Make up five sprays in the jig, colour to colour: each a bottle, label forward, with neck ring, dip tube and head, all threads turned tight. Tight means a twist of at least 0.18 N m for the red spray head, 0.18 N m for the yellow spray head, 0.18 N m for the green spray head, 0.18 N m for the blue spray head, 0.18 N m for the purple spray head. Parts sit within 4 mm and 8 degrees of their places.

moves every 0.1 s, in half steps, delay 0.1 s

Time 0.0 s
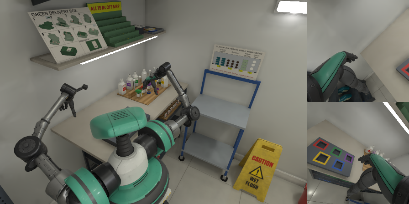C532 R499649526499600500425499566096t515488623i521606624m504606625r487607622l472604602e563665479 L376663479500600500576500434096t515512623i521394624m504394625r487393622l472396602e379643383

hold
Rm500498500
Ri498500500m500481499r500489501l500498501
Ri496500500m500456485r500458494l502476507
Ri495500500m502444462r502436467l506446496
Rm502457456r503448447l507438468
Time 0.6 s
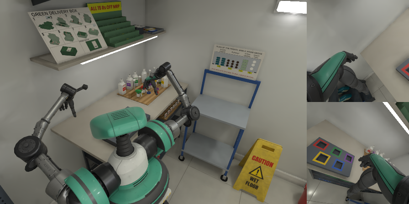C532 R499649526499600500425499566081t515488623i518606624m504563610r488564615l474579609e563665479 L376663479500600500576500435096t515512623i521394624m504394625r487393622l472396602e379643383

Ri498500500m502481468r502475456l504461454
Rl502488462
Rm500499494
Rm500500495r500501495l501500494
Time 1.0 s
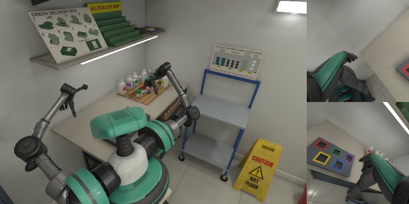C532 R499649526499600500425499566072t515488623i516605624m506543578r490539571l479539562e563665479 L376663479500600500576500435096t515512623i521394624m504394625r487393622l472396602e379643383

Rl500500498
R499500498
R496500498
R495502499498498501500
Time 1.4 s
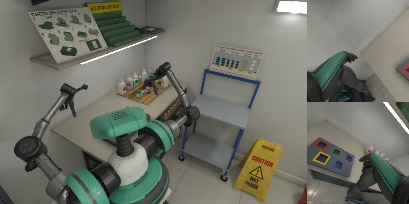C532 R499649526499600500425499566072t515488623i516605624m506544574r490540567l478539560e563665480 L376663479500600500576500435096t515512623i521394624m504394625r487393622l472396602e379643383

R493504497497498502500
R491504496498498504500
R487504494498498504500e496508505 Le498500501
R486504492496498505500
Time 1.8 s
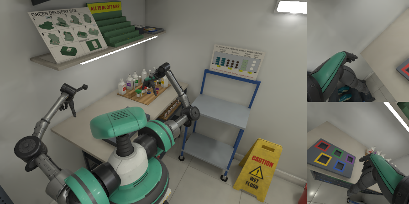C532 R496650525497600498424499565072t515488623i516605624m506544574r490540567l478539560e562666480 L376663479500600500576500434096t515512623i521394624m504394625r487393622l472396602e379643383

R483506492495496503500
R480504491496496505500
R479506489494496506500
R478506487494496506500
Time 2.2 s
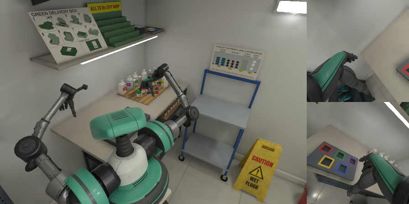C532 R492652523494600494422499563072t515488623i516605624m506544574r490540567l478539560e562666480 L376663479500600500576500435096t515512623i521394624m504394625r487393622l472396602e379643383

R476508487493494504500
R473508486491494505500
R471506483492494507500
R470506481492494507500
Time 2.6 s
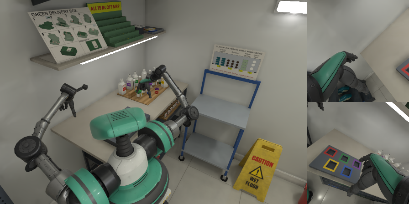C532 R486653520490599488419499559072t515488623i516605624m506544574r490540567l478539560e562666481 L376663479500600500576500435096t515512623i521394624m504394625r487393622l472396602e379643383

R469504479491492505500
R468504478491492505500
R464504475491492505500
R464504472490492506500
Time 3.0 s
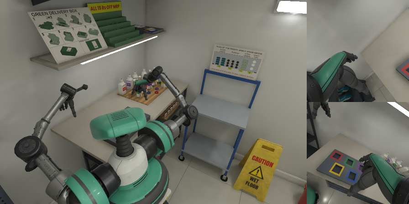C532 R478654514488597482416499554072t515488623i516605624m506544574r490540567l478539560e560665482 L376663479500600500576500435096t515512623i521394624m504394625r487393622l472396602e379643383

R464502472490492506500
R465502470490492503500
R464500468490490503500
R466500467490490503500
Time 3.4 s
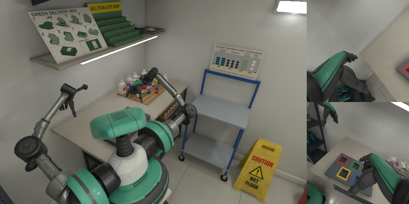C532 R470655508486595473413500548072t515488623i516605624m506544574r490540567l478539560e558664484 L376663479500600500576500435096t515512623i521394624m504394625r487393622l472396602e379643383

R466500467492492502500
R468502470492494502500e491490508
R470504474491494501500e492488507
R469506479493496500500e490486506
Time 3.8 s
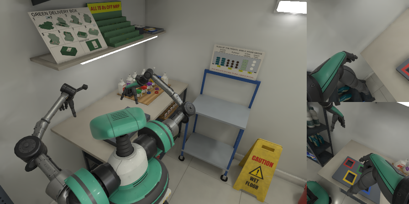C532 R463655501486593467410502543072t515488623i516605624m506544574r490540567l478539560e556662485 L376663479500600500576500435096t515512623i521394624m504394625r487393622l472396602e379643383

R467508485e488488507
R464510491499500498500e486486511
R461512493500500496500e480482510
R459510494502498496500
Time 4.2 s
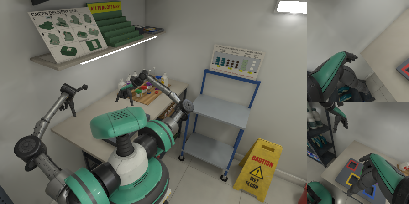C532 R455658499489593465410505543072t515488623i516605624m506544574r490540567l478539560e552658488 L376663479500600500576500435096t515512623i521394624m504394625r487393622l472396602e379642382

R456508494507498496500
R455506492508500493500
R456504489509500492500e474460507
R456502489512500493500
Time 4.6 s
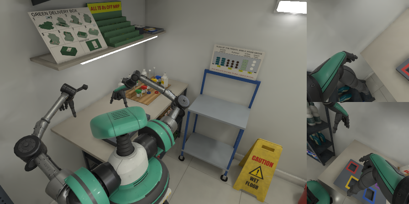C532 R446659497494595470410507542072t515488623i516605624m506544574r490540567l478539560e546652491 L376663479500600500576500435096t515512623i521394624m504394625r487393622l472396602e379642382

R460498489515502493500
R463498490516502492500
R466496490518502491500
R470496493518502491500
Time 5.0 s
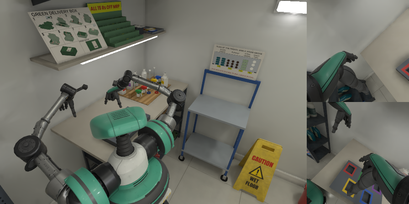C532 R437659496500598482411508544072t515488623i516605624m506544574r490540567l478539560e539643492 L376663479500600500576500435096t515512623i521394624m504394625r487393622l472396602e379642382

R474494495519504493500
R475492497519504493500
R478492499519504493500
R485492502519506493500
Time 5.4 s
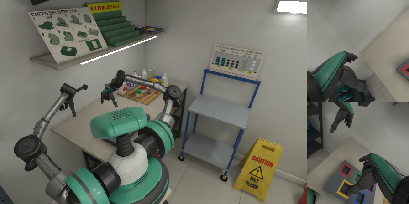C532 R432658496505600496412507548072t515488623i516605624m506544574r490540567l478539560e532637492 L376663479500600500576500435096t515512623i521394624m504394625r487393622l472396602e379642382

R488492503519506493500
R489490505517506494500
R492488507517506494500e403624559
R495490508516506495500e437586546
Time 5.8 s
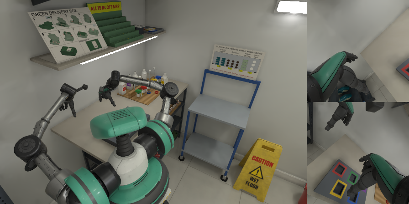C532 R429656496511599509414505550072t515488623i516605624m506544574r490540567l478539560e525635494 L376663479500600500576500435096t515512623i521394624m504394625r487393622l472396602e379642383

R504490521515512498500e465554526
R503488517513510499500e491498501
R500488504512506497500e496478493
R501490502510504497500e499482494
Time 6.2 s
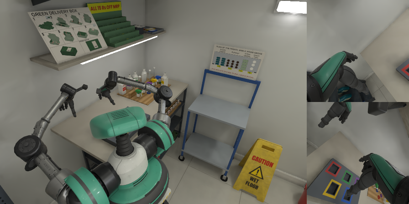C532 R429654499513597518418501557072t515488623i516605624m506544574r490540567l478539560e520640496 L376663479500600500576500435096t515512623i521394624m504394625r487393622l472396602e379642383

R500494504506504499500e500488496
R499498505504502500500
hold
R502498499502500499500
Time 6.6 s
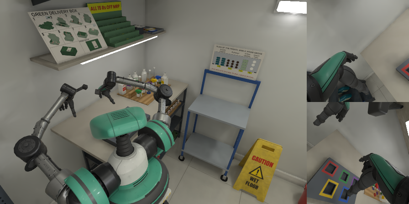C532 R429653500515597521419500558072t515488623i516605624m506544574r490540567l478539560e520639496 L376663479500600500576500435096t515512623i521394624m504394625r487393622l472396602e379642383

R502498499
hold
hold
hold
B499498501
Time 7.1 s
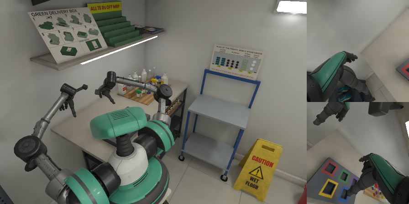C532 R429653500515597521419500558072t515488623i516605624m506544574r490540567l478539560e520638496 L376663479500600500576500435096t515512623i521394624m504394625r487393622l472396602e379642383

B498495504
B497491508
B495487511
L503498501 B493483514
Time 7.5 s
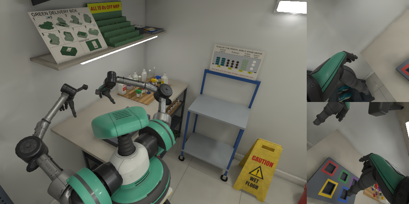C532 R430653501515596522417500556072t515488623i516605624m506544574r490540567l478539560e520638498 L377663478501600500577500436096t515512623i521394624m504394625r487393622l472396602e382642382

B492479517
B491476520
B490472523
B488469526
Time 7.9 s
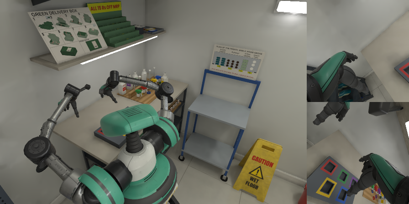C532 R432653502513596523414500551072t515488623i516605624m506544574r490540567l478539560e523638505 L381663477501600500581500441096t515512623i521394624m504394625r487393622l472396602e392642381

B487465528
B486462531
B486460533
B485458535
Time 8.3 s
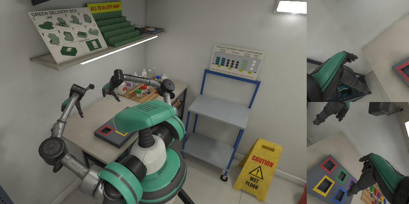C532 R436653506511596524410500543072t515488623i516605624m506544574r490540567l478539560e526638517 L388663475500600500586500449096t515512623i521394624m504394625r487393622l472396602e407642381

B484455537
B483453538
B483452539
B482451541
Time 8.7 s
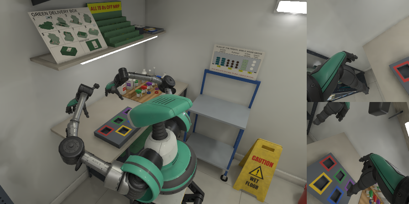C532 R440653510508596525405500532072t515488623i516605624m506544574r490540567l478539560e528638532 L396663474500600501591500459096t515512623i521394624m504394625r487393622l472396602e426642383

B482450542
B482449542
B482448542
B482448542
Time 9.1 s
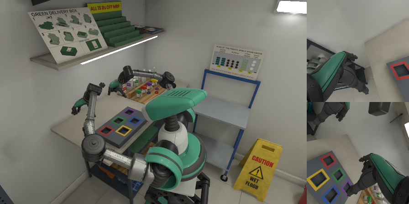C532 R444653515505596526402500520072t515488623i516605624m506544574r490540567l478539560e528638548 L404663474500600501596500471096t515512623i521394624m504394625r487393622l472396602e446642388

B482449541
B482450541
B482451540
B483453539
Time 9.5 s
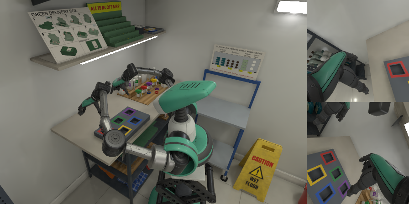C532 R447653522502597526400500507072t515488623i516605624m506544574r490540567l478539560e527638565 L413663476500600501599500483096t515512623i521394624m504394625r487393622l472396602e465642395

B484455538
B484456536
B485458534
B486461532
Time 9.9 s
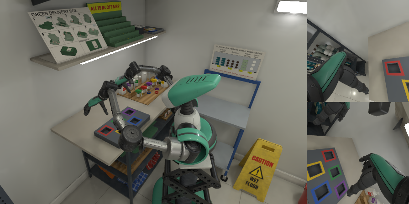C532 R449653527499597526400500496072t515488623i516605624m506544574r490540567l478539560e523638578 L420663477500600501600500494096t515512623i521394624m504394625r487393622l472396602e481642403

B487464530
B487467528
B489470525
B490473522
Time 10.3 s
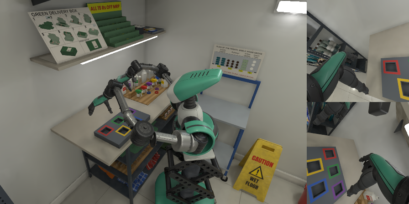C532 R450653531496597526401500488072t515488623i516605624m506544574r490540567l478539560e520638589 L426663479500600500600500503096t515512623i521394624m504394625r487393622l472396602e493642410

B491477519
B492481516
B494485512
B496489509
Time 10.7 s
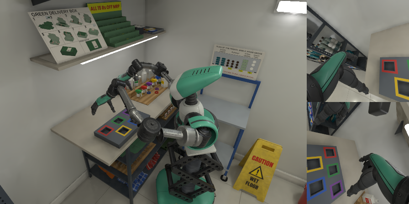C532 R451653534495597526401500483072t515488623i516605624m506544574r490540567l478539560e517638595 L429663481500600500600500508096t515512623i521394624m504394625r487393622l472396602e500642415

B498493506
B499496503
hold
hold
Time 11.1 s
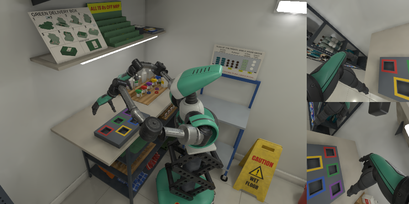C532 R451653534495597526402500482072t515488623i516605624m506544574r490540567l478539560e517638596 L429663481500600500600500509096t515512623i521394624m504394625r487393622l472396602e501642417

hold
R500502500e504494500 L500504500
R497518499e519482500 L498518501e496510498
R496536498499500498500e528484499 L497536499e494526494
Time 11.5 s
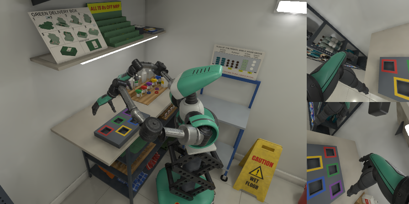C532 R451655534495596526402500482072t515488623i516605624m506544574r490540567l478539560e518636596 L429665481500600501600500509096t515512623i521394624m504394625r487393622l472396602e501643416

R496548498e525498499 L496550498501500497500e488542491
R497554499499500498500e525506499 L497556499e487546489
R499550498e521512499 L498548501e488542491
R503542501e514520496 L502540499e488542491
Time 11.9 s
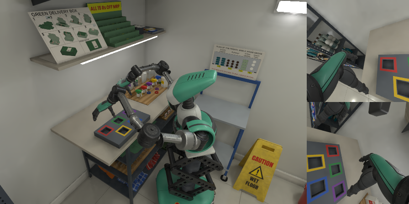C532 R450667534496597526402501482072t515488623i516605624m506544574r490540567l478539560e523638596 L428677481501600501600499509096t515512623i521394624m504394625r487393622l472396602e498653414

R504536500e514520496 L504536500e488542491
R506532499e517518494 L504530500e489538493
R504516500e518516491 L504514500499500503500e491530496
R504500500501498502500e518502491 L505500501
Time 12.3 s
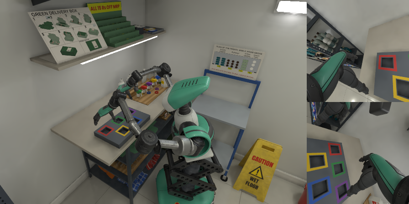C532 R450673534496597526402500482072t515488623i516605624m506544574r490540567l478539560e527642595 L429684481500600501600499509096t515512623i521394624m504394625r487393622l472396602e495661412

R504494500e511492495
L503492501
hold
hold
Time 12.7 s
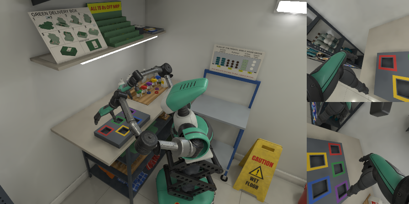C532 R451672534495596526402500481072t515488623i516605624m506544574r490540567l478539560e529641594 L430682481500600501600500509096t515512623i521394624m504394625r487393622l472396602e495661413

hold
R498500504500502500500
R500494512499504503500
R500490523499504503500
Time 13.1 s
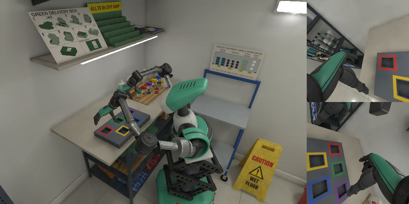C532 R451672535495596526402499483072t515488623i516605624m506544574r490540567l478539560e529641595 L429683481500600501600500509096t515512623i521394624m504394625r487393622l472396602e495661412

R499488536502506503500e520502509
R496486547503508505500e527500509
R497482556503510505500e530506515
R500480566501512506500e530512519
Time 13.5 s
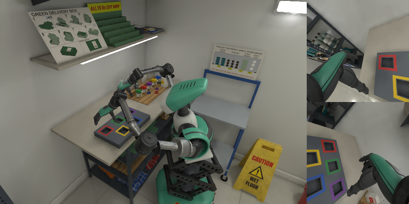C532 R450669546493596528401496488072t515488623i516605624m506544574r490540567l478539560e534642597 L429683481500600501600500509096t515512623i521394624m504394625r487393622l472396602e495661412

R504480575501514506500e534516521
R505480581501514506500e537518522
R508482586501514506500e538522524
R512486589500514504500e539528525
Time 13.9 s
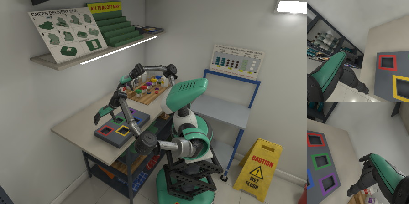C532 R451664564491595529400491499072t515488623i516605624m506544574r490540567l478539560e542647603 L429683481500600501600500509096t515512623i521394624m504394625r487393622l472396602e495661412

R515492589499514503500e536532525
R515498589499512503500e533538524
R515504587499510503500e532544525
R516512579498510501500e523548523
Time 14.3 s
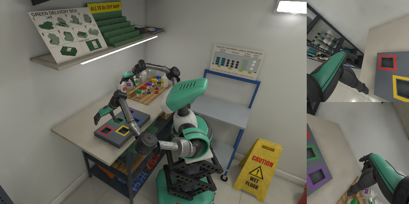C532 R455664584491596528401489508072t515488623i516605624m506544574r490540567l478539560e550656608 L429683481500600501600500509096t515512623i521394624m504394625r487393622l472396602e495661412

R515518571496508500500e518550522
R510524562496504498500e510552520
R506526552498500497500e503550517
R501530539498498497500e497550514
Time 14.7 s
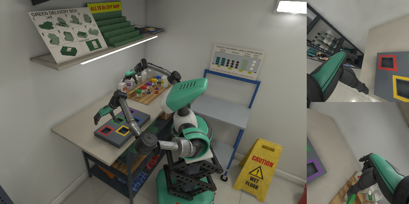C532 R458669598493597524401490512072t515488623i516605624m506544574r490540567l478539560e552668613 L429683481500600501600500509096t515512623i521394624m504394625r487393622l472396602e495661412

R495530526498494497500e487548510
R489530516501492497500e479548508
R485526507502490496500e471544506
R481522495505488497500e464534503
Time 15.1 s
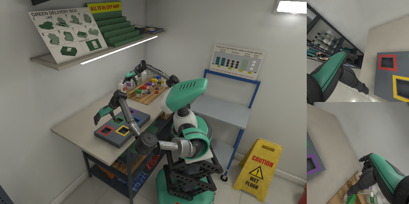C532 R456676602494597523401492507072t515488623i516605624m506544574r490540567l478539560e548678615 L429683481500600501600500509096t515512623i521394624m504394625r487393622l472396602e495661412

R478516487507486496500e464526499
R477510481510484497500e461520498
R475506478511486498500e462516495
R475498475512486500500e464510494
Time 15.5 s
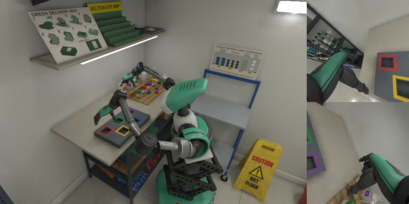C532 R450679599494596528400495495072t515488623i516605624m506544574r490540567l478539560e540683614 L429683481500600501600500509096t515512623i521394624m504394625r487393622l472396602e495661412

R480494475513486499500
R482492474515486498500
R480490475513488499500e459506490
R481486476514490501500e475486494
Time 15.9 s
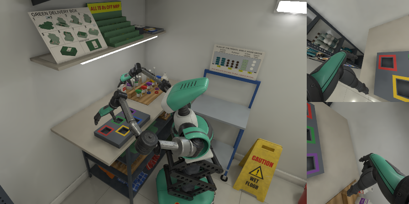C532 R446677594492592537401498485072t515488623i516605624m506544574r490540567l478539560e530685612 L429683481500600501600500509096t515512623i521394624m504394625r487393622l472396602e495661412

R488482480514490501500
R491482482513492502500
R492486486512494500500
R493490488509496499500
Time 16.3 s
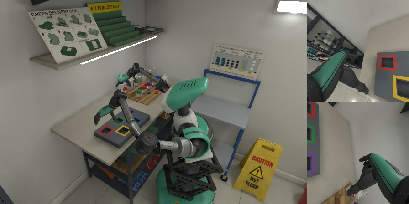C532 R443674591490588546402499479072t515488623i516605624m506544574r490540567l478539560e525683610 L429683481500600501600500509096t515512623i521394624m504394625r487393622l472396602e495661412

R495490491507496500500
R499492494505498501500
R501496497503498501500e510480505
hold
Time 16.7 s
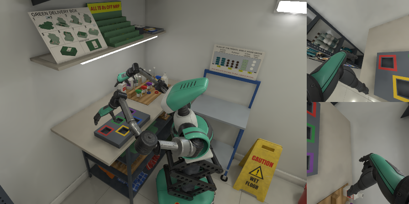C532 R442672589489586549403500477072t515488623i516605624m506544574r490540567l478539560e523682609 L429683481500600501600500509096t515512623i521394624m504394625r487393622l472396602e495661412

hold
hold
hold
R497492511t500503501i500497501 L512500486
R496486528t500509501i499492501 L523498472
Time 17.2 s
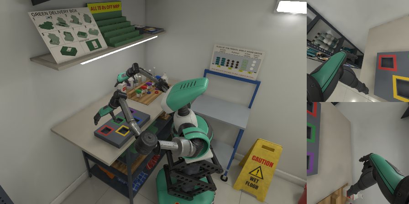C532 R442672590489587549403500477072t515488623i516605624m506544574r490540567l478539560e524681610 L430683481500600501600500509096t515512623i521394624m504394625r487393622l472396602e496661411

R491484555t500511501i500489501 L525496464
R487488578t500512500i500488500 L527498463
R484492596500502500500t500511500i500487500 L528498462
R482492605t500512500i500489500 L531498458
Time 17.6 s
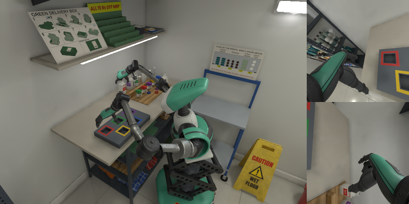C532 R440670603489587549403500477052t515501624i515592625m506544574r490540567l478539560e526681611 L435683473500600501600500509096t515512623i521394624m504394625r487393622l472396602e499662402

R481492603t500512500i500488500m500500499r500500499l501500499 L533498454
R481494603501500502500t500502500i500498500m501500500l501500500 L535498450
R481496603t500504500i500495500 L539496446
R481498603t499500500i500502500 L542496442
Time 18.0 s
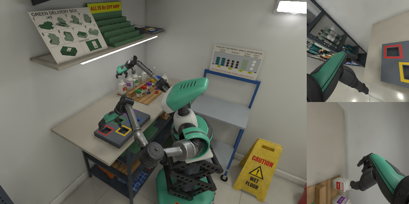C532 R436669627489587548403500478037t515511624i515581625m506544574r490540566l479539559e525681610 L442682462499600501600500509096t515512623i521394624m504394625r487393622l472396602e505663391

R481502603499500503500t500501500 L544496438
R480504601m499500500e477484488 L547496434
R483510588502502503500 L549496430
R487514571 L550496428
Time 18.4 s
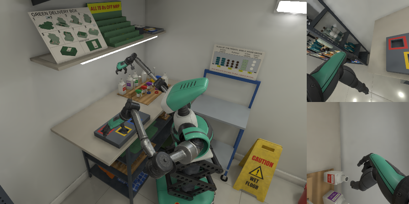C532 R433670649488588547403499478036t515512624i515582625m506544574r490540566l479539560e520678608 L452681448499600501600501509096t515512623i521394624m504394625r487393622l472396602e515666378

R491518547 L553498426
R495518522 L553496426
L555494425
R501502502 L555494425
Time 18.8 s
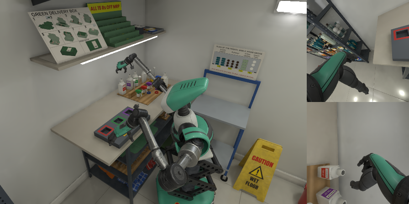C532 R432674658488587548402499478036t515512624i515582625m506544574r490540566l479539560e519678607 L463681432499600501600500509096t515512623i521394624m504394625r487393622l472396602e531671367

L553496426
L551496429
R499498498 L549496430
L547496434
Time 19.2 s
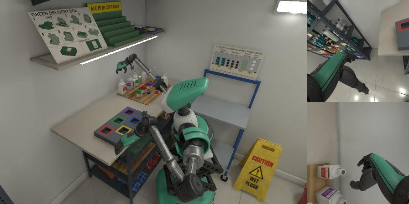C532 R432674658488587548402499478036t515512624i515582625m506544574r490540566l479539560e519678607 L475680416499600501600501509096t515512623i521394624m504394625r487393622l472396602e548677360

L544496438
L542498442
L539498446
L536496448
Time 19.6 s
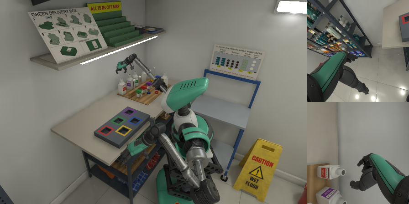C532 R432674658488587548402499478036t515512624i515582625m506544574r490540566l479539560e519678607 L484679402499600501600501509096t515512623i521394624m504394625r487393622l472396602e563681359

L534496451
L531496458
L528498462e530518503
L527498463
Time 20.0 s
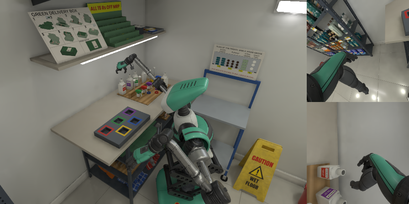C532 R432674658488587548402499478036t515512624i515582625m506544574r490540566l479539560e519678607 L491679392499600501600501509096t515512623i521394624m504394625r487393622l472396602e573685359

L525498464
L522496468
L515498482
hold
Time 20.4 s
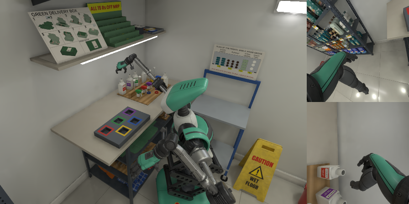C532 R432674658488587548402498478036t515512624i515582625m506544574r490540566l479539560e518678607 L496678384499600501600500509096t515512623i521394624m504394625r487393622l472396602e578687360

hold
hold
R501508502
R504514502499500498500
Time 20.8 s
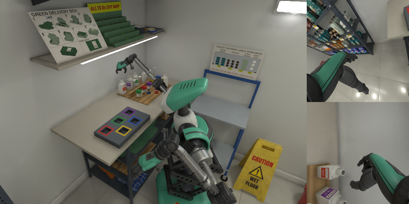C532 R431674658488587548402499478036t515512624i515582625m506544574r490540566l479539560e519678607 L497679384500600500600500509096t515512623i521394624m504394625r487393622l472396602e578687360

R505516504
R505522504
R503540501
R502558499
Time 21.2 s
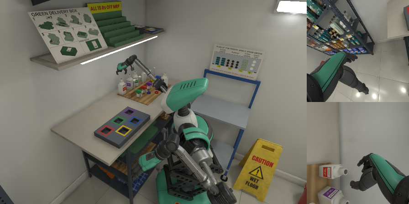C532 R432679658489587548402499478036t515512624i515582625m506544574r490540566l479539560e522681609 L497679384500600500600500509096t515512623i521394624m504394625r487393622l472396602e578687360

R500556500
R500544500
R499530498
R500520500
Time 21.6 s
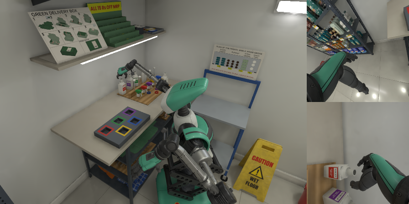C532 R432690658489587549402499479036t515512624i515582625m506544574r490540566l479539560e528684611 L497678384500600500600500509096t515512623i521394624m504394625r487393622l472396602e578687360

hold
hold
hold
R502496499t500506500i500494500
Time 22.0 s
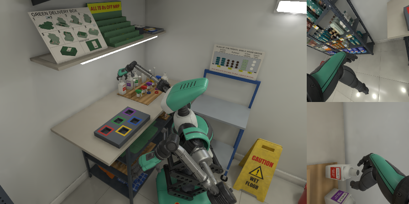C532 R432692659489587548402499479036t515512624i515582625m506544574r490540566l479539560e528684612 L497679384500600500600500509096t515512623i521394624m504394625r487393622l472396602e578687360

R502494499t500511500i500489500
Rt500512500i500488500
Rt500511500i500489500
Rt500510500i500489500
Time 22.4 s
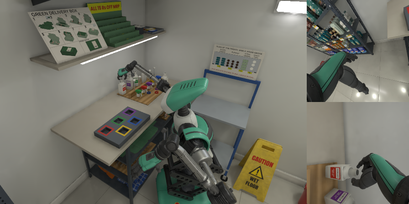C532 R433691658489587548402499479019t515523625i515570625m506543574r490540566l479539560e528684612 L497679384500600500600500509096t515512623i521394624m504394625r487393622l472396602e578687360

Rt500501500i500498500
Rt500505499i500494499m500500499r500500499l500500499
Rt500501500i500498500m501500500r501500500l499500500
Rt500504500i500496500m500500501r500500501l500500501
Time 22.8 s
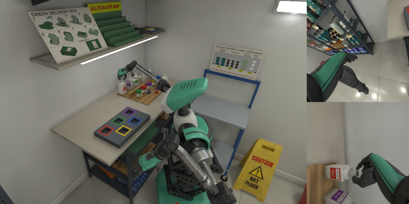C532 R432691658489587548402499479010t515529624i516564625m506543574r490540566l479539559e528684611 L497679384500600500600500509096t515512623i521394624m504394625r487393622l472396602e578687360

Rt500501500i500499500m500500501r500500501l500500501
Rt500509498i501491498m500500499r500500498l501500499
R500496500t500502500i500499500m500500499r500500499l500500499
R500486500t500505499i500496499
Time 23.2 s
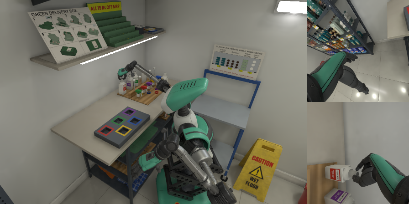C532 R432691658489587548402499479002t516534623i516558624m506543574r490540565l479539559e528684611 L497679384500600500600500509096t515512623i521394624m504394625r487393622l472396602e578687360

R500474496t501507498i501494498m500500497r500500497l500500497
R499464475502500499500t500505499i500496499
R499462449t499496501i499504501m500500501r500500501l501500501
R497466422i499507502r500500502l500500502e509492504
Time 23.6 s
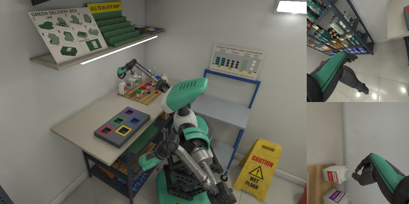C532 R432684653489587549402500478000t516538623i516556624m506543571r490540563l479539557e526683611 L497678384500600500600500509096t515512623i521394624m504394625r487393622l472396602e578687360

R499478426l500500502e509494504
R499490461r500500501l500500501
R500500493 L500500500
hold
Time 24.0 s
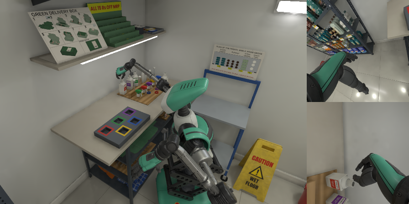C532 R431681643489586549402500479005t515532624i516561625m506544574r490540566l479539559e527682611 L497679384500600500600500509096t515512623i521394624m504394625r487393622l472396602e578687360

hold
hold
R502492508500498500500t500498500i499502500
R503484520500494500500t500493500i499508500
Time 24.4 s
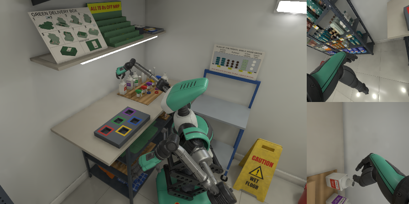C532 R432681644489587549402500478006t515532624i516561625m506544574r490540566l479539559e527682611 L497679384500600500600500509096t515512623i521394624m504394625r487393622l472396602e578687360

R506474536500488500500t500487500i499513500
R508466551500484500500t500484500i500517500
R508468556501482502500t500485500i500515500
R507474550501484502500i500509500
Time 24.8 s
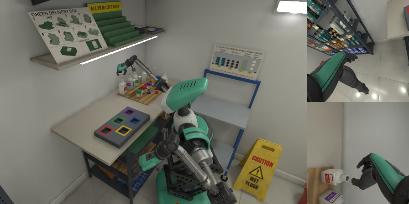C532 R433675653483587547406499467030t515516624i515578625m506544574r490540566l479539559e522679609 L497679384500600500600500509096t515512623i521394624m504394625r487393622l472396602e578687360

R505486535500488500500
R503496520
R502500508503498501500
R502500503
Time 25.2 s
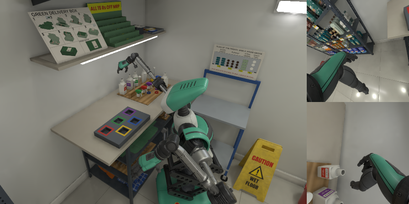C532 R434674658480587546408499462037t515511624i515582625m506544574r490540566l479539559e519676607 L497679384500600500600500509096t515512623i521394624m504394625r487393622l472396602e578687360

R501500502500500500500
R500500500
hold
R500502500
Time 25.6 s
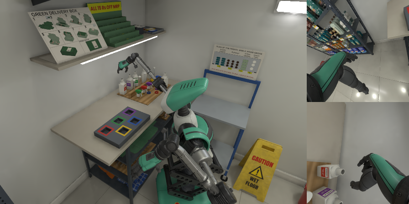C532 R434674659480587546408499461037t515511624i515582625m506544574r490540566l479539559e519676607 L497679384500600500600500509096t515512623i521394624m504394625r487393622l472396602e578687360

R501516502
R504532502
R504550502
R500564500
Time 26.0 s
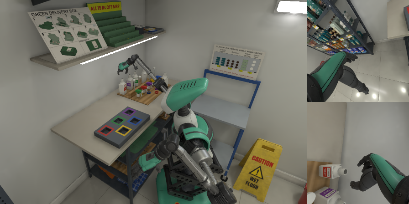C532 R434680659480586546408499462037t515511624i515582625m506544574r490540566l479539559e523680609 L497679384500600500600500509096t515512623i521394624m504394625r487393622l472396602e578687360

R499560498497500499500
R499546498
R499530498
R502520499
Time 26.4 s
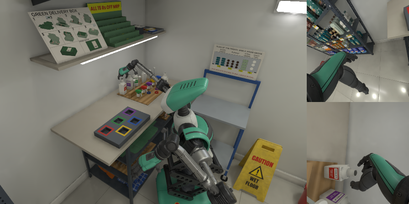C532 R434691659481587546408499462037t515511624i515582625m506544574r490540566l479539559e528684612 L497679384500600500600500509096t515512623i521394624m504394625r487393622l472396602e578687360

hold
R500502500
hold
R500500500
Rt500504500i500497500
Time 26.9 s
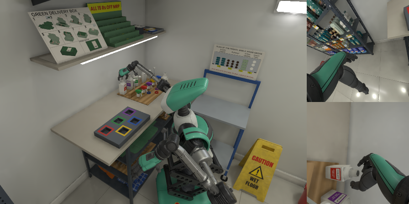C532 R434692659480587546408499462037t515511624i515582625m506544574r490540566l479539559e529684612 L497679384500600500600500509096t515512623i521394624m504394625r487393622l472396602e578687360

R502498503t500510500i500491500
R501496506503500501500t500513500i500488500
R500496504t500511500i500488500
Rt500510500i500488500
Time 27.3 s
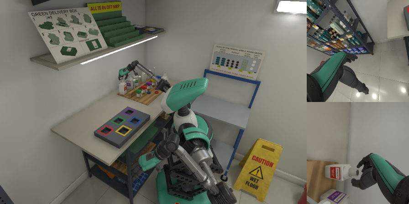C532 R434691660480586547408499462020t515523624i515571625m506543574r490540566l479539559e529684612 L497679384500600500600500509096t515512623i521394624m504394625r487393622l472396602e578687360

Rt500509500i500495500
Rt500503500i500495500
Rt500504500i500499500
Rt501503499i501493499
Rt501508498i501490497m500500497r500500497l501500497
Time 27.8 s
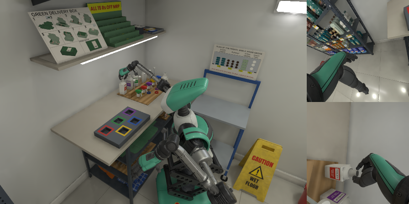C532 R434691660480586547408499462011t515529625i515566626m506543574r490540566l479539559e529684612 L497679384500600500600500509096t515512623i521394624m504394625r487393622l472396602e578687360

hold
Rt500509498i501490498m500500497r500500497
R500496500m500500497r500500497l501500497
R500486500t501510498m500500497r500500497
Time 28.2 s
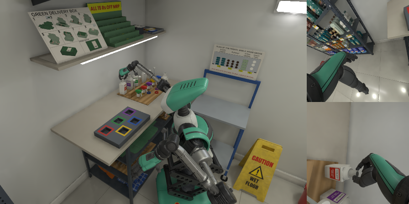C532 R434691660480586547408499462009t515529624i515563625m507544571r490540563l479539556e529684612 L497679384500600500600500509096t515512623i521394624m504394625r487393622l472396602e578687360

R500472496t501511497i501490497m500500497
R499464472t501510497i501491497m500500497r500500497l500500498
R498462447500502500500t501508498i501492498m500500497
R497466422t501507498i501493498m500500497r499501498l500501499
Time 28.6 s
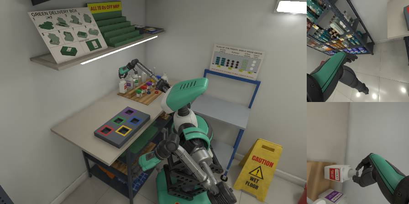C532 R434685656480586546408499462008t515530624i515562626m507544567r491540559l479539554e528683611 L497679384500600500600500509096t515512623i521394624m504394625r487393622l472396602e578687360

R497474406500504500500m500501498
R494482398r499502500l500501500
R496486397499504498500t501508498i501492498r500502500l500501500
R496488397499504498500t501510497i502490497r500501499l500501499e498498501
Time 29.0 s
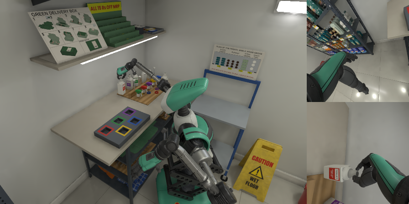C532 R432680635481586547407499464009t515529624i515563626m507545565r490541558l479540553e530684612 L497679384500600500600500509096t515512623i521394624m504394625r487393622l472396602e578687360

R494490398500504500500t501512497i502489497m500500499r500501498
R493490396i502488496
R493492396497502499500t501512497l500501499
R493492396497504499500m500500499r500501499
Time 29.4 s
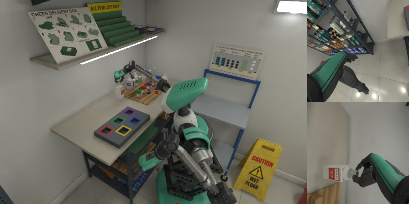C532 R430678612483586548406499467008t515530624i516562626m507545564r490542557l478541552e526683610 L497679384500600500600500509096t515512623i521394624m504394625r487393622l472396602e578687360

R493492396500504500500
R492492395500504500500
R493494396e451494474
R493494396500502500500e451490469
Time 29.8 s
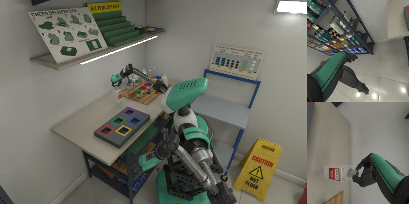C532 R428676589484586548405499470008t515530624i516562625m507545563r490543556l478542551e515683606 L497679384500600500600500509096t515512623i521394624m504394625r487393622l472396602e578687360

R493494396500504500500e448490464
R493494396
R493496396499502498500
R493498396497504499500
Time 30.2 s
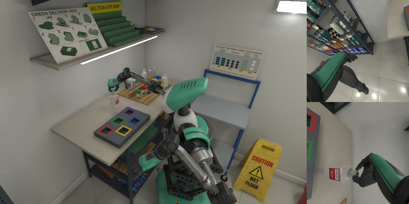C532 R425675567485587548404499472008t515530624i516562625m507545563r490543556l478542551e503681596 L497679384500600500600500509096t515512623i521394624m504394625r487393622l472396602e578687360

R493498396498504501500
R493496396500504500500
R493498396
R493500396500502500500e458482432
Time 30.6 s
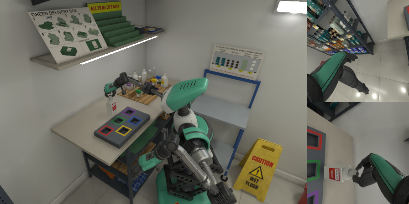C532 R423675544487587548403500475008t515530624i516562625m507545563r490543556l478542551e491678582 L497679384500600500600500509096t515512623i521394624m504394625r487393622l472396602e578687360

R493500396501504502500e464480429
R491502397e467482422
R492504399498502501500e472488423
R496508413498502501500e479490431
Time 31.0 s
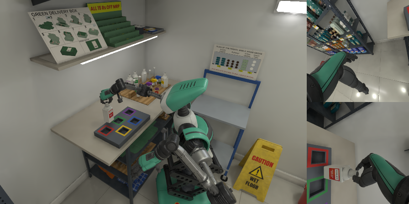C532 R421675521488587548403500477008t515530624i516562625m507545563r490543556l478542551e483674565 L496678384500600500600500509096t515512623i521394624m504394625r487393622l472396602e578687360

R495512430500502500500e485492441
R498512454
R500514477498500501500
R499510491
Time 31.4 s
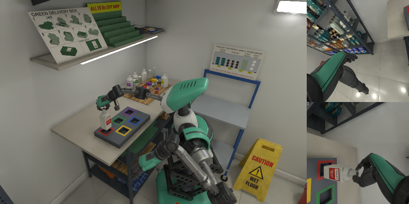C532 R420678508489587548402500478008t515530624i516562625m507545563r490543556l478542551e481674557 L497679384500600500600500509096t515512623i521394624m504394625r487393622l472396602e578687360

hold
hold
hold
R501498502
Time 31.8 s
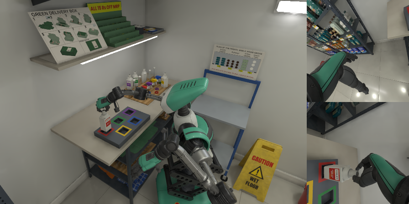C532 R419679507489587548402499478008t515530624i516562625m507545563r490543556l478542551e481674557 L497679384500600500600500509096t515512623i521394624m504394625r487393622l472396602e578687361

hold
R501498502
R501498502
hold
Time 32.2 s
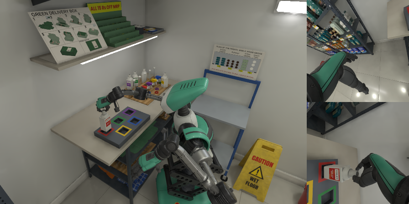C532 R419679507489587548402499478008t515530624i516562625m507545563r490543556l478542551e481674557 L497679384500600500600500509096t515512623i521394624m504394625r487393622l472396602e578687361

hold
R497504499503504501500
R495508499504506500500
R495510499505504501500
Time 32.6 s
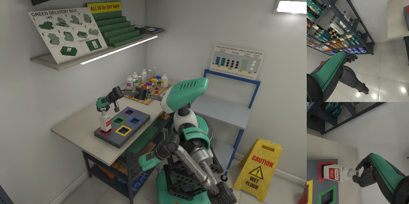C532 R419680507490586549402499480008t515530624i516562625m507545563r490543556l478542551e481674556 L497679384500600500600500509096t515512623i521394624m504394625r487393622l472396602e578687361

R496512498505504501500t502513497
R497520499
R500528500
R500532500t501511497i501489497
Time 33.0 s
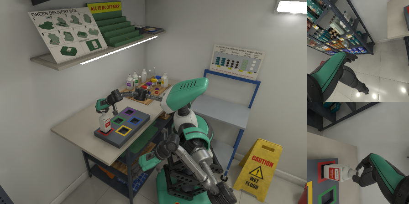C532 R418683507490585552402500482008t516530624i516562625m507545563r490543556l478542551e481676556 L497679384500600500600500509096t515512623i521394624m504394625r487393622l472396602e578687361

R500530500
R501524502t501509498i501491498
R501518502t501508498i501492498
R500510500t501506498i501493498m500500501
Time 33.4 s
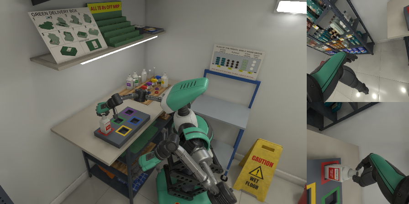C532 R418690507490585552402500482008t515530624i515562626m507545563r490543556l478542551e480679557 L497679384500600500600500509096t515512623i521394624m504394625r487393622l472396602e578687361

R500506500t501505499i501495499m500500502r500499501l501499501
Rt501504499i501496499m500500503r500499503l501499502
Rm500499504l501499503
Rr500499503
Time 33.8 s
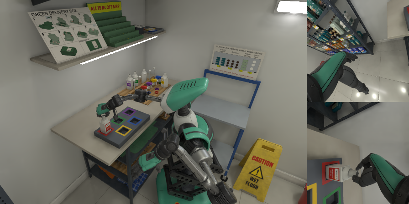C532 R418691507490585552402500482009t515530624i516563626m507544565r490542558l479541553e480680557 L497679384500600500600500509096t515512623i521394624m504394625r487393622l472396602e578687360

Rl500499502
R500500500t501506499i500494498
R500490500
R500478500t501507498i501492498m500501499r500501499l500500499
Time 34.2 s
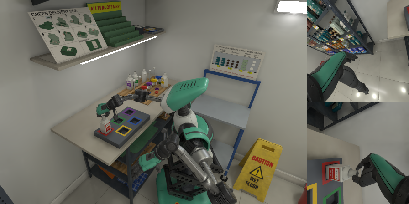C532 R418690507491585552402500482008t516530625i515563626m507543567r490541560l478540555e480679557 L497679384500600500600500509096t515512623i521394624m504394625r487393622l472396602e578687360

R502466499t501509498i501492498r500501498l500501498
R503458501m500501498
R501464502i501492498r499501498l500501498
R500476500t500507498m500500498
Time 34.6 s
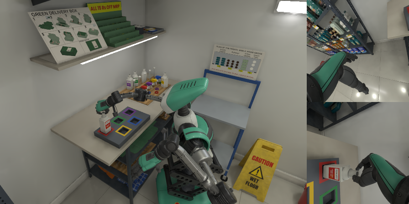C532 R418683507491585552402500482008t516531624i515562626m507545566r490542558l478541553e481676555 L497679384500600500600500509096t515512623i521394624m504394625r487393622l472396602e578687360

R500488500t500506498i501493498
Rt500505499i501494498m499500500l501500501
Rt500504499i501495499m499500502r500499501
Rt500506499i501494499r500499502l501499502
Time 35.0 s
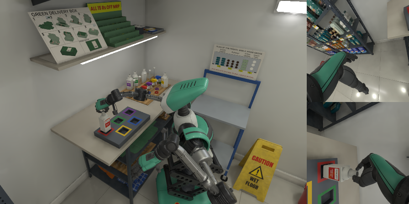C532 R418681507490585552402500482009t516530625i515562625m506544565r490542558l478541553e481675555 L497679384500600500600500509096t515512623i521394624m504394625r487393622l472396602e578687360

Rt501509498i501492498r500499501l500500501
Rt501508498i501492498m500500499
R500500500t500506499i500493498m501500500r500500499
R499500498t500504499i501495498m500500501r501500500l501500500
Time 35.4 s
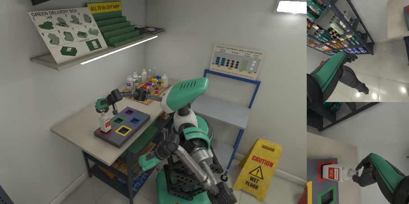C532 R418681507490585552402500482008t516530625i515562626m506544566r490542559l478541554e481675555 L497679384500600500600500509096t515512623i521394624m504394625r487393622l472396602e578687361

Ri501496499m500500502r500500501l501499501
Rt500503499m500499503r500499502l501499502
Rt500505499i500496499r500499503
Ri500495499r500500502
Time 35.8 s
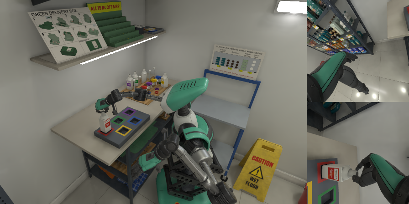C532 R418681507490585552402500482008t516530625i516562626m507543568r490541561l479540555e481675554 L497679384500600500600500509096t515512623i521394624m504394625r487393622l472396602e578687361

R502506499503500501500
R504516495507496503500t500504499
R503526493508496502500
R502532496t500503499i500496499m500500501l500500501e500510507
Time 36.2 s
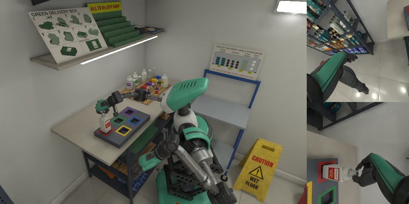C532 R418685506489583555402499481008t515530625i515562626m507543569r490541562l479540556e480676555 L497679384500600500600500509096t515512623i521394624m504394625r487393622l472396602e578687361

R502530499501500502500i500497499m500500502r500500501
R501522502t500503499
R501514502m499500502r500499501l501499501
R500510500t500504499i501496499
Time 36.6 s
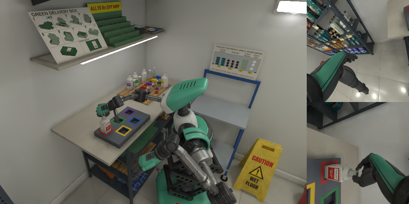C532 R418690506488582556402499481008t515530624i515562626m507543571r490541563l479540557e480679556 L497678384500600500600500509096t515512623i521394624m504394625r487393622l472396602e578687360

Rt500507498i501493498m500501500
Rt500508498i501492498m500500498r500501498l500501498
Rt500509498i501491498m500500497r500500497l500500498
Rt500510498i501490497m500500497l500500498
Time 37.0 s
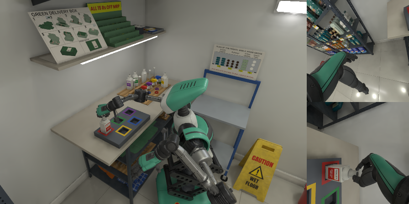C532 R418691506488582556402499481007t515530624i515561626m506543570r490541562l479540556e480679556 L497679384500600500600500509096t515512623i521394624m504394625r487393622l472396602e578687360

Rt500509498i501491497m500500497r500500497l501501498
Rt500504499i500496499m500500499r500501499l500501499
Rt501500500i500501500m500500502r500500501l500500501
R501494502t500499500i500502500m500500502
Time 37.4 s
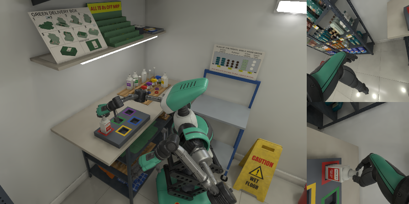C532 R418690506488582556402499481008t515530624i515562626m506543568r490541560l479540554e480679556 L497679384500600500600500509096t515512623i521394624m504394625r487393622l472396602e578687360

R501486502t500498500i500502500
R501476506t500498500i500502500
R501466513499498498500t500494500i500507500m500500502r500500502l500500501
R502464534497496499500t500489500i500512500l500500502
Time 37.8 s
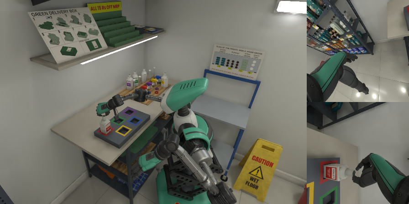C532 R419686507488583555402499480012t515527625i516565626m506543570r490540562l478539556e481677556 L497679384500600500600500509096t515512623i521394624m504394625r487393622l472396602e578687360

R504472561497492499500t500485500i500515500m500500502r500500502
R505480586496488498500t500488500i500513500m500500502r500500502l500500502
R505486600495488499500m500500503r500500502e533510592
R505490605495488499500r500500502e541510594
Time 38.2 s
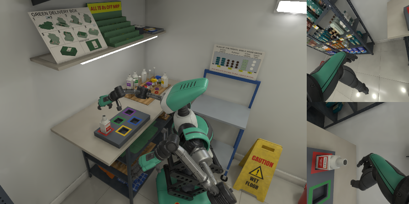C532 R420681524484584552404499473034t515513625i516581626m506543573r490540564l478539558e485678572 L497679384500600501600500509096t515512623i521394624m504394625r487393622l472396602e578687360

R508492605493486497500l501500501
R511496606495486496500
R511496606495486496500r500500501
R512498605493486497500
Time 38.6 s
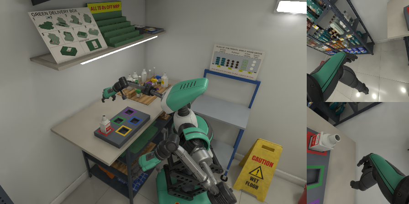C532 R422680547481587546407499462036t515512625i516582626m506543574r490540566l479539559e497682590 L497679384500600501600500509096t515512623i521394624m504394625r487393622l472396602e578687360

R515498606493486497500
R520498605495486496500e570504561
R523498603495486496500
R526500601495486496500
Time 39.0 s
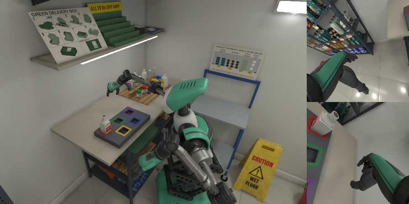C532 R427680570478589540412499452036t515512625i516582626m506543574r490540566l479539559e512684604 L497679384500600501600500509096t515512623i521394624m504394625r487393622l472396602e578687360

R528502600495486496500
R533502600494484494500
R539502598494484494500
R544504595494486494500
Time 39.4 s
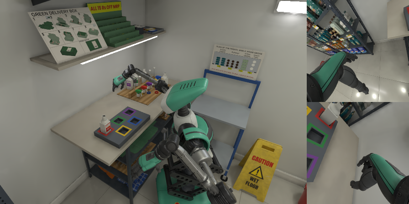C532 R435681591476591534418500442036t515512625i516582626m506543574r490540566l479539559e528684611 L497679384500600501600500509096t515512623i521394624m504394625r487393622l472396602e578687360

R547504593495486496500
R552504590495484496500
R557504589494484494500
R561506585494484494500
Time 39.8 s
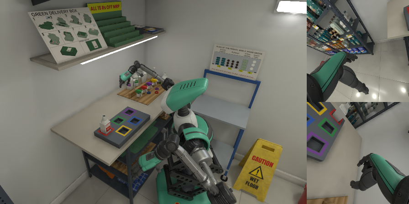C532 R447682611475593527426500433036t515512625i516582626m506543574r490540566l479539559e542682615 L497679384500600501600500509096t515512623i521394624m504394625r487393622l472396602e578687360

R563508581496484493500
R568510578496484493500
R572512576497486495500e539498502
R575514574497486495500
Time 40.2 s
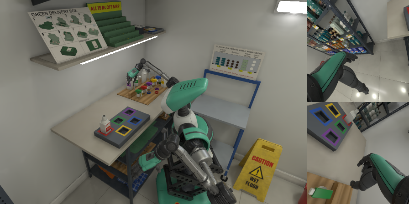C532 R462684628476595521434500425036t515512625i516582626m506543574r490540566l479539559e553681615 L497679384500600501600500509096t515512623i521394624m504394625r487393622l472396602e578687360

R577516568496486493500
R577518565498486492500
R579520564499486494500
R581524561499486494500
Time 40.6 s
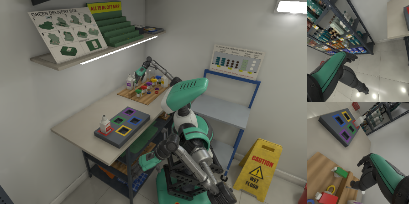C532 R480688642477596516443500418036t515512625i516582626m506543574r490540566l479539559e560680615 L497679384500600500600500509096t515512623i521394624m504394625r487393622l472396602e578687360

R582530558498486492500
R581534556498486492500
R579538553499486494500
R577546549497488495500
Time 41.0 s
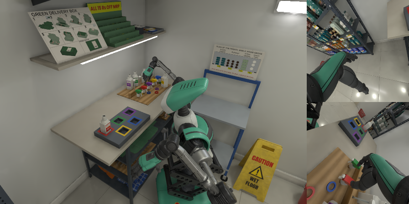C532 R498696653480597512452501412036t515512625i516582626m506543574r490540566l479539559e565680614 L497679384500600500600500509096t515512623i521394624m504394625r487393622l472396602e578687360

R575556546497488495500e517492497
R567566541499488494500e517484494
R559574535499490494500e513494494
R544576527500492496500
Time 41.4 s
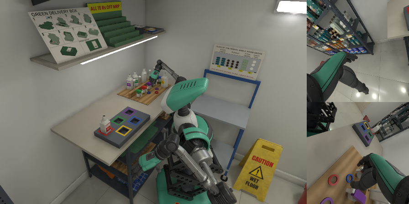C532 R514710662482598508460500409036t515512625i516582626m506543574r490540566l479539559e568678613 L497678384500600500600500509096t515512623i521394624m504394625r487393622l472396602e578687360

R528574518500494496500
R514558508501494497500
R505538501
R503520501499498498500
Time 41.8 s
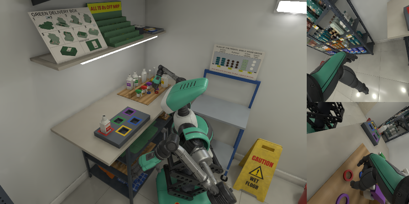C532 R518723664484598508463501407036t515512625i516582626m506543574r490540566l479539559e569681613 L497678384500600500600500509096t515512623i521394624m504394625r487393622l472396602e578687360

R500508500
hold
hold
hold
R505502501501502502500
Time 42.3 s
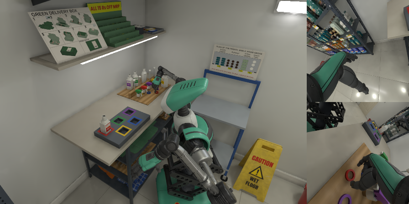C532 R518724664484599507464501407036t515512625i516582626m506543574r490540566l479539559e568681613 L497679384500600500600500509096t515512623i521394624m504394625r487393622l472396602e578687360

R509508504
R511510507500504500500
R509510506500504500500
R505516504
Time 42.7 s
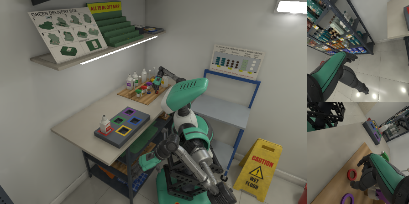C532 R520726665484598508462501408036t515512625i516582626m506543574r490540566l479539559e569682613 L497679384500600500600500509096t515512623i521394624m504394625r487393622l472396602e578687360

R499520503
R497516502
R498510501
hold
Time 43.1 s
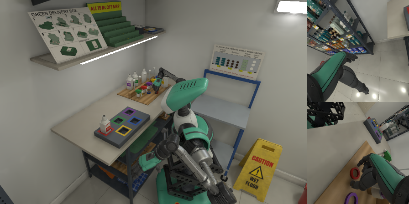C532 R520730666484598508461501408036t515512625i516582626m506543574r490540566l479539559e569683613 L497679384500600500600500509096t515512623i521394624m504394625r487393622l472396602e578687360

Ri499500500
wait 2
Rt500505500i500494500
Rt500511500i500489500
R498502501t500512500i500488500
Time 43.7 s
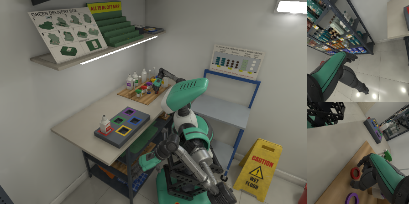C532 R520730665484598507462501408030t515516625i515579626m506543574r490540566l479539559e569683613 L497679384500600500600500509096t515512623i521394624m504394625r487393622l472396602e578687360

Rt500507500i501491500
Rt500502499i501495499m500500499r500500499l500500499
Rm500500498r500500498
R501496502t500502499i501494499m500500497r500500497l500500498
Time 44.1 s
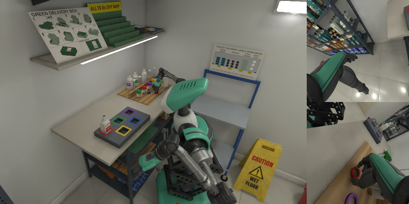C532 R519730665484598507462500408023t515521624i515575625m507543573r490540565l479539559e568683613 L497679384500600501600500509096t515512623i521394624m504394625r487393622l472396602e578687360

R501484502t500503500
R500458500i500496500
R498428497m500500499l500500499
R488412488
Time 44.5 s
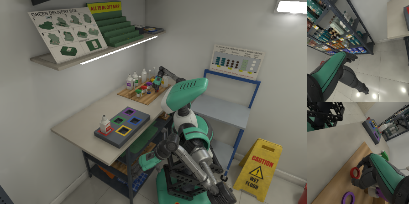C532 R519721665484598508461501408023t515521625i515573626m507543571r491540563l479539557e568681613 L497678384500600500600500509096t515512623i521394624m504394625r487393622l472396602e578687360

R474410473
R457422456500498500500
R442440439
R433460428
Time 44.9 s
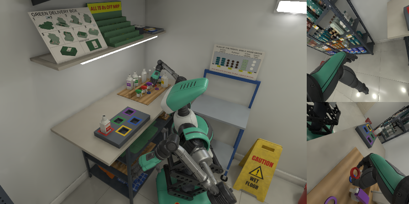C532 R510704657484598508462501407023t515521625i515573626m507543570r491540563l479539557e568678613 L497679384500600500600500509096t515512623i521394624m504394625r487393622l472396602e578687360

R428474424
R427482423
R429486422498498501500
R428488420
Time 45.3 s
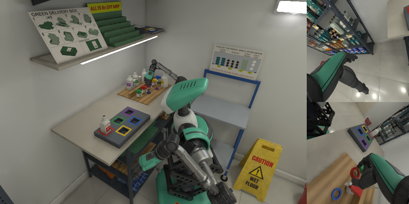C532 R494699640484598508463501407023t515521625i515573626m507543570r491540563l479539557e567678613 L497679384500600500600500509096t515512623i521394624m504394625r487393622l472396602e578687360

R428488420
R429486419
R431486418
R434486418499498503500
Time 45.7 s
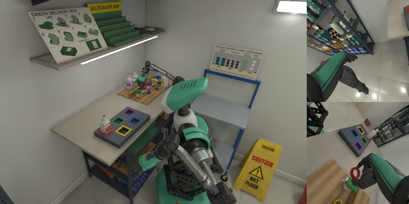C532 R478696623484598507463501407023t515521625i515573626m507543570r491540563l479539557e561679614 L497679384500600500600500509096t515512623i521394624m504394625r487393622l472396602e578687360

R437486416
R438486414498498501500
R438484414
R440484413
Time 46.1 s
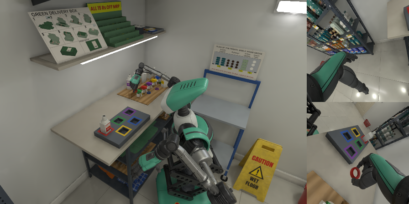C532 R463693605484598507464500407023t515521625i515573626m507543570r491540563l479539557e549681615 L497679384500600500600500509096t515512623i521394624m504394625r487393622l472396602e578687360

R443486411
R448486410500498500500
R449484409t501504499r499501499
R450484406
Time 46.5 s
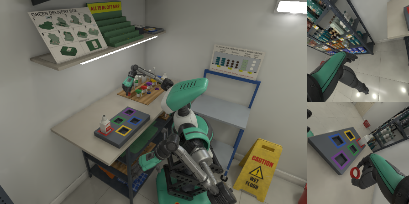C532 R451690585484599506465501406023t515521625i515573626m507543570r490540563l479539557e533684613 L497679384500600500600500509096t515512623i521394624m504394625r487393622l472396602e578687360

R452486405499498503500
R454486406
R456484405
R458484404
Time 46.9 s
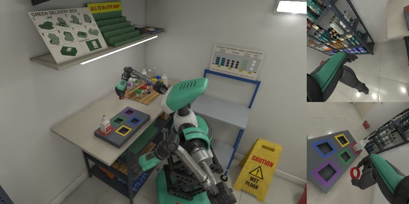C532 R440687564484598506466500406022t516521624i515573626m507543570r490541562l478540557e516687606 L497679384500600500600500509096t515512623i521394624m504394625r487393622l472396602e578687360

R461486402
R463486401e439490453
R464486402498498501500
R466484401
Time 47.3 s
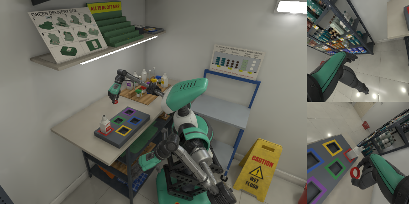C532 R431684543484599506467500406022t516521624i515573626m507543570r490541562l478539557e501685595 L497679384500600500600500509096t515512623i521394624m504394625r487393622l472396602e578687360

R467486400
R467486400
R467486400501498502500
R472494407
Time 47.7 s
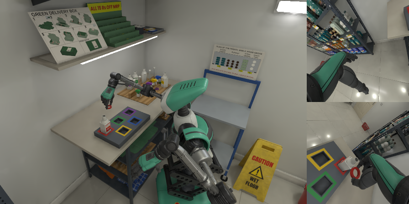C532 R423681521484599506468500405022t516521624i515573626m507543570r490541562l478539557e489682580 L497679384500600500600500509096t515512623i521394624m504394625r487393622l472396602e578687360

R477508423498498501500e475490452
R483520449
R493522476
R499518494
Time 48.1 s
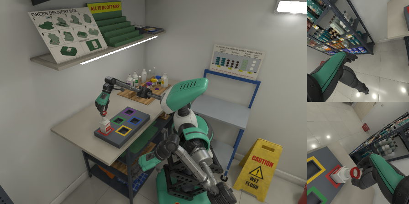C532 R418684509484599505468500405022t516521624i515573626m507543570r490541562l478539557e486681573 L497679384500600500600500509096t515512623i521394624m504394625r487393622l472396602e578687360

R500508500
R500502500
hold
hold
R501500502
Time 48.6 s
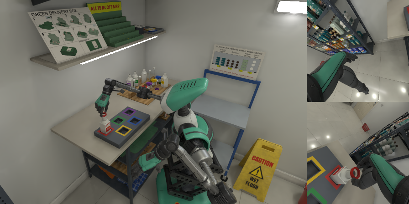C532 R418686508483598505468499405022t516521624i515573626m507543570r490541562l478539557e486682573 L497679384500600500600500509096t515512623i521394624m504394625r487393622l472396602e578687360

R501506502501500502500
R503510501
R503512501
R500510500
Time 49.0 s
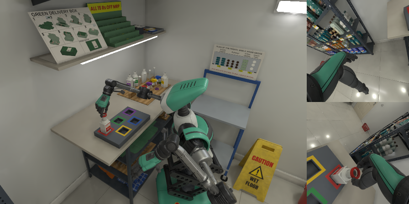C532 R419688509483598505468500405022t516521624i515573626m507543570r490541562l478539557e486683574 L497679384500600500600500509096t515512623i521394624m504394625r487393622l472396602e578687360

R500510500
R500510500
R500510500
R502510499
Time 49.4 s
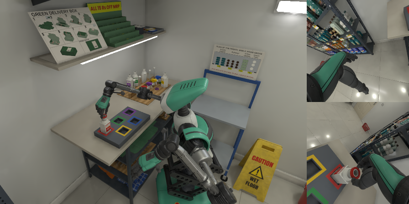C532 R418690509483598506468500405022t516521624i515573626m507543570r490541562l478539557e486685575 L497679384500600500600500509096t515512623i521394624m504394625r487393622l472396602e578687360

R502512499
R501512502
R501510502
R500510500
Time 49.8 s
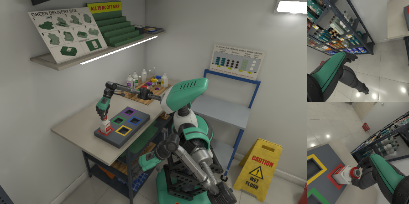C532 R419693509483598505468500405022t516521624i515573626m507543570r490541562l478539557e487686576 L497679384500600500600500509096t515512623i521394624m504394625r487393622l472396602e578687360

R500510500
R500510500
R500508500
R500506500
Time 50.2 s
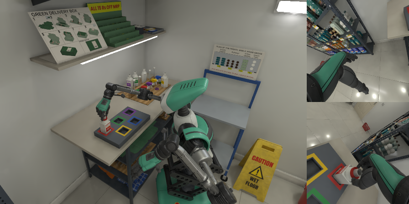C532 R418695509483598506468500405022t516521624i515573626m507543570r490541562l478539557e487687576 L497679384500600500600500509096t515512623i521394624m504394625r487393622l472396602e578687360

hold
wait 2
Rt500502500i500498500
R501496502t500501500i500499500
R501490502t500499500i500501500
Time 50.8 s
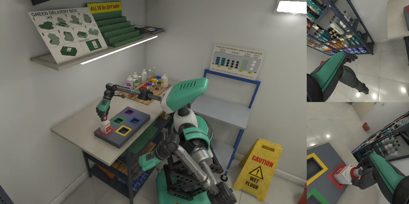C532 R418695509483598506468500405023t516521624i515574626m507543570r490541562l478539557e487687576 L497679384500600500600500509096t515512623i521394624m504394625r487393622l472396602e578687360

R501480502t500498500i500502500
R502464503500504500500t500497500i500502500
R504448514499510498500t500497500i500503500
R511442538499518498500t500493500i500507500m500500502r500500501l500500501
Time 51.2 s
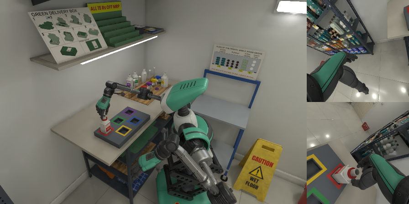C532 R419688510483598506465499406027t515518624i515576626m507543570r490541562l478539557e487684575 L497679384500600500600500509096t515512623i521394624m504394625r487393622l472396602e578687360

R517446562500526496500m500500503r500500502l500500502e522474536
R521458581499532494500r500499503e529478548
R526470589497534495500i501501499m500500502r500500502
R527478591497536495500r500500502l501500501
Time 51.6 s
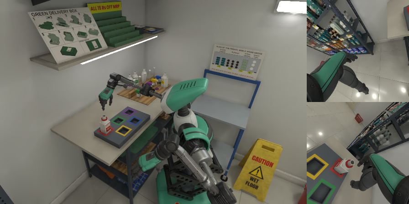C532 R424678526488599507445499417035t515513624i515582626m507543573r490540565l478539558e493680585 L497679384500600500600500509096t515512623i521394624m504394625r487393622l472396602e578687360

R526484592496536493500r500500501
R526486592496536493500
R526490592496536493500
R526492592497536495500
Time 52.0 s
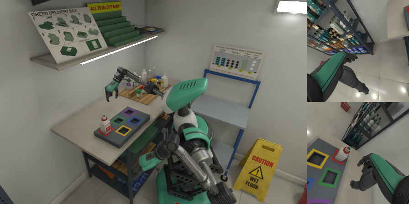C532 R431675546494600506424499435036t515512624i516582625m507543574r490541566l479539559e503681596 L497679384500600501600500509096t515512623i521394624m504394625r487393622l472396602e578687360

R526496592495536496500e556498546
R526496592495534496500
R526498592495534496500
R526500592495536496500
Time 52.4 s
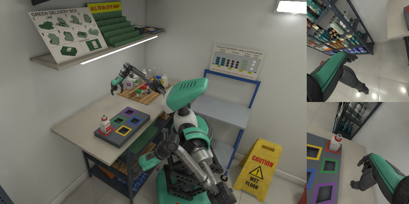C532 R437675566498600502409499457036t515512624i516582625m507543574r490541566l479539559e515681605 L497678384500600500600500509096t515512623i521394624m504394625r487393622l472396602e578687360

R526500592493536497500
R527502591493536497500
R527502591495536499500
R527502591495534499500
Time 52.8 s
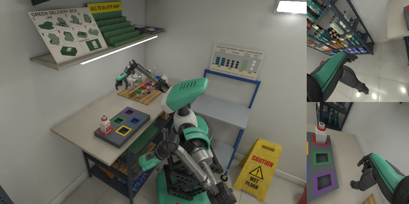C532 R443675587500600497401499484036t515512624i516582625m507543574r490541566l479539559e527682611 L497679384500600501600500509096t515512623i521394624m504394625r487393622l472396602e578687360

R527502591495534499500
R526504592495536499500
R526504592493536500500
R527504591494536501500
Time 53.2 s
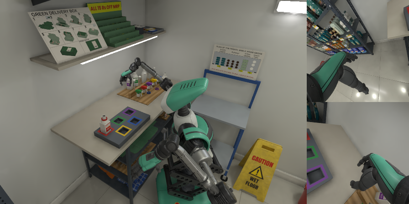C532 R450676606499600492401500511036t515512624i516582625m507543574r490541566l479539559e538682614 L497679384500600501600500509096t515512623i521394624m504394625r487393622l472396602e578687360

R527504591494536501500
R527504591494536501500
R527504591494536501500
R527506591495534503500
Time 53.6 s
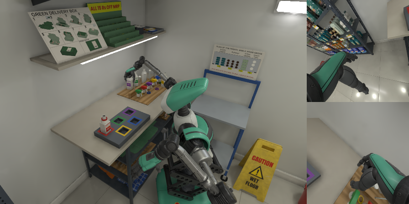C532 R456677626495599487407500538036t515512624i516582625m507543574r490541566l479539559e547681615 L497679384500600500600500509096t515512623i521394624m504394625r487393622l472396602e578687360

R527506591495534503500e523504503
R528506593495536503500
R527506591495536503500
R527510591495536503500
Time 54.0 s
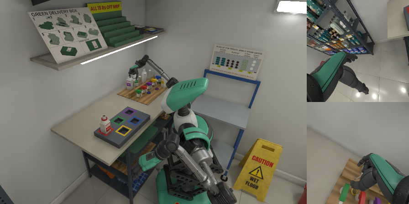C532 R463679646489598485421500561036t515512624i516582625m507543574r490541566l479539559e551682615 L497679384500600500600500509096t515512623i521394624m504394625r487393622l472396602e578687360

R527510591496536505500
R529510590496536505500
R527512587496534505500
R523516577498532504500
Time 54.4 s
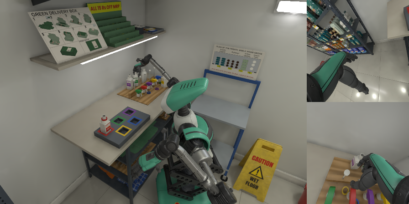C532 R470682666481597485440501580036t515512624i516582625m507543574r490541566l479539559e552681615 L497679384500600500600500509096t515512623i521394624m504394625r487393622l472396602e578687360

R519518566500526504500
R513518544499518503500
R507514524499510503500
R502508508
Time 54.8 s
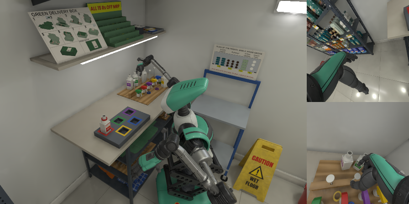C532 R473685676477596487452500588036t515512624i516582625m507543574r490541566l479539559e553681615 L497679384500600500600500509096t515512623i521394624m504394625r487393622l472396602e578687360

hold
hold
hold
R507508503501502497500t500503500i500497500
R510516505t500508500i500491500
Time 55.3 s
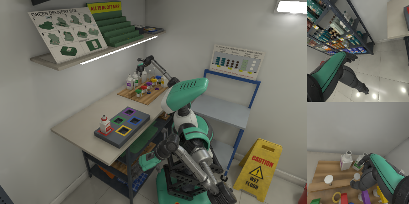C532 R473686677476596487452500588036t515512624i516582625m507543574r490541566l479539559e554681615 L497679384500600500600500509096t515512623i521394624m504394625r487393622l472396602e578687360

R512518504500502500500t500512500i500488500
R512518504t500511500i500489500
R507518503500502500500t500510500i500490500
R503514501t500509500i500490500
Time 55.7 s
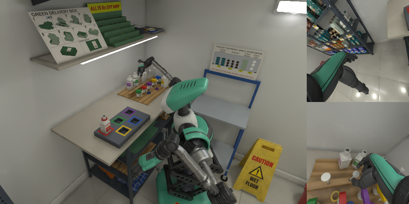C532 R476690678477597488454500589018t515524624i516570625m507543574r490541566l479539559e558681615 L497679384500600500600500509096t515512623i521394624m504394625r487393622l472396602e578687360

R500508500t500500499i500499500
Rt500505499i500495499m500500499r500500499l500500499
Rt500509497i501491497m500500497r500500497l500500497
R500498500t500511497i501490497
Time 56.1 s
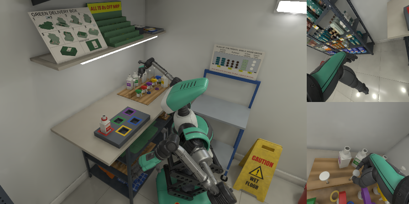C532 R476692678477597488454500589011t515528624i515564625m507543573r490541565l479539559e558681615 L497679384500600500600500509096t515512623i521394624m504394625r487393622l472396602e578687360

R500486500m500500497r500500497
R500466500t501509498m500500497r500500497l501501498
R500438500i501491498m500500497l501501498
R499418498m500500497r500500497l501501498
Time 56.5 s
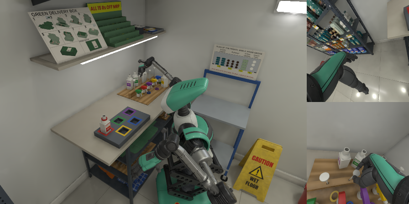C532 R476686678477597488454500589009t515529624i515563625m507544569r490540561l479540555e554681615 L497678384500600500600500509096t515512623i521394624m504394625r487393622l472396602e578687360

R500422484500498500500m500500497r500501497l500500498
R500434462500496500500
R499446433502492499500m500500497r500501497l500500498
R499456409502490499500
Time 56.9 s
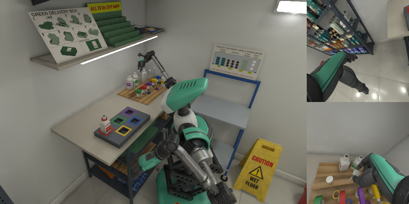C532 R475671672477596487452500588009t515529624i515563625m507544566r490541558l479540553e546680615 L496679384500600500600500509096t515512623i521394624m504394625r487393622l472396602e578687360

R499464398500488500500e518504503
R497472394498486501500m500501498r500501499l500501499
R494476394497486499500
R493478392499486498500
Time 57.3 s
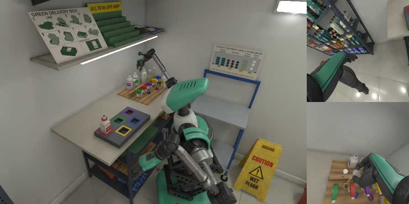C532 R474663650478596486444499583010t515529624i515563625m507544564r490542557l478541552e549681615 L497679384500600500600500509096t515512623i521394624m504394625r487393622l472396602e578687360

R490480391499486498500
R490480391497486499500
R486482392497486499500
R484484397497486499500
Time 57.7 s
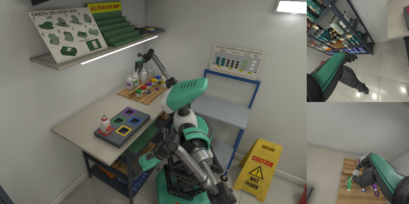C532 R471659626480597484436500577010t515529624i515563625m507545563r490542556l478541551e545681615 L497679384500600500600500509096t515512623i521394624m504394625r487393622l472396602e578687360

R485488422497488499500
R490492450
R492494463500494500500e485496495
R494492466e486492497
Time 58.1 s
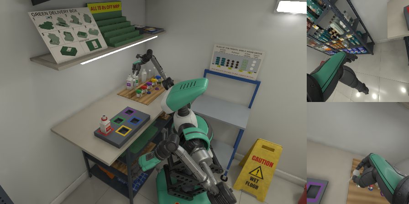C532 R468656611481597482431500573010t515529624i515563625m507545563r490542556l478541551e539680614 L497679384500600500600500509096t515512623i521394624m504394625r487393622l472396602e578687360

R495490465500496500500e485492495
R493492462500494500500
R486490438499492498500e479482492
R476488411499488498500
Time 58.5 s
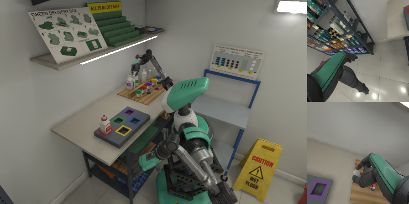C532 R466655603482597481428500569010t515529624i515563625m507545563r490542556l478541551e536677613 L497679384500600500600500509096t515512623i521394624m504394625r487393622l472396602e579687361

R470484394500486500500e468460482
R468486393500486500500
R466484399498488501500
R460488400497486499500
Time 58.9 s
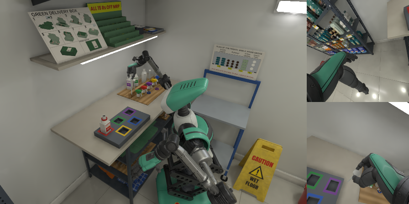C532 R459652581484597479422500562010t515529624i515563625m507545563r490542556l478541551e527669609 L497679384500600500600500509096t515512623i521394624m504394625r487393622l472396602e578687360

R459488401498486501500
R456488400498486501500
R454488402498486501500e450464456
R452488403498486501500e452464452
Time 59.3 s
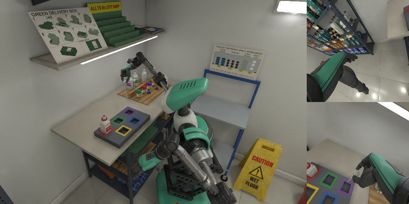C532 R449649559487596477416501554010t515529624i515563625m507545563r490542556l478541551e515661600 L497678384500600500600500509096t515512623i521394624m504394625r487393622l472396602e578687360

R451488404498486501500e451468446
R448490403498486501500e452468440
R444492405500486500500
R446490407498486501500
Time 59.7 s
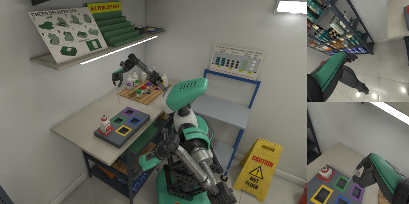C532 R437646538489596475410501544010t515529624i515563625m507545563r490542556l478541551e504654587 L497679384500600500600500509096t515512623i521394624m504394625r487393622l472396602e578687360

R446494407498488501500
R445496409499488503500
R448500419499488503500
R456504431498490501500
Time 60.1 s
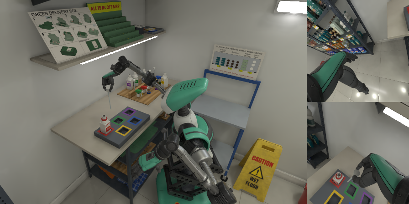C532 R424645518492596475406501535010t515529624i515563625m507545563r490542556l478541551e495650570 L497679384500600500600500509096t515512623i521394624m504394625r487393622l472396602e578687360

R471508452498494501500
R484510474499496503500
R493506492
hold
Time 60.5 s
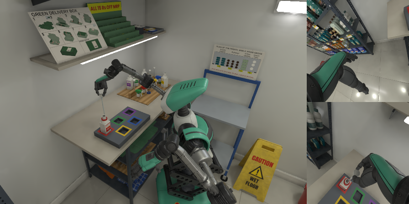C532 R418647508493596474405501531010t515529624i515563625m507545563r490542556l478541551e492651564 L497679384500600500600500509096t515512623i521394624m504394625r487393622l472396602e578687360

hold
hold
R500506500
R500514500498500501500e503504512
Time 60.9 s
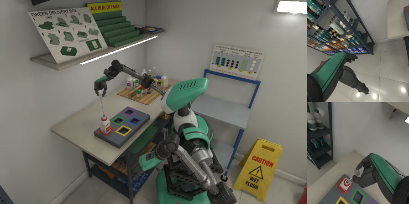C532 R418647509492596474405501531010t515529624i515563625m507545563r490542556l478541551e492651565 L497679384500600500600500509096t515512623i521394624m504394625r487393622l472396602e578687360

R499522503
R499528503
R501540502
R502554499
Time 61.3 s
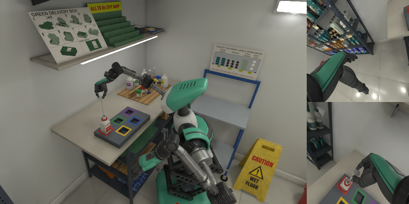C532 R418653509492596473405500531010t515529624i515563625m507545563r490542556l478541551e492654569 L497679384500600500600500509096t515512623i521394624m504394625r487393622l472396602e578687360

R500572500
R500586500e500536535
R501592502
R503586501
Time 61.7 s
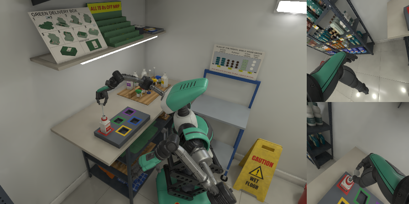C532 R418670509491596473405500531010t515529624i515563625m507545563r490542556l478541551e492662576 L496678384500600501600500509096t515512623i521394624m504394625r487393622l472396602e578687360

R500576500
R500558500
R500540500
R500524500
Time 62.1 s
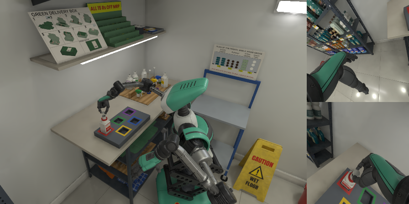C532 R418685509491596474405500531010t515529624i515563625m507545563r490542556l478541551e492668580 L496679384500600500600500509096t515512623i521394624m504394625r487393622l472396602e578687360

R502514499
R503508501
R501504502
hold
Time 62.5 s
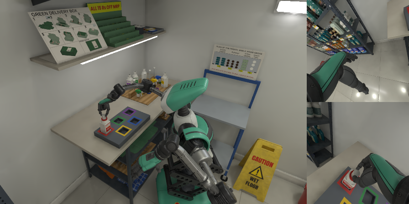C532 R418688509491596474405500531010t515529624i515563625m507545563r490542556l478541551e492669580 L497679384500600500600500509096t515512623i521394624m504394625r487393622l472396602e578687360

hold
R500498500t500507499i502493498
R500496500t500502499i501498499
R500488500t500499500i500501500e501490497
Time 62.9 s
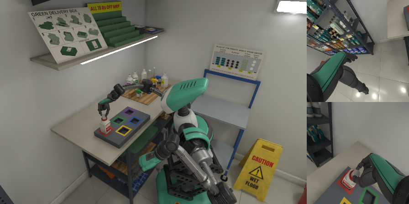C532 R418688509492596474405500531010t515529624i516564625m507545563r490542556l478541551e492669580 L497679384500600500600500509096t515512623i521394624m504394625r487393622l472396602e578687360

R501480502t500499500i499501500e503484498
R505470509502496499500t500498500i499502500
R510462520504494500500t500498500i500502500
R519470547507488500500t500494500i500506500m500500502r500499501l500499501
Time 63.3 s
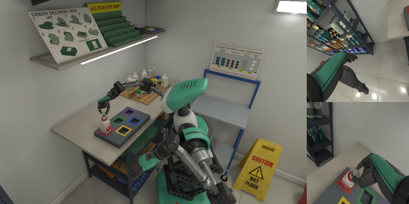C532 R419682511492597475404500529014t515527624i515566625m507545563r490542556l478541551e493666581 L497679384500600500600500509096t515512623i521394624m504394625r487393622l472396602e578687360

R527482570511482498500t500489500i500512500m500499506r500499504l500499504
R534492590512478497500t500487500i500514500l500499503
R538498596514476496500m499500506r500499507l501499506
R540504597515474498500m499500506e556518562
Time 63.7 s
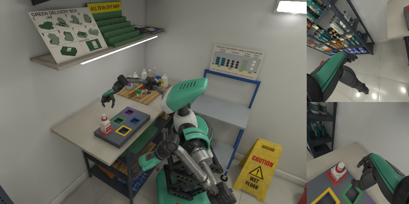C532 R427680529497598483401500514033t515514624i515580625m507544569r490541561l478540555e502669593 L497679384500600501600500509096t515512623i521394624m504394625r487393622l472396602e578687360

R540504597516474500500r500499505l501499504e565516561
R540506597516476500500
R540508597516476500500m500500501
R540510597516474500500m500500501
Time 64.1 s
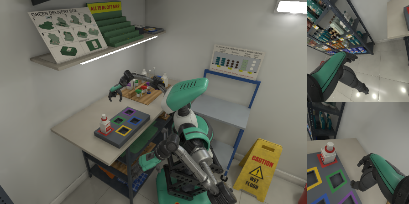C532 R436682551499600494400499495035t515512624i515581625m506544574r490540566l479539559e516674605 L497679384500600501600500509096t515512623i521394624m504394625r487393622l472396602e578687360

R540512597514474501500
R540512597515474502500
R541512594515474502500
R541512594514474503500
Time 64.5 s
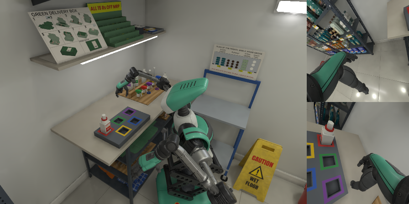C532 R446685572498600506403499475035t515512624i515581625m506544574r490540566l479539559e532680612 L497679384500600501600500509096t515512623i521394624m504394625r487393622l472396602e578687360

R541514594514474503500
R542514596515474505500
R540514597515474505500
R540514597513474506500e562524506
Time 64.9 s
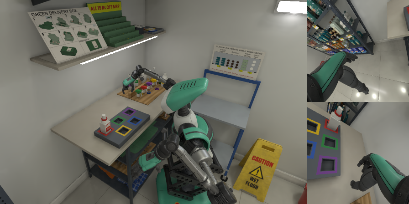C532 R455688593492598515410499457035t515512624i515581625m506544574r490540566l479539559e548685615 L497679384500600501600500509096t515512623i521394624m504394625r487393622l472396602e578687360

R542514596514474508500e558526502
R542516596514474508500e551524499
R542516596512474509500e545520496
R540516597512474509500e537518496
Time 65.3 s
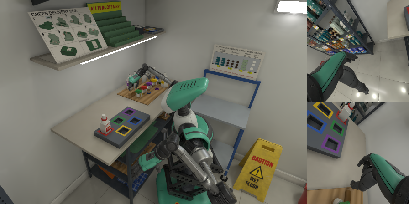C532 R465692615482596522420498440035t515512624i515581625m506544574r490540566l479539559e560690615 L497679384500600500600500509096t515512623i521394624m504394625r487393622l472396602e578687360

R540518597512474509500e532516495
R542518596511474510500e526514496
R542520596511476510500e518512496
R540522597511476510500e511508498
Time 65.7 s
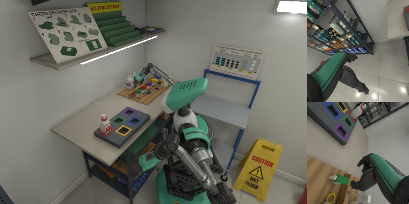C532 R474696636470592525433498426035t515512624i515581625m506544574r490540566l479539559e565693614 L497678384500600500600500509096t515512623i521394624m504394625r487393622l472396602e578687360

R541524594509474511500e502506499
R537524583509478511500
R530526568508482509500
R518522545505488504500
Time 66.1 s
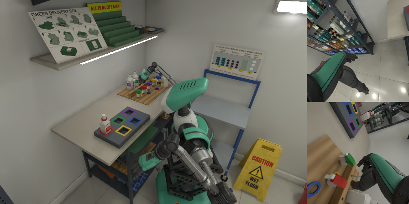C532 R482702654458587525446498416035t515512624i515581625m506544574r490540566l479539559e565694614 L497679384500600500600500509096t515512623i521394624m504394625r487393622l472396602e578687360

R510516524504494502500
R503508510
R501502502
hold
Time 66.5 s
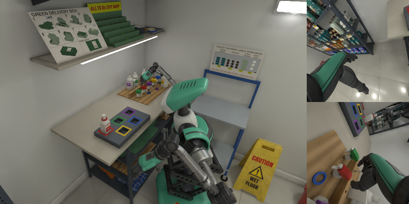C532 R484704657457587525449499414035t515512624i515581625m506544574r490540566l479539559e565694614 L497679384500600500600500509096t515512623i521394624m504394625r487393622l472396602e578687360

hold
R504512502t500503500i500497500
R509524506500504500500t500509500i500491500
R511528507t500512500i500488500
R510528505500504500500t500511500i500488500
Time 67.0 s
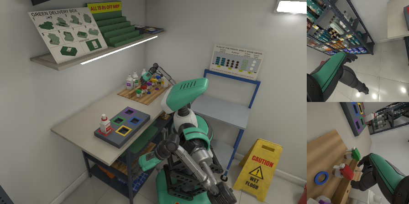C532 R485708658457587526447499415028t515517624i515576625m506544574r490540566l479539559e568695613 L497679384500600500600500509096t515512623i521394624m504394625r487393622l472396602e578687360

R508528505t500509500i500489500
R503522501t500508500i500491500
R500512500t500507500i500496500
Rt500499500i500499500
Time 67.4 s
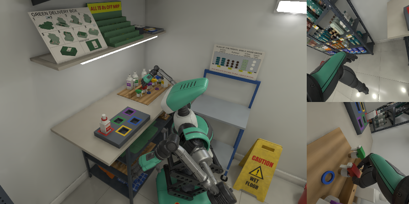C532 R486713659458587526446499416012t515527624i515564626m506544574r490540566l479539559e570697613 L497679384500600500600500509096t515512623i521394624m504394625r487393622l472396602e578687360

R500502500t501503499i501494498m500500499r500500499
R500500500t502509497i502489496m500500497r500500497l500500498
R500488500t502513497i502487496
R500472500t502513497m500500497r500500497l501500497
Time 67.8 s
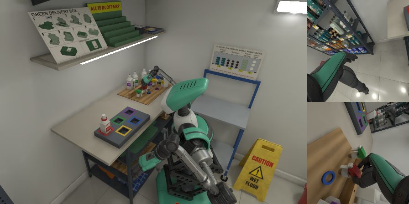C532 R486713659458587526446499416011t515527624i516563625m506544572r490540564l479539558e569696613 L497679384500600500600500509096t515512623i521394624m504394625r487393622l472396602e578687360

R500448496499498498500t501514497i501488497m500500497r500500497
R495428489500496500500m500500497r500500497l501501498
R486424466500492500500m500500497r500500497l500500498
R477432444500488500500e475492506
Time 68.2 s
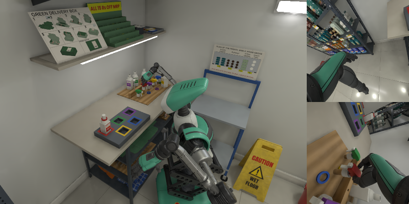C532 R485701657457587525448499415010t515528624i515563625m506544569r491540561l479540555e565693614 L497678384500600500600500509096t515512623i521394624m504394625r487393622l472396602e578687360

R472442428500486500500i502487496m500500497r500500497l500500498e477496505
R469452418500484500500
R465462411500482500500m500500497r500501498l500501498
R464468410500482500500
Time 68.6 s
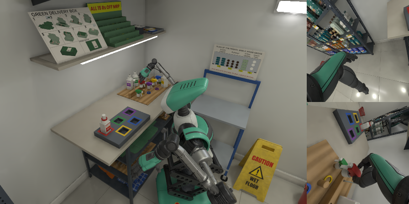C532 R478689640455587520458499409010t515528624i515563625m506544566r491540558l479540553e561691615 L497678384500600500600500509096t515512623i521394624m504394625r487393622l472396602e578687360

R463472408497482499500m500501497r499501499l500501499
R463476408497482499500
R463478408500482500500
R463478408500482500500r500502499l500501499
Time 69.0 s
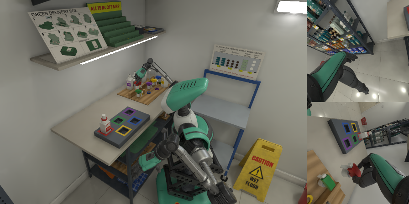C532 R469683620453587514471499404011t515528624i515563625m506545563r490541557l478541552e555689615 L497679384500600500600500509096t515512623i521394624m504394625r487393622l472396602e578687360

R461480409498482501500
R460482407498482501500
R462484406498480501500
R462484406498480501500
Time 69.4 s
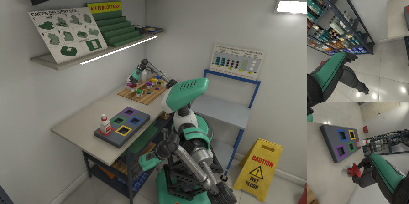C532 R460678599451587507484499401011t515528624i515563625m506545563r490542556l478542551e547685615 L497679384500600500600500509096t515512623i521394624m504394625r487393622l472396602e578687360

R460484407500482500500
R460486407500482500500
R462488406498482501500
R462488406498482501500e442476482
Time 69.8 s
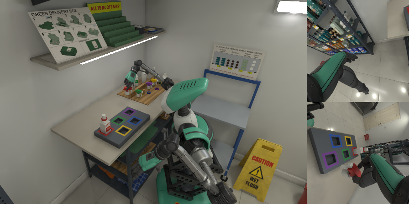C532 R451675579451587500498499400011t515528624i515563625m506545563r490542556l478542551e534680613 L497679384500600500600500509096t515512623i521394624m504394625r487393622l472396602e578687360

R460488407500480500500e440470475
R460486407500480500500e437470470
R460488407498482501500e438474467
R460488407498482501500
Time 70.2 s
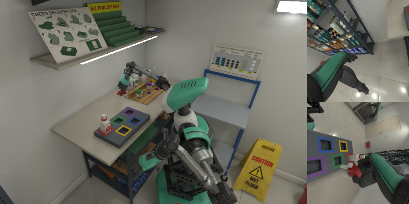C532 R441672558451587493513499401011t515528624i515563625m506545563r490542556l478542551e520674607 L497679384500600500600500509096t515512623i521394624m504394625r487393622l472396602e578687360

R462486406498482501500
R462490406498482501500
R460492407500482500500
R460492407500482500500e441476438
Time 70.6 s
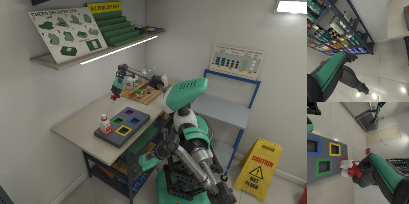C532 R432670537453587486527498404011t515528624i515563625m506545563r490542556l478542551e505669596 L497678384500600500600500509096t515512623i521394624m504394625r487393622l472396602e578687360

R460494407498482501500e446478435
R461496409499482503500e446480427
R466502420501484502500e456486431
R472506435498486501500
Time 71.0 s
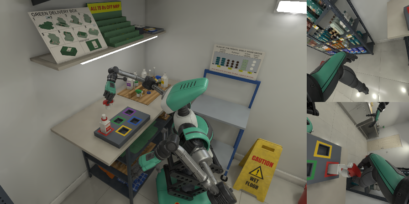C532 R423669517455587480540499408011t515528624i515563625m506545563r490542556l478542551e493664580 L497679384500600500600500509096t515512623i521394624m504394625r487393622l472396602e578687360

R484508458498492501500
R491510477498496501500
hold
R500502500
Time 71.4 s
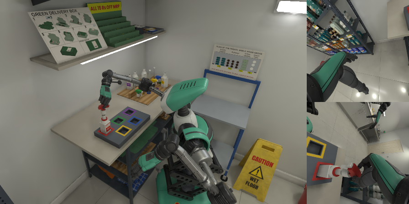C532 R419671509457587476545498411011t515528624i515563625m506545563r490542556l478542551e490665575 L497679384500600500600500509096t515512623i521394624m504394625r487393622l472396602e578687360

hold
hold
R500502500501500502500
R500506500
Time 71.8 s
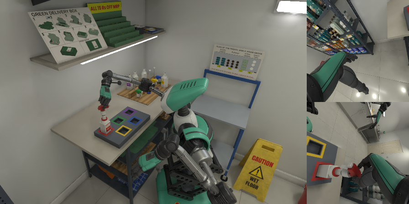C532 R419671509456587477545499411011t515528624i515563625m506545563r490542556l478542551e490665575 L497679384500600500600500509096t515512623i521394624m504394625r487393622l472396602e578687360

R500508500503500501500
R500510500
R502510499
R502510499
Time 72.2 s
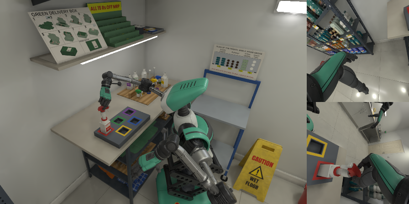C532 R419674509456587478545500411011t515528624i515563625m506545563r490542556l478542551e490666576 L497679384500600500600500509096t515512623i521394624m504394625r487393622l472396602e578687360

R500508500
R501510502
R501510502
R500510500
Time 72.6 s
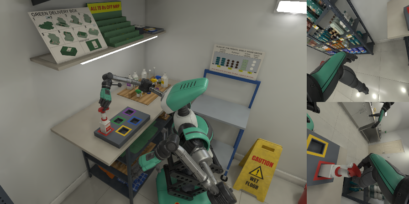C532 R419676509456587478545500411011t515528624i515563625m506545563r490542556l478542551e490667577 L497679384500600500600500509096t515512623i521394624m504394625r487393622l472396602e578687360

R500510500
R500510500
R501510502
R503510501
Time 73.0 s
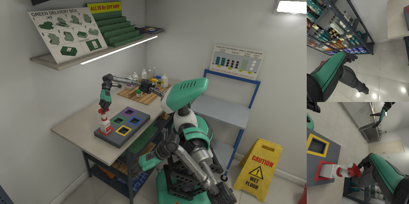C532 R419678509456587478545500411011t515528624i515563625m506545563r490542556l478542551e490668578 L497679384500600500600500509096t515512623i521394624m504394625r487393622l472396602e578687360

R502508499498510501500
R501502497500524500500e515494521
R502502496500534500500
R502502496500538500500
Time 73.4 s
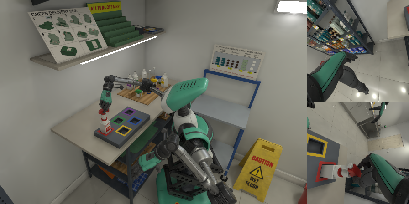C532 R419679508453587485530500405011t514528624i515563625m506545563r490542556l478542551e493668581 L497679384500600500600500509096t515512623i521394624m504394625r487393622l472396602e578687360

R501502497500540500500
R498502497500540500500
R500502496500538500500
R501502497501538502500t504513496i502488496e514478508
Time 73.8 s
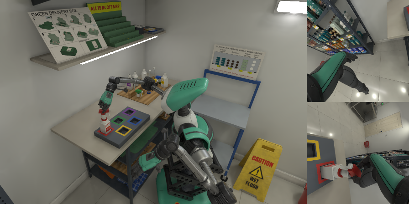C532 R419679508450587499501499400011t513528624i515563625m506545563r490542556l478542551e496666585 L497679384500600500600500509096t515512623i521394624m504394625r487393622l472396602e578687360

R499502498501538502500
R499502498500540500500
R498502497500540500500
R498502497502538499500
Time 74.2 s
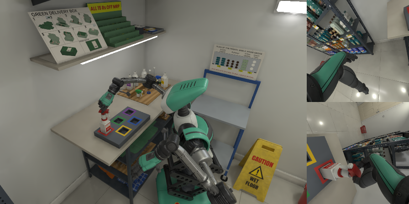C532 R418679508452587513472499404011t514528624i515563625m506545563r490542556l478542551e498661585 L497679384500600500600500509096t515512623i521394624m504394625r487393622l472396602e578687360

R499502498502530499500
hold
R500502500501504502500
hold
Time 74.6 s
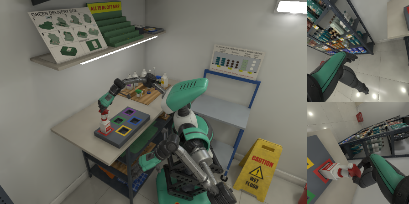C532 R418679508454587520460499409011t514528624i515563625m506545563r490542556l478542551e498659584 L497679384500600500600500509096t515512623i521394624m504394625r487393622l472396602e578687360

hold
Rt502507499i501494499
R499500503t499500500i500499500
Rt500499500i500501500
R500500500499500498500t500498500i500501500
R509496495486494497500t500498500i500502500
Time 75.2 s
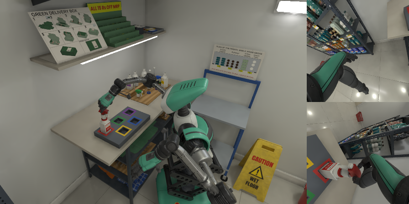C532 R418679508454587520460499409013t514526624i515564625m506545563r490542556l478542551e498659584 L497679384500600500600500509096t515512623i521394624m504394625r487393622l472396602e578687360

R518490491473490493500t501497500i500503500e511518526
R524486493467488492500t501492500i500510500m500499504r500500503l500499503e516518530
R525484492465486493500t501487500i500515500m500498507r500499504
R523488491467486492500i500514500m500499509r500497504l501498506
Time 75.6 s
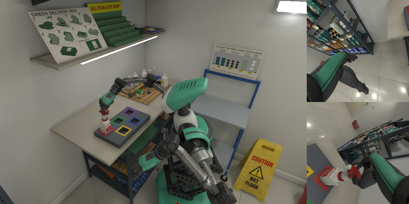C532 R422677506457590499466483408022t515521624i515571625m506544565r490542558l478541552e501663590 L497679384500600500600500509096t515512623i521394624m504394625r487393622l472396602e578687360

R517488490470490493500r500498505
R509494480481496495500t500497500m500501505r500500504l500500503
R500498469492502498500r500500504l500500502
R489498460497506499500m500500502l500500502
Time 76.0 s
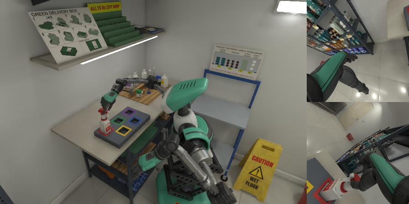C532 R425675501460590480470467410036t515512624i515582625m506544573r490540563l478540557e501667591 L497678384500600500600500509096t515512623i521394624m504394625r487393622l472396602e578687360

R481500458500508500500r500500502
R465502462500506500500
R450500472499504498500r500500501e472490458
R441500487499504498500e477492462
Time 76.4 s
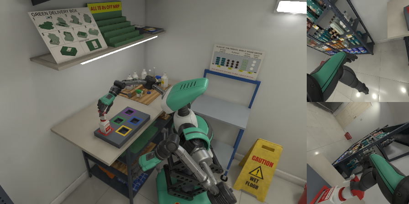C532 R419675493460590481466467412038t515510624i515582625m506544574r490540565l478540559e495664583 L497678384500600500600500509096t515512623i521394624m504394625r487393622l472396602e578687360

R437500504500504500500t499502500
R441502522500504500500
R453500538
R472500550
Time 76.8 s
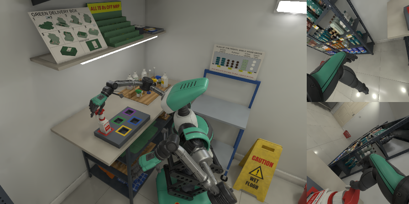C532 R407675495461590482463467413033t518515624i515582625m506544574r490540566l478540559e491665578 L497679384500600500600500509096t515512623i521394624m504394625r487393622l472396602e578687360

R492500556t497497500
R516500553499498498500
R536502544499496498500t498497500
R551500530499496498500t500496500e531506547
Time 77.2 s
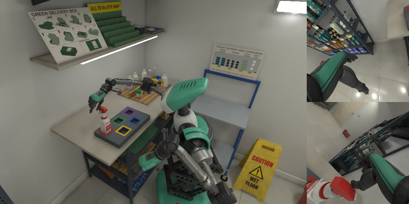C532 R407676507461590482463467413034t513514624i515582625m506544574r490540566l478540559e495668585 L496679384500600500600500509096t515512623i521394624m504394625r487393622l472396602e578687361

R562498516500494500500t501496500e535502542
R563498499500492500500t502496500e530502533
R561500484499492498500e520498521
R547502466498490497500t502498500
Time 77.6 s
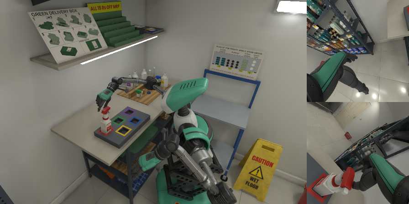C532 R420676508462590480468466411038t513510624i515582625m506544574r490540566l478540559e502668593 L497679384500600500600500509096t515512623i521394624m504394625r487393622l472396602e578687360

R532500452499488498500t503500500
R512502443501486497500t504503500
R491500442501484497500t504504501
R471500452499484498500t501503500
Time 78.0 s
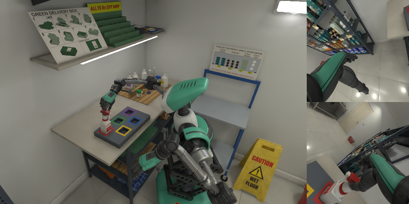C532 R425676498466591476476467409039t515509624i515582625m506544574r490540566l478540559e497668587 L497678384500600500600500509096t515512623i521394624m504394625r487393622l472396602e578687361

R456500466499482498500t499503500
R446498484500480500500t498503500
R441498499498480501500
R449500517498478501500t498503500e473506451
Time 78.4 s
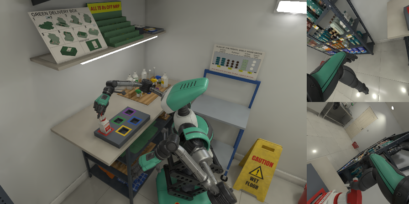C532 R415676492470591472489467406037t517511624i515582625m506544574r490540566l478540559e488670575 L497679384500600500600500509096t515512623i521394624m504394625r487393622l472396602e578687360

R461500533500476500500t497501500e482502459
R481500549500476500500e492504479
R499502559498476501500t497496500
R520502560500474500500t498495500
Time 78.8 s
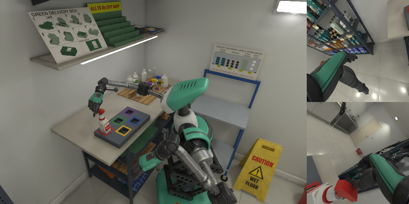C532 R409676499476591466506467406033t515515625i515582625m506544574r490540566l478540559e486671570 L497679384500600501600500509096t515512623i521394624m504394625r487393622l472396602e578687360

R539500553500472500500t500497500
R555500544500472500500t501496500
R564500531502470499500t503497500
R562498514502470499500e510502520
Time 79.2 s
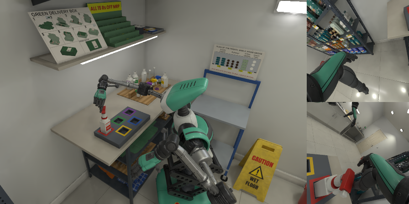C532 R419676509483591461526466409037t513511624i515582625m506544574r490540566l478540559e488674576 L496679384500600500600500509096t515512623i521394624m504394625r487393622l472396602e578687360

R552500497502470499500t502500500
R539500488501468497500
R527496486502470499500
R510480489509484504500t501503500
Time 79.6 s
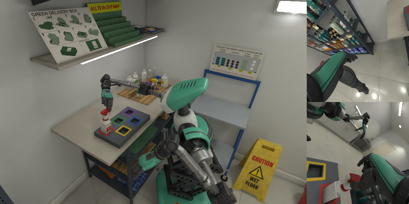C532 R429677508493591459546467418039t515509624i515582625m506544574r490540566l478540559e487674574 L497679384500600500600500509096t515512623i521394624m504394625r487393622l472396602e578687360

R493468492516500507500t501504500
R479478496518506510500t500503500
R468498501519506512500t500501500
R460510503521506511500
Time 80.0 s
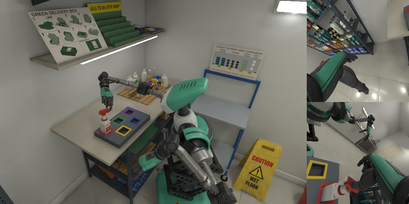C532 R427672507488594469549479415036t516512624i515582625m506544574r490540566l478540559e485667566 L497678384500600500600500509096t515512623i521394624m504394625r487393622l472396602e578687360

R460514503521506511500
R472530501519506512500
R483542499517506513500e502502511
R493532500511504507500
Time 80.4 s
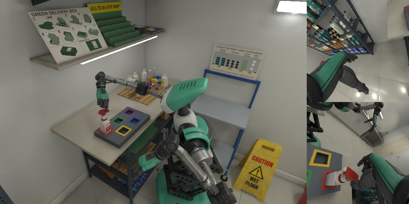C532 R419678508480597485546495411036t516512624i515582625m506544574r490540566l478540559e485665562 L497679384500600500600500509096t515512623i521394624m504394625r487393622l472396602e578687360

R498510501
hold
hold
Rt500502500i500497500
Rt500508500i500492500
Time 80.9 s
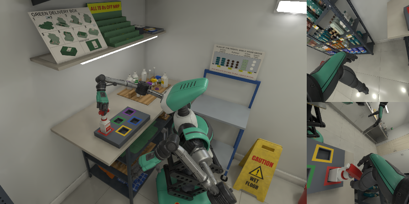C532 R418681509478597488545499411035t516512624i515582625m506544574r490540566l478540559e485665563 L497679384500600500600500509096t515512623i521394624m504394625r487393622l472396602e578687360

Rt500511500i500488500
Rt500511500i500488500
Rt499510500i500488500
Rt499510500i500488500
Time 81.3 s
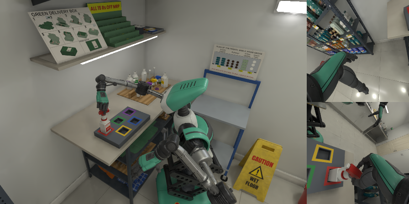C532 R418681509478597488545499411017t515524625i515568625m506544574r490540566l478540559e485665563 L497679384500600500600500509096t515512623i521394624m504394625r487393622l472396602e578687360

Rt500510500i500495500
Rt500501500
Rt501510497i502488496m500500499r500500499l501500499
Rt502521492i504476491m500500497r500500497l501500498
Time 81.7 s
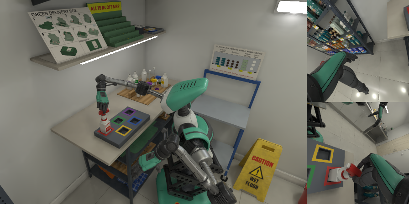C532 R418681509478597488545499411011t515528625i515564626m506544574r490540566l479540559e485665563 L497679384500600500600500509096t515512623i521394624m504394625r487393622l472396602e578687360

R500500500500502500500t504530487i506470486
R501502502500516500500m500500497r500500497l500500497
R503506501500530500500t503530488i506470486m500500497r500500497
R503506501501534502500i506470487m500500497r500500497l500500498
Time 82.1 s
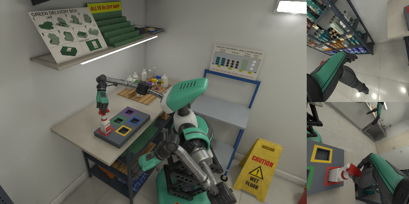C532 R419681509476597491534499406009t514529624i515562625m506544571r490540562l479540556e486666567 L497679384500600501600500509096t515512623i521394624m504394625r487393622l472396602e578687360

R500506500500534500500m500500497r500500497l501501498
R499506498500536500500
R499506498500536500500t506531488m500500497r500501497l500501498e518492533
R500506500500534500500
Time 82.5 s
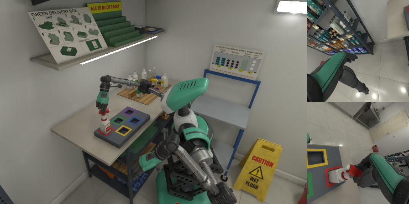C532 R419681508475597497509499400009t513528624i515562625m507544567r491540559l479541554e489666574 L497679384500600501600500509096t515512623i521394624m504394625r487393622l472396602e578687360

R498506501500534500500t507531488m500500497l500500498
R498506501502534499500m500500497r499501498l500501498
R498506501502536499500
R498506501500536500500
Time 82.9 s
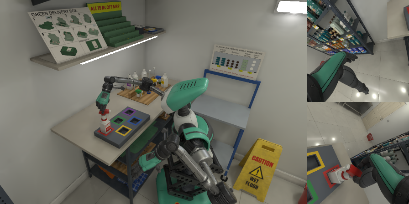C532 R418681508475597503483499401010t514528624i515562625m507544564r490541557l478542551e492664578 L497679384500600501600500509096t515512623i521394624m504394625r487393622l472396602e578687360

R500506500500534500500i506471487m500501499r500502499
R500508500502534499500
R497508499503536501500
R497508499503536501500e511480503
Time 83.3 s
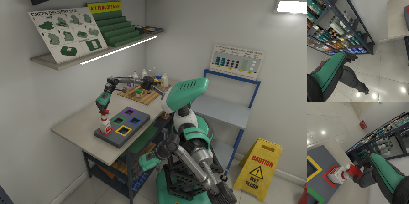C532 R418681508476597510458499409010t514529624i515562625m507545563r490543556l478542551e494662580 L497679384500600500600500509096t515512623i521394624m504394625r487393622l472396602e578687360

R498508501502534499500
R498508501502534499500
R498508501502534499500
R498504501502522499500
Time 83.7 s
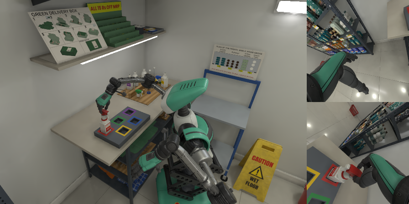C532 R418681508479597515437499422010t514528624i515562625m507545563r490543556l478542551e496658579 L497679384500600500600500509096t515512623i521394624m504394625r487393622l472396602e578687360

R499502503502510499500
R499502503502518499500
R498502501500532500500
R498502501500538500500
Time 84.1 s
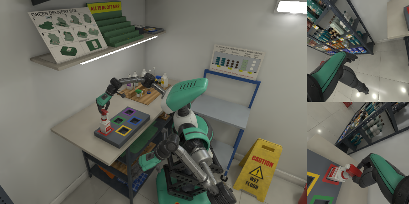C532 R418681508482597518426499433010t515528624i515562625m507545563r490543556l478542551e496656578 L497679384500600500600500509096t515512623i521394624m504394625r487393622l472396602e578687360

R498502501502538499500e502476480
R497504499502540499500
R498502501503540501500
R498502501503540501500
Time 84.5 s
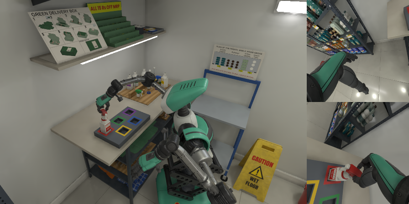C532 R418681508489597523410499457010t514528624i515562625m507545563r490543556l478542551e496651573 L497679384500600500600500509096t515512623i521394624m504394625r487393622l472396602e578687360

R498502501500540500500
R498502501500538500500t507532487
R497502502502536499500
R497502502502524499500
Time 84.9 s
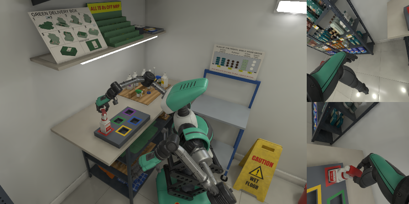C532 R418681508495597524401499484010t512528624i515562625m507545563r490543556l478542551e494649567 L497679384500600500600500509096t515512623i521394624m504394625r487393622l472396602e578687360

hold
hold
R500502504502510499500t512532488i506472488
R499500503502520499500e500488481
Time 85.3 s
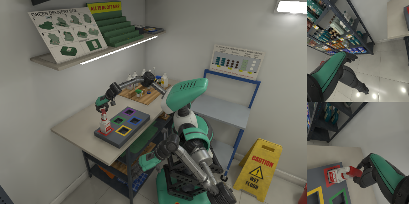C532 R418681508497597525400499490010t512528624i515561625m507545563r490543556l478542551e494648566 L497678384500600500600500509096t515512623i521394624m504394625r487393622l472396602e578687360

R498500501502524499500
R498502501500524500500
R499502503500524500500
R499502503500524500500
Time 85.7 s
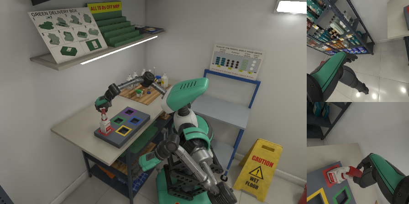C532 R418681508501597525400499507011t511527624i516560625m507545563r490543556l478542551e493646561 L497679384500600500600500509096t515512623i521394624m504394625r487393622l472396602e578687360

R499502503502526499500t513533487i505474489
R499502503502524499500
R501500502500516500500t516534486i505475489
hold
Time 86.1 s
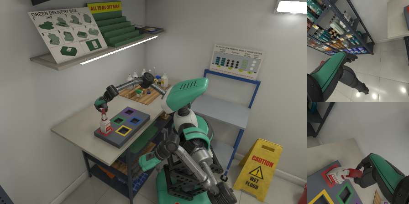C532 R418681508505597524402499522011t508527624i516560625m507545563r490543556l478542551e492646557 L497679384500600501600500509096t515512623i521394624m504394625r487393622l472396602e578687360

R501500502500498500500
Rt518535486i504476489
hold
hold
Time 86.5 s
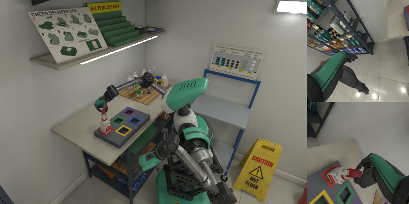C532 R418681508504597524402499520011t510527624i518560625m507545563r490543556l478542551e493646558 L497679384500600500600500509096t515512623i521394624m504394625r487393622l472396602e578687360

hold
R500500500t514527491i501479491
R500498500t505509498i500493498
Rt499500500i499501500
Rt497499500
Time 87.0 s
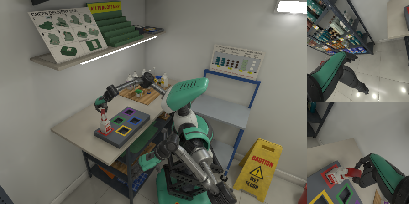C532 R417680509504597524402499520011t513526625i522560625m507545563r490543556l478542551e493646557 L497679384500600500600500509096t515512623i521394624m504394625r487393622l472396602e578687360

R502492499t499498500i498502500
R501482502t501498500i499502500
R501466506500502500500t502495499i499506500m500499502r500499501l500499501
R503456517500504500500t503492499i498512500m500499505r500499502l500500503
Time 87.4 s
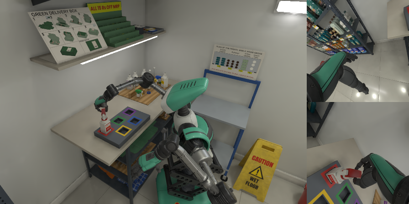C532 R418678509505597524402499521016t511523625i519563625m507545563r490543556l478542551e493645556 L497679384500600500600500509096t515512623i521394624m504394625r487393622l472396602e578687360

R508458544498508501500t503489499i497517500m500498507r500498506l500499503
R514466573496512500500t502490500i497514500m500499507r500499504l501498506e523488549
R517476593496514500500t502494500m500500506r500497504
R519486601496514500500r500498503l500500503
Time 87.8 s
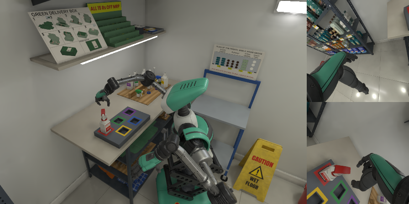C532 R420670520506597522404499528035t514512624i516580625m507543571r490541561l479540556e498643566 L497679384500600501600500509096t515512623i521394624m504394625r487393622l472396602e578687360

R519494601496514500500t501500500i499501500m499501503r500499503l500500502
R519496601497514502500r500500502e534508568
R520500602498516501500r500500502
R522502601496516500500r500501502l500500501
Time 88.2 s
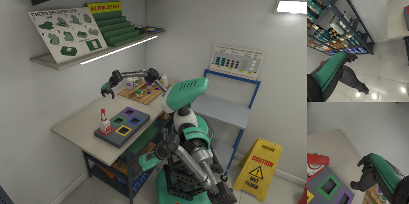C532 R425669542507598518407499538037t515511624i515582625m506544574r490539564l478540559e505646582 L496679384500600501600500509096t515512623i521394624m504394625r487393622l472396602e578687361

R520504602496514500500
R519504601497514502500
R521510600497516502500e538526552
R519514596497514502500e540526546
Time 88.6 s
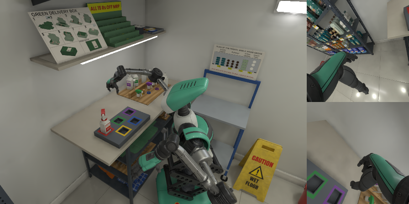C532 R430670564507599514412500548037t515511624i515582625m506544574r490540566l478540559e513652595 L497679384500600501600500509096t515512623i521394624m504394625r487393622l472396602e578687361

R518516583498512501500
R515520566498510501500
R509520541
R505518520500504500500
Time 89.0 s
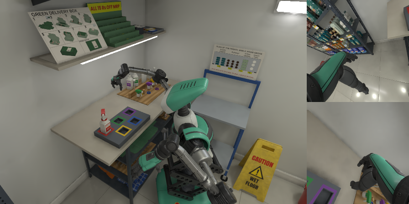C532 R434675581507599511417500555037t515511624i515582625m506544574r490540566l478540559e520659602 L497678384500600500600500509096t515512623i521394624m504394625r487393622l472396602e578687360

R501510506
hold
hold
R500500500
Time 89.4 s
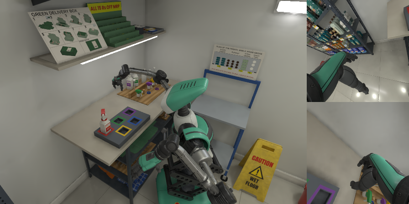C532 R434677582507599511417500556037t515511624i515582625m506544574r490540566l478540559e520659602 L497679384500600500600500509096t515512623i521394624m504394625r487393622l472396602e578687360

hold
B497494494
B492484483
B487474472
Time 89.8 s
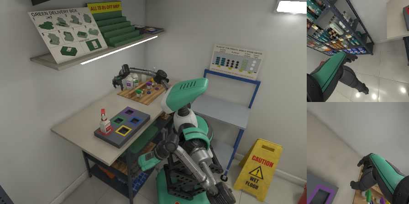C532 R437676587508599512419500558037t515511624i515582625m506544574r490540566l478540559e524659607 L495679388500600501600500507096t515512623i521394624m504394625r487393622l472396602e576687364

B482467464
B480462460
B479461459
B481464462
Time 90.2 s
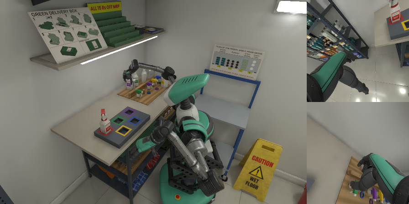C532 R458677621509599510426500567037t515511624i515582625m506544574r490540566l478540559e545659628 L492678416500600500600500495096t515512623i521394624m504394625r487393622l472396602e569687381

B484471468
B489480477
B495490488
Rl501499500
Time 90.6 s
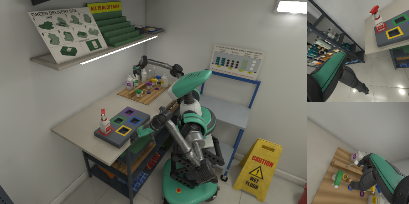C532 R473677640509599508431500573037t515511624i515582625m506544574r490540566l478540559e560660640 L492678433500600500599500488096t515512623i521394624m504394625r487393622l472396602e566687392

hold
hold
hold
hold
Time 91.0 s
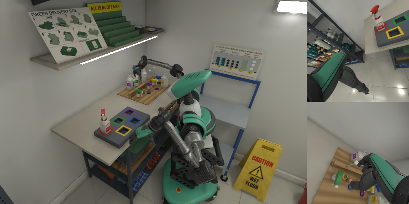C532 R471677639510599509431500573037t515511624i515582625m506544574r490540566l479539560e559659640 L491679432500600501599500488096t515512623i521394624m504394625r487393622l472396602e565687391

hold
hold
hold
hold
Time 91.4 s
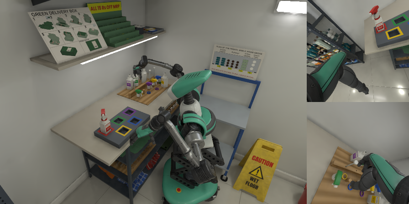C532 R471677639509599509431500573037t515511624i515582625m506544574r490540566l479539560e559659640 L491679432500600501599500488096t515512623i521394624m504394625r487393622l472396602e566687392

R511496510
R522492521500502500500
R541492541502504499500e525530518
R559494558503506498500
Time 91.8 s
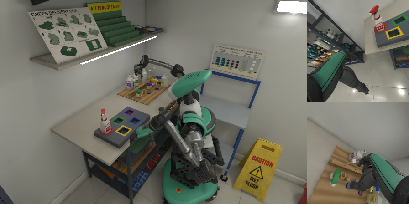C532 R476676643510599509432500573037t515511624i515582625m506544574r490540566l479539560e563663642 L491679432500600501599500488096t515512623i521394624m504394625r487393622l472396602e566687392

R570498570502506496500
R574500572502506496500
R575504574502506496500e544554518
R574502572503506498500
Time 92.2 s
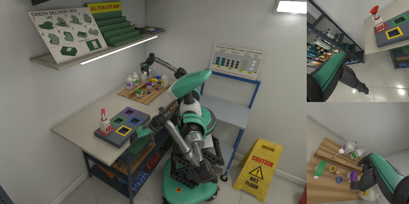C532 R493676659512599510435500576037t515511624i515582625m506544574r490540566l479539560e573673647 L491679432500600501599500488096t515512623i521394624m504394625r487393622l472396602e566687392

R574504572502506496500
R574504572504506495500
R573506573504506495500
R571506571503506498500
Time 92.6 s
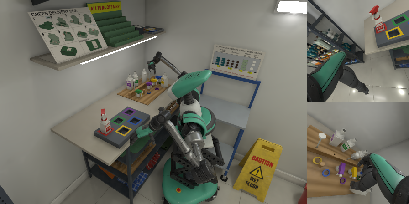C532 R510678674515598512439500579037t515511624i515582625m506544574r490540566l479539560e582683648 L491679432500600501599500488096t515512623i521394624m504394625r487393622l472396602e565687392

R573508570503506498500
R574510572504506495500
R571512571504506495500e536524497
R569516568502506496500e536522494
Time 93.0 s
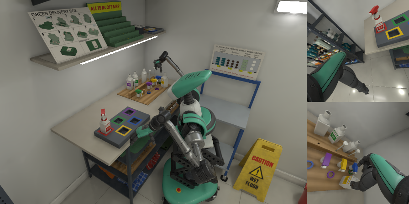C532 R526680690518597513443500582037t515511624i515582625m506544574r490540566l479539560e590690647 L491678432500600501599500488096t515512623i521394624m504394625r487393622l472396602e566687392

R561520561502504496500e535518493
R549524550503504498500e531516493
R530522531
R517518516
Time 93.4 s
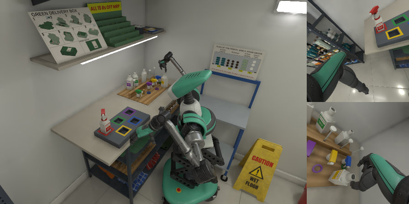C532 R538685700520597514445499583037t515511624i515582625m506544574r490540566l479539560e597693645 L491679432500600500599500488096t515512623i521394624m504394625r487393622l472396602e566687392

R505508504
hold
R500500500
R500500500
R500502500t500503500i500497500
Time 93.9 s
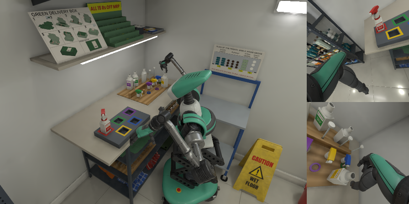C532 R539686701520597514445499583037t515511624i515582625m506544574r490540566l479539560e598694645 L491679432500600501599500488096t515512623i521394624m504394625r487393622l472396602e566687392

R504510500499502498500t500509500i500492500
R508520502499504498500t500512500i500488500
R512526504499504498500t500511500i500488500
R512526504497504499500t500509500i500488500
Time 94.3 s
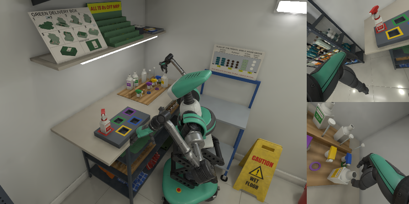C532 R540690701522597513447500585021t515522624i515571625m506544574r490540566l479539560e600695644 L491679432500600500599500488096t515512623i521394624m504394625r487393622l472396602e566687392

R507524500t500509500i500495500
R502522499t500508500i500494500
R500514500t500501500i500495499
R500504500t501506498i502486496m500500497r500500498l500501498
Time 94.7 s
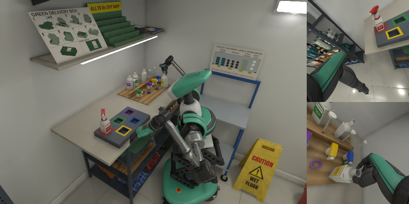C532 R541695701522597512448501585012t515528625i515566626m506544574r490540566l479539560e602697643 L491679432500600501599500488096t515512623i521394624m504394625r487393622l472396602e566687392

Rt502514495i503480493r500500497l500500497
R500498500t502518494m500500497l501500497
R500488500t502520494i503482494m500500497r500500497l501500497
R500474496500498500500t501513497i502488497m500500497r500500497
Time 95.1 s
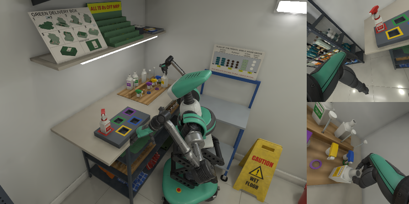C532 R541694702522597512448501585010t515528624i515562625m506544571r490540563l479539556e602697643 L491679432500600500599500488096t515512623i521394624m504394625r487393622l472396602e566687392

R489466474500492500500t501513497m500500497l500500498
R479466450500484500500t501514496i502487496m500500497r500500497l500500498
R471472426502478499500m500500497l500500498
R464478410500474500500t502515496i502485495m500500497r500501497l500501498
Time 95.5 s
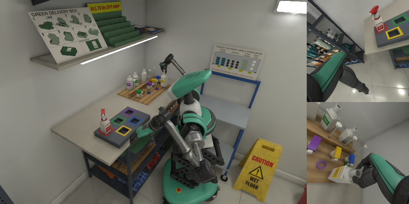C532 R537687692520597515439501579011t515528624i515562625m506544567r491540559l479539554e600695644 L491679432500600500599500488096t515512623i521394624m504394625r487393622l472396602e566687392

R461484405500472500500t502517495i502484494m500500497l500501498
R461488402499472498500t503518494i503482493m500500497
R461490402497472499500t503519494m500501498r499501499l500501499
R461492402497472499500
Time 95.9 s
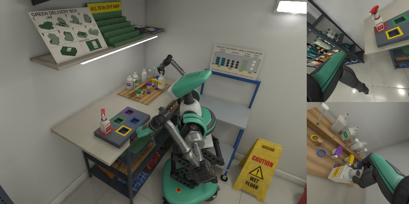C532 R527684671517597519423500564011t515528624i515562625m506544563r490541557l479540552e599693645 L491679432500600500599500488096t515512623i521394624m504394625r487393622l472396602e565687392

R460492403497472499500r499501499l500501499
R459494401497472499500
R459494401498472501500
R460494403498472501500r500502499
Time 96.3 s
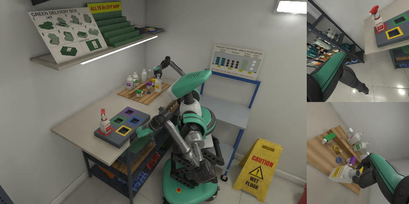C532 R518682650513597522412501547011t515528624i515562625m506545563r490542556l478541551e594689646 L491679432500600500599500488096t515512623i521394624m504394625r487393622l472396602e565687392

R458494404497472499500
R458496404499472498500
R458496404500472500500
R458496404498472501500
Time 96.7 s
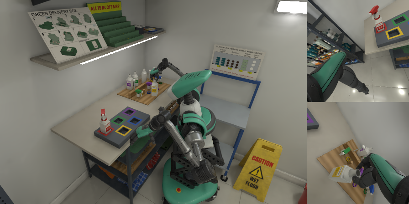C532 R508681629508597525404501527011t515528624i515562625m506545563r490543556l478541551e584683648 L491679432500600500599500488096t515512623i521394624m504394625r487393622l472396602e565687392

R460496403497472499500
R460496403497470499500e445462494
R458496404498470501500e447458490
R459496406498472501500e444456485
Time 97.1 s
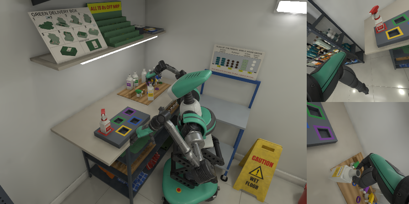C532 R498680608503597525400501505011t515528624i515562625m506545563r490543556l478541551e572674647 L491678432500600500599500488096t515512623i521394624m504394625r487393622l472396602e566687392

R459496406500472500500
R458496404498472501500
R458496404498472501500
R459498406497472499500
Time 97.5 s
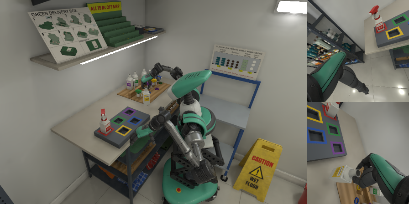C532 R488679587497597526401502484011t515528624i515562625m506545563r490543556l478541551e557666642 L491679432500600500599500488096t515512623i521394624m504394625r487393622l472396602e565687392

R459498406497472499500e438468463
R459498406498472501500e439468458
R458496404498472501500e440472455
R458496404498470501500
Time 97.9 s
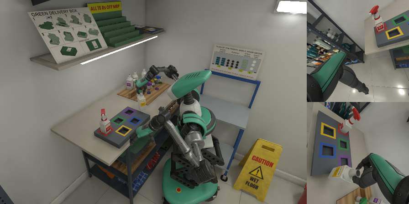C532 R478678566493597524407502464011t515528624i515562625m506545563r490543556l478541551e543659633 L491678432500600500599500488096t515512623i521394624m504394625r487393622l472396602e565687392

R457498407498470501500
R457498407498472501500
R457500407498472501500e446490442
R456500405498472501500e450490437
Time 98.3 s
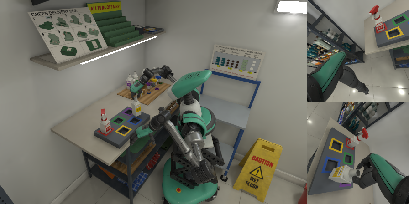C532 R468678545488597522417502444011t515528624i515562625m506545563r490543556l478541551e529656620 L491679432500600500599500488096t515512623i521394624m504394625r487393622l472396602e565687392

R456500405499472503500e451492431
R457502407498472501500
R457502407498472501500
R458506408498472501500
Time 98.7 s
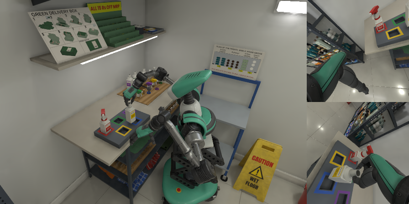C532 R458679524484597519431503428011t515528624i515562625m506545563r490543556l478541551e518655604 L491679432500600500599500488096t515512623i521394624m504394625r487393622l472396602e566687392

R463506420498476501500
R468510435498480501500e478510445
R478510460499486503500e488506465
R488510480499492503500e494504483
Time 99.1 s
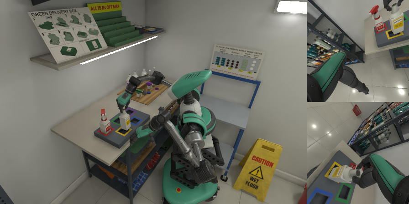C532 R451681509482597516442503418011t515528624i515562625m506545563r490543556l478541551e513657591 L491679432500600500599500488096t515512623i521394624m504394625r487393622l472396602e566687392

R495506491e497504495
hold
hold
hold
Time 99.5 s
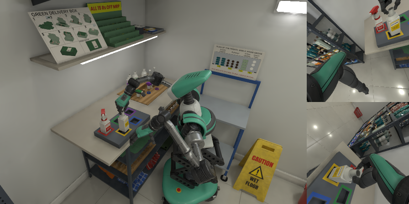C532 R450682508481597515444502417011t515528624i515562625m506545563r490543556l478541551e512658590 L491678432500600500599500488096t515512623i521394624m504394625r487393622l472396602e566687392

R499508503498508504500
R499516503497516507500
R499522503496512505500
R502524499
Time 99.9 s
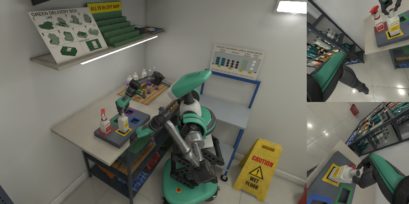C532 R450685508479597515438498422011t515528624i515562625m506545563r490543556l478541551e513658592 L491679432500600501599500488096t515512623i521394624m504394625r487393622l472396602e566687392

R500526500
R500524500
R501520502
R501514502
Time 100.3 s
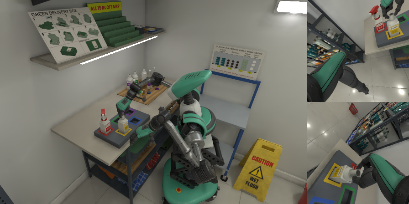C532 R450690508479597515437498422011t515528624i515562625m506545563r490543556l478541551e512661594 L491679432500600501599500488096t515512623i521394624m504394625r487393622l472396602e566687392

R502508499
R502504499
hold
R500500500
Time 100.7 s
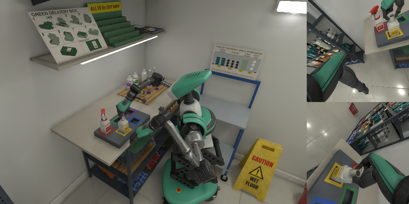C532 R450692508479597515438498422011t515528624i515562625m506545563r490543556l478541551e512661594 L491679432500600501599500488096t515512623i521394624m504394625r487393622l472396602e566687392

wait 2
R500498500t501510498i501491498
R500496500t500499500i500499500
R500488500i500501500
R501480502t500499500i500501500
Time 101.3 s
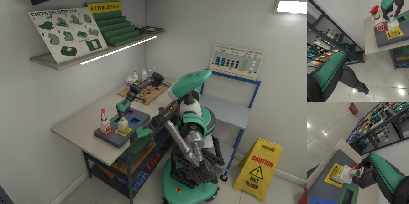C532 R450691508479597515438498422014t515525624i515563625m506545563r490543556l478541551e512661594 L491679432500600501599500488096t515512623i521394624m504394625r487393622l472396602e566687392

R503462505t500499500i500502500
R507450512502498499500t500498500i500502500e510478501
R518454538502494499500t500491500i500511500m500498503r500498504l500499503e518480529
R531466566500490500500t500487500i500515500m500499503
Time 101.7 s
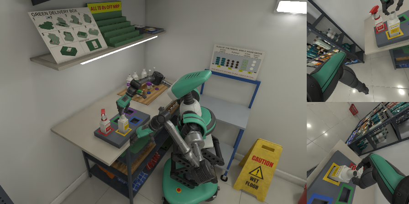C532 R452682512479597515439499421018t515523624i515567626m506545564r490543556l478541551e514658596 L491679432500600501599500488096t515512623i521394624m504394625r487393622l472396602e565687392

R540486588499488498500t500489500i500514500m500499507r500498507l501498506
R543502598499488498500t500494500m500499507r500500504l500499504
R544510600499488498500m500500506r500500504l500500502e545526592
R543512598500486496500m500500504r500500502l500500502e551530588
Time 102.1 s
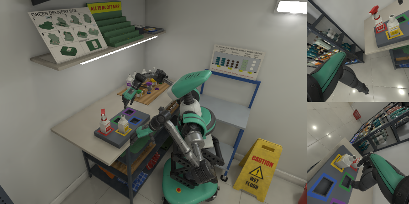C532 R461681532477597512447498415035t515512624i515581626m506543572r490541563l478540557e523662616 L491679432500600501599500488096t515512623i521394624m504394625r487393622l472396602e566687392

R541512599500486496500r500500502e556532581
R538514601501486497500r500500502e561538573
R535512603501486497500m500500501l501500502e564534566
R533512604500486496500r500499501e566534558
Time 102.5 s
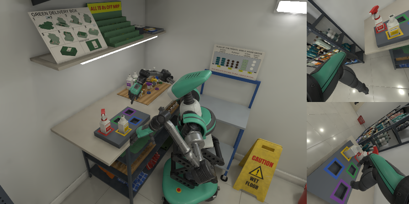C532 R470684553477597509456498410035t515512624i515581626m506543574r490541565l478539558e536670632 L491679432500600501599500488096t515512623i521394624m504394625r487393622l472396602e566687392

R531512605500486496500r500499501e570534553
R527514605502486496500e569528544
R522514606502486496500
R518512606500486496500
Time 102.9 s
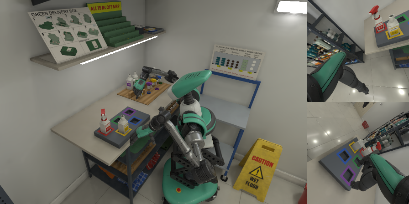C532 R477687576478597507466499406035t515512624i515581626m506543574r490540566l479539560e551676642 L491679432500600501599500488096t515512623i521394624m504394625r487393622l472396602e566687392

R513512607500486496500
R510512609501488497500
R506512606501488497500
R502512607501486497500
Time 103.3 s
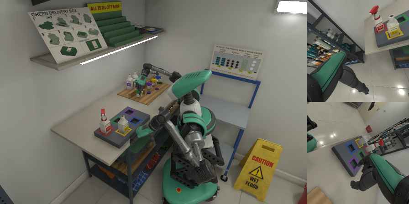C532 R480689600479598504475499403035t515512624i515581626m506543574r490540566l479539560e562680646 L491679432500600501599500488096t515512623i521394624m504394625r487393622l472396602e566687392

R498512609501486497500
R496512608501486497500e504496502
R492512606502486499500
R490510607502488499500
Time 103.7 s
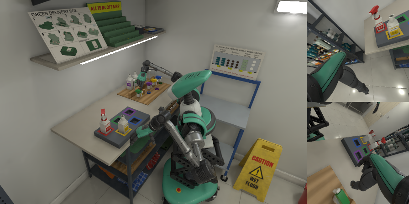C532 R480692623479598502486499401035t515512624i515581626m506543574r490540566l479539560e563681646 L491679432500600501599500488096t515512623i521394624m504394625r487393622l472396602e565687392

R489516605502488496500
R485522603502488496500
R485536598503488498500
R486552588503488498500
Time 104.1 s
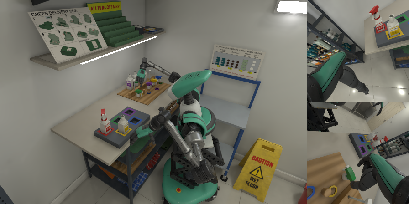C532 R479698646481598500495499400035t515512624i515581626m506543574r490540566l479539560e556681644 L491679432500600501599500488096t515512623i521394624m504394625r487393622l472396602e565687392

R488572568502490499500
R491588547502492499500
R497588525502494499500e497518499
R500576507502494499500
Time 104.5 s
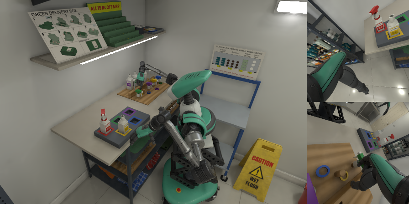C532 R477715657482598499502499400035t515512624i515581626m506543574r490540566l479539560e551684643 L491679432500600500599500488096t515512623i521394624m504394625r487393622l472396602e565687392

R502554499
R501534497
R500514500
R500504500500498500500
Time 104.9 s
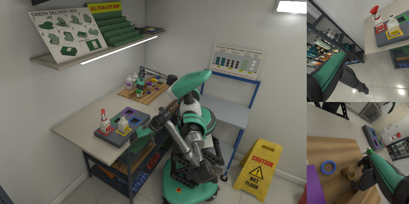C532 R477724657482598499503500400035t515512624i515581626m506543574r490540566l479539560e552687643 L491679432500600500599500488096t515512623i521394624m504394625r487393622l472396602e566687392

hold
hold
R502508499
R502518499
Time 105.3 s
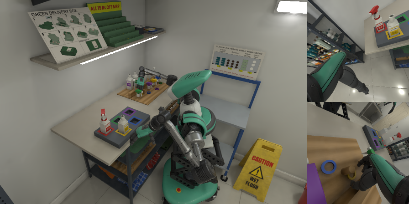C532 R478725657482598499504500400035t515512624i515581626m506543574r490540566l479539560e552687643 L491679432500600501599500488096t515512623i521394624m504394625r487393622l472396602e566687392

R500524500
R500524500
R500518500
R500510500
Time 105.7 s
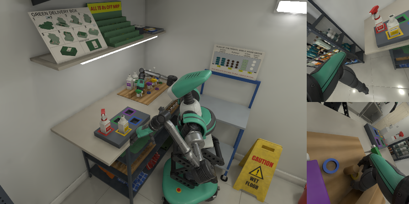C532 R477729657483598499504500400035t515512624i515581626m506543574r490540566l479539560e552688643 L491679432500600500599500488096t515512623i521394624m504394625r487393622l472396602e566687392

R500504500
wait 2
Rt500503500i500497500
Rt500509500i500492500
Rt500512500i500488500
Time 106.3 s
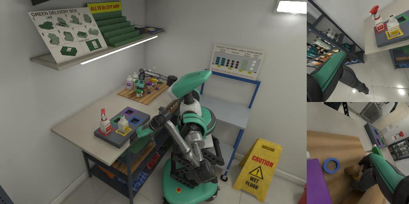C532 R478730657482598499504500400034t515513624i515581625m506543574r490540566l479539560e552689643 L491679432500600501599500488096t515512623i521394624m504394625r487393622l472396602e566687392

Rt500511500i500488500
Rt501502500i501496500m500500499r500500499
Rt501500500i501496499m500500498r500500498l500500498
R499502503t501502500i501494499m500500497r500500497
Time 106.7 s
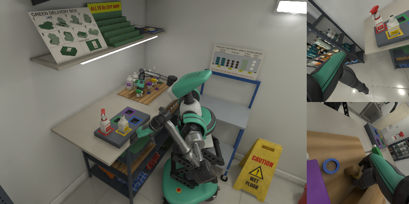C532 R477730657482598499504500400023t515521624i515575626m506543574r490540566l479539560e552689643 L491679432500600501599500488096t515512623i521394624m504394625r487393622l472396602e566687392

R501492502l500500498
R501474502m500500498r500501498
R500442500
R500414500503500501500
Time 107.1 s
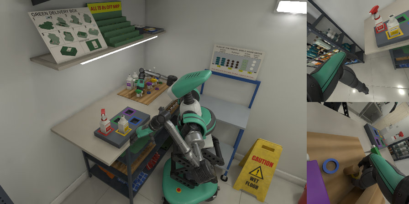C532 R477726657482598499504500400023t515520625i515573626m506543571r490541563l479539557e552687643 L491679432500600500599500488096t515512623i521394624m504394625r487393622l472396602e566687392

R500400500503502501500
R501394497500504500500e478460490
R498398485500504500500e484460489
R495404465502506499500e490464492
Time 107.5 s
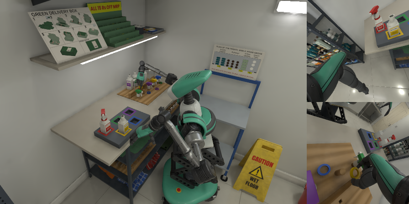C532 R477704656482598500502500400023t515520625i515573626m506543570r490541563l479539557e548679641 L491678432500600500599500488096t515512623i521394624m504394625r487393622l472396602e566687392

R491422440502506499500
R490442417500506500500
R488466404500508500500
R487482398500508500500
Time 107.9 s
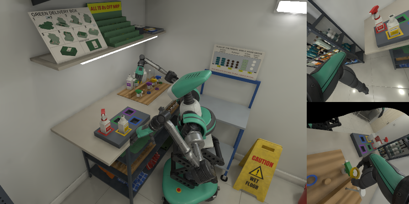C532 R475689642482598502498501400023t515520625i515573626m506543570r490541563l479539557e549677641 L491679432500600501599500488096t515512623i521394624m504394625r487393622l472396602e565687392

R485490394497508499500t499504499i500497500l500500499e507502503
R484494393497510499500e503496501
R485496394498510501500
R485496394498508501500
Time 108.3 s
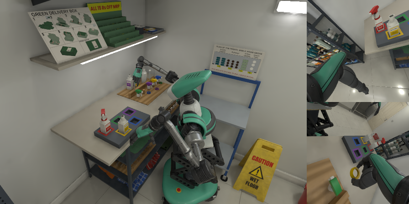C532 R471686619483598503491501400023t515520624i515573626m506543570r490541562l478539557e549676641 L491678432500600500599500488096t515512623i521394624m504394625r487393622l472396602e565687392

R484496393498508501500
R482494394498508501500
R483494395498508501500
R485494394498510501500e466486479
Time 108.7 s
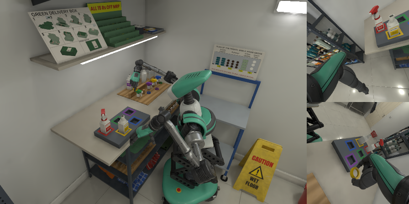C532 R466685596483598504485501401023t514520624i515573626m506543570r490541562l478539556e543676638 L491679432500600500599500488096t515512623i521394624m504394625r487393622l472396602e565687392

R485494394498510501500e467482476
R485492394498508501500e461484470
R485494394498508501500e458482465
R483494395500508500500e456478459
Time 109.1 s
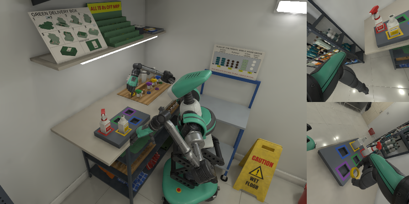C532 R462683573483598504478500402023t514520624i515573626m506543570r490541562l478539556e534672631 L491678432500600500599500488096t515512623i521394624m504394625r487393622l472396602e566687392

R483494395500508500500
R484494397498508501500
R484494397498510501500
R485494394499510503500t501504499e462472441
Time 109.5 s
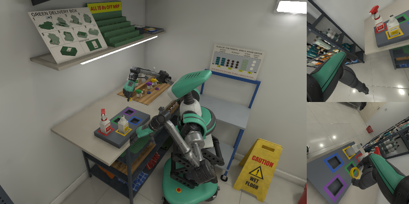C532 R458682550484599505472500404023t514520624i515573626m506543570r490541562l478539556e524668620 L491679432500600500599500488096t515512623i521394624m504394625r487393622l472396602e565687392

R485494394499508503500
R483492395498508501500
R483492395498508501500
R484496400500508500500e472480419
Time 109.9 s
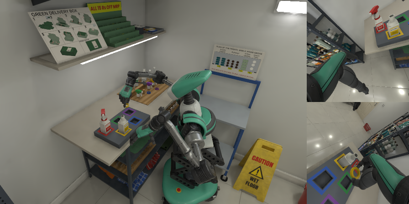C532 R454681526484599506465500406023t515521624i515573626m506543570r490541562l478539556e515662604 L491679432500600500599500488096t515512623i521394624m504394625r487393622l472396602e565687392

R487510414501508502500e479486431
R490520434499506503500e486494450
R493526462e493502476
R496522486498502501500e497504495
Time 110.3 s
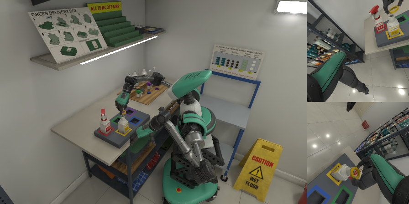C532 R450683509484599507461500408023t515521624i515573626m506543570r490541562l478539556e512660592 L491679432500600501599500488096t515512623i521394624m504394625r487393622l472396602e566687392

Re499504503
R501504502
hold
hold
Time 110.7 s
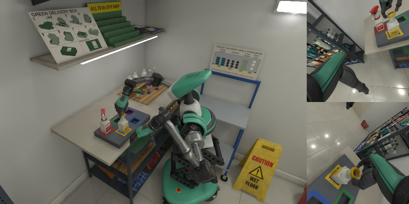C532 R450686508484598507460500408023t515521624i515573626m506543570r490541562l478539556e512661593 L491679432500600501599500488096t515512623i521394624m504394625r487393622l472396602e565687392

hold
R502502503498500501500
R503508505497500502500
R502510503497500502500
R501510502
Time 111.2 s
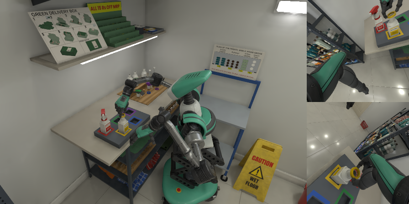C532 R450687509483598505460498408023t515521624i515573626m506543570r490541562l478539556e512662595 L491679432500600501599500488096t515512623i521394624m504394625r487393622l472396602e565687392

R500512500
R500512500
R500510500
R500510500
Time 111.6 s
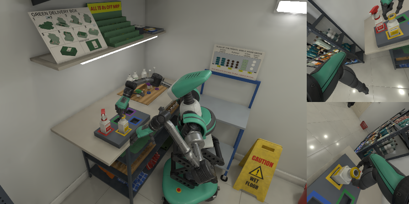C532 R450690509483598505460498408023t515521624i515573626m506543570r490541562l478539556e512663596 L491679432500600501599500488096t515512623i521394624m504394625r487393622l472396602e565687392

R500510500
R501510502
R501510502
R502510499
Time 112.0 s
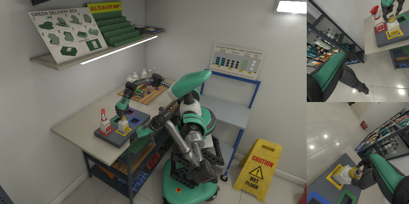C532 R450692509483598505460498408023t515521624i515573626m506543570r490541562l478539556e512665596 L491679432500600501599500488096t515512623i521394624m504394625r487393622l472396602e565687392

R502510499
R500510500
R500506500
R500502500
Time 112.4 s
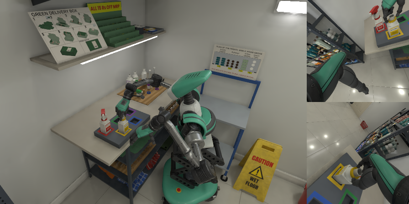C532 R450694509483598505460498408023t515521624i515573626m506543570r490541562l478539556e511666597 L491679432500600501599500488096t515512623i521394624m504394625r487393622l472396602e565687392

hold
hold
Rt500502500i500497499
R500496500t500501500i500499500
R500490500t500499500i500501500
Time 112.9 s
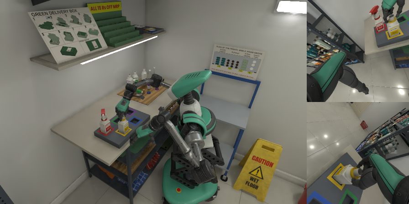C532 R450694509483598505460498408023t515520624i515573626m506543570r490541562l478539556e511666596 L491679432500600501599500488096t515512623i521394624m504394625r487393622l472396602e565687392

R501480502t500499500i500502500
R502464503500504500500t500498500i500502500
R503448512500508500500t500497500i500503500
R506442536499514498500t500493500i500507500m500500501r500500501l500500501e517468516
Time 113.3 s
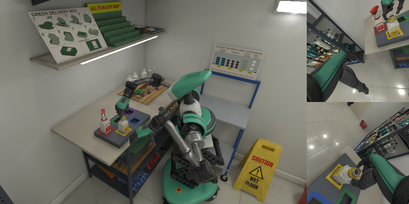C532 R450687510483598505457498410026t515518624i515576626m506543570r490541562l478539556e512663596 L491679432500600501599500488096t515512623i521394624m504394625r487393622l472396602e565687392

R508442563498522497500m500500502r500500502l500500502e527470540
R512452584497528495500m500500503e533474555
R514464597499532494500r500500502
R514474604499534494500m500500502l501500501
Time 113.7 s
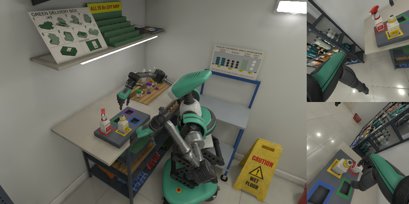C532 R454677527487599506440497420035t515513624i515582626m506543573r490541564l478539558e519657607 L491679432500600501599500488096t515512623i521394624m504394625r487393622l472396602e565687392

R514480604497536495500
R514486604497536495500i500499499r500499501l501500501
R515488606497534495500e551500560
R517492605497534495500
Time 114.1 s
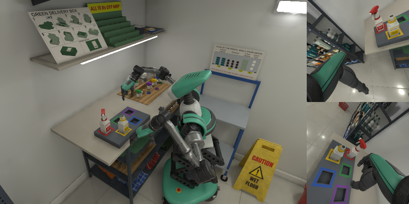C532 R457673550493600505421497439035t515512624i515581625m506543574r490540566l479539559e530658622 L491679432500600501599500488096t515512623i521394624m504394625r487393622l472396602e565687392

R517494605495536496500
R516498603495536496500
R514498604495534496500e552512543
R517498605495534496500
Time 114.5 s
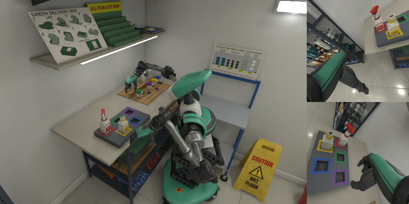C532 R462673573496600502408497462035t515512624i515581625m506543574r490540566l479539559e542661633 L491679432500600501599500488096t515512623i521394624m504394625r487393622l472396602e566687392

R517500605495534496500
R517502605495534499500
R517502605495534499500
R517502605495536499500e551518525
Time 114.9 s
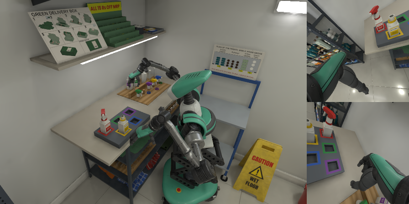C532 R466673596498600497401498487035t515512624i515581625m506543574r490540566l479539559e553666640 L491679432500600501599500488096t515512623i521394624m504394625r487393622l472396602e565687392

R517504605495536499500
R519504603495534499500
R519504603495534499500
R517506605494534501500
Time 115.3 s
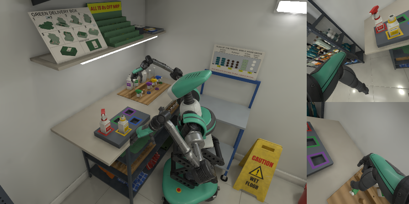C532 R471675619498600493401499514035t515512624i515581625m506543574r490540566l479539559e563671645 L491679432500600501599500488096t515512623i521394624m504394625r487393622l472396602e566687392

R517506605494534501500
R519506603496536500500
R519506603494536501500
R517506605495534503500
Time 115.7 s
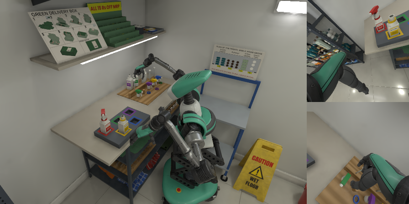C532 R475676641494599488408499540035t515512624i515581625m506543574r490540566l479539559e570676647 L491679432500600501599500488096t515512623i521394624m504394625r487393622l472396602e566687392

R517508605495534503500
R519508603495536503500
R519508603496536505500
R519508603496534505500
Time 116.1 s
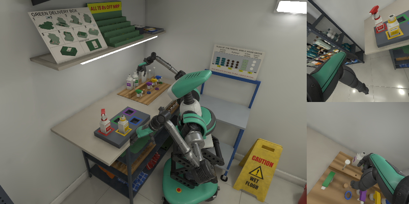C532 R480678664488598486422499563035t515512624i515581625m506543574r490540566l479539559e574679647 L491679432500600501599500488096t515512623i521394624m504394625r487393622l472396602e566687392

R519510603496534505500
R517514602496534505500
R518514599496534505500
R515516587498530504500
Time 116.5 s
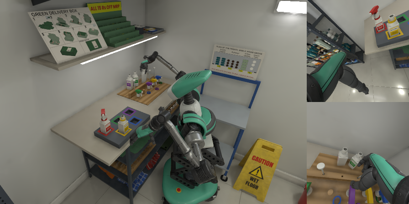C532 R484682687481597486441500581035t515512624i515581625m506543574r490540566l479539559e575679648 L491679432500600501599500488096t515512623i521394624m504394625r487393622l472396602e566687392

R510518571500524504500
R506518545500516504500
R504514526499510503500
R502508511
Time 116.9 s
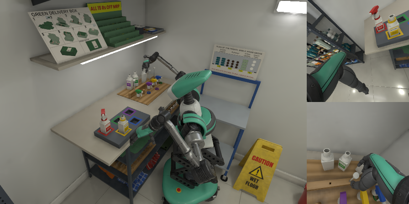C532 R487686698477597488453500588035t515512624i515581625m506543574r490540566l479539559e575680648 L491679432500600501599500488096t515512623i521394624m504394625r487393622l472396602e566687392

hold
hold
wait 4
R499500498
hold
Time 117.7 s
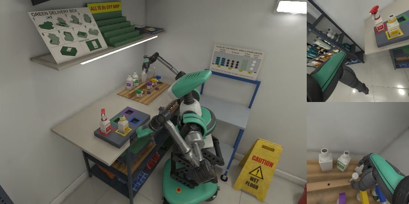C532 R486686698477597488453500588035t515512624i515581625m506543574r490540566l479539559e575680648 L491679432500600500599500488096t515512623i521394624m504394625r487393622l472396602e565687392

hold
hold
R503508501t500506500i500494500
R507516503500502500500t500511500i500488500
R509520504497502499500t500512500i500488500
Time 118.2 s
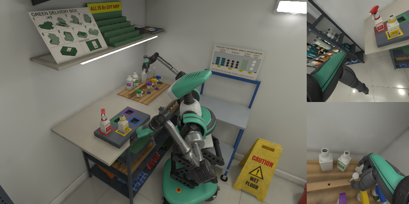C532 R487687698477597488453500588031t515515624i515578625m506543574r490540566l479539559e576681648 L491679432500600501599500488096t515512623i521394624m504394625r487393622l472396602e565687392

R509520504t500510500i500489500
R504518502t500509500i500490500
R500514500t500509500i500496500
R500508500t500503500i500496500
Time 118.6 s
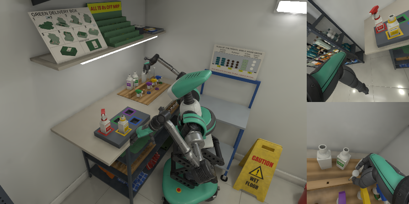C532 R488691699477596487454501589012t515527624i515565625m506543574r490540566l479539559e578682648 L491679432500600500599500488096t515512623i521394624m504394625r487393622l472396602e566687392

Rt500500499
Rt500503498i501492498m500500498r500500499l500500499
Rt501509498i502489497m500500497r500500497l500500497
R500486500t501510498m500500497
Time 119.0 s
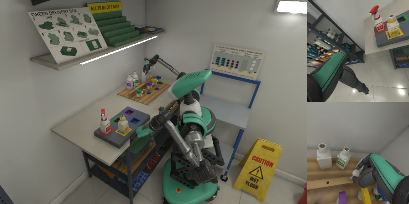C532 R488692699477596487454501589011t515528624i515563625m506543573r490540565l479539559e578682648 L491679432500600500599500488096t515512623i521394624m504394625r487393622l472396602e566687392

R502470499t501511497m500500497r500500497
R502444499t501512497i501490497m500500497r500500497l501501498
R499428498m500500497l501501498
R498428489t501511498m500500497r500500497l501501498
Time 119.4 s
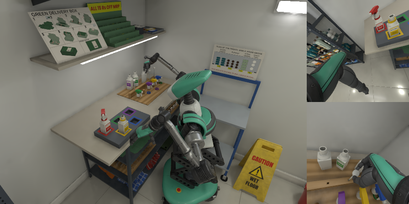C532 R488683699477596487453501589009t515529624i515562625m506543569r490540562l479540556e573679647 L491678432500600500599500488096t515512623i521394624m504394625r487393622l472396602e566687392

R497440476500498500500m500500497r500500497l500500498
R493452450500492500500
R488462423500488500500m500500497r500501497l500500498
R485468406500486500500
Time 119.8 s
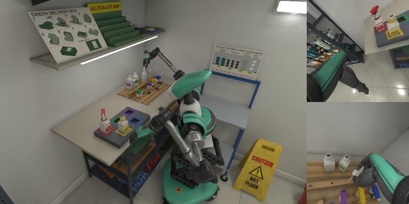C532 R486671691477596486450501587009t515529624i515562625m507543566r490540559l479540553e570676647 L491679432500600500599500488096t515512623i521394624m504394625r487393622l472396602e565687392

R486474401500484500500
R485478399500484500500m500501498r499501499l500501499
R485480399500484500500e498488497
R484480400499482498500
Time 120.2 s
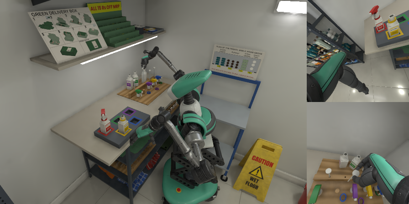C532 R483666669479596484441500580009t515529624i515562625m507544563r490541557l479541552e570675647 L491679432500600500599500488096t515512623i521394624m504394625r487393622l472396602e565687392

R484480400499482498500r500502499l500501499
R483482398499484498500
R481482397497484499500
R483484398498484501500
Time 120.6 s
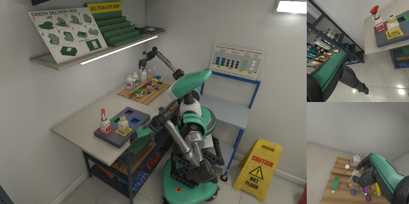C532 R478661647481597482431500572010t515529624i515562625m507544563r490543556l478542551e565672645 L491679432500600500599500488096t515512623i521394624m504394625r487393622l472396602e566687392

R484484400498484501500
R483484398499484498500e467474485
R483484398499484498500
R483484398500484500500
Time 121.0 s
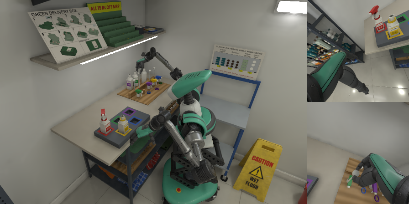C532 R474658624484597479423501564010t515529624i515562625m507544563r490543556l478542551e558667642 L491679432500600500599500488096t515512623i521394624m504394625r487393622l472396602e565687392

R483484398498484501500
R481486399498484501500
R481486399500482500500e459472471
R483486398499484498500e459470467
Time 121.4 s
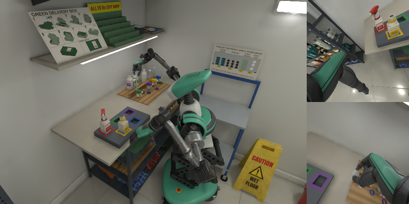C532 R469654602486596477416501554010t515529624i515562625m507544563r490543556l478542551e548662637 L491678432500600500599500488096t515512623i521394624m504394625r487393622l472396602e565687392

R484484400497484499500e457472463
R483486398498484501500e456474459
R483486398500484500500
R483488398500484500500
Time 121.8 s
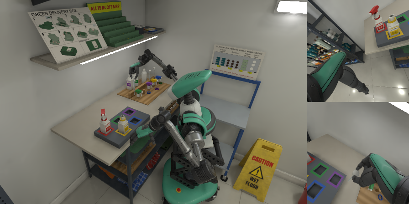C532 R465651579490596476410501543010t515529624i515562625m507544563r490543556l478542551e538656627 L491679432500600500599500488096t515512623i521394624m504394625r487393622l472396602e565687392

R483486398498484501500
R483488398498484501500
R481488399498484501500e465474439
R481488399498484501500
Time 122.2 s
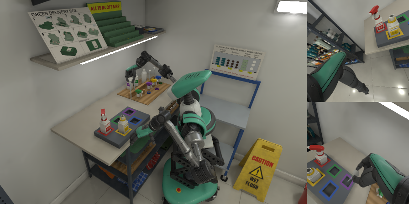C532 R460648557493596474405501531010t515529624i515562625m507544563r490543556l478542551e528650614 L491679432500600500599500488096t515512623i521394624m504394625r487393622l472396602e565687392

R483488398500484500500
R483490398500484500500
R483492398498484501500
R483494398498484501500e481484423
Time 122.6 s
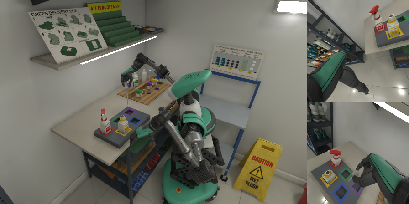C532 R456646535497596474402502519010t515529624i515562625m507544563r490543556l478542551e521647598 L491679432500600500599500488096t515512623i521394624m504394625r487393622l472396602e565687392

R482496401498484501500
R485498411498486501500
R489504427498490501500
R491508451498492501500
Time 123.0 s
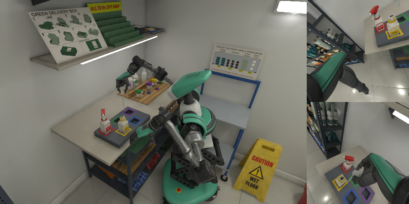C532 R452645514500596473400502508010t515529624i515562625m507544563r490543556l478542551e518645582 L491679432500600500599500488096t515512623i521394624m504394625r487393622l472396602e565687392

R494508475t502511497m500501500
R498504492
hold
hold
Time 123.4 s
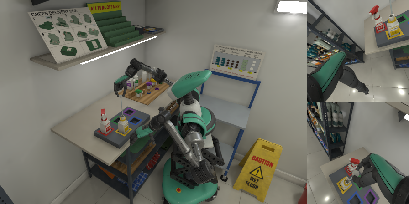C532 R450647509500596473400502506010t516529624i515563625m507545563r490543556l478542551e517646579 L491679432500600500599500488096t515512623i521394624m504394625r487393622l472396602e565687392

hold
hold
hold
R501498502
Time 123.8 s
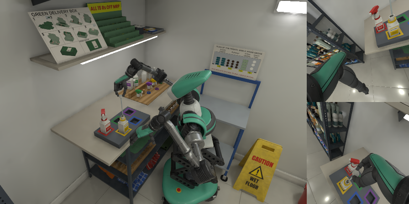C532 R450647509500596472400502506010t516529624i515563625m507545563r490543556l478542551e517646579 L491679432500600501599500488096t515512623i521394624m504394625r487393622l472396602e565687392

hold
hold
Rt500504499i501495499
Rt499502500
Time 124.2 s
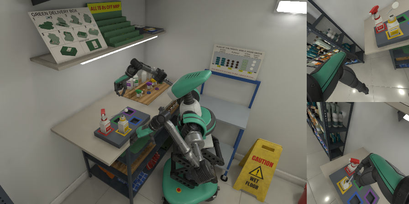C532 R450647509500596472400502506000t517539622i517553622m507545563r490543556l478542551e517646579 L491679432500600501599500488096t515512623i521394624m504394625r487393622l472396602e565687392

Rt498493502i498508503m500498512r500497510l501497509
Rt499498501i499503501m500498510r500497509l501497508
Rt499494502i499508502m500499505r500499505l500499504
Rm499500502r500500502l500500502
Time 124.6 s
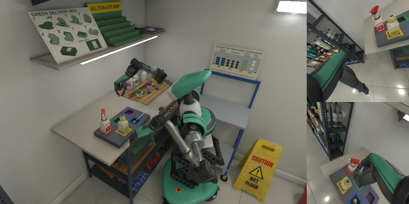C532 R450647509500596472400502506000t516536623i516557624m507543572r490540564l479539558e518646579 L491679432500600501599500488096t515512623i521394624m504394625r487393622l472396602e565687392

Rm499500502r500500502
Rr500500502
R504498502500498500500t500497500i499503500r500500502l500500501
R505498504500492500500r500500501
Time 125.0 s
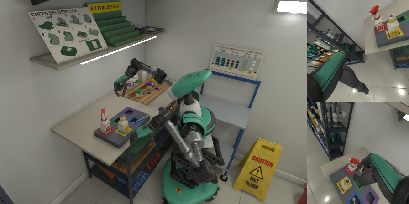C532 R450647509500596472400502506005t515533624i516561625m506543574r490540565l479539559e518646580 L491679432500600501599500488096t515512623i521394624m504394625r487393622l472396602e565687392

R508504509498484501500t500498500
R515516517496476500500
R519530524495470499500
R521538527495466499500e492536564
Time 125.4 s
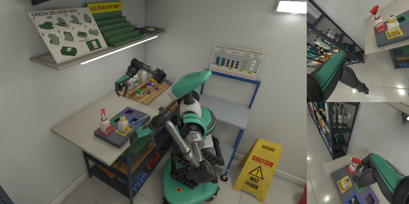C532 R453649511503596471400501492008t515530624i515563625m506543574r490540566l478539559e516651588 L491679432500600501599500488096t515512623i521394624m504394625r487393622l472396602e565687392

R523540526495464499500
R525540525496462498500
R523542523496462498500
R522542524495464496500
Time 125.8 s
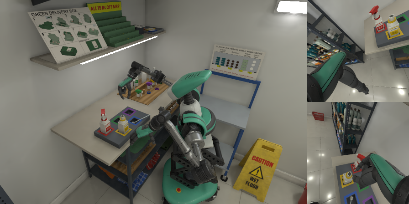C532 R458658517512595470407501465008t515530624i515563625m506543574r490540566l478539559e515660600 L491679432500600501599500488096t515512623i521394624m504394625r487393622l472396602e566687392

R523542526495464496500
R523542526495462496500
R523542523495462496500
R522542521495464496500
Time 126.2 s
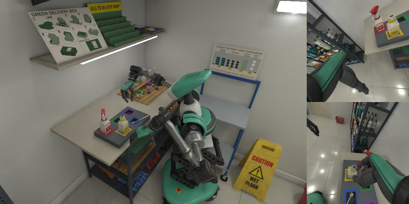C532 R464668522522593472420501440008t515530624i515563625m506543574r490540566l478539559e514671607 L491679432500600501599500488096t515512623i521394624m504394625r487393622l472396602e566687392

R521542523497464495500e501536518
R522542524497462495500
R522544524498462497500
R522544521498464497500
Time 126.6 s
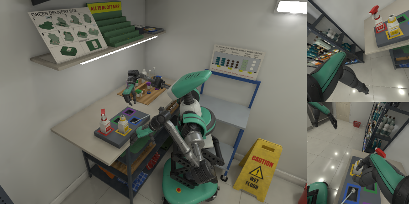C532 R469678527532592477440501420008t515530624i515563625m506543574r490540566l478539559e514680611 L491679432500600501599500488096t515512623i521394624m504394625r487393622l472396602e565687392

R522542521497464495500
R522542521499464494500
R521542523499464494500
R522544521499462494500
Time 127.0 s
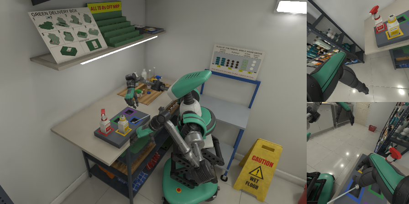C532 R474688532540590485464501407008t515530624i515563625m506543574r490540566l478539559e514687611 L491679432500600501599500488096t515512623i521394624m504394625r487393622l472396602e565687392

R522544521500462496500
R522542521500464496500e501518497
R522542521500464496500
R523544523501464495500
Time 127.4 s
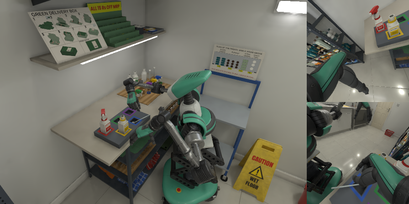C532 R479697537546589497491501400008t515530624i515563625m506543574r490540566l478539559e514692610 L491678432500600501599500488096t515512623i521394624m504394625r487393622l472396602e566687392

R523546519501464495500
R519546516501464495500
R516548514501466495500e494514487
R512544509501470495500e497504490
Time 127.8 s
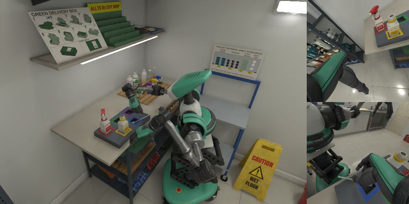C532 R484708542548587510519501402008t515530624i515563625m506543574r490540566l478539559e513697608 L491679432500600500599500488096t515512623i521394624m504394625r487393622l472396602e566687392

R508534505501476497500e495494491
R504522502501484497500e496490493
R503512501502492499500e498492497
hold
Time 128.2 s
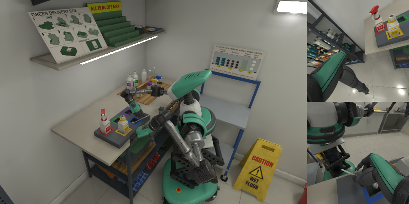C532 R486714543548586518534501406008t515530624i515563625m506543574r490540566l478539559e513695606 L491678432500600501599500488096t515512623i521394624m504394625r487393622l472396602e566687392

hold
R500500500
hold
R500504500498500501500
R503512501497500502500
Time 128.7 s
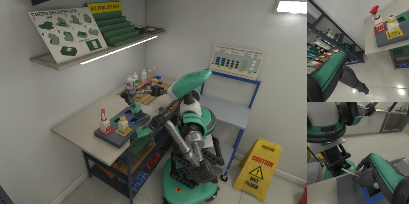C532 R486715543548586519534501406008t515530624i515563625m506543574r490540566l478539559e513696606 L491679432500600500599500488096t515512623i521394624m504394625r487393622l472396602e566687392

R504520500497500502500
R503524501
R501524502
R500518500
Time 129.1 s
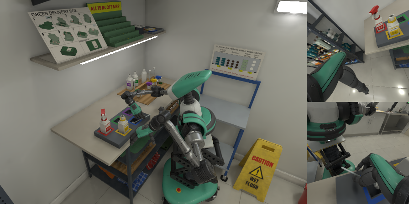C532 R486720543547587517534500406008t515530624i515563625m506543574r490540566l478539559e514698608 L491679432500600501599500488096t515512623i521394624m504394625r487393622l472396602e566687392

R500508500
R500502500
hold
hold
Rt500505500i500497500
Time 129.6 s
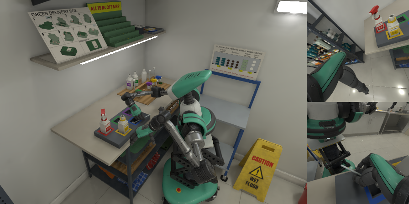C532 R486721543547587517534500406008t515530624i515563625m506543574r490540566l478539559e514699608 L491679432500600501599500488096t515512623i521394624m504394625r487393622l472396602e566687392

hold
Rt500505500
Rt500504500i500497500
Rt500504500i500497500
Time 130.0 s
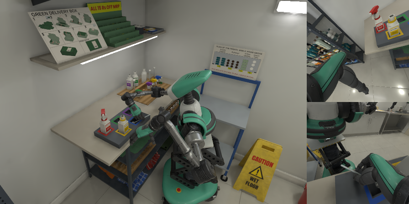C532 R486721543547587517534500406001t515536624i516560625m506543574r490540566l478539559e514699608 L491679432500600501599500488096t515512623i521394624m504394625r487393622l472396602e566687392

Rt500504500i500497500
Rt500504500i501496500
R502500499t500504500
Rt500501500i500499500
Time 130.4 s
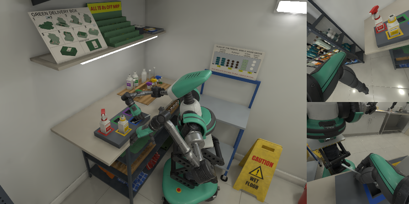C532 R486721543547587517534500406000t515539625i516557626m506543574r490540566l478539559e514699608 L491679432500600501599500488096t515512623i521394624m504394625r487393622l472396602e566687392

Rt500505498i500496498m500500499r500500499l501500499
Rt501510496i501491496m501500497r500500497l501500497
Rt501511495i502490496
R500494500t501511496m500500497r500500497
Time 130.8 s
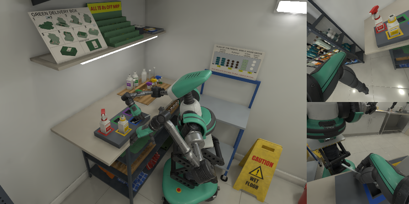C532 R486722543547587517534500406000t515540624i516556625m507543572r490540564l479539557e514699608 L491679432500600500599500488096t515512623i521394624m504394625r487393622l472396602e566687392

R500482500m500500497r500500497l500500498
R500464500m500500497l500500498
R500440500t501509497m500500497r500500497l500501498
R500426504500502500500m500500497r500500497l501501498e495464499
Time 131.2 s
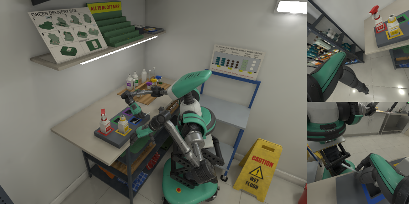C532 R486714543547587517534500406000t515541624i517556625m507544568r490540561l479540555e513696607 L491679432500600500599500488096t515512623i521394624m504394625r487393622l472396602e566687392

R501430509499506503500e501462509
R503448524499512505500m500500497r500501497l500501498
R506476545496520509500
R507504561496526512500
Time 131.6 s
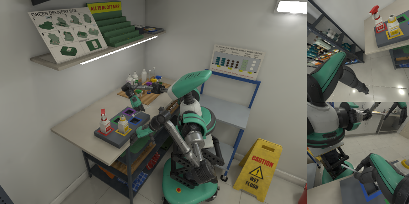C532 R487703548544589512525500403000t515541624i517556625m507544565r490541558l479541552e516691613 L491679432500600501599500488096t515512623i521394624m504394625r487393622l472396602e566687392

R508520570497528514500m500501498r499501499l500501498
R509528572498530515500
R510530571498530515500
R510530571498530515500r500502499e584504573
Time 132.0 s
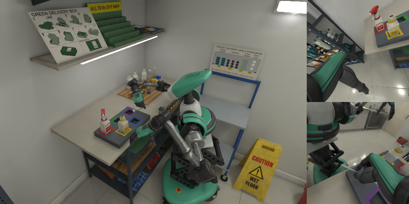C532 R489708563535594501503500400000t515541624i517556625m507545563r490542557l478542551e531695630 L491679432500600501599500488096t515512623i521394624m504394625r487393622l472396602e566687392

R509530572498530515500
R509532572500530516500
R509532569500530516500
R510534562501528513500
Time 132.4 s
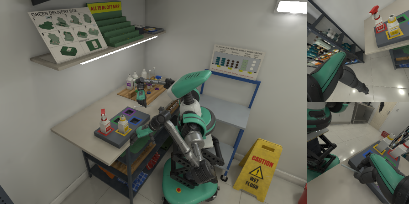C532 R490716579522597494480499402000t515541624i517556625m507545563r490543556l478542550e551694642 L491678432500600501599500488096t515512623i521394624m504394625r487393622l472396602e565687392

R508538551502522511500
R506538536501516509500
R501530518501510506500
R501518506501506502500
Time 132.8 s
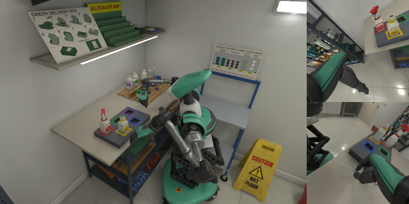C532 R492724587515599493468498405000t515541624i517556625m507545563r490543556l478542550e563693646 L491678432500600501599500488096t515512623i521394624m504394625r487393622l472396602e565687392

hold
hold
hold
R501508502504500502500
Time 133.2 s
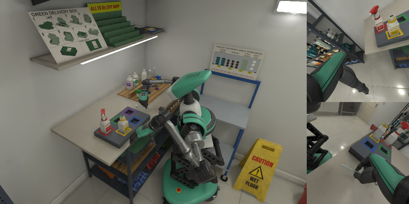C532 R492724587515599493466498406000t515541624i517556625m507545563r490543556l478542550e564693646 L491679432500600501599500488096t515512623i521394624m504394625r487393622l472396602e565687392

R502518503508500505500
R502524503505500504500
R501526502
R500524500
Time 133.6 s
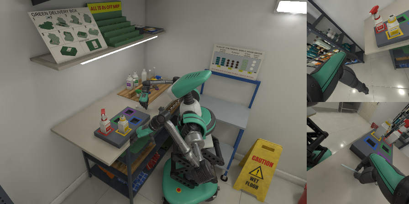C532 R492729588513599496467501406000t515541624i517556625m507545563r490543556l478542550e566693647 L491679432500600501599500488096t515512623i521394624m504394625r487393622l472396602e565687392

R500516500
R500508500
R500504500
hold
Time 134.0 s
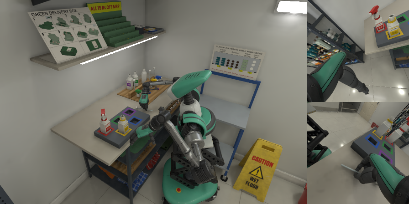C532 R492732588513599496467501406000t515541624i517556625m507545563r490543556l478542550e566694647 L491679432500600501599500488096t515512623i521394624m504394625r487393622l472396602e565687392

R502502499t503509497
hold
hold
R500500500t502507498i501493498
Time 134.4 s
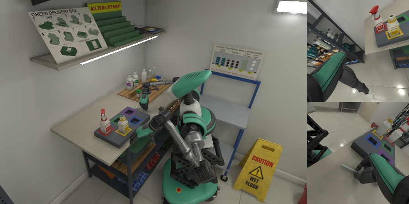C532 R492732588512599496466501406000t516541624i517556625m507545563r490543556l478542550e566694647 L491679432500600501599500488096t515512623i521394624m504394625r487393622l472396602e565687392

R500498500t500502499i500498499
R500494500t500499500i500501500
R500486500i500501500
R498474501t500499500i500502500
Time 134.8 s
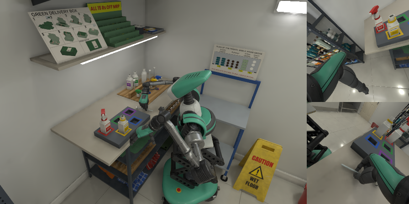C532 R492731588513599496467501406000t516539624i517558625m507545563r490543556l478542550e566693647 L491679432500600500599500488096t515512623i521394624m504394625r487393622l472396602e565687392

R492464502501500502500t500498500i500502500
R472466508501500506500t500492500i499506500m500500502r500499501l500499501
R451474516502500508500t500486500i499512500m500500504r500499502l501497503e467498492
R434482519503500510500t500482500i499517500m500499504r500498506l500499504
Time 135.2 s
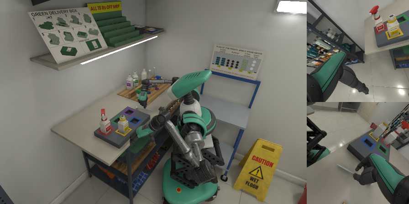C532 R486724590509600497467500406007t516532624i516564625m507545565r490542557l478541551e561693646 L491678432500600501599500488096t515512623i521394624m504394625r487393622l472396602e565687392

R426488521503502512500t499480500i499519500m500499507r500499504l501498504
R434496519503502512500i499512500m500499507r500497504l500499505
R447500516503500510500r500498504
R466506509502500508500t500497500m500500503l500500504
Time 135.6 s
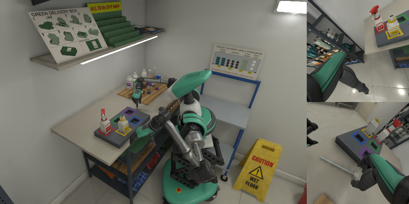C532 R472723594502600499466500406034t515513624i515581625m507543573r490539563l478539557e552695643 L491679432500600500599500488096t515512623i521394624m504394625r487393622l472396602e566687392

R483512503l501500502
Rr500501501
Rr500501501
Rr500501501
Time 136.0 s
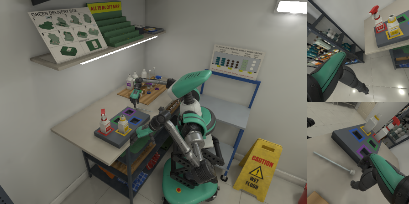C532 R469724595500600500466500406035t515512624i515581625m507543574r490540565l479539559e551696642 L491679432500600501599500488096t515512623i521394624m504394625r487393622l472396602e566687392

hold
Rt500503500i500497500r500500501
R500500500500498496500t500505500i500495500
R499498498497498490500i500495500
R497498495495496484500t500504500i500495500
R497500495495496480500t500504500i500496500
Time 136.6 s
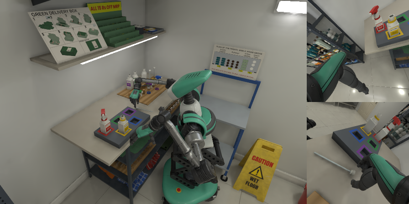C532 R469724595505600498467500406029t515516624i515577625m507543574r490540566l479539559e548696641 L491679432500600500599500488096t515512623i521394624m504394625r487393622l472396602e566687392

R497502495496496482500i500496500
R498500497497498488500t501500500i500499500
Rt501504500i501495500m500500499r500500499
Rt500501500i500499500m500500501r500501500
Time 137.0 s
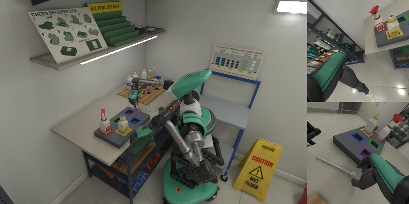C532 R469724593516599495469500405024t515519624i515573625m507543574r490540566l479539559e543697638 L491679432500600500599500488096t515512623i521394624m504394625r487393622l472396602e566687392

Rt500503500i500498500m499500500
Rt499500500i500502500m500500501r500500501
R500502500
R500510500
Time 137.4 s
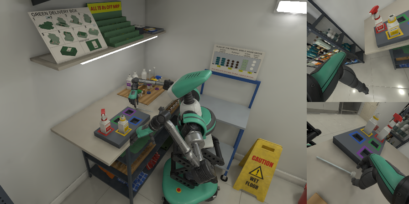C532 R469725593516599495469500405022t515521624i515572625m506543574r490540566l479539559e543697638 L491679432500600500599500488096t515512623i521394624m504394625r487393622l472396602e566687392

R500518500
R500524500
R502524499
R502518499
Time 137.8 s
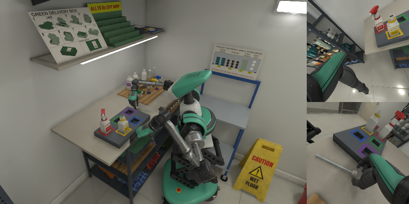C532 R469729593516599495469501405022t515521624i515573625m507543574r490540567l479539559e544698638 L491679432500600500599500488096t515512623i521394624m504394625r487393622l472396602e566687392

R500512500
hold
hold
hold
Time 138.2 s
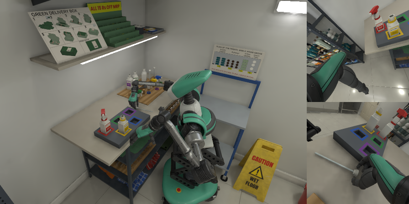C532 R469731593516599495469501405022t515521624i515573625m507543574r490540567l479539559e544699638 L491679432500600500599500488096t515512623i521394624m504394625r487393622l472396602e566687392

R501498502499498498500t500505500i499496500
R501496502t500511500i500490500
Rt500511500i500489500
Rt501503500i501497500r500500499
Rt501506498i501494498m500500498r500500497l500501498
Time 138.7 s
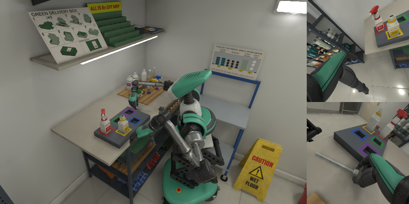C532 R469731594517598495470500405010t515529625i515565626m507543574r490540566l479539559e544699638 L491679432500600500599500488096t515512623i521394624m504394625r487393622l472396602e566687392

Rt501510497i501490497m500500497l500500497
Ri501491497r500500497
Rt500510497i501490497m500500497r500500497l501500498
Rt501511497m500500497r500500497l501501498
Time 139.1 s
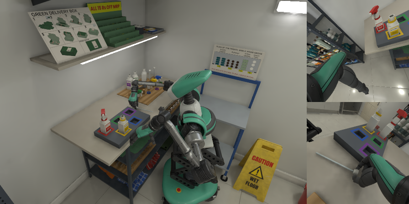C532 R469731594517598495470500405009t515530624i515564625m507543572r490540563l479539557e544699638 L491679432500600500599500488096t515512623i521394624m504394625r487393622l472396602e566687392

R500496500i501491498m500500497r500500497l501501498
R500486500m500500497r500500497l500500498
R500468500
R501440502t501510498m500500497r499501497l500500498e490478499
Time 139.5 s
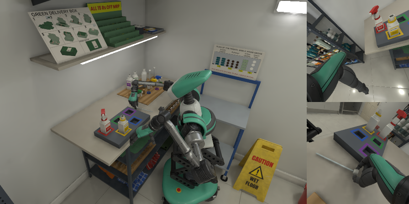C532 R469729594517598495470500405009t515530624i515564625m507544568r491540560l479540554e543698638 L491679432500600500599500488096t515512623i521394624m504394625r487393622l472396602e566687392

R502416499503500501500e487468498
R500402488505500511500m500500497l500501498e490466499
R498400471506500522500
R498412450509500530500i502490497m500501498r500501499l500501499
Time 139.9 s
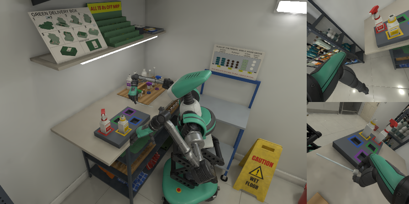C532 R469710592511599497470500405009t515530624i515564625m507544565r490541557l479540552e541691638 L491679432500600500599500488096t515512623i521394624m504394625r487393622l472396602e565687392

R496426432509500534500
R493436423509500534500
R492442421509500534500r500501499l500501499
R493444423508500537500e479474485
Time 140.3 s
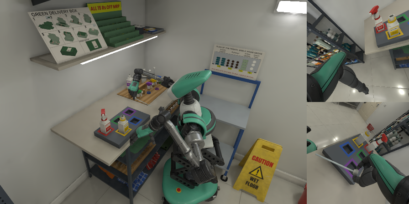C532 R466694577486599505470501405009t515530624i516564625m507545563r490541557l478541551e537687635 L491679432500600500599500488096t515512623i521394624m504394625r487393622l472396602e565687392

R493444423508500537500
R493444423508500537500
R490446422508500537500
R490446422508500537500
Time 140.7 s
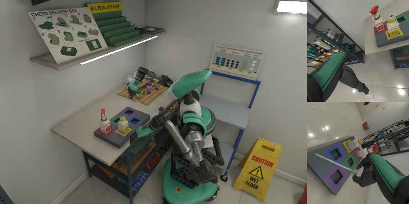C532 R463681560460591513469500405009t515530624i516564625m507545563r490542556l478542550e530681630 L491679432500600500599500488096t515512623i521394624m504394625r487393622l472396602e565687392

R491446424508500537500
R493446423508500537500e470464462
R493446423508500537500e471458457
R490446422508500537500
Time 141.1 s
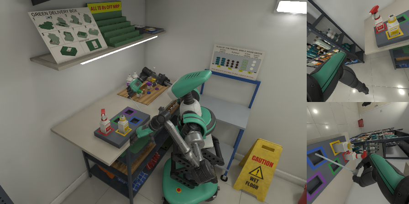C532 R459669544437575519469499405009t515530624i516564625m507545563r490542556l478542550e523673621 L491679432500600500599500488096t515512623i521394624m504394625r487393622l472396602e565687392

R488448423508500537500
R488448423508500537500
R490448422508498537500
R491450424510498536500
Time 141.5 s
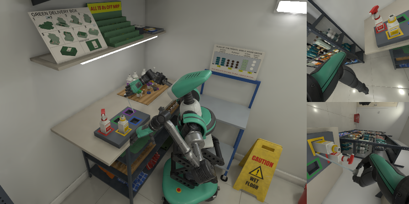C532 R455656527419554524469498405009t515530624i516564625m507545563r490542556l478542550e517665609 L491679432500600500599500488096t515512623i521394624m504394625r487393622l472396602e566687392

R490452426510500536500
R490468434508500533500
R493486446505500527500e493482462
R496506470503500517500
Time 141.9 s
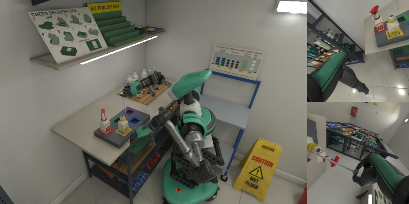C532 R452647511409531528470498405009t515530624i516564625m507545563r490542556l478542550e514659597 L491679432500600500599500488096t515512623i521394624m504394625r487393622l472396602e566687392

R497516488502498511500
R500514496
hold
R501500502
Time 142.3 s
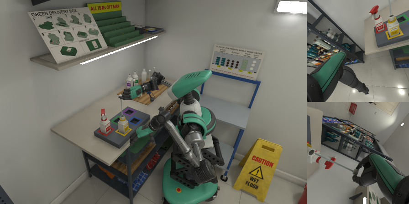C532 R452649508407524528471497404009t515530624i516564625m507545563r490542556l478542550e513660597 L491679432500600500599500488096t515512623i521394624m504394625r487393622l472396602e566687392

hold
hold
R498506501501500497500
R498514501
R500522500
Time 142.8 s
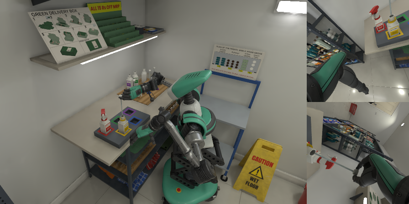C532 R451650508407525528471498404009t515530624i516564625m507545563r490542556l478542550e513661597 L491679432500600501599500488096t515512623i521394624m504394625r487393622l472396602e566687392

R501528502
R501540502
R501552502
R500570500
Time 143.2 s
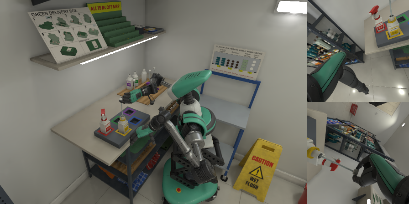C532 R451659509407525528471498404009t515530624i516564625m507545563r490542556l478542550e512665599 L491679432500600501599500488096t515512623i521394624m504394625r487393622l472396602e566687392

R500584500502500499500
R500592500e494538509
R499588503e495536508
R501574502e496534505
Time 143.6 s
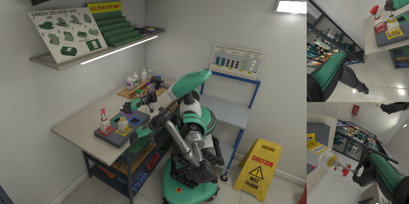C532 R451679509407525528470499405009t515530624i516564625m507545563r490542556l478542550e511674601 L491679432500600501599500488096t515512623i521394624m504394625r487393622l472396602e565687392

R500558500e497528502
R500540500
R502526499
R502516499t502511497i501491498r500501500
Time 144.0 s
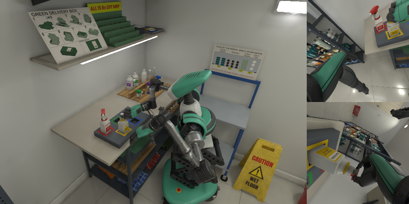C532 R451689509407525528470499404009t515530624i516564625m507545563r490542556l478542550e510679601 L491679432500600501599500488096t515512623i521394624m504394625r487393622l472396602e565687392

R500508500
R500502500
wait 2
Rt501505499i501495499
R500498500t501500500i500499500
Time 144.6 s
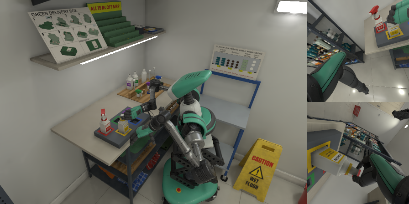C532 R451690509407525528470499404009t515530624i515565625m507545563r490543556l478542550e510679601 L491679432500600501599500488096t515512623i521394624m504394625r487393622l472396602e565687392

R500490500t500499500i500501500
R499482503t500498500i500502500
R499472510t500498500i500502500
R499466522499502498500t500498500i500503500
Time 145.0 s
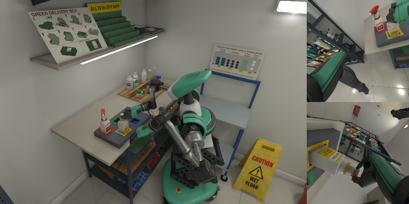C532 R451686510407525528470499404013t515528624i515567625m507545563r490543556l478542550e511678602 L491679432500600501599500488096t515512623i521394624m504394625r487393622l472396602e565687392

R497470549499502494500t500491500i500508500m500499504r500499504l500498503
R494480574499504491500t500486500i500513500m500500506l500499503e531490563
R493488593498504489500t500486500i500512500m499500506r500498507l501498506e542494573
R493492600497504490500m499500506l501499503e552502581
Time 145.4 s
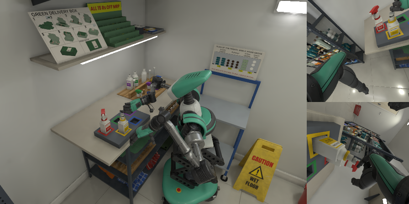C532 R450682524410531530468499405031t515516625i515579626m507544569r490542560l478540554e517676614 L491678432500600501599500488096t515512623i521394624m504394625r487393622l472396602e566687392

R493498605497504490500m499499505r500500503l501498503e558510580
R493500605497504488500r500500502l501499503e563506572
R496504605497504488500m500500502r500500502e569504568
R496502605497504488500l500500502e571508562
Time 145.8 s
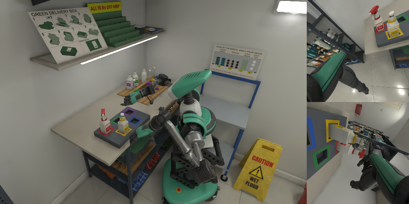C532 R450682547413539531466499406036t515512624i515582626m506543573r490541564l479539558e531678630 L491678432500600501599500488096t515512623i521394624m504394625r487393622l472396602e566687392

R498504604497504488500r500499502e570512553
R500506603495506489500l500500501e574508549
R502504604495506489500
R507506604497504488500
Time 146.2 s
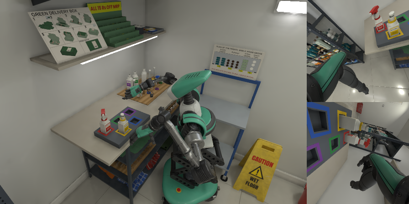C532 R451684571418547533462499407036t515512624i515582626m506544574r490540566l479539559e548680641 L491678432500600501599500488096t515512623i521394624m504394625r487393622l472396602e565687392

R509508603497504488500
R510508604495504489500
R513510602495504489500
R517510602497504488500
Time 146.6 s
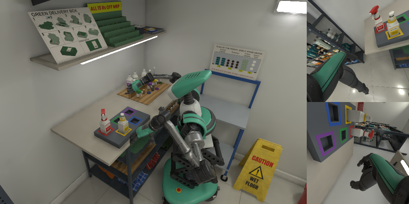C532 R454686593423555533460499408036t515512624i515582626m506544574r490540566l479539559e564682646 L491679432500600501599500488096t515512623i521394624m504394625r487393622l472396602e565687392

R520510602497504488500
R522510601495504489500
R525510599495504489500
R530510599497504488500
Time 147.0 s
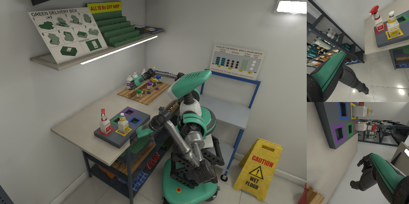C532 R460689616429562533458500409036t515512624i515582626m506544574r490540566l479539559e576684648 L491679432500600501599500488096t515512623i521394624m504394625r487393622l472396602e565687392

R532508598497504488500
R535510596495504489500
R539512595495504489500
R541512594495504489500
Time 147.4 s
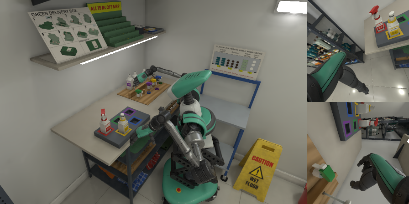C532 R469691637435569533455500411036t515512624i515582626m506544574r490540566l479539559e586684647 L491679432500600501599500488096t515512623i521394624m504394625r487393622l472396602e565687392

R543510593495504489500
R545510592495504489500e521506499
R547512593495506489500e518508499
R549512592495506489500e513506499
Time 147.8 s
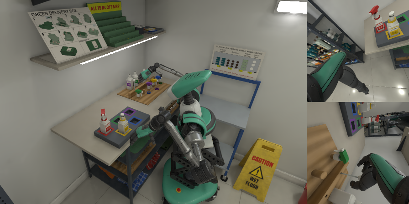C532 R480694657442575531453500412036t515512624i515582626m506544574r490540566l479539559e591685647 L491679432500600501599500488096t515512623i521394624m504394625r487393622l472396602e565687392

R552512590495504489500
R553514587495504489500
R554516589495504489500
R554516589495504489500
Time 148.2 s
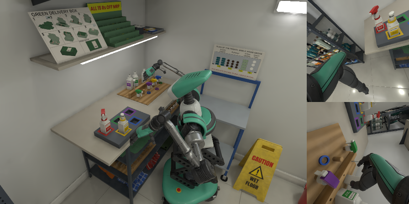C532 R492698676448580529450500413036t515512624i515582626m506544574r490540566l479539559e593685646 L491679432500600501599500488096t515512623i521394624m504394625r487393622l472396602e566687392

R555518586495504489500
R554518584497504490500
R547518574497504490500
R540520558498502492500
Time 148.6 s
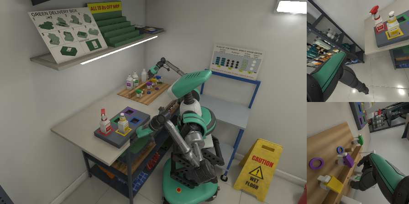C532 R505702694455585527448500414036t515512624i515582626m506544574r490540566l479539559e589685647 L491678432500600501599500488096t515512623i521394624m504394625r487393622l472396602e566687392

R526520538499502494500
R514516522
R505508509
hold
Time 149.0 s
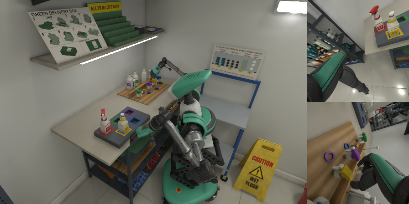C532 R509706699457586527448500415036t515512624i515582626m506544574r490540566l479539559e587684647 L491679432500600501599500488096t515512623i521394624m504394625r487393622l472396602e566687392

hold
R505508501t500506500i500495500
R510518505500502500500t500511500i500489500
R513522506498504501500t500512500i500488500
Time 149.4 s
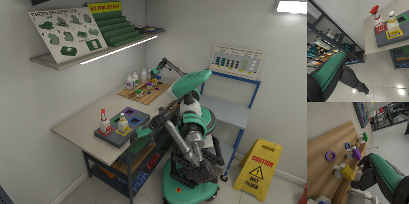C532 R510708700458586527447501415029t515516625i515577626m506544574r490540566l479539559e589685647 L491679432500600501599500488096t515512623i521394624m504394625r487393622l472396602e566687392

R513522506t500511500i500488500
R508520502t500510500i500488500
R503518501t500509500i500494500
R500510500t500504500i500495500
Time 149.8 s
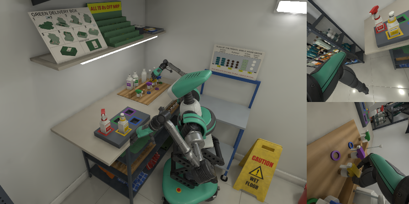C532 R512712701457586527446500416012t515528625i515565626m506544574r490540566l479539559e591685647 L491679432500600501599500488096t515512623i521394624m504394625r487393622l472396602e566687392

Rt500502499i500495498
Rt501507497i501489496m500500498r500500498l500501498
R498500501t502513496i502485495m500500497r500500497l501500497
R500488500t502514496m500500497
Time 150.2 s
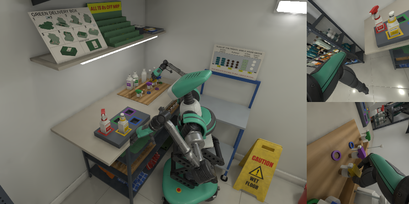C532 R512712701458586527446500416011t515527624i515563625m506544572r490540565l479539558e591685647 L491679432500600501599500488096t515512623i521394624m504394625r487393622l472396602e566687392

R500470500m500500497r500500497l501501497
R499446498t502515496m500500497r500500497l501500497
R498430489500498500500m500500497
R492426467500494500500m500500497r500500497l500500498
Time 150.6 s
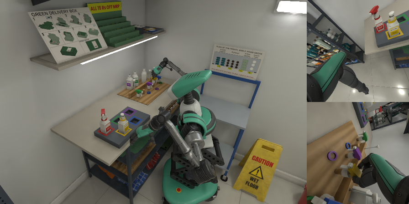C532 R512702700457586527447500415011t515528624i515563625m506544569r491540561l480539554e588684647 L491678432500600500599500488096t515512623i521394624m504394625r487393622l472396602e566687392

R486428446502490499500
R481440427502488499500t501514496m500500497r500500497l500501498
R477450413500486500500
R476460407498486501500m500500497r499501498l500501499
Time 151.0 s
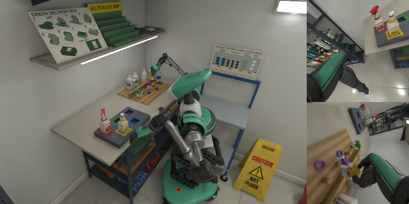C532 R507689685455586524454501411010t515528624i515563625m506544566r491540558l479540552e589683647 L491679432500600500599500488096t515512623i521394624m504394625r487393622l472396602e566687392

R475466405498486501500
R477472404499486498500
R476476402499484498500m500501498r500501499l500501499
R473478402498484501500
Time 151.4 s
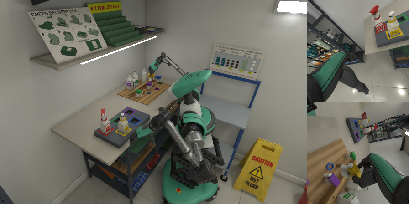C532 R501682664454587519464501407011t515528624i515563625m506544563r490541557l479541552e589683647 L491679432500600500599500488096t515512623i521394624m504394625r487393622l472396602e566687392

R473480402498484501500
R472482400498484501500r500502499
R472484400498484501500
R471486403499484498500
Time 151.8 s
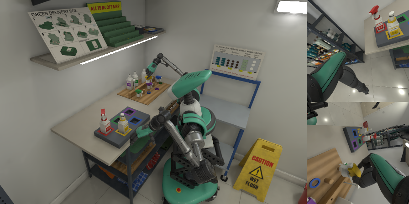C532 R494678642451586513475500403011t515528624i515563625m506545562r490542556l478541551e585683648 L491679432500600500599500488096t515512623i521394624m504394625r487393622l472396602e566687392

R471486403499484498500
R472488400498484501500
R472488400498484501500e455492499
R473488402500484500500e453486496 Le505496501
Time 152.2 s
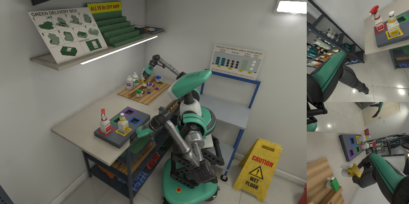C532 R487675620451587507487500401011t515528624i515563625m506545562r490543556l478541551e575681648 L491679432500600500599500488096t515512623i521394624m504394625r487393622l472396602e566687392

R472488400498484501500e449482493 Le505498501
R470492401498486501500e444486489 Le494504501
R470492401500486500500e438486486
R470490401500484500500e434484484
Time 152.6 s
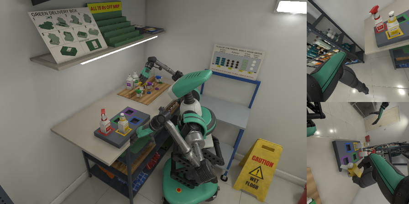C532 R480673598450587501498500400011t515528624i515563625m506545562r490543556l478541551e562678646 L491679432500600500599500488096t515512623i521394624m504394625r487393622l472396602e566687392

R473490402498484501500e434482477
R473490402498484501500e432484473
R473490402498484501500e431482467
R470494401498484501500e432480462
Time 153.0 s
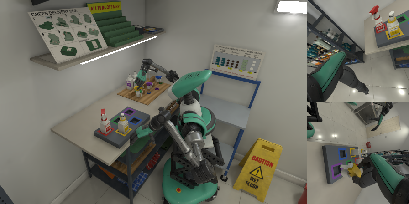C532 R473671575451587495511500401011t515528624i515563625m506545562r490543556l478541551e547674640 L491679432500600500599500488096t515512623i521394624m504394625r487393622l472396602e565687392

R470492401498484501500
R472492400498484501500
R470494401500486500500
R470492401498486501500e440478440
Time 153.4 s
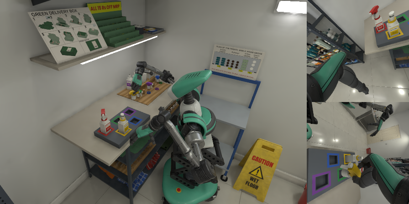C532 R465670553452587489522500402011t515528624i515563625m506545562r490543556l478541551e531670628 L491679432500600500599500488096t515512623i521394624m504394625r487393622l472396602e566687392

R470494401499484503500
R471496403499484503500
R472494400498484501500
R472498400498486501500e456484419
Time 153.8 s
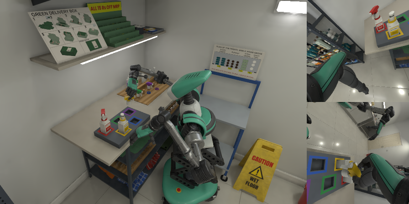C532 R458669531454587483534499406011t515528624i515563625m506545562r490543556l478541551e519666613 L491678432500600500599500488096t515512623i521394624m504394625r487393622l472396602e565687392

R471500403498486501500
R474502415498486501500
R479508431498488501500
R486510454
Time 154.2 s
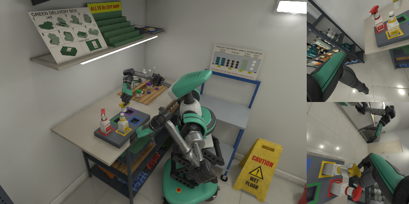C532 R452669512456587478543499410011t515528624i515563625m506545562r490543556l478541551e511664595 L491679432500600500599500488096t515512623i521394624m504394625r487393622l472396602e566687392

R493512476500496500500
R498506492
R502502499499500503500
hold
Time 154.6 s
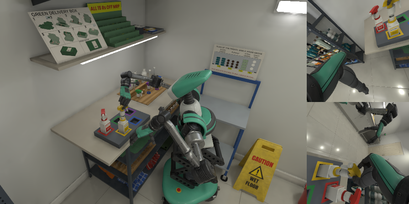C532 R451671509456587477545499411011t515528624i515563625m506545562r490543556l478541551e510665592 L491679432500600500599500488096t515512623i521394624m504394625r487393622l472396602e566687392

hold
hold
R497502499
R497506499502500499500
R500510500
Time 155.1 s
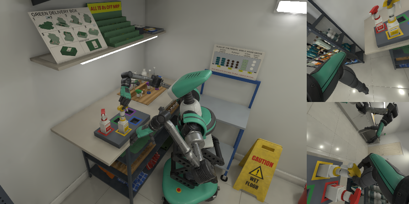C532 R451672509455586477545499410011t515528624i515563625m506545562r490543556l478541551e510665592 L491679432500600501599500488096t515512623i521394624m504394625r487393622l472396602e566687392

R502510499
R500512500
R500510500
R500510500e501502506
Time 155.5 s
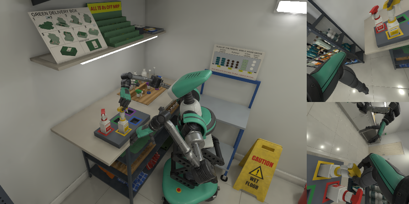C532 R451674509456587478545500410011t515528624i515563625m506545562r490543556l478541551e510667593 L491679432500600501599500488096t515512623i521394624m504394625r487393622l472396602e566687392

R501508502e501500506
R501508502e501502506
R500508500
R502510499
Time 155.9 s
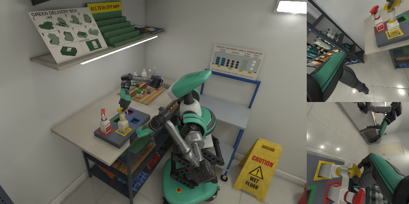C532 R451676509455587478545500410011t515528624i515563625m506545562r490543556l478541551e510667594 L491678432500600501599500488096t515512623i521394624m504394625r487393622l472396602e565687392

R500514500
R500518500
R499520498501502497500
R497498499500500500500
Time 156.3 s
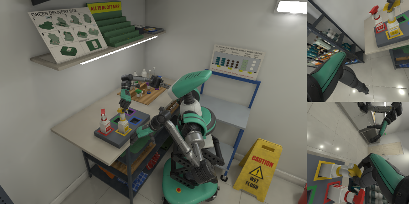C532 R451677509455586477544499410011t513528624i515562625m506545562r490543556l478541551e510668595 L491678432500600500599500488096t515512623i521394624m504394625r487393622l472396602e566687392

Rt505514496
hold
hold
hold
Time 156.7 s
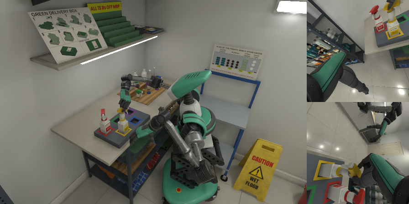C532 R450677509455586477544499410011t516528624i515563625m506545562r490543556l478541551e510667594 L491679432500600501599500488096t515512623i521394624m504394625r487393622l472396602e565687392

hold
R502500499500516500500
R502500496500532500500
R503500498500538500500
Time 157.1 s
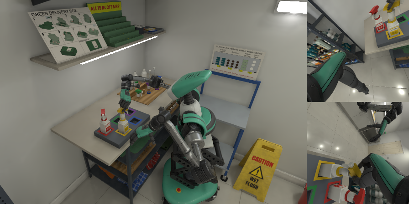C532 R450677509453586481537500407011t516528624i515563625m506545562r490543556l478541551e511666597 L491679432500600501599500488096t515512623i521394624m504394625r487393622l472396602e565687392

R502500499500540500500e516470518
R501500497500540500500
R501498497500538500500
R501502497500538500500
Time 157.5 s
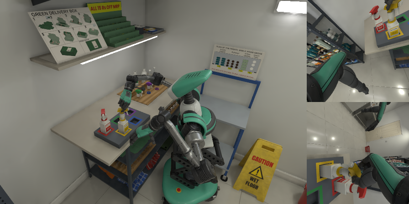C532 R451677509450587496508499400011t516528624i515563625m506545562r490543556l478541551e514660599 L491678432500600500599500488096t515512623i521394624m504394625r487393622l472396602e566687392

R498500497501538502500
R498500497501538502500t500513497
R501498497500536500500
R502498499500522500500
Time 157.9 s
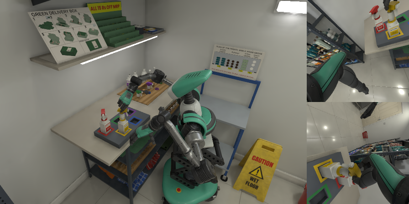C532 R450677509451586510479500402011t516528624i515563625m506545562r490543556l478541551e516654597 L491679432500600500599500488096t515512623i521394624m504394625r487393622l472396602e566687392

hold
hold
R500500500
R500500500500498500500
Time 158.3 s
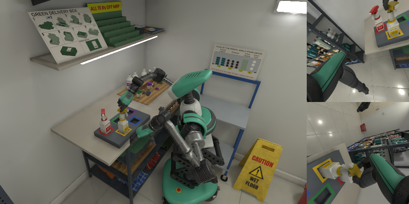C532 R450677509451586513473500404011t515528624i515563625m506545562r490543556l478541551e517653597 L491679432500600500599500488096t515512623i521394624m504394625r487393622l472396602e566687392

R503500501500486500500e501502506
R504500502500474500500
R502500503501468502500
R502500503501468502500
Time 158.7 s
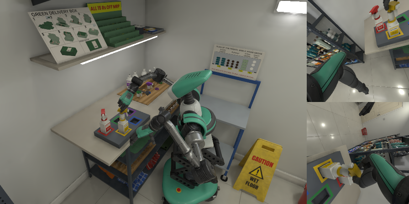C532 R451677509450586507486500401011t515528624i515563625m506545562r490543556l478541551e516656599 L491679432500600501599500488096t515512623i521394624m504394625r487393622l472396602e566687392

R501500502501468502500
R501498502500466500500
R502500503500466500500
R502500503501468502500
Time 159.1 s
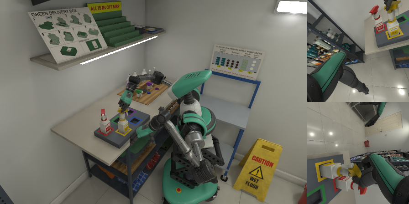C532 R451677509449586495511501401011t515528624i515563625m506545562r490543556l478541551e514662599 L491679432500600501599500488096t515512623i521394624m504394625r487393622l472396602e566687392

R501500502503468501500
R501500502503468501500
R501500502501468502500
R501502502500470500500e491512485
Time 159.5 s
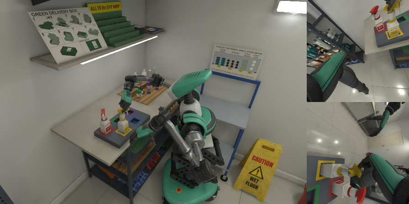C532 R451677509450585484535503406011t515528624i515563625m506545562r490543556l478541551e511667597 L491679432500600501599500488096t515512623i521394624m504394625r487393622l472396602e566687392

R501506502500480500500
R500508500500496500500t502514497
R502502499500516500500
R503502498502532499500
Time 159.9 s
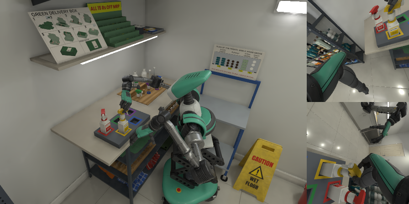C532 R451679509452585479544502410011t515528624i515563625m506545562r490543556l478541551e511667597 L491679432500600501599500488096t515512623i521394624m504394625r487393622l472396602e565687392

R502500496502538499500e514474515
R502498496500540500500
R502498496499540503500
R500502496501538502500
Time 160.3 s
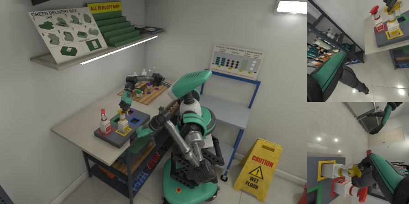C532 R451679509448585494516503401011t514528624i515563625m506545562r490543556l478541551e514662599 L491679432500600501599500488096t515512623i521394624m504394625r487393622l472396602e566687392

R500500496500538500500
R500500496500538500500e515462493
R501500497500538500500
R502498496500540500500
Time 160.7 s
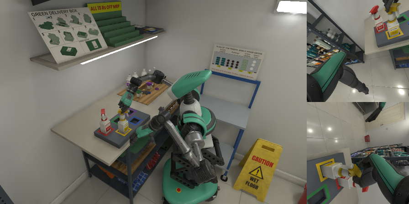C532 R451679508449585509488503401011t514528624i515563625m506545562r490543556l478541551e516654598 L491678432500600501599500488096t515512623i521394624m504394625r487393622l472396602e566687392

R501500497500540500500
R498500497501536502500
R499500498501522502500t504514496
hold
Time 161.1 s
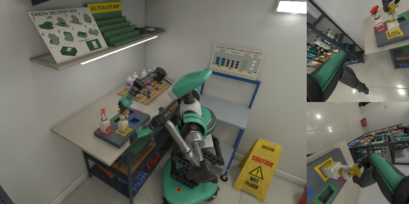C532 R451679508453585523462503408011t514528624i515563625m506545562r490543556l478541551e518649593 L491679432500600500599500488096t515512623i521394624m504394625r487393622l472396602e566687392

hold
R500498500t503510497i502490497
Rt501503499i501497499
Rt499500500i500501500
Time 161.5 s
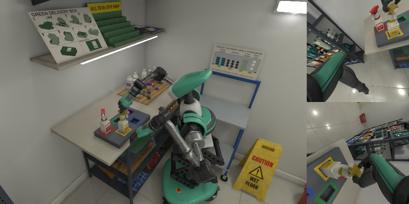C532 R451679508453585523460503408012t515528624i516563625m506545562r490543556l478541551e518649593 L491679432500600500599500488096t515512623i521394624m504394625r487393622l472396602e566687392

R502498499497500499500t499499500i499501500
R508494498487496498500t499498500i499502500
R515490493476492496500t500498500i500502500
R517490494473492493500t500495500i500506500m500500502r500499501l500499501
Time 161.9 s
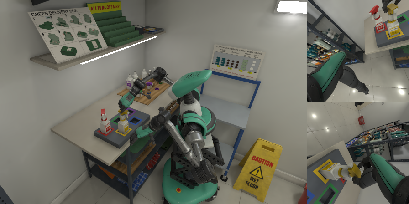C532 R452678507453587514463495407015t514525624i515566625m506545562r490543556l478541551e518651597 L491679432500600501599500488096t515512623i521394624m504394625r487393622l472396602e566687391

R517490494473490493500t501490500i500511500m500497504r500497503l501498503e505516535
R517490494474490495500t501486500i500515500m500498507r500498506l500498505e505520535
R516488495474492495500t501490500m500499509r500500505
R515488493473492493500r500500503
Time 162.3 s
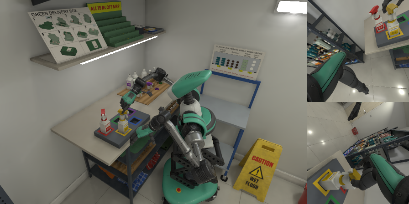C532 R456676505456590493469478408033t515513624i515580626m506543569r490541561l478539555e518656604 L491679432500600501599500488096t515512623i521394624m504394625r487393622l472396602e565687392

R514488492473492493500m500501505r500500502l500500502
R508494483484496496500r500500502
R500500469493502497500r500500502l501500502
R488502458498506497500r500500502
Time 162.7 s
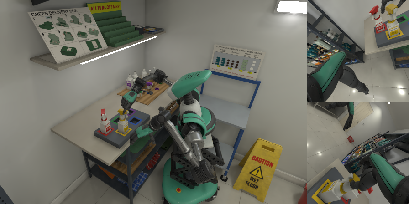C532 R458674500459589480471466411037t515511624i515582625m506544574r490541564l478539557e517659605 L491678432500600500599500488096t515512623i521394624m504394625r487393622l472396602e565687392

R478500457498506497500r500500502l501500502
R465500462498506497500e487490456
R450500472499506498500t499501500
R441498487499504498500
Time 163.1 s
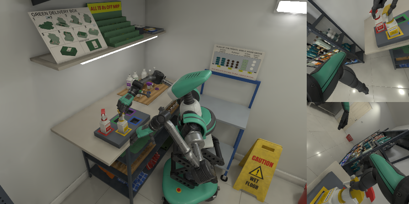C532 R450674492461590481466466412038t516510624i515582625m506544574r490541565l479539559e514658595 L491678432500600500599500488096t515512623i521394624m504394625r487393622l472396602e566687392

R437502504498504497500
R441500522496504498500t499502500
R451500539t497501500
R473498552499500498500
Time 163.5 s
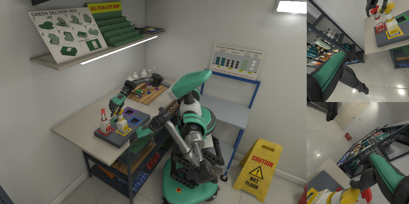C532 R438675496462591480463466414034t516513624i515582625m506544574r490541566l479539559e511662592 L491679432500600501599500488096t515512623i521394624m504394625r487393622l472396602e566687392

R495500557498500497500t497498500
R516498553498498497500e514504550
R534500545t499497500e519502554
R551500530500496496500e520500549
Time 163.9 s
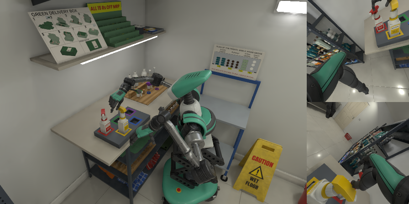C532 R440675508464591479463466414034t512514624i515582625m506544574r490541566l479539559e514664602 L491679432500600501599500488096t515512623i521394624m504394625r487393622l472396602e565687392

R562498516500494496500t502496500e521496541
R564498498498492497500t503496500
R561502484498492497500t502498500
R545502466500490496500t502500500
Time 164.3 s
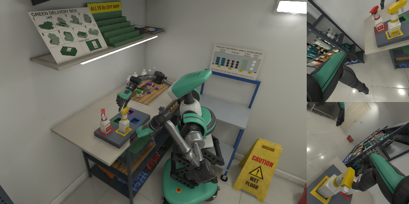C532 R454675508468592476467465412039t513509624i515582625m506544574r490541566l479539559e517664608 L491678432500600500599500488096t515512623i521394624m504394625r487393622l472396602e566687392

R528500450500488496500t503502500
R510498443500486496500
R490498445498486497500t502502500
R472500454498484497500e475514443
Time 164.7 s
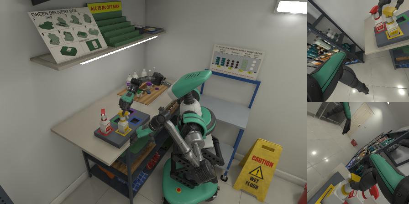C532 R456675496473592473474466410039t516509624i515582625m506544574r490541566l479539559e513665600 L491679432500600500599500488096t515512623i521394624m504394625r487393622l472396602e566687392

R456498466498482497500t500503500e477516439
R445498482498480497500t498504500e479520438
R442498498499480498500t497504500
R449502517500478500500t497504500
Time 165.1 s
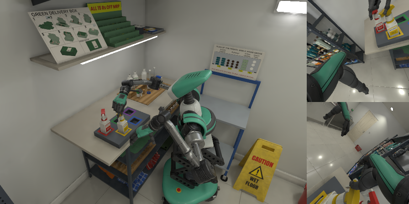C532 R446675492480593469487466407036t517512624i515582625m506544574r490541566l479539559e508669586 L491679432500600500599500488096t515512623i521394624m504394625r487393622l472396602e566687392

R461498536498476501500t498501500
R482500551498476501500t497498500
R500500558500476500500
R519500559500474500500t498494500
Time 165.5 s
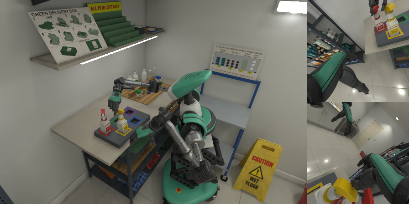C532 R442675501486593465504465406033t515515624i515582625m506544574r490541566l479539559e507672583 L491679432500600501599500488096t515512623i521394624m504394625r487393622l472396602e566687391

R538500552500472500500t499495500
R553500540500470500500t500495500e505510539
R562500528500470500500t503496500
R561498512502470499500
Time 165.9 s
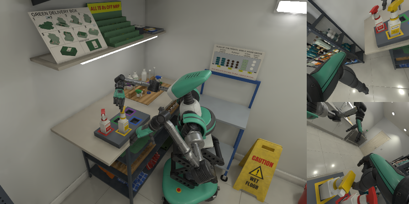C532 R452676510494592462525465410039t511509624i515582625m506544574r490541566l479539559e508675591 L491679432500600501599500488096t515512623i521394624m504394625r487393622l472396602e565687392

R553498496502470499500t504500500
R540500485502470499500t501502500
R527498483502472499500t501503500
R510482489506484506500t501504500
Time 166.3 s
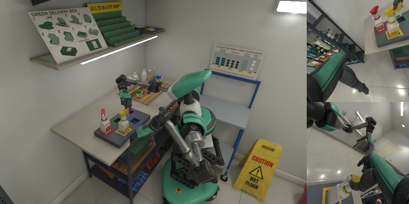C532 R462676508502593463544466417040t515508624i515582625m506544574r490541566l479539559e507675587 L491679432500600500599500488096t515512623i521394624m504394625r487393622l472396602e565687392

R494468494513498513500t501504500
R480478498518504517500t500504500
R471498502518506517500t500501500
R463510504515506517500
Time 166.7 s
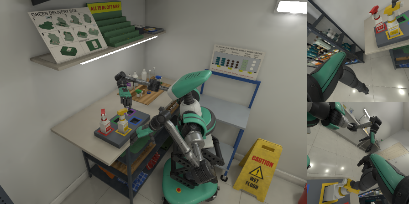C532 R458672508492596474547480414036t515512624i515582625m506544574r490541566l479539559e508668580 L491678432500600500599500488096t515512623i521394624m504394625r487393622l472396602e565687392

R463514504516504518500t500499500
R472530501518504517500e504488491
R486544499515504517500e499502514 Le504498500
R494532501509504511500
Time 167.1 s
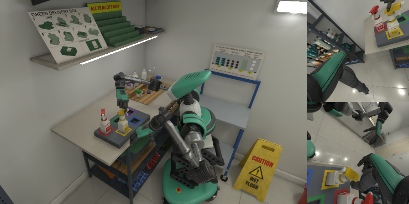C532 R451679508479597486546497411036t515512624i515582625m506544574r490541566l479539559e508666578 L491679432500600501599500488096t515512623i521394624m504394625r487393622l472396602e565687392

R500508500
hold
hold
hold
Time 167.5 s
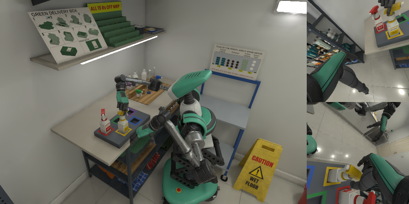C532 R451680508477597488545499410036t515512624i515582625m506544574r490541566l479539559e508666579 L491679432500600500599500488096t515512623i521394624m504394625r487393622l472396602e566687392

R501498502
Rt500506500i500494500
Rt500511500i500489500
Rt500512500i500488500
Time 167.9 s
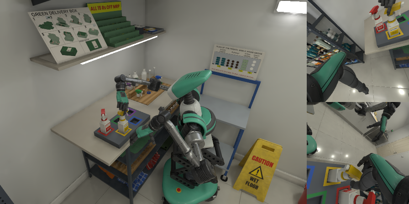C532 R451680509477597488545499410029t515516624i515577626m506544574r490541566l479539559e508666580 L491679432500600500599500488096t515512623i521394624m504394625r487393622l472396602e566687392

Rt500510500i500488500
Rt500509500i501487500
Rt500509500i501489500
Rt499510500i500494500
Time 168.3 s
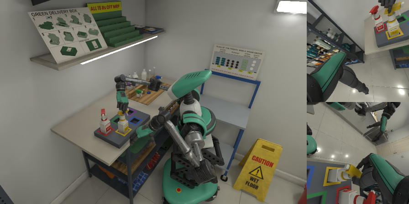C532 R451680509477597488545499410012t515527625i516564626m506544574r490541566l479539559e508666580 L491679432500600501599500488096t515512623i521394624m504394625r487393622l472396602e566687392

Rt500504499i500493498
Rt502515495i503482493m500500497r500500498l500500498
Rt503525490i505471487r500500497
R500502500500508500500t503529488i505471486m500500497l501500497
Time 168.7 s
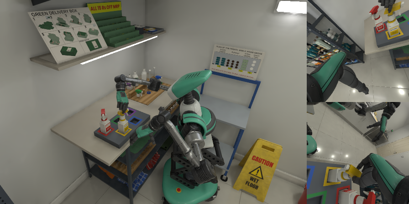C532 R451680509477597488545499410011t516527624i517561625m506544572r490541564l479539558e508666580 L491679432500600501599500488096t515512623i521394624m504394625r487393622l472396602e566687392

R498504501500522500500t503532487i505470486m500500497r500500497
R499506503500532500500m500500497r500500497l501501498
R501506502500536500500m500500497l500500498
R500506500500536500500t506531488m500500497r499500497l500500498
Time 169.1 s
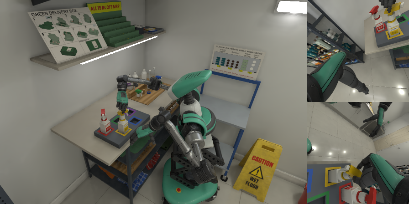C532 R451680509475597492525499403010t514528624i515561625m506544568r491541561l479540555e509667586 L491678432500600501599500488096t515512623i521394624m504394625r487393622l472396602e566687392

R497506499500536500500
R497506499500536500500m500500497r500501497l500501498e508486525
R497506499500536500500
R498508501502536499500m500500497r500501498l500501498
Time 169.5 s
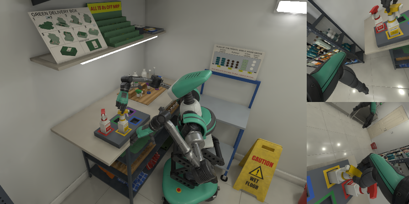C532 R451680509474597499498498400010t514528624i515561625m507544565r490541558l479540553e510664591 L491679432500600501599500488096t515512623i521394624m504394625r487393622l472396602e566687392

R498508501502536499500
R497508499500536500500
R497508499501536502500m500501499r500501499l500501499
R498508501503536501500e512474504
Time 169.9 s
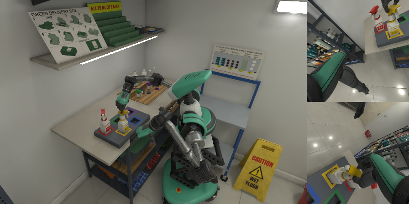C532 R451680508475597505472498404010t514528624i515561625m507544563r490542557l478541552e512660593 L491679432500600501599500488096t515512623i521394624m504394625r487393622l472396602e566687392

R497508502502536499500e512472500
R496508500502536499500
R497510499502536499500
R498510501500536500500
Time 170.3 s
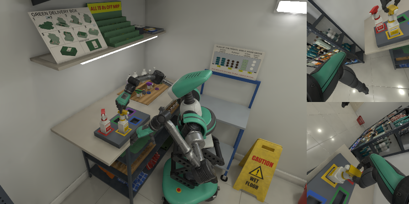C532 R450680508477597512448498415010t514528624i515561625m507545563r490542556l478542551e515655592 L491679432500600501599500488096t515512623i521394624m504394625r487393622l472396602e566687392

R497510502500536500500
R497508502502528499500
R498506501503514501500
R497504502503514501500
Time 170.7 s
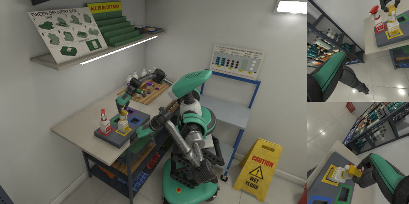C532 R450680508480597516433498426010t515528624i515561625m507545563r490542556l478542551e516651590 L491679432500600501599500488096t515512623i521394624m504394625r487393622l472396602e566687392

R497504502502526499500
R497506502502536499500e509478476
R498506501502538499500
R498506501502540499500
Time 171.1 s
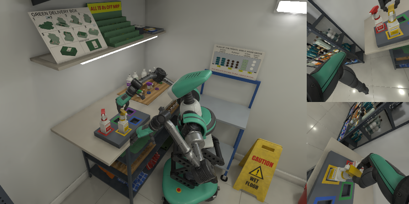C532 R450680508485597520418499443010t515528624i515561625m507545563r490542556l478542551e517647586 L491679432500600501599500488096t515512623i521394624m504394625r487393622l472396602e566687392

R497506502503540501500
R497506502501540502500
R497506502500540500500e507486461
R497506502502540499500
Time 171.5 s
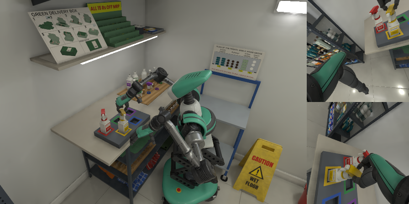C532 R450680508491597523405498470010t515528624i515561625m507545563r490542556l478542551e518644578 L491679432500600500599500488096t515512623i521394624m504394625r487393622l472396602e566687392

R496506500503540501500
R497506502503530501500
R499504503502514499500
hold
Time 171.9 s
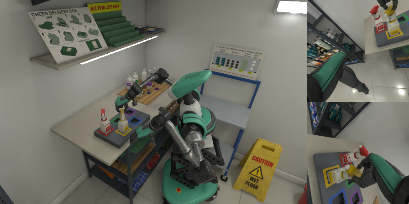C532 R450680508496597525401499490010t515528624i515561625m507545563r490542556l478542551e519643572 L491679432500600501599500488096t515512623i521394624m504394625r487393622l472396602e565687392

R498504501500502500500
hold
hold
Rt504520494i503482493e490512503
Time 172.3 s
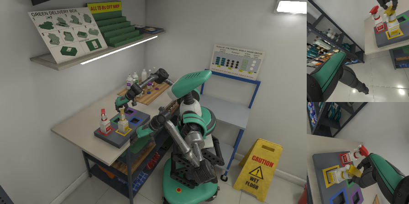C532 R450680508496597525400498491010t515528624i515561625m507545563r490542556l478542551e519643571 L491678432500600501599500488096t515512623i521394624m504394625r487393622l472396602e565687392

R501502502t501503499i501497499
Rt500499500i500501500
Rt500498500i500501500
R500494500t500498500i500501500e495508499
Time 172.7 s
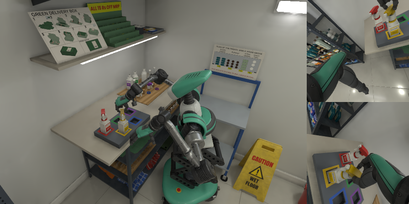C532 R450680509496597525400499491014t515525624i515563625m507545563r490542556l478542551e518645572 L491679432500600500599500488096t515512623i521394624m504394625r487393622l472396602e566687392

R500488500500498500500t500498500i500502500e495506499
R500482500500494500500t500494500i500509500m500499503r500499502l500499501e497504502
R501480502499488498500t500490500i500514500m500500504r500499504l500499503e501498509
R501488502496480498500t500486500i500517500m500500506l500499503
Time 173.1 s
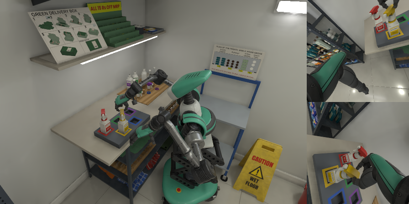C532 R450677509496597525401499486023t515520624i515571626m507544565r490541558l478541552e517646573 L491679432500600501599500488096t515512623i521394624m504394625r487393622l472396602e566687392

R501492502495472499500t500484500i500517500m500500506r500499506l501499506
R501496502495468499500t500483500i500517500m500500506l500500504
R503498501495466499500t500482500i500518500m500499505r500499505
R503498501493464497500t500482499i500517499r500500502l500500502
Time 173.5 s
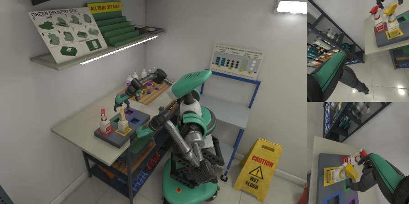C532 R450676509491598520407499464055t515499625i515594626m507544572r490540564l478540557e516648580 L491679432500600501599500488096t515512623i521394624m504394625r487393622l472396602e566687392

R502498499495464496500i500512498r500500502l501499502
R502498499495466496500
R503498501494466494500
R503498501494464494500e495518522
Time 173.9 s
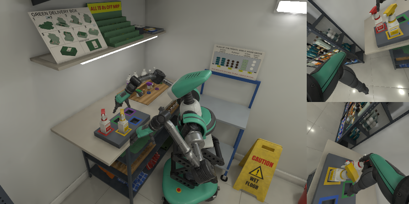C532 R450675508490598514420500440071t515488623i515605624m507543574r490540566l479539559e514652586 L491679432500600501599500488096t515512623i521394624m504394625r487393622l472396602e566687392

R500498500495464496500e499510517
R502498499495466496500
R502498499494466494500
R500498500496464493500
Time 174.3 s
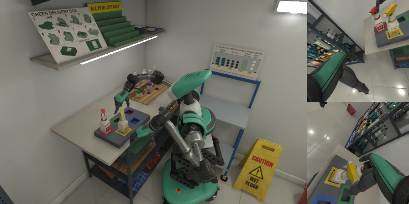C532 R450675508490599507438499421072t515488623i515606624m507543574r490540566l479539559e513656589 L491679432500600501599500488096t515512623i521394624m504394625r487393622l472396602e566687392

R500498500497464495500
R502498499497466495500
R502498499497466495500
R502498499499464494500e490512480
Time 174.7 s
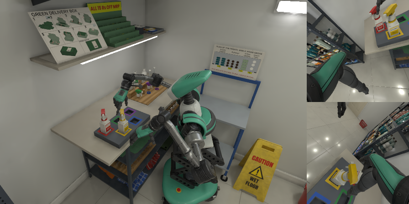C532 R450675508492600503461500408072t515488623i515606624m507543574r490540566l479539559e511661587 L491679432500600500599500488096t515512623i521394624m504394625r487393622l472396602e566687392

R501498497499464494500
R501498497499466494500
R500498500499466494500
R499498498500466493500
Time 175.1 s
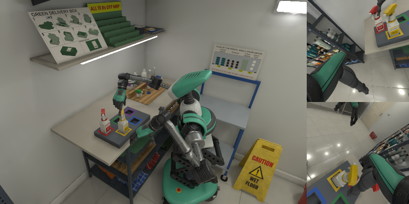C532 R451675507496600500487500401072t515488623i515606624m507543574r490540566l479539559e509662580 L491679432500600500599500488096t515512623i521394624m504394625r487393622l472396602e566687392

R499500498500466493500e502490445
R501500497501472495500
R502498499501478497500e510486454
R500500500501484497500
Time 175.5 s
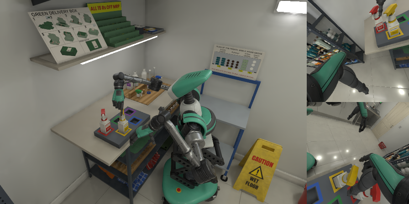C532 R451675507500600500509500400072t515488623i515606624m507543574r490540566l479539559e510660569 L491679432500600500599500488096t515512623i521394624m504394625r487393622l472396602e566687392

R498500501501488497500
hold
hold
hold
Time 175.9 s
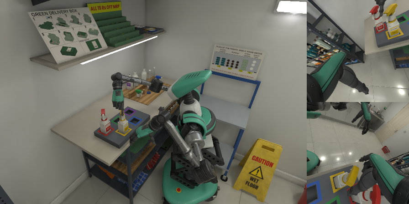C532 R451675507502600500515500401072t515488623i515606624m507543574r490540566l479539559e511660563 L491679432500600501599500488096t515512623i521394624m504394625r487393622l472396602e566687392

hold
hold
R500508500t500511502i500490502
R502516499t500516502i500484502e495502519
R502518499t500516501i500484501e496502521
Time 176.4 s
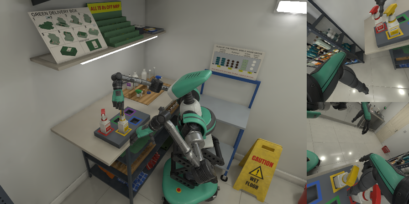C532 R451676507502600500514500401064t515493624i515600625m507543574r490540566l479539559e510660565 L491679432500600501599500488096t515512623i521394624m504394625r487393622l472396602e566687392

R502518499t500512500i500488500e495504519
R500520500t500511500i500503500e496506516
R500520500t500506501i500493501
R498516501t501517500i501478500m500500498r500500497l500500498
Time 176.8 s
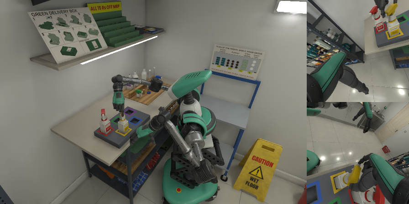C532 R451680507501600500514500401048t514506624i515594625m507543574r490540566l479539559e510661569 L491679432500600501599500488096t515512623i521394624m504394625r487393622l472396602e566687392

Rt503528498i503463497m500500497
R499508498500498500500t503532496i503463495m500500497l501500497
Rt502533496m500500497r500500497
R498508501i502466496m500500497l501501498
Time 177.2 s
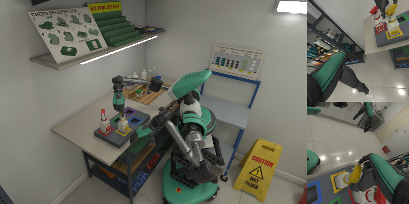C532 R451680506501600500515500401048t515504624i515590625m507543571r491540563l479539557e510661569 L491678432500600501599500488096t515512623i521394624m504394625r487393622l472396602e566687392

R497508502500502500500m500500497r500500497l500500498
R496512500500516500500m500500497r499500497l500500498
R496516500499530498500
R495516503499536498500t504534496m500500497r500501497l500501498
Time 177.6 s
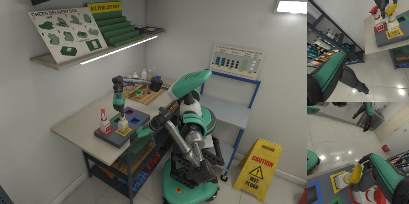C532 R451680506501600501507501400048t514503624i515590625m507544567r490540560l479540554e510661574 L491679432500600501599500488096t515512623i521394624m504394625r487393622l472396602e566687392

R493514504499534498500
R494512501499522498500
R496510500500510500500m500501498r499501498l500501498
R497510502500512500500
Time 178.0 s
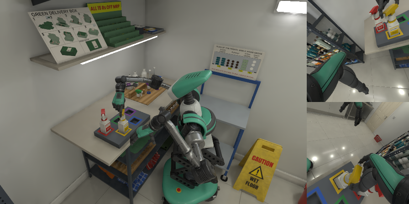C532 R450680506501600500488500401048t514504624i515590625m507544565r491541557l479541553e510660579 L491679432500600501599500488096t515512623i521394624m504394625r487393622l472396602e566687392

R495510503500522500500
R495510503500528500500m500501499r500502499
R495510503500528500500
R495512503500528500500
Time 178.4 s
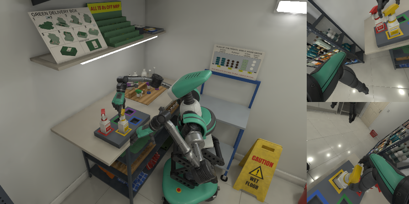C532 R450680506501600500472500404049t515504624i515590625m507545563r490542556l478541551e511658584 L491678432500600501599500488096t515512623i521394624m504394625r487393622l472396602e566687392

R495512503500528500500
R497512502500528500500
R495512503500530500500
R495512503500530500500
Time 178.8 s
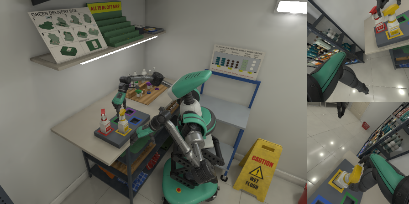C532 R449680507501600499453500412049t515504624i515590625m507545563r490543556l478541551e513656587 L491678432500600501599500488096t515512623i521394624m504394625r487393622l472396602e566687392

R497512502500528500500
R498512504502528499500e511484510
R496514505502528499500e511482507
R496514505500528500500e510482505
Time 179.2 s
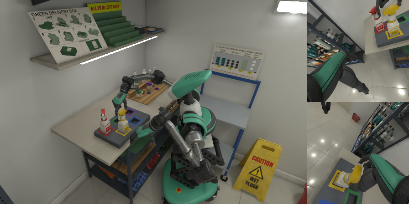C532 R449680507501600499435500424049t515504624i515590625m507545563r490543556l478541551e515652589 L491678432500600501599500488096t515512623i521394624m504394625r487393622l472396602e566687392

R496514505500528500500
R496514505502528499500
R498514504502526499500
R497514502502518499500
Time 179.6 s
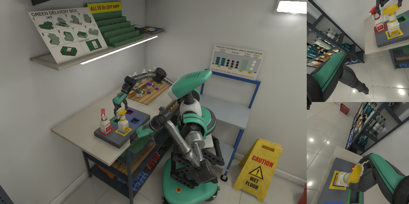C532 R448680507501600498421499438049t516504624i515590625m507545563r490543556l478541551e517648588 L491678432500600501599500488096t515512623i521394624m504394625r487393622l472396602e566687392

hold
hold
R499514503
R499514503500502500500
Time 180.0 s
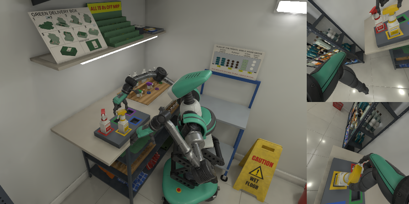C532 R448680507501600498418500443049t516504624i515590625m507545563r490543556l478541551e518647588 L491678432500600501599500488096t515512623i521394624m504394625r487393622l472396602e566687392

R499514503500510500500
R498512504502518499500
R498514504503522501500
R498514504503524501500
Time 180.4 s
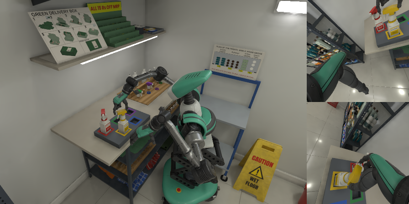C532 R448680508500600498412499452049t516504624i515590625m507545563r490543556l478541551e519645587 L491678432500600501599500488096t515512623i521394624m504394625r487393622l472396602e566687392

R498514504502524499500t501534496e510482489
R498514504502524499500
R498514504502524499500
R498514504502524499500
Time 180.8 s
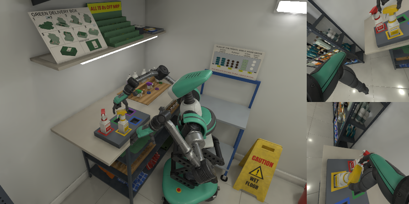C532 R448680508500600498405500468049t515504624i515590625m507545563r490543556l478541551e521642585 L491678432500600501599500488096t515512623i521394624m504394625r487393622l472396602e566687392

R498514504503524501500
R498514504503524501500
R499514505502524499500
R499514505500524500500
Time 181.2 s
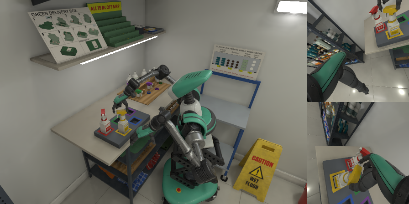C532 R448679509500600498401500485049t515504624i515590625m507545563r490543556l478541551e522640581 L491678432500600501599500488096t515512623i521394624m504394625r487393622l472396602e566687392

R498514504502524499500
R498514504503522501500
R498514504503524501500e508490479
R498514504502524499500
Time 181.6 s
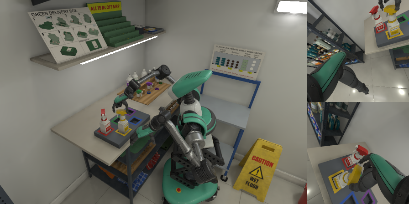C532 R448679509500600498400500503049t515504624i515590625m507545563r490543556l478541551e523638577 L491678432500600501599500488096t515512623i521394624m504394625r487393622l472396602e566687392

R498514504502524499500e500502484
R499514503501524502500e493510488
R499514503501524502500
R499512503503522501500
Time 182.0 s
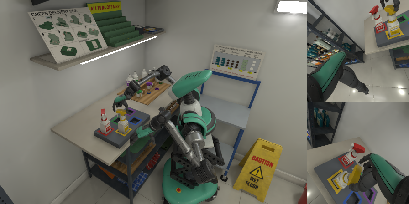C532 R448680510499600498402500520049t515503624i515590625m507545563r490543556l478541551e523638574 L491679432500600500599500488096t515512623i521394624m504394625r487393622l472396602e566687392

hold
R498514501503504501500
hold
hold
R498512501500510500500e493508497
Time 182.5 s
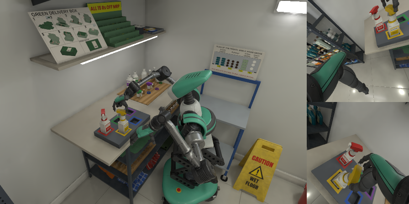C532 R448680510500600498403500526049t515503624i515590625m507545563r490543556l478541551e523638572 L491678432500600501599500488096t515512623i521394624m504394625r487393622l472396602e566687392

R499510503501520502500t500534496e488514491
R501510502503522501500e487518487
R500510500503524501500e486522485
R500510500501524502500e485520483
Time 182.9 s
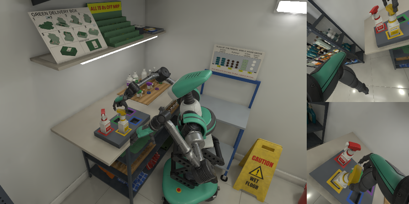C532 R448680510500600498408500538049t514504624i515590625m507545563r490543556l478541551e520642570 L491679432500600500599500488096t515512623i521394624m504394625r487393622l472396602e566687392

R501510502501524502500e488518484
R501508502501524502500e488520484
R501508502503522501500t504534496e487522482
R500508500503522501500e488524480
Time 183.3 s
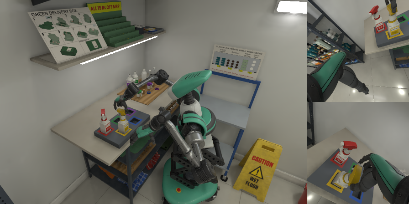C532 R448680511500600498416501554049t513504624i515590625m507545563r490543556l478541551e518646566 L491678432500600501599500488096t515512623i521394624m504394625r487393622l472396602e566687392

R503508501501524502500e489522478
R503508501501524502500
R501508502503524501500
R500508500503518501500
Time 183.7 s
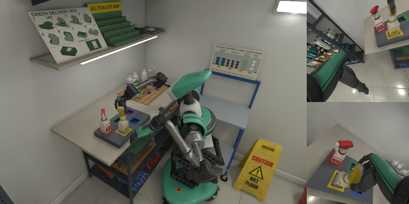C532 R448680511499600498426501567049t513504624i516590626m507545563r490543556l478541551e517649561 L491679432500600501599500488096t515512623i521394624m504394625r487393622l472396602e565687392

R500508500503512501500t506534496
R501508502503510501500
R501508502501510502500
R500508500501510502500t508534496
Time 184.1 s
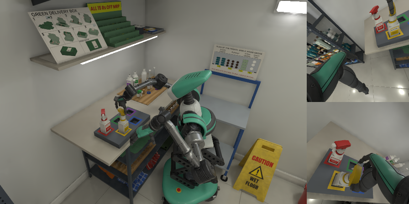C532 R449680511499600499432501574049t512504624i517590626m507545563r490543556l478541551e517649559 L491678432500600501599500488096t515512623i521394624m504394625r487393622l472396602e565687392

R500508500503508501500
R500508500503508501500
R500508500503510501500
R501508502503510501500
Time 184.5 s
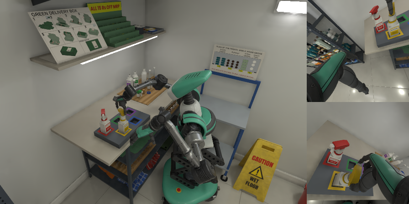C532 R449680511499600498436501577049t514503624i517589626m507545563r490543556l478541551e517650557 L491678432500600501599500488096t515512623i521394624m504394625r487393622l472396602e566687392

R501508502501510502500
R500508500501510502500
R500506500503510501500
R501506502503516501500
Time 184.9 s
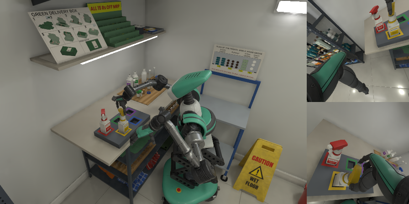C532 R449680511499600498441501581049t514503624i516589626m507545563r490543556l478541551e517651555 L491678432500600500599500488096t515512623i521394624m504394625r487393622l472396602e566687392

R501508502503522501500t507535496
R503508501503526501500
R500500500500498500500t511535496
R498500501
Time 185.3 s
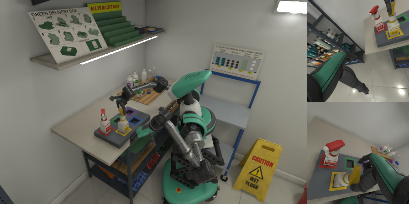C532 R449680511499600498451501587049t512504624i518590626m507545563r490543556l478541551e518652552 L491679432500600501599500488096t515512623i521394624m504394625r487393622l472396602e565687392

hold
hold
hold
Rt506529498i500474498
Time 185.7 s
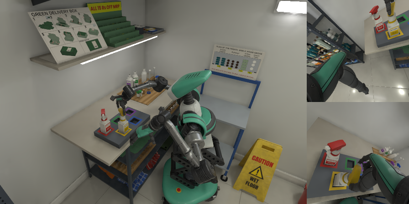C532 R449680511500600498445502584049t516503624i517589626m507545563r490543556l478541551e517651553 L491678432500600501599500488096t515512623i521394624m504394625r487393622l472396602e565687392

R501500502t502511500i499490500
R501500502t500499500i500501500
Rt500499500i500501500
R500492500t500498500i500502500
R499482503t501499500i500502500
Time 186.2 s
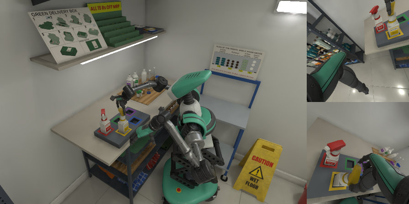C532 R449679512500600498446501584053t515500624i517591626m507545563r490543556l478541551e518651553 L491679432500600501599500488096t515512623i521394624m504394625r487393622l472396602e565687392

R497470511t501495500i500505500m500500501r500499501l500500501
R493464523t500492500i499508500m500499505r500498504l500499503
R485468549499502503500t500494500i499506500m500498507
R478478575498502504500t499498500m500498507r500499507l501498506
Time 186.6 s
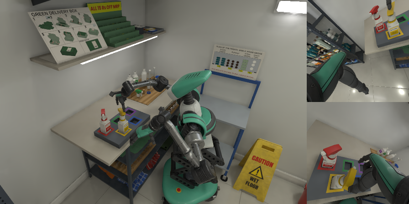C532 R447673517499600498447501585064t515493624i516600626m507544567r490541559l478541553e518649555 L491679432500600501599500488096t515512623i521394624m504394625r487393622l472396602e565687392

R471486595498502504500i499500500m500500506r500499505l500500504e493480584
R469492603498502504500m500500505r500500504l500500503
R471494607498504504500r500500502l500500502
R471498607498504504500r500500502
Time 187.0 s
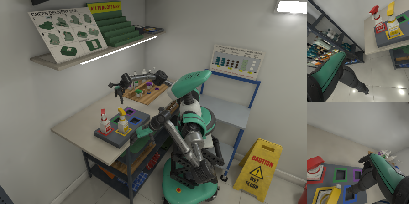C532 R441670539496600496448501586063t515494624i515600626m507543574r490541564l478540558e517646574 L491679432500600501599500488096t515512623i521394624m504394625r487393622l472396602e565687392

R473500605498502504500
R475502604498502504500l501500501e510500574
R478504607498504504500r500500501e512500570
R481504607498504504500e514506569
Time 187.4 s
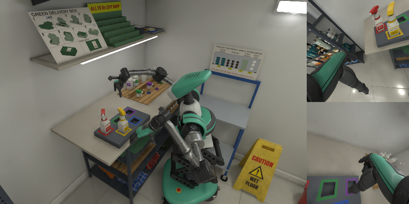C532 R436671563493600494450501587063t515494624i515600626m507543574r490540566l479540559e519647591 L491679432500600501599500488096t515512623i521394624m504394625r487393622l472396602e565687392

R483504606498502504500e516510568
R484506608498502504500l500499500e518512564
R489504609498504504500e521512562
R492506610499504505500e522514559
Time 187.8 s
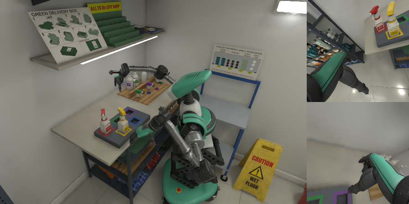C532 R433673587490599493452502588063t515494624i515600626m507543574r490540566l479539559e523649605 L491679432500600501599500488096t515512623i521394624m504394625r487393622l472396602e566687392

R494506609499502505500e525514557
R498508609498502504500e525514553
R501506609498504504500
R503508608499504505500
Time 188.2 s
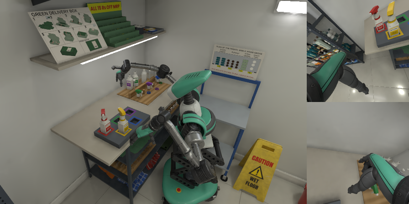C532 R433674611486599491454501589063t515494624i515600626m507543574r490540566l479539559e529653617 L491678432500600501599500488096t515512623i521394624m504394625r487393622l472396602e566687392

R507510608499502505500
R510508609499502505500
R513508609498504504500e528512534
R514508608498504504500
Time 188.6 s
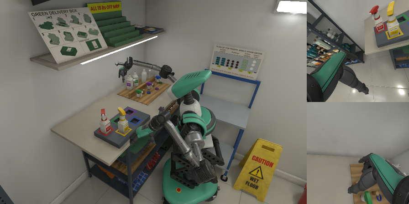C532 R435677635483598490456501590063t515494624i515600626m507543574r490540566l479539559e535657626 L491679432500600501599500488096t515512623i521394624m504394625r487393622l472396602e566687392

R516508607499504505500
R519512608
R521512607500502504500
R521512607499502505500e521514520
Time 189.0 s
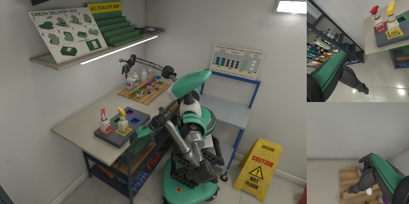C532 R440679659480597490458501591063t515494624i515600626m507543574r490540566l479539559e540661632 L491679432500600501599500488096t515512623i521394624m504394625r487393622l472396602e566687392

R522514606499504505500e517512516
R523516603499504505500e510514513
R521520592e505516509
R518520576499502503500e500512504
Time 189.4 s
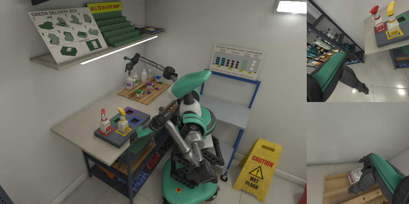C532 R445683681476597489459501591063t515494624i515600626m507543574r490540566l479539559e542664635 L491678432500600501599500488096t515512623i521394624m504394625r487393622l472396602e565687392

R511518549499502503500
R507514526
R502508511
hold
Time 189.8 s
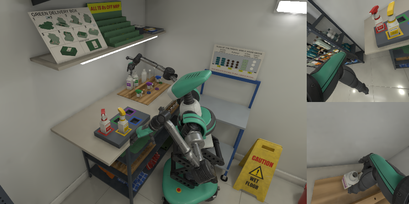C532 R447687688475596489460501592063t515494624i515600626m507543574r490540566l479539559e542666635 L491679432500600500599500488096t515512623i521394624m504394625r487393622l472396602e566687392

hold
R502500499
hold
hold
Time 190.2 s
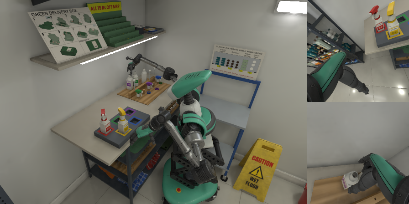C532 R447687688475596489460500592063t515494624i515600626m507543574r490540566l479539559e542666635 L491679432500600500599500488096t515512623i521394624m504394625r487393622l472396602e566687392

R502518499t500504500i500499500
R502534499t500509500i500494500
R502534499t500513500i500490500
R500522500t500513500i500490499
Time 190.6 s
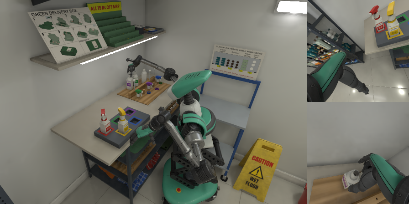C532 R448692688475596489460500592051t515502624i515593626m507543574r490540566l479539559e545669637 L491679432500600500599500488096t515512623i521394624m504394625r487393622l472396602e566687392

R500510500t500513500i500490499
R502502499t500513500i500489500
Rt500511500i500487500
Rt500510500i500488500
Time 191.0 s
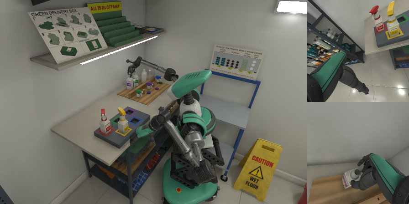C532 R448694688475596489460500592029t515517624i515579625m507543574r490540566l479539559e545669638 L491679432500600501599500488096t515512623i521394624m504394625r487393622l472396602e566687392

Rt500508500i500488500
Rt500508500i500488500
Rt500509500i500490500
Rt500503499i500495499
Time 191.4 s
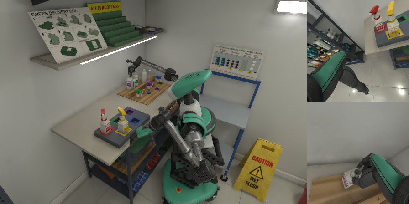C532 R448694688475596489460500592013t515527624i515565626m507543574r490540566l479539559e545669638 L491679432500600500599500488096t515512623i521394624m504394625r487393622l472396602e566687392

Rt501511497i502489497m500500497r500500497l500501498
R500498500t502517495i503482494l501500497
R500486500500498500500t502519494i503482494m500500497r500500497l501501497
R498470497t502519494i503482494m500500497r500500497l501501498
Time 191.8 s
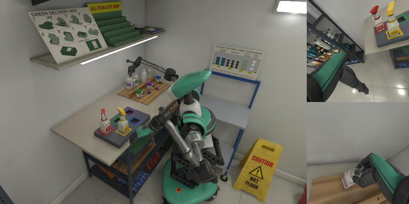C532 R448693688475596489460500592010t515529624i516563625m507543571r490540563l479539557e545669637 L491679432500600500599500488096t515512623i521394624m504394625r487393622l472396602e566687392

R494452483500492500500t502519494m500500497r500500497l501500498
R490438464500486500500m500500497r500500497l500500498
R485440441500480500500m500500497r500500497l500500498
R481452418502474499500e502480492
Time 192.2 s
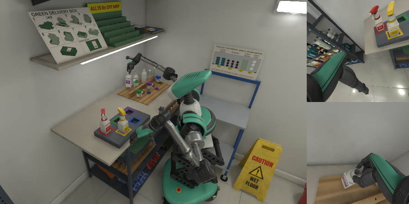C532 R445681680476596486451501587009t515529624i517563625m507544568r490540560l479540554e542665635 L491679432500600500599500488096t515512623i521394624m504394625r487393622l472396602e566687392

R479468408502470499500m500500497r500501497l500501498e502482496
R478476403500470500500
R480482402498470501500m500500497l500501498
R482488401497468499500
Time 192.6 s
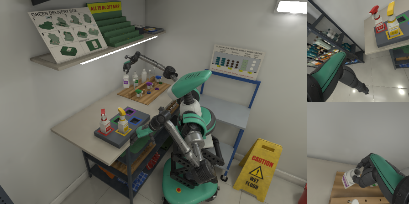C532 R440675659480596482433500574009t515529624i517563625m507544565r490541557l479541552e543662634 L491679432500600500599500488096t515512623i521394624m504394625r487393622l472396602e566687392

R484492400499468498500m500501498r499501499l500501499
R487494398500468500500e495496496
R494496398498468501500e499494498
R501496398497468499500t503518494r500502499e499498498
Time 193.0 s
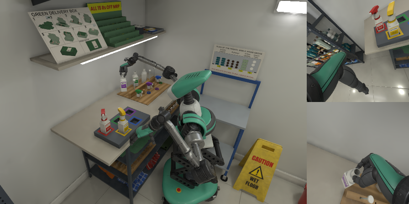C532 R437674637485596478417500555010t515529624i517563625m507545563r490542556l478542551e542662633 L491679432500600500599500488096t515512623i521394624m504394625r487393622l472396602e566687392

R507498400499466498500e499500498
R510500400500466500500e497502499
R514502400498468501500e500500500
R521502400497468499500
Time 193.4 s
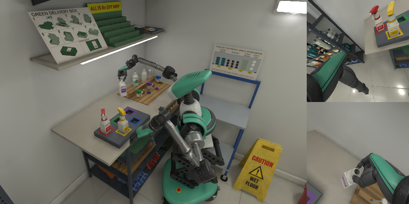C532 R438674614491596475406500533009t516530624i517563625m507545563r490543556l478542551e542662633 L491679432500600500599500488096t515512623i521394624m504394625r487393622l472396602e565687392

R528502403499468498500
R531504404499468498500
R536506405497468499500
R539508406497468499500e500500500
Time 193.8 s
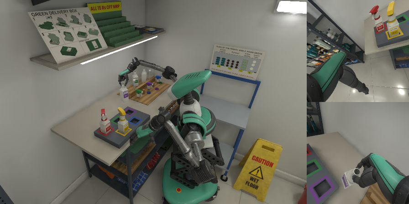C532 R444675593498596473400500509009t516530624i517563625m507545563r490543556l478542551e541663633 L491679432500600501599500488096t515512623i521394624m504394625r487393622l472396602e565687392

R539510411500468500500e499498498
R540512412500470500500e496500498
R536518424499474498500
R529520440497480499500
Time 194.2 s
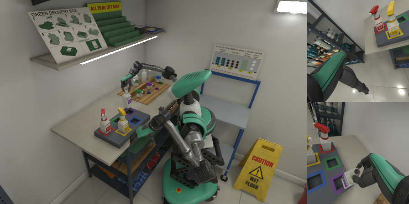C532 R452678574504596474401500487009t516530624i517563625m507545563r490543556l478542551e540663633 L491678432500600501599500488096t515512623i521394624m504394625r487393622l472396602e566687392

R519522462497488499500
R508518483500494500500
R503508493500496500500
R502502499
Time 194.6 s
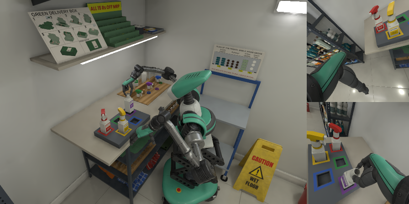C532 R455681568506596473402500481009t516530624i517563625m507545563r490543556l478542551e540664633 L491679432500600500599500488096t515512623i521394624m504394625r487393622l472396602e566687392

hold
hold
R501508502502502503500
R504518502504504507500
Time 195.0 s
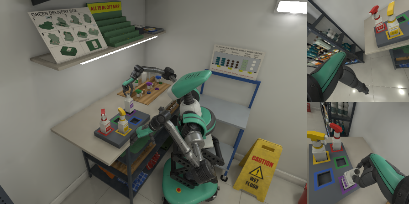C532 R455682568505596474402499481009t516530624i517563625m507545563r490543556l478542551e540665633 L491679432500600501599500488096t515512623i521394624m504394625r487393622l472396602e566687392

R504524502
R501526502501502502500t503518495i501481493
R500528500
R500526500
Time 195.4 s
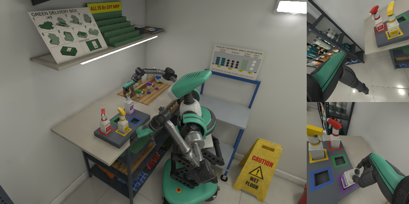C532 R455688568502597475402498483010t516529624i515563625m507545563r490543556l478542551e541667635 L491679432500600501599500488096t515512623i521394624m504394625r487393622l472396602e566687392

R501522502
R503516501
R502508499
R500504500
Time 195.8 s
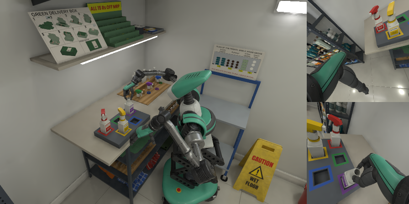C532 R455692569502597475402498483010t516529624i515563625m507545563r490543556l478542551e542668636 L491679432500600500599500488096t515512623i521394624m504394625r487393622l472396602e566687392

R500502500e502494499
hold
hold
hold
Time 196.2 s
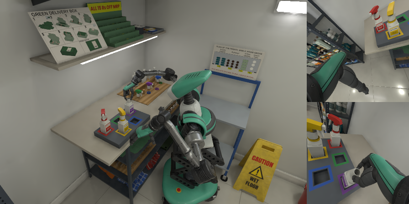C532 R455692569502597475402498483010t516529624i515563625m507545563r490543556l478542551e542668636 L491679432500600500599500488096t515512623i521394624m504394625r487393622l472396602e566687392

Rt501510497i501491497
R500496500t500501500i500499500
R500490500t500499500i500501500
R501480502t500498500i500501500
R503460505t500498500i500502500
R506448513501502502500t500498500i500502500
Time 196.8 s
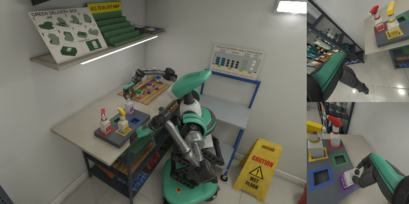C532 R455688569502597475402498483014t516526624i515566625m507545563r490543556l478542551e542666635 L491679432500600500599500488096t515512623i521394624m504394625r487393622l472396602e566687392

R521454539503506501500t500492500i500508500m500499504r500498504l501498502
R533470566504510500500t500487500i500513500m500498507r500499503l501497503
R543490586505512501500t500483500i500517500m499499509r500498507l500498505e559510532
R548504595505512501500t499483500i500517500r500499504l500499504
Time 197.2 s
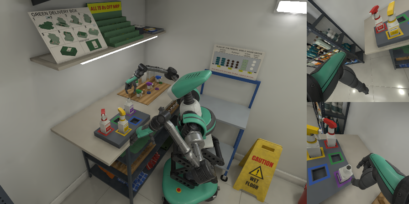C532 R462681582500598478401497489031t516515624i515578625m507543569r490542560l479539554e551667640 L491679432500600501599500488096t515512623i521394624m504394625r487393622l472396602e566687392

R551512595504512500500m500501505r500500504
R550512594506512499500i500506500r500500502l501500502
R547512593506512499500t500498500m500500502r500500502
R548512595506510499500r500500502l500500502
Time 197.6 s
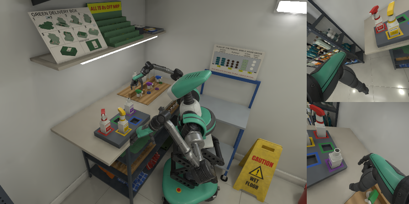C532 R473684602498598481400497499049t515503624i515590625m507544574r490541564l479539557e566675646 L491679432500600501599500488096t515512623i521394624m504394625r487393622l472396602e565687392

R548512595506510499500r500500502l500500502
R548512595506512499500r500499501
R548514595506512499500r500499501
R547512593507512500500
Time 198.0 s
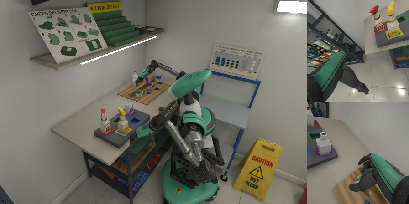C532 R485687623497599486400498507049t515503625i515590626m506543574r490541566l479539559e580683648 L491679432500600501599500488096t515512623i521394624m504394625r487393622l472396602e565687392

R547512593506512499500
R550512594506512499500
R548512595508512498500e542528493
R547512593508512498500e534528494 Le495504499
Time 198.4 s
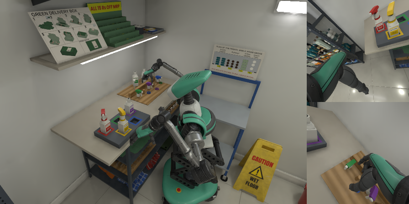C532 R496690644496600491401498516049t515503625i515590626m506543574r490540566l479539559e591689647 L491679432500600501599500488096t515512623i521394624m504394625r487393622l472396602e565687392

R547512593506512499500e531526493 Le502498499
R547510593506512499500e528520492
R550516594506512499500
R547522593506510499500
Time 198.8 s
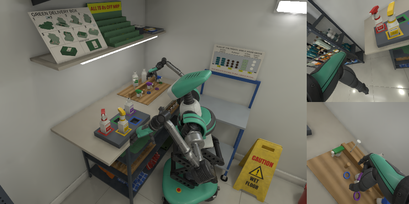C532 R507694665497600495403498525049t515503625i515590626m506543574r490540566l479539559e598694645 L491679432500600501599500488096t515512623i521394624m504394625r487393622l472396602e565687392

R542532589506510499500
R540548581506510499500
R533570562506510499500e533524485
R523586542503508498500e532530483
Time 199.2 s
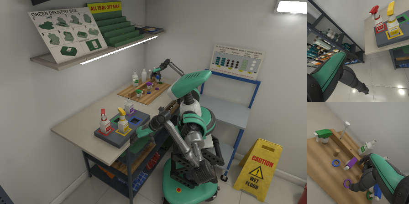C532 R517705682498600499405498532049t515503625i515590626m506543574r490540566l479539559e605698642 L491678432500600501599500488096t515512623i521394624m504394625r487393622l472396602e565687392

R511586522502506499500e527528483
R504576507503504501500
R500552500503504501500
R501534497
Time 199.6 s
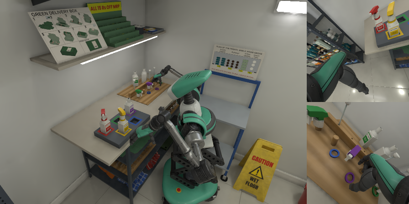C532 R518721685498600501407498536049t515503625i515590626m506543574r490540566l479539559e610702639 L491679432500600500599500488096t515512623i521394624m504394625r487393622l472396602e565687392

R501516497
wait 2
R500498500
R500500500t500502500i500498500
R504510502500502500500t500508500i500492500
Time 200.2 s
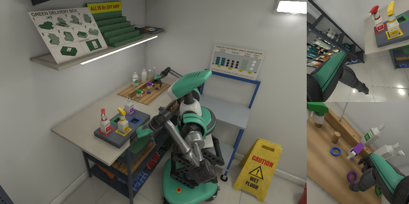C532 R518723684498600501407498536048t515503625i515590626m506543574r490540566l479539559e611702639 L491679432500600500599500488096t515512623i521394624m504394625r487393622l472396602e566687392

R508520505499504498500t500511500i500489500
R508524505t500511500i500489500
R508524505497502499500t500510500i500488500
R504522502497502499500t500509500i500488500
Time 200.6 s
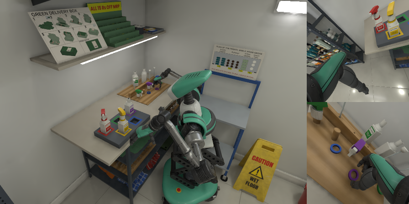C532 R520728685499600500407500538030t515515625i515577626m506543574r490540566l479539559e612703638 L491679432500600500599500488096t515512623i521394624m504394625r487393622l472396602e566687392

R501520502t500509500i500494500
R500512500t500505500i500497500
Rt501502499i501495499m500500499
Rt501505499i501489498m500500497r500500497l500501498
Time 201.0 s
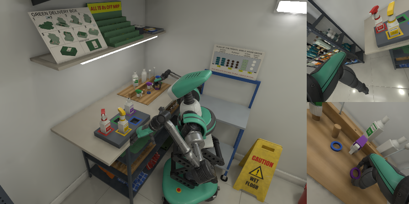C532 R520731685499600499408500538023t515520625i515572626m506543574r490540566l479539559e613703637 L491679432500600501599500488096t515512623i521394624m504394625r487393622l472396602e566687392

Rt501507498i501488497l501500497
Rt501511498i502486497m500500497r500500497
R502500499t501512498m500500497r500500497l501501498
R502488499m500500497r500500497l501500498
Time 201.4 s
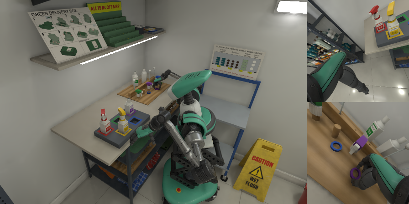C532 R520731685499600499408500538022t515519624i515570625m506543570r490540562l479539556e613703637 L491679432500600501599500488096t515512623i521394624m504394625r487393622l472396602e566687392

R500468500m500500497l500500498e491498505
R500438500m500500497r500500497l500500498e483494510
R500414500e476488515
R497402495502500499500m500500497r500501497l500501498e471480518
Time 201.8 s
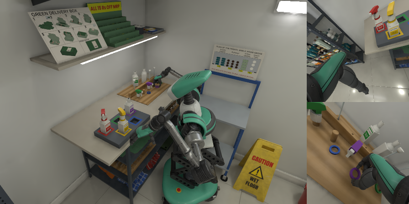C532 R520719685499600499408500538023t515519624i516570625m506543567r490540559l479540554e609702639 L491678432500600500599500488096t515512623i521394624m504394625r487393622l472396602e565687392

R493398485e468472520
R484408465e467474518
R472422442499498498500m500501498r499501499l500501498e465476516
R463440424e469476514
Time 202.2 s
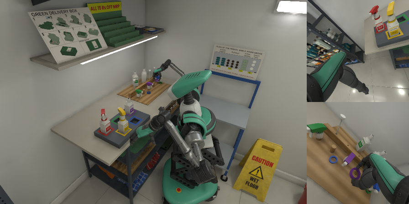C532 R516699678500600499407500538023t515519624i516570625m506544564r490541557l479541552e602696643 L491678432500600500599500488096t515512623i521394624m504394625r487393622l472396602e565687392

R457458414500498500500e470480512
R454474409m500501499r500501499
R452482405
R452486405500498500500
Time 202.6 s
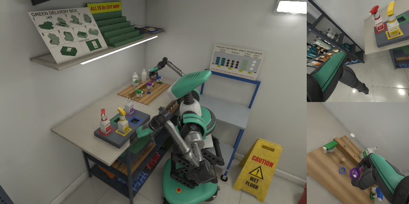C532 R506691659500600500407500537023t515519624i516570625m506545562r490542556l478541551e596692646 L491679432500600500599500488096t515512623i521394624m504394625r487393622l472396602e565687392

R452488405
R452488405498498501500
R450488406
R450488406498498501500
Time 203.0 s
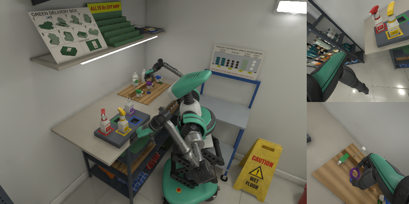C532 R494688638500600500407500536023t515519624i516569625m506545562r490542556l478541551e586685648 L491679432500600500599500488096t515512623i521394624m504394625r487393622l472396602e565687392

R452488405
R452488405500498500500
R452488405500498500500e430456489
R452488405
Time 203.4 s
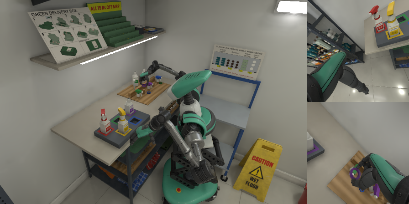C532 R483686617500600500406500535023t515519624i516569625m506545562r490542556l478541551e570677647 L491678432500600500599500488096t515512623i521394624m504394625r487393622l472396602e565687392

R453486407498498501500
R453488407
R450488406500498500500e423460465
R450488406500498500500e425456457
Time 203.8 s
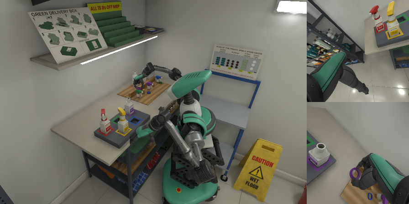C532 R471683597500600500406500533023t515519624i516569625m506545562r490542556l478541551e553667641 L491679432500600500599500488096t515512623i521394624m504394625r487393622l472396602e565687392

R452488405498498501500e428460450
R452486405499498503500t502512498r500501500e430466447
R454492409e431472441
R459502422498498501500e444480447
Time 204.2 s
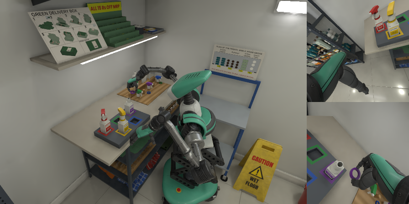C532 R460680576500600500405500532023t516519624i516569625m506545562r490543556l478541551e537659629 L491678432500600500599500488096t515512623i521394624m504394625r487393622l472396602e565687392

R469518437e461494463
R483522464e477498477
R494520487
R499512498
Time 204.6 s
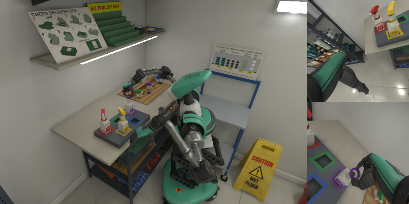C532 R455684567500600499405500532024t516519624i516569625m506545562r490543556l478541551e531659623 L491679432500600501599500488096t515512623i521394624m504394625r487393622l472396602e565687392

hold
hold
hold
R501502502
R499506503502498499500
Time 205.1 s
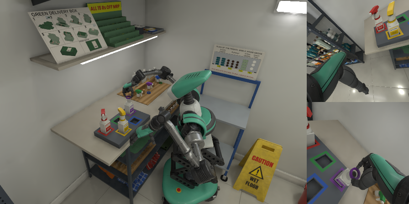C532 R455685568500600499405500532024t516519624i516569625m506545562r490543556l478541551e531659624 L491679432500600501599500488096t515512623i521394624m504394625r487393622l472396602e565687392

R498510504502498496500
R499510503
R501510502
R500510500
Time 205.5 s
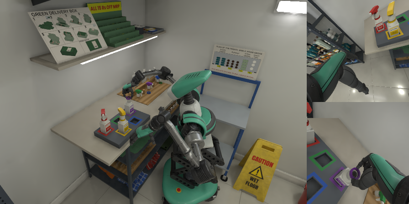C532 R455687568501600500405501531024t516519624i516569625m506545562r490543556l478541551e531660624 L491679432500600501599500488096t515512623i521394624m504394625r487393622l472396602e565687392

R502510499
R502510499
R500510500
R500512500
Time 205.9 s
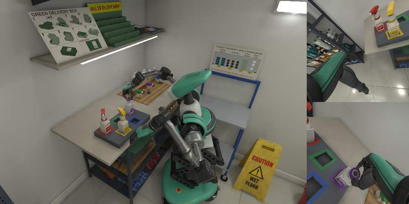C532 R455690568501600500405501531024t516519624i516569625m506545562r490543556l478541551e531661624 L491679432500600501599500488096t515512623i521394624m504394625r487393622l472396602e565687392

R501512502
R501510502
R500508500
R500510500
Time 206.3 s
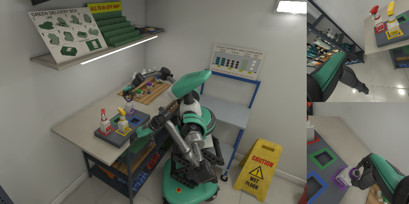C532 R455692568501600500405501531024t516519624i516569625m506545562r490543556l478541551e531662625 L491679432500600501599500488096t515512623i521394624m504394625r487393622l472396602e565687392

R500510500
R500510500
R502508499
hold
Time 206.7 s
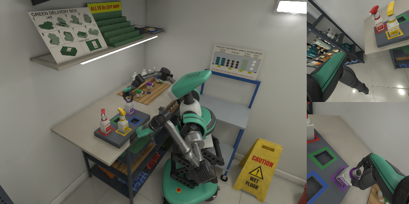C532 R455695568501600500405501531024t516519624i516569625m506545562r490543556l478541551e531663625 L491679432500600501599500488096t515512623i521394624m504394625r487393622l472396602e565687392

R500502500
hold
hold
R501498502t500510498i500490498
R501496502t500504499i500496499
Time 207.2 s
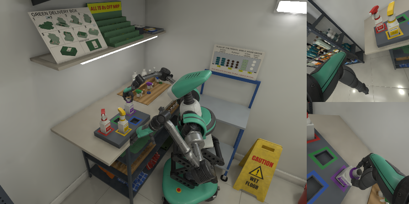C532 R455695568501600500405501531024t516519624i515569625m506545562r490543556l478541551e531663625 L491679432500600501599500488096t515512623i521394624m504394625r487393622l472396602e565687392

R500490500t500499500i501500500
R500482500t500499500i501501500
R502470508500502500500t500498500i500502500
R507462519500506500500t500498500i500502500
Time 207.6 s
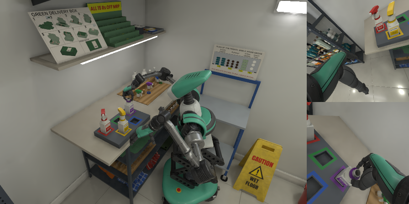C532 R455691569501600500405501531027t516517624i516571625m506545562r490543556l478541551e531662625 L491679432500600501599500488096t515512623i521394624m504394625r487393622l472396602e565687392

R513462544498510501500t500496500i500505500m500500501e525490518
R517468570497514502500t500494500i500509500m500499505r500500503l501498502e541496533
R524476589497516502500t500497500m500499506r500498506l500498505
R526482597497518502500m500500506r500499504
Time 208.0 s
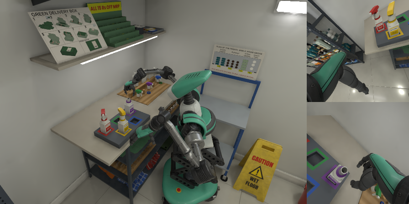C532 R459684582500600498409501540035t515512624i516579625m506544566r490542559l479540553e539662631 L491679432500600501599500488096t515512623i521394624m504394625r487393622l472396602e565687392

R526484601497520502500m500500506r500498506
R526488601497520502500m500500505l500501503
R526490601497520502500m500499504r500498503l500501503e555516532
R525492599495520503500r500500502
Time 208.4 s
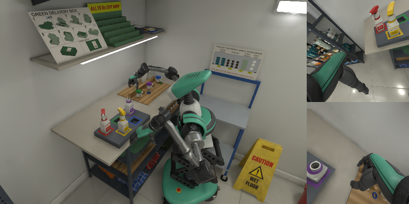C532 R465682605497600495416501554035t515512624i515581625m506544573r490540565l478540557e551666640 L491679432500600501599500488096t515512623i521394624m504394625r487393622l472396602e565687392

R527492598495520503500
R528496600497520502500m500500501r500500501l501499501
R526496601498520504500l501499501
R528496600498518504500
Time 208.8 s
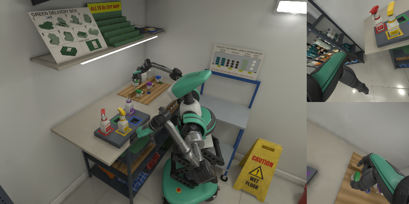C532 R471681626494599491425501566035t515512624i515581625m506543574r490540566l479539559e562672645 L491679432500600501599500488096t515512623i521394624m504394625r487393622l472396602e565687392

R528496600498518504500
R528496600498520504500
R527498598498520504500
R527500598498520504500
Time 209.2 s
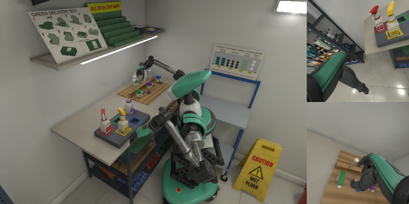C532 R478680648489599490435501576035t515512624i515581625m506543574r490540566l479539559e571677647 L491679432500600501599500488096t515512623i521394624m504394625r487393622l472396602e565687392

R528498600498520504500
R528498600498520504500
R528498600499520505500
R528500600499520505500
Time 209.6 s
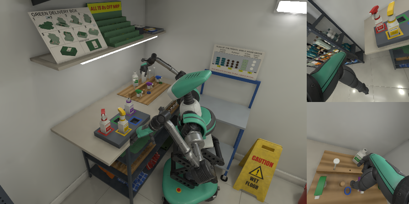C532 R485680670485598490447501585035t515512624i515581625m506543574r490540566l479539559e576680648 L491679432500600501599500488096t515512623i521394624m504394625r487393622l472396602e565687392

R527500598499518505500
R527500598499520505500
R527502598499520505500
R528504600499520505500
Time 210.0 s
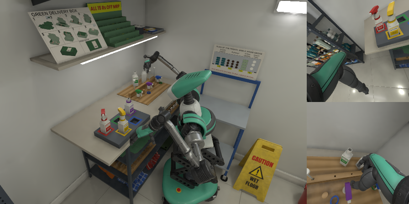C532 R492681692480597490460501592035t515512624i515581625m506543574r490540566l479539559e577680648 L491679432500600501599500488096t515512623i521394624m504394625r487393622l472396602e565687392

R527506598500520504500
R525508595500518504500e491490496
R523510584500516504500e491490496
R520512567500514504500e491492496
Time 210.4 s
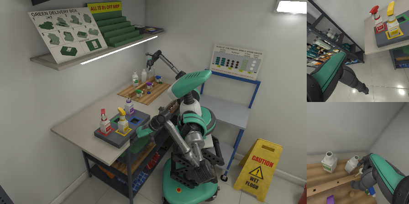C532 R498683712475597492473501596035t515512624i515581625m506543574r490540566l479539559e575679647 L491678432500600501599500488096t515512623i521394624m504394625r487393622l472396602e566687392

R511516545502510503500e495498499
R505512523501506502500
R502506508
R501502502
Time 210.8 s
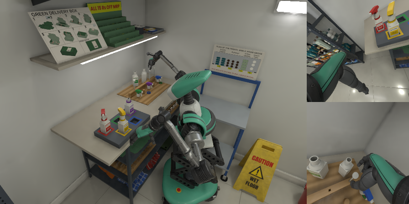C532 R500686719474596493478501597035t515512624i515581625m506543574r490540566l479539559e574678647 L491679432500600500599500488096t515512623i521394624m504394625r487393622l472396602e565687392

hold
hold
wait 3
R499498498
hold
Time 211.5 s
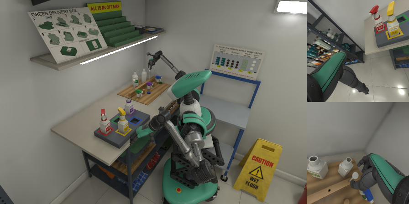C532 R500686719474596494478500597035t515512624i515581625m506543574r490540566l479539559e574678647 L491679432500600500599500488096t515512623i521394624m504394625r487393622l472396602e565687392

hold
hold
R503508501t500506500i500494500
R505518501t500511500i500489500
R507522503t500512500i500488500
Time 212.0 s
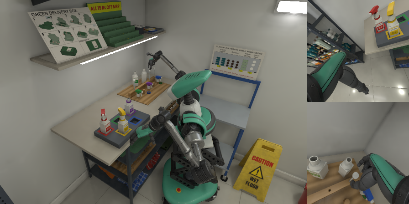C532 R500688719474596494478500597031t516515624i515578625m506543574r490540566l479539559e575679648 L491679432500600501599500488096t515512623i521394624m504394625r487393622l472396602e565687392

R507520503t500511500i500488500
R504520502t500510500i500490500
R501518502t500509500i500495500
R500510500t500503500i500496500
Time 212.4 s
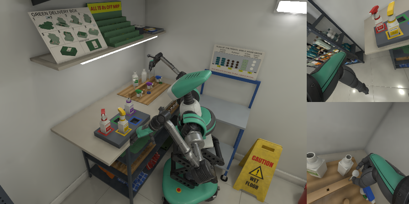C532 R501692719474596494478500598011t516528625i515564626m506543574r490540566l479539559e577681648 L491679432500600500599500488096t515512623i521394624m504394625r487393622l472396602e565687392

Ri500495499
Rt500504498i501490497m500500498r500500498l500500499
R500498500t501510497i502487496m500500497r500500497l500500497
R500486500i502489497m500500497l501500497
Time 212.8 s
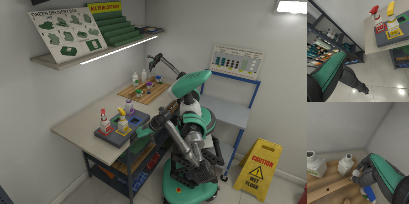C532 R501693719474596494478500597011t515527625i515562625m506544573r490540565l479539559e577681648 L491679432500600501599500488096t515512623i521394624m504394625r487393622l472396602e565687392

R500468500500502500500t501513497m500500497r500500497
R500444500i501490497m500500497r500500497l501501498
R501426497500500500500m500500497l500500498
R502426487500498500500i501489497m500500497r500500497l500500498
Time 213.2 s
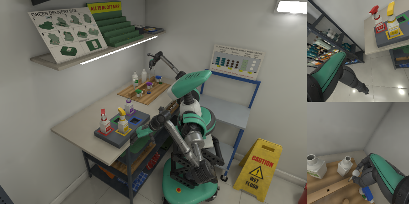C532 R501684720474596493478501598010t516528624i516562625m506544570r490540561l479540555e572677647 L491678432500600500599500488096t515512623i521394624m504394625r487393622l472396602e565687392

R502438473500496500500m500500497r500500497l500500498
R502450445500492500500
R504458418500490500500m500500497r500501498l500501498
R505466404499488498500
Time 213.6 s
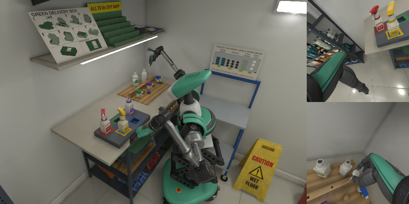C532 R501671711474596492474501597010t516528624i515562626m507544567r491540559l479540553e573676647 L491679432500600500599500488096t515512623i521394624m504394625r487393622l472396602e565687392

R503472397499486498500
R502476396499484498500m500501498r499501499l500501499
R500478397499484498500
R498478396497486499500
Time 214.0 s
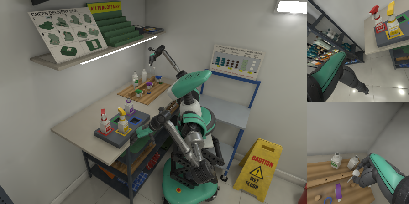C532 R501665689475596490464500593010t516528624i515562626m507544564r490541557l478541552e577678647 L491679432500600500599500488096t515512623i521394624m504394625r487393622l472396602e565687392

R495480395497486499500t500511497r500501499
R490480396497484499500e498490497
R488480395497484499500e493484497
R485480394499484498500e486480497
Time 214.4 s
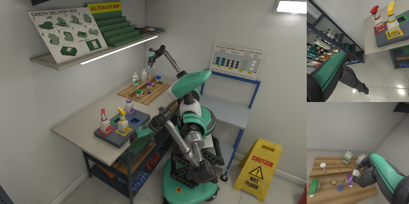C532 R499660666476596487455500589010t515529624i515562626m507545563r490542556l478542551e577676647 L491678432500600500599500488096t515512623i521394624m504394625r487393622l472396602e565687392

R480482395499484498500
R477484397497484499500
R475484398497484499500
R472482400499486498500
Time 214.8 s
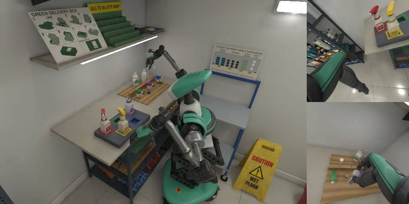C532 R494656643478596484445501583010t515529624i515562626m507545563r490542556l478542551e571671646 L491679432500600500599500488096t515512623i521394624m504394625r487393622l472396602e565687392

R469482399500486500500e463464485
R466484401498484501500e464462482
R462484404498484501500e457464479
R458484404497484499500e452464475
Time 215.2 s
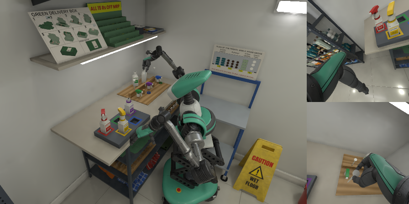C532 R486652621480596482435501576010t515529624i515562626m507545563r490542556l478542551e562663642 L491679432500600500599500488096t515512623i521394624m504394625r487393622l472396602e565687392

R456486405497484499500e449464470
R454484406500486500500e449464466
R453486407500486500500e447462460
R450486406498486501500e448466457
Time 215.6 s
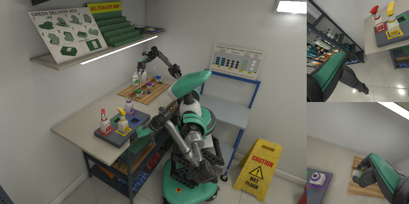C532 R476648601483596479427502569010t515529624i515562626m507545563r490542556l478542551e550655634 L491679432500600500599500488096t515512623i521394624m504394625r487393622l472396602e565687392

R447488408498486501500e448470452
R446490411498484501500e447474448
R447494413498486501500e452478447
R452498421499488503500
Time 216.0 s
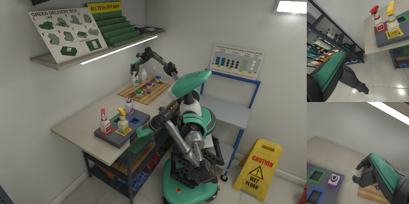C532 R464646581485596477420502560010t515529624i515562626m507545563r490542556l478542551e539648623 L491679432500600500599500488096t515512623i521394624m504394625r487393622l472396602e565687392

R462502437501490502500
R475508459500492500500
R486510478498496501500
R495506491
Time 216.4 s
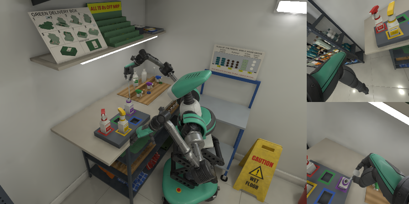C532 R456647568487596476416502555010t515529624i515562626m507545563r490542556l478542551e533647617 L491679432500600501599500488096t515512623i521394624m504394625r487393622l472396602e565687392

hold
hold
hold
hold
R501506502499500503500
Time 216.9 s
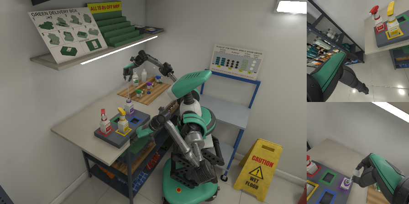C532 R455647568486596476416502554010t515529624i515562626m507545563r490542556l478542551e533647617 L491679432500600501599500488096t515512623i521394624m504394625r487393622l472396602e565687392

R502514503
R502522503
R501530502
R500542500
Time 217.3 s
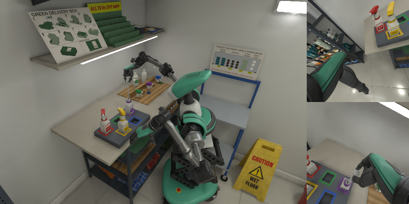C532 R456651568485596476416501555010t515529624i515562626m507545563r490542556l478542551e533650620 L491679432500600501599500488096t515512623i521394624m504394625r487393622l472396602e565687392

R500554500e506520522
R501570502e509526527
R501584502e508532528
R500592500
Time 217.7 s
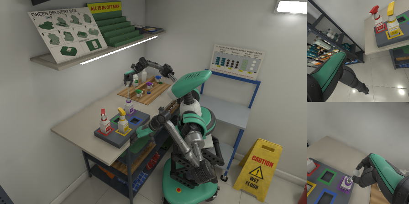C532 R456665568485596476416500555010t515529624i515562626m507545563r490542556l478542551e535656625 L491679432500600501599500488096t515512623i521394624m504394625r487393622l472396602e565687392

R500588500
R500576500
R500558500
R500540500
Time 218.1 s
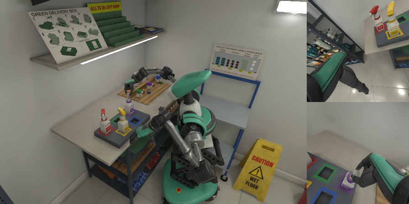C532 R455683568485596476416500555010t515529624i515562626m507545563r490542556l478542551e535663629 L491679432500600501599500488096t515512623i521394624m504394625r487393622l472396602e565687392

R500526500
R500514500
R502508499
Rt502511497r500501499
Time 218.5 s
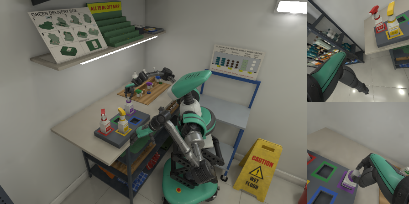C532 R455688568485596476416500555010t515529624i515562626m507545563r490542556l478542551e535665630 L491679432500600501599500488096t515512623i521394624m504394625r487393622l472396602e565687392

hold
hold
Rt501508498i501492497
R500498500t500502499i500498499
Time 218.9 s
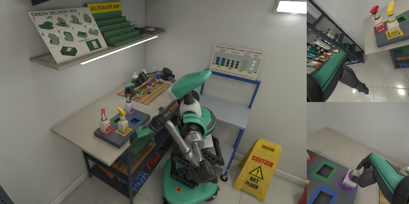C532 R455688568485596476416500555010t516529624i515562626m507545563r490543556l478542551e535665630 L491679432500600501599500488096t515512623i521394624m504394625r487393622l472396602e565687392

R500490500t500499500i500501500
R501482502t500499500i500501500e504490500
R502470508t500498500i500502500e509482499
R506462517t500498500i500502500e511486503
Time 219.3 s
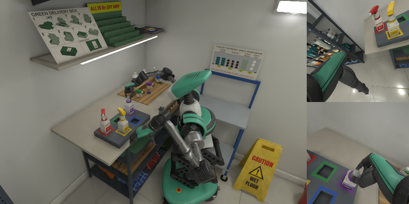C532 R455686569485596476416501555013t516527624i515564626m507545563r490543556l478542551e536663630 L491679432500600500599500488096t515512623i521394624m504394625r487393622l472396602e565687392

R515468540503500498500t500494500i500508500m500500502r500499502l500499501
R522482564506500499500t500490500i500512500m500498504r500498504l500499503
R529496583505500497500t500485500i500515500m500498507r500497504l500499503
R533502592505498497500t500483500i500516500m500499507r500499506l501498506
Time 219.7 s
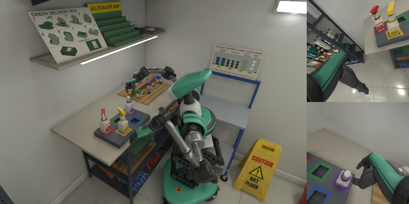C532 R459680579486597479416500555024t516519624i515574626m507544566r490541558l478541553e543664635 L491679432500600501599500488096t515512623i521394624m504394625r487393622l472396602e566687392

R534506594505498497500t500482500i500517500m500500506r500500504l500500503
R534510594507500496500t500482500i500518500m500501504r500499503l500500503
R534514594507500496500t500482499i500517499r500500502l500500502e564522529
R534514594507500496500i500513498r500500502
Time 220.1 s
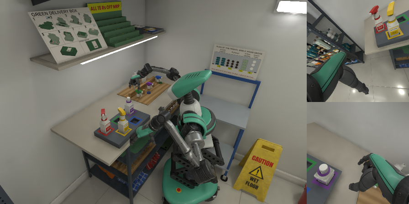C532 R467682600488598482416500554058t515497625i515596626m507543573r490540563l478540557e557671643 L491679432500600501599500488096t515512623i521394624m504394625r487393622l472396602e566687392

R535514591507500496500r500500502
R535516591507500496500r500500502l501500501
R533520592505498497500
R533520592505498497500
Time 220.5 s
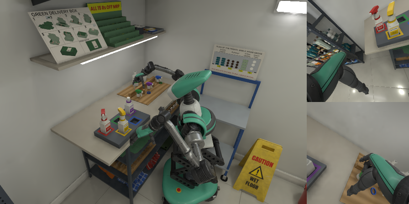C532 R476686620491599487416500554071t515488623i515606624m507544574r490540566l479539559e571678647 L491679432500600501599500488096t515512623i521394624m504394625r487393622l472396602e565687392

R533518592508500498500
R535520591508500498500
R535522591507500496500
R533522592507500496500
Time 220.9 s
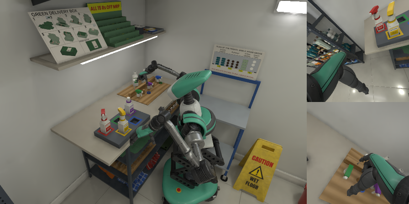C532 R484691641494599491415499553072t515488623i515606624m507544574r490540566l479539559e582684648 L491679432500600501599500488096t515512623i521394624m504394625r487393622l472396602e565687392

R532522591505500497500
R532524591505498497500
R534526590508498498500e531518497
R531528586508500498500e527518498
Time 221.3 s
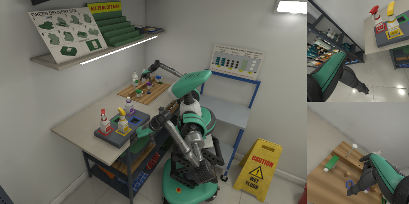C532 R492697661497600495415500552072t515488623i515606624m507544574r490540566l479539559e590687647 L491679432500600501599500488096t515512623i521394624m504394625r487393622l472396602e565687392

R527530575e522514498
R522528559503500498500e518510499
R514524538e513506499
R506520517e510504497
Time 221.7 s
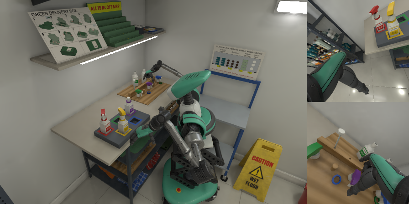C532 R498703676498600499415499552072t515488623i515606624m507544574r490540566l479539559e594690646 L491679432500600500599500488096t515512623i521394624m504394625r487393622l472396602e565688392

R501510506e506502499
Re503502501
hold
hold
hold
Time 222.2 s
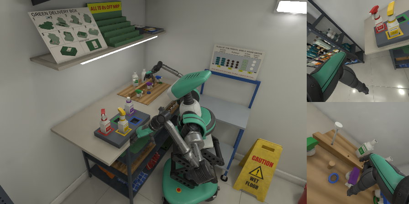C532 R498705677498600499415499552072t515488623i515606624m507544574r490540566l479539559e594690646 L491679432500600500599500488096t515512623i521394624m504394625r487393622l472396602e565688392

R502500499
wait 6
R504510502t500507502i500492502
R508520505502502499500t500513502i500487502
R509524506502504499500t500515501i500484501
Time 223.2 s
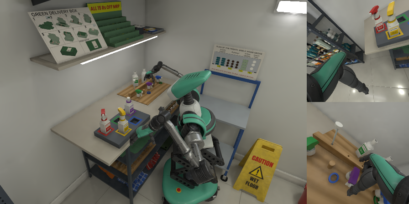C532 R499707678499600499415499552067t515491624i515601625m507544574r490540566l479539559e596691646 L491679432500600501599500488096t515512623i521394624m504394625r487393622l472396602e565688392

R509524506t499511500i500488500
R506524506t499508499i500489500
R501522502t499500500i500499500
R501518502t500506501i500493501m500500499r500501498l500500499
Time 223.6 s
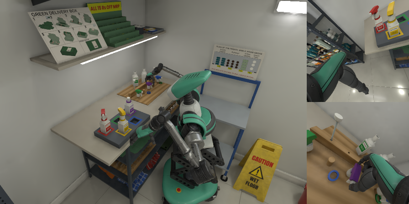C532 R500711679498600500416498554050t515502624i515589625m507544574r490540566l479539559e598691645 L491679432500600501599500488096t515512623i521394624m504394625r487393622l472396602e565688392

Rt501512501i501486500m500500497r500500497l500500497
Rt501515501i501484501
Rt501516500i501483500m500500497r500500497
Ri501484500m500500497r500500497l501500498
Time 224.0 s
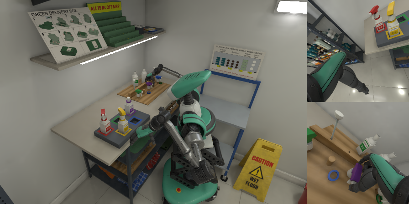C532 R500712679498600500416498554051t515501625i515590625m507544571r490540563l479539557e598691645 L491679432500600501599500488096t515512623i521394624m504394625r487393622l472396602e565688392

R501504502m500500497l501501498
R501494502m500500497r500500497l500501498
R500478500m500500497l500500498
R500456496m500500497r500500497l500500498
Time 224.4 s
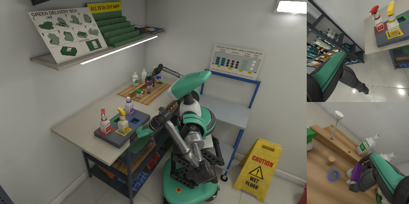C532 R500712679499600500416499554051t516501624i515590625m507544567r491540560l479540554e597691645 L491679432500600500599500488096t515512623i521394624m504394625r487393622l472396602e565688392

R497440488500496500500
R489438462502490499500m500500497r499501498l500501498
R479444435501484497500
R473452418499478498500
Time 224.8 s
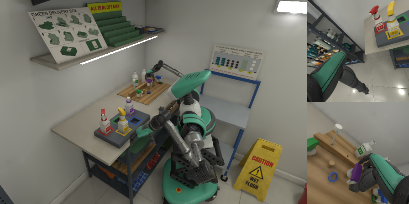C532 R498699673499600500413499549051t516501624i515590625m507544564r490540557l479541552e592688646 L491678432500600500599500488096t515512623i521394624m504394625r487393622l472396602e565688392

R470458413500476500500m500501499r500501499l500501499
R468462409500476500500
R467464408497476499500
R467468408497474499500t500515501r500502499
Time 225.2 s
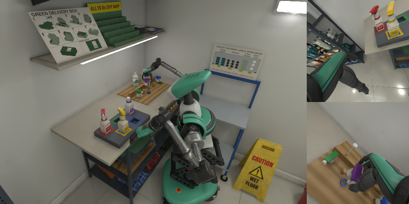C532 R491690654499600500406499533051t516501624i515590625m507545562r490541556l478542551e585685648 L491678432500600500599500488096t515512623i521394624m504394625r487393622l472396602e565688392

R467470408500474500500
R469470407500474500500e456474497
R469470407500476500500e455468495
R467472408498476501500e451468492
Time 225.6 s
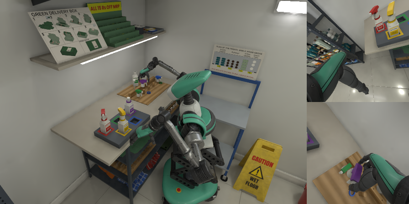C532 R483683634500600500401500514051t515501625i515590625m507545562r490543556l478542551e575679647 L491678432500600501599500488096t515512623i521394624m504394625r487393622l472396602e566687392

R466474406497474499500e446468488
R466474406499474498500e445468487
R466472406500476500500e445464482
R466474406498476501500
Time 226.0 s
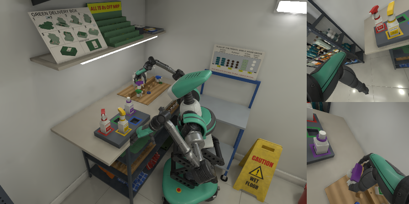C532 R475678613500600500400500495051t515501625i515590625m507545562r490543556l478542551e562672645 L491679432500600500599500488096t515512623i521394624m504394625r487393622l472396602e565687392

R467474408498474501500
R468476405498474501500
R466478406498474501500
R466480406498474501500e441470461
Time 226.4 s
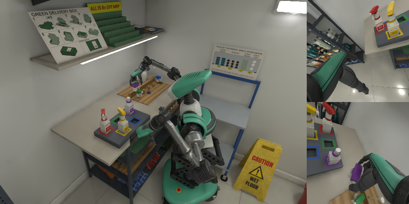C532 R467672592500600499403500476051t515501625i515590625m507545562r490543556l478542551e549665638 L491678432500600500599500488096t515512623i521394624m504394625r487393622l472396602e565687392

R467484408498476501500e443470457
R472490419500478500500e450480460
R477496432498482501500e461486467
R485504456498488501500e476494480
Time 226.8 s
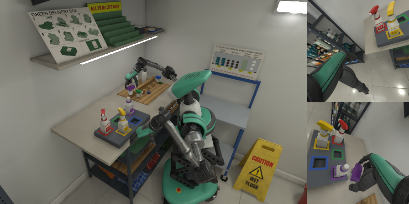C532 R460669573501600499409500459051t515501625i515590625m507545562r490543556l478542551e538660630 L491679432500600500599500488096t515512623i521394624m504394625r487393622l472396602e565687392

R494510478498494501500
R498508492
hold
hold
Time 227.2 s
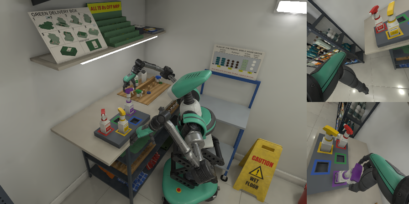C532 R458670569500600498411499455051t515501625i515590625m507545562r490543556l478542551e536660629 L491679432500600500599500488096t515512623i521394624m504394625r487393622l472396602e565687392

hold
R503502501501500502500
R504506500501500506500
R503508501501502506500
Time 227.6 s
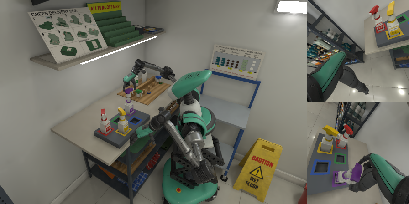C532 R458671568498600499411498455051t515501625i515590625m507545562r490543556l478542551e537661629 L491679432500600501599500488096t515512623i521394624m504394625r487393622l472396602e565687392

R503510501
R500510500
R500510500
R500510500
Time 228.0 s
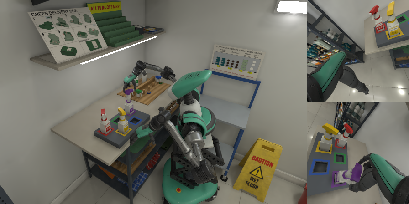C532 R458673569497600499410497456051t515501625i515590625m507545562r490543556l478542551e537662630 L491679432500600501599500488096t515512623i521394624m504394625r487393622l472396602e565687392

R500510500
R500510500
R502510499
R503510501
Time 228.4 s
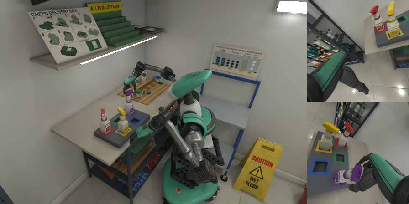C532 R458676568497600499410497456051t515501625i515590625m507545562r490543556l478542551e538663631 L491679432500600501599500488096t515512623i521394624m504394625r487393622l472396602e565687392

R501510502
R500510500
R500510500
R502508499500508500500
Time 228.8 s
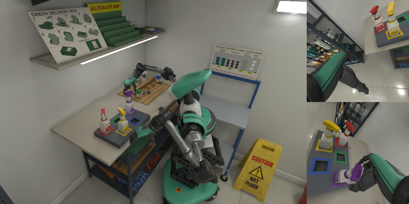C532 R458678569497600499410497456051t515501625i515590625m507545562r490543556l478542551e538664632 L491679432500600501599500488096t515512623i521394624m504394625r487393622l472396602e565687392

R501504497501524502500
R501500497501534502500
R502500496500538500500
R501500497500540500500
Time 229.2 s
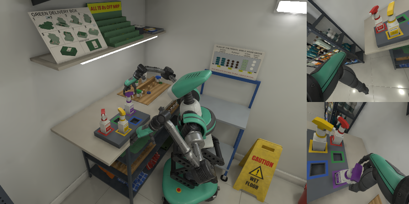C532 R458679568496600500403496477051t515501625i515590625m507545562r490543556l478542551e538662631 L491679432500600501599500488096t515512623i521394624m504394625r487393622l472396602e565687392

R501500497502540499500e495476484
R500498496502538499500
R498498497500538500500
R498500497501538502500
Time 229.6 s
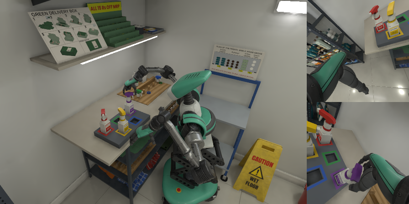C532 R458679567497600501400497506051t515501625i515590625m507545562r490543556l478542551e536658627 L491679432500600500599500488096t515512623i521394624m504394625r487393622l472396602e565687392

R501500497501538502500
R501500497500538500500
R498500497500538500500e485478472
R496500498502530499500
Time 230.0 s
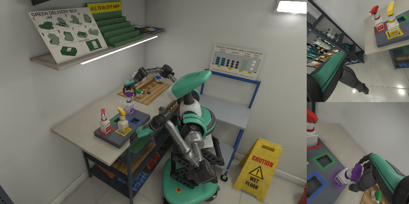C532 R458679566497600502406496535051t515501625i515590625m507545562r490543556l478542551e533654622 L491679432500600500599500488096t515512623i521394624m504394625r487393622l472396602e565687392

R500500500502514499500
hold
hold
R500498500500500500500
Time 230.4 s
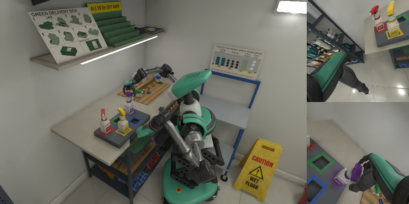C532 R458679566497600502409497540051t515501625i515590625m507545562r490543556l478542551e532653620 L491679432500600500599500488096t515512623i521394624m504394625r487393622l472396602e565687392

Rt500508500i500492500
R500498500t500499500i500500501
Ri500501500
Rt500499500i500501500
Rt500498500i500502499
Rt500497500i500503500
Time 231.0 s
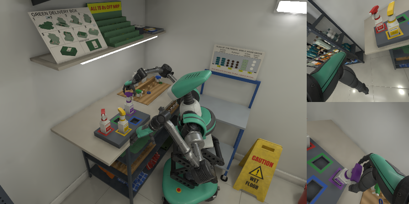C532 R458678566497600502409497540054t515499624i515592625m507545562r490543556l478542551e532653620 L491679432500600501599500488096t515512623i521394624m504394625r487393622l472396602e565687392

R499486503500500504500t500492500i500510500m500499504r500498504l500498502
R499462505505500511500t500490499i500513499m500499506l501497503
R496454512507500519500r500498507l501498505
R489466521508500521500m500500506
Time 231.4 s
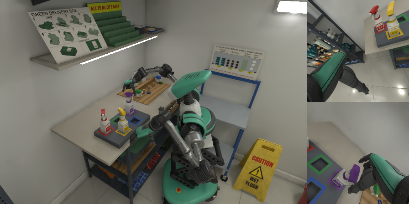C532 R457673567492600505409490540069t515490624i515603624m507544567r490541559l479539553e534651621 L491679432500600500599500488096t515512623i521394624m504394625r487393622l472396602e565687392

R483480527507498519500m500500506r500499504l500500502
R481486530507498519500r500500502l500500502
R485498525505500520500r500500502e519504519
R493520516505500520500r500500502l500500502
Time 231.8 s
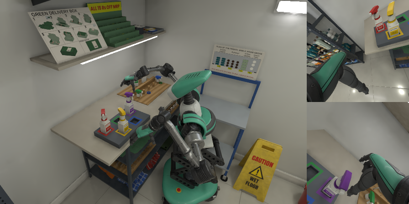C532 R453669574477597510411475539072t515488623i515606623m507544573r490540564l479539557e537652624 L491679432500600501599500488096t515512623i521394624m504394625r487393622l472396602e565687392

R498526497507492515500m500500501l500500502
R497516472504478507500
R491504451503468501500
R483500442502466499500
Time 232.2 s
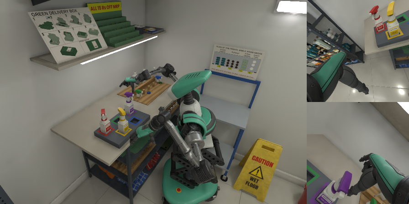C532 R451673571467594511410465528072t515488623i515606623m507544574r490540566l478539559e537655626 L491679432500600500599500488096t515512623i521394624m504394625r487393622l472396602e565687392

R472500442502466499500
R460500450502466499500e480500482
R452500464502466499500t502502501
R447500483501466502500
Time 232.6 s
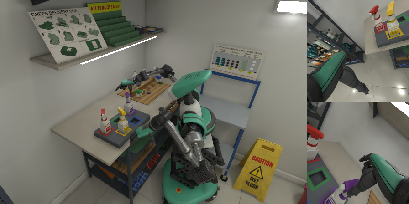C532 R444673559466594504406466503074t514486622i515606623m507544574r490540566l478539559e532655623 L491678432500600500599500488096t515512623i521394624m504394625r487393622l472396602e565687392

R450502502501466502500
R458500519501466502500
R473500533501466502500
R494500544501466502500t498503501
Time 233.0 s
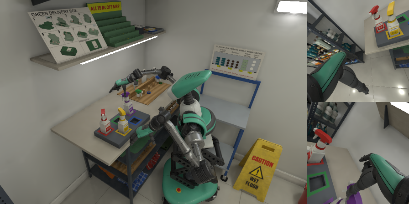C532 R434673560466594497408466478073t518487623i515606623m507544574r490540566l478539559e531661625 L491679432500600501599500488096t515512623i521394624m504394625r487393622l472396602e565687392

R514498546501466502500t497502500
R531498540503466501500t497501500
R549500526503466501500t497498499
R562500509501466502500t497495498e539516533
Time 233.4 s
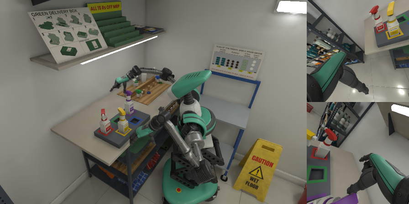C532 R438673568466594491417466455067t516493624i515606623m507544574r490540566l478539559e538667632 L491679432500600501599500488096t515512623i521394624m504394625r487393622l472396602e565687392

R568500492503466501500t499493498
R567500476503466501500t500493498
R557500458502466499500t501497499
R546500444502466499500t503499500
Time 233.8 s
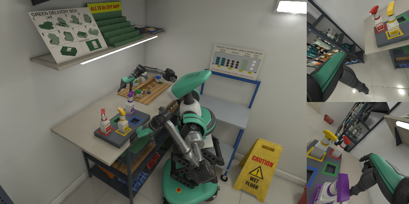C532 R452673565468593484432465435073t512487622i515606623m507544574r490540566l478539559e543670636 L491678432500600500599500488096t515512623i521394624m504394625r487393622l472396602e565687392

R529500436501466502500t504500500
R512500434501466502500t505501501
R492500444500466500500t503502501e454498467
R475500455501466502500t501502501
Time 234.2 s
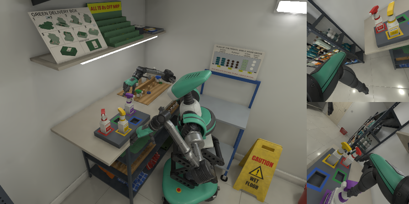C532 R456673551472593477452466419075t516485622i515606623m507544574r490540566l478539559e535670632 L491678432500600500599500488096t515512623i521394624m504394625r487393622l472396602e565687392

R463500471501466502500t499504501
R457500491501466502500t497505501
R458500512499466503500t496505501
R466500528498466501500
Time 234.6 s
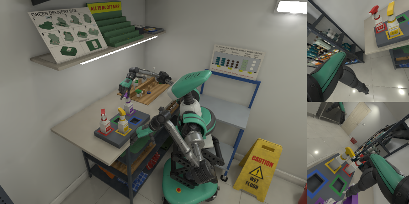C532 R449674546478593472474466409072t517488623i515606623m507544574r490540566l478539559e524672622 L491679432500600500599500488096t515512623i521394624m504394625r487393622l472396602e565687392

R480500545498466501500t501499500
R498500555500466500500t499496499
R518500557500466500500t497495498e493498492
R537498553500466500500e506498506
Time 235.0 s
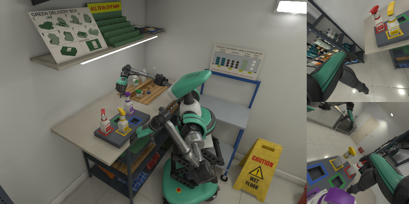C532 R447674556486593466498465406070t517490623i515606623m507544574r490540566l478539559e520674618 L491679432500600500599500488096t515512623i521394624m504394625r487393622l472396602e565687392

R552500543503466501500
R565500530502466499500t502496499
R568500515502466499500t504497499
R564498501502468499500t506499500
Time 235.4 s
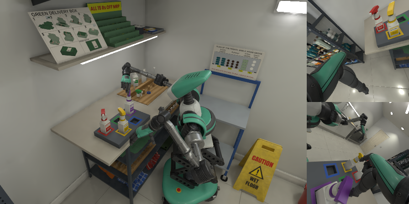C532 R459674563494593463523466409073t511487622i515606623m507544574r490540566l478539559e523676621 L491679432500600501599500488096t515512623i521394624m504394625r487393622l472396602e565687392

R553498491501468497500t503501501
R539500488499466498500t501503502e494498490
R516504492505474504500t501503502e491490485
R486510504514492512500
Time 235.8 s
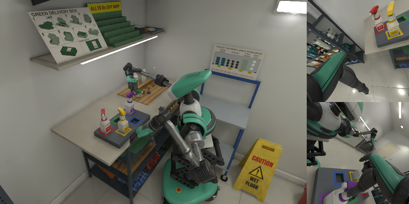C532 R469674562503593464545466417074t515486622i515606623m507544574r490540566l478539559e522675620 L491679432500600501599500488096t515512623i521394624m504394625r487393622l472396602e565687392

R465516512521504520500
R460518515522506521500
R458516516521506523500t499500500
R457516517522506524500
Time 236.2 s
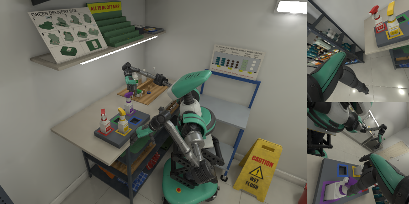C532 R462678565489597478547486413071t516488623i515606623m507544574r490540566l478539559e520672617 L491679432500600500599500488096t515512623i521394624m504394625r487393622l472396602e565687392

R468514513517506520500
R485506507
R497500502
hold
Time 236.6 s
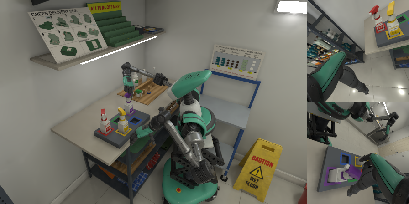C532 R456680568479597488545499411072t515488623i515606623m507544574r490540566l478539559e520671616 L491679432500600501599500488096t515512623i521394624m504394625r487393622l472396602e565687392

hold
Rt500502501i500491502
Rt500508501i500486502
Rt500511501i500483501
Rt500512500i500487500
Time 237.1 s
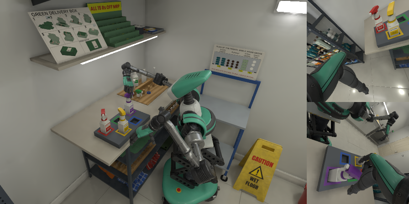C532 R456680568479597488545499411058t515495624i515592625m507544574r490540566l478539559e520671616 L491679432500600501599500488096t515512623i521394624m504394625r487393622l472396602e565687392

Rt500512500i500488500
Rt500512500i500487500
Rt500514500i500488500
Rt500512500i500488500
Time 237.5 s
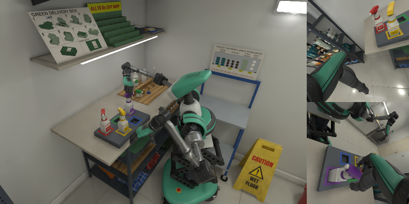C532 R456680568479597488545499411035t515510624i515576625m507544574r490540566l478539559e520671616 L491679432500600501599500488096t515512623i521394624m504394625r487393622l472396602e565687392

Rt500511500i500488500
Rt500509500i501488500
Rt500509500i501489500
Rt500510500i500495500
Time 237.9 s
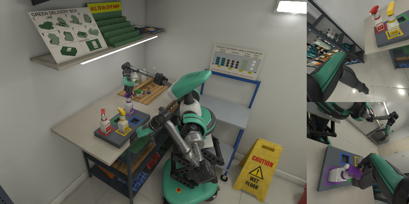C532 R456680568479597488545499411016t515523624i516563626m507544574r490540566l478539559e520671616 L491679432500600501599500488096t515512623i521394624m504394625r487393622l472396602e565687392

Rt500511500i500496500
Rt500504499i501493498
Rt502513496i504480493m500500497r500500498l501500498
Rt503523491i506469486r500500497
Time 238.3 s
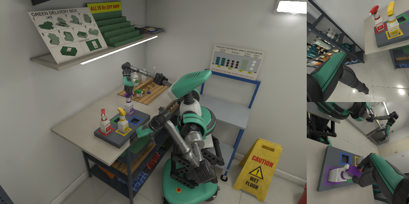C532 R456680568479597488545499411012t515525625i516561626m507544574r490540565l479539559e520671616 L491679432500600501599500488096t515512623i521394624m504394625r487393622l472396602e565687392

R500500500500502500500t503529489i505470485m500500497l501500497
R502502499500514500500t503532488i505470485m500500497r500500497
R503506501500530500500m500500497r500500497l500500498
R503506501500536500500m500500497l500500498e528500534
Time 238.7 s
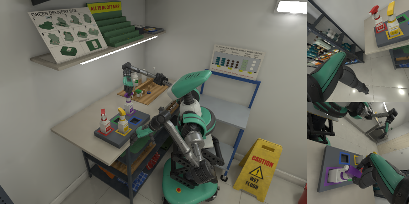C532 R456681568477597491535499406011t514526624i516559625m507544570r490540562l479539556e522672619 L491679432500600501599500488096t515512623i521394624m504394625r487393622l472396602e565687392

R500504500500536500500t505531489m500500497r500500497l500501498
R500504500500536500500
R500506500500536500500i506470486m500500497r500501497l500501498
R500506500502536499500
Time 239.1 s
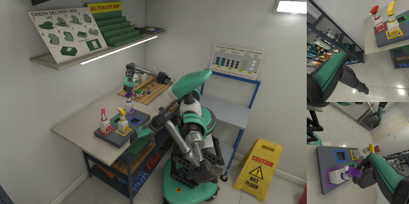C532 R456681568476597497509499400011t513526624i516559625m507544567r491540559l479540553e527672625 L491679432500600501599500488096t515512623i521394624m504394625r487393622l472396602e566687392

R499504498502536499500t507532488m500500497l500501498
R497506499500536500500r499501499
R498506501500536500500
R500506500500536500500t506531489i506471486m500501498r499501499l500501499
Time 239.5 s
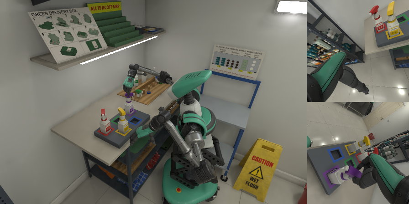C532 R456681568476597503482499402011t514526624i516559626m507544564r490541557l478541552e531671628 L491679432500600501599500488096t515512623i521394624m504394625r487393622l472396602e566687392

R500506500500536500500e521490515
R500506500502536499500
R500506500502536499500t507530489r500502499
R500506500501536502500
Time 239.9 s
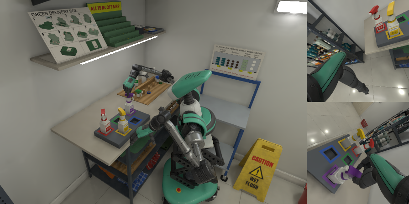C532 R456680567478597510456499410012t514526624i516559626m507545562r490542556l478542551e534669630 L491679432500600501599500488096t515512623i521394624m504394625r487393622l472396602e565687392

R498506501501536502500
R498506501502536499500
R500506500502534499500
R500504500502520499500
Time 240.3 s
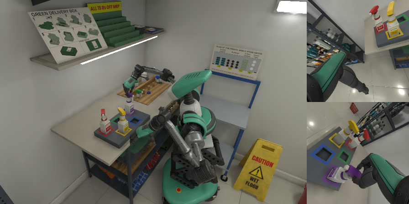C532 R456680568481597515434499425012t515526624i516559626m507545562r490543556l478542551e535667631 L491679432500600501599500488096t515512623i521394624m504394625r487393622l472396602e565687392

R500502500502510499500
R500502500500518500500
R500502500500532500500e504480495
R500502500502538499500
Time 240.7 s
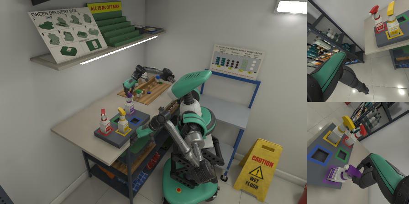C532 R455680568483597518424499435012t515526624i516559626m507545562r490543556l478542551e536664630 L491679432500600500599500488096t515512623i521394624m504394625r487393622l472396602e565687392

R499502498502538499500
R497502499500538500500
R498502501500540500500
R500502500502540499500
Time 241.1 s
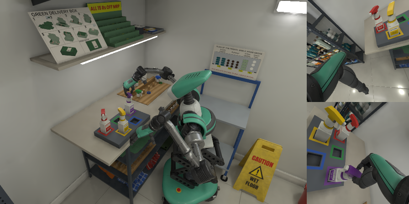C532 R455680567490597521408499460012t514526624i516559626m507545562r490543556l478542551e534661627 L491679432500600500599500488096t515512623i521394624m504394625r487393622l472396602e565687392

R500502500503540501500
R498502501503540501500
R498502501502536499500
R499500503500524500500
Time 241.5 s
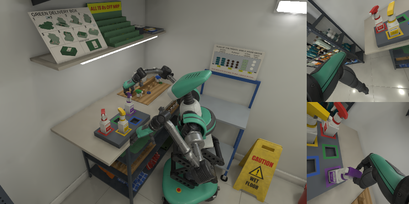C532 R455680567496597524401499487012t510525624i516558625m507545562r490543556l478542551e531657623 L491679432500600501599500488096t515512623i521394624m504394625r487393622l472396602e565687392

R501500502t511531489i505473487
hold
Rt513532489
Re503492498
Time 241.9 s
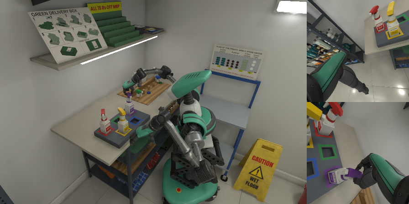C532 R455680568496597524400498491012t511525624i517558625m507545562r490543556l478542551e531657623 L491679432500600500599500488096t515512623i521394624m504394625r487393622l472396602e565687392

R500500500502510499500t513533488i504472487
R501500502502518499500
R501500502502520499500
R501500502499520498500t515533488i504473487
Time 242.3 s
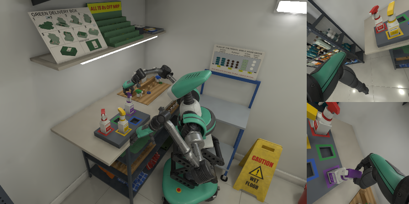C532 R455680568499597525400499500012t509525624i517558625m507545562r490543556l478542551e531655621 L491679432500600501599500488096t515512623i521394624m504394625r487393622l472396602e565687392

R501500502499518498500t516532488i504474488
R501500502502514499500t517531489i503476489
R503498501500494500500t519531489
R503498501
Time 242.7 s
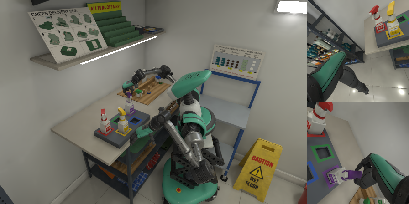C532 R455680567499597524400498504012t509524624i518557625m507545562r490543556l478542551e530655620 L491679432500600501599500488096t515512623i521394624m504394625r487393622l472396602e565687392

hold
hold
Rt519532488
Rt510517496i500487495
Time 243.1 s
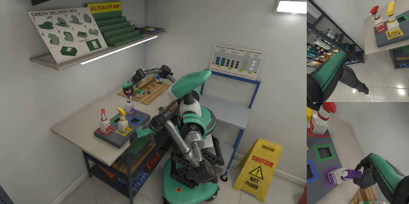C532 R455680567499597524400498502012t510524624i518557625m507545562r490543556l478542551e530655620 L491679432500600501599500488096t515512623i521394624m504394625r487393622l472396602e565687392

Rt499500500i500499500
R501498502t500499500i500501500
Rt502499500i501502500
R500494500t502499500i500503500
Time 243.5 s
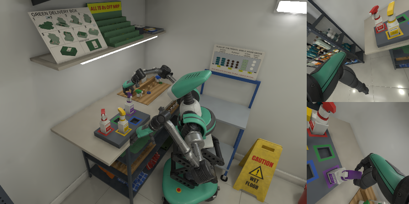C532 R455680568499597524400499503016t508521624i518559625m507545562r490543556l478542551e530655620 L491679432500600501599500488096t515512623i521394624m504394625r487393622l472396602e565687392

R500488500t502498500i500503500
R502476503t503495500i499512500m500499504r500498504l500498503
R503464512503500501500t504492500i498517500m500498507r500499503l500499503
R505464535504500500500t504489500i498519500m499499508r500498507l501498506
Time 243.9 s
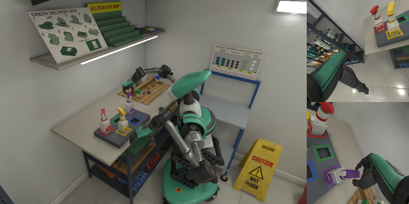C532 R455675569499597524400499503025t512517624i517570625m507544566r490542558l478541553e531654620 L491679432500600501599500488096t515512623i521394624m504394625r487393622l472396602e565687392

R509474560507498500500t503493500m499499507r500500504l500499504
R512482584507496500500t502497500i499506500m499500505r500500504l500500503e539506542
R515488598509496499500r500500502l500500502e548512548
R517494605510498501500t500501500m500500502r500500502e548520548
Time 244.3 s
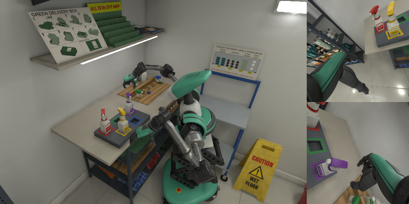C532 R458671586499596529400499501037t515510624i516582625m506543573r490542563l478540557e539655628 L491679432500600501599500488096t515512623i521394624m504394625r487393622l472396602e565687392

R514500604510498501500t500501500e547528546
R514500604510496501500r500500502l501500501e548524541
R516502603512496500500r500499501
R516502603512496500500r500499501
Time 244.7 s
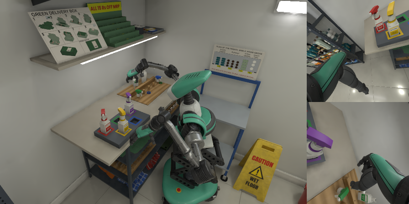C532 R462671609498593537400498498037t515511624i515582625m506543574r490541565l479540559e549661637 L491679432500600501599500488096t515512623i521394624m504394625r487393622l472396602e565687392

R516506603510496501500r500499501l500499501
R517506605510498501500
R519508603510498501500
R517508602510496501500
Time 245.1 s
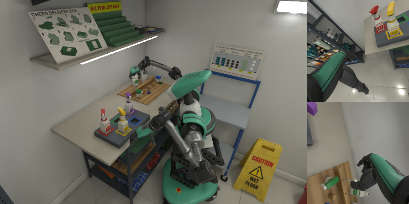C532 R466673632496590544400498496037t515511624i515582625m506543574r490540566l478539560e559668643 L491679432500600501599500488096t515512623i521394624m504394625r487393622l472396602e565687392

R517508602512496500500e543524516
R516508603512496500500e541520513
R516506603511496503500
R516508603511498503500
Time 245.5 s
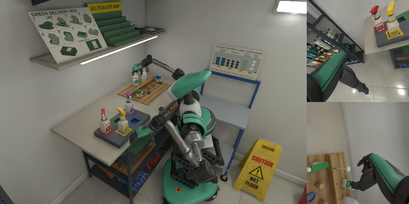C532 R471675655495586551400498492037t515511624i515582625m506543574r490540566l478539560e568674646 L491679432500600501599500488096t515512623i521394624m504394625r487393622l472396602e565687392

R517510605510498501500
R517510605510496501500
R517512602511496503500
R517512602511496503500
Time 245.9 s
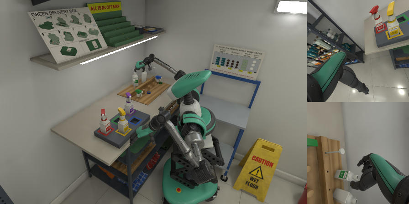C532 R475677678493582557401498490037t515511624i515582625m506543574r490540566l478539560e573678647 L491679432500600501599500488096t515512623i521394624m504394625r487393622l472396602e565687392

R516512603510496501500
R516512603511496503500
R516514603511498503500
R517516602511498503500
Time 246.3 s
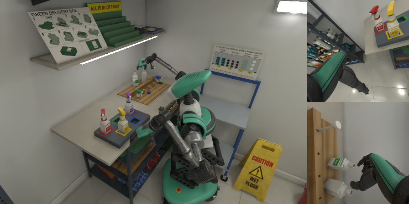C532 R479680701490577563401498487037t515511624i515582625m506543574r490540566l478539560e575680648 L491679432500600501599500488096t515512623i521394624m504394625r487393622l472396602e565687392

R516518600511496503500
R515520594511496503500
R512522582508496502500e486492497
R509520560505498501500e488492496
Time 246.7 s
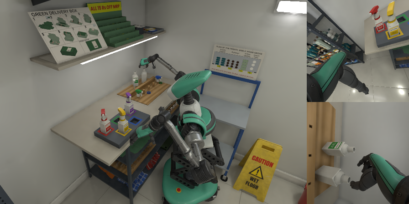C532 R483685722488573567401498485037t515511624i515582625m506543574r490540566l478539560e572679647 L491678432500600501599500488096t515512623i521394624m504394625r487393622l472396602e565687392

R505516535505500501500e495498499
R502514515e501502497
hold
R502500499
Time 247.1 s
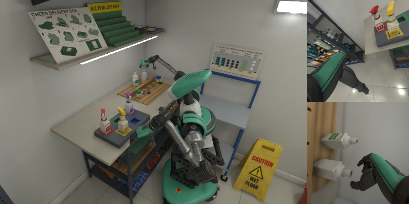C532 R484688727487571569401498484037t515511624i515582625m506543574r490540566l478539560e571679647 L491679432500600500599500488096t515512623i521394624m504394625r487393622l472396602e565687392

hold
hold
R503510501t500505500i499495500
R504520502499498498500t500511500i499489500
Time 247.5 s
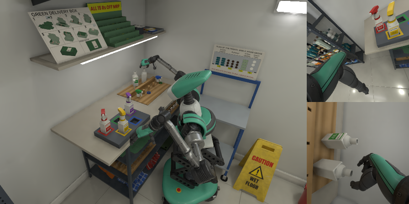C532 R484689727488571569401498485035t515512624i515581625m506543574r490540566l478539560e572679647 L491679432500600501599500488096t515512623i521394624m504394625r487393622l472396602e565687392

R507522503t500512500i500488500
R507520503t500511500i500487500
R504520500t500510500i500488500
R502518499t500509500i500494500
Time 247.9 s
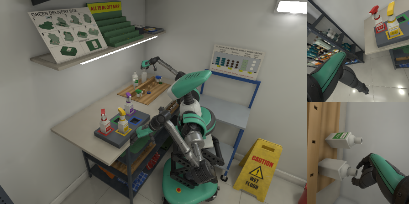C532 R485694727488571569401498484014t515525625i515566626m506543574r490540566l478539560e574681648 L491679432500600500599500488096t515512623i521394624m504394625r487393622l472396602e565687392

R500510500t500504500i500495500
R500504500t501502499i501494498
Rt502509497i502486496m500501498r500500498l501501498
R500500500t503517495i504480493m500500497r500500497
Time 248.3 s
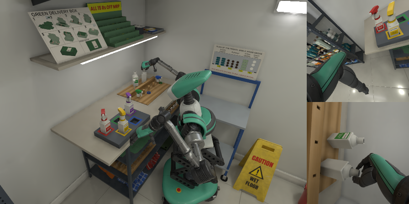C532 R485695727487571569401498484011t514527624i515563625m506543574r490540566l479539559e574681648 L491679432500600501599500488096t515512623i521394624m504394625r487393622l472396602e565687392

R501488502t503519494m500500497l501501497
R500468500501502497500t503520494i503480493m500500497r500500497
R501438497502504499500m500500497r500500497l500500498
R502414492500508500500m500500497r500500497l500500498
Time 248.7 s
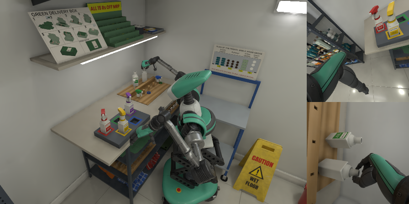C532 R486688727489571569401499485010t515528624i515562625m506544570r490540562l479540556e572679647 L491679432500600500599500488096t515512623i521394624m504394625r487393622l472396602e565687392

R507402477500510500500m500500497r500500497l500500498
R512402462502510499500
R520412444502510499500m500500497r500501497l500501498
R525424429500510500500
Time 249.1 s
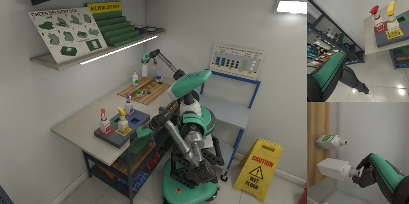C532 R488668719494571570400499492010t515528624i515562625m506544567r490540559l479540554e570675646 L491679432500600500599500488096t515512623i521394624m504394625r487393622l472396602e565687392

R529440417500512500500m500500497r500501498l500501498
R528454408500512500500
R525468403500512500500i503482494m500501498r500501498l500501498
R523476399500512500500
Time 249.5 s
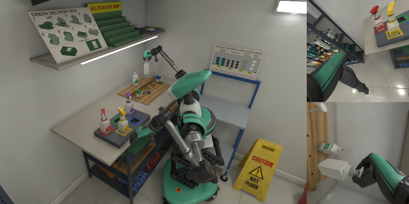C532 R493657700499571570400499500010t515528624i515562625m506544564r490541557l478541552e575676647 L491679432500600500599500488096t515512623i521394624m504394625r487393622l472396602e565687392

R518484395499514498500
R510492393499514498500t501518494r499502499e502490496
R500498392499514498500t501517495i503483494
R494502394497516499500
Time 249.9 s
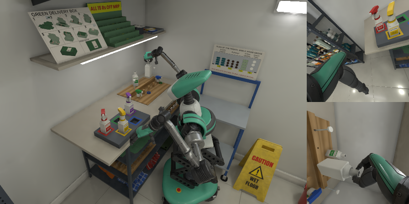C532 R495654677506571570401498511010t515528624i515562626m506545563r490543555l478542551e576675647 L491678432500600500599500488096t515512623i521394624m504394625r487393622l472396602e565687392

R482510394497516499500t502516495i503484494
R470512397499516498500
R457514402499514498500t502515496
R447516406498514501500t502518495i502483494e439456476
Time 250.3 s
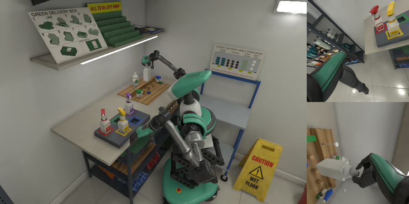C532 R489656654515571569403499522010t515528624i516562625m506545563r490543555l478542551e566669645 L491679432500600500599500488096t515512623i521394624m504394625r487393622l472396602e565687392

R438520414498514501500t502520494i503482493e432454469
R431520421500514500500i503481493e425458461
R423524427500514500500e418464454
R417526433500514500500e417472448
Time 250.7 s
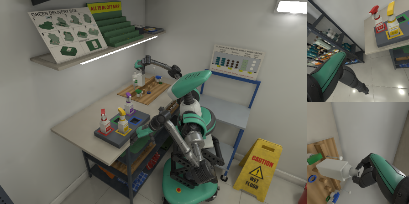C532 R474660637523571567406499533010t515528624i516562625m506545563r490543555l478542551e550660637 L491679432500600500599500488096t515512623i521394624m504394625r487393622l472396602e565687392

R415528437498512501500e418478442
R415534442498510501500e420488438
R416538446500510500500e425496435
R416546450500510500500e428504432
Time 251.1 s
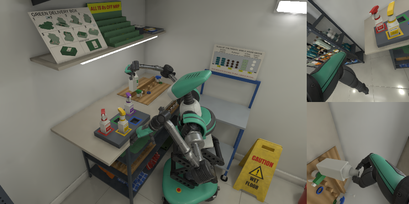C532 R455667624529571564409500542010t515528624i516562625m506545563r490543555l478542551e532656623 L491679432500600500599500488096t515512623i521394624m504394625r487393622l472396602e565687392

R419554456499510503500e437514435
R428564462501508502500e445522440
R447566471501506502500
R466562483500506500500
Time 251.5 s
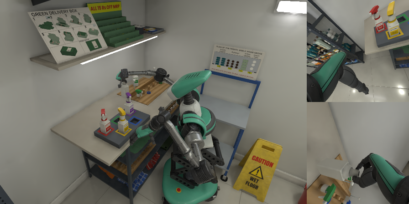C532 R439681615534571562413499549010t515528624i516562625m506545563r490543555l478542551e519660610 L491679432500600500599500488096t515512623i521394624m504394625r487393622l472396602e565687392

R484548493
R495530499
R501514502499500503500
hold
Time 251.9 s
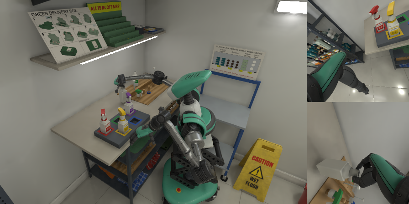C532 R437688615535571561414499550010t515528624i516562625m506545563r490543555l478542551e517664609 L491679432500600500599500488096t515512623i521394624m504394625r487393622l472396602e565687392

hold
hold
R498512501
R499526503501500497500
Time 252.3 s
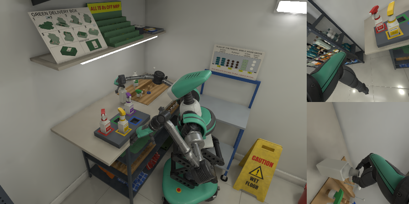C532 R437689615534572561414498550010t515528624i516562625m506545563r490543555l478542551e517665609 L491679432500600501599500488096t515512623i521394624m504394625r487393622l472396602e565687392

R501530502
R501524502
R500516500
R500508500
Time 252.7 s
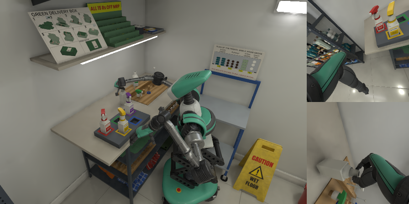C532 R437695615535571561414499550010t515528624i516562625m506545563r490543555l478542551e517667610 L491679432500600501599500488096t515512623i521394624m504394625r487393622l472396602e565687392

hold
hold
hold
Rt501510497i501490497
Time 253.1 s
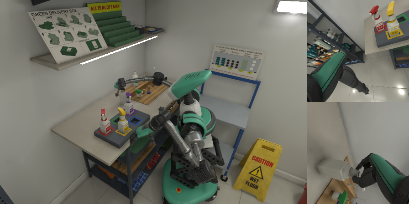C532 R437695615535571561414499550010t515528624i516562625m506545563r490543555l478542551e517667610 L491679432500600501599500488096t515512623i521394624m504394625r487393622l472396602e565687392

Rt501500500i500499500
R500490500t500499500i500501500
R502482499t500499500i500502500
R502476499498494501500t499499500i500502500
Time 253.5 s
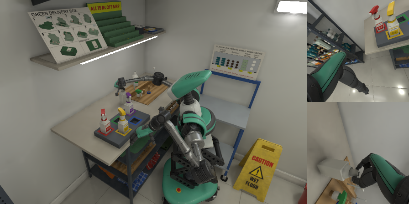C532 R437694615535571561414499550013t516526624i516564626m506545563r490543555l478542551e517667610 L491679432500600500599500488096t515512623i521394624m504394625r487393622l472396602e565687392

R503474501497486502500t500498500i500502500e516484518
R504476502495476503500t500492500i500510500m500500503r500498504l500499503e525484534
R505480501492470502500t500487500i500514500m500500506
R506482499489466502500t500487500i500515500m500500507r500498507l501498506
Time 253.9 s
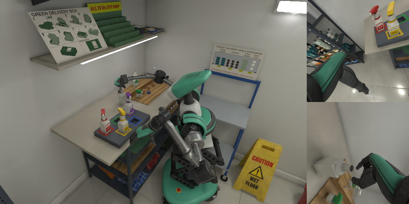C532 R437689615523574563407499536025t516519624i516573626m506544566r490542558l478541553e522664616 L491679432500600501599500488096t515512623i521394624m504394625r487393622l472396602e565687392

R504482500489464502500t499492500m500500506r500500504l501499503
R505482501489464502500m500499505r500500502
R505482501489464502500t500499500m500499504r500500502l500500502
R505484501488464500500i499501500
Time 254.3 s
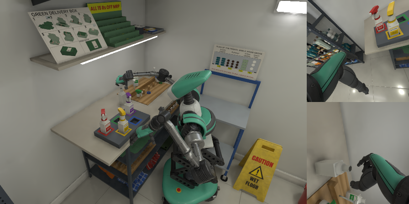C532 R437685615505579561400499509037t515511624i516582626m506543573r490541562l478540556e530665625 L491679432500600501599500488096t515512623i521394624m504394625r487393622l472396602e565687392

R504484502488464500500r500500502
R504484502489464497500r500500502l501500501e530502526
R504482502489466497500
R503482501489466497500l501500501
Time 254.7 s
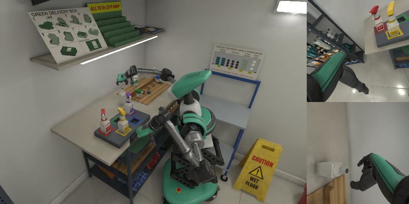C532 R438681615490584554402500482037t515511624i515582626m506543574r490541565l479540558e536666631 L491678432500600501599500488096t515512623i521394624m504394625r487393622l472396602e566687392

R502484503489464497500r500499501l500499501
R502484503488464496500
R504486502490464495500
R504496502491464494500
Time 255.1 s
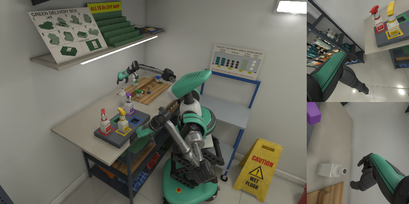C532 R438679615479588543410500455037t515511624i515582626m506543574r490540566l478539559e539668634 L491679432500600501599500488096t515512623i521394624m504394625r487393622l472396602e566687392

R504508502491464494500
R502514503491464494500
R502514503491464494500
R502514503490464492500
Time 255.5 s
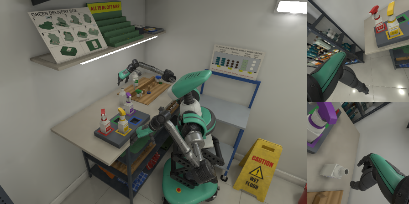C532 R438681615473591530426500433037t515511624i515582626m506543574r490540566l478539559e540672635 L491679432500600501599500488096t515512623i521394624m504394625r487393622l472396602e566687392

R502514503492464491500
R501514502495464491500
R501514502495464491500e477498486
R499514503494464490500e476498480
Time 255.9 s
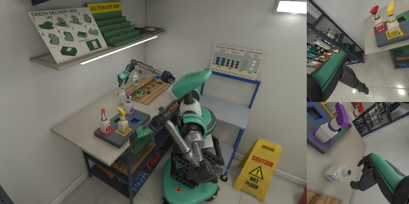C532 R438685615472594518447500415037t515511624i515582626m506543574r490540566l478539559e536673633 L491679432500600500599500488096t515512623i521394624m504394625r487393622l472396602e565687392

R499512503497466490500e468498475
R501512502498470492500e471498475
R501512502498474492500e473496474
R500506500499482494500
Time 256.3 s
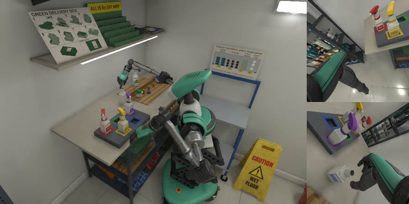C532 R438687615475596508469500405037t515511624i515582626m506543574r490540566l478539559e530672628 L491678432500600500599500488096t515512623i521394624m504394625r487393622l472396602e566687392

R498504501500490496500
R500500500
R503500501500498500500
hold
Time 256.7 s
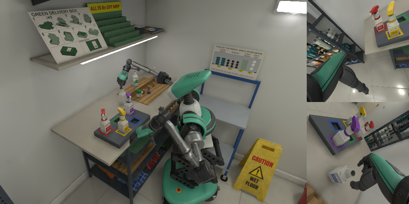C532 R438688615476597507473500404037t515511624i515582626m506543574r490540566l478539559e528672626 L491679432500600501599500488096t515512623i521394624m504394625r487393622l472396602e565687392

hold
R497510499500494500500t500503500i500498500
R497520499500488500500t500508500i500492500
R497524499498486501500t500512500i500489500
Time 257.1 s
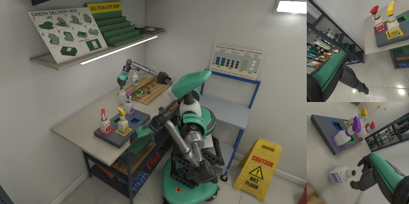C532 R438690615476597506478500402033t515514624i515580626m506543574r490540566l478539559e527673625 L491679432500600501599500488096t515512623i521394624m504394625r487393622l472396602e565687392

R497522499498486501500t500511500i501488500
R499520498500490500500t500510500i501486500
R502518499t500510500i500493500
R502512499t500505500i500493500
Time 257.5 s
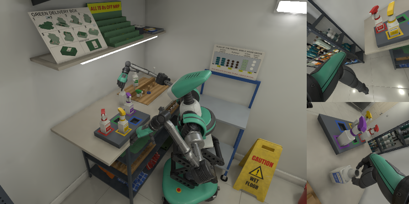C532 R438695615475597504485500401013t515526625i515565626m506543574r490540566l478539559e526675625 L491679432500600501599500488096t515512623i521394624m504394625r487393622l472396602e565687392

Rt500500499i500497499
Rt501505498i502488497m500500499r500500499l501500499
R500498500t502514496i503483494m500500497r500500497l501500497
R501486502t502520494i503480493
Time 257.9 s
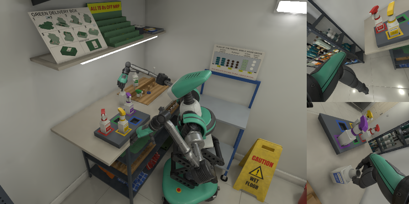C532 R438695615475597504485500401012t515526624i516562625m506543573r490540565l479539558e526675625 L491679432500600501599500488096t515512623i521394624m504394625r487393622l472396602e565687392

R505472501501504502500m500500497r500500497
R528462492501512502500t502521494m500500497r500500497l501501497
R556458485500520500500t501514496i502488496m500500497
R581462479500528500500t501511497i502490497m500500497r500500497e586506567
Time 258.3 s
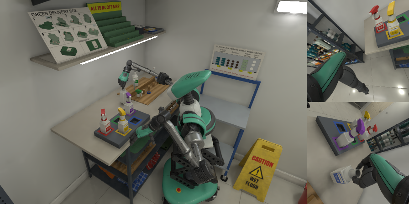C532 R444688613475597506477500403010t515527624i516562625m506544569r490540561l479540555e532675631 L491679432500600501599500488096t515512623i521394624m504394625r487393622l472396602e565687392

R596470472500534500500t501513496i502487496m500500497r500501497l500500498e596504566
R601478466498536501500t501516496i502485495m500500497l500500498e598504557
R598484461497536499500t501518495i502483494m500500497r500501497
R589488458499536498500t502519494i503481493m500500497l500501498
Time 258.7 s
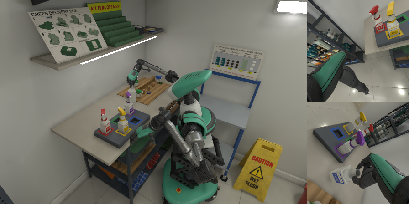C532 R464683606477596512452500412010t515527624i515562625m507544565r490541558l479540553e553676643 L491679432500600500599500488096t515512623i521394624m504394625r487393622l472396602e565688392

R580484454499536498500m500501498r500501498
R572488449499536498500m500501498
R560490445500538500500m500501499r499502499l500501499
R545490440500538500500
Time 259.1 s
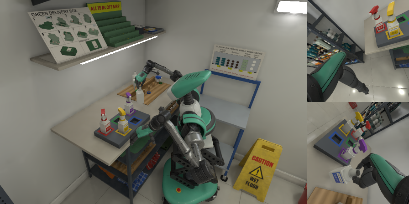C532 R480681595481596518430500429010t515528624i515562625m507545563r490542556l478541551e562676645 L491678432500600501599500488096t515512623i521394624m504394625r487393622l472396602e565688392

R534490433499536498500
R521494426499536498500
R510494424500538500500e447460474
R497494418500538500500e434448461
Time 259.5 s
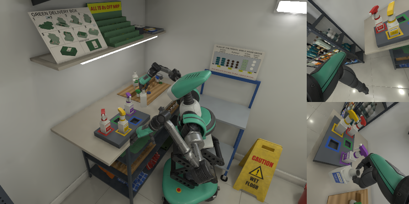C532 R485679579487597522413500451010t515528624i515562625m507545563r490543556l478542551e554670642 L491679432500600500599500488096t515512623i521394624m504394625r487393622l472396602e565687392

R486494412498538501500
R474498408498536501500t501515496i503484495
R465498404500536500500t501513497i503486496
R460500403500536500500t501511497i502488496
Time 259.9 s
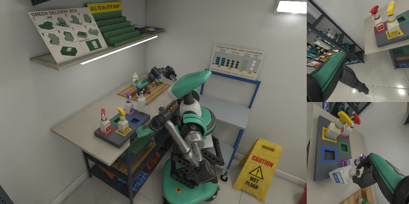C532 R479678559494597525403500477011t515528624i516562625m507545563r490543556l478542551e536658627 L491679432500600500599500488096t515512623i521394624m504394625r487393622l472396602e565687392

R457502402498536501500t501509498i501489497e429454396
R461508413498530501500t501512497i501488496e448462403
R467512431501524502500t501514496i502486495e460478419
R478514457501516502500t501517495i502484494
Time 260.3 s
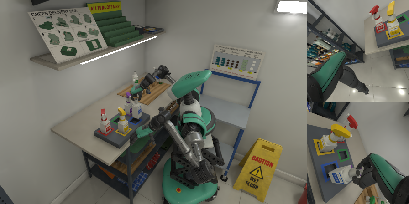C532 R470680541500597526400500501011t515527624i516562625m507545563r490543556l478542551e523651606 L491679432500600500599500488096t515512623i521394624m504394625r487393622l472396602e565687392

R488514477498510501500t501511498i501490497
R495510491498504501500t501508498i501492498
hold
hold
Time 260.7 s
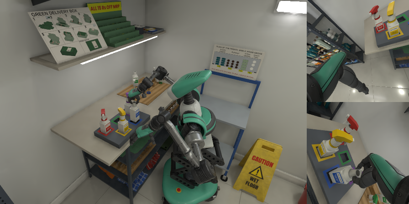C532 R469682537501597525400500505012t515527624i515562625m507545563r490543556l478542551e521651603 L491679432500600500599500488096t515512623i521394624m504394625r487393622l472396602e565687392

hold
R501508502498498501500
R502518503498496501500
R502522503
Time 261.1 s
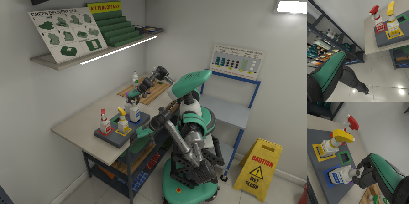C532 R469684538500597525400499504012t515527624i515562625m507545563r490543556l478542551e521652604 L491679432500600501599500488096t515512623i521394624m504394625r487393622l472396602e565687392

R501524502
R500526500
R500526500
R500522500
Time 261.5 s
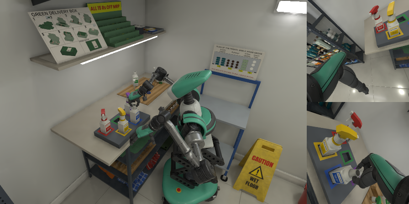C532 R469689538500597525400499503012t515527624i515562625m507545563r490543556l478542551e520654605 L491679432500600501599500488096t515512623i521394624m504394625r487393622l472396602e565687392

R500514500
R502508499
R502506499
hold
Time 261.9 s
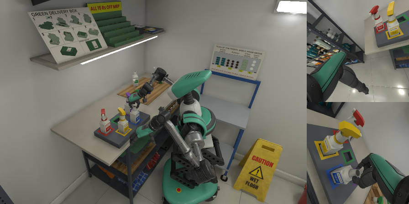C532 R469692538500597525400499503012t515527624i515562625m507545563r490543556l478542551e519655605 L491679432500600501599500488096t515512623i521394624m504394625r487393622l472396602e565687392

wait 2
R501498502t500504499i501496499
R501496502t499500500i500499500
R500488500t500499500i500501500
R500478500t500499500i499502500
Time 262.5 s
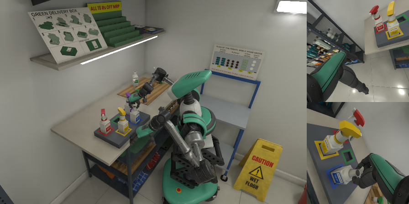C532 R469691538500597525400499503014t515525624i515563626m507545563r490543556l478542551e519655605 L491679432500600500599500488096t515512623i521394624m504394625r487393622l472396602e565687392

R501460502500502500500t501498500i500502500
R501442506500504500500t500497500i500503500e513474494
R504428521498508501500t500492500i500510500m500499504r500499504l500499503e521470504
R507424542497510499500t500487500i500515499m500499506e534464517
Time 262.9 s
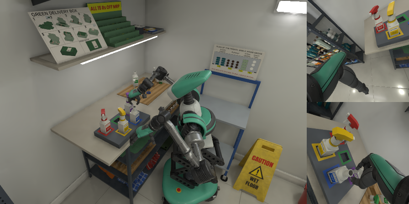C532 R469680540501597524400499507019t515522624i515568626m507545563r490543556l478541551e522651605 L491679432500600501599500488096t515512623i521394624m504394625r487393622l472396602e565687392

R512434570496512500500t500483500i500518499m500500507r500498507l501498506e547466539
R517452590496516500500t500483500i500517500m500500506l501499503e549486557
R519474603496518500500t500490500m500500505r500500503e545508566
R518494606496518500500t500496500m500499504r500500502l500500502e545522571
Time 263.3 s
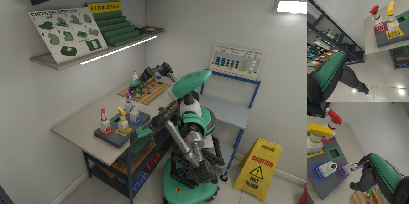C532 R473669558503598520402499518048t515503624i515589626m507544572r490541563l478540556e532647616 L491679432500600501599500488096t515512623i521394624m504394625r487393622l472396602e565687392

R518506606494518501500r500500502e549532573
R520512605494518501500r500499503e553534568
R521520604496518500500l500500502
R520524602496518500500
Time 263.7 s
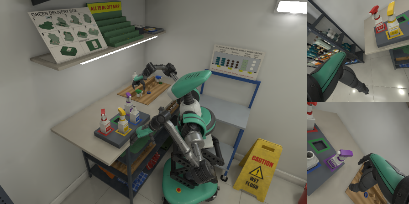C532 R478672581504599514405499531049t515503624i515590626m507543574r490540566l478539558e544655631 L491678432500600501599500488096t515512623i521394624m504394625r487393622l472396602e565687392

R520528602496518500500l501500501
R519532601496516500500
R519534601497516502500
R519534601497516502500
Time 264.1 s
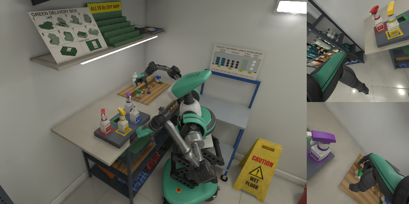C532 R483679603504599510410500543049t515503624i515590626m507543574r490540566l479540559e558667642 L491679432500600501599500488096t515512623i521394624m504394625r487393622l472396602e565687392

R520536598497516502500
R520538598497518502500
R517540597495518503500
R518544595495516503500
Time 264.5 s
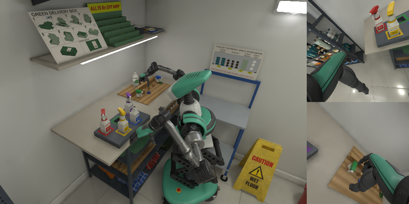C532 R487688625503600506416500554049t515503624i515590626m507543574r490540566l479540559e572677647 L491679432500600501599500488096t515512623i521394624m504394625r487393622l472396602e565687392

R518548595497516502500
R518550595498516504500
R517554590498514504500
R517560586498514504500
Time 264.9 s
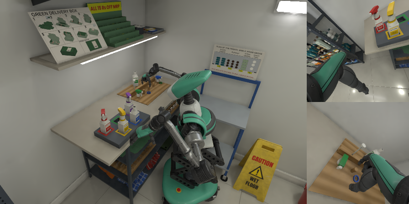C532 R492699645502600503423500564049t515503624i515590626m507543574r490540566l479540559e585686648 L491679432500600501599500488096t515512623i521394624m504394625r487393622l472396602e565687392

R516568579496514505500e550530493
R515576571497512502500e542530493 Le495504499
R511576552497510502500e531524490
R506566534498508504500
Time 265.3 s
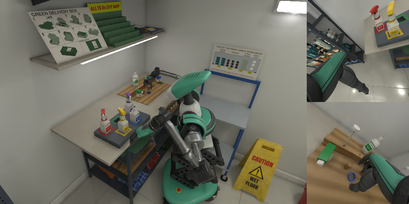C532 R495716660500600500429500570049t515503624i515590626m507543574r490540566l479540559e594691646 L491678432500600501599500488096t515512623i521394624m504394625r487393622l472396602e565688392

R505550516499506503500
R503534505
R500516500
hold
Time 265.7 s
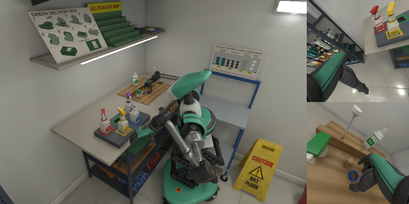C532 R496724663499600499431500572049t515503624i515590626m507543574r490540566l479540559e597692645 L491679432500600501599500488096t515512623i521394624m504394625r487393622l472396602e565687392

R500498500
hold
R500500500t500503500i500498500
R502508503500502500500t500509500i500493500
R506516506t500513500i500489500
R509520506500504500500t500512500i500489500
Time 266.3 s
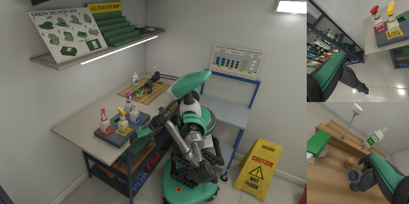C532 R496725663499600500431500573042t515508624i515586626m507543574r490540566l479540559e598693645 L491679432500600501599500488096t515512623i521394624m504394625r487393622l472396602e565687392

R508520505t500511500i500489500
R504520502t500509500i500488500
R501518502t500508500i500494500
Rt500503500i500494500
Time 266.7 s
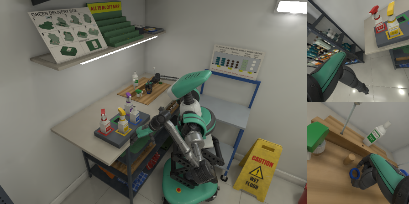C532 R497729664499600500433499574023t515520624i515573626m507543574r490540566l479540559e599693645 L491679432500600501599500488096t515512623i521394624m504394625r487393622l472396602e565687392

Rt500501500i500495499
Rt500506499i501490498m500500498r500500497l500500499
Rt501510498i502487497m500500497l500500497
Rt501511498m500500497
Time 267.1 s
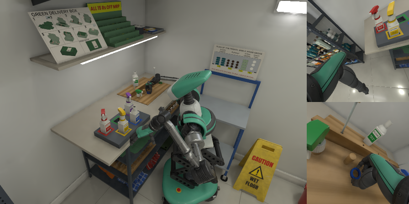C532 R497730664499600500433499574023t515519625i515571626m507543573r490540565l479540559e599693645 L491679432500600501599500488096t515512623i521394624m504394625r487393622l472396602e565687392

Rt501513497i501487497m500500497r500500497
R500488500m500500497r500500497l501501498
R501470497t500512498m500500497l501501498
R498442489500496500500m500500497r500500497l501501498
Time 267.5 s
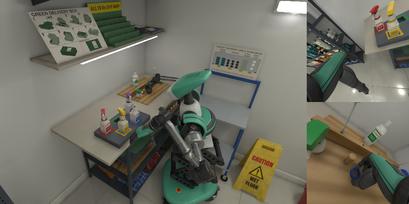C532 R497728664499600500433500574022t515520624i515571625m507543569r490540561l479540555e598693645 L491679432500600500599500488096t515512623i521394624m504394625r487393622l472396602e565687392

R496420479500492500500m500500497l500500498
R494414459500490500500t501513498m500500497r500501497l500500498
R490418441501490497500
R488424430501488497500m500501498r500501498l500501498
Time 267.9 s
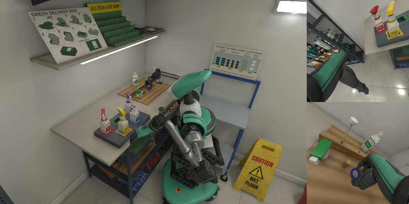C532 R496712658499600500428499570022t515520624i514571625m507543565r490540558l479541553e593690646 L491678432500600500599500488096t515512623i521394624m504394625r487393622l472396602e565687392

R485430422500486500500
R484438416500486500500
R485444413499486498500m500501498r500501499
R483448410499486498500
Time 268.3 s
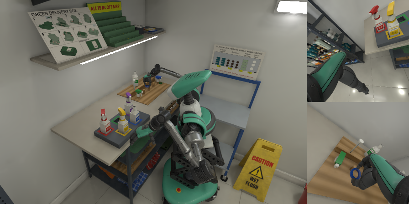C532 R492697640499600500422499562023t515520624i514571625m507544564r490541557l478541551e583684648 L491679432500600500599500488096t515512623i521394624m504394625r487393622l472396602e565687392

R482450408500484500500
R481454406500484500500t500513498r500502499e444462492
R481456406497484499500e444454489
R482456405497484499500
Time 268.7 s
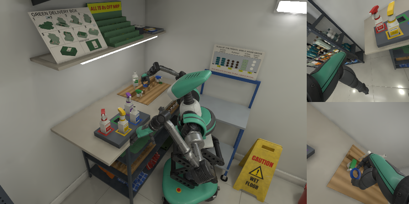C532 R488686620499600500415500552023t515520624i514571625m507545562r490543556l478542551e571676647 L491679432500600500599500488096t515512623i521394624m504394625r487393622l472396602e565687392

R481460404500484500500
R480462402500484500500
R480466402498484501500
R480466402498484501500e444452466
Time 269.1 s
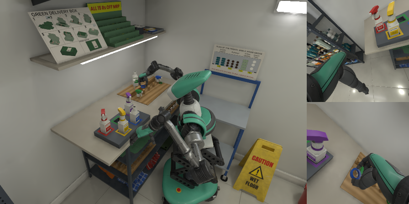C532 R483677598500600499409500542023t515520624i514571625m507545562r490543556l478542551e557666642 L491679432500600500599500488096t515512623i521394624m504394625r487393622l472396602e565688392

R480468402500484500500
R481470399500482500500
R481476399497482499500
R478480399497484499500e447466448
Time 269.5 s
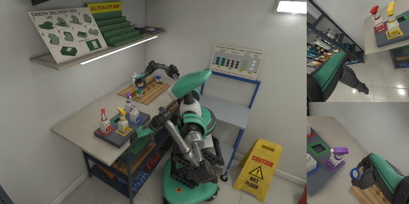C532 R478670576500600500404500530023t515520624i514571625m507545562r490543556l478542551e543656632 L491679432500600500599500488096t515512623i521394624m504394625r487393622l472396602e565687392

R478486399498484501500e451466443
R480496398498482501500e455474445
R481508399498482501500e457480444
R483528407498484501500
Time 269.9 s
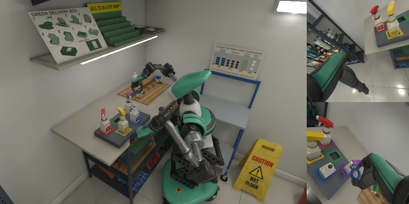C532 R472668554500600499401500517023t515520624i514571625m507545562r490543556l478542551e533650619 L491678432500600500599500488096t515512623i521394624m504394625r487393622l472396602e565687392

R485548422498486501500
R489560448498490501500
R494562471498492501500
R499548487
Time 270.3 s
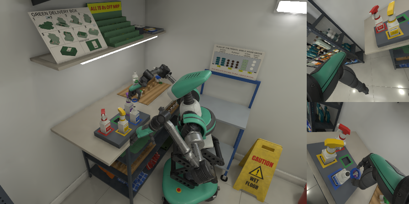C532 R469679539500600499400500508023t515520624i514571625m507545562r490543556l478542551e526653613 L491679432500600501599500488096t515512623i521394624m504394625r487393622l472396602e565687392

R501530497498498501500
R500514500500498500500
hold
hold
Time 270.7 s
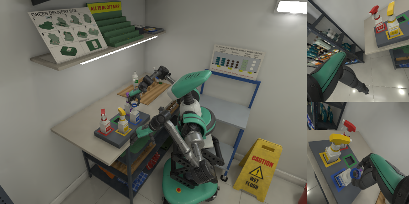C532 R469685538500600498400500506023t515520624i514571625m507545562r490543556l478542551e525655614 L491679432500600500599500488096t515512623i521394624m504394625r487393622l472396602e565687392

hold
R501500502
R498506501501500502500
R498510501
R498510501
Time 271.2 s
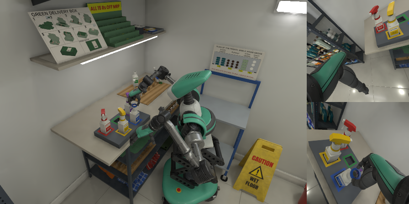C532 R468686538499600499400500506023t515520624i514571625m507545562r490543556l478542551e525655614 L491679432500600501599500488096t515512623i521394624m504394625r487393622l472396602e565687392

R500510500
R502512499e503496501
R500512500e501500502
R500510500e501500502
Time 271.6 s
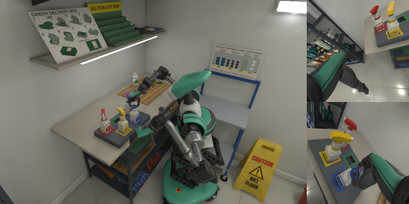C532 R468688538499600499400499506023t515520624i514571625m507545562r490543556l478542551e525655615 L491678432500600501599500488096t515512623i521394624m504394625r487393622l472396602e565687392

R500510500e498504501
R501508502
R501510502
R500512500
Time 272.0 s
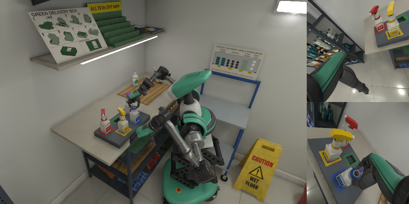C532 R468691538499600499400499506023t515520624i514571625m507545562r490543556l478542551e525656615 L491679432500600501599500488096t515512623i521394624m504394625r487393622l472396602e565687392

R502512499
R502510499
R500510500
R500508500
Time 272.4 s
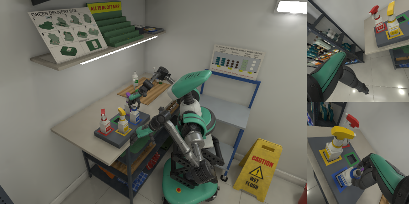C532 R468693538499600499400499506023t515520624i514571625m507545562r490543556l478542551e525657615 L491679432500600501599500488096t515512623i521394624m504394625r487393622l472396602e565687392

R501508502
hold
hold
hold
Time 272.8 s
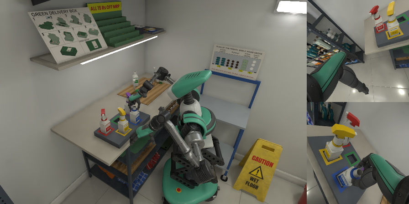C532 R468694538499600499400499506023t515520624i514571625m507545562r490543556l478542551e525658616 L491679432500600501599500488096t515512623i521394624m504394625r487393622l472396602e565687392

R500500500t500506499i501494499
R500498500t500499500i500499500
R500490500i500501500
R500480500t500499500i500502500
R499460503500502500500t500499500i500502500
R499440505500504500500t500497500i500503500
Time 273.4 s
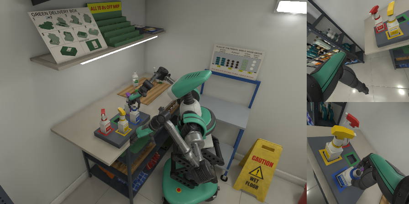C532 R468691538500600499400500506026t515518625i514573625m507545562r490543556l478542551e525656615 L491679432500600500599500488096t515512623i521394624m504394625r487393622l472396602e565687392

R496424521498508501500t500493500i500508500m500499504r500498504l500499501e518470499
R496418540497510499500t500495500m500498507l501498505
R494424567496514500500m500498508r500498507l500499504
R492440587494516501500i501502500m499499507r500500504l500499503
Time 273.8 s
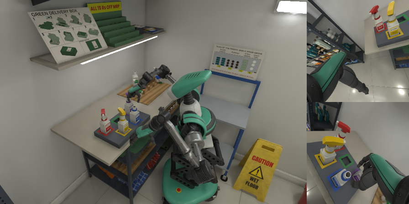C532 R468675544499600497401500512035t515512625i514580625m507543567r490541559l479540554e530652617 L491679432500600501599500488096t515512623i521394624m504394625r487393622l472396602e565687392

R490458600494518501500m499501505r500500504l500500502
R489472605494518501500e540512546
R490484607496520500500m500501502l500500502e542516547
R491492608496520500500r500500502e541522545
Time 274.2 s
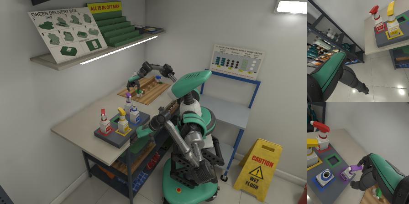C532 R466667566498600492403500526036t514512625i515581625m506544573r490541564l478540557e538655627 L491679432500600501599500488096t515512623i521394624m504394625r487393622l472396602e565687392

R491498608494520501500l500500502e539526542
R491504608495518503500r500499501e541530541
R491508608495518503500r500499501e541528536
R491512608495520503500l501500501
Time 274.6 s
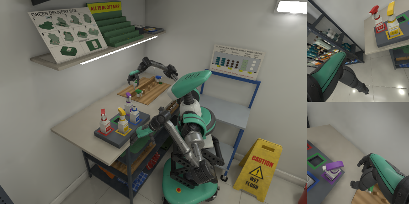C532 R465667590495599488408500539036t514512625i515581625m506544574r490541566l478540559e548661636 L491679432500600501599500488096t515512623i521394624m504394625r487393622l472396602e565688392

R491514608495520503500
R493516607495520503500
R493514607495520503500
R492516606495518503500
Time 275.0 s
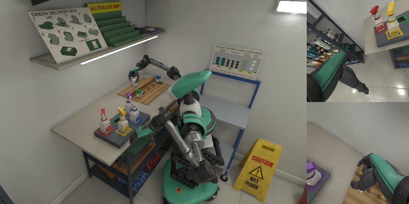C532 R463670614491598485415500553036t515512625i515581625m506544574r490540566l479540559e555667641 L491679432500600501599500488096t515512623i521394624m504394625r487393622l472396602e565687392

R490520607495518503500e530518515
R490522607496520505500
R493524605496520505500
R493532600496518505500
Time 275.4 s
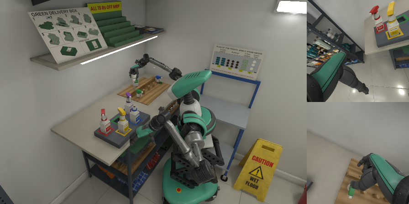C532 R462675638486597482424500565036t515512625i515581625m506544574r490540566l479540559e560672644 L491678432500600501599500488096t515512623i521394624m504394625r487393622l472396602e565687392

R493534589496516505500
R495536569498512504500
R497532542499508503500
R500524519499504503500
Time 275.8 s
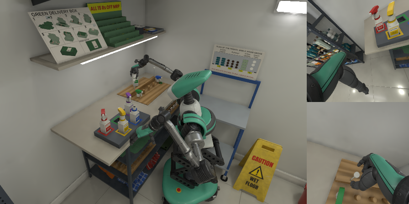C532 R461683656481596481431501572036t515512625i515581625m506544574r490540566l479540559e563675645 L491679432500600500599500488096t515512623i521394624m504394625r487393622l472396602e565687392

R501512506
R500504500500502500500
hold
hold
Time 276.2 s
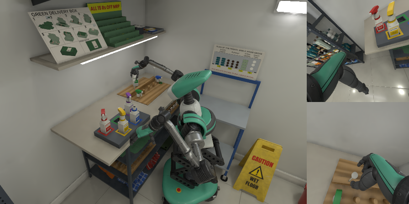C532 R461686657480596481432500573036t515512625i515581625m506544574r490540566l479540559e564676646 L491678432500600501599500488096t515512623i521394624m504394625r487393622l472396602e565687392

R501514502t501503500i500497500
R504530502t501508500i500492500
R504530502t501512500i500488500
R501518502t500511500i500488500
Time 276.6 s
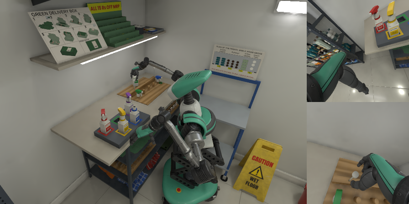C532 R461690657481596482432500573029t515516625i515577626m506544574r490540566l479540559e566678646 L491679432500600501599500488096t515512623i521394624m504394625r487393622l472396602e565687392

R500508500t500510500i500488500
Rt500510500i500494500
Rt500504500i500494500
Rt500500499i500498500
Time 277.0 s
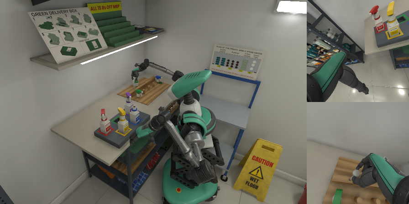C532 R461692657480596482432500573011t515528625i515565626m506544574r490540566l479540559e566678646 L491679432500600501599500488096t515512623i521394624m504394625r487393622l472396602e565687392

Rt500502499i501493498r500500499
R500498500t500508498i501490497m500500497r500500497l500500498
R500486500t501512497i502488496
R500468500t501513497i501490497m500500497r500500497l501500497
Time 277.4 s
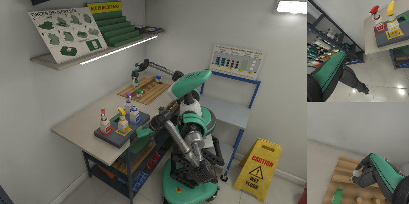C532 R461691658480596481432500573011t515527624i516562625m506544573r490540564l479540558e566678646 L491679432500600500599500488096t515512623i521394624m504394625r487393622l472396602e565687392

R500444500i501490497m500500497r500500497
R502424499m500500497l501500498e479470489
R506420487500498500500m500500497r500500497l500500498e479466489
R514424473502494499500m500500497l500500498e489470490
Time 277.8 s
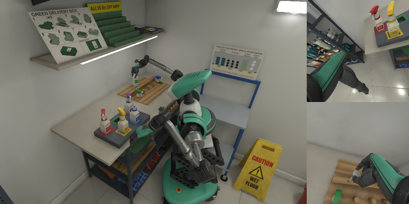C532 R462678657480596481432500573010t515528624i515562625m506544569r491540561l479540556e561672645 L491679432500600500599500488096t515512623i521394624m504394625r487393622l472396602e565687392

R526436451502490499500m500500497r499500497l500500498e500484496
R537448430500486500500e509488499
R542460418500484500500m500500497r500501498l500501498
R543464413500484500500
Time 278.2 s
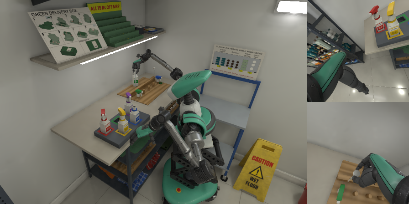C532 R467665645482596480426500567010t515528624i515562625m506544566r490540559l479540553e563669644 L491679432500600500599500488096t515512623i521394624m504394625r487393622l472396602e565687392

R540468408499482498500
R537472407499482498500m500501498r499501499l500501499
R533474405499482498500
R530476402499480498500
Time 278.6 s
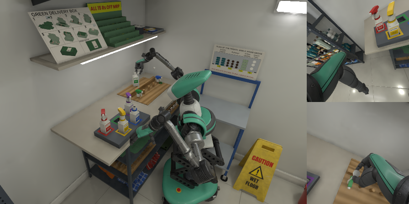C532 R475658624485596478418500557010t515528624i515562625m506545563r490541557l479541552e562667644 L491679432500600500599500488096t515512623i521394624m504394625r487393622l472396602e565687392

R524478401499480498500r500501499
R520478401497480499500e483474487
R514480400499480498500e478470483
R509480399500482500500e470468478
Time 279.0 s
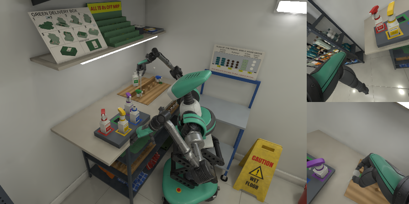C532 R480653603488596476410500544010t515528624i515562625m506545563r490542556l478542552e558662641 L491678432500600500599500488096t515512623i521394624m504394625r487393622l472396602e565687392

R501482398500482500500e464466472
R497480399497480499500
R491482397497480499500
R485484399498482501500
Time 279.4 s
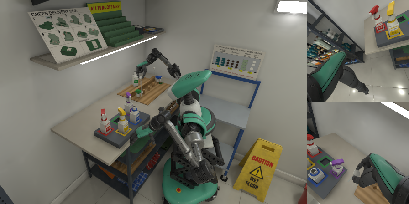C532 R480649580492596474405501531010t515528624i515562625m506545562r490542556l478542551e549654634 L491679432500600500599500488096t515512623i521394624m504394625r487393622l472396602e565687392

R481486399500482500500e456468454
R479486400500482500500e457466449
R476488400498482501500e457470444
R476492402497482499500e457478444
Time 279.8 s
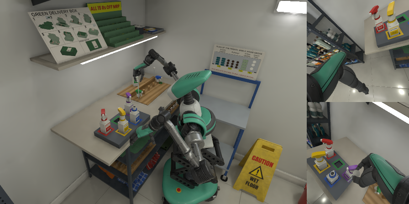C532 R475646558496596474402500517010t515528624i515562625m506545562r490542556l478542551e539647622 L491678432500600500599500488096t515512623i521394624m504394625r487393622l472396602e565687392

R477498416497484499500e462486448
R479502431498488501500e471492459
R485510456498492501500e480498475
R493510476498494501500
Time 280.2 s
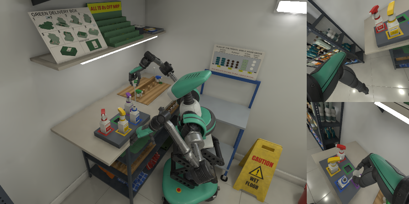C532 R470645540499596473400501507010t515528624i515562625m506545562r490542556l478542551e532645613 L491679432500600500599500488096t515512623i521394624m504394625r487393622l472396602e565687392

R499508494
R502502499
hold
hold
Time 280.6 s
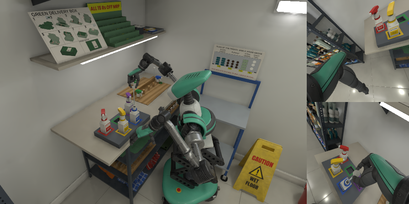C532 R469647538499596472400501505010t515528624i515562625m506545562r490542556l478542551e531645613 L491679432500600500599500488096t515512623i521394624m504394625r487393622l472396602e565687392

R500506500501500502500
R501514502502500503500
R501522502
R500528500
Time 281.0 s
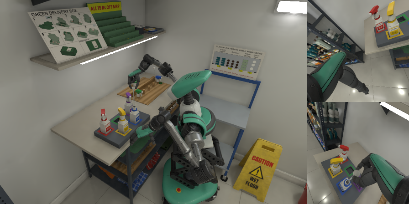C532 R469650538498596473400499505010t515528624i515562625m506545562r490542556l478542551e531646614 L491679432500600501599500488096t515512623i521394624m504394625r487393622l472396602e565687392

R500542500
R501554502
R501572502e504524526
R500586500
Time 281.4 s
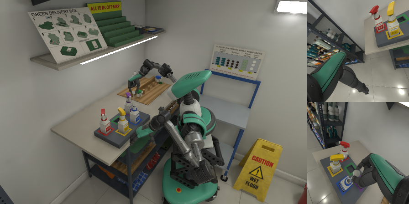C532 R469662538498596473400499505010t515528624i515562625m506545562r490542556l478542551e531651618 L491679432500600501599500488096t515512623i521394624m504394625r487393622l472396602e565687392

R500592500
R500590500502500499500
R500576500
R502558499
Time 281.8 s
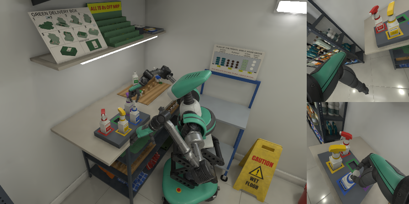C532 R468681538498597474400499505010t515528624i515562625m506545562r490542556l478542551e531659623 L491679432500600501599500488096t515512623i521394624m504394625r487393622l472396602e565687392

R501540502e502510508
R501526502
R500514500
R500508500
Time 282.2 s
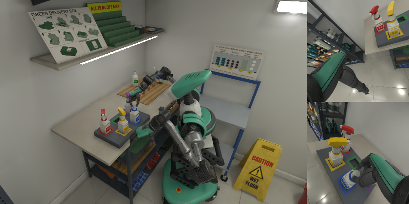C532 R468688538498597474400499505010t515528624i515562625m506545562r490542556l478542551e531660624 L491679432500600501599500488096t515512623i521394624m504394625r487393622l472396602e565687392

R500504500
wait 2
R500500500t501506499i501495499
R500498500t500499500i500499500
R500492500i500501500
R500480500t500498500i500501500
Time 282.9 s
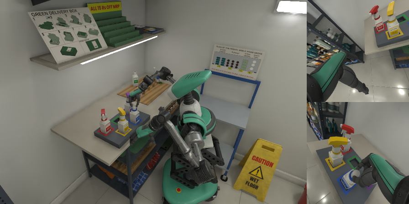C532 R468688538498597474400500505012t515527625i515563626m506545562r490542556l478542551e531660624 L491679432500600501599500488096t515512623i521394624m504394625r487393622l472396602e565687392

R502460503500502500500t500498500i500502500
R503444510t500498500i500503500
R509434530500504500500t500493500i500509500m500499504r500499504l500499501
R513432553500506500500t500488500i500514500l501497503
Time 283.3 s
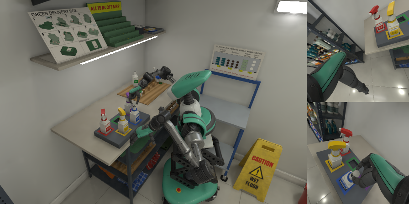C532 R469678540498597474400500506016t515525624i515566626m506545563r490542556l478542551e533658624 L491679432500600501599500488096t515512623i521394624m504394625r487393622l472396602e565687392

R521446576500506500500t500483500i500518500m500500506r500497504l501498505e545496536
R526462592500506500500t500482500i500518500m500500506r500499505l500499503e557506547
R528476600500508500500t500482500i500518500m500500506l500500502e561518550
R527486603502508499500t500482499i500518499m500499505r500501503l500500502e562526549
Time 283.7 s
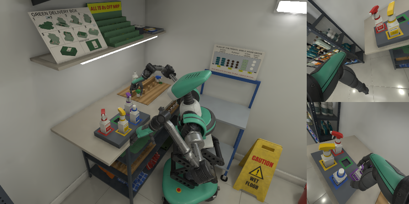C532 R474668558496596474401499511044t515506625i515587626m506544570r490539562l478539556e544659633 L491678432500600501599500488096t515512623i521394624m504394625r487393622l472396602e565687392

R528496604502508499500t500484498i500516498r500500502
R528500604500508500500r500500502
R530504603500508500500m500500501l500500502
R529508602502508499500
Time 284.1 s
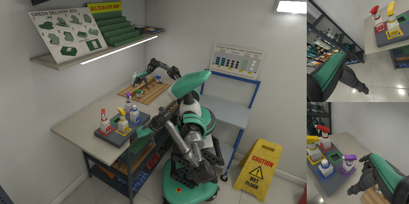C532 R481667580494596474402499518071t515488623i515605624m506544574r490540565l478539558e559668643 L491679432500600501599500488096t515512623i521394624m504394625r487393622l472396602e565688392

R529512602502508499500
R529514602502508499500
R528516600500508500500
R528516600500508500500
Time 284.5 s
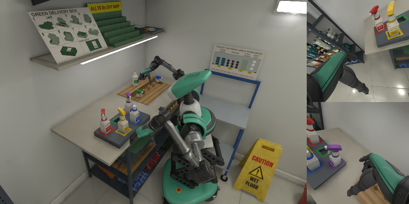C532 R488670603493596474403499524072t515488623i515606624m506544574r490540566l478539559e573677647 L491679432500600501599500488096t515512623i521394624m504394625r487393622l472396602e565688392

R529518602502508499500
R529520602502508499500
R528520600500508500500
R528522600500508500500
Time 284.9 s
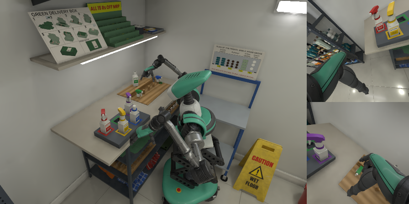C532 R495675625492596475404499529072t515488623i515606624m506544574r490540566l478539559e586684647 L491679432500600501599500488096t515512623i521394624m504394625r487393622l472396602e565688392

R528522600500508500500e538524498
R528522600502508499500e531522497
R528524600502508499500e527520498
R528524600500508500500e525516494
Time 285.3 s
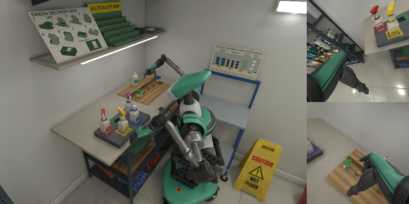C532 R502680647490596475406500535072t515488623i515606624m506544574r490540566l478539559e594689646 L491678432500600501599500488096t515512623i521394624m504394625r487393622l472396602e565688392

R528524600500510500500e520512495
R528524600500510500500e514508496
R528526600502508499500e507506496
R526526601503508501500e502504499
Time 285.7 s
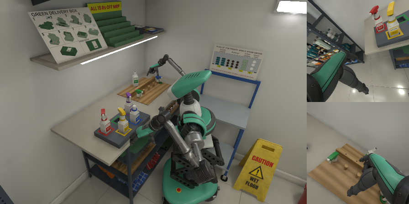C532 R509686669489596475409500541072t515488623i515606624m506544574r490540566l478539559e597691645 L491679432500600501599500488096t515512623i521394624m504394625r487393622l472396602e565688392

R526526601501508502500
R528528600500508500500
R527528598502508499500
R527528598503508501500
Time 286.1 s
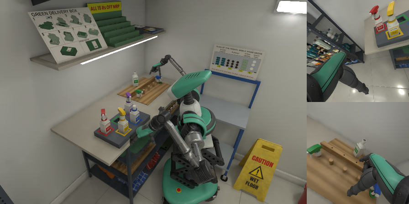C532 R516693691487596476411500546072t515488623i515606624m506544574r490540566l478539559e595690646 L491679432500600501599500488096t515512623i521394624m504394625r487393622l472396602e565688392

R527532598501508502500
R526534597501508502500
R522536583502508499500
R516534565502506499500
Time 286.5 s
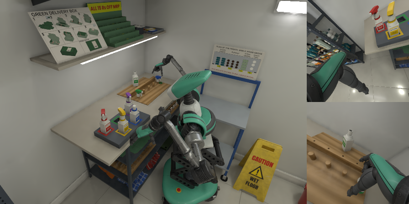C532 R522700712485596476414500551072t515488623i515606624m506544574r490540566l478539559e588686647 L491679432500600501599500488096t515512623i521394624m504394625r487393622l472396602e565688392

R510528543
R504520521503502501500
R501510509
hold
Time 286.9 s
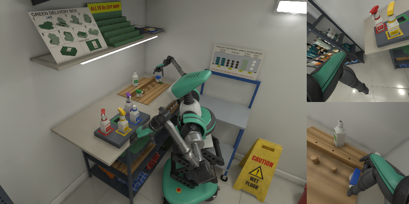C532 R525706720485596478415499553072t515488623i515606624m506544574r490540566l478539559e585685648 L491679432500600501599500488096t515512623i521394624m504394625r487393622l472396602e565688392

hold
R499498498
R502500499t500508502i500497501
R504510500t500514502i500492502
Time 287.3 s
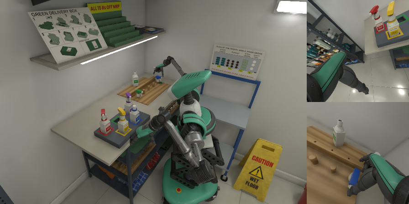C532 R525706720485596478415499553072t515488623i515606624m506544574r490540566l478539559e585685648 L491679432500600500599500488096t515512623i521394624m504394625r487393622l472396602e565688392

R507520500497500499500t500516501i500489501
R509524499t500512500i500488501
R508524502499502498500t500509500i500489500
R505522501i500488500
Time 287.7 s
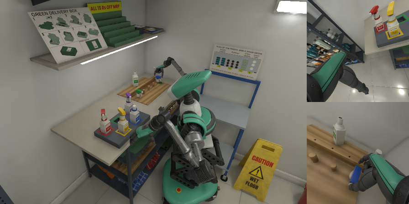C532 R526711720486596477416500554051t516502624i515592625m506544574r490540566l478539559e588686647 L491679432500600501599500488096t515512623i521394624m504394625r487393622l472396602e565687392

R500522500t499508500i500490500
R499522503t498507500i500501500
hold
Rt497508501
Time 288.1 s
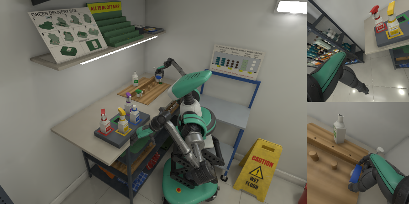C532 R527711719486596477416501554049t518502624i515588625m506544574r490540566l478539559e588686647 L491679431500600501599500488096t515512623i521394624m504394625r487393622l472396602e565687392

hold
hold
R499516505
R500504507t496507500
R499488505
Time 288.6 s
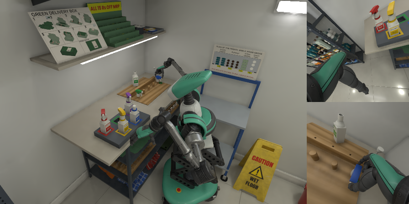C532 R527711720487596476416502554048t518504624i515589625m506544574r490540566l478539559e587686647 L491679431500600501599500488096t515512623i521394624m504394625r487393622l472396602e565688392

R496464498502498503500t497502500
R493444485502496503500t499506500i500493500m500500499
R488444453501492502500t500509500i500489500m500500497r500500497l501501498
R481454423500488500500t500511500i500489500e537520496
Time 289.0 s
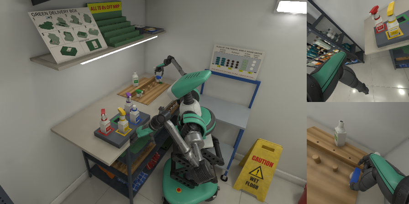C532 R525702715486596476414500551038t515511624i515583626m506544573r490540565l478539559e588686647 L491678432500600500599500488096t515512623i521394624m504394625r487393622l472396602e565688392

R478464406500486500500t500502500i500499500m500500501r500500501l500500501e541526494
R474468399500484500500i500502500r500500502l500500502e533522496
R474472396499482498500e526514496
R473474395497482499500l500500501e520510495
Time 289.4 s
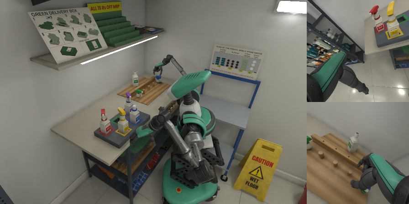C532 R519695694490597476409500541034t515513624i515581626m506544574r490540566l479540559e595690646 L491678432500600500599500488096t515512623i521394624m504394625r487393622l472396602e565688392

R473476395498482501500e514508496
R472478396498482501500e508506498
R469478395497482499500e500502500
R469478395497482499500e494498501
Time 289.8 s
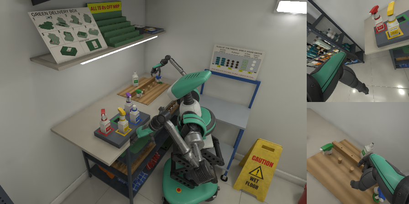C532 R512689672492596475404500529034t515513624i515581626m506544574r490540566l478539560e598692645 L491678432500600500599500488096t515512623i521394624m504394625r487393622l472396602e565688392

R470480394497482499500e489496502
R470480394499482498500e484494505 Le506496499
R470480397500484500500e480490505
R470478397498484501500e477486505
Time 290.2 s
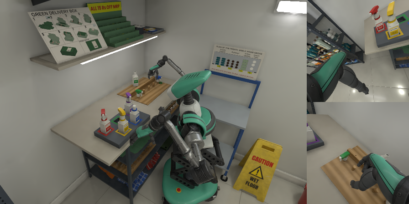C532 R505684649496597474401500516034t515513624i515581626m506544574r490540566l478539560e595690646 L491678432500600501599500488096t515512623i521394624m504394625r487393622l472396602e565687392

R472482396497482499500
R470482397497482499500
R470482397498482501500
R470482397500484500500
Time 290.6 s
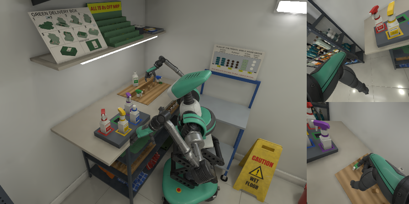C532 R498680626500596473400500503034t515513624i515581626m506544574r490540566l478539560e587686647 L491679432500600500599500488096t515512623i521394624m504394625r487393622l472396602e565687392

R470482397500484500500
R470482397498482501500
R470482397497482499500
R470482397498484501500e441464491
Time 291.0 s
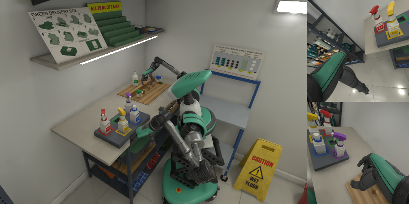C532 R491676603504596473401501490034t515513624i515581626m506544574r490540566l478539560e575679647 L491679432500600500599500488096t515512623i521394624m504394625r487393622l472396602e565687392

R472484396500484500500e441456487
R472484396500482500500e435456481
R470484397498482501500
R470486397498484501500
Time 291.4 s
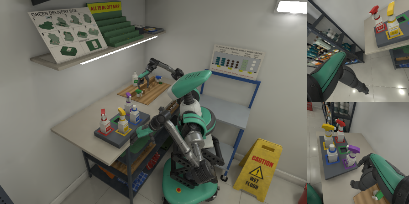C532 R484672580507596474403501477034t515513624i515581626m506544574r490540566l478539560e560669644 L491679432500600500599500488096t515512623i521394624m504394625r487393622l472396602e565687392

R470484397498484501500
R470486397498484501500
R470488397498484501500e434464453
R471492398498484501500e437464447
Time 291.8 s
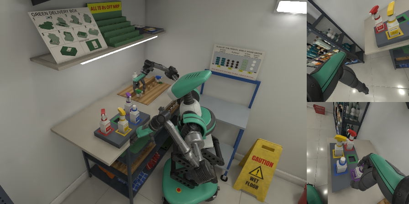C532 R476669557510596475406501465034t515513624i515581626m506544574r490540566l478539560e544661634 L491678432500600500599500488096t515512623i521394624m504394625r487393622l472396602e565687392

R475496410498484501500e443474448
R479502424498488501500e455484457
R486506450498492501500
R492508472
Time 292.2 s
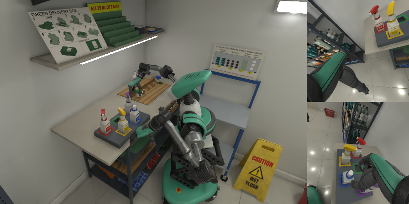C532 R471669541513596476410501456034t515513624i515581626m506544574r490540566l478539560e534657625 L491679432500600500599500488096t515512623i521394624m504394625r487393622l472396602e565687392

R498506489500498500500
hold
hold
hold
R502490511500502500500t500494500i500505500
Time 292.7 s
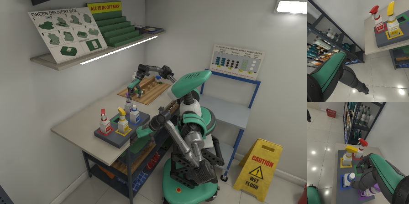C532 R471670539513596476411501455034t515513624i515581626m506544574r490540566l478539560e533657624 L491679432500600500599500488096t515512623i521394624m504394625r487393622l472396602e565687392

R506484522500504500500t500489500i500511500
R513484548501508502500t500484500i500516500
R521490574504512502500t500482500i500517499
R526496592504514502500t500485499i500514498
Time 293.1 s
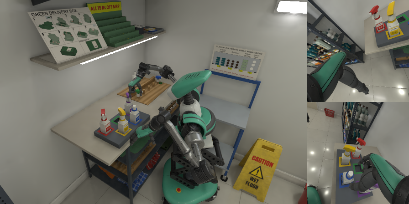C532 R473668547511596476409500459054t515500624i515595626m506544574r490540566l478539560e539659630 L491679432500600501599500488096t515512623i521394624m504394625r487393622l472396602e565687392

R527502598504514502500e563522550
R528508600505514501500t500496499e566524547
R527508598505514501500e562528540
R527510598504516500500e561532535
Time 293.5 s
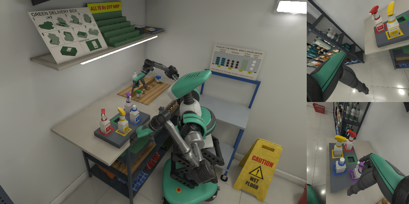C532 R479669568507597478405500470071t515488623i515605624m506544574r490540566l478539560e553664640 L491678432500600501599500488096t515512623i521394624m504394625r487393622l472396602e565687392

R527512598504516500500e564534531
R527512598505514501500
R527514598505514501500
R527516598505516501500
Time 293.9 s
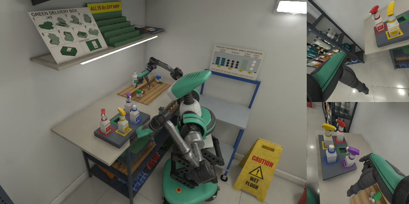C532 R486672590503598480402499481072t515487623i515605624m506544574r490540566l478539560e567673646 L491679432500600501599500488096t515512623i521394624m504394625r487393622l472396602e565687392

R526516597504516500500
R526516597504514500500
R526516597505514501500
R526516597505514501500
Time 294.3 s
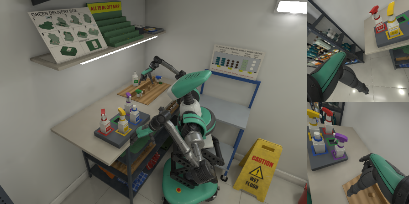C532 R492676612501598483400499493072t515488623i515605624m506544574r490540566l478539560e579680648 L491679432500600501599500488096t515512623i521394624m504394625r487393622l472396602e565687392

R526518597504516500500
R526518597504516500500
R526518597505514501500
R526518597507514500500
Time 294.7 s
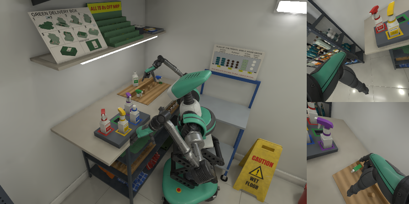C532 R498680633498599486400499504072t515488623i515605624m506544574r490540566l478539560e589686647 L491679432500600501599500488096t515512623i521394624m504394625r487393622l472396602e565687392

R528518596506514499500e527520498
R525520595504516500500e522520498
R525520595504516500500e520516497
R526518597505514501500e518512496
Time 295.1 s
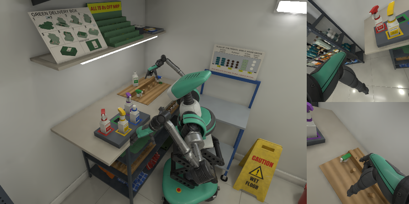C532 R505685654497599489401499516072t515488623i515605624m506544574r490540566l478539560e594690646 L491679432500600500599500488096t515512623i521394624m504394625r487393622l472396602e565688392

R526520597505514501500e516508495
R526522597504516500500e511506495
R525522595506516499500e506504499
R525522595506514499500e501502497
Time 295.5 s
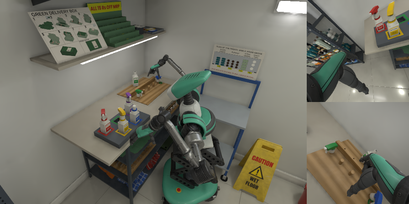C532 R511690676496600492404499527072t515488623i515605624m506544574r490540566l478539560e596691646 L491678432500600501599500488096t515512623i521394624m504394625r487393622l472396602e565688392

R526522597504514500500e497498499
R526524597505516501500e496498500
R525526595507516500500
R524528593506514499500
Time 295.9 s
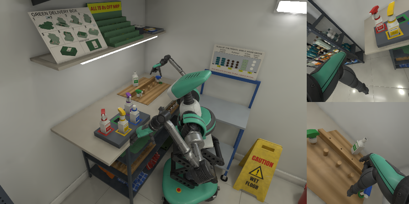C532 R518696697496600496407498537072t515488623i515605624m506544574r490540566l478539560e595691646 L491678432500600501599500488096t515512623i521394624m504394625r487393622l472396602e565687392

R523528591504514500500
R518528580504512500500
R515528563504510500500
R510524539504508500500
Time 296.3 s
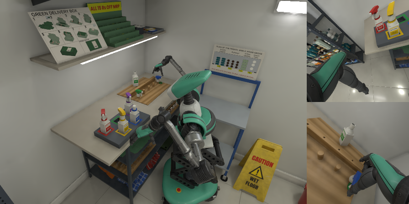C532 R523702715497600499411498546072t515488623i515605624m506544574r490540566l478539560e592688647 L491679432500600501599500488096t515512623i521394624m504394625r487393622l472396602e565687392

R505518520
R501508509
hold
R499500498
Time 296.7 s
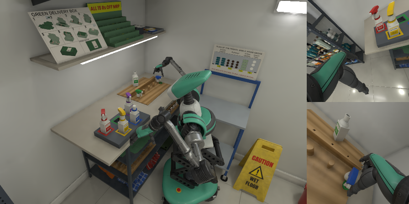C532 R524706720497600500412497548072t515488623i515605624m506544574r490540566l478539560e591688647 L491679432500600501599500488096t515512623i521394624m504394625r487393622l472396602e565687392

hold
Rt500503501i500498501
R504510500499504498500t500509502i500492502
R508522502499506498500t500512501i500489501
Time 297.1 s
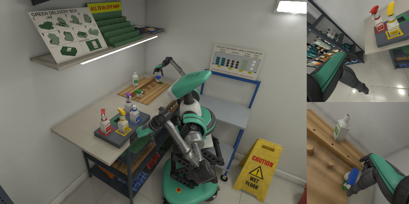C532 R524706720497600501413497548070t515489623i515604624m506544574r490540566l478539560e592689647 L491679432500600500599500488096t515512623i521394624m504394625r487393622l472396602e565687392

R511526503499506498500t500512501i500488501
R510524501498506497500t500510500i500489500
R505524501t500507500i500488500
R503524501t500501500i500501500
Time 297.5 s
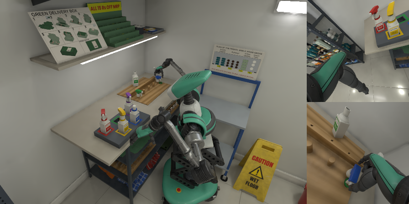C532 R527711720500600499415500552052t515500624i515589626m506544574r490540566l478539560e594690646 L491678432500600501599500488096t515512623i521394624m504394625r487393622l472396602e565687392

R501520502t500507501i500498500m500500499l501500499
Rt500508501i501494501m500500497r500501498l501500498
R501506502t500508501i501488501r500500497l501500497
Rt500510501i501488501m500500497
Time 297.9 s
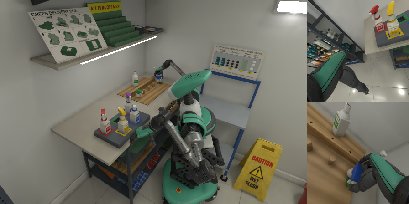C532 R527713720499600500415500553052t515500624i515591625m506544572r490540565l479540559e595690646 L491679432500600501599500488096t515512623i521394624m504394625r487393622l472396602e565687392

Rt500511500i501487500m500500497r500500497l500500498
R501504502t500512500i501486500m500500497r500500497l500500498
R501492502t500514500i501484500m500500497l500500498
R501476502t500515500i500483500m500500497r500500497l500501498
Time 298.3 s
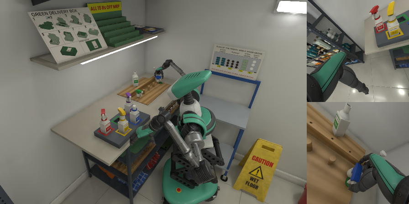C532 R527713720500600500415500553051t515501624i516591625m506544568r490540561l479540555e595690646 L491679432500600501599500488096t515512623i521394624m504394625r487393622l472396602e565687392

R500454500
R502442499m500500497r500501497l500501498
R501450497
R500468500500502500500
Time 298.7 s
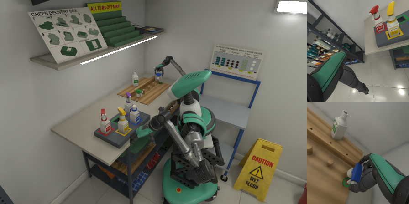C532 R527703720500600499415500552051t515501624i514590625m506544565r491541558l478541553e591688647 L491679432500600501599500488096t515512623i521394624m504394625r487393622l472396602e565687392

R500486500m500501498r499501499l500501498
R500496500
hold
Rt500515501r500501499
B500501500
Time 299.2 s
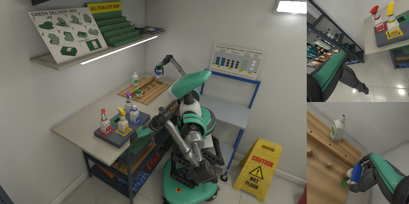C532 R527701720499600499415500553052t515501624i514590625m506545563r490542557l478542551e590687647 L491679432500600500599500488096t515512623i521394624m504394625r487393622l472396602e565687392

B504509500
B510522500
B516535500
B519543500
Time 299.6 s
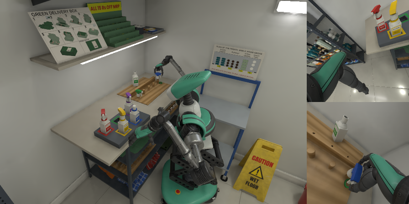C532 R522702713499600499415500553052t515501624i514590625m506545563r490542556l478542551e586687639 L487678425499600500599501488096t515512623i521394624m504394625r487393622l472396602e560687384

B519543500
R502498499 B515534500
B509520500
hold
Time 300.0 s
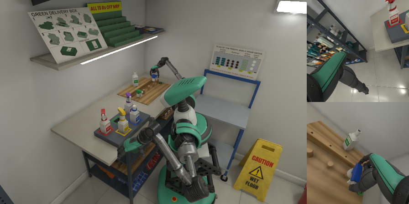C532 R512700696500600500415500553052t515501624i514590625m506545563r490542556l478542551e577687625 L477679408500600501599500488096t515512623i521394624m504394625r487393622l472396602e552687369

hold
hold
hold
hold
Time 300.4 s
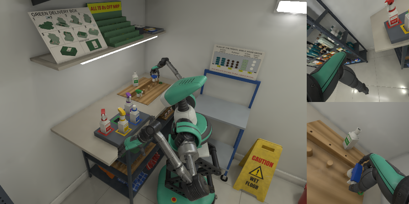C532 R514701699499600499415500553052t515501624i514590625m506545563r490542556l478542551e577687625 L478678411500600500599500488096t515512623i521394624m504394625r487393622l472396602e552687370

hold
hold
hold
hold
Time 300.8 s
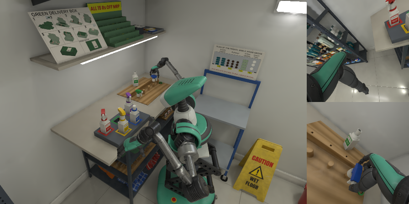C532 R513701698499600499415500553052t515501624i514590625m506545563r490542556l478542551e577687625 L478678410500600500599500488096t515512623i521394624m504394625r487393622l472396602e552687370

hold
R497492488500498500500
R494484471500494500500
R489478443500490500500
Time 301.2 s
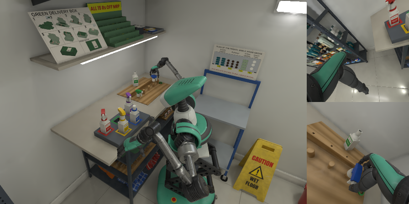C532 R513700695499600499414500551052t515501624i514590625m506545563r490542556l478542551e578687625 L478679410500600500599500488096t515512623i521394624m504394625r487393622l472396602e552687370

R483474419500486500500
R481472404500484500500
R480472398499482498500
R479474396497482499500
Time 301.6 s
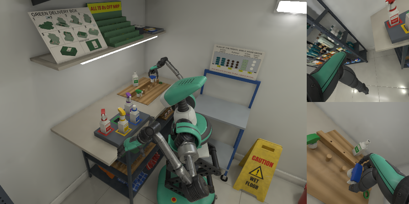C532 R508694676500600500409500541052t515501624i514590625m506545563r490542556l478542551e584690623 L478679410500600500599500488096t515512623i521394624m504394625r487393622l472396602e552687370

R478476394498480501500e509510499
R478476394498480501500e503508501
R479476396497482499500e498504501
R478474394497482499500e492498502
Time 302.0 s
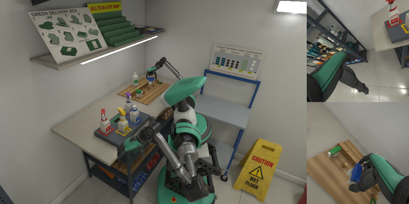C532 R503688653500600500404500528052t515501624i514590625m506545563r490542556l478542551e586691623 L478678410500600500599500488096t515512623i521394624m504394625r487393622l472396602e552687370

R475474393497480499500
R474474396500480500500
R474476396500480500500
R476476395497480499500
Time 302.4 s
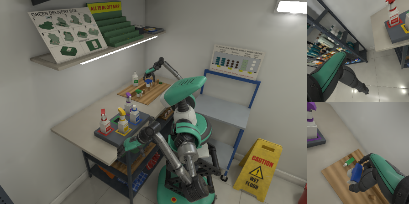C532 R496683631500600500401500514052t515501624i514590625m506545563r490542556l478542551e583689624 L478679410500600500599500488096t515512623i521394624m504394625r487393622l472396602e552688370

R476476395497482499500
R474476396498482501500
R474476396498482501500
R474476396499482498500
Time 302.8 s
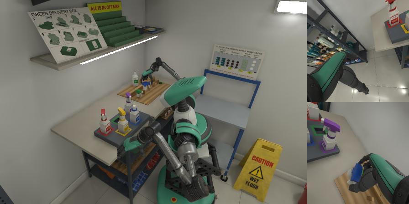C532 R490677608499600500400499500052t515501624i514590625m506545563r490542556l478542551e574685625 L478679410500600500599500488096t515512623i521394624m504394625r487393622l472396602e552688370

R476478395499480498500
R477478397498480501500
R477480397498482501500e445466494
R474480396498482501500e440458490
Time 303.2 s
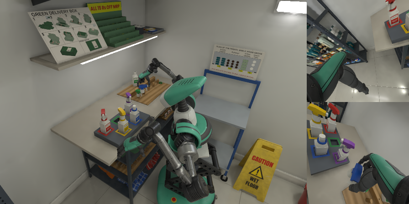C532 R484673585500600499401500486052t515501624i514590625m506545563r490542556l478542551e561678625 L478679410500600500599500488096t515512623i521394624m504394625r487393622l472396602e552687370

R474480396498480501500e435460486
R474484396500480500500e435460481
R474486396500482500500
R476486395498482501500
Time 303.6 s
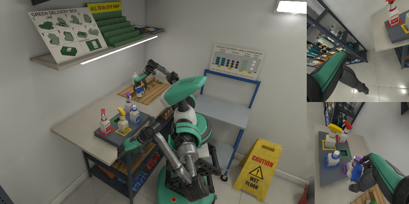C532 R478669562500600500404500471052t515501624i514590625m506545563r490542556l478542551e546668621 L478679410500600500599500488096t515512623i521394624m504394625r487393622l472396602e552687370

R477490397497482499500
R480498409497484499500
R483506426498486501500e461480475
R488512453498490501500
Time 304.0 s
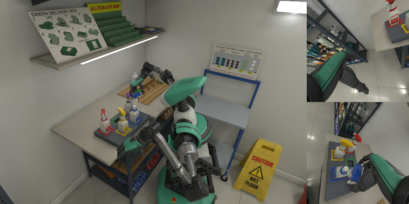C532 R473668542501600499408500460052t515501624i514590625m506545563r490542556l478542551e533662614 L478679410500600500599500488096t515512623i521394624m504394625r487393622l472396602e552687370

R495514477
R499510491
hold
hold
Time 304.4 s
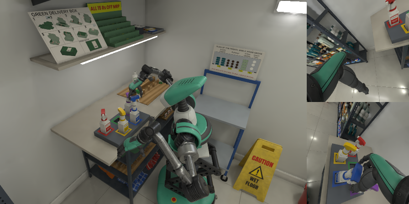C532 R472670538500600498409500458052t515501624i514590625m506545563r490542556l478542551e532662613 L478679410500600500599500488096t515512623i521394624m504394625r487393622l472396602e552687370

hold
R501502502501498502500
R502506503t499515500i502484500r500501500
R503508501501498502500
R502510499
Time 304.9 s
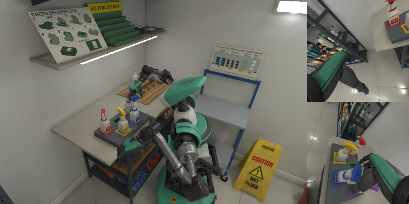C532 R472671539499600499410499457052t514501624i515590625m506545563r490543556l478542551e532663614 L478679410500600500599500488096t515512623i521394624m504394625r487393622l472396602e552687370

R500510500
R501510502
R501510502
R500510500t502515501
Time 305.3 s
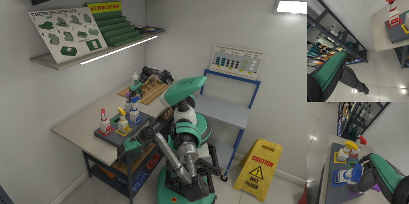C532 R472674539499600499410499457052t513501624i516590625m506545563r490543556l478542551e533664615 L478679410500600501599500488096t515512623i521394624m504394625r487393622l472396602e552687370

R500510500
R500510500
R500510500
R502510499
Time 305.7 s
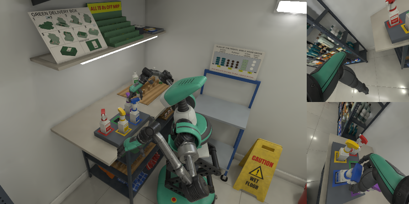C532 R472676539499600499410499457052t514500624i516590625m506545563r490543556l478542551e533665615 L478679410500600501599500488096t515512623i521394624m504394625r487393622l472396602e552687370

R502514499
R500518500
R498500501500500500500
hold
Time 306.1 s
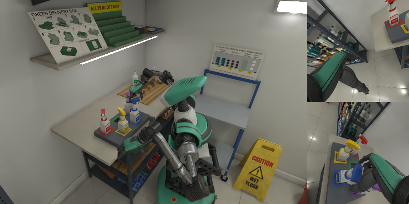C532 R472676538498600499410497457052t514500624i516590625m506545563r490543556l478542551e533665615 L478679410500600501599500488096t515512623i521394624m504394625r487393622l472396602e552687370

hold
hold
hold
Rt502516500i500485500
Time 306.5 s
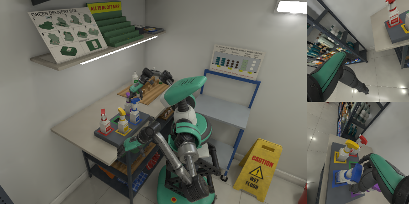C532 R472676539498600499410497457052t514500624i516590625m506545563r490543556l478542551e533665615 L478679410500600501599500488096t515512623i521394624m504394625r487393622l472396602e552687370

hold
R499502498500510500500
R501502497500526500500
R501500497500536500500
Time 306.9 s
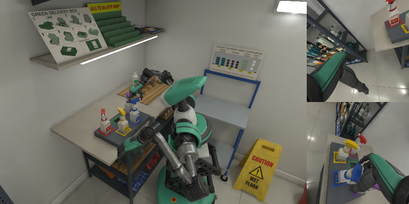C532 R472676538498600499406498465052t516501624i515590625m506545563r490543556l478542551e533664615 L478679410500600500599500488096t515512623i521394624m504394625r487393622l472396602e552687370

R500498496502538499500
R500500496502538499500
R500500496501540502500
R499500498501540502500e490472480
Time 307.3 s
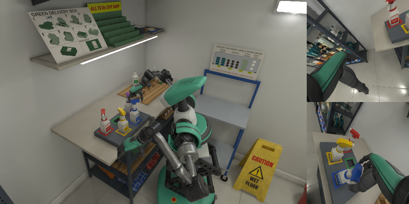C532 R472676537498600500400498494052t516501624i515590625m506545563r490543556l478542551e530660611 L478679410500600500599500488096t515512623i521394624m504394625r487393622l472396602e552687370

R499498498500538500500
R499498498500538500500
R498498497501538502500
R499500498501528502500
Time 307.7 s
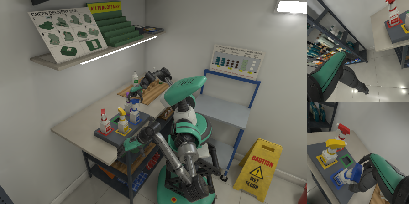C532 R471676537498600500403498523052t516501624i515590625m506545563r490543556l478542551e527654606 L478678410500600500599500488096t515512623i521394624m504394625r487393622l472396602e552687370

hold
R500500500502502499500t499515501
R500498500
hold
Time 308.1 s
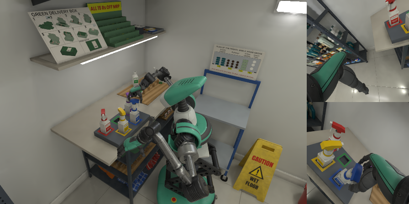C532 R471676537498600501404498528052t515500624i515590625m506545563r490543556l478542551e526653605 L478678410500600500599500488096t515512623i521394624m504394625r487393622l472396602e552687370

R500500500500492500500
R501500502499478498500
R502500503499470498500
R502502503499468498500
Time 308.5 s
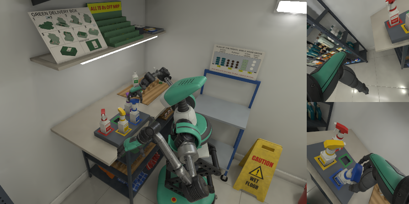C532 R471676537499600500401499515052t515500624i515590625m506545563r490543556l478542551e527656608 L478679410500600501599500488096t515512623i521394624m504394625r487393622l472396602e552687370

R501502502500466500500e517516520
R501502502500466500500
R501500502499468498500
R502500503499468498500
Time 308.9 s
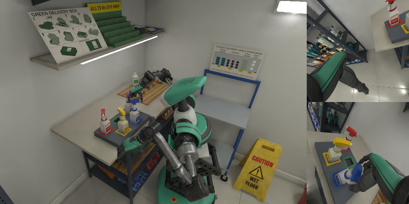C532 R472677537499600500401499490052t514500624i515590625m506545563r490543556l478542551e530660611 L478679410500600501599500488096t515512623i521394624m504394625r487393622l472396602e552687370

R502502503499468498500
R501502502499468498500
R501502502499468498500
R501500502499468498500
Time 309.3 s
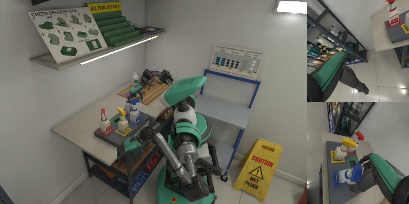C532 R472677538500600500406500466052t514500624i515590625m506545563r490543556l478542551e532664614 L478679410500600501599500488096t515512623i521394624m504394625r487393622l472396602e552687370

R501502502499478498500
R501506502
R502506499500508500500
R501504497500526500500e500482493
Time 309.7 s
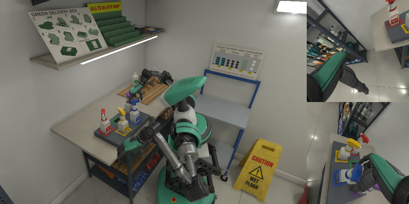C532 R472678538500600499409500459052t514500624i515590625m506545563r490543556l478542551e532666615 L478679410500600500599500488096t515512623i521394624m504394625r487393622l472396602e552687370

R501500497501536502500
R501500497501538502500
R501500497500540500500
R501498497502540499500
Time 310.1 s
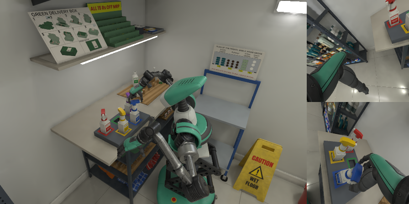C532 R472679537500600499401499486052t514501624i515590625m506545563r490543556l478542551e531661613 L478679410500600500599500488096t515512623i521394624m504394625r487393622l472396602e552687370

R501498497502538499500t502515500i501484500
R501498497500538500500
R501498497500538500500
R501498497502538499500
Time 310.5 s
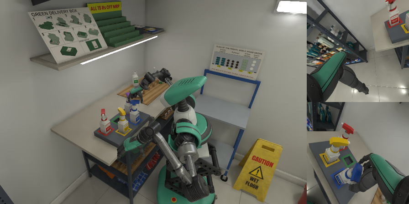C532 R472679537499600499401499515052t515501624i515590625m506545563r490543556l478542551e527657608 L478679410500600500599500488096t515512623i521394624m504394625r487393622l472396602e552687370

R498500497502538499500e483474473
R498500497500538500500
R501498497500528500500
hold
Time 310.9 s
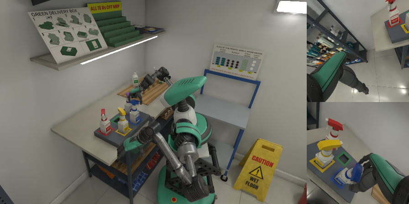C532 R471679536499600500409499540052t515501624i515590625m506545563r490543556l478542551e524652603 L478679410500600500599500488096t515512623i521394624m504394625r487393622l472396602e552687370

R500498500501504497500
hold
hold
hold
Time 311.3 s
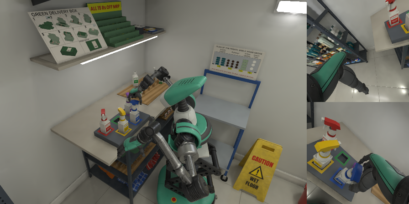C532 R471679536500600500409500542052t515501624i515590625m506545563r490543556l478542551e524652602 L478679410500600501599500488096t515512623i521394624m504394625r487393622l472396602e552687370

Rt500508501i500491501
R503498501t500501500i500499500
Rt500499500i500501500
Rt500498500i500501500
R500498500t500498500i500501500
R500492500500498500500t500497500i500502500
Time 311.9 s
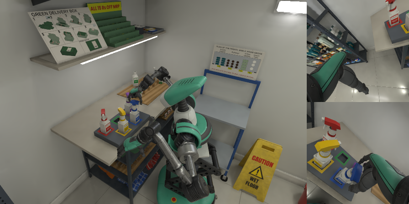C532 R471678536500600500409500542055t515498624i515592625m506545563r490543556l478542551e524652602 L478679410500600501599500488096t515512623i521394624m504394625r487393622l472396602e552687370

R497466499501490506500t500493500i500508500m500499504r500498502l500499501
R491442501502482511500t500490499i500513499m500500506r500499504l501498505
R486452508501478513500m500500506r500497505l500499504
R482476516501476513500i501505499m500500506r500499507l501498504e523510526
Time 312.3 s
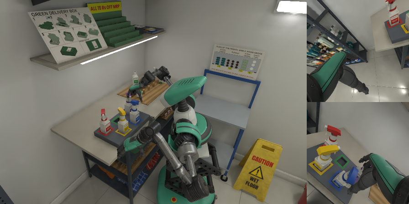C532 R469669537493600501405493531071t515489623i515604624m506544568r490541560l478540555e526651603 L478679410500600501599500488096t515512623i521394624m504394625r487393622l472396602e552687370

R480490521501476513500m500499505l501498503
R482496520501476513500m500499504l501499503
R487522513501476513500r500500502
R493546500500476512500m500500501
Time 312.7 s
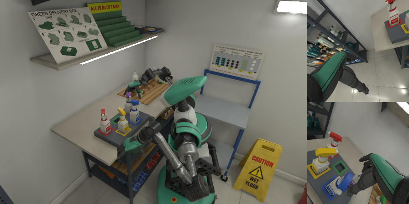C532 R465670541483599500402483513072t515488623i515606624m506543573r490540565l479539558e531656610 L478679410500600501599500488096t515512623i521394624m504394625r487393622l472396602e552687370

R496536479500476507500l500500501
R498512459499474503500l500500501
R490502445500470500500
R482500443499470498500e475496482
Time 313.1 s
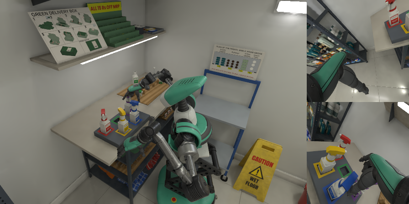C532 R463675533480598497402480493073t514487623i515606624m506543574r490540566l479539559e529660611 L478678410500600500599500488096t515512623i521394624m504394625r487393622l472396602e552687370

R469500449499470498500e474496481
R457500460498472501500
R450500476498472501500t501502501
R452500494498470501500
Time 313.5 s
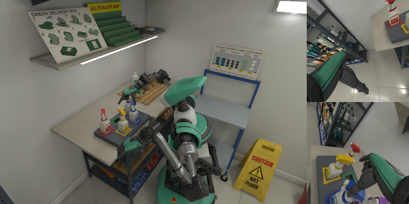C532 R455675525482598493406480472074t515486622i515606624m506543574r490540566l479539559e523661607 L478679410500600500599500488096t515512623i521394624m504394625r487393622l472396602e552687370

R459500513498470501500t501503501
R468500529498472501500
R486500542500472500500
R506500548500470500500t496500500
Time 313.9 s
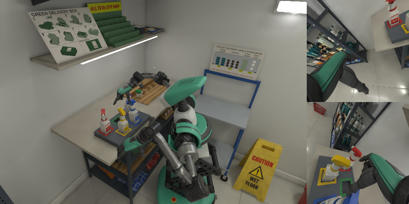C532 R448675530484598489414480452071t518489624i515606624m506543574r490540566l479539559e523666609 L478679410500600501599500488096t515512623i521394624m504394625r487393622l472396602e552687370

R526500543500470500500
R542500535499470498500t497498499
R556500520499470498500e536516528
R566500504500470500500t500493498e532510522
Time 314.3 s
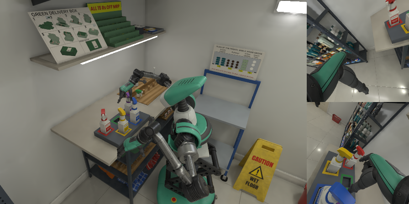C532 R456675536487598485427480434068t514491624i515606624m506543574r490540566l479539559e530671615 L477679410500600501599500488096t515512623i521394624m504394625r487393622l472396602e552687370

R566498485502470499500e517506513
R560502468501472497500e504504502
R548500452499472498500t503499500e489498493
R535500441499470498500e475492485
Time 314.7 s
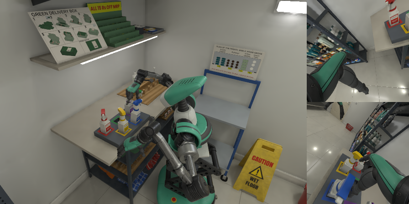C532 R469676530490598482444480420074t512485622i515606624m506543574r490540566l479539559e532672617 L477678410500600500599500488096t515512623i521394624m504394625r487393622l472396602e552687370

R518500437500470500500t505502501e457494472
R500500439500472500500e449496466
R481500450499472498500t501502501
R466500464499472498500
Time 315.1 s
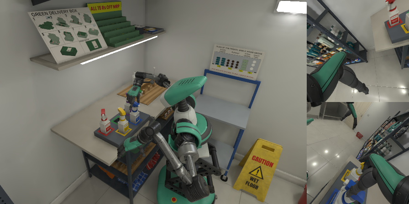C532 R470676517495598481463480409074t518485622i515606624m506543574r490540566l479539559e521671610 L478679410500600500599500488096t515512623i521394624m504394625r487393622l472396602e552687370

R459500483500472500500t498503501
R458500500498470501500t497504501
R463500520498470501500t498502501
R473500537500470500500t498500500
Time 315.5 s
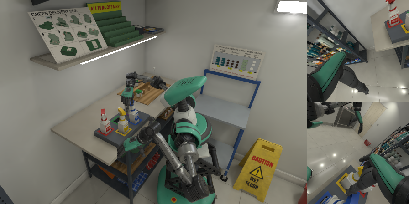C532 R461676517499598480484480403069t517491624i515606624m506543574r490540566l479539559e513674603 L478679410500600501599500488096t515512623i521394624m504394625r487393622l472396602e552687370

R489498551500472500500t497497499
R507498557500472500500t497495498e503504505
R526500554500470500500e514504515
R544500548502470499500t499496498
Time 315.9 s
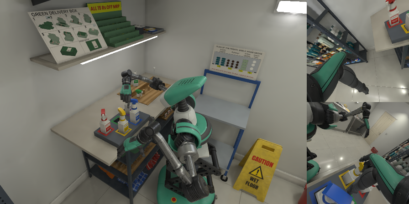C532 R463676528503598480506480402070t513490623i515606624m506543574r490540566l479539559e513675604 L477679410500600501599500488096t515512623i521394624m504394625r487393622l472396602e552687370

R559500535502472499500t501495499
R566500520502472499500t503496499
R566498504502470499500t505497500
R559498492500470500500
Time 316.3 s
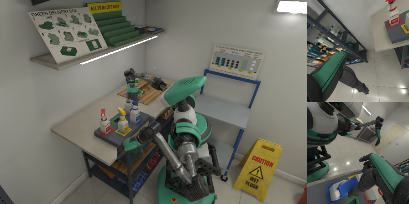C532 R476676533507598482528480406074t514485622i515606624m506543574r490540566l479539559e516678607 L478679410500600501599500488096t515512623i521394624m504394625r487393622l472396602e552687370

R546500486500472500500t502502501
R532498487502474499500e488494488
R512482493505484501500t501505502
R491468501509494504500t501505502
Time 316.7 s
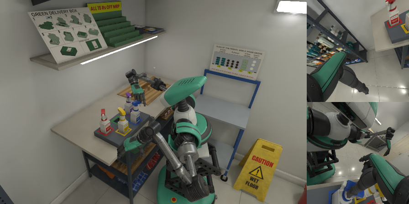C532 R483675531509598485544482412074t515486622i515606624m506543574r490540566l479539559e514677605 L478679410500600500599500488096t515512623i521394624m504394625r487393622l472396602e552687370

R472480512512500504500
R458500519513500506500t500501500
R451510523511500507500t500499500
R452514522511500507500
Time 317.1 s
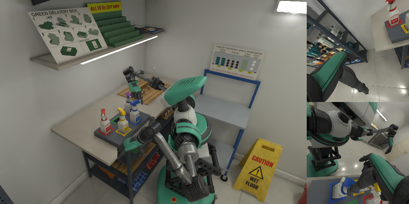C532 R475673535506600493545492411071t516489623i515606624m506543574r490540566l479539559e510673600 L478679410500600500599500488096t515512623i521394624m504394625r487393622l472396602e552687370

R465530516511500507500e497496495
R480542510511500507500
R491530505508500505500
R498512501
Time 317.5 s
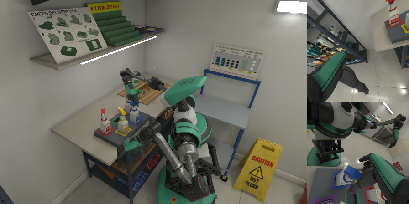C532 R469680538502600501545500411071t516488623i515606624m506543574r490540566l479539559e510674600 L478679410500600501599500488096t515512623i521394624m504394625r487393622l472396602e552687370

hold
hold
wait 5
Rt499504501i499493502
Rt499509501i499488501
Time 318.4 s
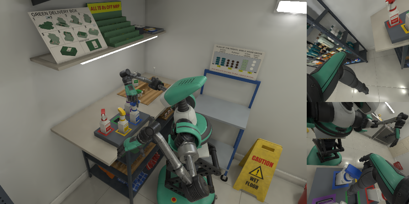C532 R469681538502600501545500411070t515489623i515604624m506543574r490540566l479539559e510674600 L478679410500600501599500488096t515512623i521394624m504394625r487393622l472396602e552687370

Rt500514501i500484501
Rt500512501i500488500
Ri500489500
Rt500503499i500487500
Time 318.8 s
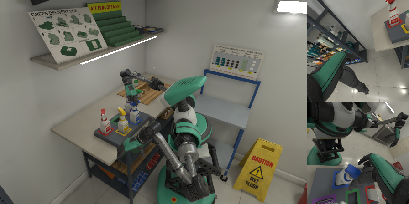C532 R469681538502600501545500411046t515504627i515587625m506543574r490540566l479539559e510674600 L478679410500600501599500488096t515512623i521394624m504394625r487393622l472396602e552687370

Rt500501498i500488500
Rt500506499i500488500
Rt500510499i500488500
Rt500510500i500488500
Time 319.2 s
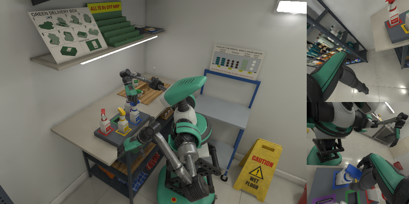C532 R469681538502600501545500411034t515509624i515572625m506543574r490540566l479539559e510674600 L478679410500600501599500488096t515512623i521394624m504394625r487393622l472396602e552687370

Rt500511500i501488500
Rt500511500i500494500
Rt500511500i501494500
Rt500511500i500497500
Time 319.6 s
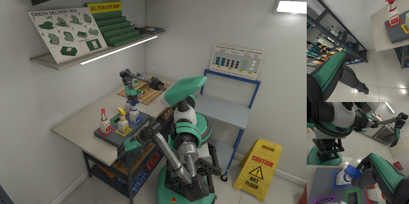C532 R469681538502600501545500411015t515522624i515561626m506543574r490540566l479539559e510674600 L478679410500600501599500488096t515512623i521394624m504394625r487393622l472396602e552687370

Rt500511500
Rt501508498i502489496r500500499
Rt501517494i504476490m500500497r500500497l500500498
Rt503527489i507467483l501500497
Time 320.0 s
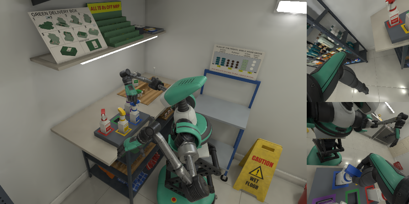C532 R469681538502600501545500411012t515525625i516560625m506544573r490540565l479539559e510674600 L478679410500600501599500488096t515512623i521394624m504394625r487393622l472396602e552687370

R503498501500502500500t503529489i506470485m500500497r500500497
R503500501500514500500t503531489i506470486m500500497r500500497l501501497
R501504502501530502500m500500497r500500497
R500504504501546502500m500500497r500500497l500500498
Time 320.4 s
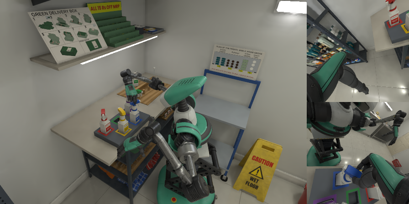C532 R470681538501600501535501406011t514525624i516558625m507544569r490540561l479540555e512674602 L478679410500600501599500488096t515512623i521394624m504394625r487393622l472396602e552687370

R499504503501560502500t505531489i506470485m500500497r500500497l500500498
R499504503501566502500e547496542
R501504502501568502500t507530490i506471486m500500497r500501498l500501498
R501506502503568501500
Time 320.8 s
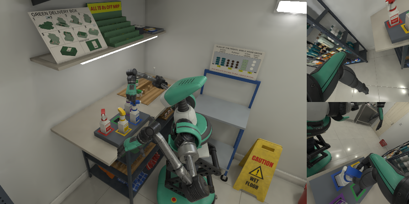C532 R470681538501600501489501401011t513525624i516558625m507544566r491540558l479540553e521674610 L478679410500600501599500488096t515512623i521394624m504394625r487393622l472396602e552687370

R501506502503568501500t506529490i505473487m500500497r499501499
R500506500502568503500
R500504500502564503500t506528491i505474488m500501498r499501499l500501499e529484517
R501502502503542501500
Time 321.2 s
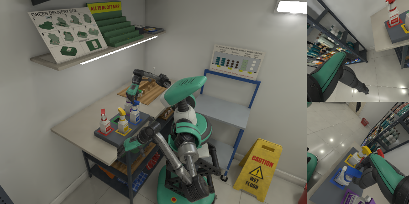C532 R470681538501600502443502418012t513525624i517558625m507544563r490541557l478541552e528671614 L478679410500600501599500488096t515512623i521394624m504394625r487393622l472396602e552687370

R501498502502520499500r500501499
R501498502500524500500r500501499
R498500501501542502500
R501500502503554501500
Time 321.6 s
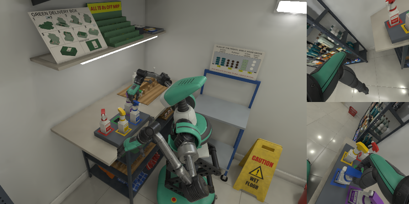C532 R469680538501600501426502433012t511525624i516558625m507545563r490542556l478541551e530669615 L477679410500600501599500488096t515512623i521394624m504394625r487393622l472396602e552687370

R501500502503556501500t510528490r500501499
R500500500504556502500e503472493
R501500502504554502500t516529491i504476489
R501498502501542502500t519529491i503478490
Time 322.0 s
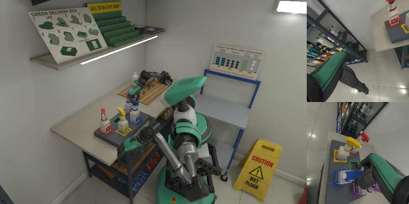C532 R469680538501600502405501468011t503524623i517555624m507545563r490543556l478541551e530664613 L478679410500600501599500488096t515512623i521394624m504394625r487393622l472396602e552687370

R501498502500530500500t523530491
R501500502500498500500t526530491i503481491
hold
hold
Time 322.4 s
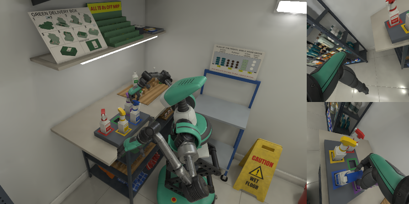C532 R469680538500600501404501472011t502524623i517554624m507545563r490543556l478541551e530664613 L478679410500600501599500488096t515512623i521394624m504394625r487393622l472396602e552687370

Ri503482492
hold
hold
Rt521527491i499478489
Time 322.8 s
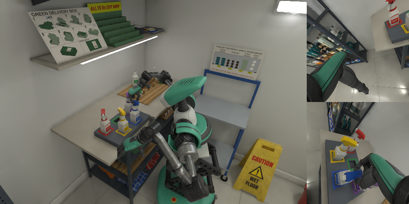C532 R469680538500600501404501472009t507527624i523557626m507545563r490543556l478541551e530664613 L478679410500600501599500488096t515512623i521394624m504394625r487393622l472396602e552687370

Rt519523492
Rt519522494i498478490
Rt520522494i500482492
Rt522525493
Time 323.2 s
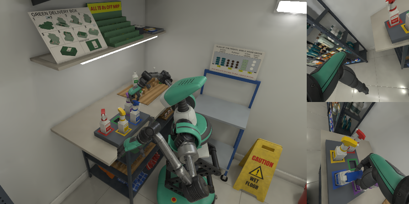C532 R469680537500600501404501472012t503523623i516554624m507545563r490543556l478541551e530664613 L478679410500600501599500488096t515512623i521394624m504394625r487393622l472396602e552687370

Ri502486494
hold
Rt513513498i501493497
R499498503t500499500i500499500
Ri500501500
R501498502t501499500i499502500
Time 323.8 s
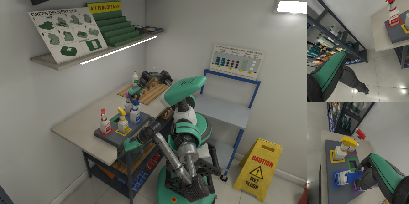C532 R469680538501600501404501472014t500521623i517555624m507545563r490543556l478541551e530664613 L478679410500600501599500488096t515512623i521394624m504394625r487393622l472396602e552687370

R503494501t502499500i499503500
R502486499t502498500i499503500
R500476504500502500500t508494501i499514501m500499504r500499504l500499502
R500466512500504500500t512490501i499522500r500499503l501498505
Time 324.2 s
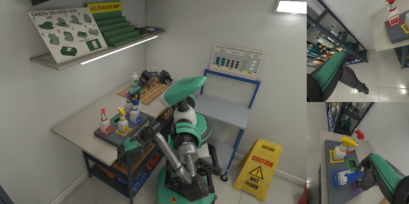C532 R470677538501600501404501474019t503518623i516560625m507545563r490542556l478541551e529663613 L478679410500600501599500488096t515512623i521394624m504394625r487393622l472396602e552687370

R504464533497510499500t511488501i500524500m500499508r500498507l500499504
R506470560495520499500t507494501i500514500r500499504
R509480584495526499500t503500500m499500506l500500502e547510527
R510486597493530500500m499500504r500500502e557518533
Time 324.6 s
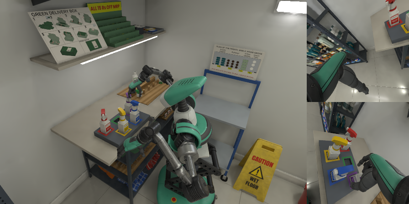C532 R471671550501600498401501486039t514509624i515583625m507544571r490541562l478540556e536664616 L478679410500600501599500488096t515512623i521394624m504394625r487393622l472396602e552687370

R511490603491532501500r500500502e559526532
R512494605493534500500r500500502l500500502e557528528
R512496605493534500500r500500502e557528524
R510498604491532501500r500500502
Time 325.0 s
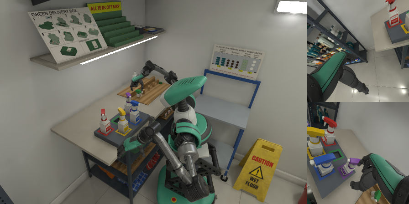C532 R474670573500600491401501511037t515511624i515583625m506543574r490541565l478540558e549670622 L478678410500600501599500488096t515512623i521394624m504394625r487393622l472396602e552687370

R510500604491532501500l501500501
R512500605494534501500
R512500605492534502500
R514502604492532502500l500499501
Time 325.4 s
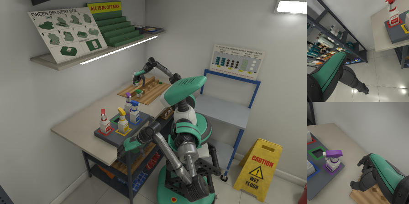C532 R477670596495599484407501536037t515511624i515583625m506543574r490541566l479540559e560677625 L478679410500600501599500488096t515512623i521394624m504394625r487393622l472396602e552687370

R514504604493532504500
R514504604494534506500
R513504602494534506500
R513504602494532506500
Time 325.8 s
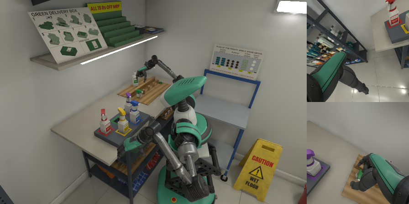C532 R481672619487597480419501558037t515511624i515583625m506543574r490541566l478539560e568681626 L478679410500600501599500488096t515512623i521394624m504394625r487393622l472396602e552687370

R513504602494532506500
R514506604494532506500
R514506604494532506500
R513506602495534508500
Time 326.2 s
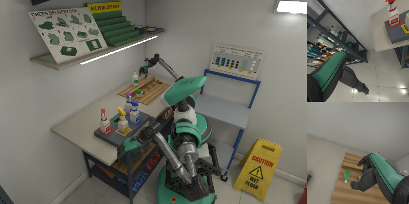C532 R484673642478595479435501576037t515511624i515583625m506543574r490541566l478539560e573684626 L478679410500600501599500488096t515512623i521394624m504394625r487393622l472396602e552687370

R513506602495534508500
R513506602498532508500
R513508602498532508500
R513508602496534509500
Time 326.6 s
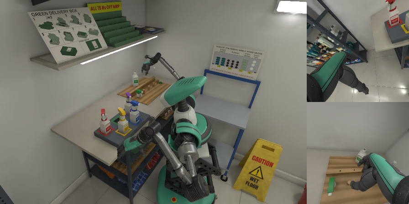C532 R487675664468593483456501590037t515511624i515583625m506543574r490541566l478539560e574684625 L478679410500600501599500488096t515512623i521394624m504394625r487393622l472396602e552687370

R512508600496534509500
R512508600499534510500
R512508600501534509500
R512510600501532509500
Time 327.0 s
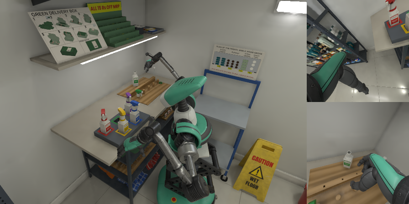C532 R491677687459591490480501598037t515511624i515583625m506543574r490541566l478539560e571683626 L478679410500600501599500488096t515512623i521394624m504394625r487393622l472396602e552687370

R509512600500532512500
R509514600500534512500
R510514593501530509500
R507516577502526508500e465484496
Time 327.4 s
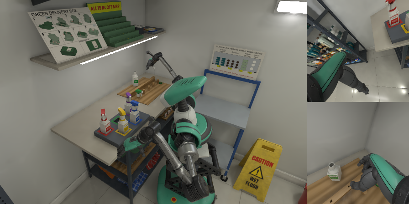C532 R494680709452587500503502600037t515511624i515583625m506543574r490541566l478539560e563680626 L478679410500600501599500488096t515512623i521394624m504394625r487393622l472396602e552687370

R504516556503520505500e478486495
R502514534502512503500e488492496 Le497502502
R499510517502506503500e495498499
R499504505
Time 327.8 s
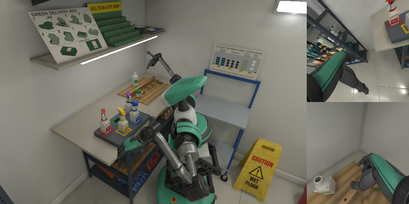C532 R495684718449586505513501599037t515511624i515583625m506543574r490541566l478539560e559678625 L478679410500600501599500488096t515512623i521394624m504394625r487393622l472396602e552688370

hold
hold
hold
hold
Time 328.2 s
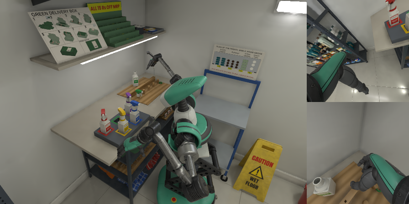C532 R495684718449586506513501599037t515511624i515583625m506543574r490541566l478539560e560679625 L478678410500600501599500488096t515512623i521394624m504394625r487393622l472396602e552687370

R497500499
R497500499
R497500499
hold
hold
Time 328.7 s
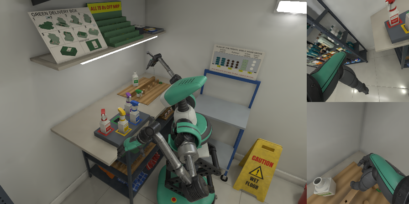C532 R495684718449586506513501599037t515511624i515583625m506543574r490541566l478539560e559678625 L478679410500600500599500488096t515512623i521394624m504394625r487393622l472396602e552687370

hold
B498498505
B494493519
B489486537
B485481551
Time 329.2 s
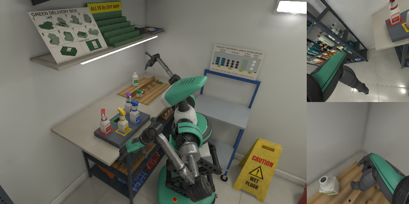C532 R484684715449586503507501600037t515511624i515583625m506543574r490541566l478539560e555678627 L485679407500600501600500494096t515512623i521394624m504394625r487393622l472396602e562687371

B484479556
B485480551
B489485538
B494493520
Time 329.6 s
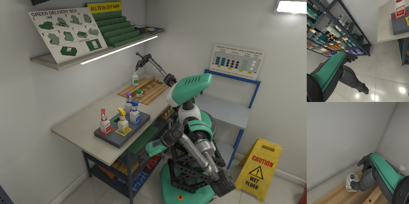C532 R461684707449586495493501600037t515511624i515583625m506543574r490541566l478539560e542678629 L507678402499600500600501509096t515512623i521394624m504394625r487393622l472396602e588688377

hold
hold
hold
hold
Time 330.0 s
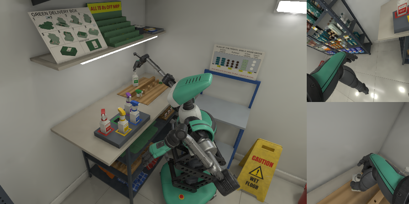C532 R459684705449586495492501600037t515511624i515583625m506543574r490541566l478539560e541678629 L508679401500600501600500510096t515512623i521394624m504394625r487393622l472396602e589688378

hold
hold
hold
R507504503
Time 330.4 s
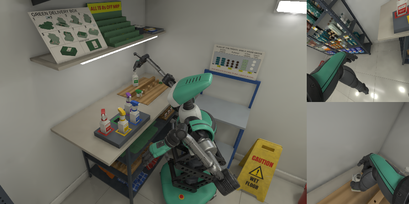C532 R459684705449586495492501600037t515511624i515583625m506543574r490541566l478539560e542678629 L508679401500600500600500510096t515512623i521394624m504394625r487393622l472396602e589687378

R513512506
R516514507499502498500
R513514506
hold
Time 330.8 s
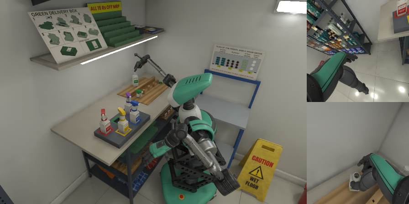C532 R462687707449586495493501600037t515511624i515583625m506543574r490541566l478539560e544680630 L508678401500600500600500510096t515512623i521394624m504394625r487393622l472396602e589687378

hold
hold
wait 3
R501500502
hold
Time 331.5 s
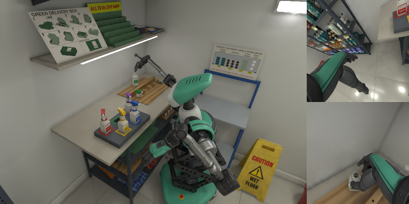C532 R462687707449586495493501600037t515511624i515583625m506543574r490541566l478539560e544680630 L508679401500600500600500510096t515512623i521394624m504394625r487393622l472396602e589687378

R503498501
hold
hold
hold
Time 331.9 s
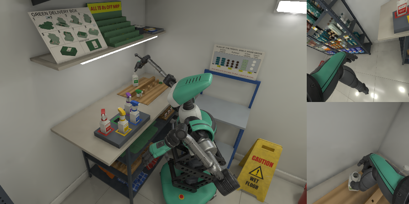C532 R462687707449586495493501600037t515511624i515583625m506543574r490541566l478539560e545680630 L508679401500600500600500510096t515512623i521394624m504394625r487393622l472396602e589687378

R499520498t500506500i500494500
R497540499501500497500t500512500i500488500
R498538501i500488500
R500524500t500510500i500488500
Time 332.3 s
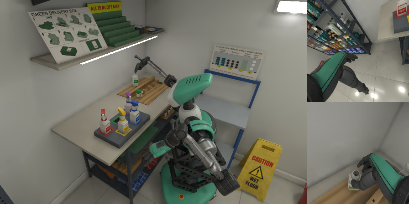C532 R462693707451587496493501600023t515520624i515573625m506543574r490541566l478539560e547682631 L508679401500600500600500510096t515512623i521394624m504394625r487393622l472396602e589688378

R502510499t500509500i500489500
Rt500509500i500495500
Rt500504500i500495500
R500500500t501500500i500496499
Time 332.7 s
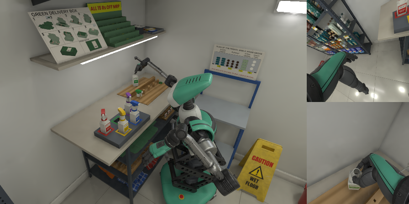C532 R462695707450587496493501600012t515528624i515566626m506543574r490541566l478539560e548682631 L508679401500600500600500510096t515512623i521394624m504394625r487393622l472396602e589687378

Rt501506498i502487497m500500498r500500498l501501498
R500498500t502515496i503482494m500500497r500500497
R500486500t501519494i503481493l501501497
R497472495501498502500t501521493i502481493m500500497r500500497
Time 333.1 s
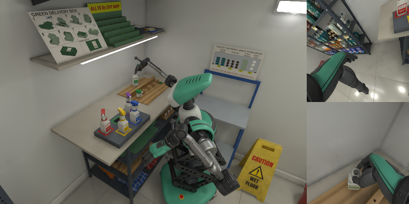C532 R462694707450587495493501600010t515527624i516562625m506543571r490541564l479540558e547682631 L508679401500600500600500510096t515512623i521394624m504394625r487393622l472396602e589688378

R483464475501496502500t502521494m500500497r500500497l500500498
R467464454500494500500t502520494m500500497l500500498
R449470432500492500500m500500497r500500497l500500498
R439478420500490500500
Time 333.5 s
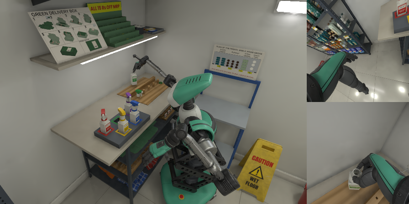C532 R455687698450586494488501599010t515528624i515562625m506544568r490540561l479540555e544681630 L508678401500600500600500510096t515512623i521394624m504394625r487393622l472396602e589687378

R439484415499490498500m500500497r500501497l500501498
R440486413499490498500
R441488412500490500500m500500497r500501498l500501498
R444490408500488500500
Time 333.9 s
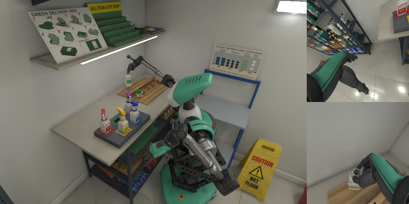C532 R441683679451587490481500598010t515528624i515562625m506544565r490541558l478541553e539680628 L508679401500600500600500510096t515512623i521394624m504394625r487393622l472396602e589687378

R446492407500488500500m500501498r499501498l500501498
R447492406498488501500e475490490
R451492404498488501500e474488488
R455492403500488500500e474488488
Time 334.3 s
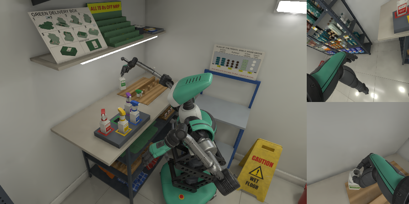C532 R428681658452586486472501596010t515528624i515562625m506545563r490542556l478542551e533678626 L508678401500600500600500510096t515512623i521394624m504394625r487393622l472396602e590687378

R461494402500488500500e471494487
R464492398500488500500e474492488
R470494397499488498500
R479492396497488499500
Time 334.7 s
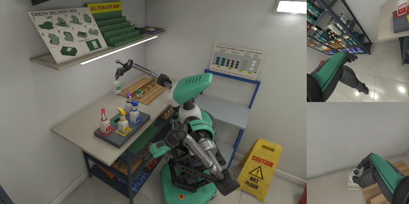C532 R420680636454587482464501593010t515528624i515562625m506545563r490542556l478542551e527676623 L508679401500600500600500510096t515512623i521394624m504394625r487393622l472396602e589687378

R488494395498488501500
R492494395500486500500
R497496394500486500500
R503496393500488500500e484492489
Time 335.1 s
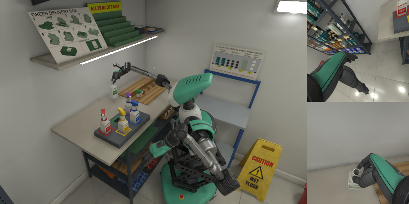C532 R417679613455586477455501589010t515528624i515562625m506545563r490542556l478542551e523676620 L508679401500600500600500510096t515512623i521394624m504394625r487393622l472396602e589687378

R511496395500488500500e487488489
R518496395499488498500e486490488
R523496395499488498500e486494488
R526496397500488500500e486494488
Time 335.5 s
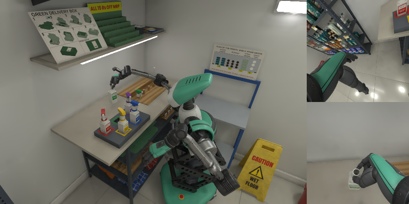C532 R419678589458587473448501585010t515528624i515562625m506545563r490542556l478542551e520674618 L508679401500600500600500510096t515512623i521394624m504394625r487393622l472396602e589688378

R530498400500488500500e484494486
R533500400499488498500e483490484
R536500401499488498500
R538502402500490500500
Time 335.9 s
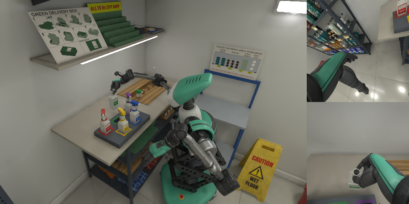C532 R426678566460586470440501580010t515528624i515562625m506545563r490542556l478542551e516672614 L508678401500600500600500510096t515512623i521394624m504394625r487393622l472396602e589687378

R541504402500490500500
R541504405497488499500
R536508417499490498500e478492476
R531510432500492500500e482490478
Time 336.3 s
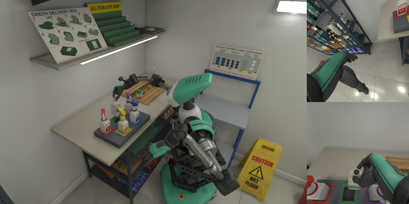C532 R434679546462586467435501576010t515528624i515562625m506545563r490542556l478542551e511671608 L508679401500600500600500510096t515512623i521394624m504394625r487393622l472396602e589687378

R521512454500494500500e489496486
R510512475e493500492
R504506491
hold
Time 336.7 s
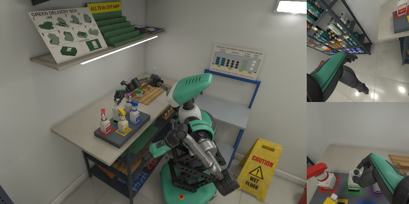C532 R437682539463586466433501574010t515528624i515562625m506545563r490542556l478542551e509670606 L508679401500600500600500510096t515512623i521394624m504394625r487393622l472396602e589688378

hold
hold
R501508502497502499500
R502518503497504499500
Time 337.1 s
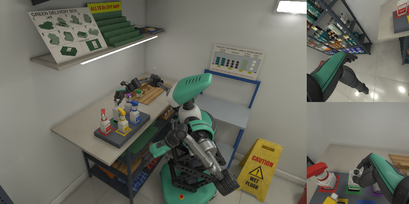C532 R437683539463586465433501574010t515528624i515562625m506545563r490542556l478542551e509670606 L508679401500600500600500510096t515512623i521394624m504394625r487393622l472396602e589688378

R501524502499504498500
R500526500
R500528500
R501526502
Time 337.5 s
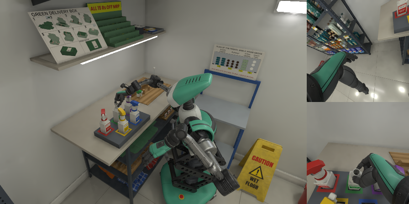C532 R437688539463586466434502575010t515528624i515562625m506545563r490542556l478542551e509673607 L508679401500600500600500510096t515512623i521394624m504394625r487393622l472396602e589688378

R501520502
R503516501
R502510499
R500504500
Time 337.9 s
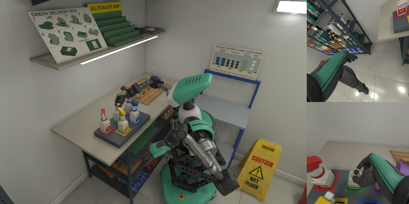C532 R437692539463586466435502576010t515528624i515562625m506545563r490542556l478542551e509675608 L508679401500600500600500510096t515512623i521394624m504394625r487393622l472396602e589688378

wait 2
Rt502515496i502486496r500501500
R500496500t501505499i501495499
R500490500t500499500i500501500r500499500
R500480500t500498500r500499500
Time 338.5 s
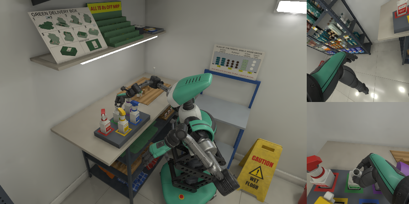C532 R437692539463586466435502576012t515527624i515563626m506545563r490543556l478542551e509674608 L508679401500600500600500510096t515512623i521394624m504394625r487393622l472396602e589688378

R501462502t500498500i500501500
R502446508t500498500i500502500e502478496
R505436523502500499500t500495500i500507500m500500502r500500501l500499501e508474502
R509434541503500498500t501490500i500512500m500499505r500498503e518476510
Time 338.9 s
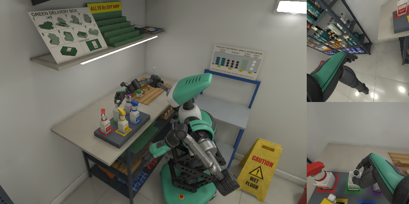C532 R437681541463587466434502575016t514524624i515566626m506545563r490542556l478542551e510670607 L508679401500600500600500510096t515512623i521394624m504394625r487393622l472396602e589688378

R515442566504502495500t501486500i500516500m500499504r500499506l501498505e530484526
R518452583504502495500t501483500i500518500m500500506r500499504l501499503
R521466595505500497500t500487500i500515500m500500506r500500503l501499506
R523480599507500496500m500500506r500500502
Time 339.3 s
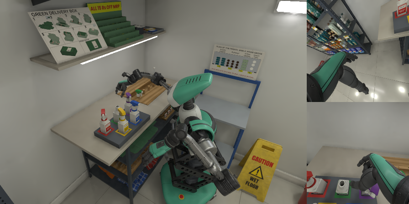C532 R442671558466589469435502576044t515507624i515587626m506544570r490540561l479540555e518669614 L508679401500600501600500510096t515512623i521394624m504394625r487393622l472396602e589687378

R524488600506502494500r500500502l500499504
R524492600506502494500r500500502l500500502
R525498599506500494500m500500501r500500502
R526502601506500494500r500500502
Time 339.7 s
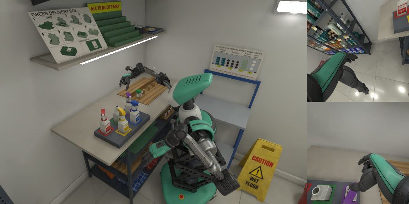C532 R448669580470591472435502576049t515503624i515590626m506544574r490540564l478539559e529673623 L508679401500600501600500510096t515512623i521394624m504394625r487393622l472396602e589687378

R526504601506502494500r500500502
R527508598506502494500
R530510596506500494500
R532510598507500496500
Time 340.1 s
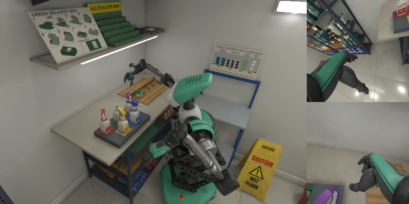C532 R455671602474593476436501577049t515503624i515590626m506544574r490540566l478539559e541678629 L508679401500600501600500510096t515512623i521394624m504394625r487393622l472396602e589687378

R533514597507502496500
R534516594506502494500
R536516593504500495500
R538516594504500495500
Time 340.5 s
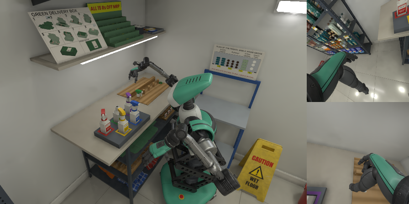C532 R463675623477595480436501577049t515503624i515590626m506544574r490540566l478539559e553682632 L508679401500600501600500510096t515512623i521394624m504394625r487393622l472396602e589687378

R540518593506500494500e544520506
R542520592506502494500e538522505
R543520591506502494500e539522502
R545520590507500496500e536516501
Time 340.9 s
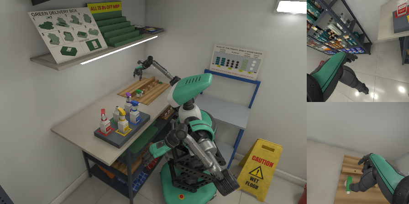C532 R473679644481597483436501577049t515503624i515590626m506544574r490540566l478539559e563687633 L508678401500600500600500510096t515512623i521394624m504394625r487393622l472396602e589688378

R547522589507500496500
R549522587506502494500
R550524586506502494500
R549524585507500496500
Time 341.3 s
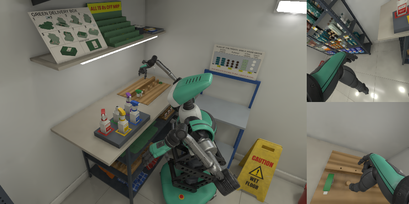C532 R484685663485598487437500577049t515503624i515590626m506544574r490540566l478539559e570690632 L508679401500600500600500510096t515512623i521394624m504394625r487393622l472396602e589687378

R551524584506500494500
R553524583504500495500e520512497
R555526583505502497500e518514496
R554530582507502496500e517512497
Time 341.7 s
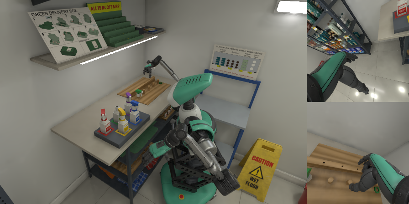C532 R497691681488599491437500577049t515503624i515590626m506544574r490540566l478539559e575692631 L508679401500600500600500510096t515512623i521394624m504394625r487393622l472396602e589687378

R556532581506500494500
R557532578506500494500
R558536577506502494500
R557538578507502496500
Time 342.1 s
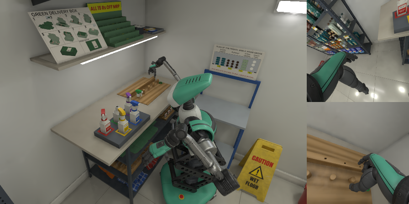C532 R510699698493600494437500578049t515503624i515590626m506544574r490540566l478539559e578693631 L508679401500600500600500510096t515512623i521394624m504394625r487393622l472396602e589688378

R555542574507500496500
R555546572505500497500
R553554568505500497500
R547560562507502496500
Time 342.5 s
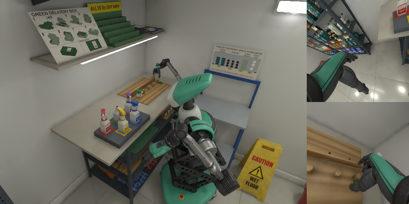C532 R523709714496600498437499578049t515503624i515590626m506544574r490540566l478539559e579693631 L508679401500600501600500510096t515512623i521394624m504394625r487393622l472396602e589688378

R536560548505502497500
R525558534503500498500
R513544518
R506528506502500499500e502512499
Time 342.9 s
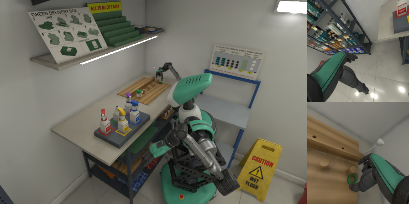C532 R529722722498600500437498578049t515503624i515590626m506544574r490540566l478539559e579695630 L508679401500600500600500510096t515512623i521394624m504394625r487393622l472396602e589688378

R500514500e496510498
hold
hold
hold
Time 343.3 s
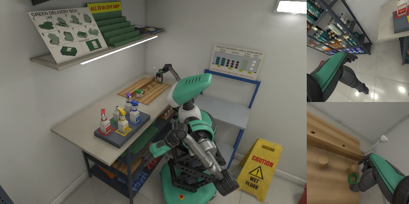C532 R529724722498600500437499578049t515503624i515590626m506544574r490540566l478539559e579696630 L508678401500600500600500510096t515512623i521394624m504394625r487393622l472396602e589688378

R510500501499502498500
R520504502499504498500
R520506502499504498500
R515506502499502498500
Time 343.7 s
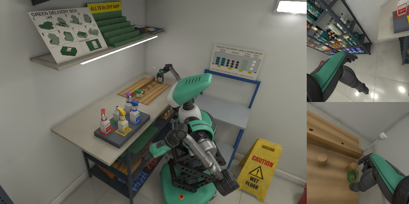C532 R532724722499600500439500579049t515503624i515590626m506544574r490540566l478539559e580697630 L508679401500600500600500510096t515512623i521394624m504394625r487393622l472396602e589688378

R510504501499502498500
hold
hold
hold
R497518499498500501500t500506500i500496500
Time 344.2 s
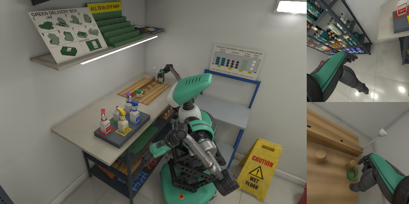C532 R533725722500600499439500580049t515503624i515590626m506544574r490540566l478539559e580697630 L508679401500600500600500510096t515512623i521394624m504394625r487393622l472396602e589688378

R497536499t500511500i500490500
R498534501t500512500i500489500
R500522500t500511500i500489500
R500510500t500510500i500489500
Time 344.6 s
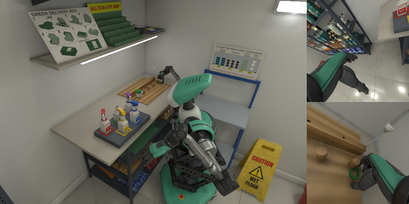C532 R533731722500600498439501580033t515514624i515580626m506544574r490540566l478539559e581698629 L508679401500600500600500510096t515512623i521394624m504394625r487393622l472396602e589688378

Rt500509500i500488500
Rt500508500
Rt501503500i501493499m500500499
Rt501506499i502489498m500500497r500501498l501500498
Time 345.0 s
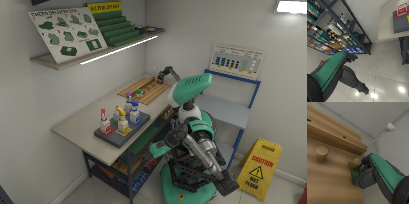C532 R532731722499600499439500580022t515522625i514576626m506544574r490540566l478539559e581699629 L508679401500600501600500510096t515512623i521394624m504394625r487393622l472396602e589688378

Rt501510498i502486497r500500497
Rm500500497l501500497
R503502501t501511497i501486497m500500497r500500497
R507492508m500500497r500500497l501500498
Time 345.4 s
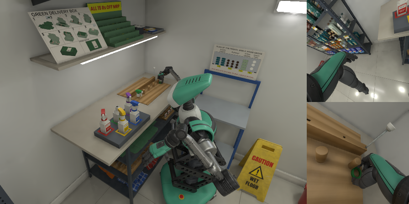C532 R532731722499600499439500580021t515523624i515574626m506544571r490540563l479539557e581698629 L508679401500600501600500510096t515512623i521394624m504394625r487393622l472396602e589688378

R510478513m500500497l500500498
R505452509500498500500m500500497r500500497l500500498
R501428502500496500500
R491412489500494500500i502488498m500500497r500501497l500501498
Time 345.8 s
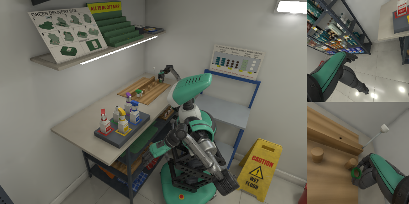C532 R534724724499600498439501579021t515522624i515573625m506544567r490540560l479540555e577694631 L508678401500600500600500510096t515512623i521394624m504394625r487393622l472396602e589688378

R481406476
R471410459501496497500
R461416447501494497500m500501498r500501498l500501498
R453428438500494500500
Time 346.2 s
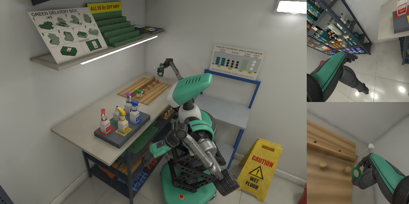C532 R529704717500600499436501577021t515522624i515573625m506544565r490541558l479541553e576689631 L508678401500600500600500510096t515512623i521394624m504394625r487393622l472396602e589688378

R448438431498494501500
R445446426497492499500r499501499
R443452422499492498500
R441458419500492500500e486500504
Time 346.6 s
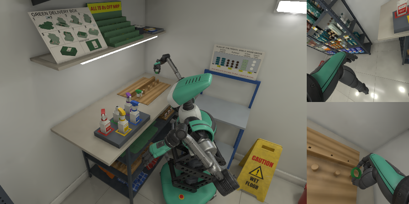C532 R517690703500600499432501573022t515523624i515573625m506545563r490542556l478541551e576688632 L508679401500600500600500510096t515512623i521394624m504394625r487393622l472396602e589688378

R440462417498492501500e483500503
R440468417498492501500e479498504
R439472415497492499500
R438474414499492498500
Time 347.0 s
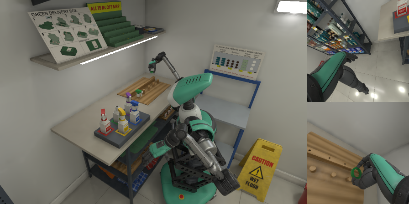C532 R503683685500600499428500569022t515523624i515573625m506545563r490542556l478541551e571688632 L508679401500600500600500510096t515512623i521394624m504394625r487393622l472396602e589688378

R440474413500490500500
R443476411498490501500
R445478409498492501500
R445482409500492500500
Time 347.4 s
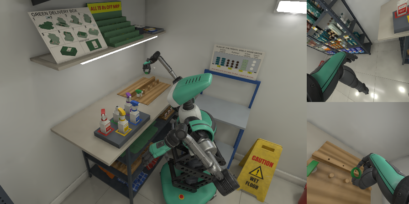C532 R490677666500600499423501564022t515523624i515573625m506545563r490542556l478541551e565686633 L508678401500600500600500510096t515512623i521394624m504394625r487393622l472396602e589688378

R447484408499492498500
R448484407498492501500
R450486406498490501500
R452488405498490501500
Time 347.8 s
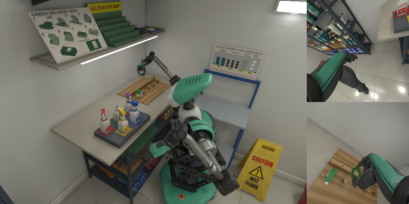C532 R477673646500600499420500560022t515523624i515573625m506545563r490542556l478541551e556683632 L508679401500600500600500510096t515512623i521394624m504394625r487393622l472396602e589688378

R453488404500492500500
R454488402500492500500
R457490402500492500500e443482483
R459490401498492501500e445480479
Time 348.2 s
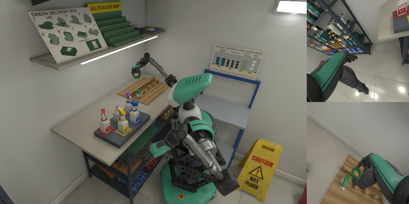C532 R466671624500600499416501554022t515523624i515573625m506545563r490542556l478541551e543680630 L508679401500600500600500510096t515512623i521394624m504394625r487393622l472396602e589687378

R461490402498490501500e444478478
R463494401500490500500e442482474
R464494398500492500500e439482469
R465496397498492501500e439482465
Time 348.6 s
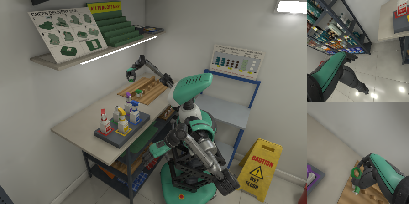C532 R457669603500600499412501548022t515523624i515573625m506545563r490542556l478541551e530675624 L508679401500600500600500510096t515512623i521394624m504394625r487393622l472396602e589688378

R468496398498492501500e442482463
R469500399500492500500t502512498i501488498r500501500e443482457
R471502398500490500500e449478454
R470506397499490498500e456474454
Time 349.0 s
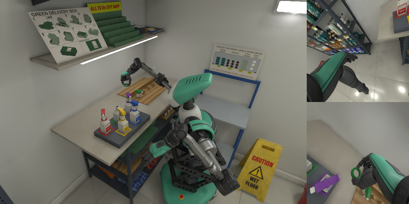C532 R449668580500600499410501543021t516523624i515573625m506545563r490542556l478541551e518671615 L508679401500600500600500510096t515512623i521394624m504394625r487393622l472396602e589687378

R473506397498492501500e458476453
R475512398498492501500e455486450
R475518398498492501500e458488446
R476530402498492501500
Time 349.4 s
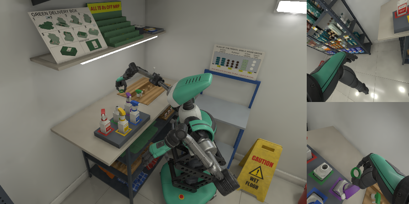C532 R442671557501600498407501537021t516523624i515573625m506545563r490543556l478541551e508667604 L508678401500600500600500510096t515512623i521394624m504394625r487393622l472396602e589687378

R477540409500492500500
R482548429500494500500
R489552451498496501500
R494544475498496501500
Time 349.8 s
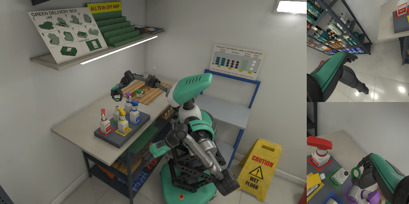C532 R437680540501600499405501532021t516523624i515573625m506545563r490543556l478541551e501669596 L508679401500600500600500510096t515512623i521394624m504394625r487393622l472396602e589687378

R499530494
R500514500
hold
hold
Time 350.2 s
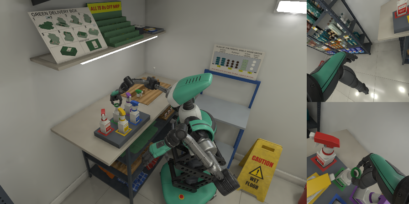C532 R436685538500600498405501531021t516523624i515573625m506545563r490543556l478541551e501671596 L508679401500600500600500510096t515512623i521394624m504394625r487393622l472396602e589687378

hold
R503504501501500502500
R503508501503500501500
R502510499503500501500
R502510499
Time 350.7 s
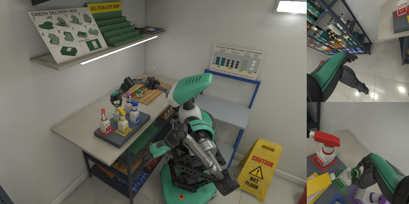C532 R437687538500600499405500531021t516523624i515573625m506545563r490543556l478541551e501672597 L508679401500600500600500510096t515512623i521394624m504394625r487393622l472396602e589687378

R500512500
R500512500t500512498
R500510500
R501510502
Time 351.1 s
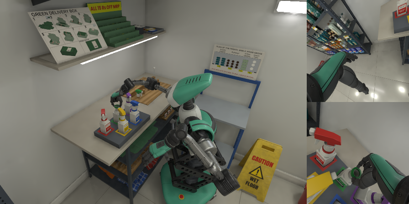C532 R437689537500600500405500531021t516523624i515573625m506545563r490543556l478541551e501673597 L508679401500600500600500510096t515512623i521394624m504394625r487393622l472396602e589687378

R501510502
R502510499
R502510499
R500510500
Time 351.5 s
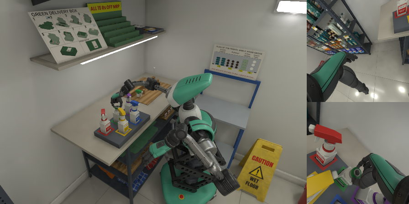C532 R437692537500600500405500531021t516523624i515573626m506545563r490543556l478541551e501674598 L508679401500600500600500510096t515512623i521394624m504394625r487393622l472396602e589687378

R498510501
R500512500
R501510502
R501508502
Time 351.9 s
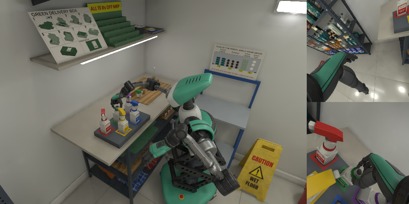C532 R437694537500600500405500531021t516523624i515573626m506545563r490543556l478541551e502675598 L508679401500600500600500510096t515512623i521394624m504394625r487393622l472396602e589687378

hold
R502502499
hold
R500500500
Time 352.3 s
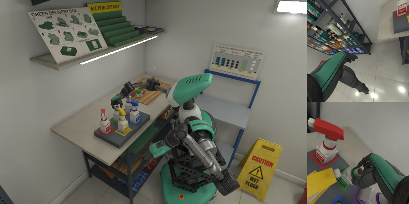C532 R437695538500600500405500531021t516523624i515573625m506545563r490543556l478541551e502676599 L508679401500600500600500510096t515512623i521394624m504394625r487393622l472396602e589687378

Re503490501
hold
hold
hold
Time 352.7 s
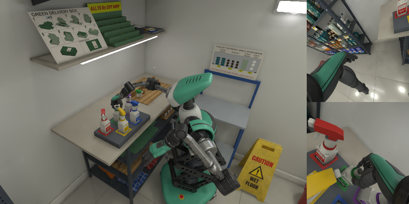C532 R437695538500600500405500531021t516523624i515573626m506545563r490543556l478541551e502675599 L508679401500600500600500510096t515512623i521394624m504394625r487393622l472396602e589687378

R500498500t500506499i501494499
R500496500t500501500i500499500
R500488500t500499500i500501500
R500480500t500498500i500502500
R502462503498502501500t500498500i500502500
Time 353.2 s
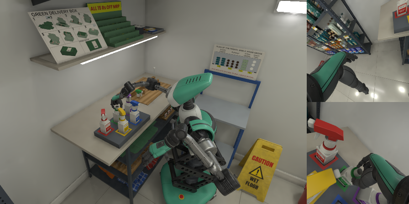C532 R437694538500600500405500531024t515521625i515575626m506545563r490543556l478541551e502674598 L508679401500600500600500510096t515512623i521394624m504394625r487393622l472396602e589687378

R503444510498506501500t500497500i500503500
R509432527496510500500t500492500i500507500m500499504r500499502l500499501
R516430546494514501500i500505500m500499507r500498506l501498505
R524436570493518504500m500498508r500499505l500499504e536468539 Le501500502
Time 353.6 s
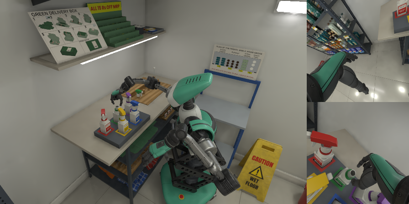C532 R438681541499600497407500536031t515516625i515580626m506544565r490542557l478541552e504669599 L508679401500600501600500510096t515512623i521394624m504394625r487393622l472396602e589687378

R530448587492522502500m500500506r500499503l500499503e547472551
R533458597492524502500m500500504r500500502l500500502e547494554
R534468599491524505500m500501503r500500502e550506556
R535478600491526505500r500500502l501500502
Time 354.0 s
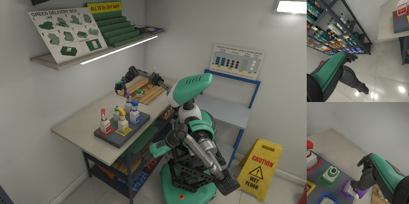C532 R445671560495599491414500551035t515513625i515581626m506543573r490541562l478539556e514667611 L508678401500600500600500510096t515512623i521394624m504394625r487393622l472396602e590687378

R536482602491526505500m500500501r500500502
R535486603491526505500r500500502l501500502
R535490603492526507500r500500502
R536494602492526507500
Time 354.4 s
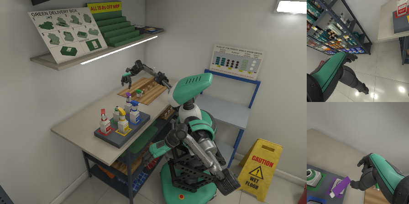C532 R453667582488598486426500567035t515512625i515581626m506544574r490541564l479539558e527671622 L508679401500600501600500510096t515512623i521394624m504394625r487393622l472396602e590687378

R536496602492526507500r500499501l500500501
R536498602492524507500r500499501
R535500600494524509500
R537502599494526509500
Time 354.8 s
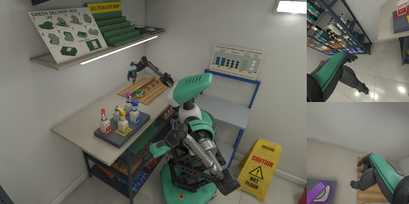C532 R461667605479596483440501580035t515512625i515581626m506543574r490540566l479539559e541677629 L508679401500600501600500510096t515512623i521394624m504394625r487393622l472396602e590687378

R537504599494526509500
R535504600496526509500
R535504600496526509500
R537506599496526509500
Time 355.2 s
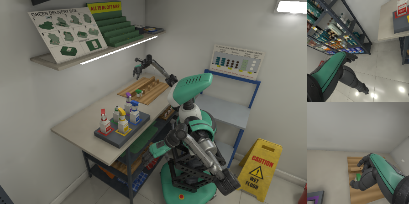C532 R470668627469594484457501590035t515512625i515581626m506543574r490540566l478539559e554682632 L508679401500600501600500510096t515512623i521394624m504394625r487393622l472396602e590687378

R537508599496526509500e551524507
R535508600497526511500e544524503
R537508599497524511500e540522501
R537508599497524511500
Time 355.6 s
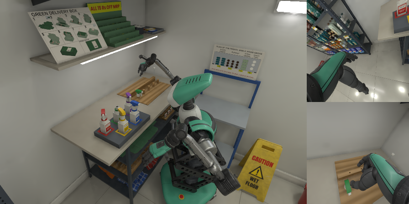C532 R478670649459590488475501597035t515512625i515581626m506543574r490540566l479539559e565687633 L508679401500600500600500510096t515512623i521394624m504394625r487393622l472396602e590687378

R536508598498526513500
R536510598498526513500
R534510599500526512500
R534510599500526512500
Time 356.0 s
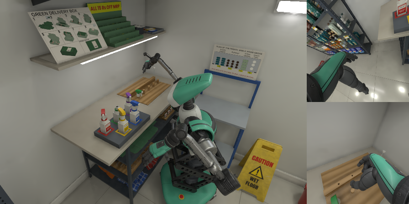C532 R486672671449586496494501600035t515512625i515581626m506543574r490540566l479539559e572690632 L508679401500600500600500510096t515512623i521394624m504394625r487393622l472396602e590687378

R536510598500526512500e515510498
R536510598500526512500e506512499
R534512599503526512500
R534514599503526512500
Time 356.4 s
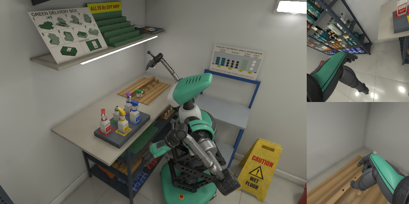C532 R495675693442582506513502599035t515512625i515581626m506543574r490540566l479539559e574691632 L508679401500600500600500510096t515512623i521394624m504394625r487393622l472396602e590687378

R534514599503526512500
R533514597505526511500
R532516595505526511500
R532518595505526511500
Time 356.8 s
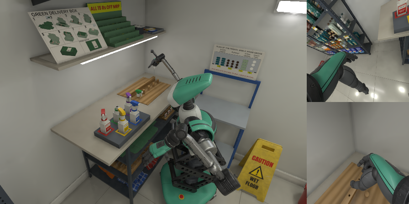C532 R503678715438576519532502595035t515512625i515581626m506543574r490540566l479539559e573690632 L508678401500600500600500510096t515512623i521394624m504394625r487393622l472396602e590687378

R531522593505526511500
R527524582505522509500
R520526567505518509500
R512524542503512505500
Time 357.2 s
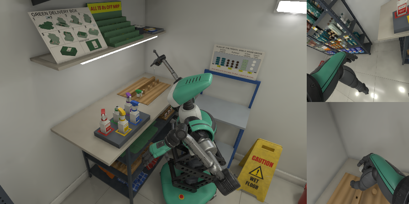C532 R511683734438571532547502588035t515512625i515581626m506543574r490540566l479539559e569688632 L508679401500600500600500510096t515512623i521394624m504394625r487393622l472396602e590687378

R506518522502508503500
R500510507
hold
hold
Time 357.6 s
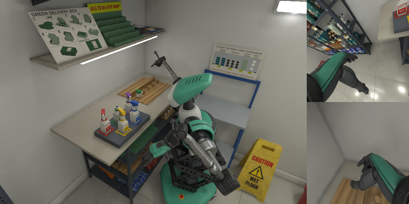C532 R512687738438570536551502586035t515512625i515581626m506543574r490540566l479539559e568688632 L508679401500600500600500510096t515512623i521394624m504394625r487393622l472396602e590687378

R500498500
R503500501t500503500i500497500
R505508501t500508500i500492500
R511516503501502497500t500512500i500488500
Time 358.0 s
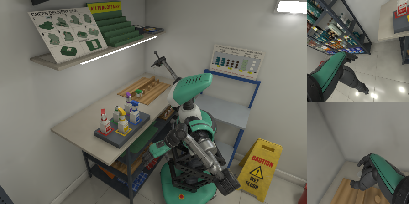C532 R512688739438570536551502586031t515515625i515578626m506543574r490540566l479539559e569689632 L508679401500600500600500510096t515512623i521394624m504394625r487393622l472396602e590687378

R515520505501504497500t500511500i500488500
R513520506499504498500t499511500i500487500e504510500
R508520502t500510500i500494500
R503516501t500504500i500494500
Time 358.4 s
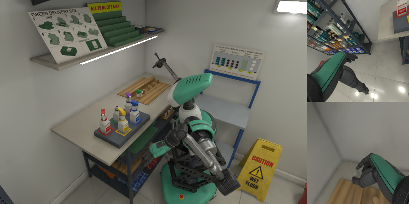C532 R515692739440571537554501584011t515528625i515564626m506543574r490540566l479539559e571691632 L508678401500600500600500510096t515512623i521394624m504394625r487393622l472396602e590687378

R500510500t500500499i500497499
Rt500503499i501491498m500500499r500500499l500500499
Rt500509497i502489496m500500497r500500497l500500497
R500498500t500507498i501494498l501500497
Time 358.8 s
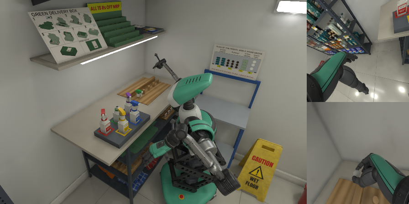C532 R515693739440571537554501584010t516528625i516562625m506543573r490540565l478539558e571691632 L508679401500600500600500510096t515512623i521394624m504394625r487393622l472396602e590687378

R500486500i500496499m500500497r500500497
R500470500m500500497r500500497l501501498
R500444500t500505499m500500497l500501498
R499426498m500500497r500501498
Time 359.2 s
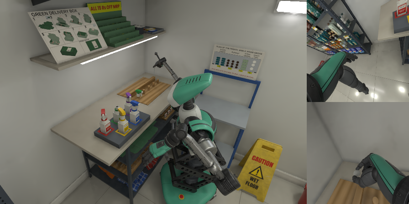C532 R515687740440571537553501585010t515529624i515563626m506544569r490540561l479540555e568689633 L508678401500600500600500510096t515512623i521394624m504394625r487393622l472396602e590687378

R495430491502498499500i501493498l500500499
R490444480502492499500t500506499m500500498r500501498l500500499
R476456456500484500500m500501498l500500498
R460464435500476500500t500505499i501495499l500500499
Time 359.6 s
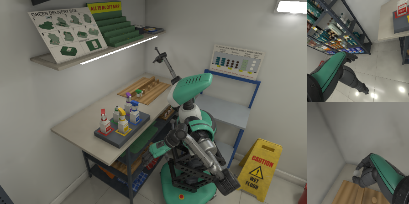C532 R512674734437571533548501588010t515528624i515562625m507544567r490541559l478540554e564686633 L508679401500600500600500510096t515512623i521394624m504394625r487393622l472396602e590687378

R452472421500472500500t501506499
R451476415500468500500t501507498i501493498r500501499
R449478412500466500500t501508498i501492498m500500499l500501499
R449480412499466498500t501509498i501491497m500500498r500501498e504514500
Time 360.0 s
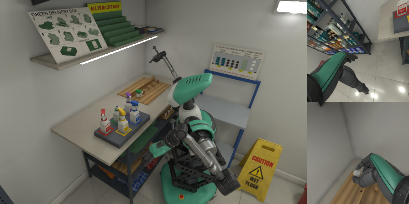C532 R501668716432571519527500596010t515528624i515562625m507545566r490542558l478541553e569688632 L508679401500600500600500510096t515512623i521394624m504394625r487393622l472396602e590687378

R449482412499466498500t501510498i502490497l500501498
R449484412498466501500t501511497i502489496m500500498r499501498
R450486411498468501500t501512497
R450484411497466499500
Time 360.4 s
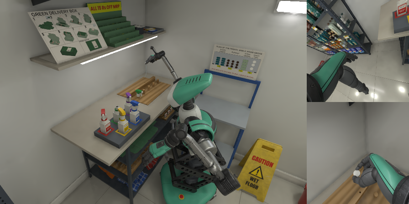C532 R489664697429571502503501600010t515529624i516562625m507545563r490543556l478542551e569690632 L508679401500600500600500510096t515512623i521394624m504394625r487393622l472396602e590687378

R449484409499466498500i501490497
R449484409500466500500
R452486410499466498500
R454486409497466499500
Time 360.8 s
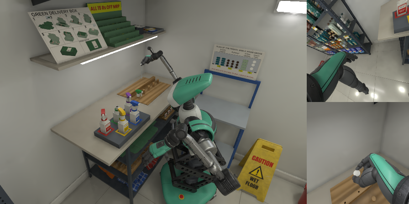C532 R477661677432571484478501598010t515529624i516562625m507545563r489543556l478542551e567688633 L508679401500600500600500510096t515512623i521394624m504394625r487393622l472396602e590687378

R455486408498466501500
R455486408500466500500
R457486407500468500500
R460486407499468498500
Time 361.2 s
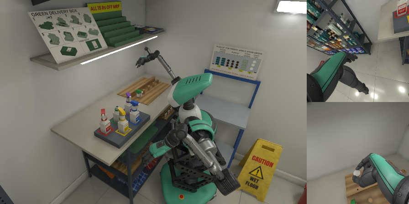C532 R467657656437571468455501589010t515529624i516562625m507545563r489543556l478542551e563686633 L508679401500600500600500510096t515512623i521394624m504394625r487393622l472396602e590687378

R462486406499466498500t501509498i501491498
R462486406498466501500t501510497i501490497
R463486405498468501500t501509498i501491498
R467488403500468500500t501508498i501492498
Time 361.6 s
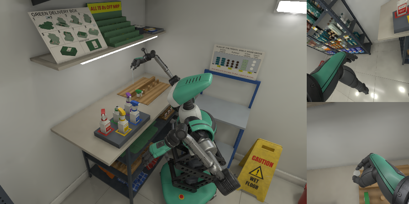C532 R458654635448571453434501575009t515529624i515562625m507545563r489543556l478542551e556683632 L508679401500600500600500510096t515512623i521394624m504394625r487393622l472396602e590687378

R468488402500466500500t501506498i501493498
R470488404499466498500t501508498i501491497
R470488404499468498500t501509498i502490497
R471488403498468501500t501506499i501494499
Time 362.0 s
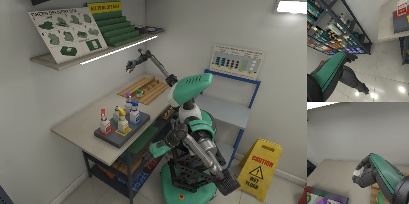C532 R451652613461571442418502557010t515529624i515562625m507545563r489543556l478542551e547680631 L508679401500600500600500510096t515512623i521394624m504394625r487393622l472396602e590687378

R475488401498466501500t500505499i500496499m500500502r500500501l501500501e463478485
R476488400500468500500t500506499i500494499e460476484 Le497504499
R477486401500468500500t500507499i501492498e455474480
R476490400498468501500t501508498i502491497m499500500
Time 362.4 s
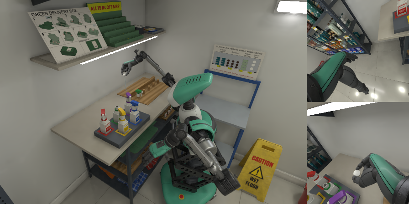C532 R446649591477571434406502534010t515529624i515563626m507545565r490543557l478542552e538675627 L508679401500600500600500510096t515512623i521394624m504394625r487393622l472396602e589688378

R478490399498468501500t501507498i501492497m500500499r500500499
R481492399499468498500t501505499i501495499m499500500r500499500
R480490398500468500500i500496499m500500501r500499501l500499501
R480492398498468501500m500500502
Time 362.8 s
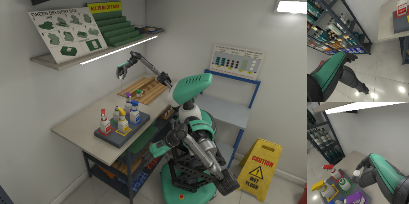C532 R441647568494571430401502510010t515528624i516563626m506545565r490542557l478541552e526670621 L508678401500600500600500510096t515512623i521394624m504394625r487393622l472396602e589688378

R483494398498468501500t500505499r500500501
R484498400500468500500i501494499r500500501l501500501e451480455
R485500411500472500500
R489502427498478501500
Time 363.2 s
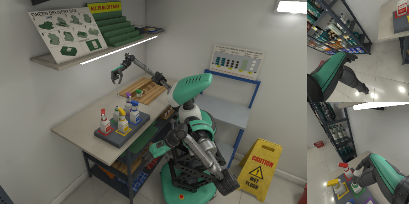C532 R437646547511571431401502487010t515528624i516563626m506544566r490542559l478541554e515666611 L508679401500600500600500510096t515512623i521394624m504394625r487393622l472396602e589687378

R492508453497486499500
R496510474500492500500
R498506489
R501500497498500501500
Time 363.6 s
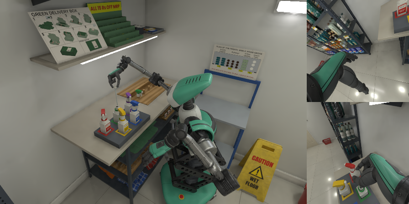C532 R436648539516571432402502479010t515528624i516563626m506544566r490542559l479541554e511667607 L508679401500600500600500510096t515512623i521394624m504394625r487393622l472396602e589688378

hold
hold
R503506501
R504514500498500501500
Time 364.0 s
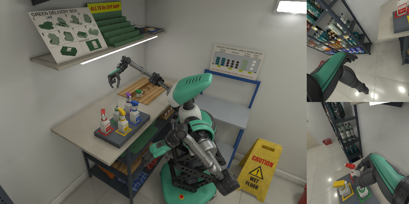C532 R436648539516571431402501479010t515528624i516563626m506544566r490542559l479541554e511667608 L508679401500600500600500510096t515512623i521394624m504394625r487393622l472396602e589688378

R503522501
R501530502
R501542502
R500554500
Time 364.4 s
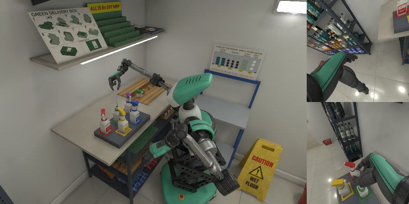C532 R436655539515570430402501479010t515528624i516563626m506544566r490542559l479541554e513671611 L508679401500600500600500510096t515512623i521394624m504394625r487393622l472396602e589688378

R500570500e520526525
R500584500
R500590500
R500588500
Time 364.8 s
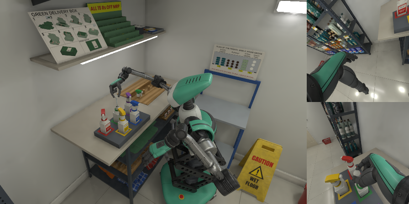C532 R436673539515570431402501479010t515528624i516563626m506544566r490542559l479541554e517678616 L508679401500600500600500510096t515512623i521394624m504394625r487393622l472396602e589687378

R502574499498500501500
R502556499
R500538500
R500524500
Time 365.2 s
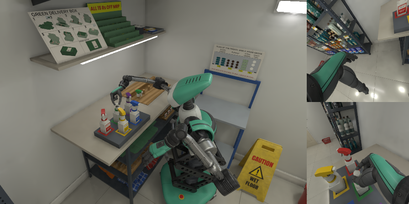C532 R436686539515570430402500480010t515528624i516563626m506544566r490542559l479541554e520683619 L508679401500600500600500510096t515512623i521394624m504394625r487393622l472396602e589687378

R500514500
R501508502
R501504502
hold
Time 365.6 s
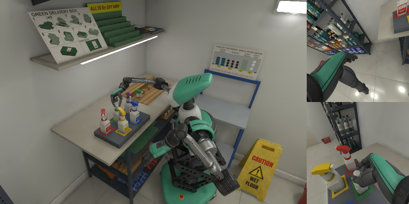C532 R436688539515570430402500480010t515528624i516563626m506544566r490542559l479541554e521684619 L508679401500600500600500510096t515512623i521394624m504394625r487393622l472396602e589687378

R500500500
hold
Rt500503499i500496498m500500501
R500498500t500501500i500499500m500500501
R500496500t500499500i500501500m500500499
R500490500t500499500i500502500m500500499
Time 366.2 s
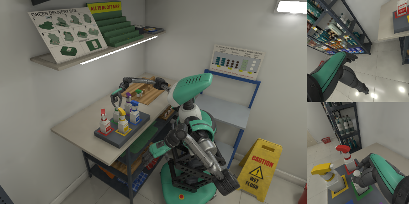C532 R436688539515570430402500480011t515528624i515563626m506544567r490542559l479541554e521684619 L508679401500600500600500510096t515512623i521394624m504394625r487393622l472396602e589687378

R500482500t500498500i500502500
R500464504503498501500t500498500i500502500e494480494
R498448513508494502500t500495500i500507500m500500502r500500501l500500501
R495444538515490505500t500490500i500511500m500501503r500500502
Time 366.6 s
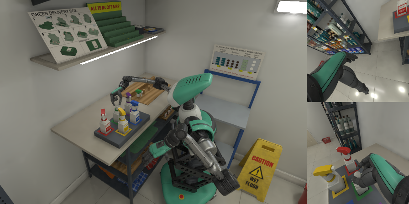C532 R436682540515571432402500478015t515526624i516566626m506544566r490542559l479541554e519680618 L508678401500600500600500510096t515512623i521394624m504394625r487393622l472396602e589687378

R492448564520486506500t500485500i499515500m500501504l500499502
R492458582526484508500t500489500m500499505r500500502
R491470592528482511500t500495500m500499505r500500502l500500502
R493480593529482513500t500499500m500499504r500500502l500500502
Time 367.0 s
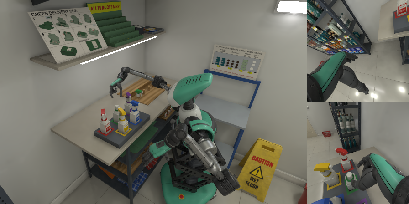C532 R435673555518582446405500468036t515512625i515581626m506544571r490542561l478540556e516676615 L508679401500600500600500510096t515512623i521394624m504394625r487393622l472396602e589687378

R498484593529482513500r500500502
R503490590530480515500r500500502l500500502e502480499
R508492586528480516500e509482504
R513496586527480517500l501500501e515490510
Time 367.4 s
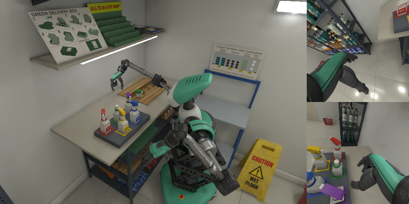C532 R435671576515593468411499455036t515512625i515582626m506544574r490542564l478540558e517672615 L508679401500600500600500510096t515512623i521394624m504394625r487393622l472396602e589687378

R519498585527480517500r500499501
R525502583527482517500
R530502580525480518500r500499501l500499501
R538504578524480520500r500499501l500499501
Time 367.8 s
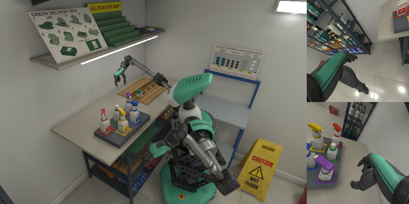C532 R440671595507599488419499442036t515512625i515582626m506544574r490541565l479540559e523672619 L508679401500600500600500510096t515512623i521394624m504394625r487393622l472396602e589687378

R544508576522480521500
R549514576521480520500
R553520575521480520500
R558528572521482523500
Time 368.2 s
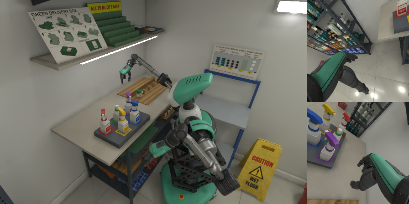C532 R450674613491599506429498430036t515512625i515582626m506544574r490540566l478539560e536677627 L508679401500600501600500510096t515512623i521394624m504394625r487393622l472396602e589687378

R562534570519482524500
R561544566517480520500
R558556561514482519500e599532520
R550572551511484519500e600536510
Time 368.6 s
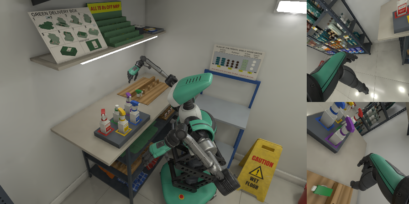C532 R463682628473595518439498420036t515512625i515582626m506544574r490540566l478539560e557684632 L508678401500600501600500510096t515512623i521394624m504394625r487393622l472396602e589687378

R541580541510486517500e594534501
R529576525509488515500e575526496
R517568513506490513500
R508550505503492510500
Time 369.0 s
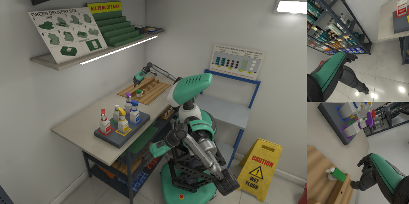C532 R470699635459588523448498415036t515512625i515582626m506544574r490540566l478539560e574690632 L508678401500600500600500510096t515512623i521394624m504394625r487393622l472396602e589687378

R503532501
R503514501501498502500
R500502500
hold
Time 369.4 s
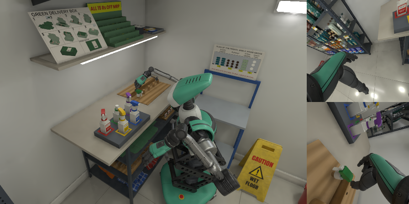C532 R471705636455587523450497413036t515512625i515582626m506544574r490540566l478539560e577691631 L508679401500600500600500510096t515512623i521394624m504394625r487393622l472396602e589687378

hold
R503510505502504499500t500503500i500497500
R507522508502506499500t500508500i500492500
R509526511502506499500t500512500i500488500
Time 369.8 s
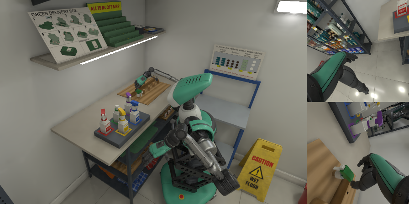C532 R472707637456587525448498414032t515514625i515579626m506544574r490540566l478539560e578691631 L508679401500600500600500510096t515512623i521394624m504394625r487393622l472396602e589687378

R506526510502506499500t500511500i500487500
R503524505502504499500t500510500i501486500
R501520502t500510500i500492500
R502512499t500501500i500495499
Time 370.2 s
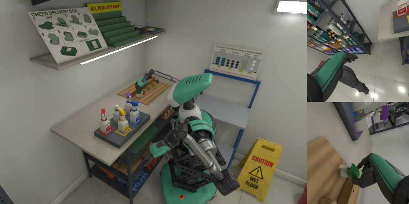C532 R472712638458587527446500416012t515527625i515564626m507544574r490540566l478539560e580691630 L508679401500600500600500510096t515512623i521394624m504394625r487393622l472396602e589687378

Rt501506498i501491497m500500499r500500499l501500499
Rt502511496i502486495m500500497r500500497l501500497
R499498503t502515496i502485495
R499486503m500500497r500500497
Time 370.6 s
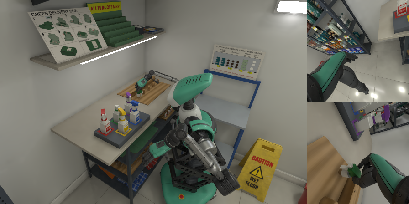C532 R473713638458587527446500416011t515527624i515562625m507544572r490540564l479539557e581691630 L508679401500600500600500510096t515512623i521394624m504394625r487393622l472396602e589687378

R500470500i502486496m500500497r500500497l501501497
R495452496500498500500m500500497
R485440490500496500500m500500497r500500497
R459442478500490500500m500500497r500501497l500500498
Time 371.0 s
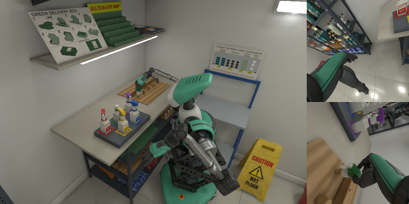C532 R471703637457587526447499415011t515527624i515562625m507544568r490540561l479540555e576690631 L508678401500600500600500510096t515512623i521394624m504394625r487393622l472396602e589687378

R433450463500484500500
R418458454502480499500m500500497r500501497l500500498
R415464449502480499500
R415466444500478500500m500500497r500501498l500501499
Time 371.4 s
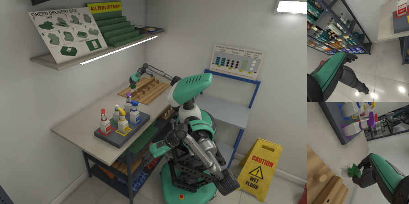C532 R454694628455587520459500409011t515527624i515562626m507544565r490541557l479540552e556685632 L508679401500600500600500510096t515512623i521394624m504394625r487393622l472396602e589687378

R415466442500478500500
R418466438501476502500
R421468431501474502500m500501499r499501499l500501499e404472465
R430468423498474501500e411468458
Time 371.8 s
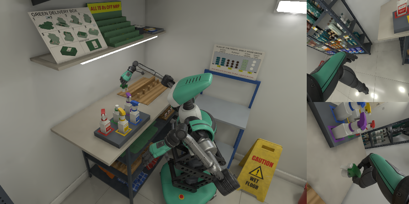C532 R435687615452587511477500403011t515527624i515562626m507545563r490542556l478541552e534679626 L508679401500600500600500510096t515512623i521394624m504394625r487393622l472396602e589687378

R440466417500474500500e419468451
R453468411501472502500e430472451
R464468407501472502500
R481470404498472501500
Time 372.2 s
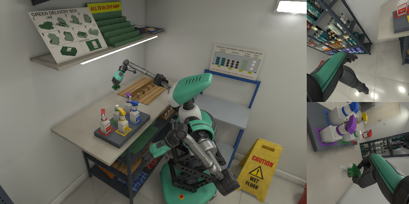C532 R424680595451587501498500400012t515527624i515562626m507545562r490542556l478542551e517673616 L508679401500600500600500510096t515512623i521394624m504394625r487393622l472396602e589687378

R495470400498472501500
R511474399500474500500
R520474399500474500500e482486478
R528478401500474500500e489486481
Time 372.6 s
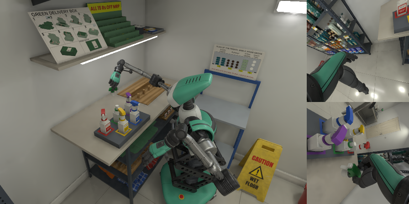C532 R424674572451587490519499402012t515527624i515562626m507545562r490542556l478542551e511670608 L508679401500600500600500510096t515512623i521394624m504394625r487393622l472396602e589688378

R536480401500476500500
R541482402498478501500
R542486407498478501500
R541492417499480498500
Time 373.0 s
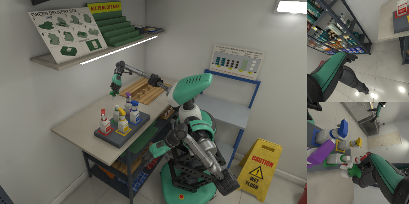C532 R432670550453586482536500407012t515527624i515562626m507545562r490542556l478542551e508669605 L508679401500600500600500510096t515512623i521394624m504394625r487393622l472396602e589687378

R535500430499482498500e490496487
R523506453500488500500
R513508476498494501500
R506508491
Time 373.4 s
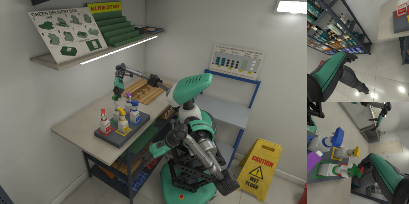C532 R437671539455586477544500410012t515527624i515562626m507545562r490542556l478542551e507669604 L508679401500600500600500510096t515512623i521394624m504394625r487393622l472396602e589688378

hold
hold
hold
R500502500499500498500
R498506501501502497500t502515496r500501500
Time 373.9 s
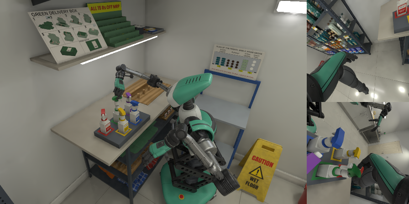C532 R437671538455586477544499410012t515527624i515562626m507545562r490542556l478542551e507670604 L508679401500600500600500510096t515512623i521394624m504394625r487393622l472396602e589688378

R498508501
R500510500
R502512499
R502510499
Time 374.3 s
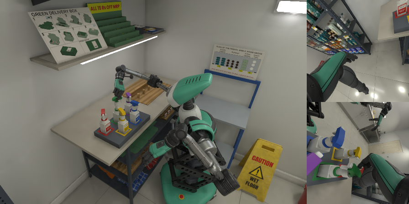C532 R437673538456587478543499410012t515527624i515562626m507545562r490543556l478542551e507670604 L508679401500600500600500510096t515512623i521394624m504394625r487393622l472396602e589688378

R500510500
R500510500
R500510500
R501510502
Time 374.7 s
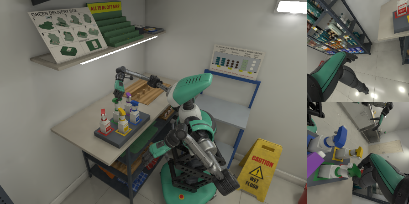C532 R437676538456587478544499410012t515527624i515562626m507545562r490543556l478542551e507672605 L508679401500600500600500510096t515512623i521394624m504394625r487393622l472396602e589688378

R501510502
R502510499
R502510499
R500510500
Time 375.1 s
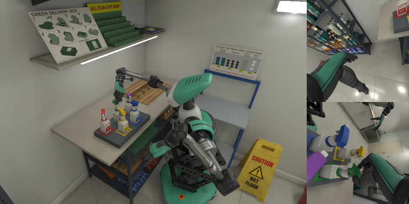C532 R437678538456587478544499410012t515527624i515562626m507545562r490543556l478542551e508673606 L508679401500600500600500510096t515512623i521394624m504394625r487393622l472396602e589688378

R500508500498508501500
R502504499498524501500
R503500498500536500500e521494523
R502500496500540500500
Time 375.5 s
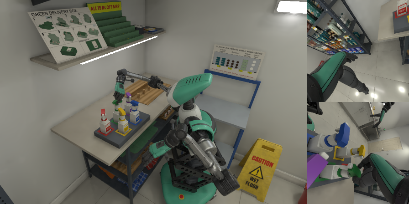C532 R437679538453587483532498405011t514527624i515562626m507545562r490543556l478542551e510673609 L508679401500600500600500510096t515512623i521394624m504394625r487393622l472396602e589688378

R501500497500538500500
R501500497500538500500
R501500497500538500500
R501500497500538500500
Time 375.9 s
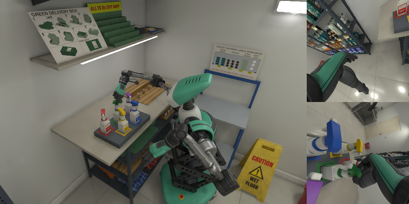C532 R437679538451587497504498400011t514527624i515562626m507545562r490543556l478542551e514672612 L508679401500600500600500510096t515512623i521394624m504394625r487393622l472396602e589688378

R499502498500540500500e510486505
R498502497500540500500
R500500496500538500500t504514496
R499500498501538502500
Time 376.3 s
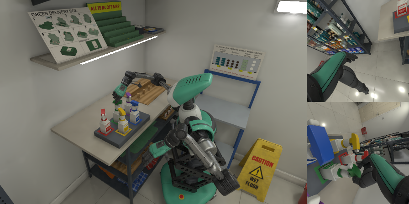C532 R437679538452587511474498403011t514527624i515562626m507545562r490543556l478542551e515669612 L508678401500600501600500510096t515512623i521394624m504394625r487393622l472396602e589687378

R499500498501530502500
R499500498500514500500
hold
hold
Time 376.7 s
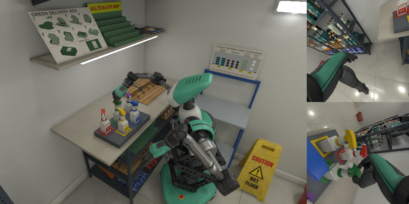C532 R437679538454587519458498409011t515527624i515562626m507545562r490543556l478542551e515667611 L508679401500600500600500510096t515512623i521394624m504394625r487393622l472396602e589687378

R501500502t501507498i501493498
Rt499500500i500499500
Rt500499500i500501500
R502498499497500499500t500499500i500502500
R511494495486496497500t501498500i500502500
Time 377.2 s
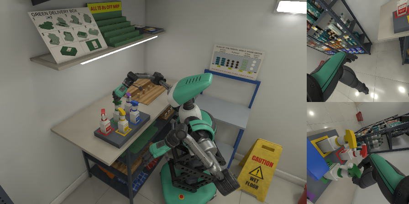C532 R437679538455587519458498409014t515525624i515564626m507545562r490543556l478542551e515668612 L508679401500600500600500510096t515512623i521394624m504394625r487393622l472396602e589687378

R520490490475490494500t501497500i500503500e520510521
R523488491468488494500t501492500i500510500m500499504r500499504l500499503
R523486491467488492500t500488500i500515499
R523486491467486492500t500487500i500515499m499500506r500498507l501498506
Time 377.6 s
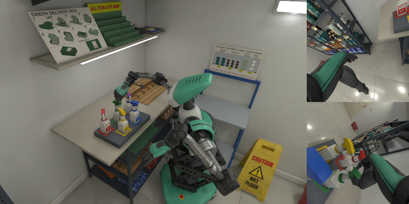C532 R442677535458590496465480408026t516518624i515573626m507544565r490542559l478541553e519671616 L508678401500600500600500510096t515512623i521394624m504394625r487393622l472396602e589687378

R520488488470486493500t499492500m499500506
R512492481481488495500t500498500i500504500m500500506r500501503l500500503
R503498470492488498500m500499505r500500502l500500502
R492500460499488498500t500501500r500500502l500500502
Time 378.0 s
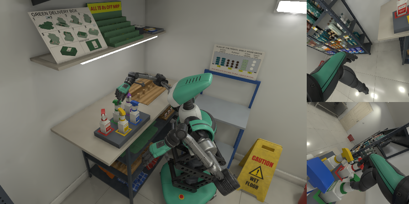C532 R444675530462590478474467410037t515511624i515582625m506544572r490542563l478540557e519674617 L508678401500600500600500510096t515512623i521394624m504394625r487393622l472396602e589687378

R483500457500488500500
R468500463500488500500m500500501
R455500471499488498500r500499501e463494462
R442500486499488498500t499501500e463496459
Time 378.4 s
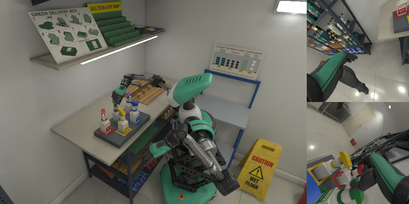C532 R438675522465590475482467407038t516510624i515582625m506544574r490541565l478539559e511673609 L508679401500600500600500510096t515512623i521394624m504394625r487393622l472396602e589688378

R438500502500488500500e467500461
R447500521500488500500t498501500
R460502538500488500500
R480500552498488501500t496498500
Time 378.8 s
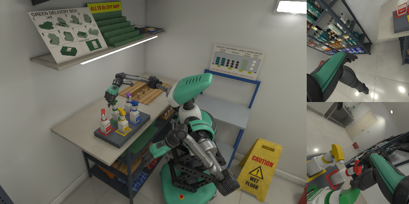C532 R427675525468590471490467406031t517517624i515582625m506544574r490540566l478539559e505673603 L508679401500600501600500510096t515512623i521394624m504394625r487393622l472396602e589687378

R499504559500488500500t496494500
R519504559499488498500t498493500
R539502549499488498500t499494500
R554502535502486499500t500494500
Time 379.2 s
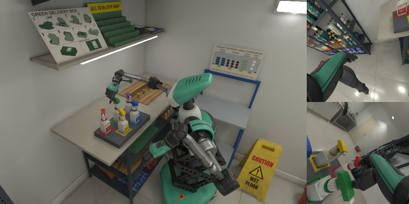C532 R431676537471590468499466406036t512512624i515582625m506544574r490540566l478539559e508676607 L508679401500600500600500510096t515512623i521394624m504394625r487393622l472396602e589688378

R565498522502486499500t502495500e534504536
R565498503499488498500t503497500e530500531
R558498483499488498500t502501500
R542500465501488497500t502503500
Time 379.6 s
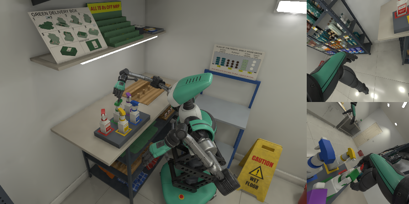C532 R444676537474590466508467406041t513507624i515582625m506544574r490540566l478539559e514677614 L508678402500600500600500510096t515512623i521394624m504394625r487393622l472396602e589687378

R525500452501488497500t502504500
R506500445501488497500t502505500
R490500445499488498500t501505500
R469502453499486498500t501504500
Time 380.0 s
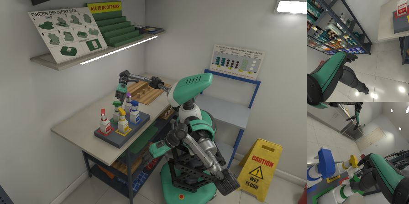C532 R446676526479591464516467407038t517510624i515582625m506544574r490540566l478539559e509677608 L508679401500600500600500510096t515512623i521394624m504394625r487393622l472396602e589687378

R453502465500486500500t499504500
R444500480500488500500t497502500e462486441
R441498496500488500500t496501500
R449498517500488500500t498499500
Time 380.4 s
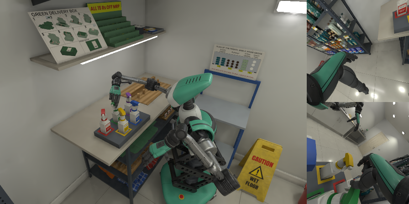C532 R435676521484591462525467409033t517515624i515582625m506544574r490540566l478539559e500674595 L508679401500600500600500510096t515512623i521394624m504394625r487393622l472396602e589687378

R462500537500488500500
R480502552500488500500t498496500
R498502558500488500500t498495500
R518500560501488502500
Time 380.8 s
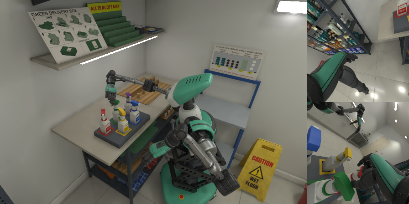C532 R431677531488591460533466412035t514513624i515582625m506544574r490540566l478539559e497674590 L508679401500600500600500510096t515512623i521394624m504394625r487393622l472396602e589687378

R535500554501488502500t500496500
R549500543500488500500e526506550
R557500528499488498500t503498500
R556498511499488498500t504500500
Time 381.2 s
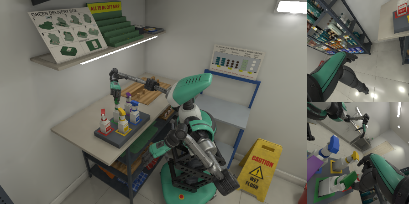C532 R440677540490591459542467415039t512509624i515582625m506544574r490540566l478539559e502676600 L508679401500600500600500510096t515512623i521394624m504394625r487393622l472396602e589688378

R551500495502488499500
R536500485502488499500t501502500
R523498484502488499500
R508482486507494503500t500503500
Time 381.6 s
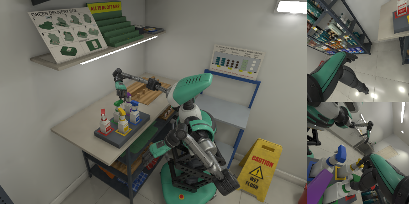C532 R449677538494591460549467419039t515509624i515582625m506544574r490540566l478539559e504677602 L508679401500600500600500510096t515512623i521394624m504394625r487393622l472396602e589688378

R493468492515502510500
R477476497519506512500t500504500
R466498502521506511500t500501500
R460510503521506511500
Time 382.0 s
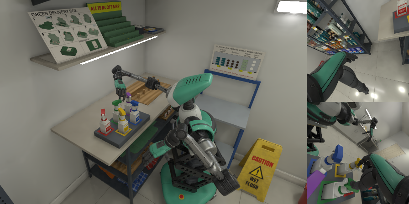C532 R444673538487595472548481415036t515512624i515582625m506544574r490540566l478539559e501671597 L508678401500600500600500510096t515512623i521394624m504394625r487393622l472396602e589688378

R462514502519506512500
R472528501519506512500t500499500e499488491
R483542499518506510500
R493530500511504507500
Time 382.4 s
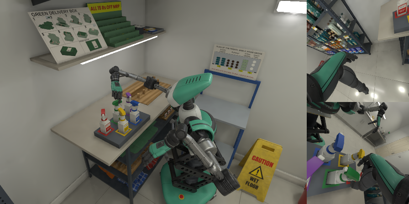C532 R438679539479597487545498411037t515511624i515582625m506544574r490540566l478539559e500669594 L508678401500600500600500510096t515512623i521394624m504394625r487393622l472396602e590687378

R498514501
hold
hold
hold
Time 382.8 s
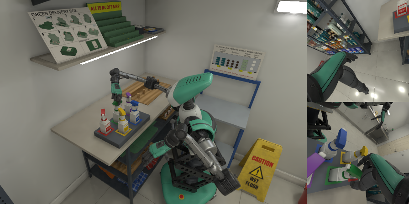C532 R437681539478597489545500411037t515511624i515582625m506544574r490540566l478539559e500670594 L508679401500600500600500510096t515512623i521394624m504394625r487393622l472396602e590687378

Rt500505500i500495500
Rt500511500i500489500
Rt500512500i500488500
Rt500511500i500488500
Rt500509500i500489500
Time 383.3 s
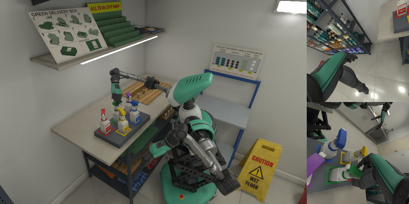C532 R437681539478597489545500411019t515523624i515570625m506544574r490540566l478539559e501670594 L508679401500600500600500510096t515512623i521394624m504394625r487393622l472396602e590687378

Rt500509500i501489500
Rt500510500i500495500
Rt500503499i500496499
Rt501513495i502484494m500500498r500500498l501500499
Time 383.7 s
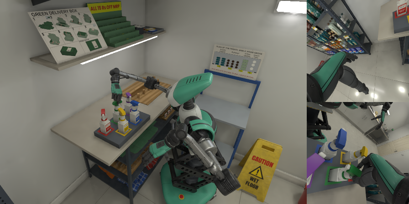C532 R437681539478597489545500411011t515529625i515565626m506544574r490540566l478539559e501670594 L508679401500600500600500510096t515512623i521394624m504394625r487393622l472396602e590687378

Rt503523490i505473488m500500497r500500497l501500497
R502500499500506500500t503529489i505471487m500500497
R501502497498522501500t503530488m500500497r500500497
R501504497498534501500i505472488m500500497r500500497l501500498
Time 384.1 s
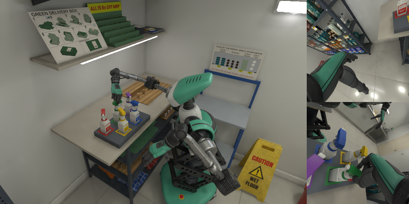C532 R437681538477597490538500408010t515529624i518562625m506544571r490540563l479539556e502670596 L508679401500600501600500510096t515512623i521394624m504394625r487393622l472396602e590687378

R502504499500536500500m500500497l501501498
R499504498500536500500t505529489m500500497r500500497l500501498
R498504497500536500500e517494525
R499504498500536500500m500500497r500501497l500500498
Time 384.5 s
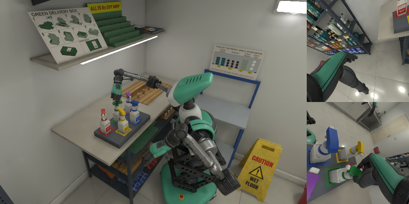C532 R437681538475597496512499401009t514529624i515562625m506544567r490540560l479540554e505670602 L508679401500600500600500510096t515512623i521394624m504394625r487393622l472396602e589687378

R500504500500536500500
R499504498500536500500m500500497r500501498l500501498
R499504498500536500500
R497504499501536502500
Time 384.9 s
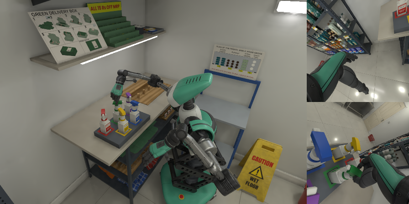C532 R437681538475597503485499401009t514529624i515562625m507544564r490541557l478541552e509669606 L508678401500600500600500510096t515512623i521394624m504394625r487393622l472396602e589687378

R497504499503536501500t506529489m500501498r500501499l500501499
R499504498502538499500
R497504499500538500500e511488507
R498506501500536500500r499501499
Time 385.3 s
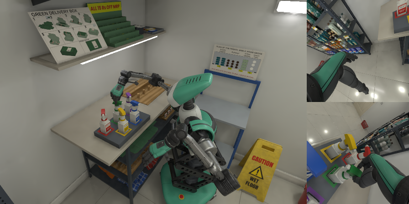C532 R437681538477597510459500409010t515529624i515562625m507545562r490542556l478542551e511667608 L508679401500600500600500510096t515512623i521394624m504394625r487393622l472396602e589687378

R498506501500536500500
R497504499500536500500
R497506499500536500500
R498504501502530499500
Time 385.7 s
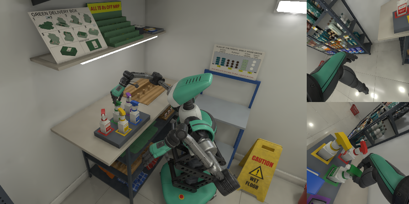C532 R437681538480597515436499423010t515529624i515562625m507545562r490542556l478542551e512665608 L508679401500600500600500510096t515512623i521394624m504394625r487393622l472396602e589688378

R498500501502516499500
R498498501500512500500
R498498501500524500500e501486495
R498498501501536502500
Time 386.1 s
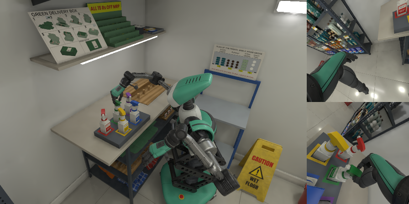C532 R437681538483597518426499433010t514529624i515562625m507545562r490542556l478542551e511663606 L508679401500600500600500510096t515512623i521394624m504394625r487393622l472396602e589688378

R498498501501540502500
R498500501502540499500
R498500501502538499500t510530488i505473488r500501500
R498500501501534502500t513531488
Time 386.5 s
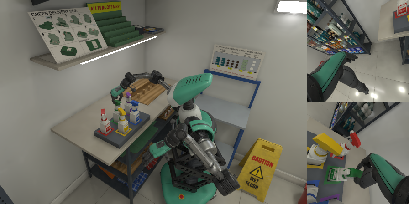C532 R437681538489597522410500457011t508527624i516560624m507545562r490543556l478542551e510660603 L508679401500600500600500510096t515512623i521394624m504394625r487393622l472396602e589687378

R498500501501526502500
R501500502502518499500t516532488i503476489e498488489
R501500502502514499500
R500500500500500500500t518532487
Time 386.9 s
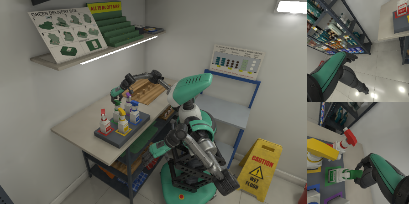C532 R436681538491597524405499470010t507527624i518560624m507545562r490543556l478542551e509658601 L508679401500600500600500510096t515512623i521394624m504394625r487393622l472396602e589688378

hold
Rt519533487
hold
Rt520533487
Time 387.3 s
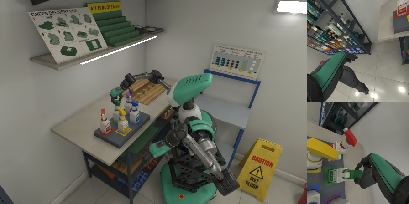C532 R436681538490597523406498467010t508527624i518560624m507545562r490543556l478542551e510659601 L508679401500600500600500510096t515512623i521394624m504394625r487393622l472396602e589688378

Rt518532488i502477490
R501498502t510516496i500489496
Rt499500500i501500500
Rt500499500i500501500
Rt501499500i500502500
R503492501t502499500i500502500
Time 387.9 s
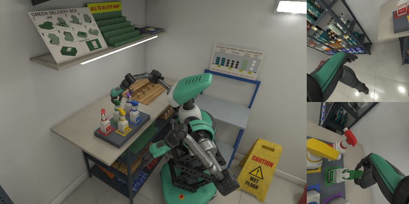C532 R436681538491597523405499468013t506524624i518561624m507545562r490543556l478542551e509658601 L508679401500600500600500510096t515512623i521394624m504394625r487393622l472396602e589688378

R500486500t502497499i500503500
R504470500t505492500i499512501m500499505r500500503l500500502
R514452501t507487500i498520501m500498507r500499504l501498505
R533436504t506487501i498520501m500499509r500496505l501496505
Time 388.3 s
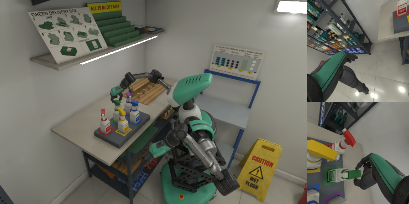C532 R437676538491597523405499468022t510519624i518569625m507544565r490543557l478542552e510656600 L508679401500600500600500510096t515512623i521394624m504394625r487393622l472396602e589688378

R551428507i498511500r500498505l501498505
R560430506m500500505r500500504l500500503
R557438505t501499500r500501504l500500503e524472504
R545456505r500500502
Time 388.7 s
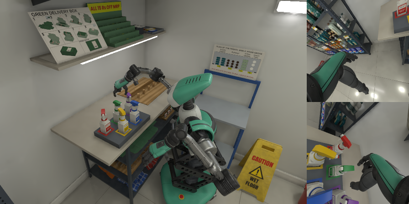C532 R448661539491597523405499468040t514508624i515584625m507543573r490541563l478540558e514651601 L508679401500600500600500510096t515512623i521394624m504394625r487393622l472396602e589688378

R531476505t501501500r500500502
R517490501r500499501
hold
hold
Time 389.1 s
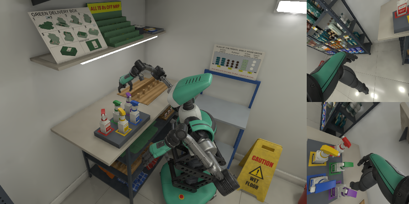C532 R454656539491597523405499468039t515509624i515584625m507543574r490540566l478539559e516650602 L508679401500600500600500510096t515512623i521394624m504394625r487393622l472396602e589688378

R500500500
hold
hold
hold
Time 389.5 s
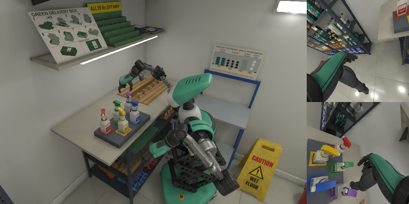C532 R454656539491597523405499468039t515509624i515584625m507543574r490540566l478539559e516650602 L508679401500600500600500510096t515512623i521394624m504394625r487393622l472396602e589688378

hold
hold
hold
hold
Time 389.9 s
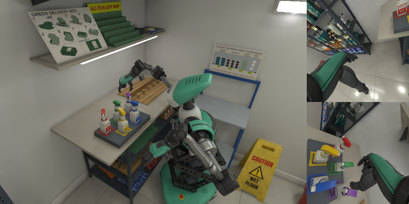C532 R454657539491597523405499468039t515509624i515584625m507543574r490540566l478539559e516650602 L508679401500600500600500510096t515512623i521394624m504394625r487393622l472396602e589688378

done
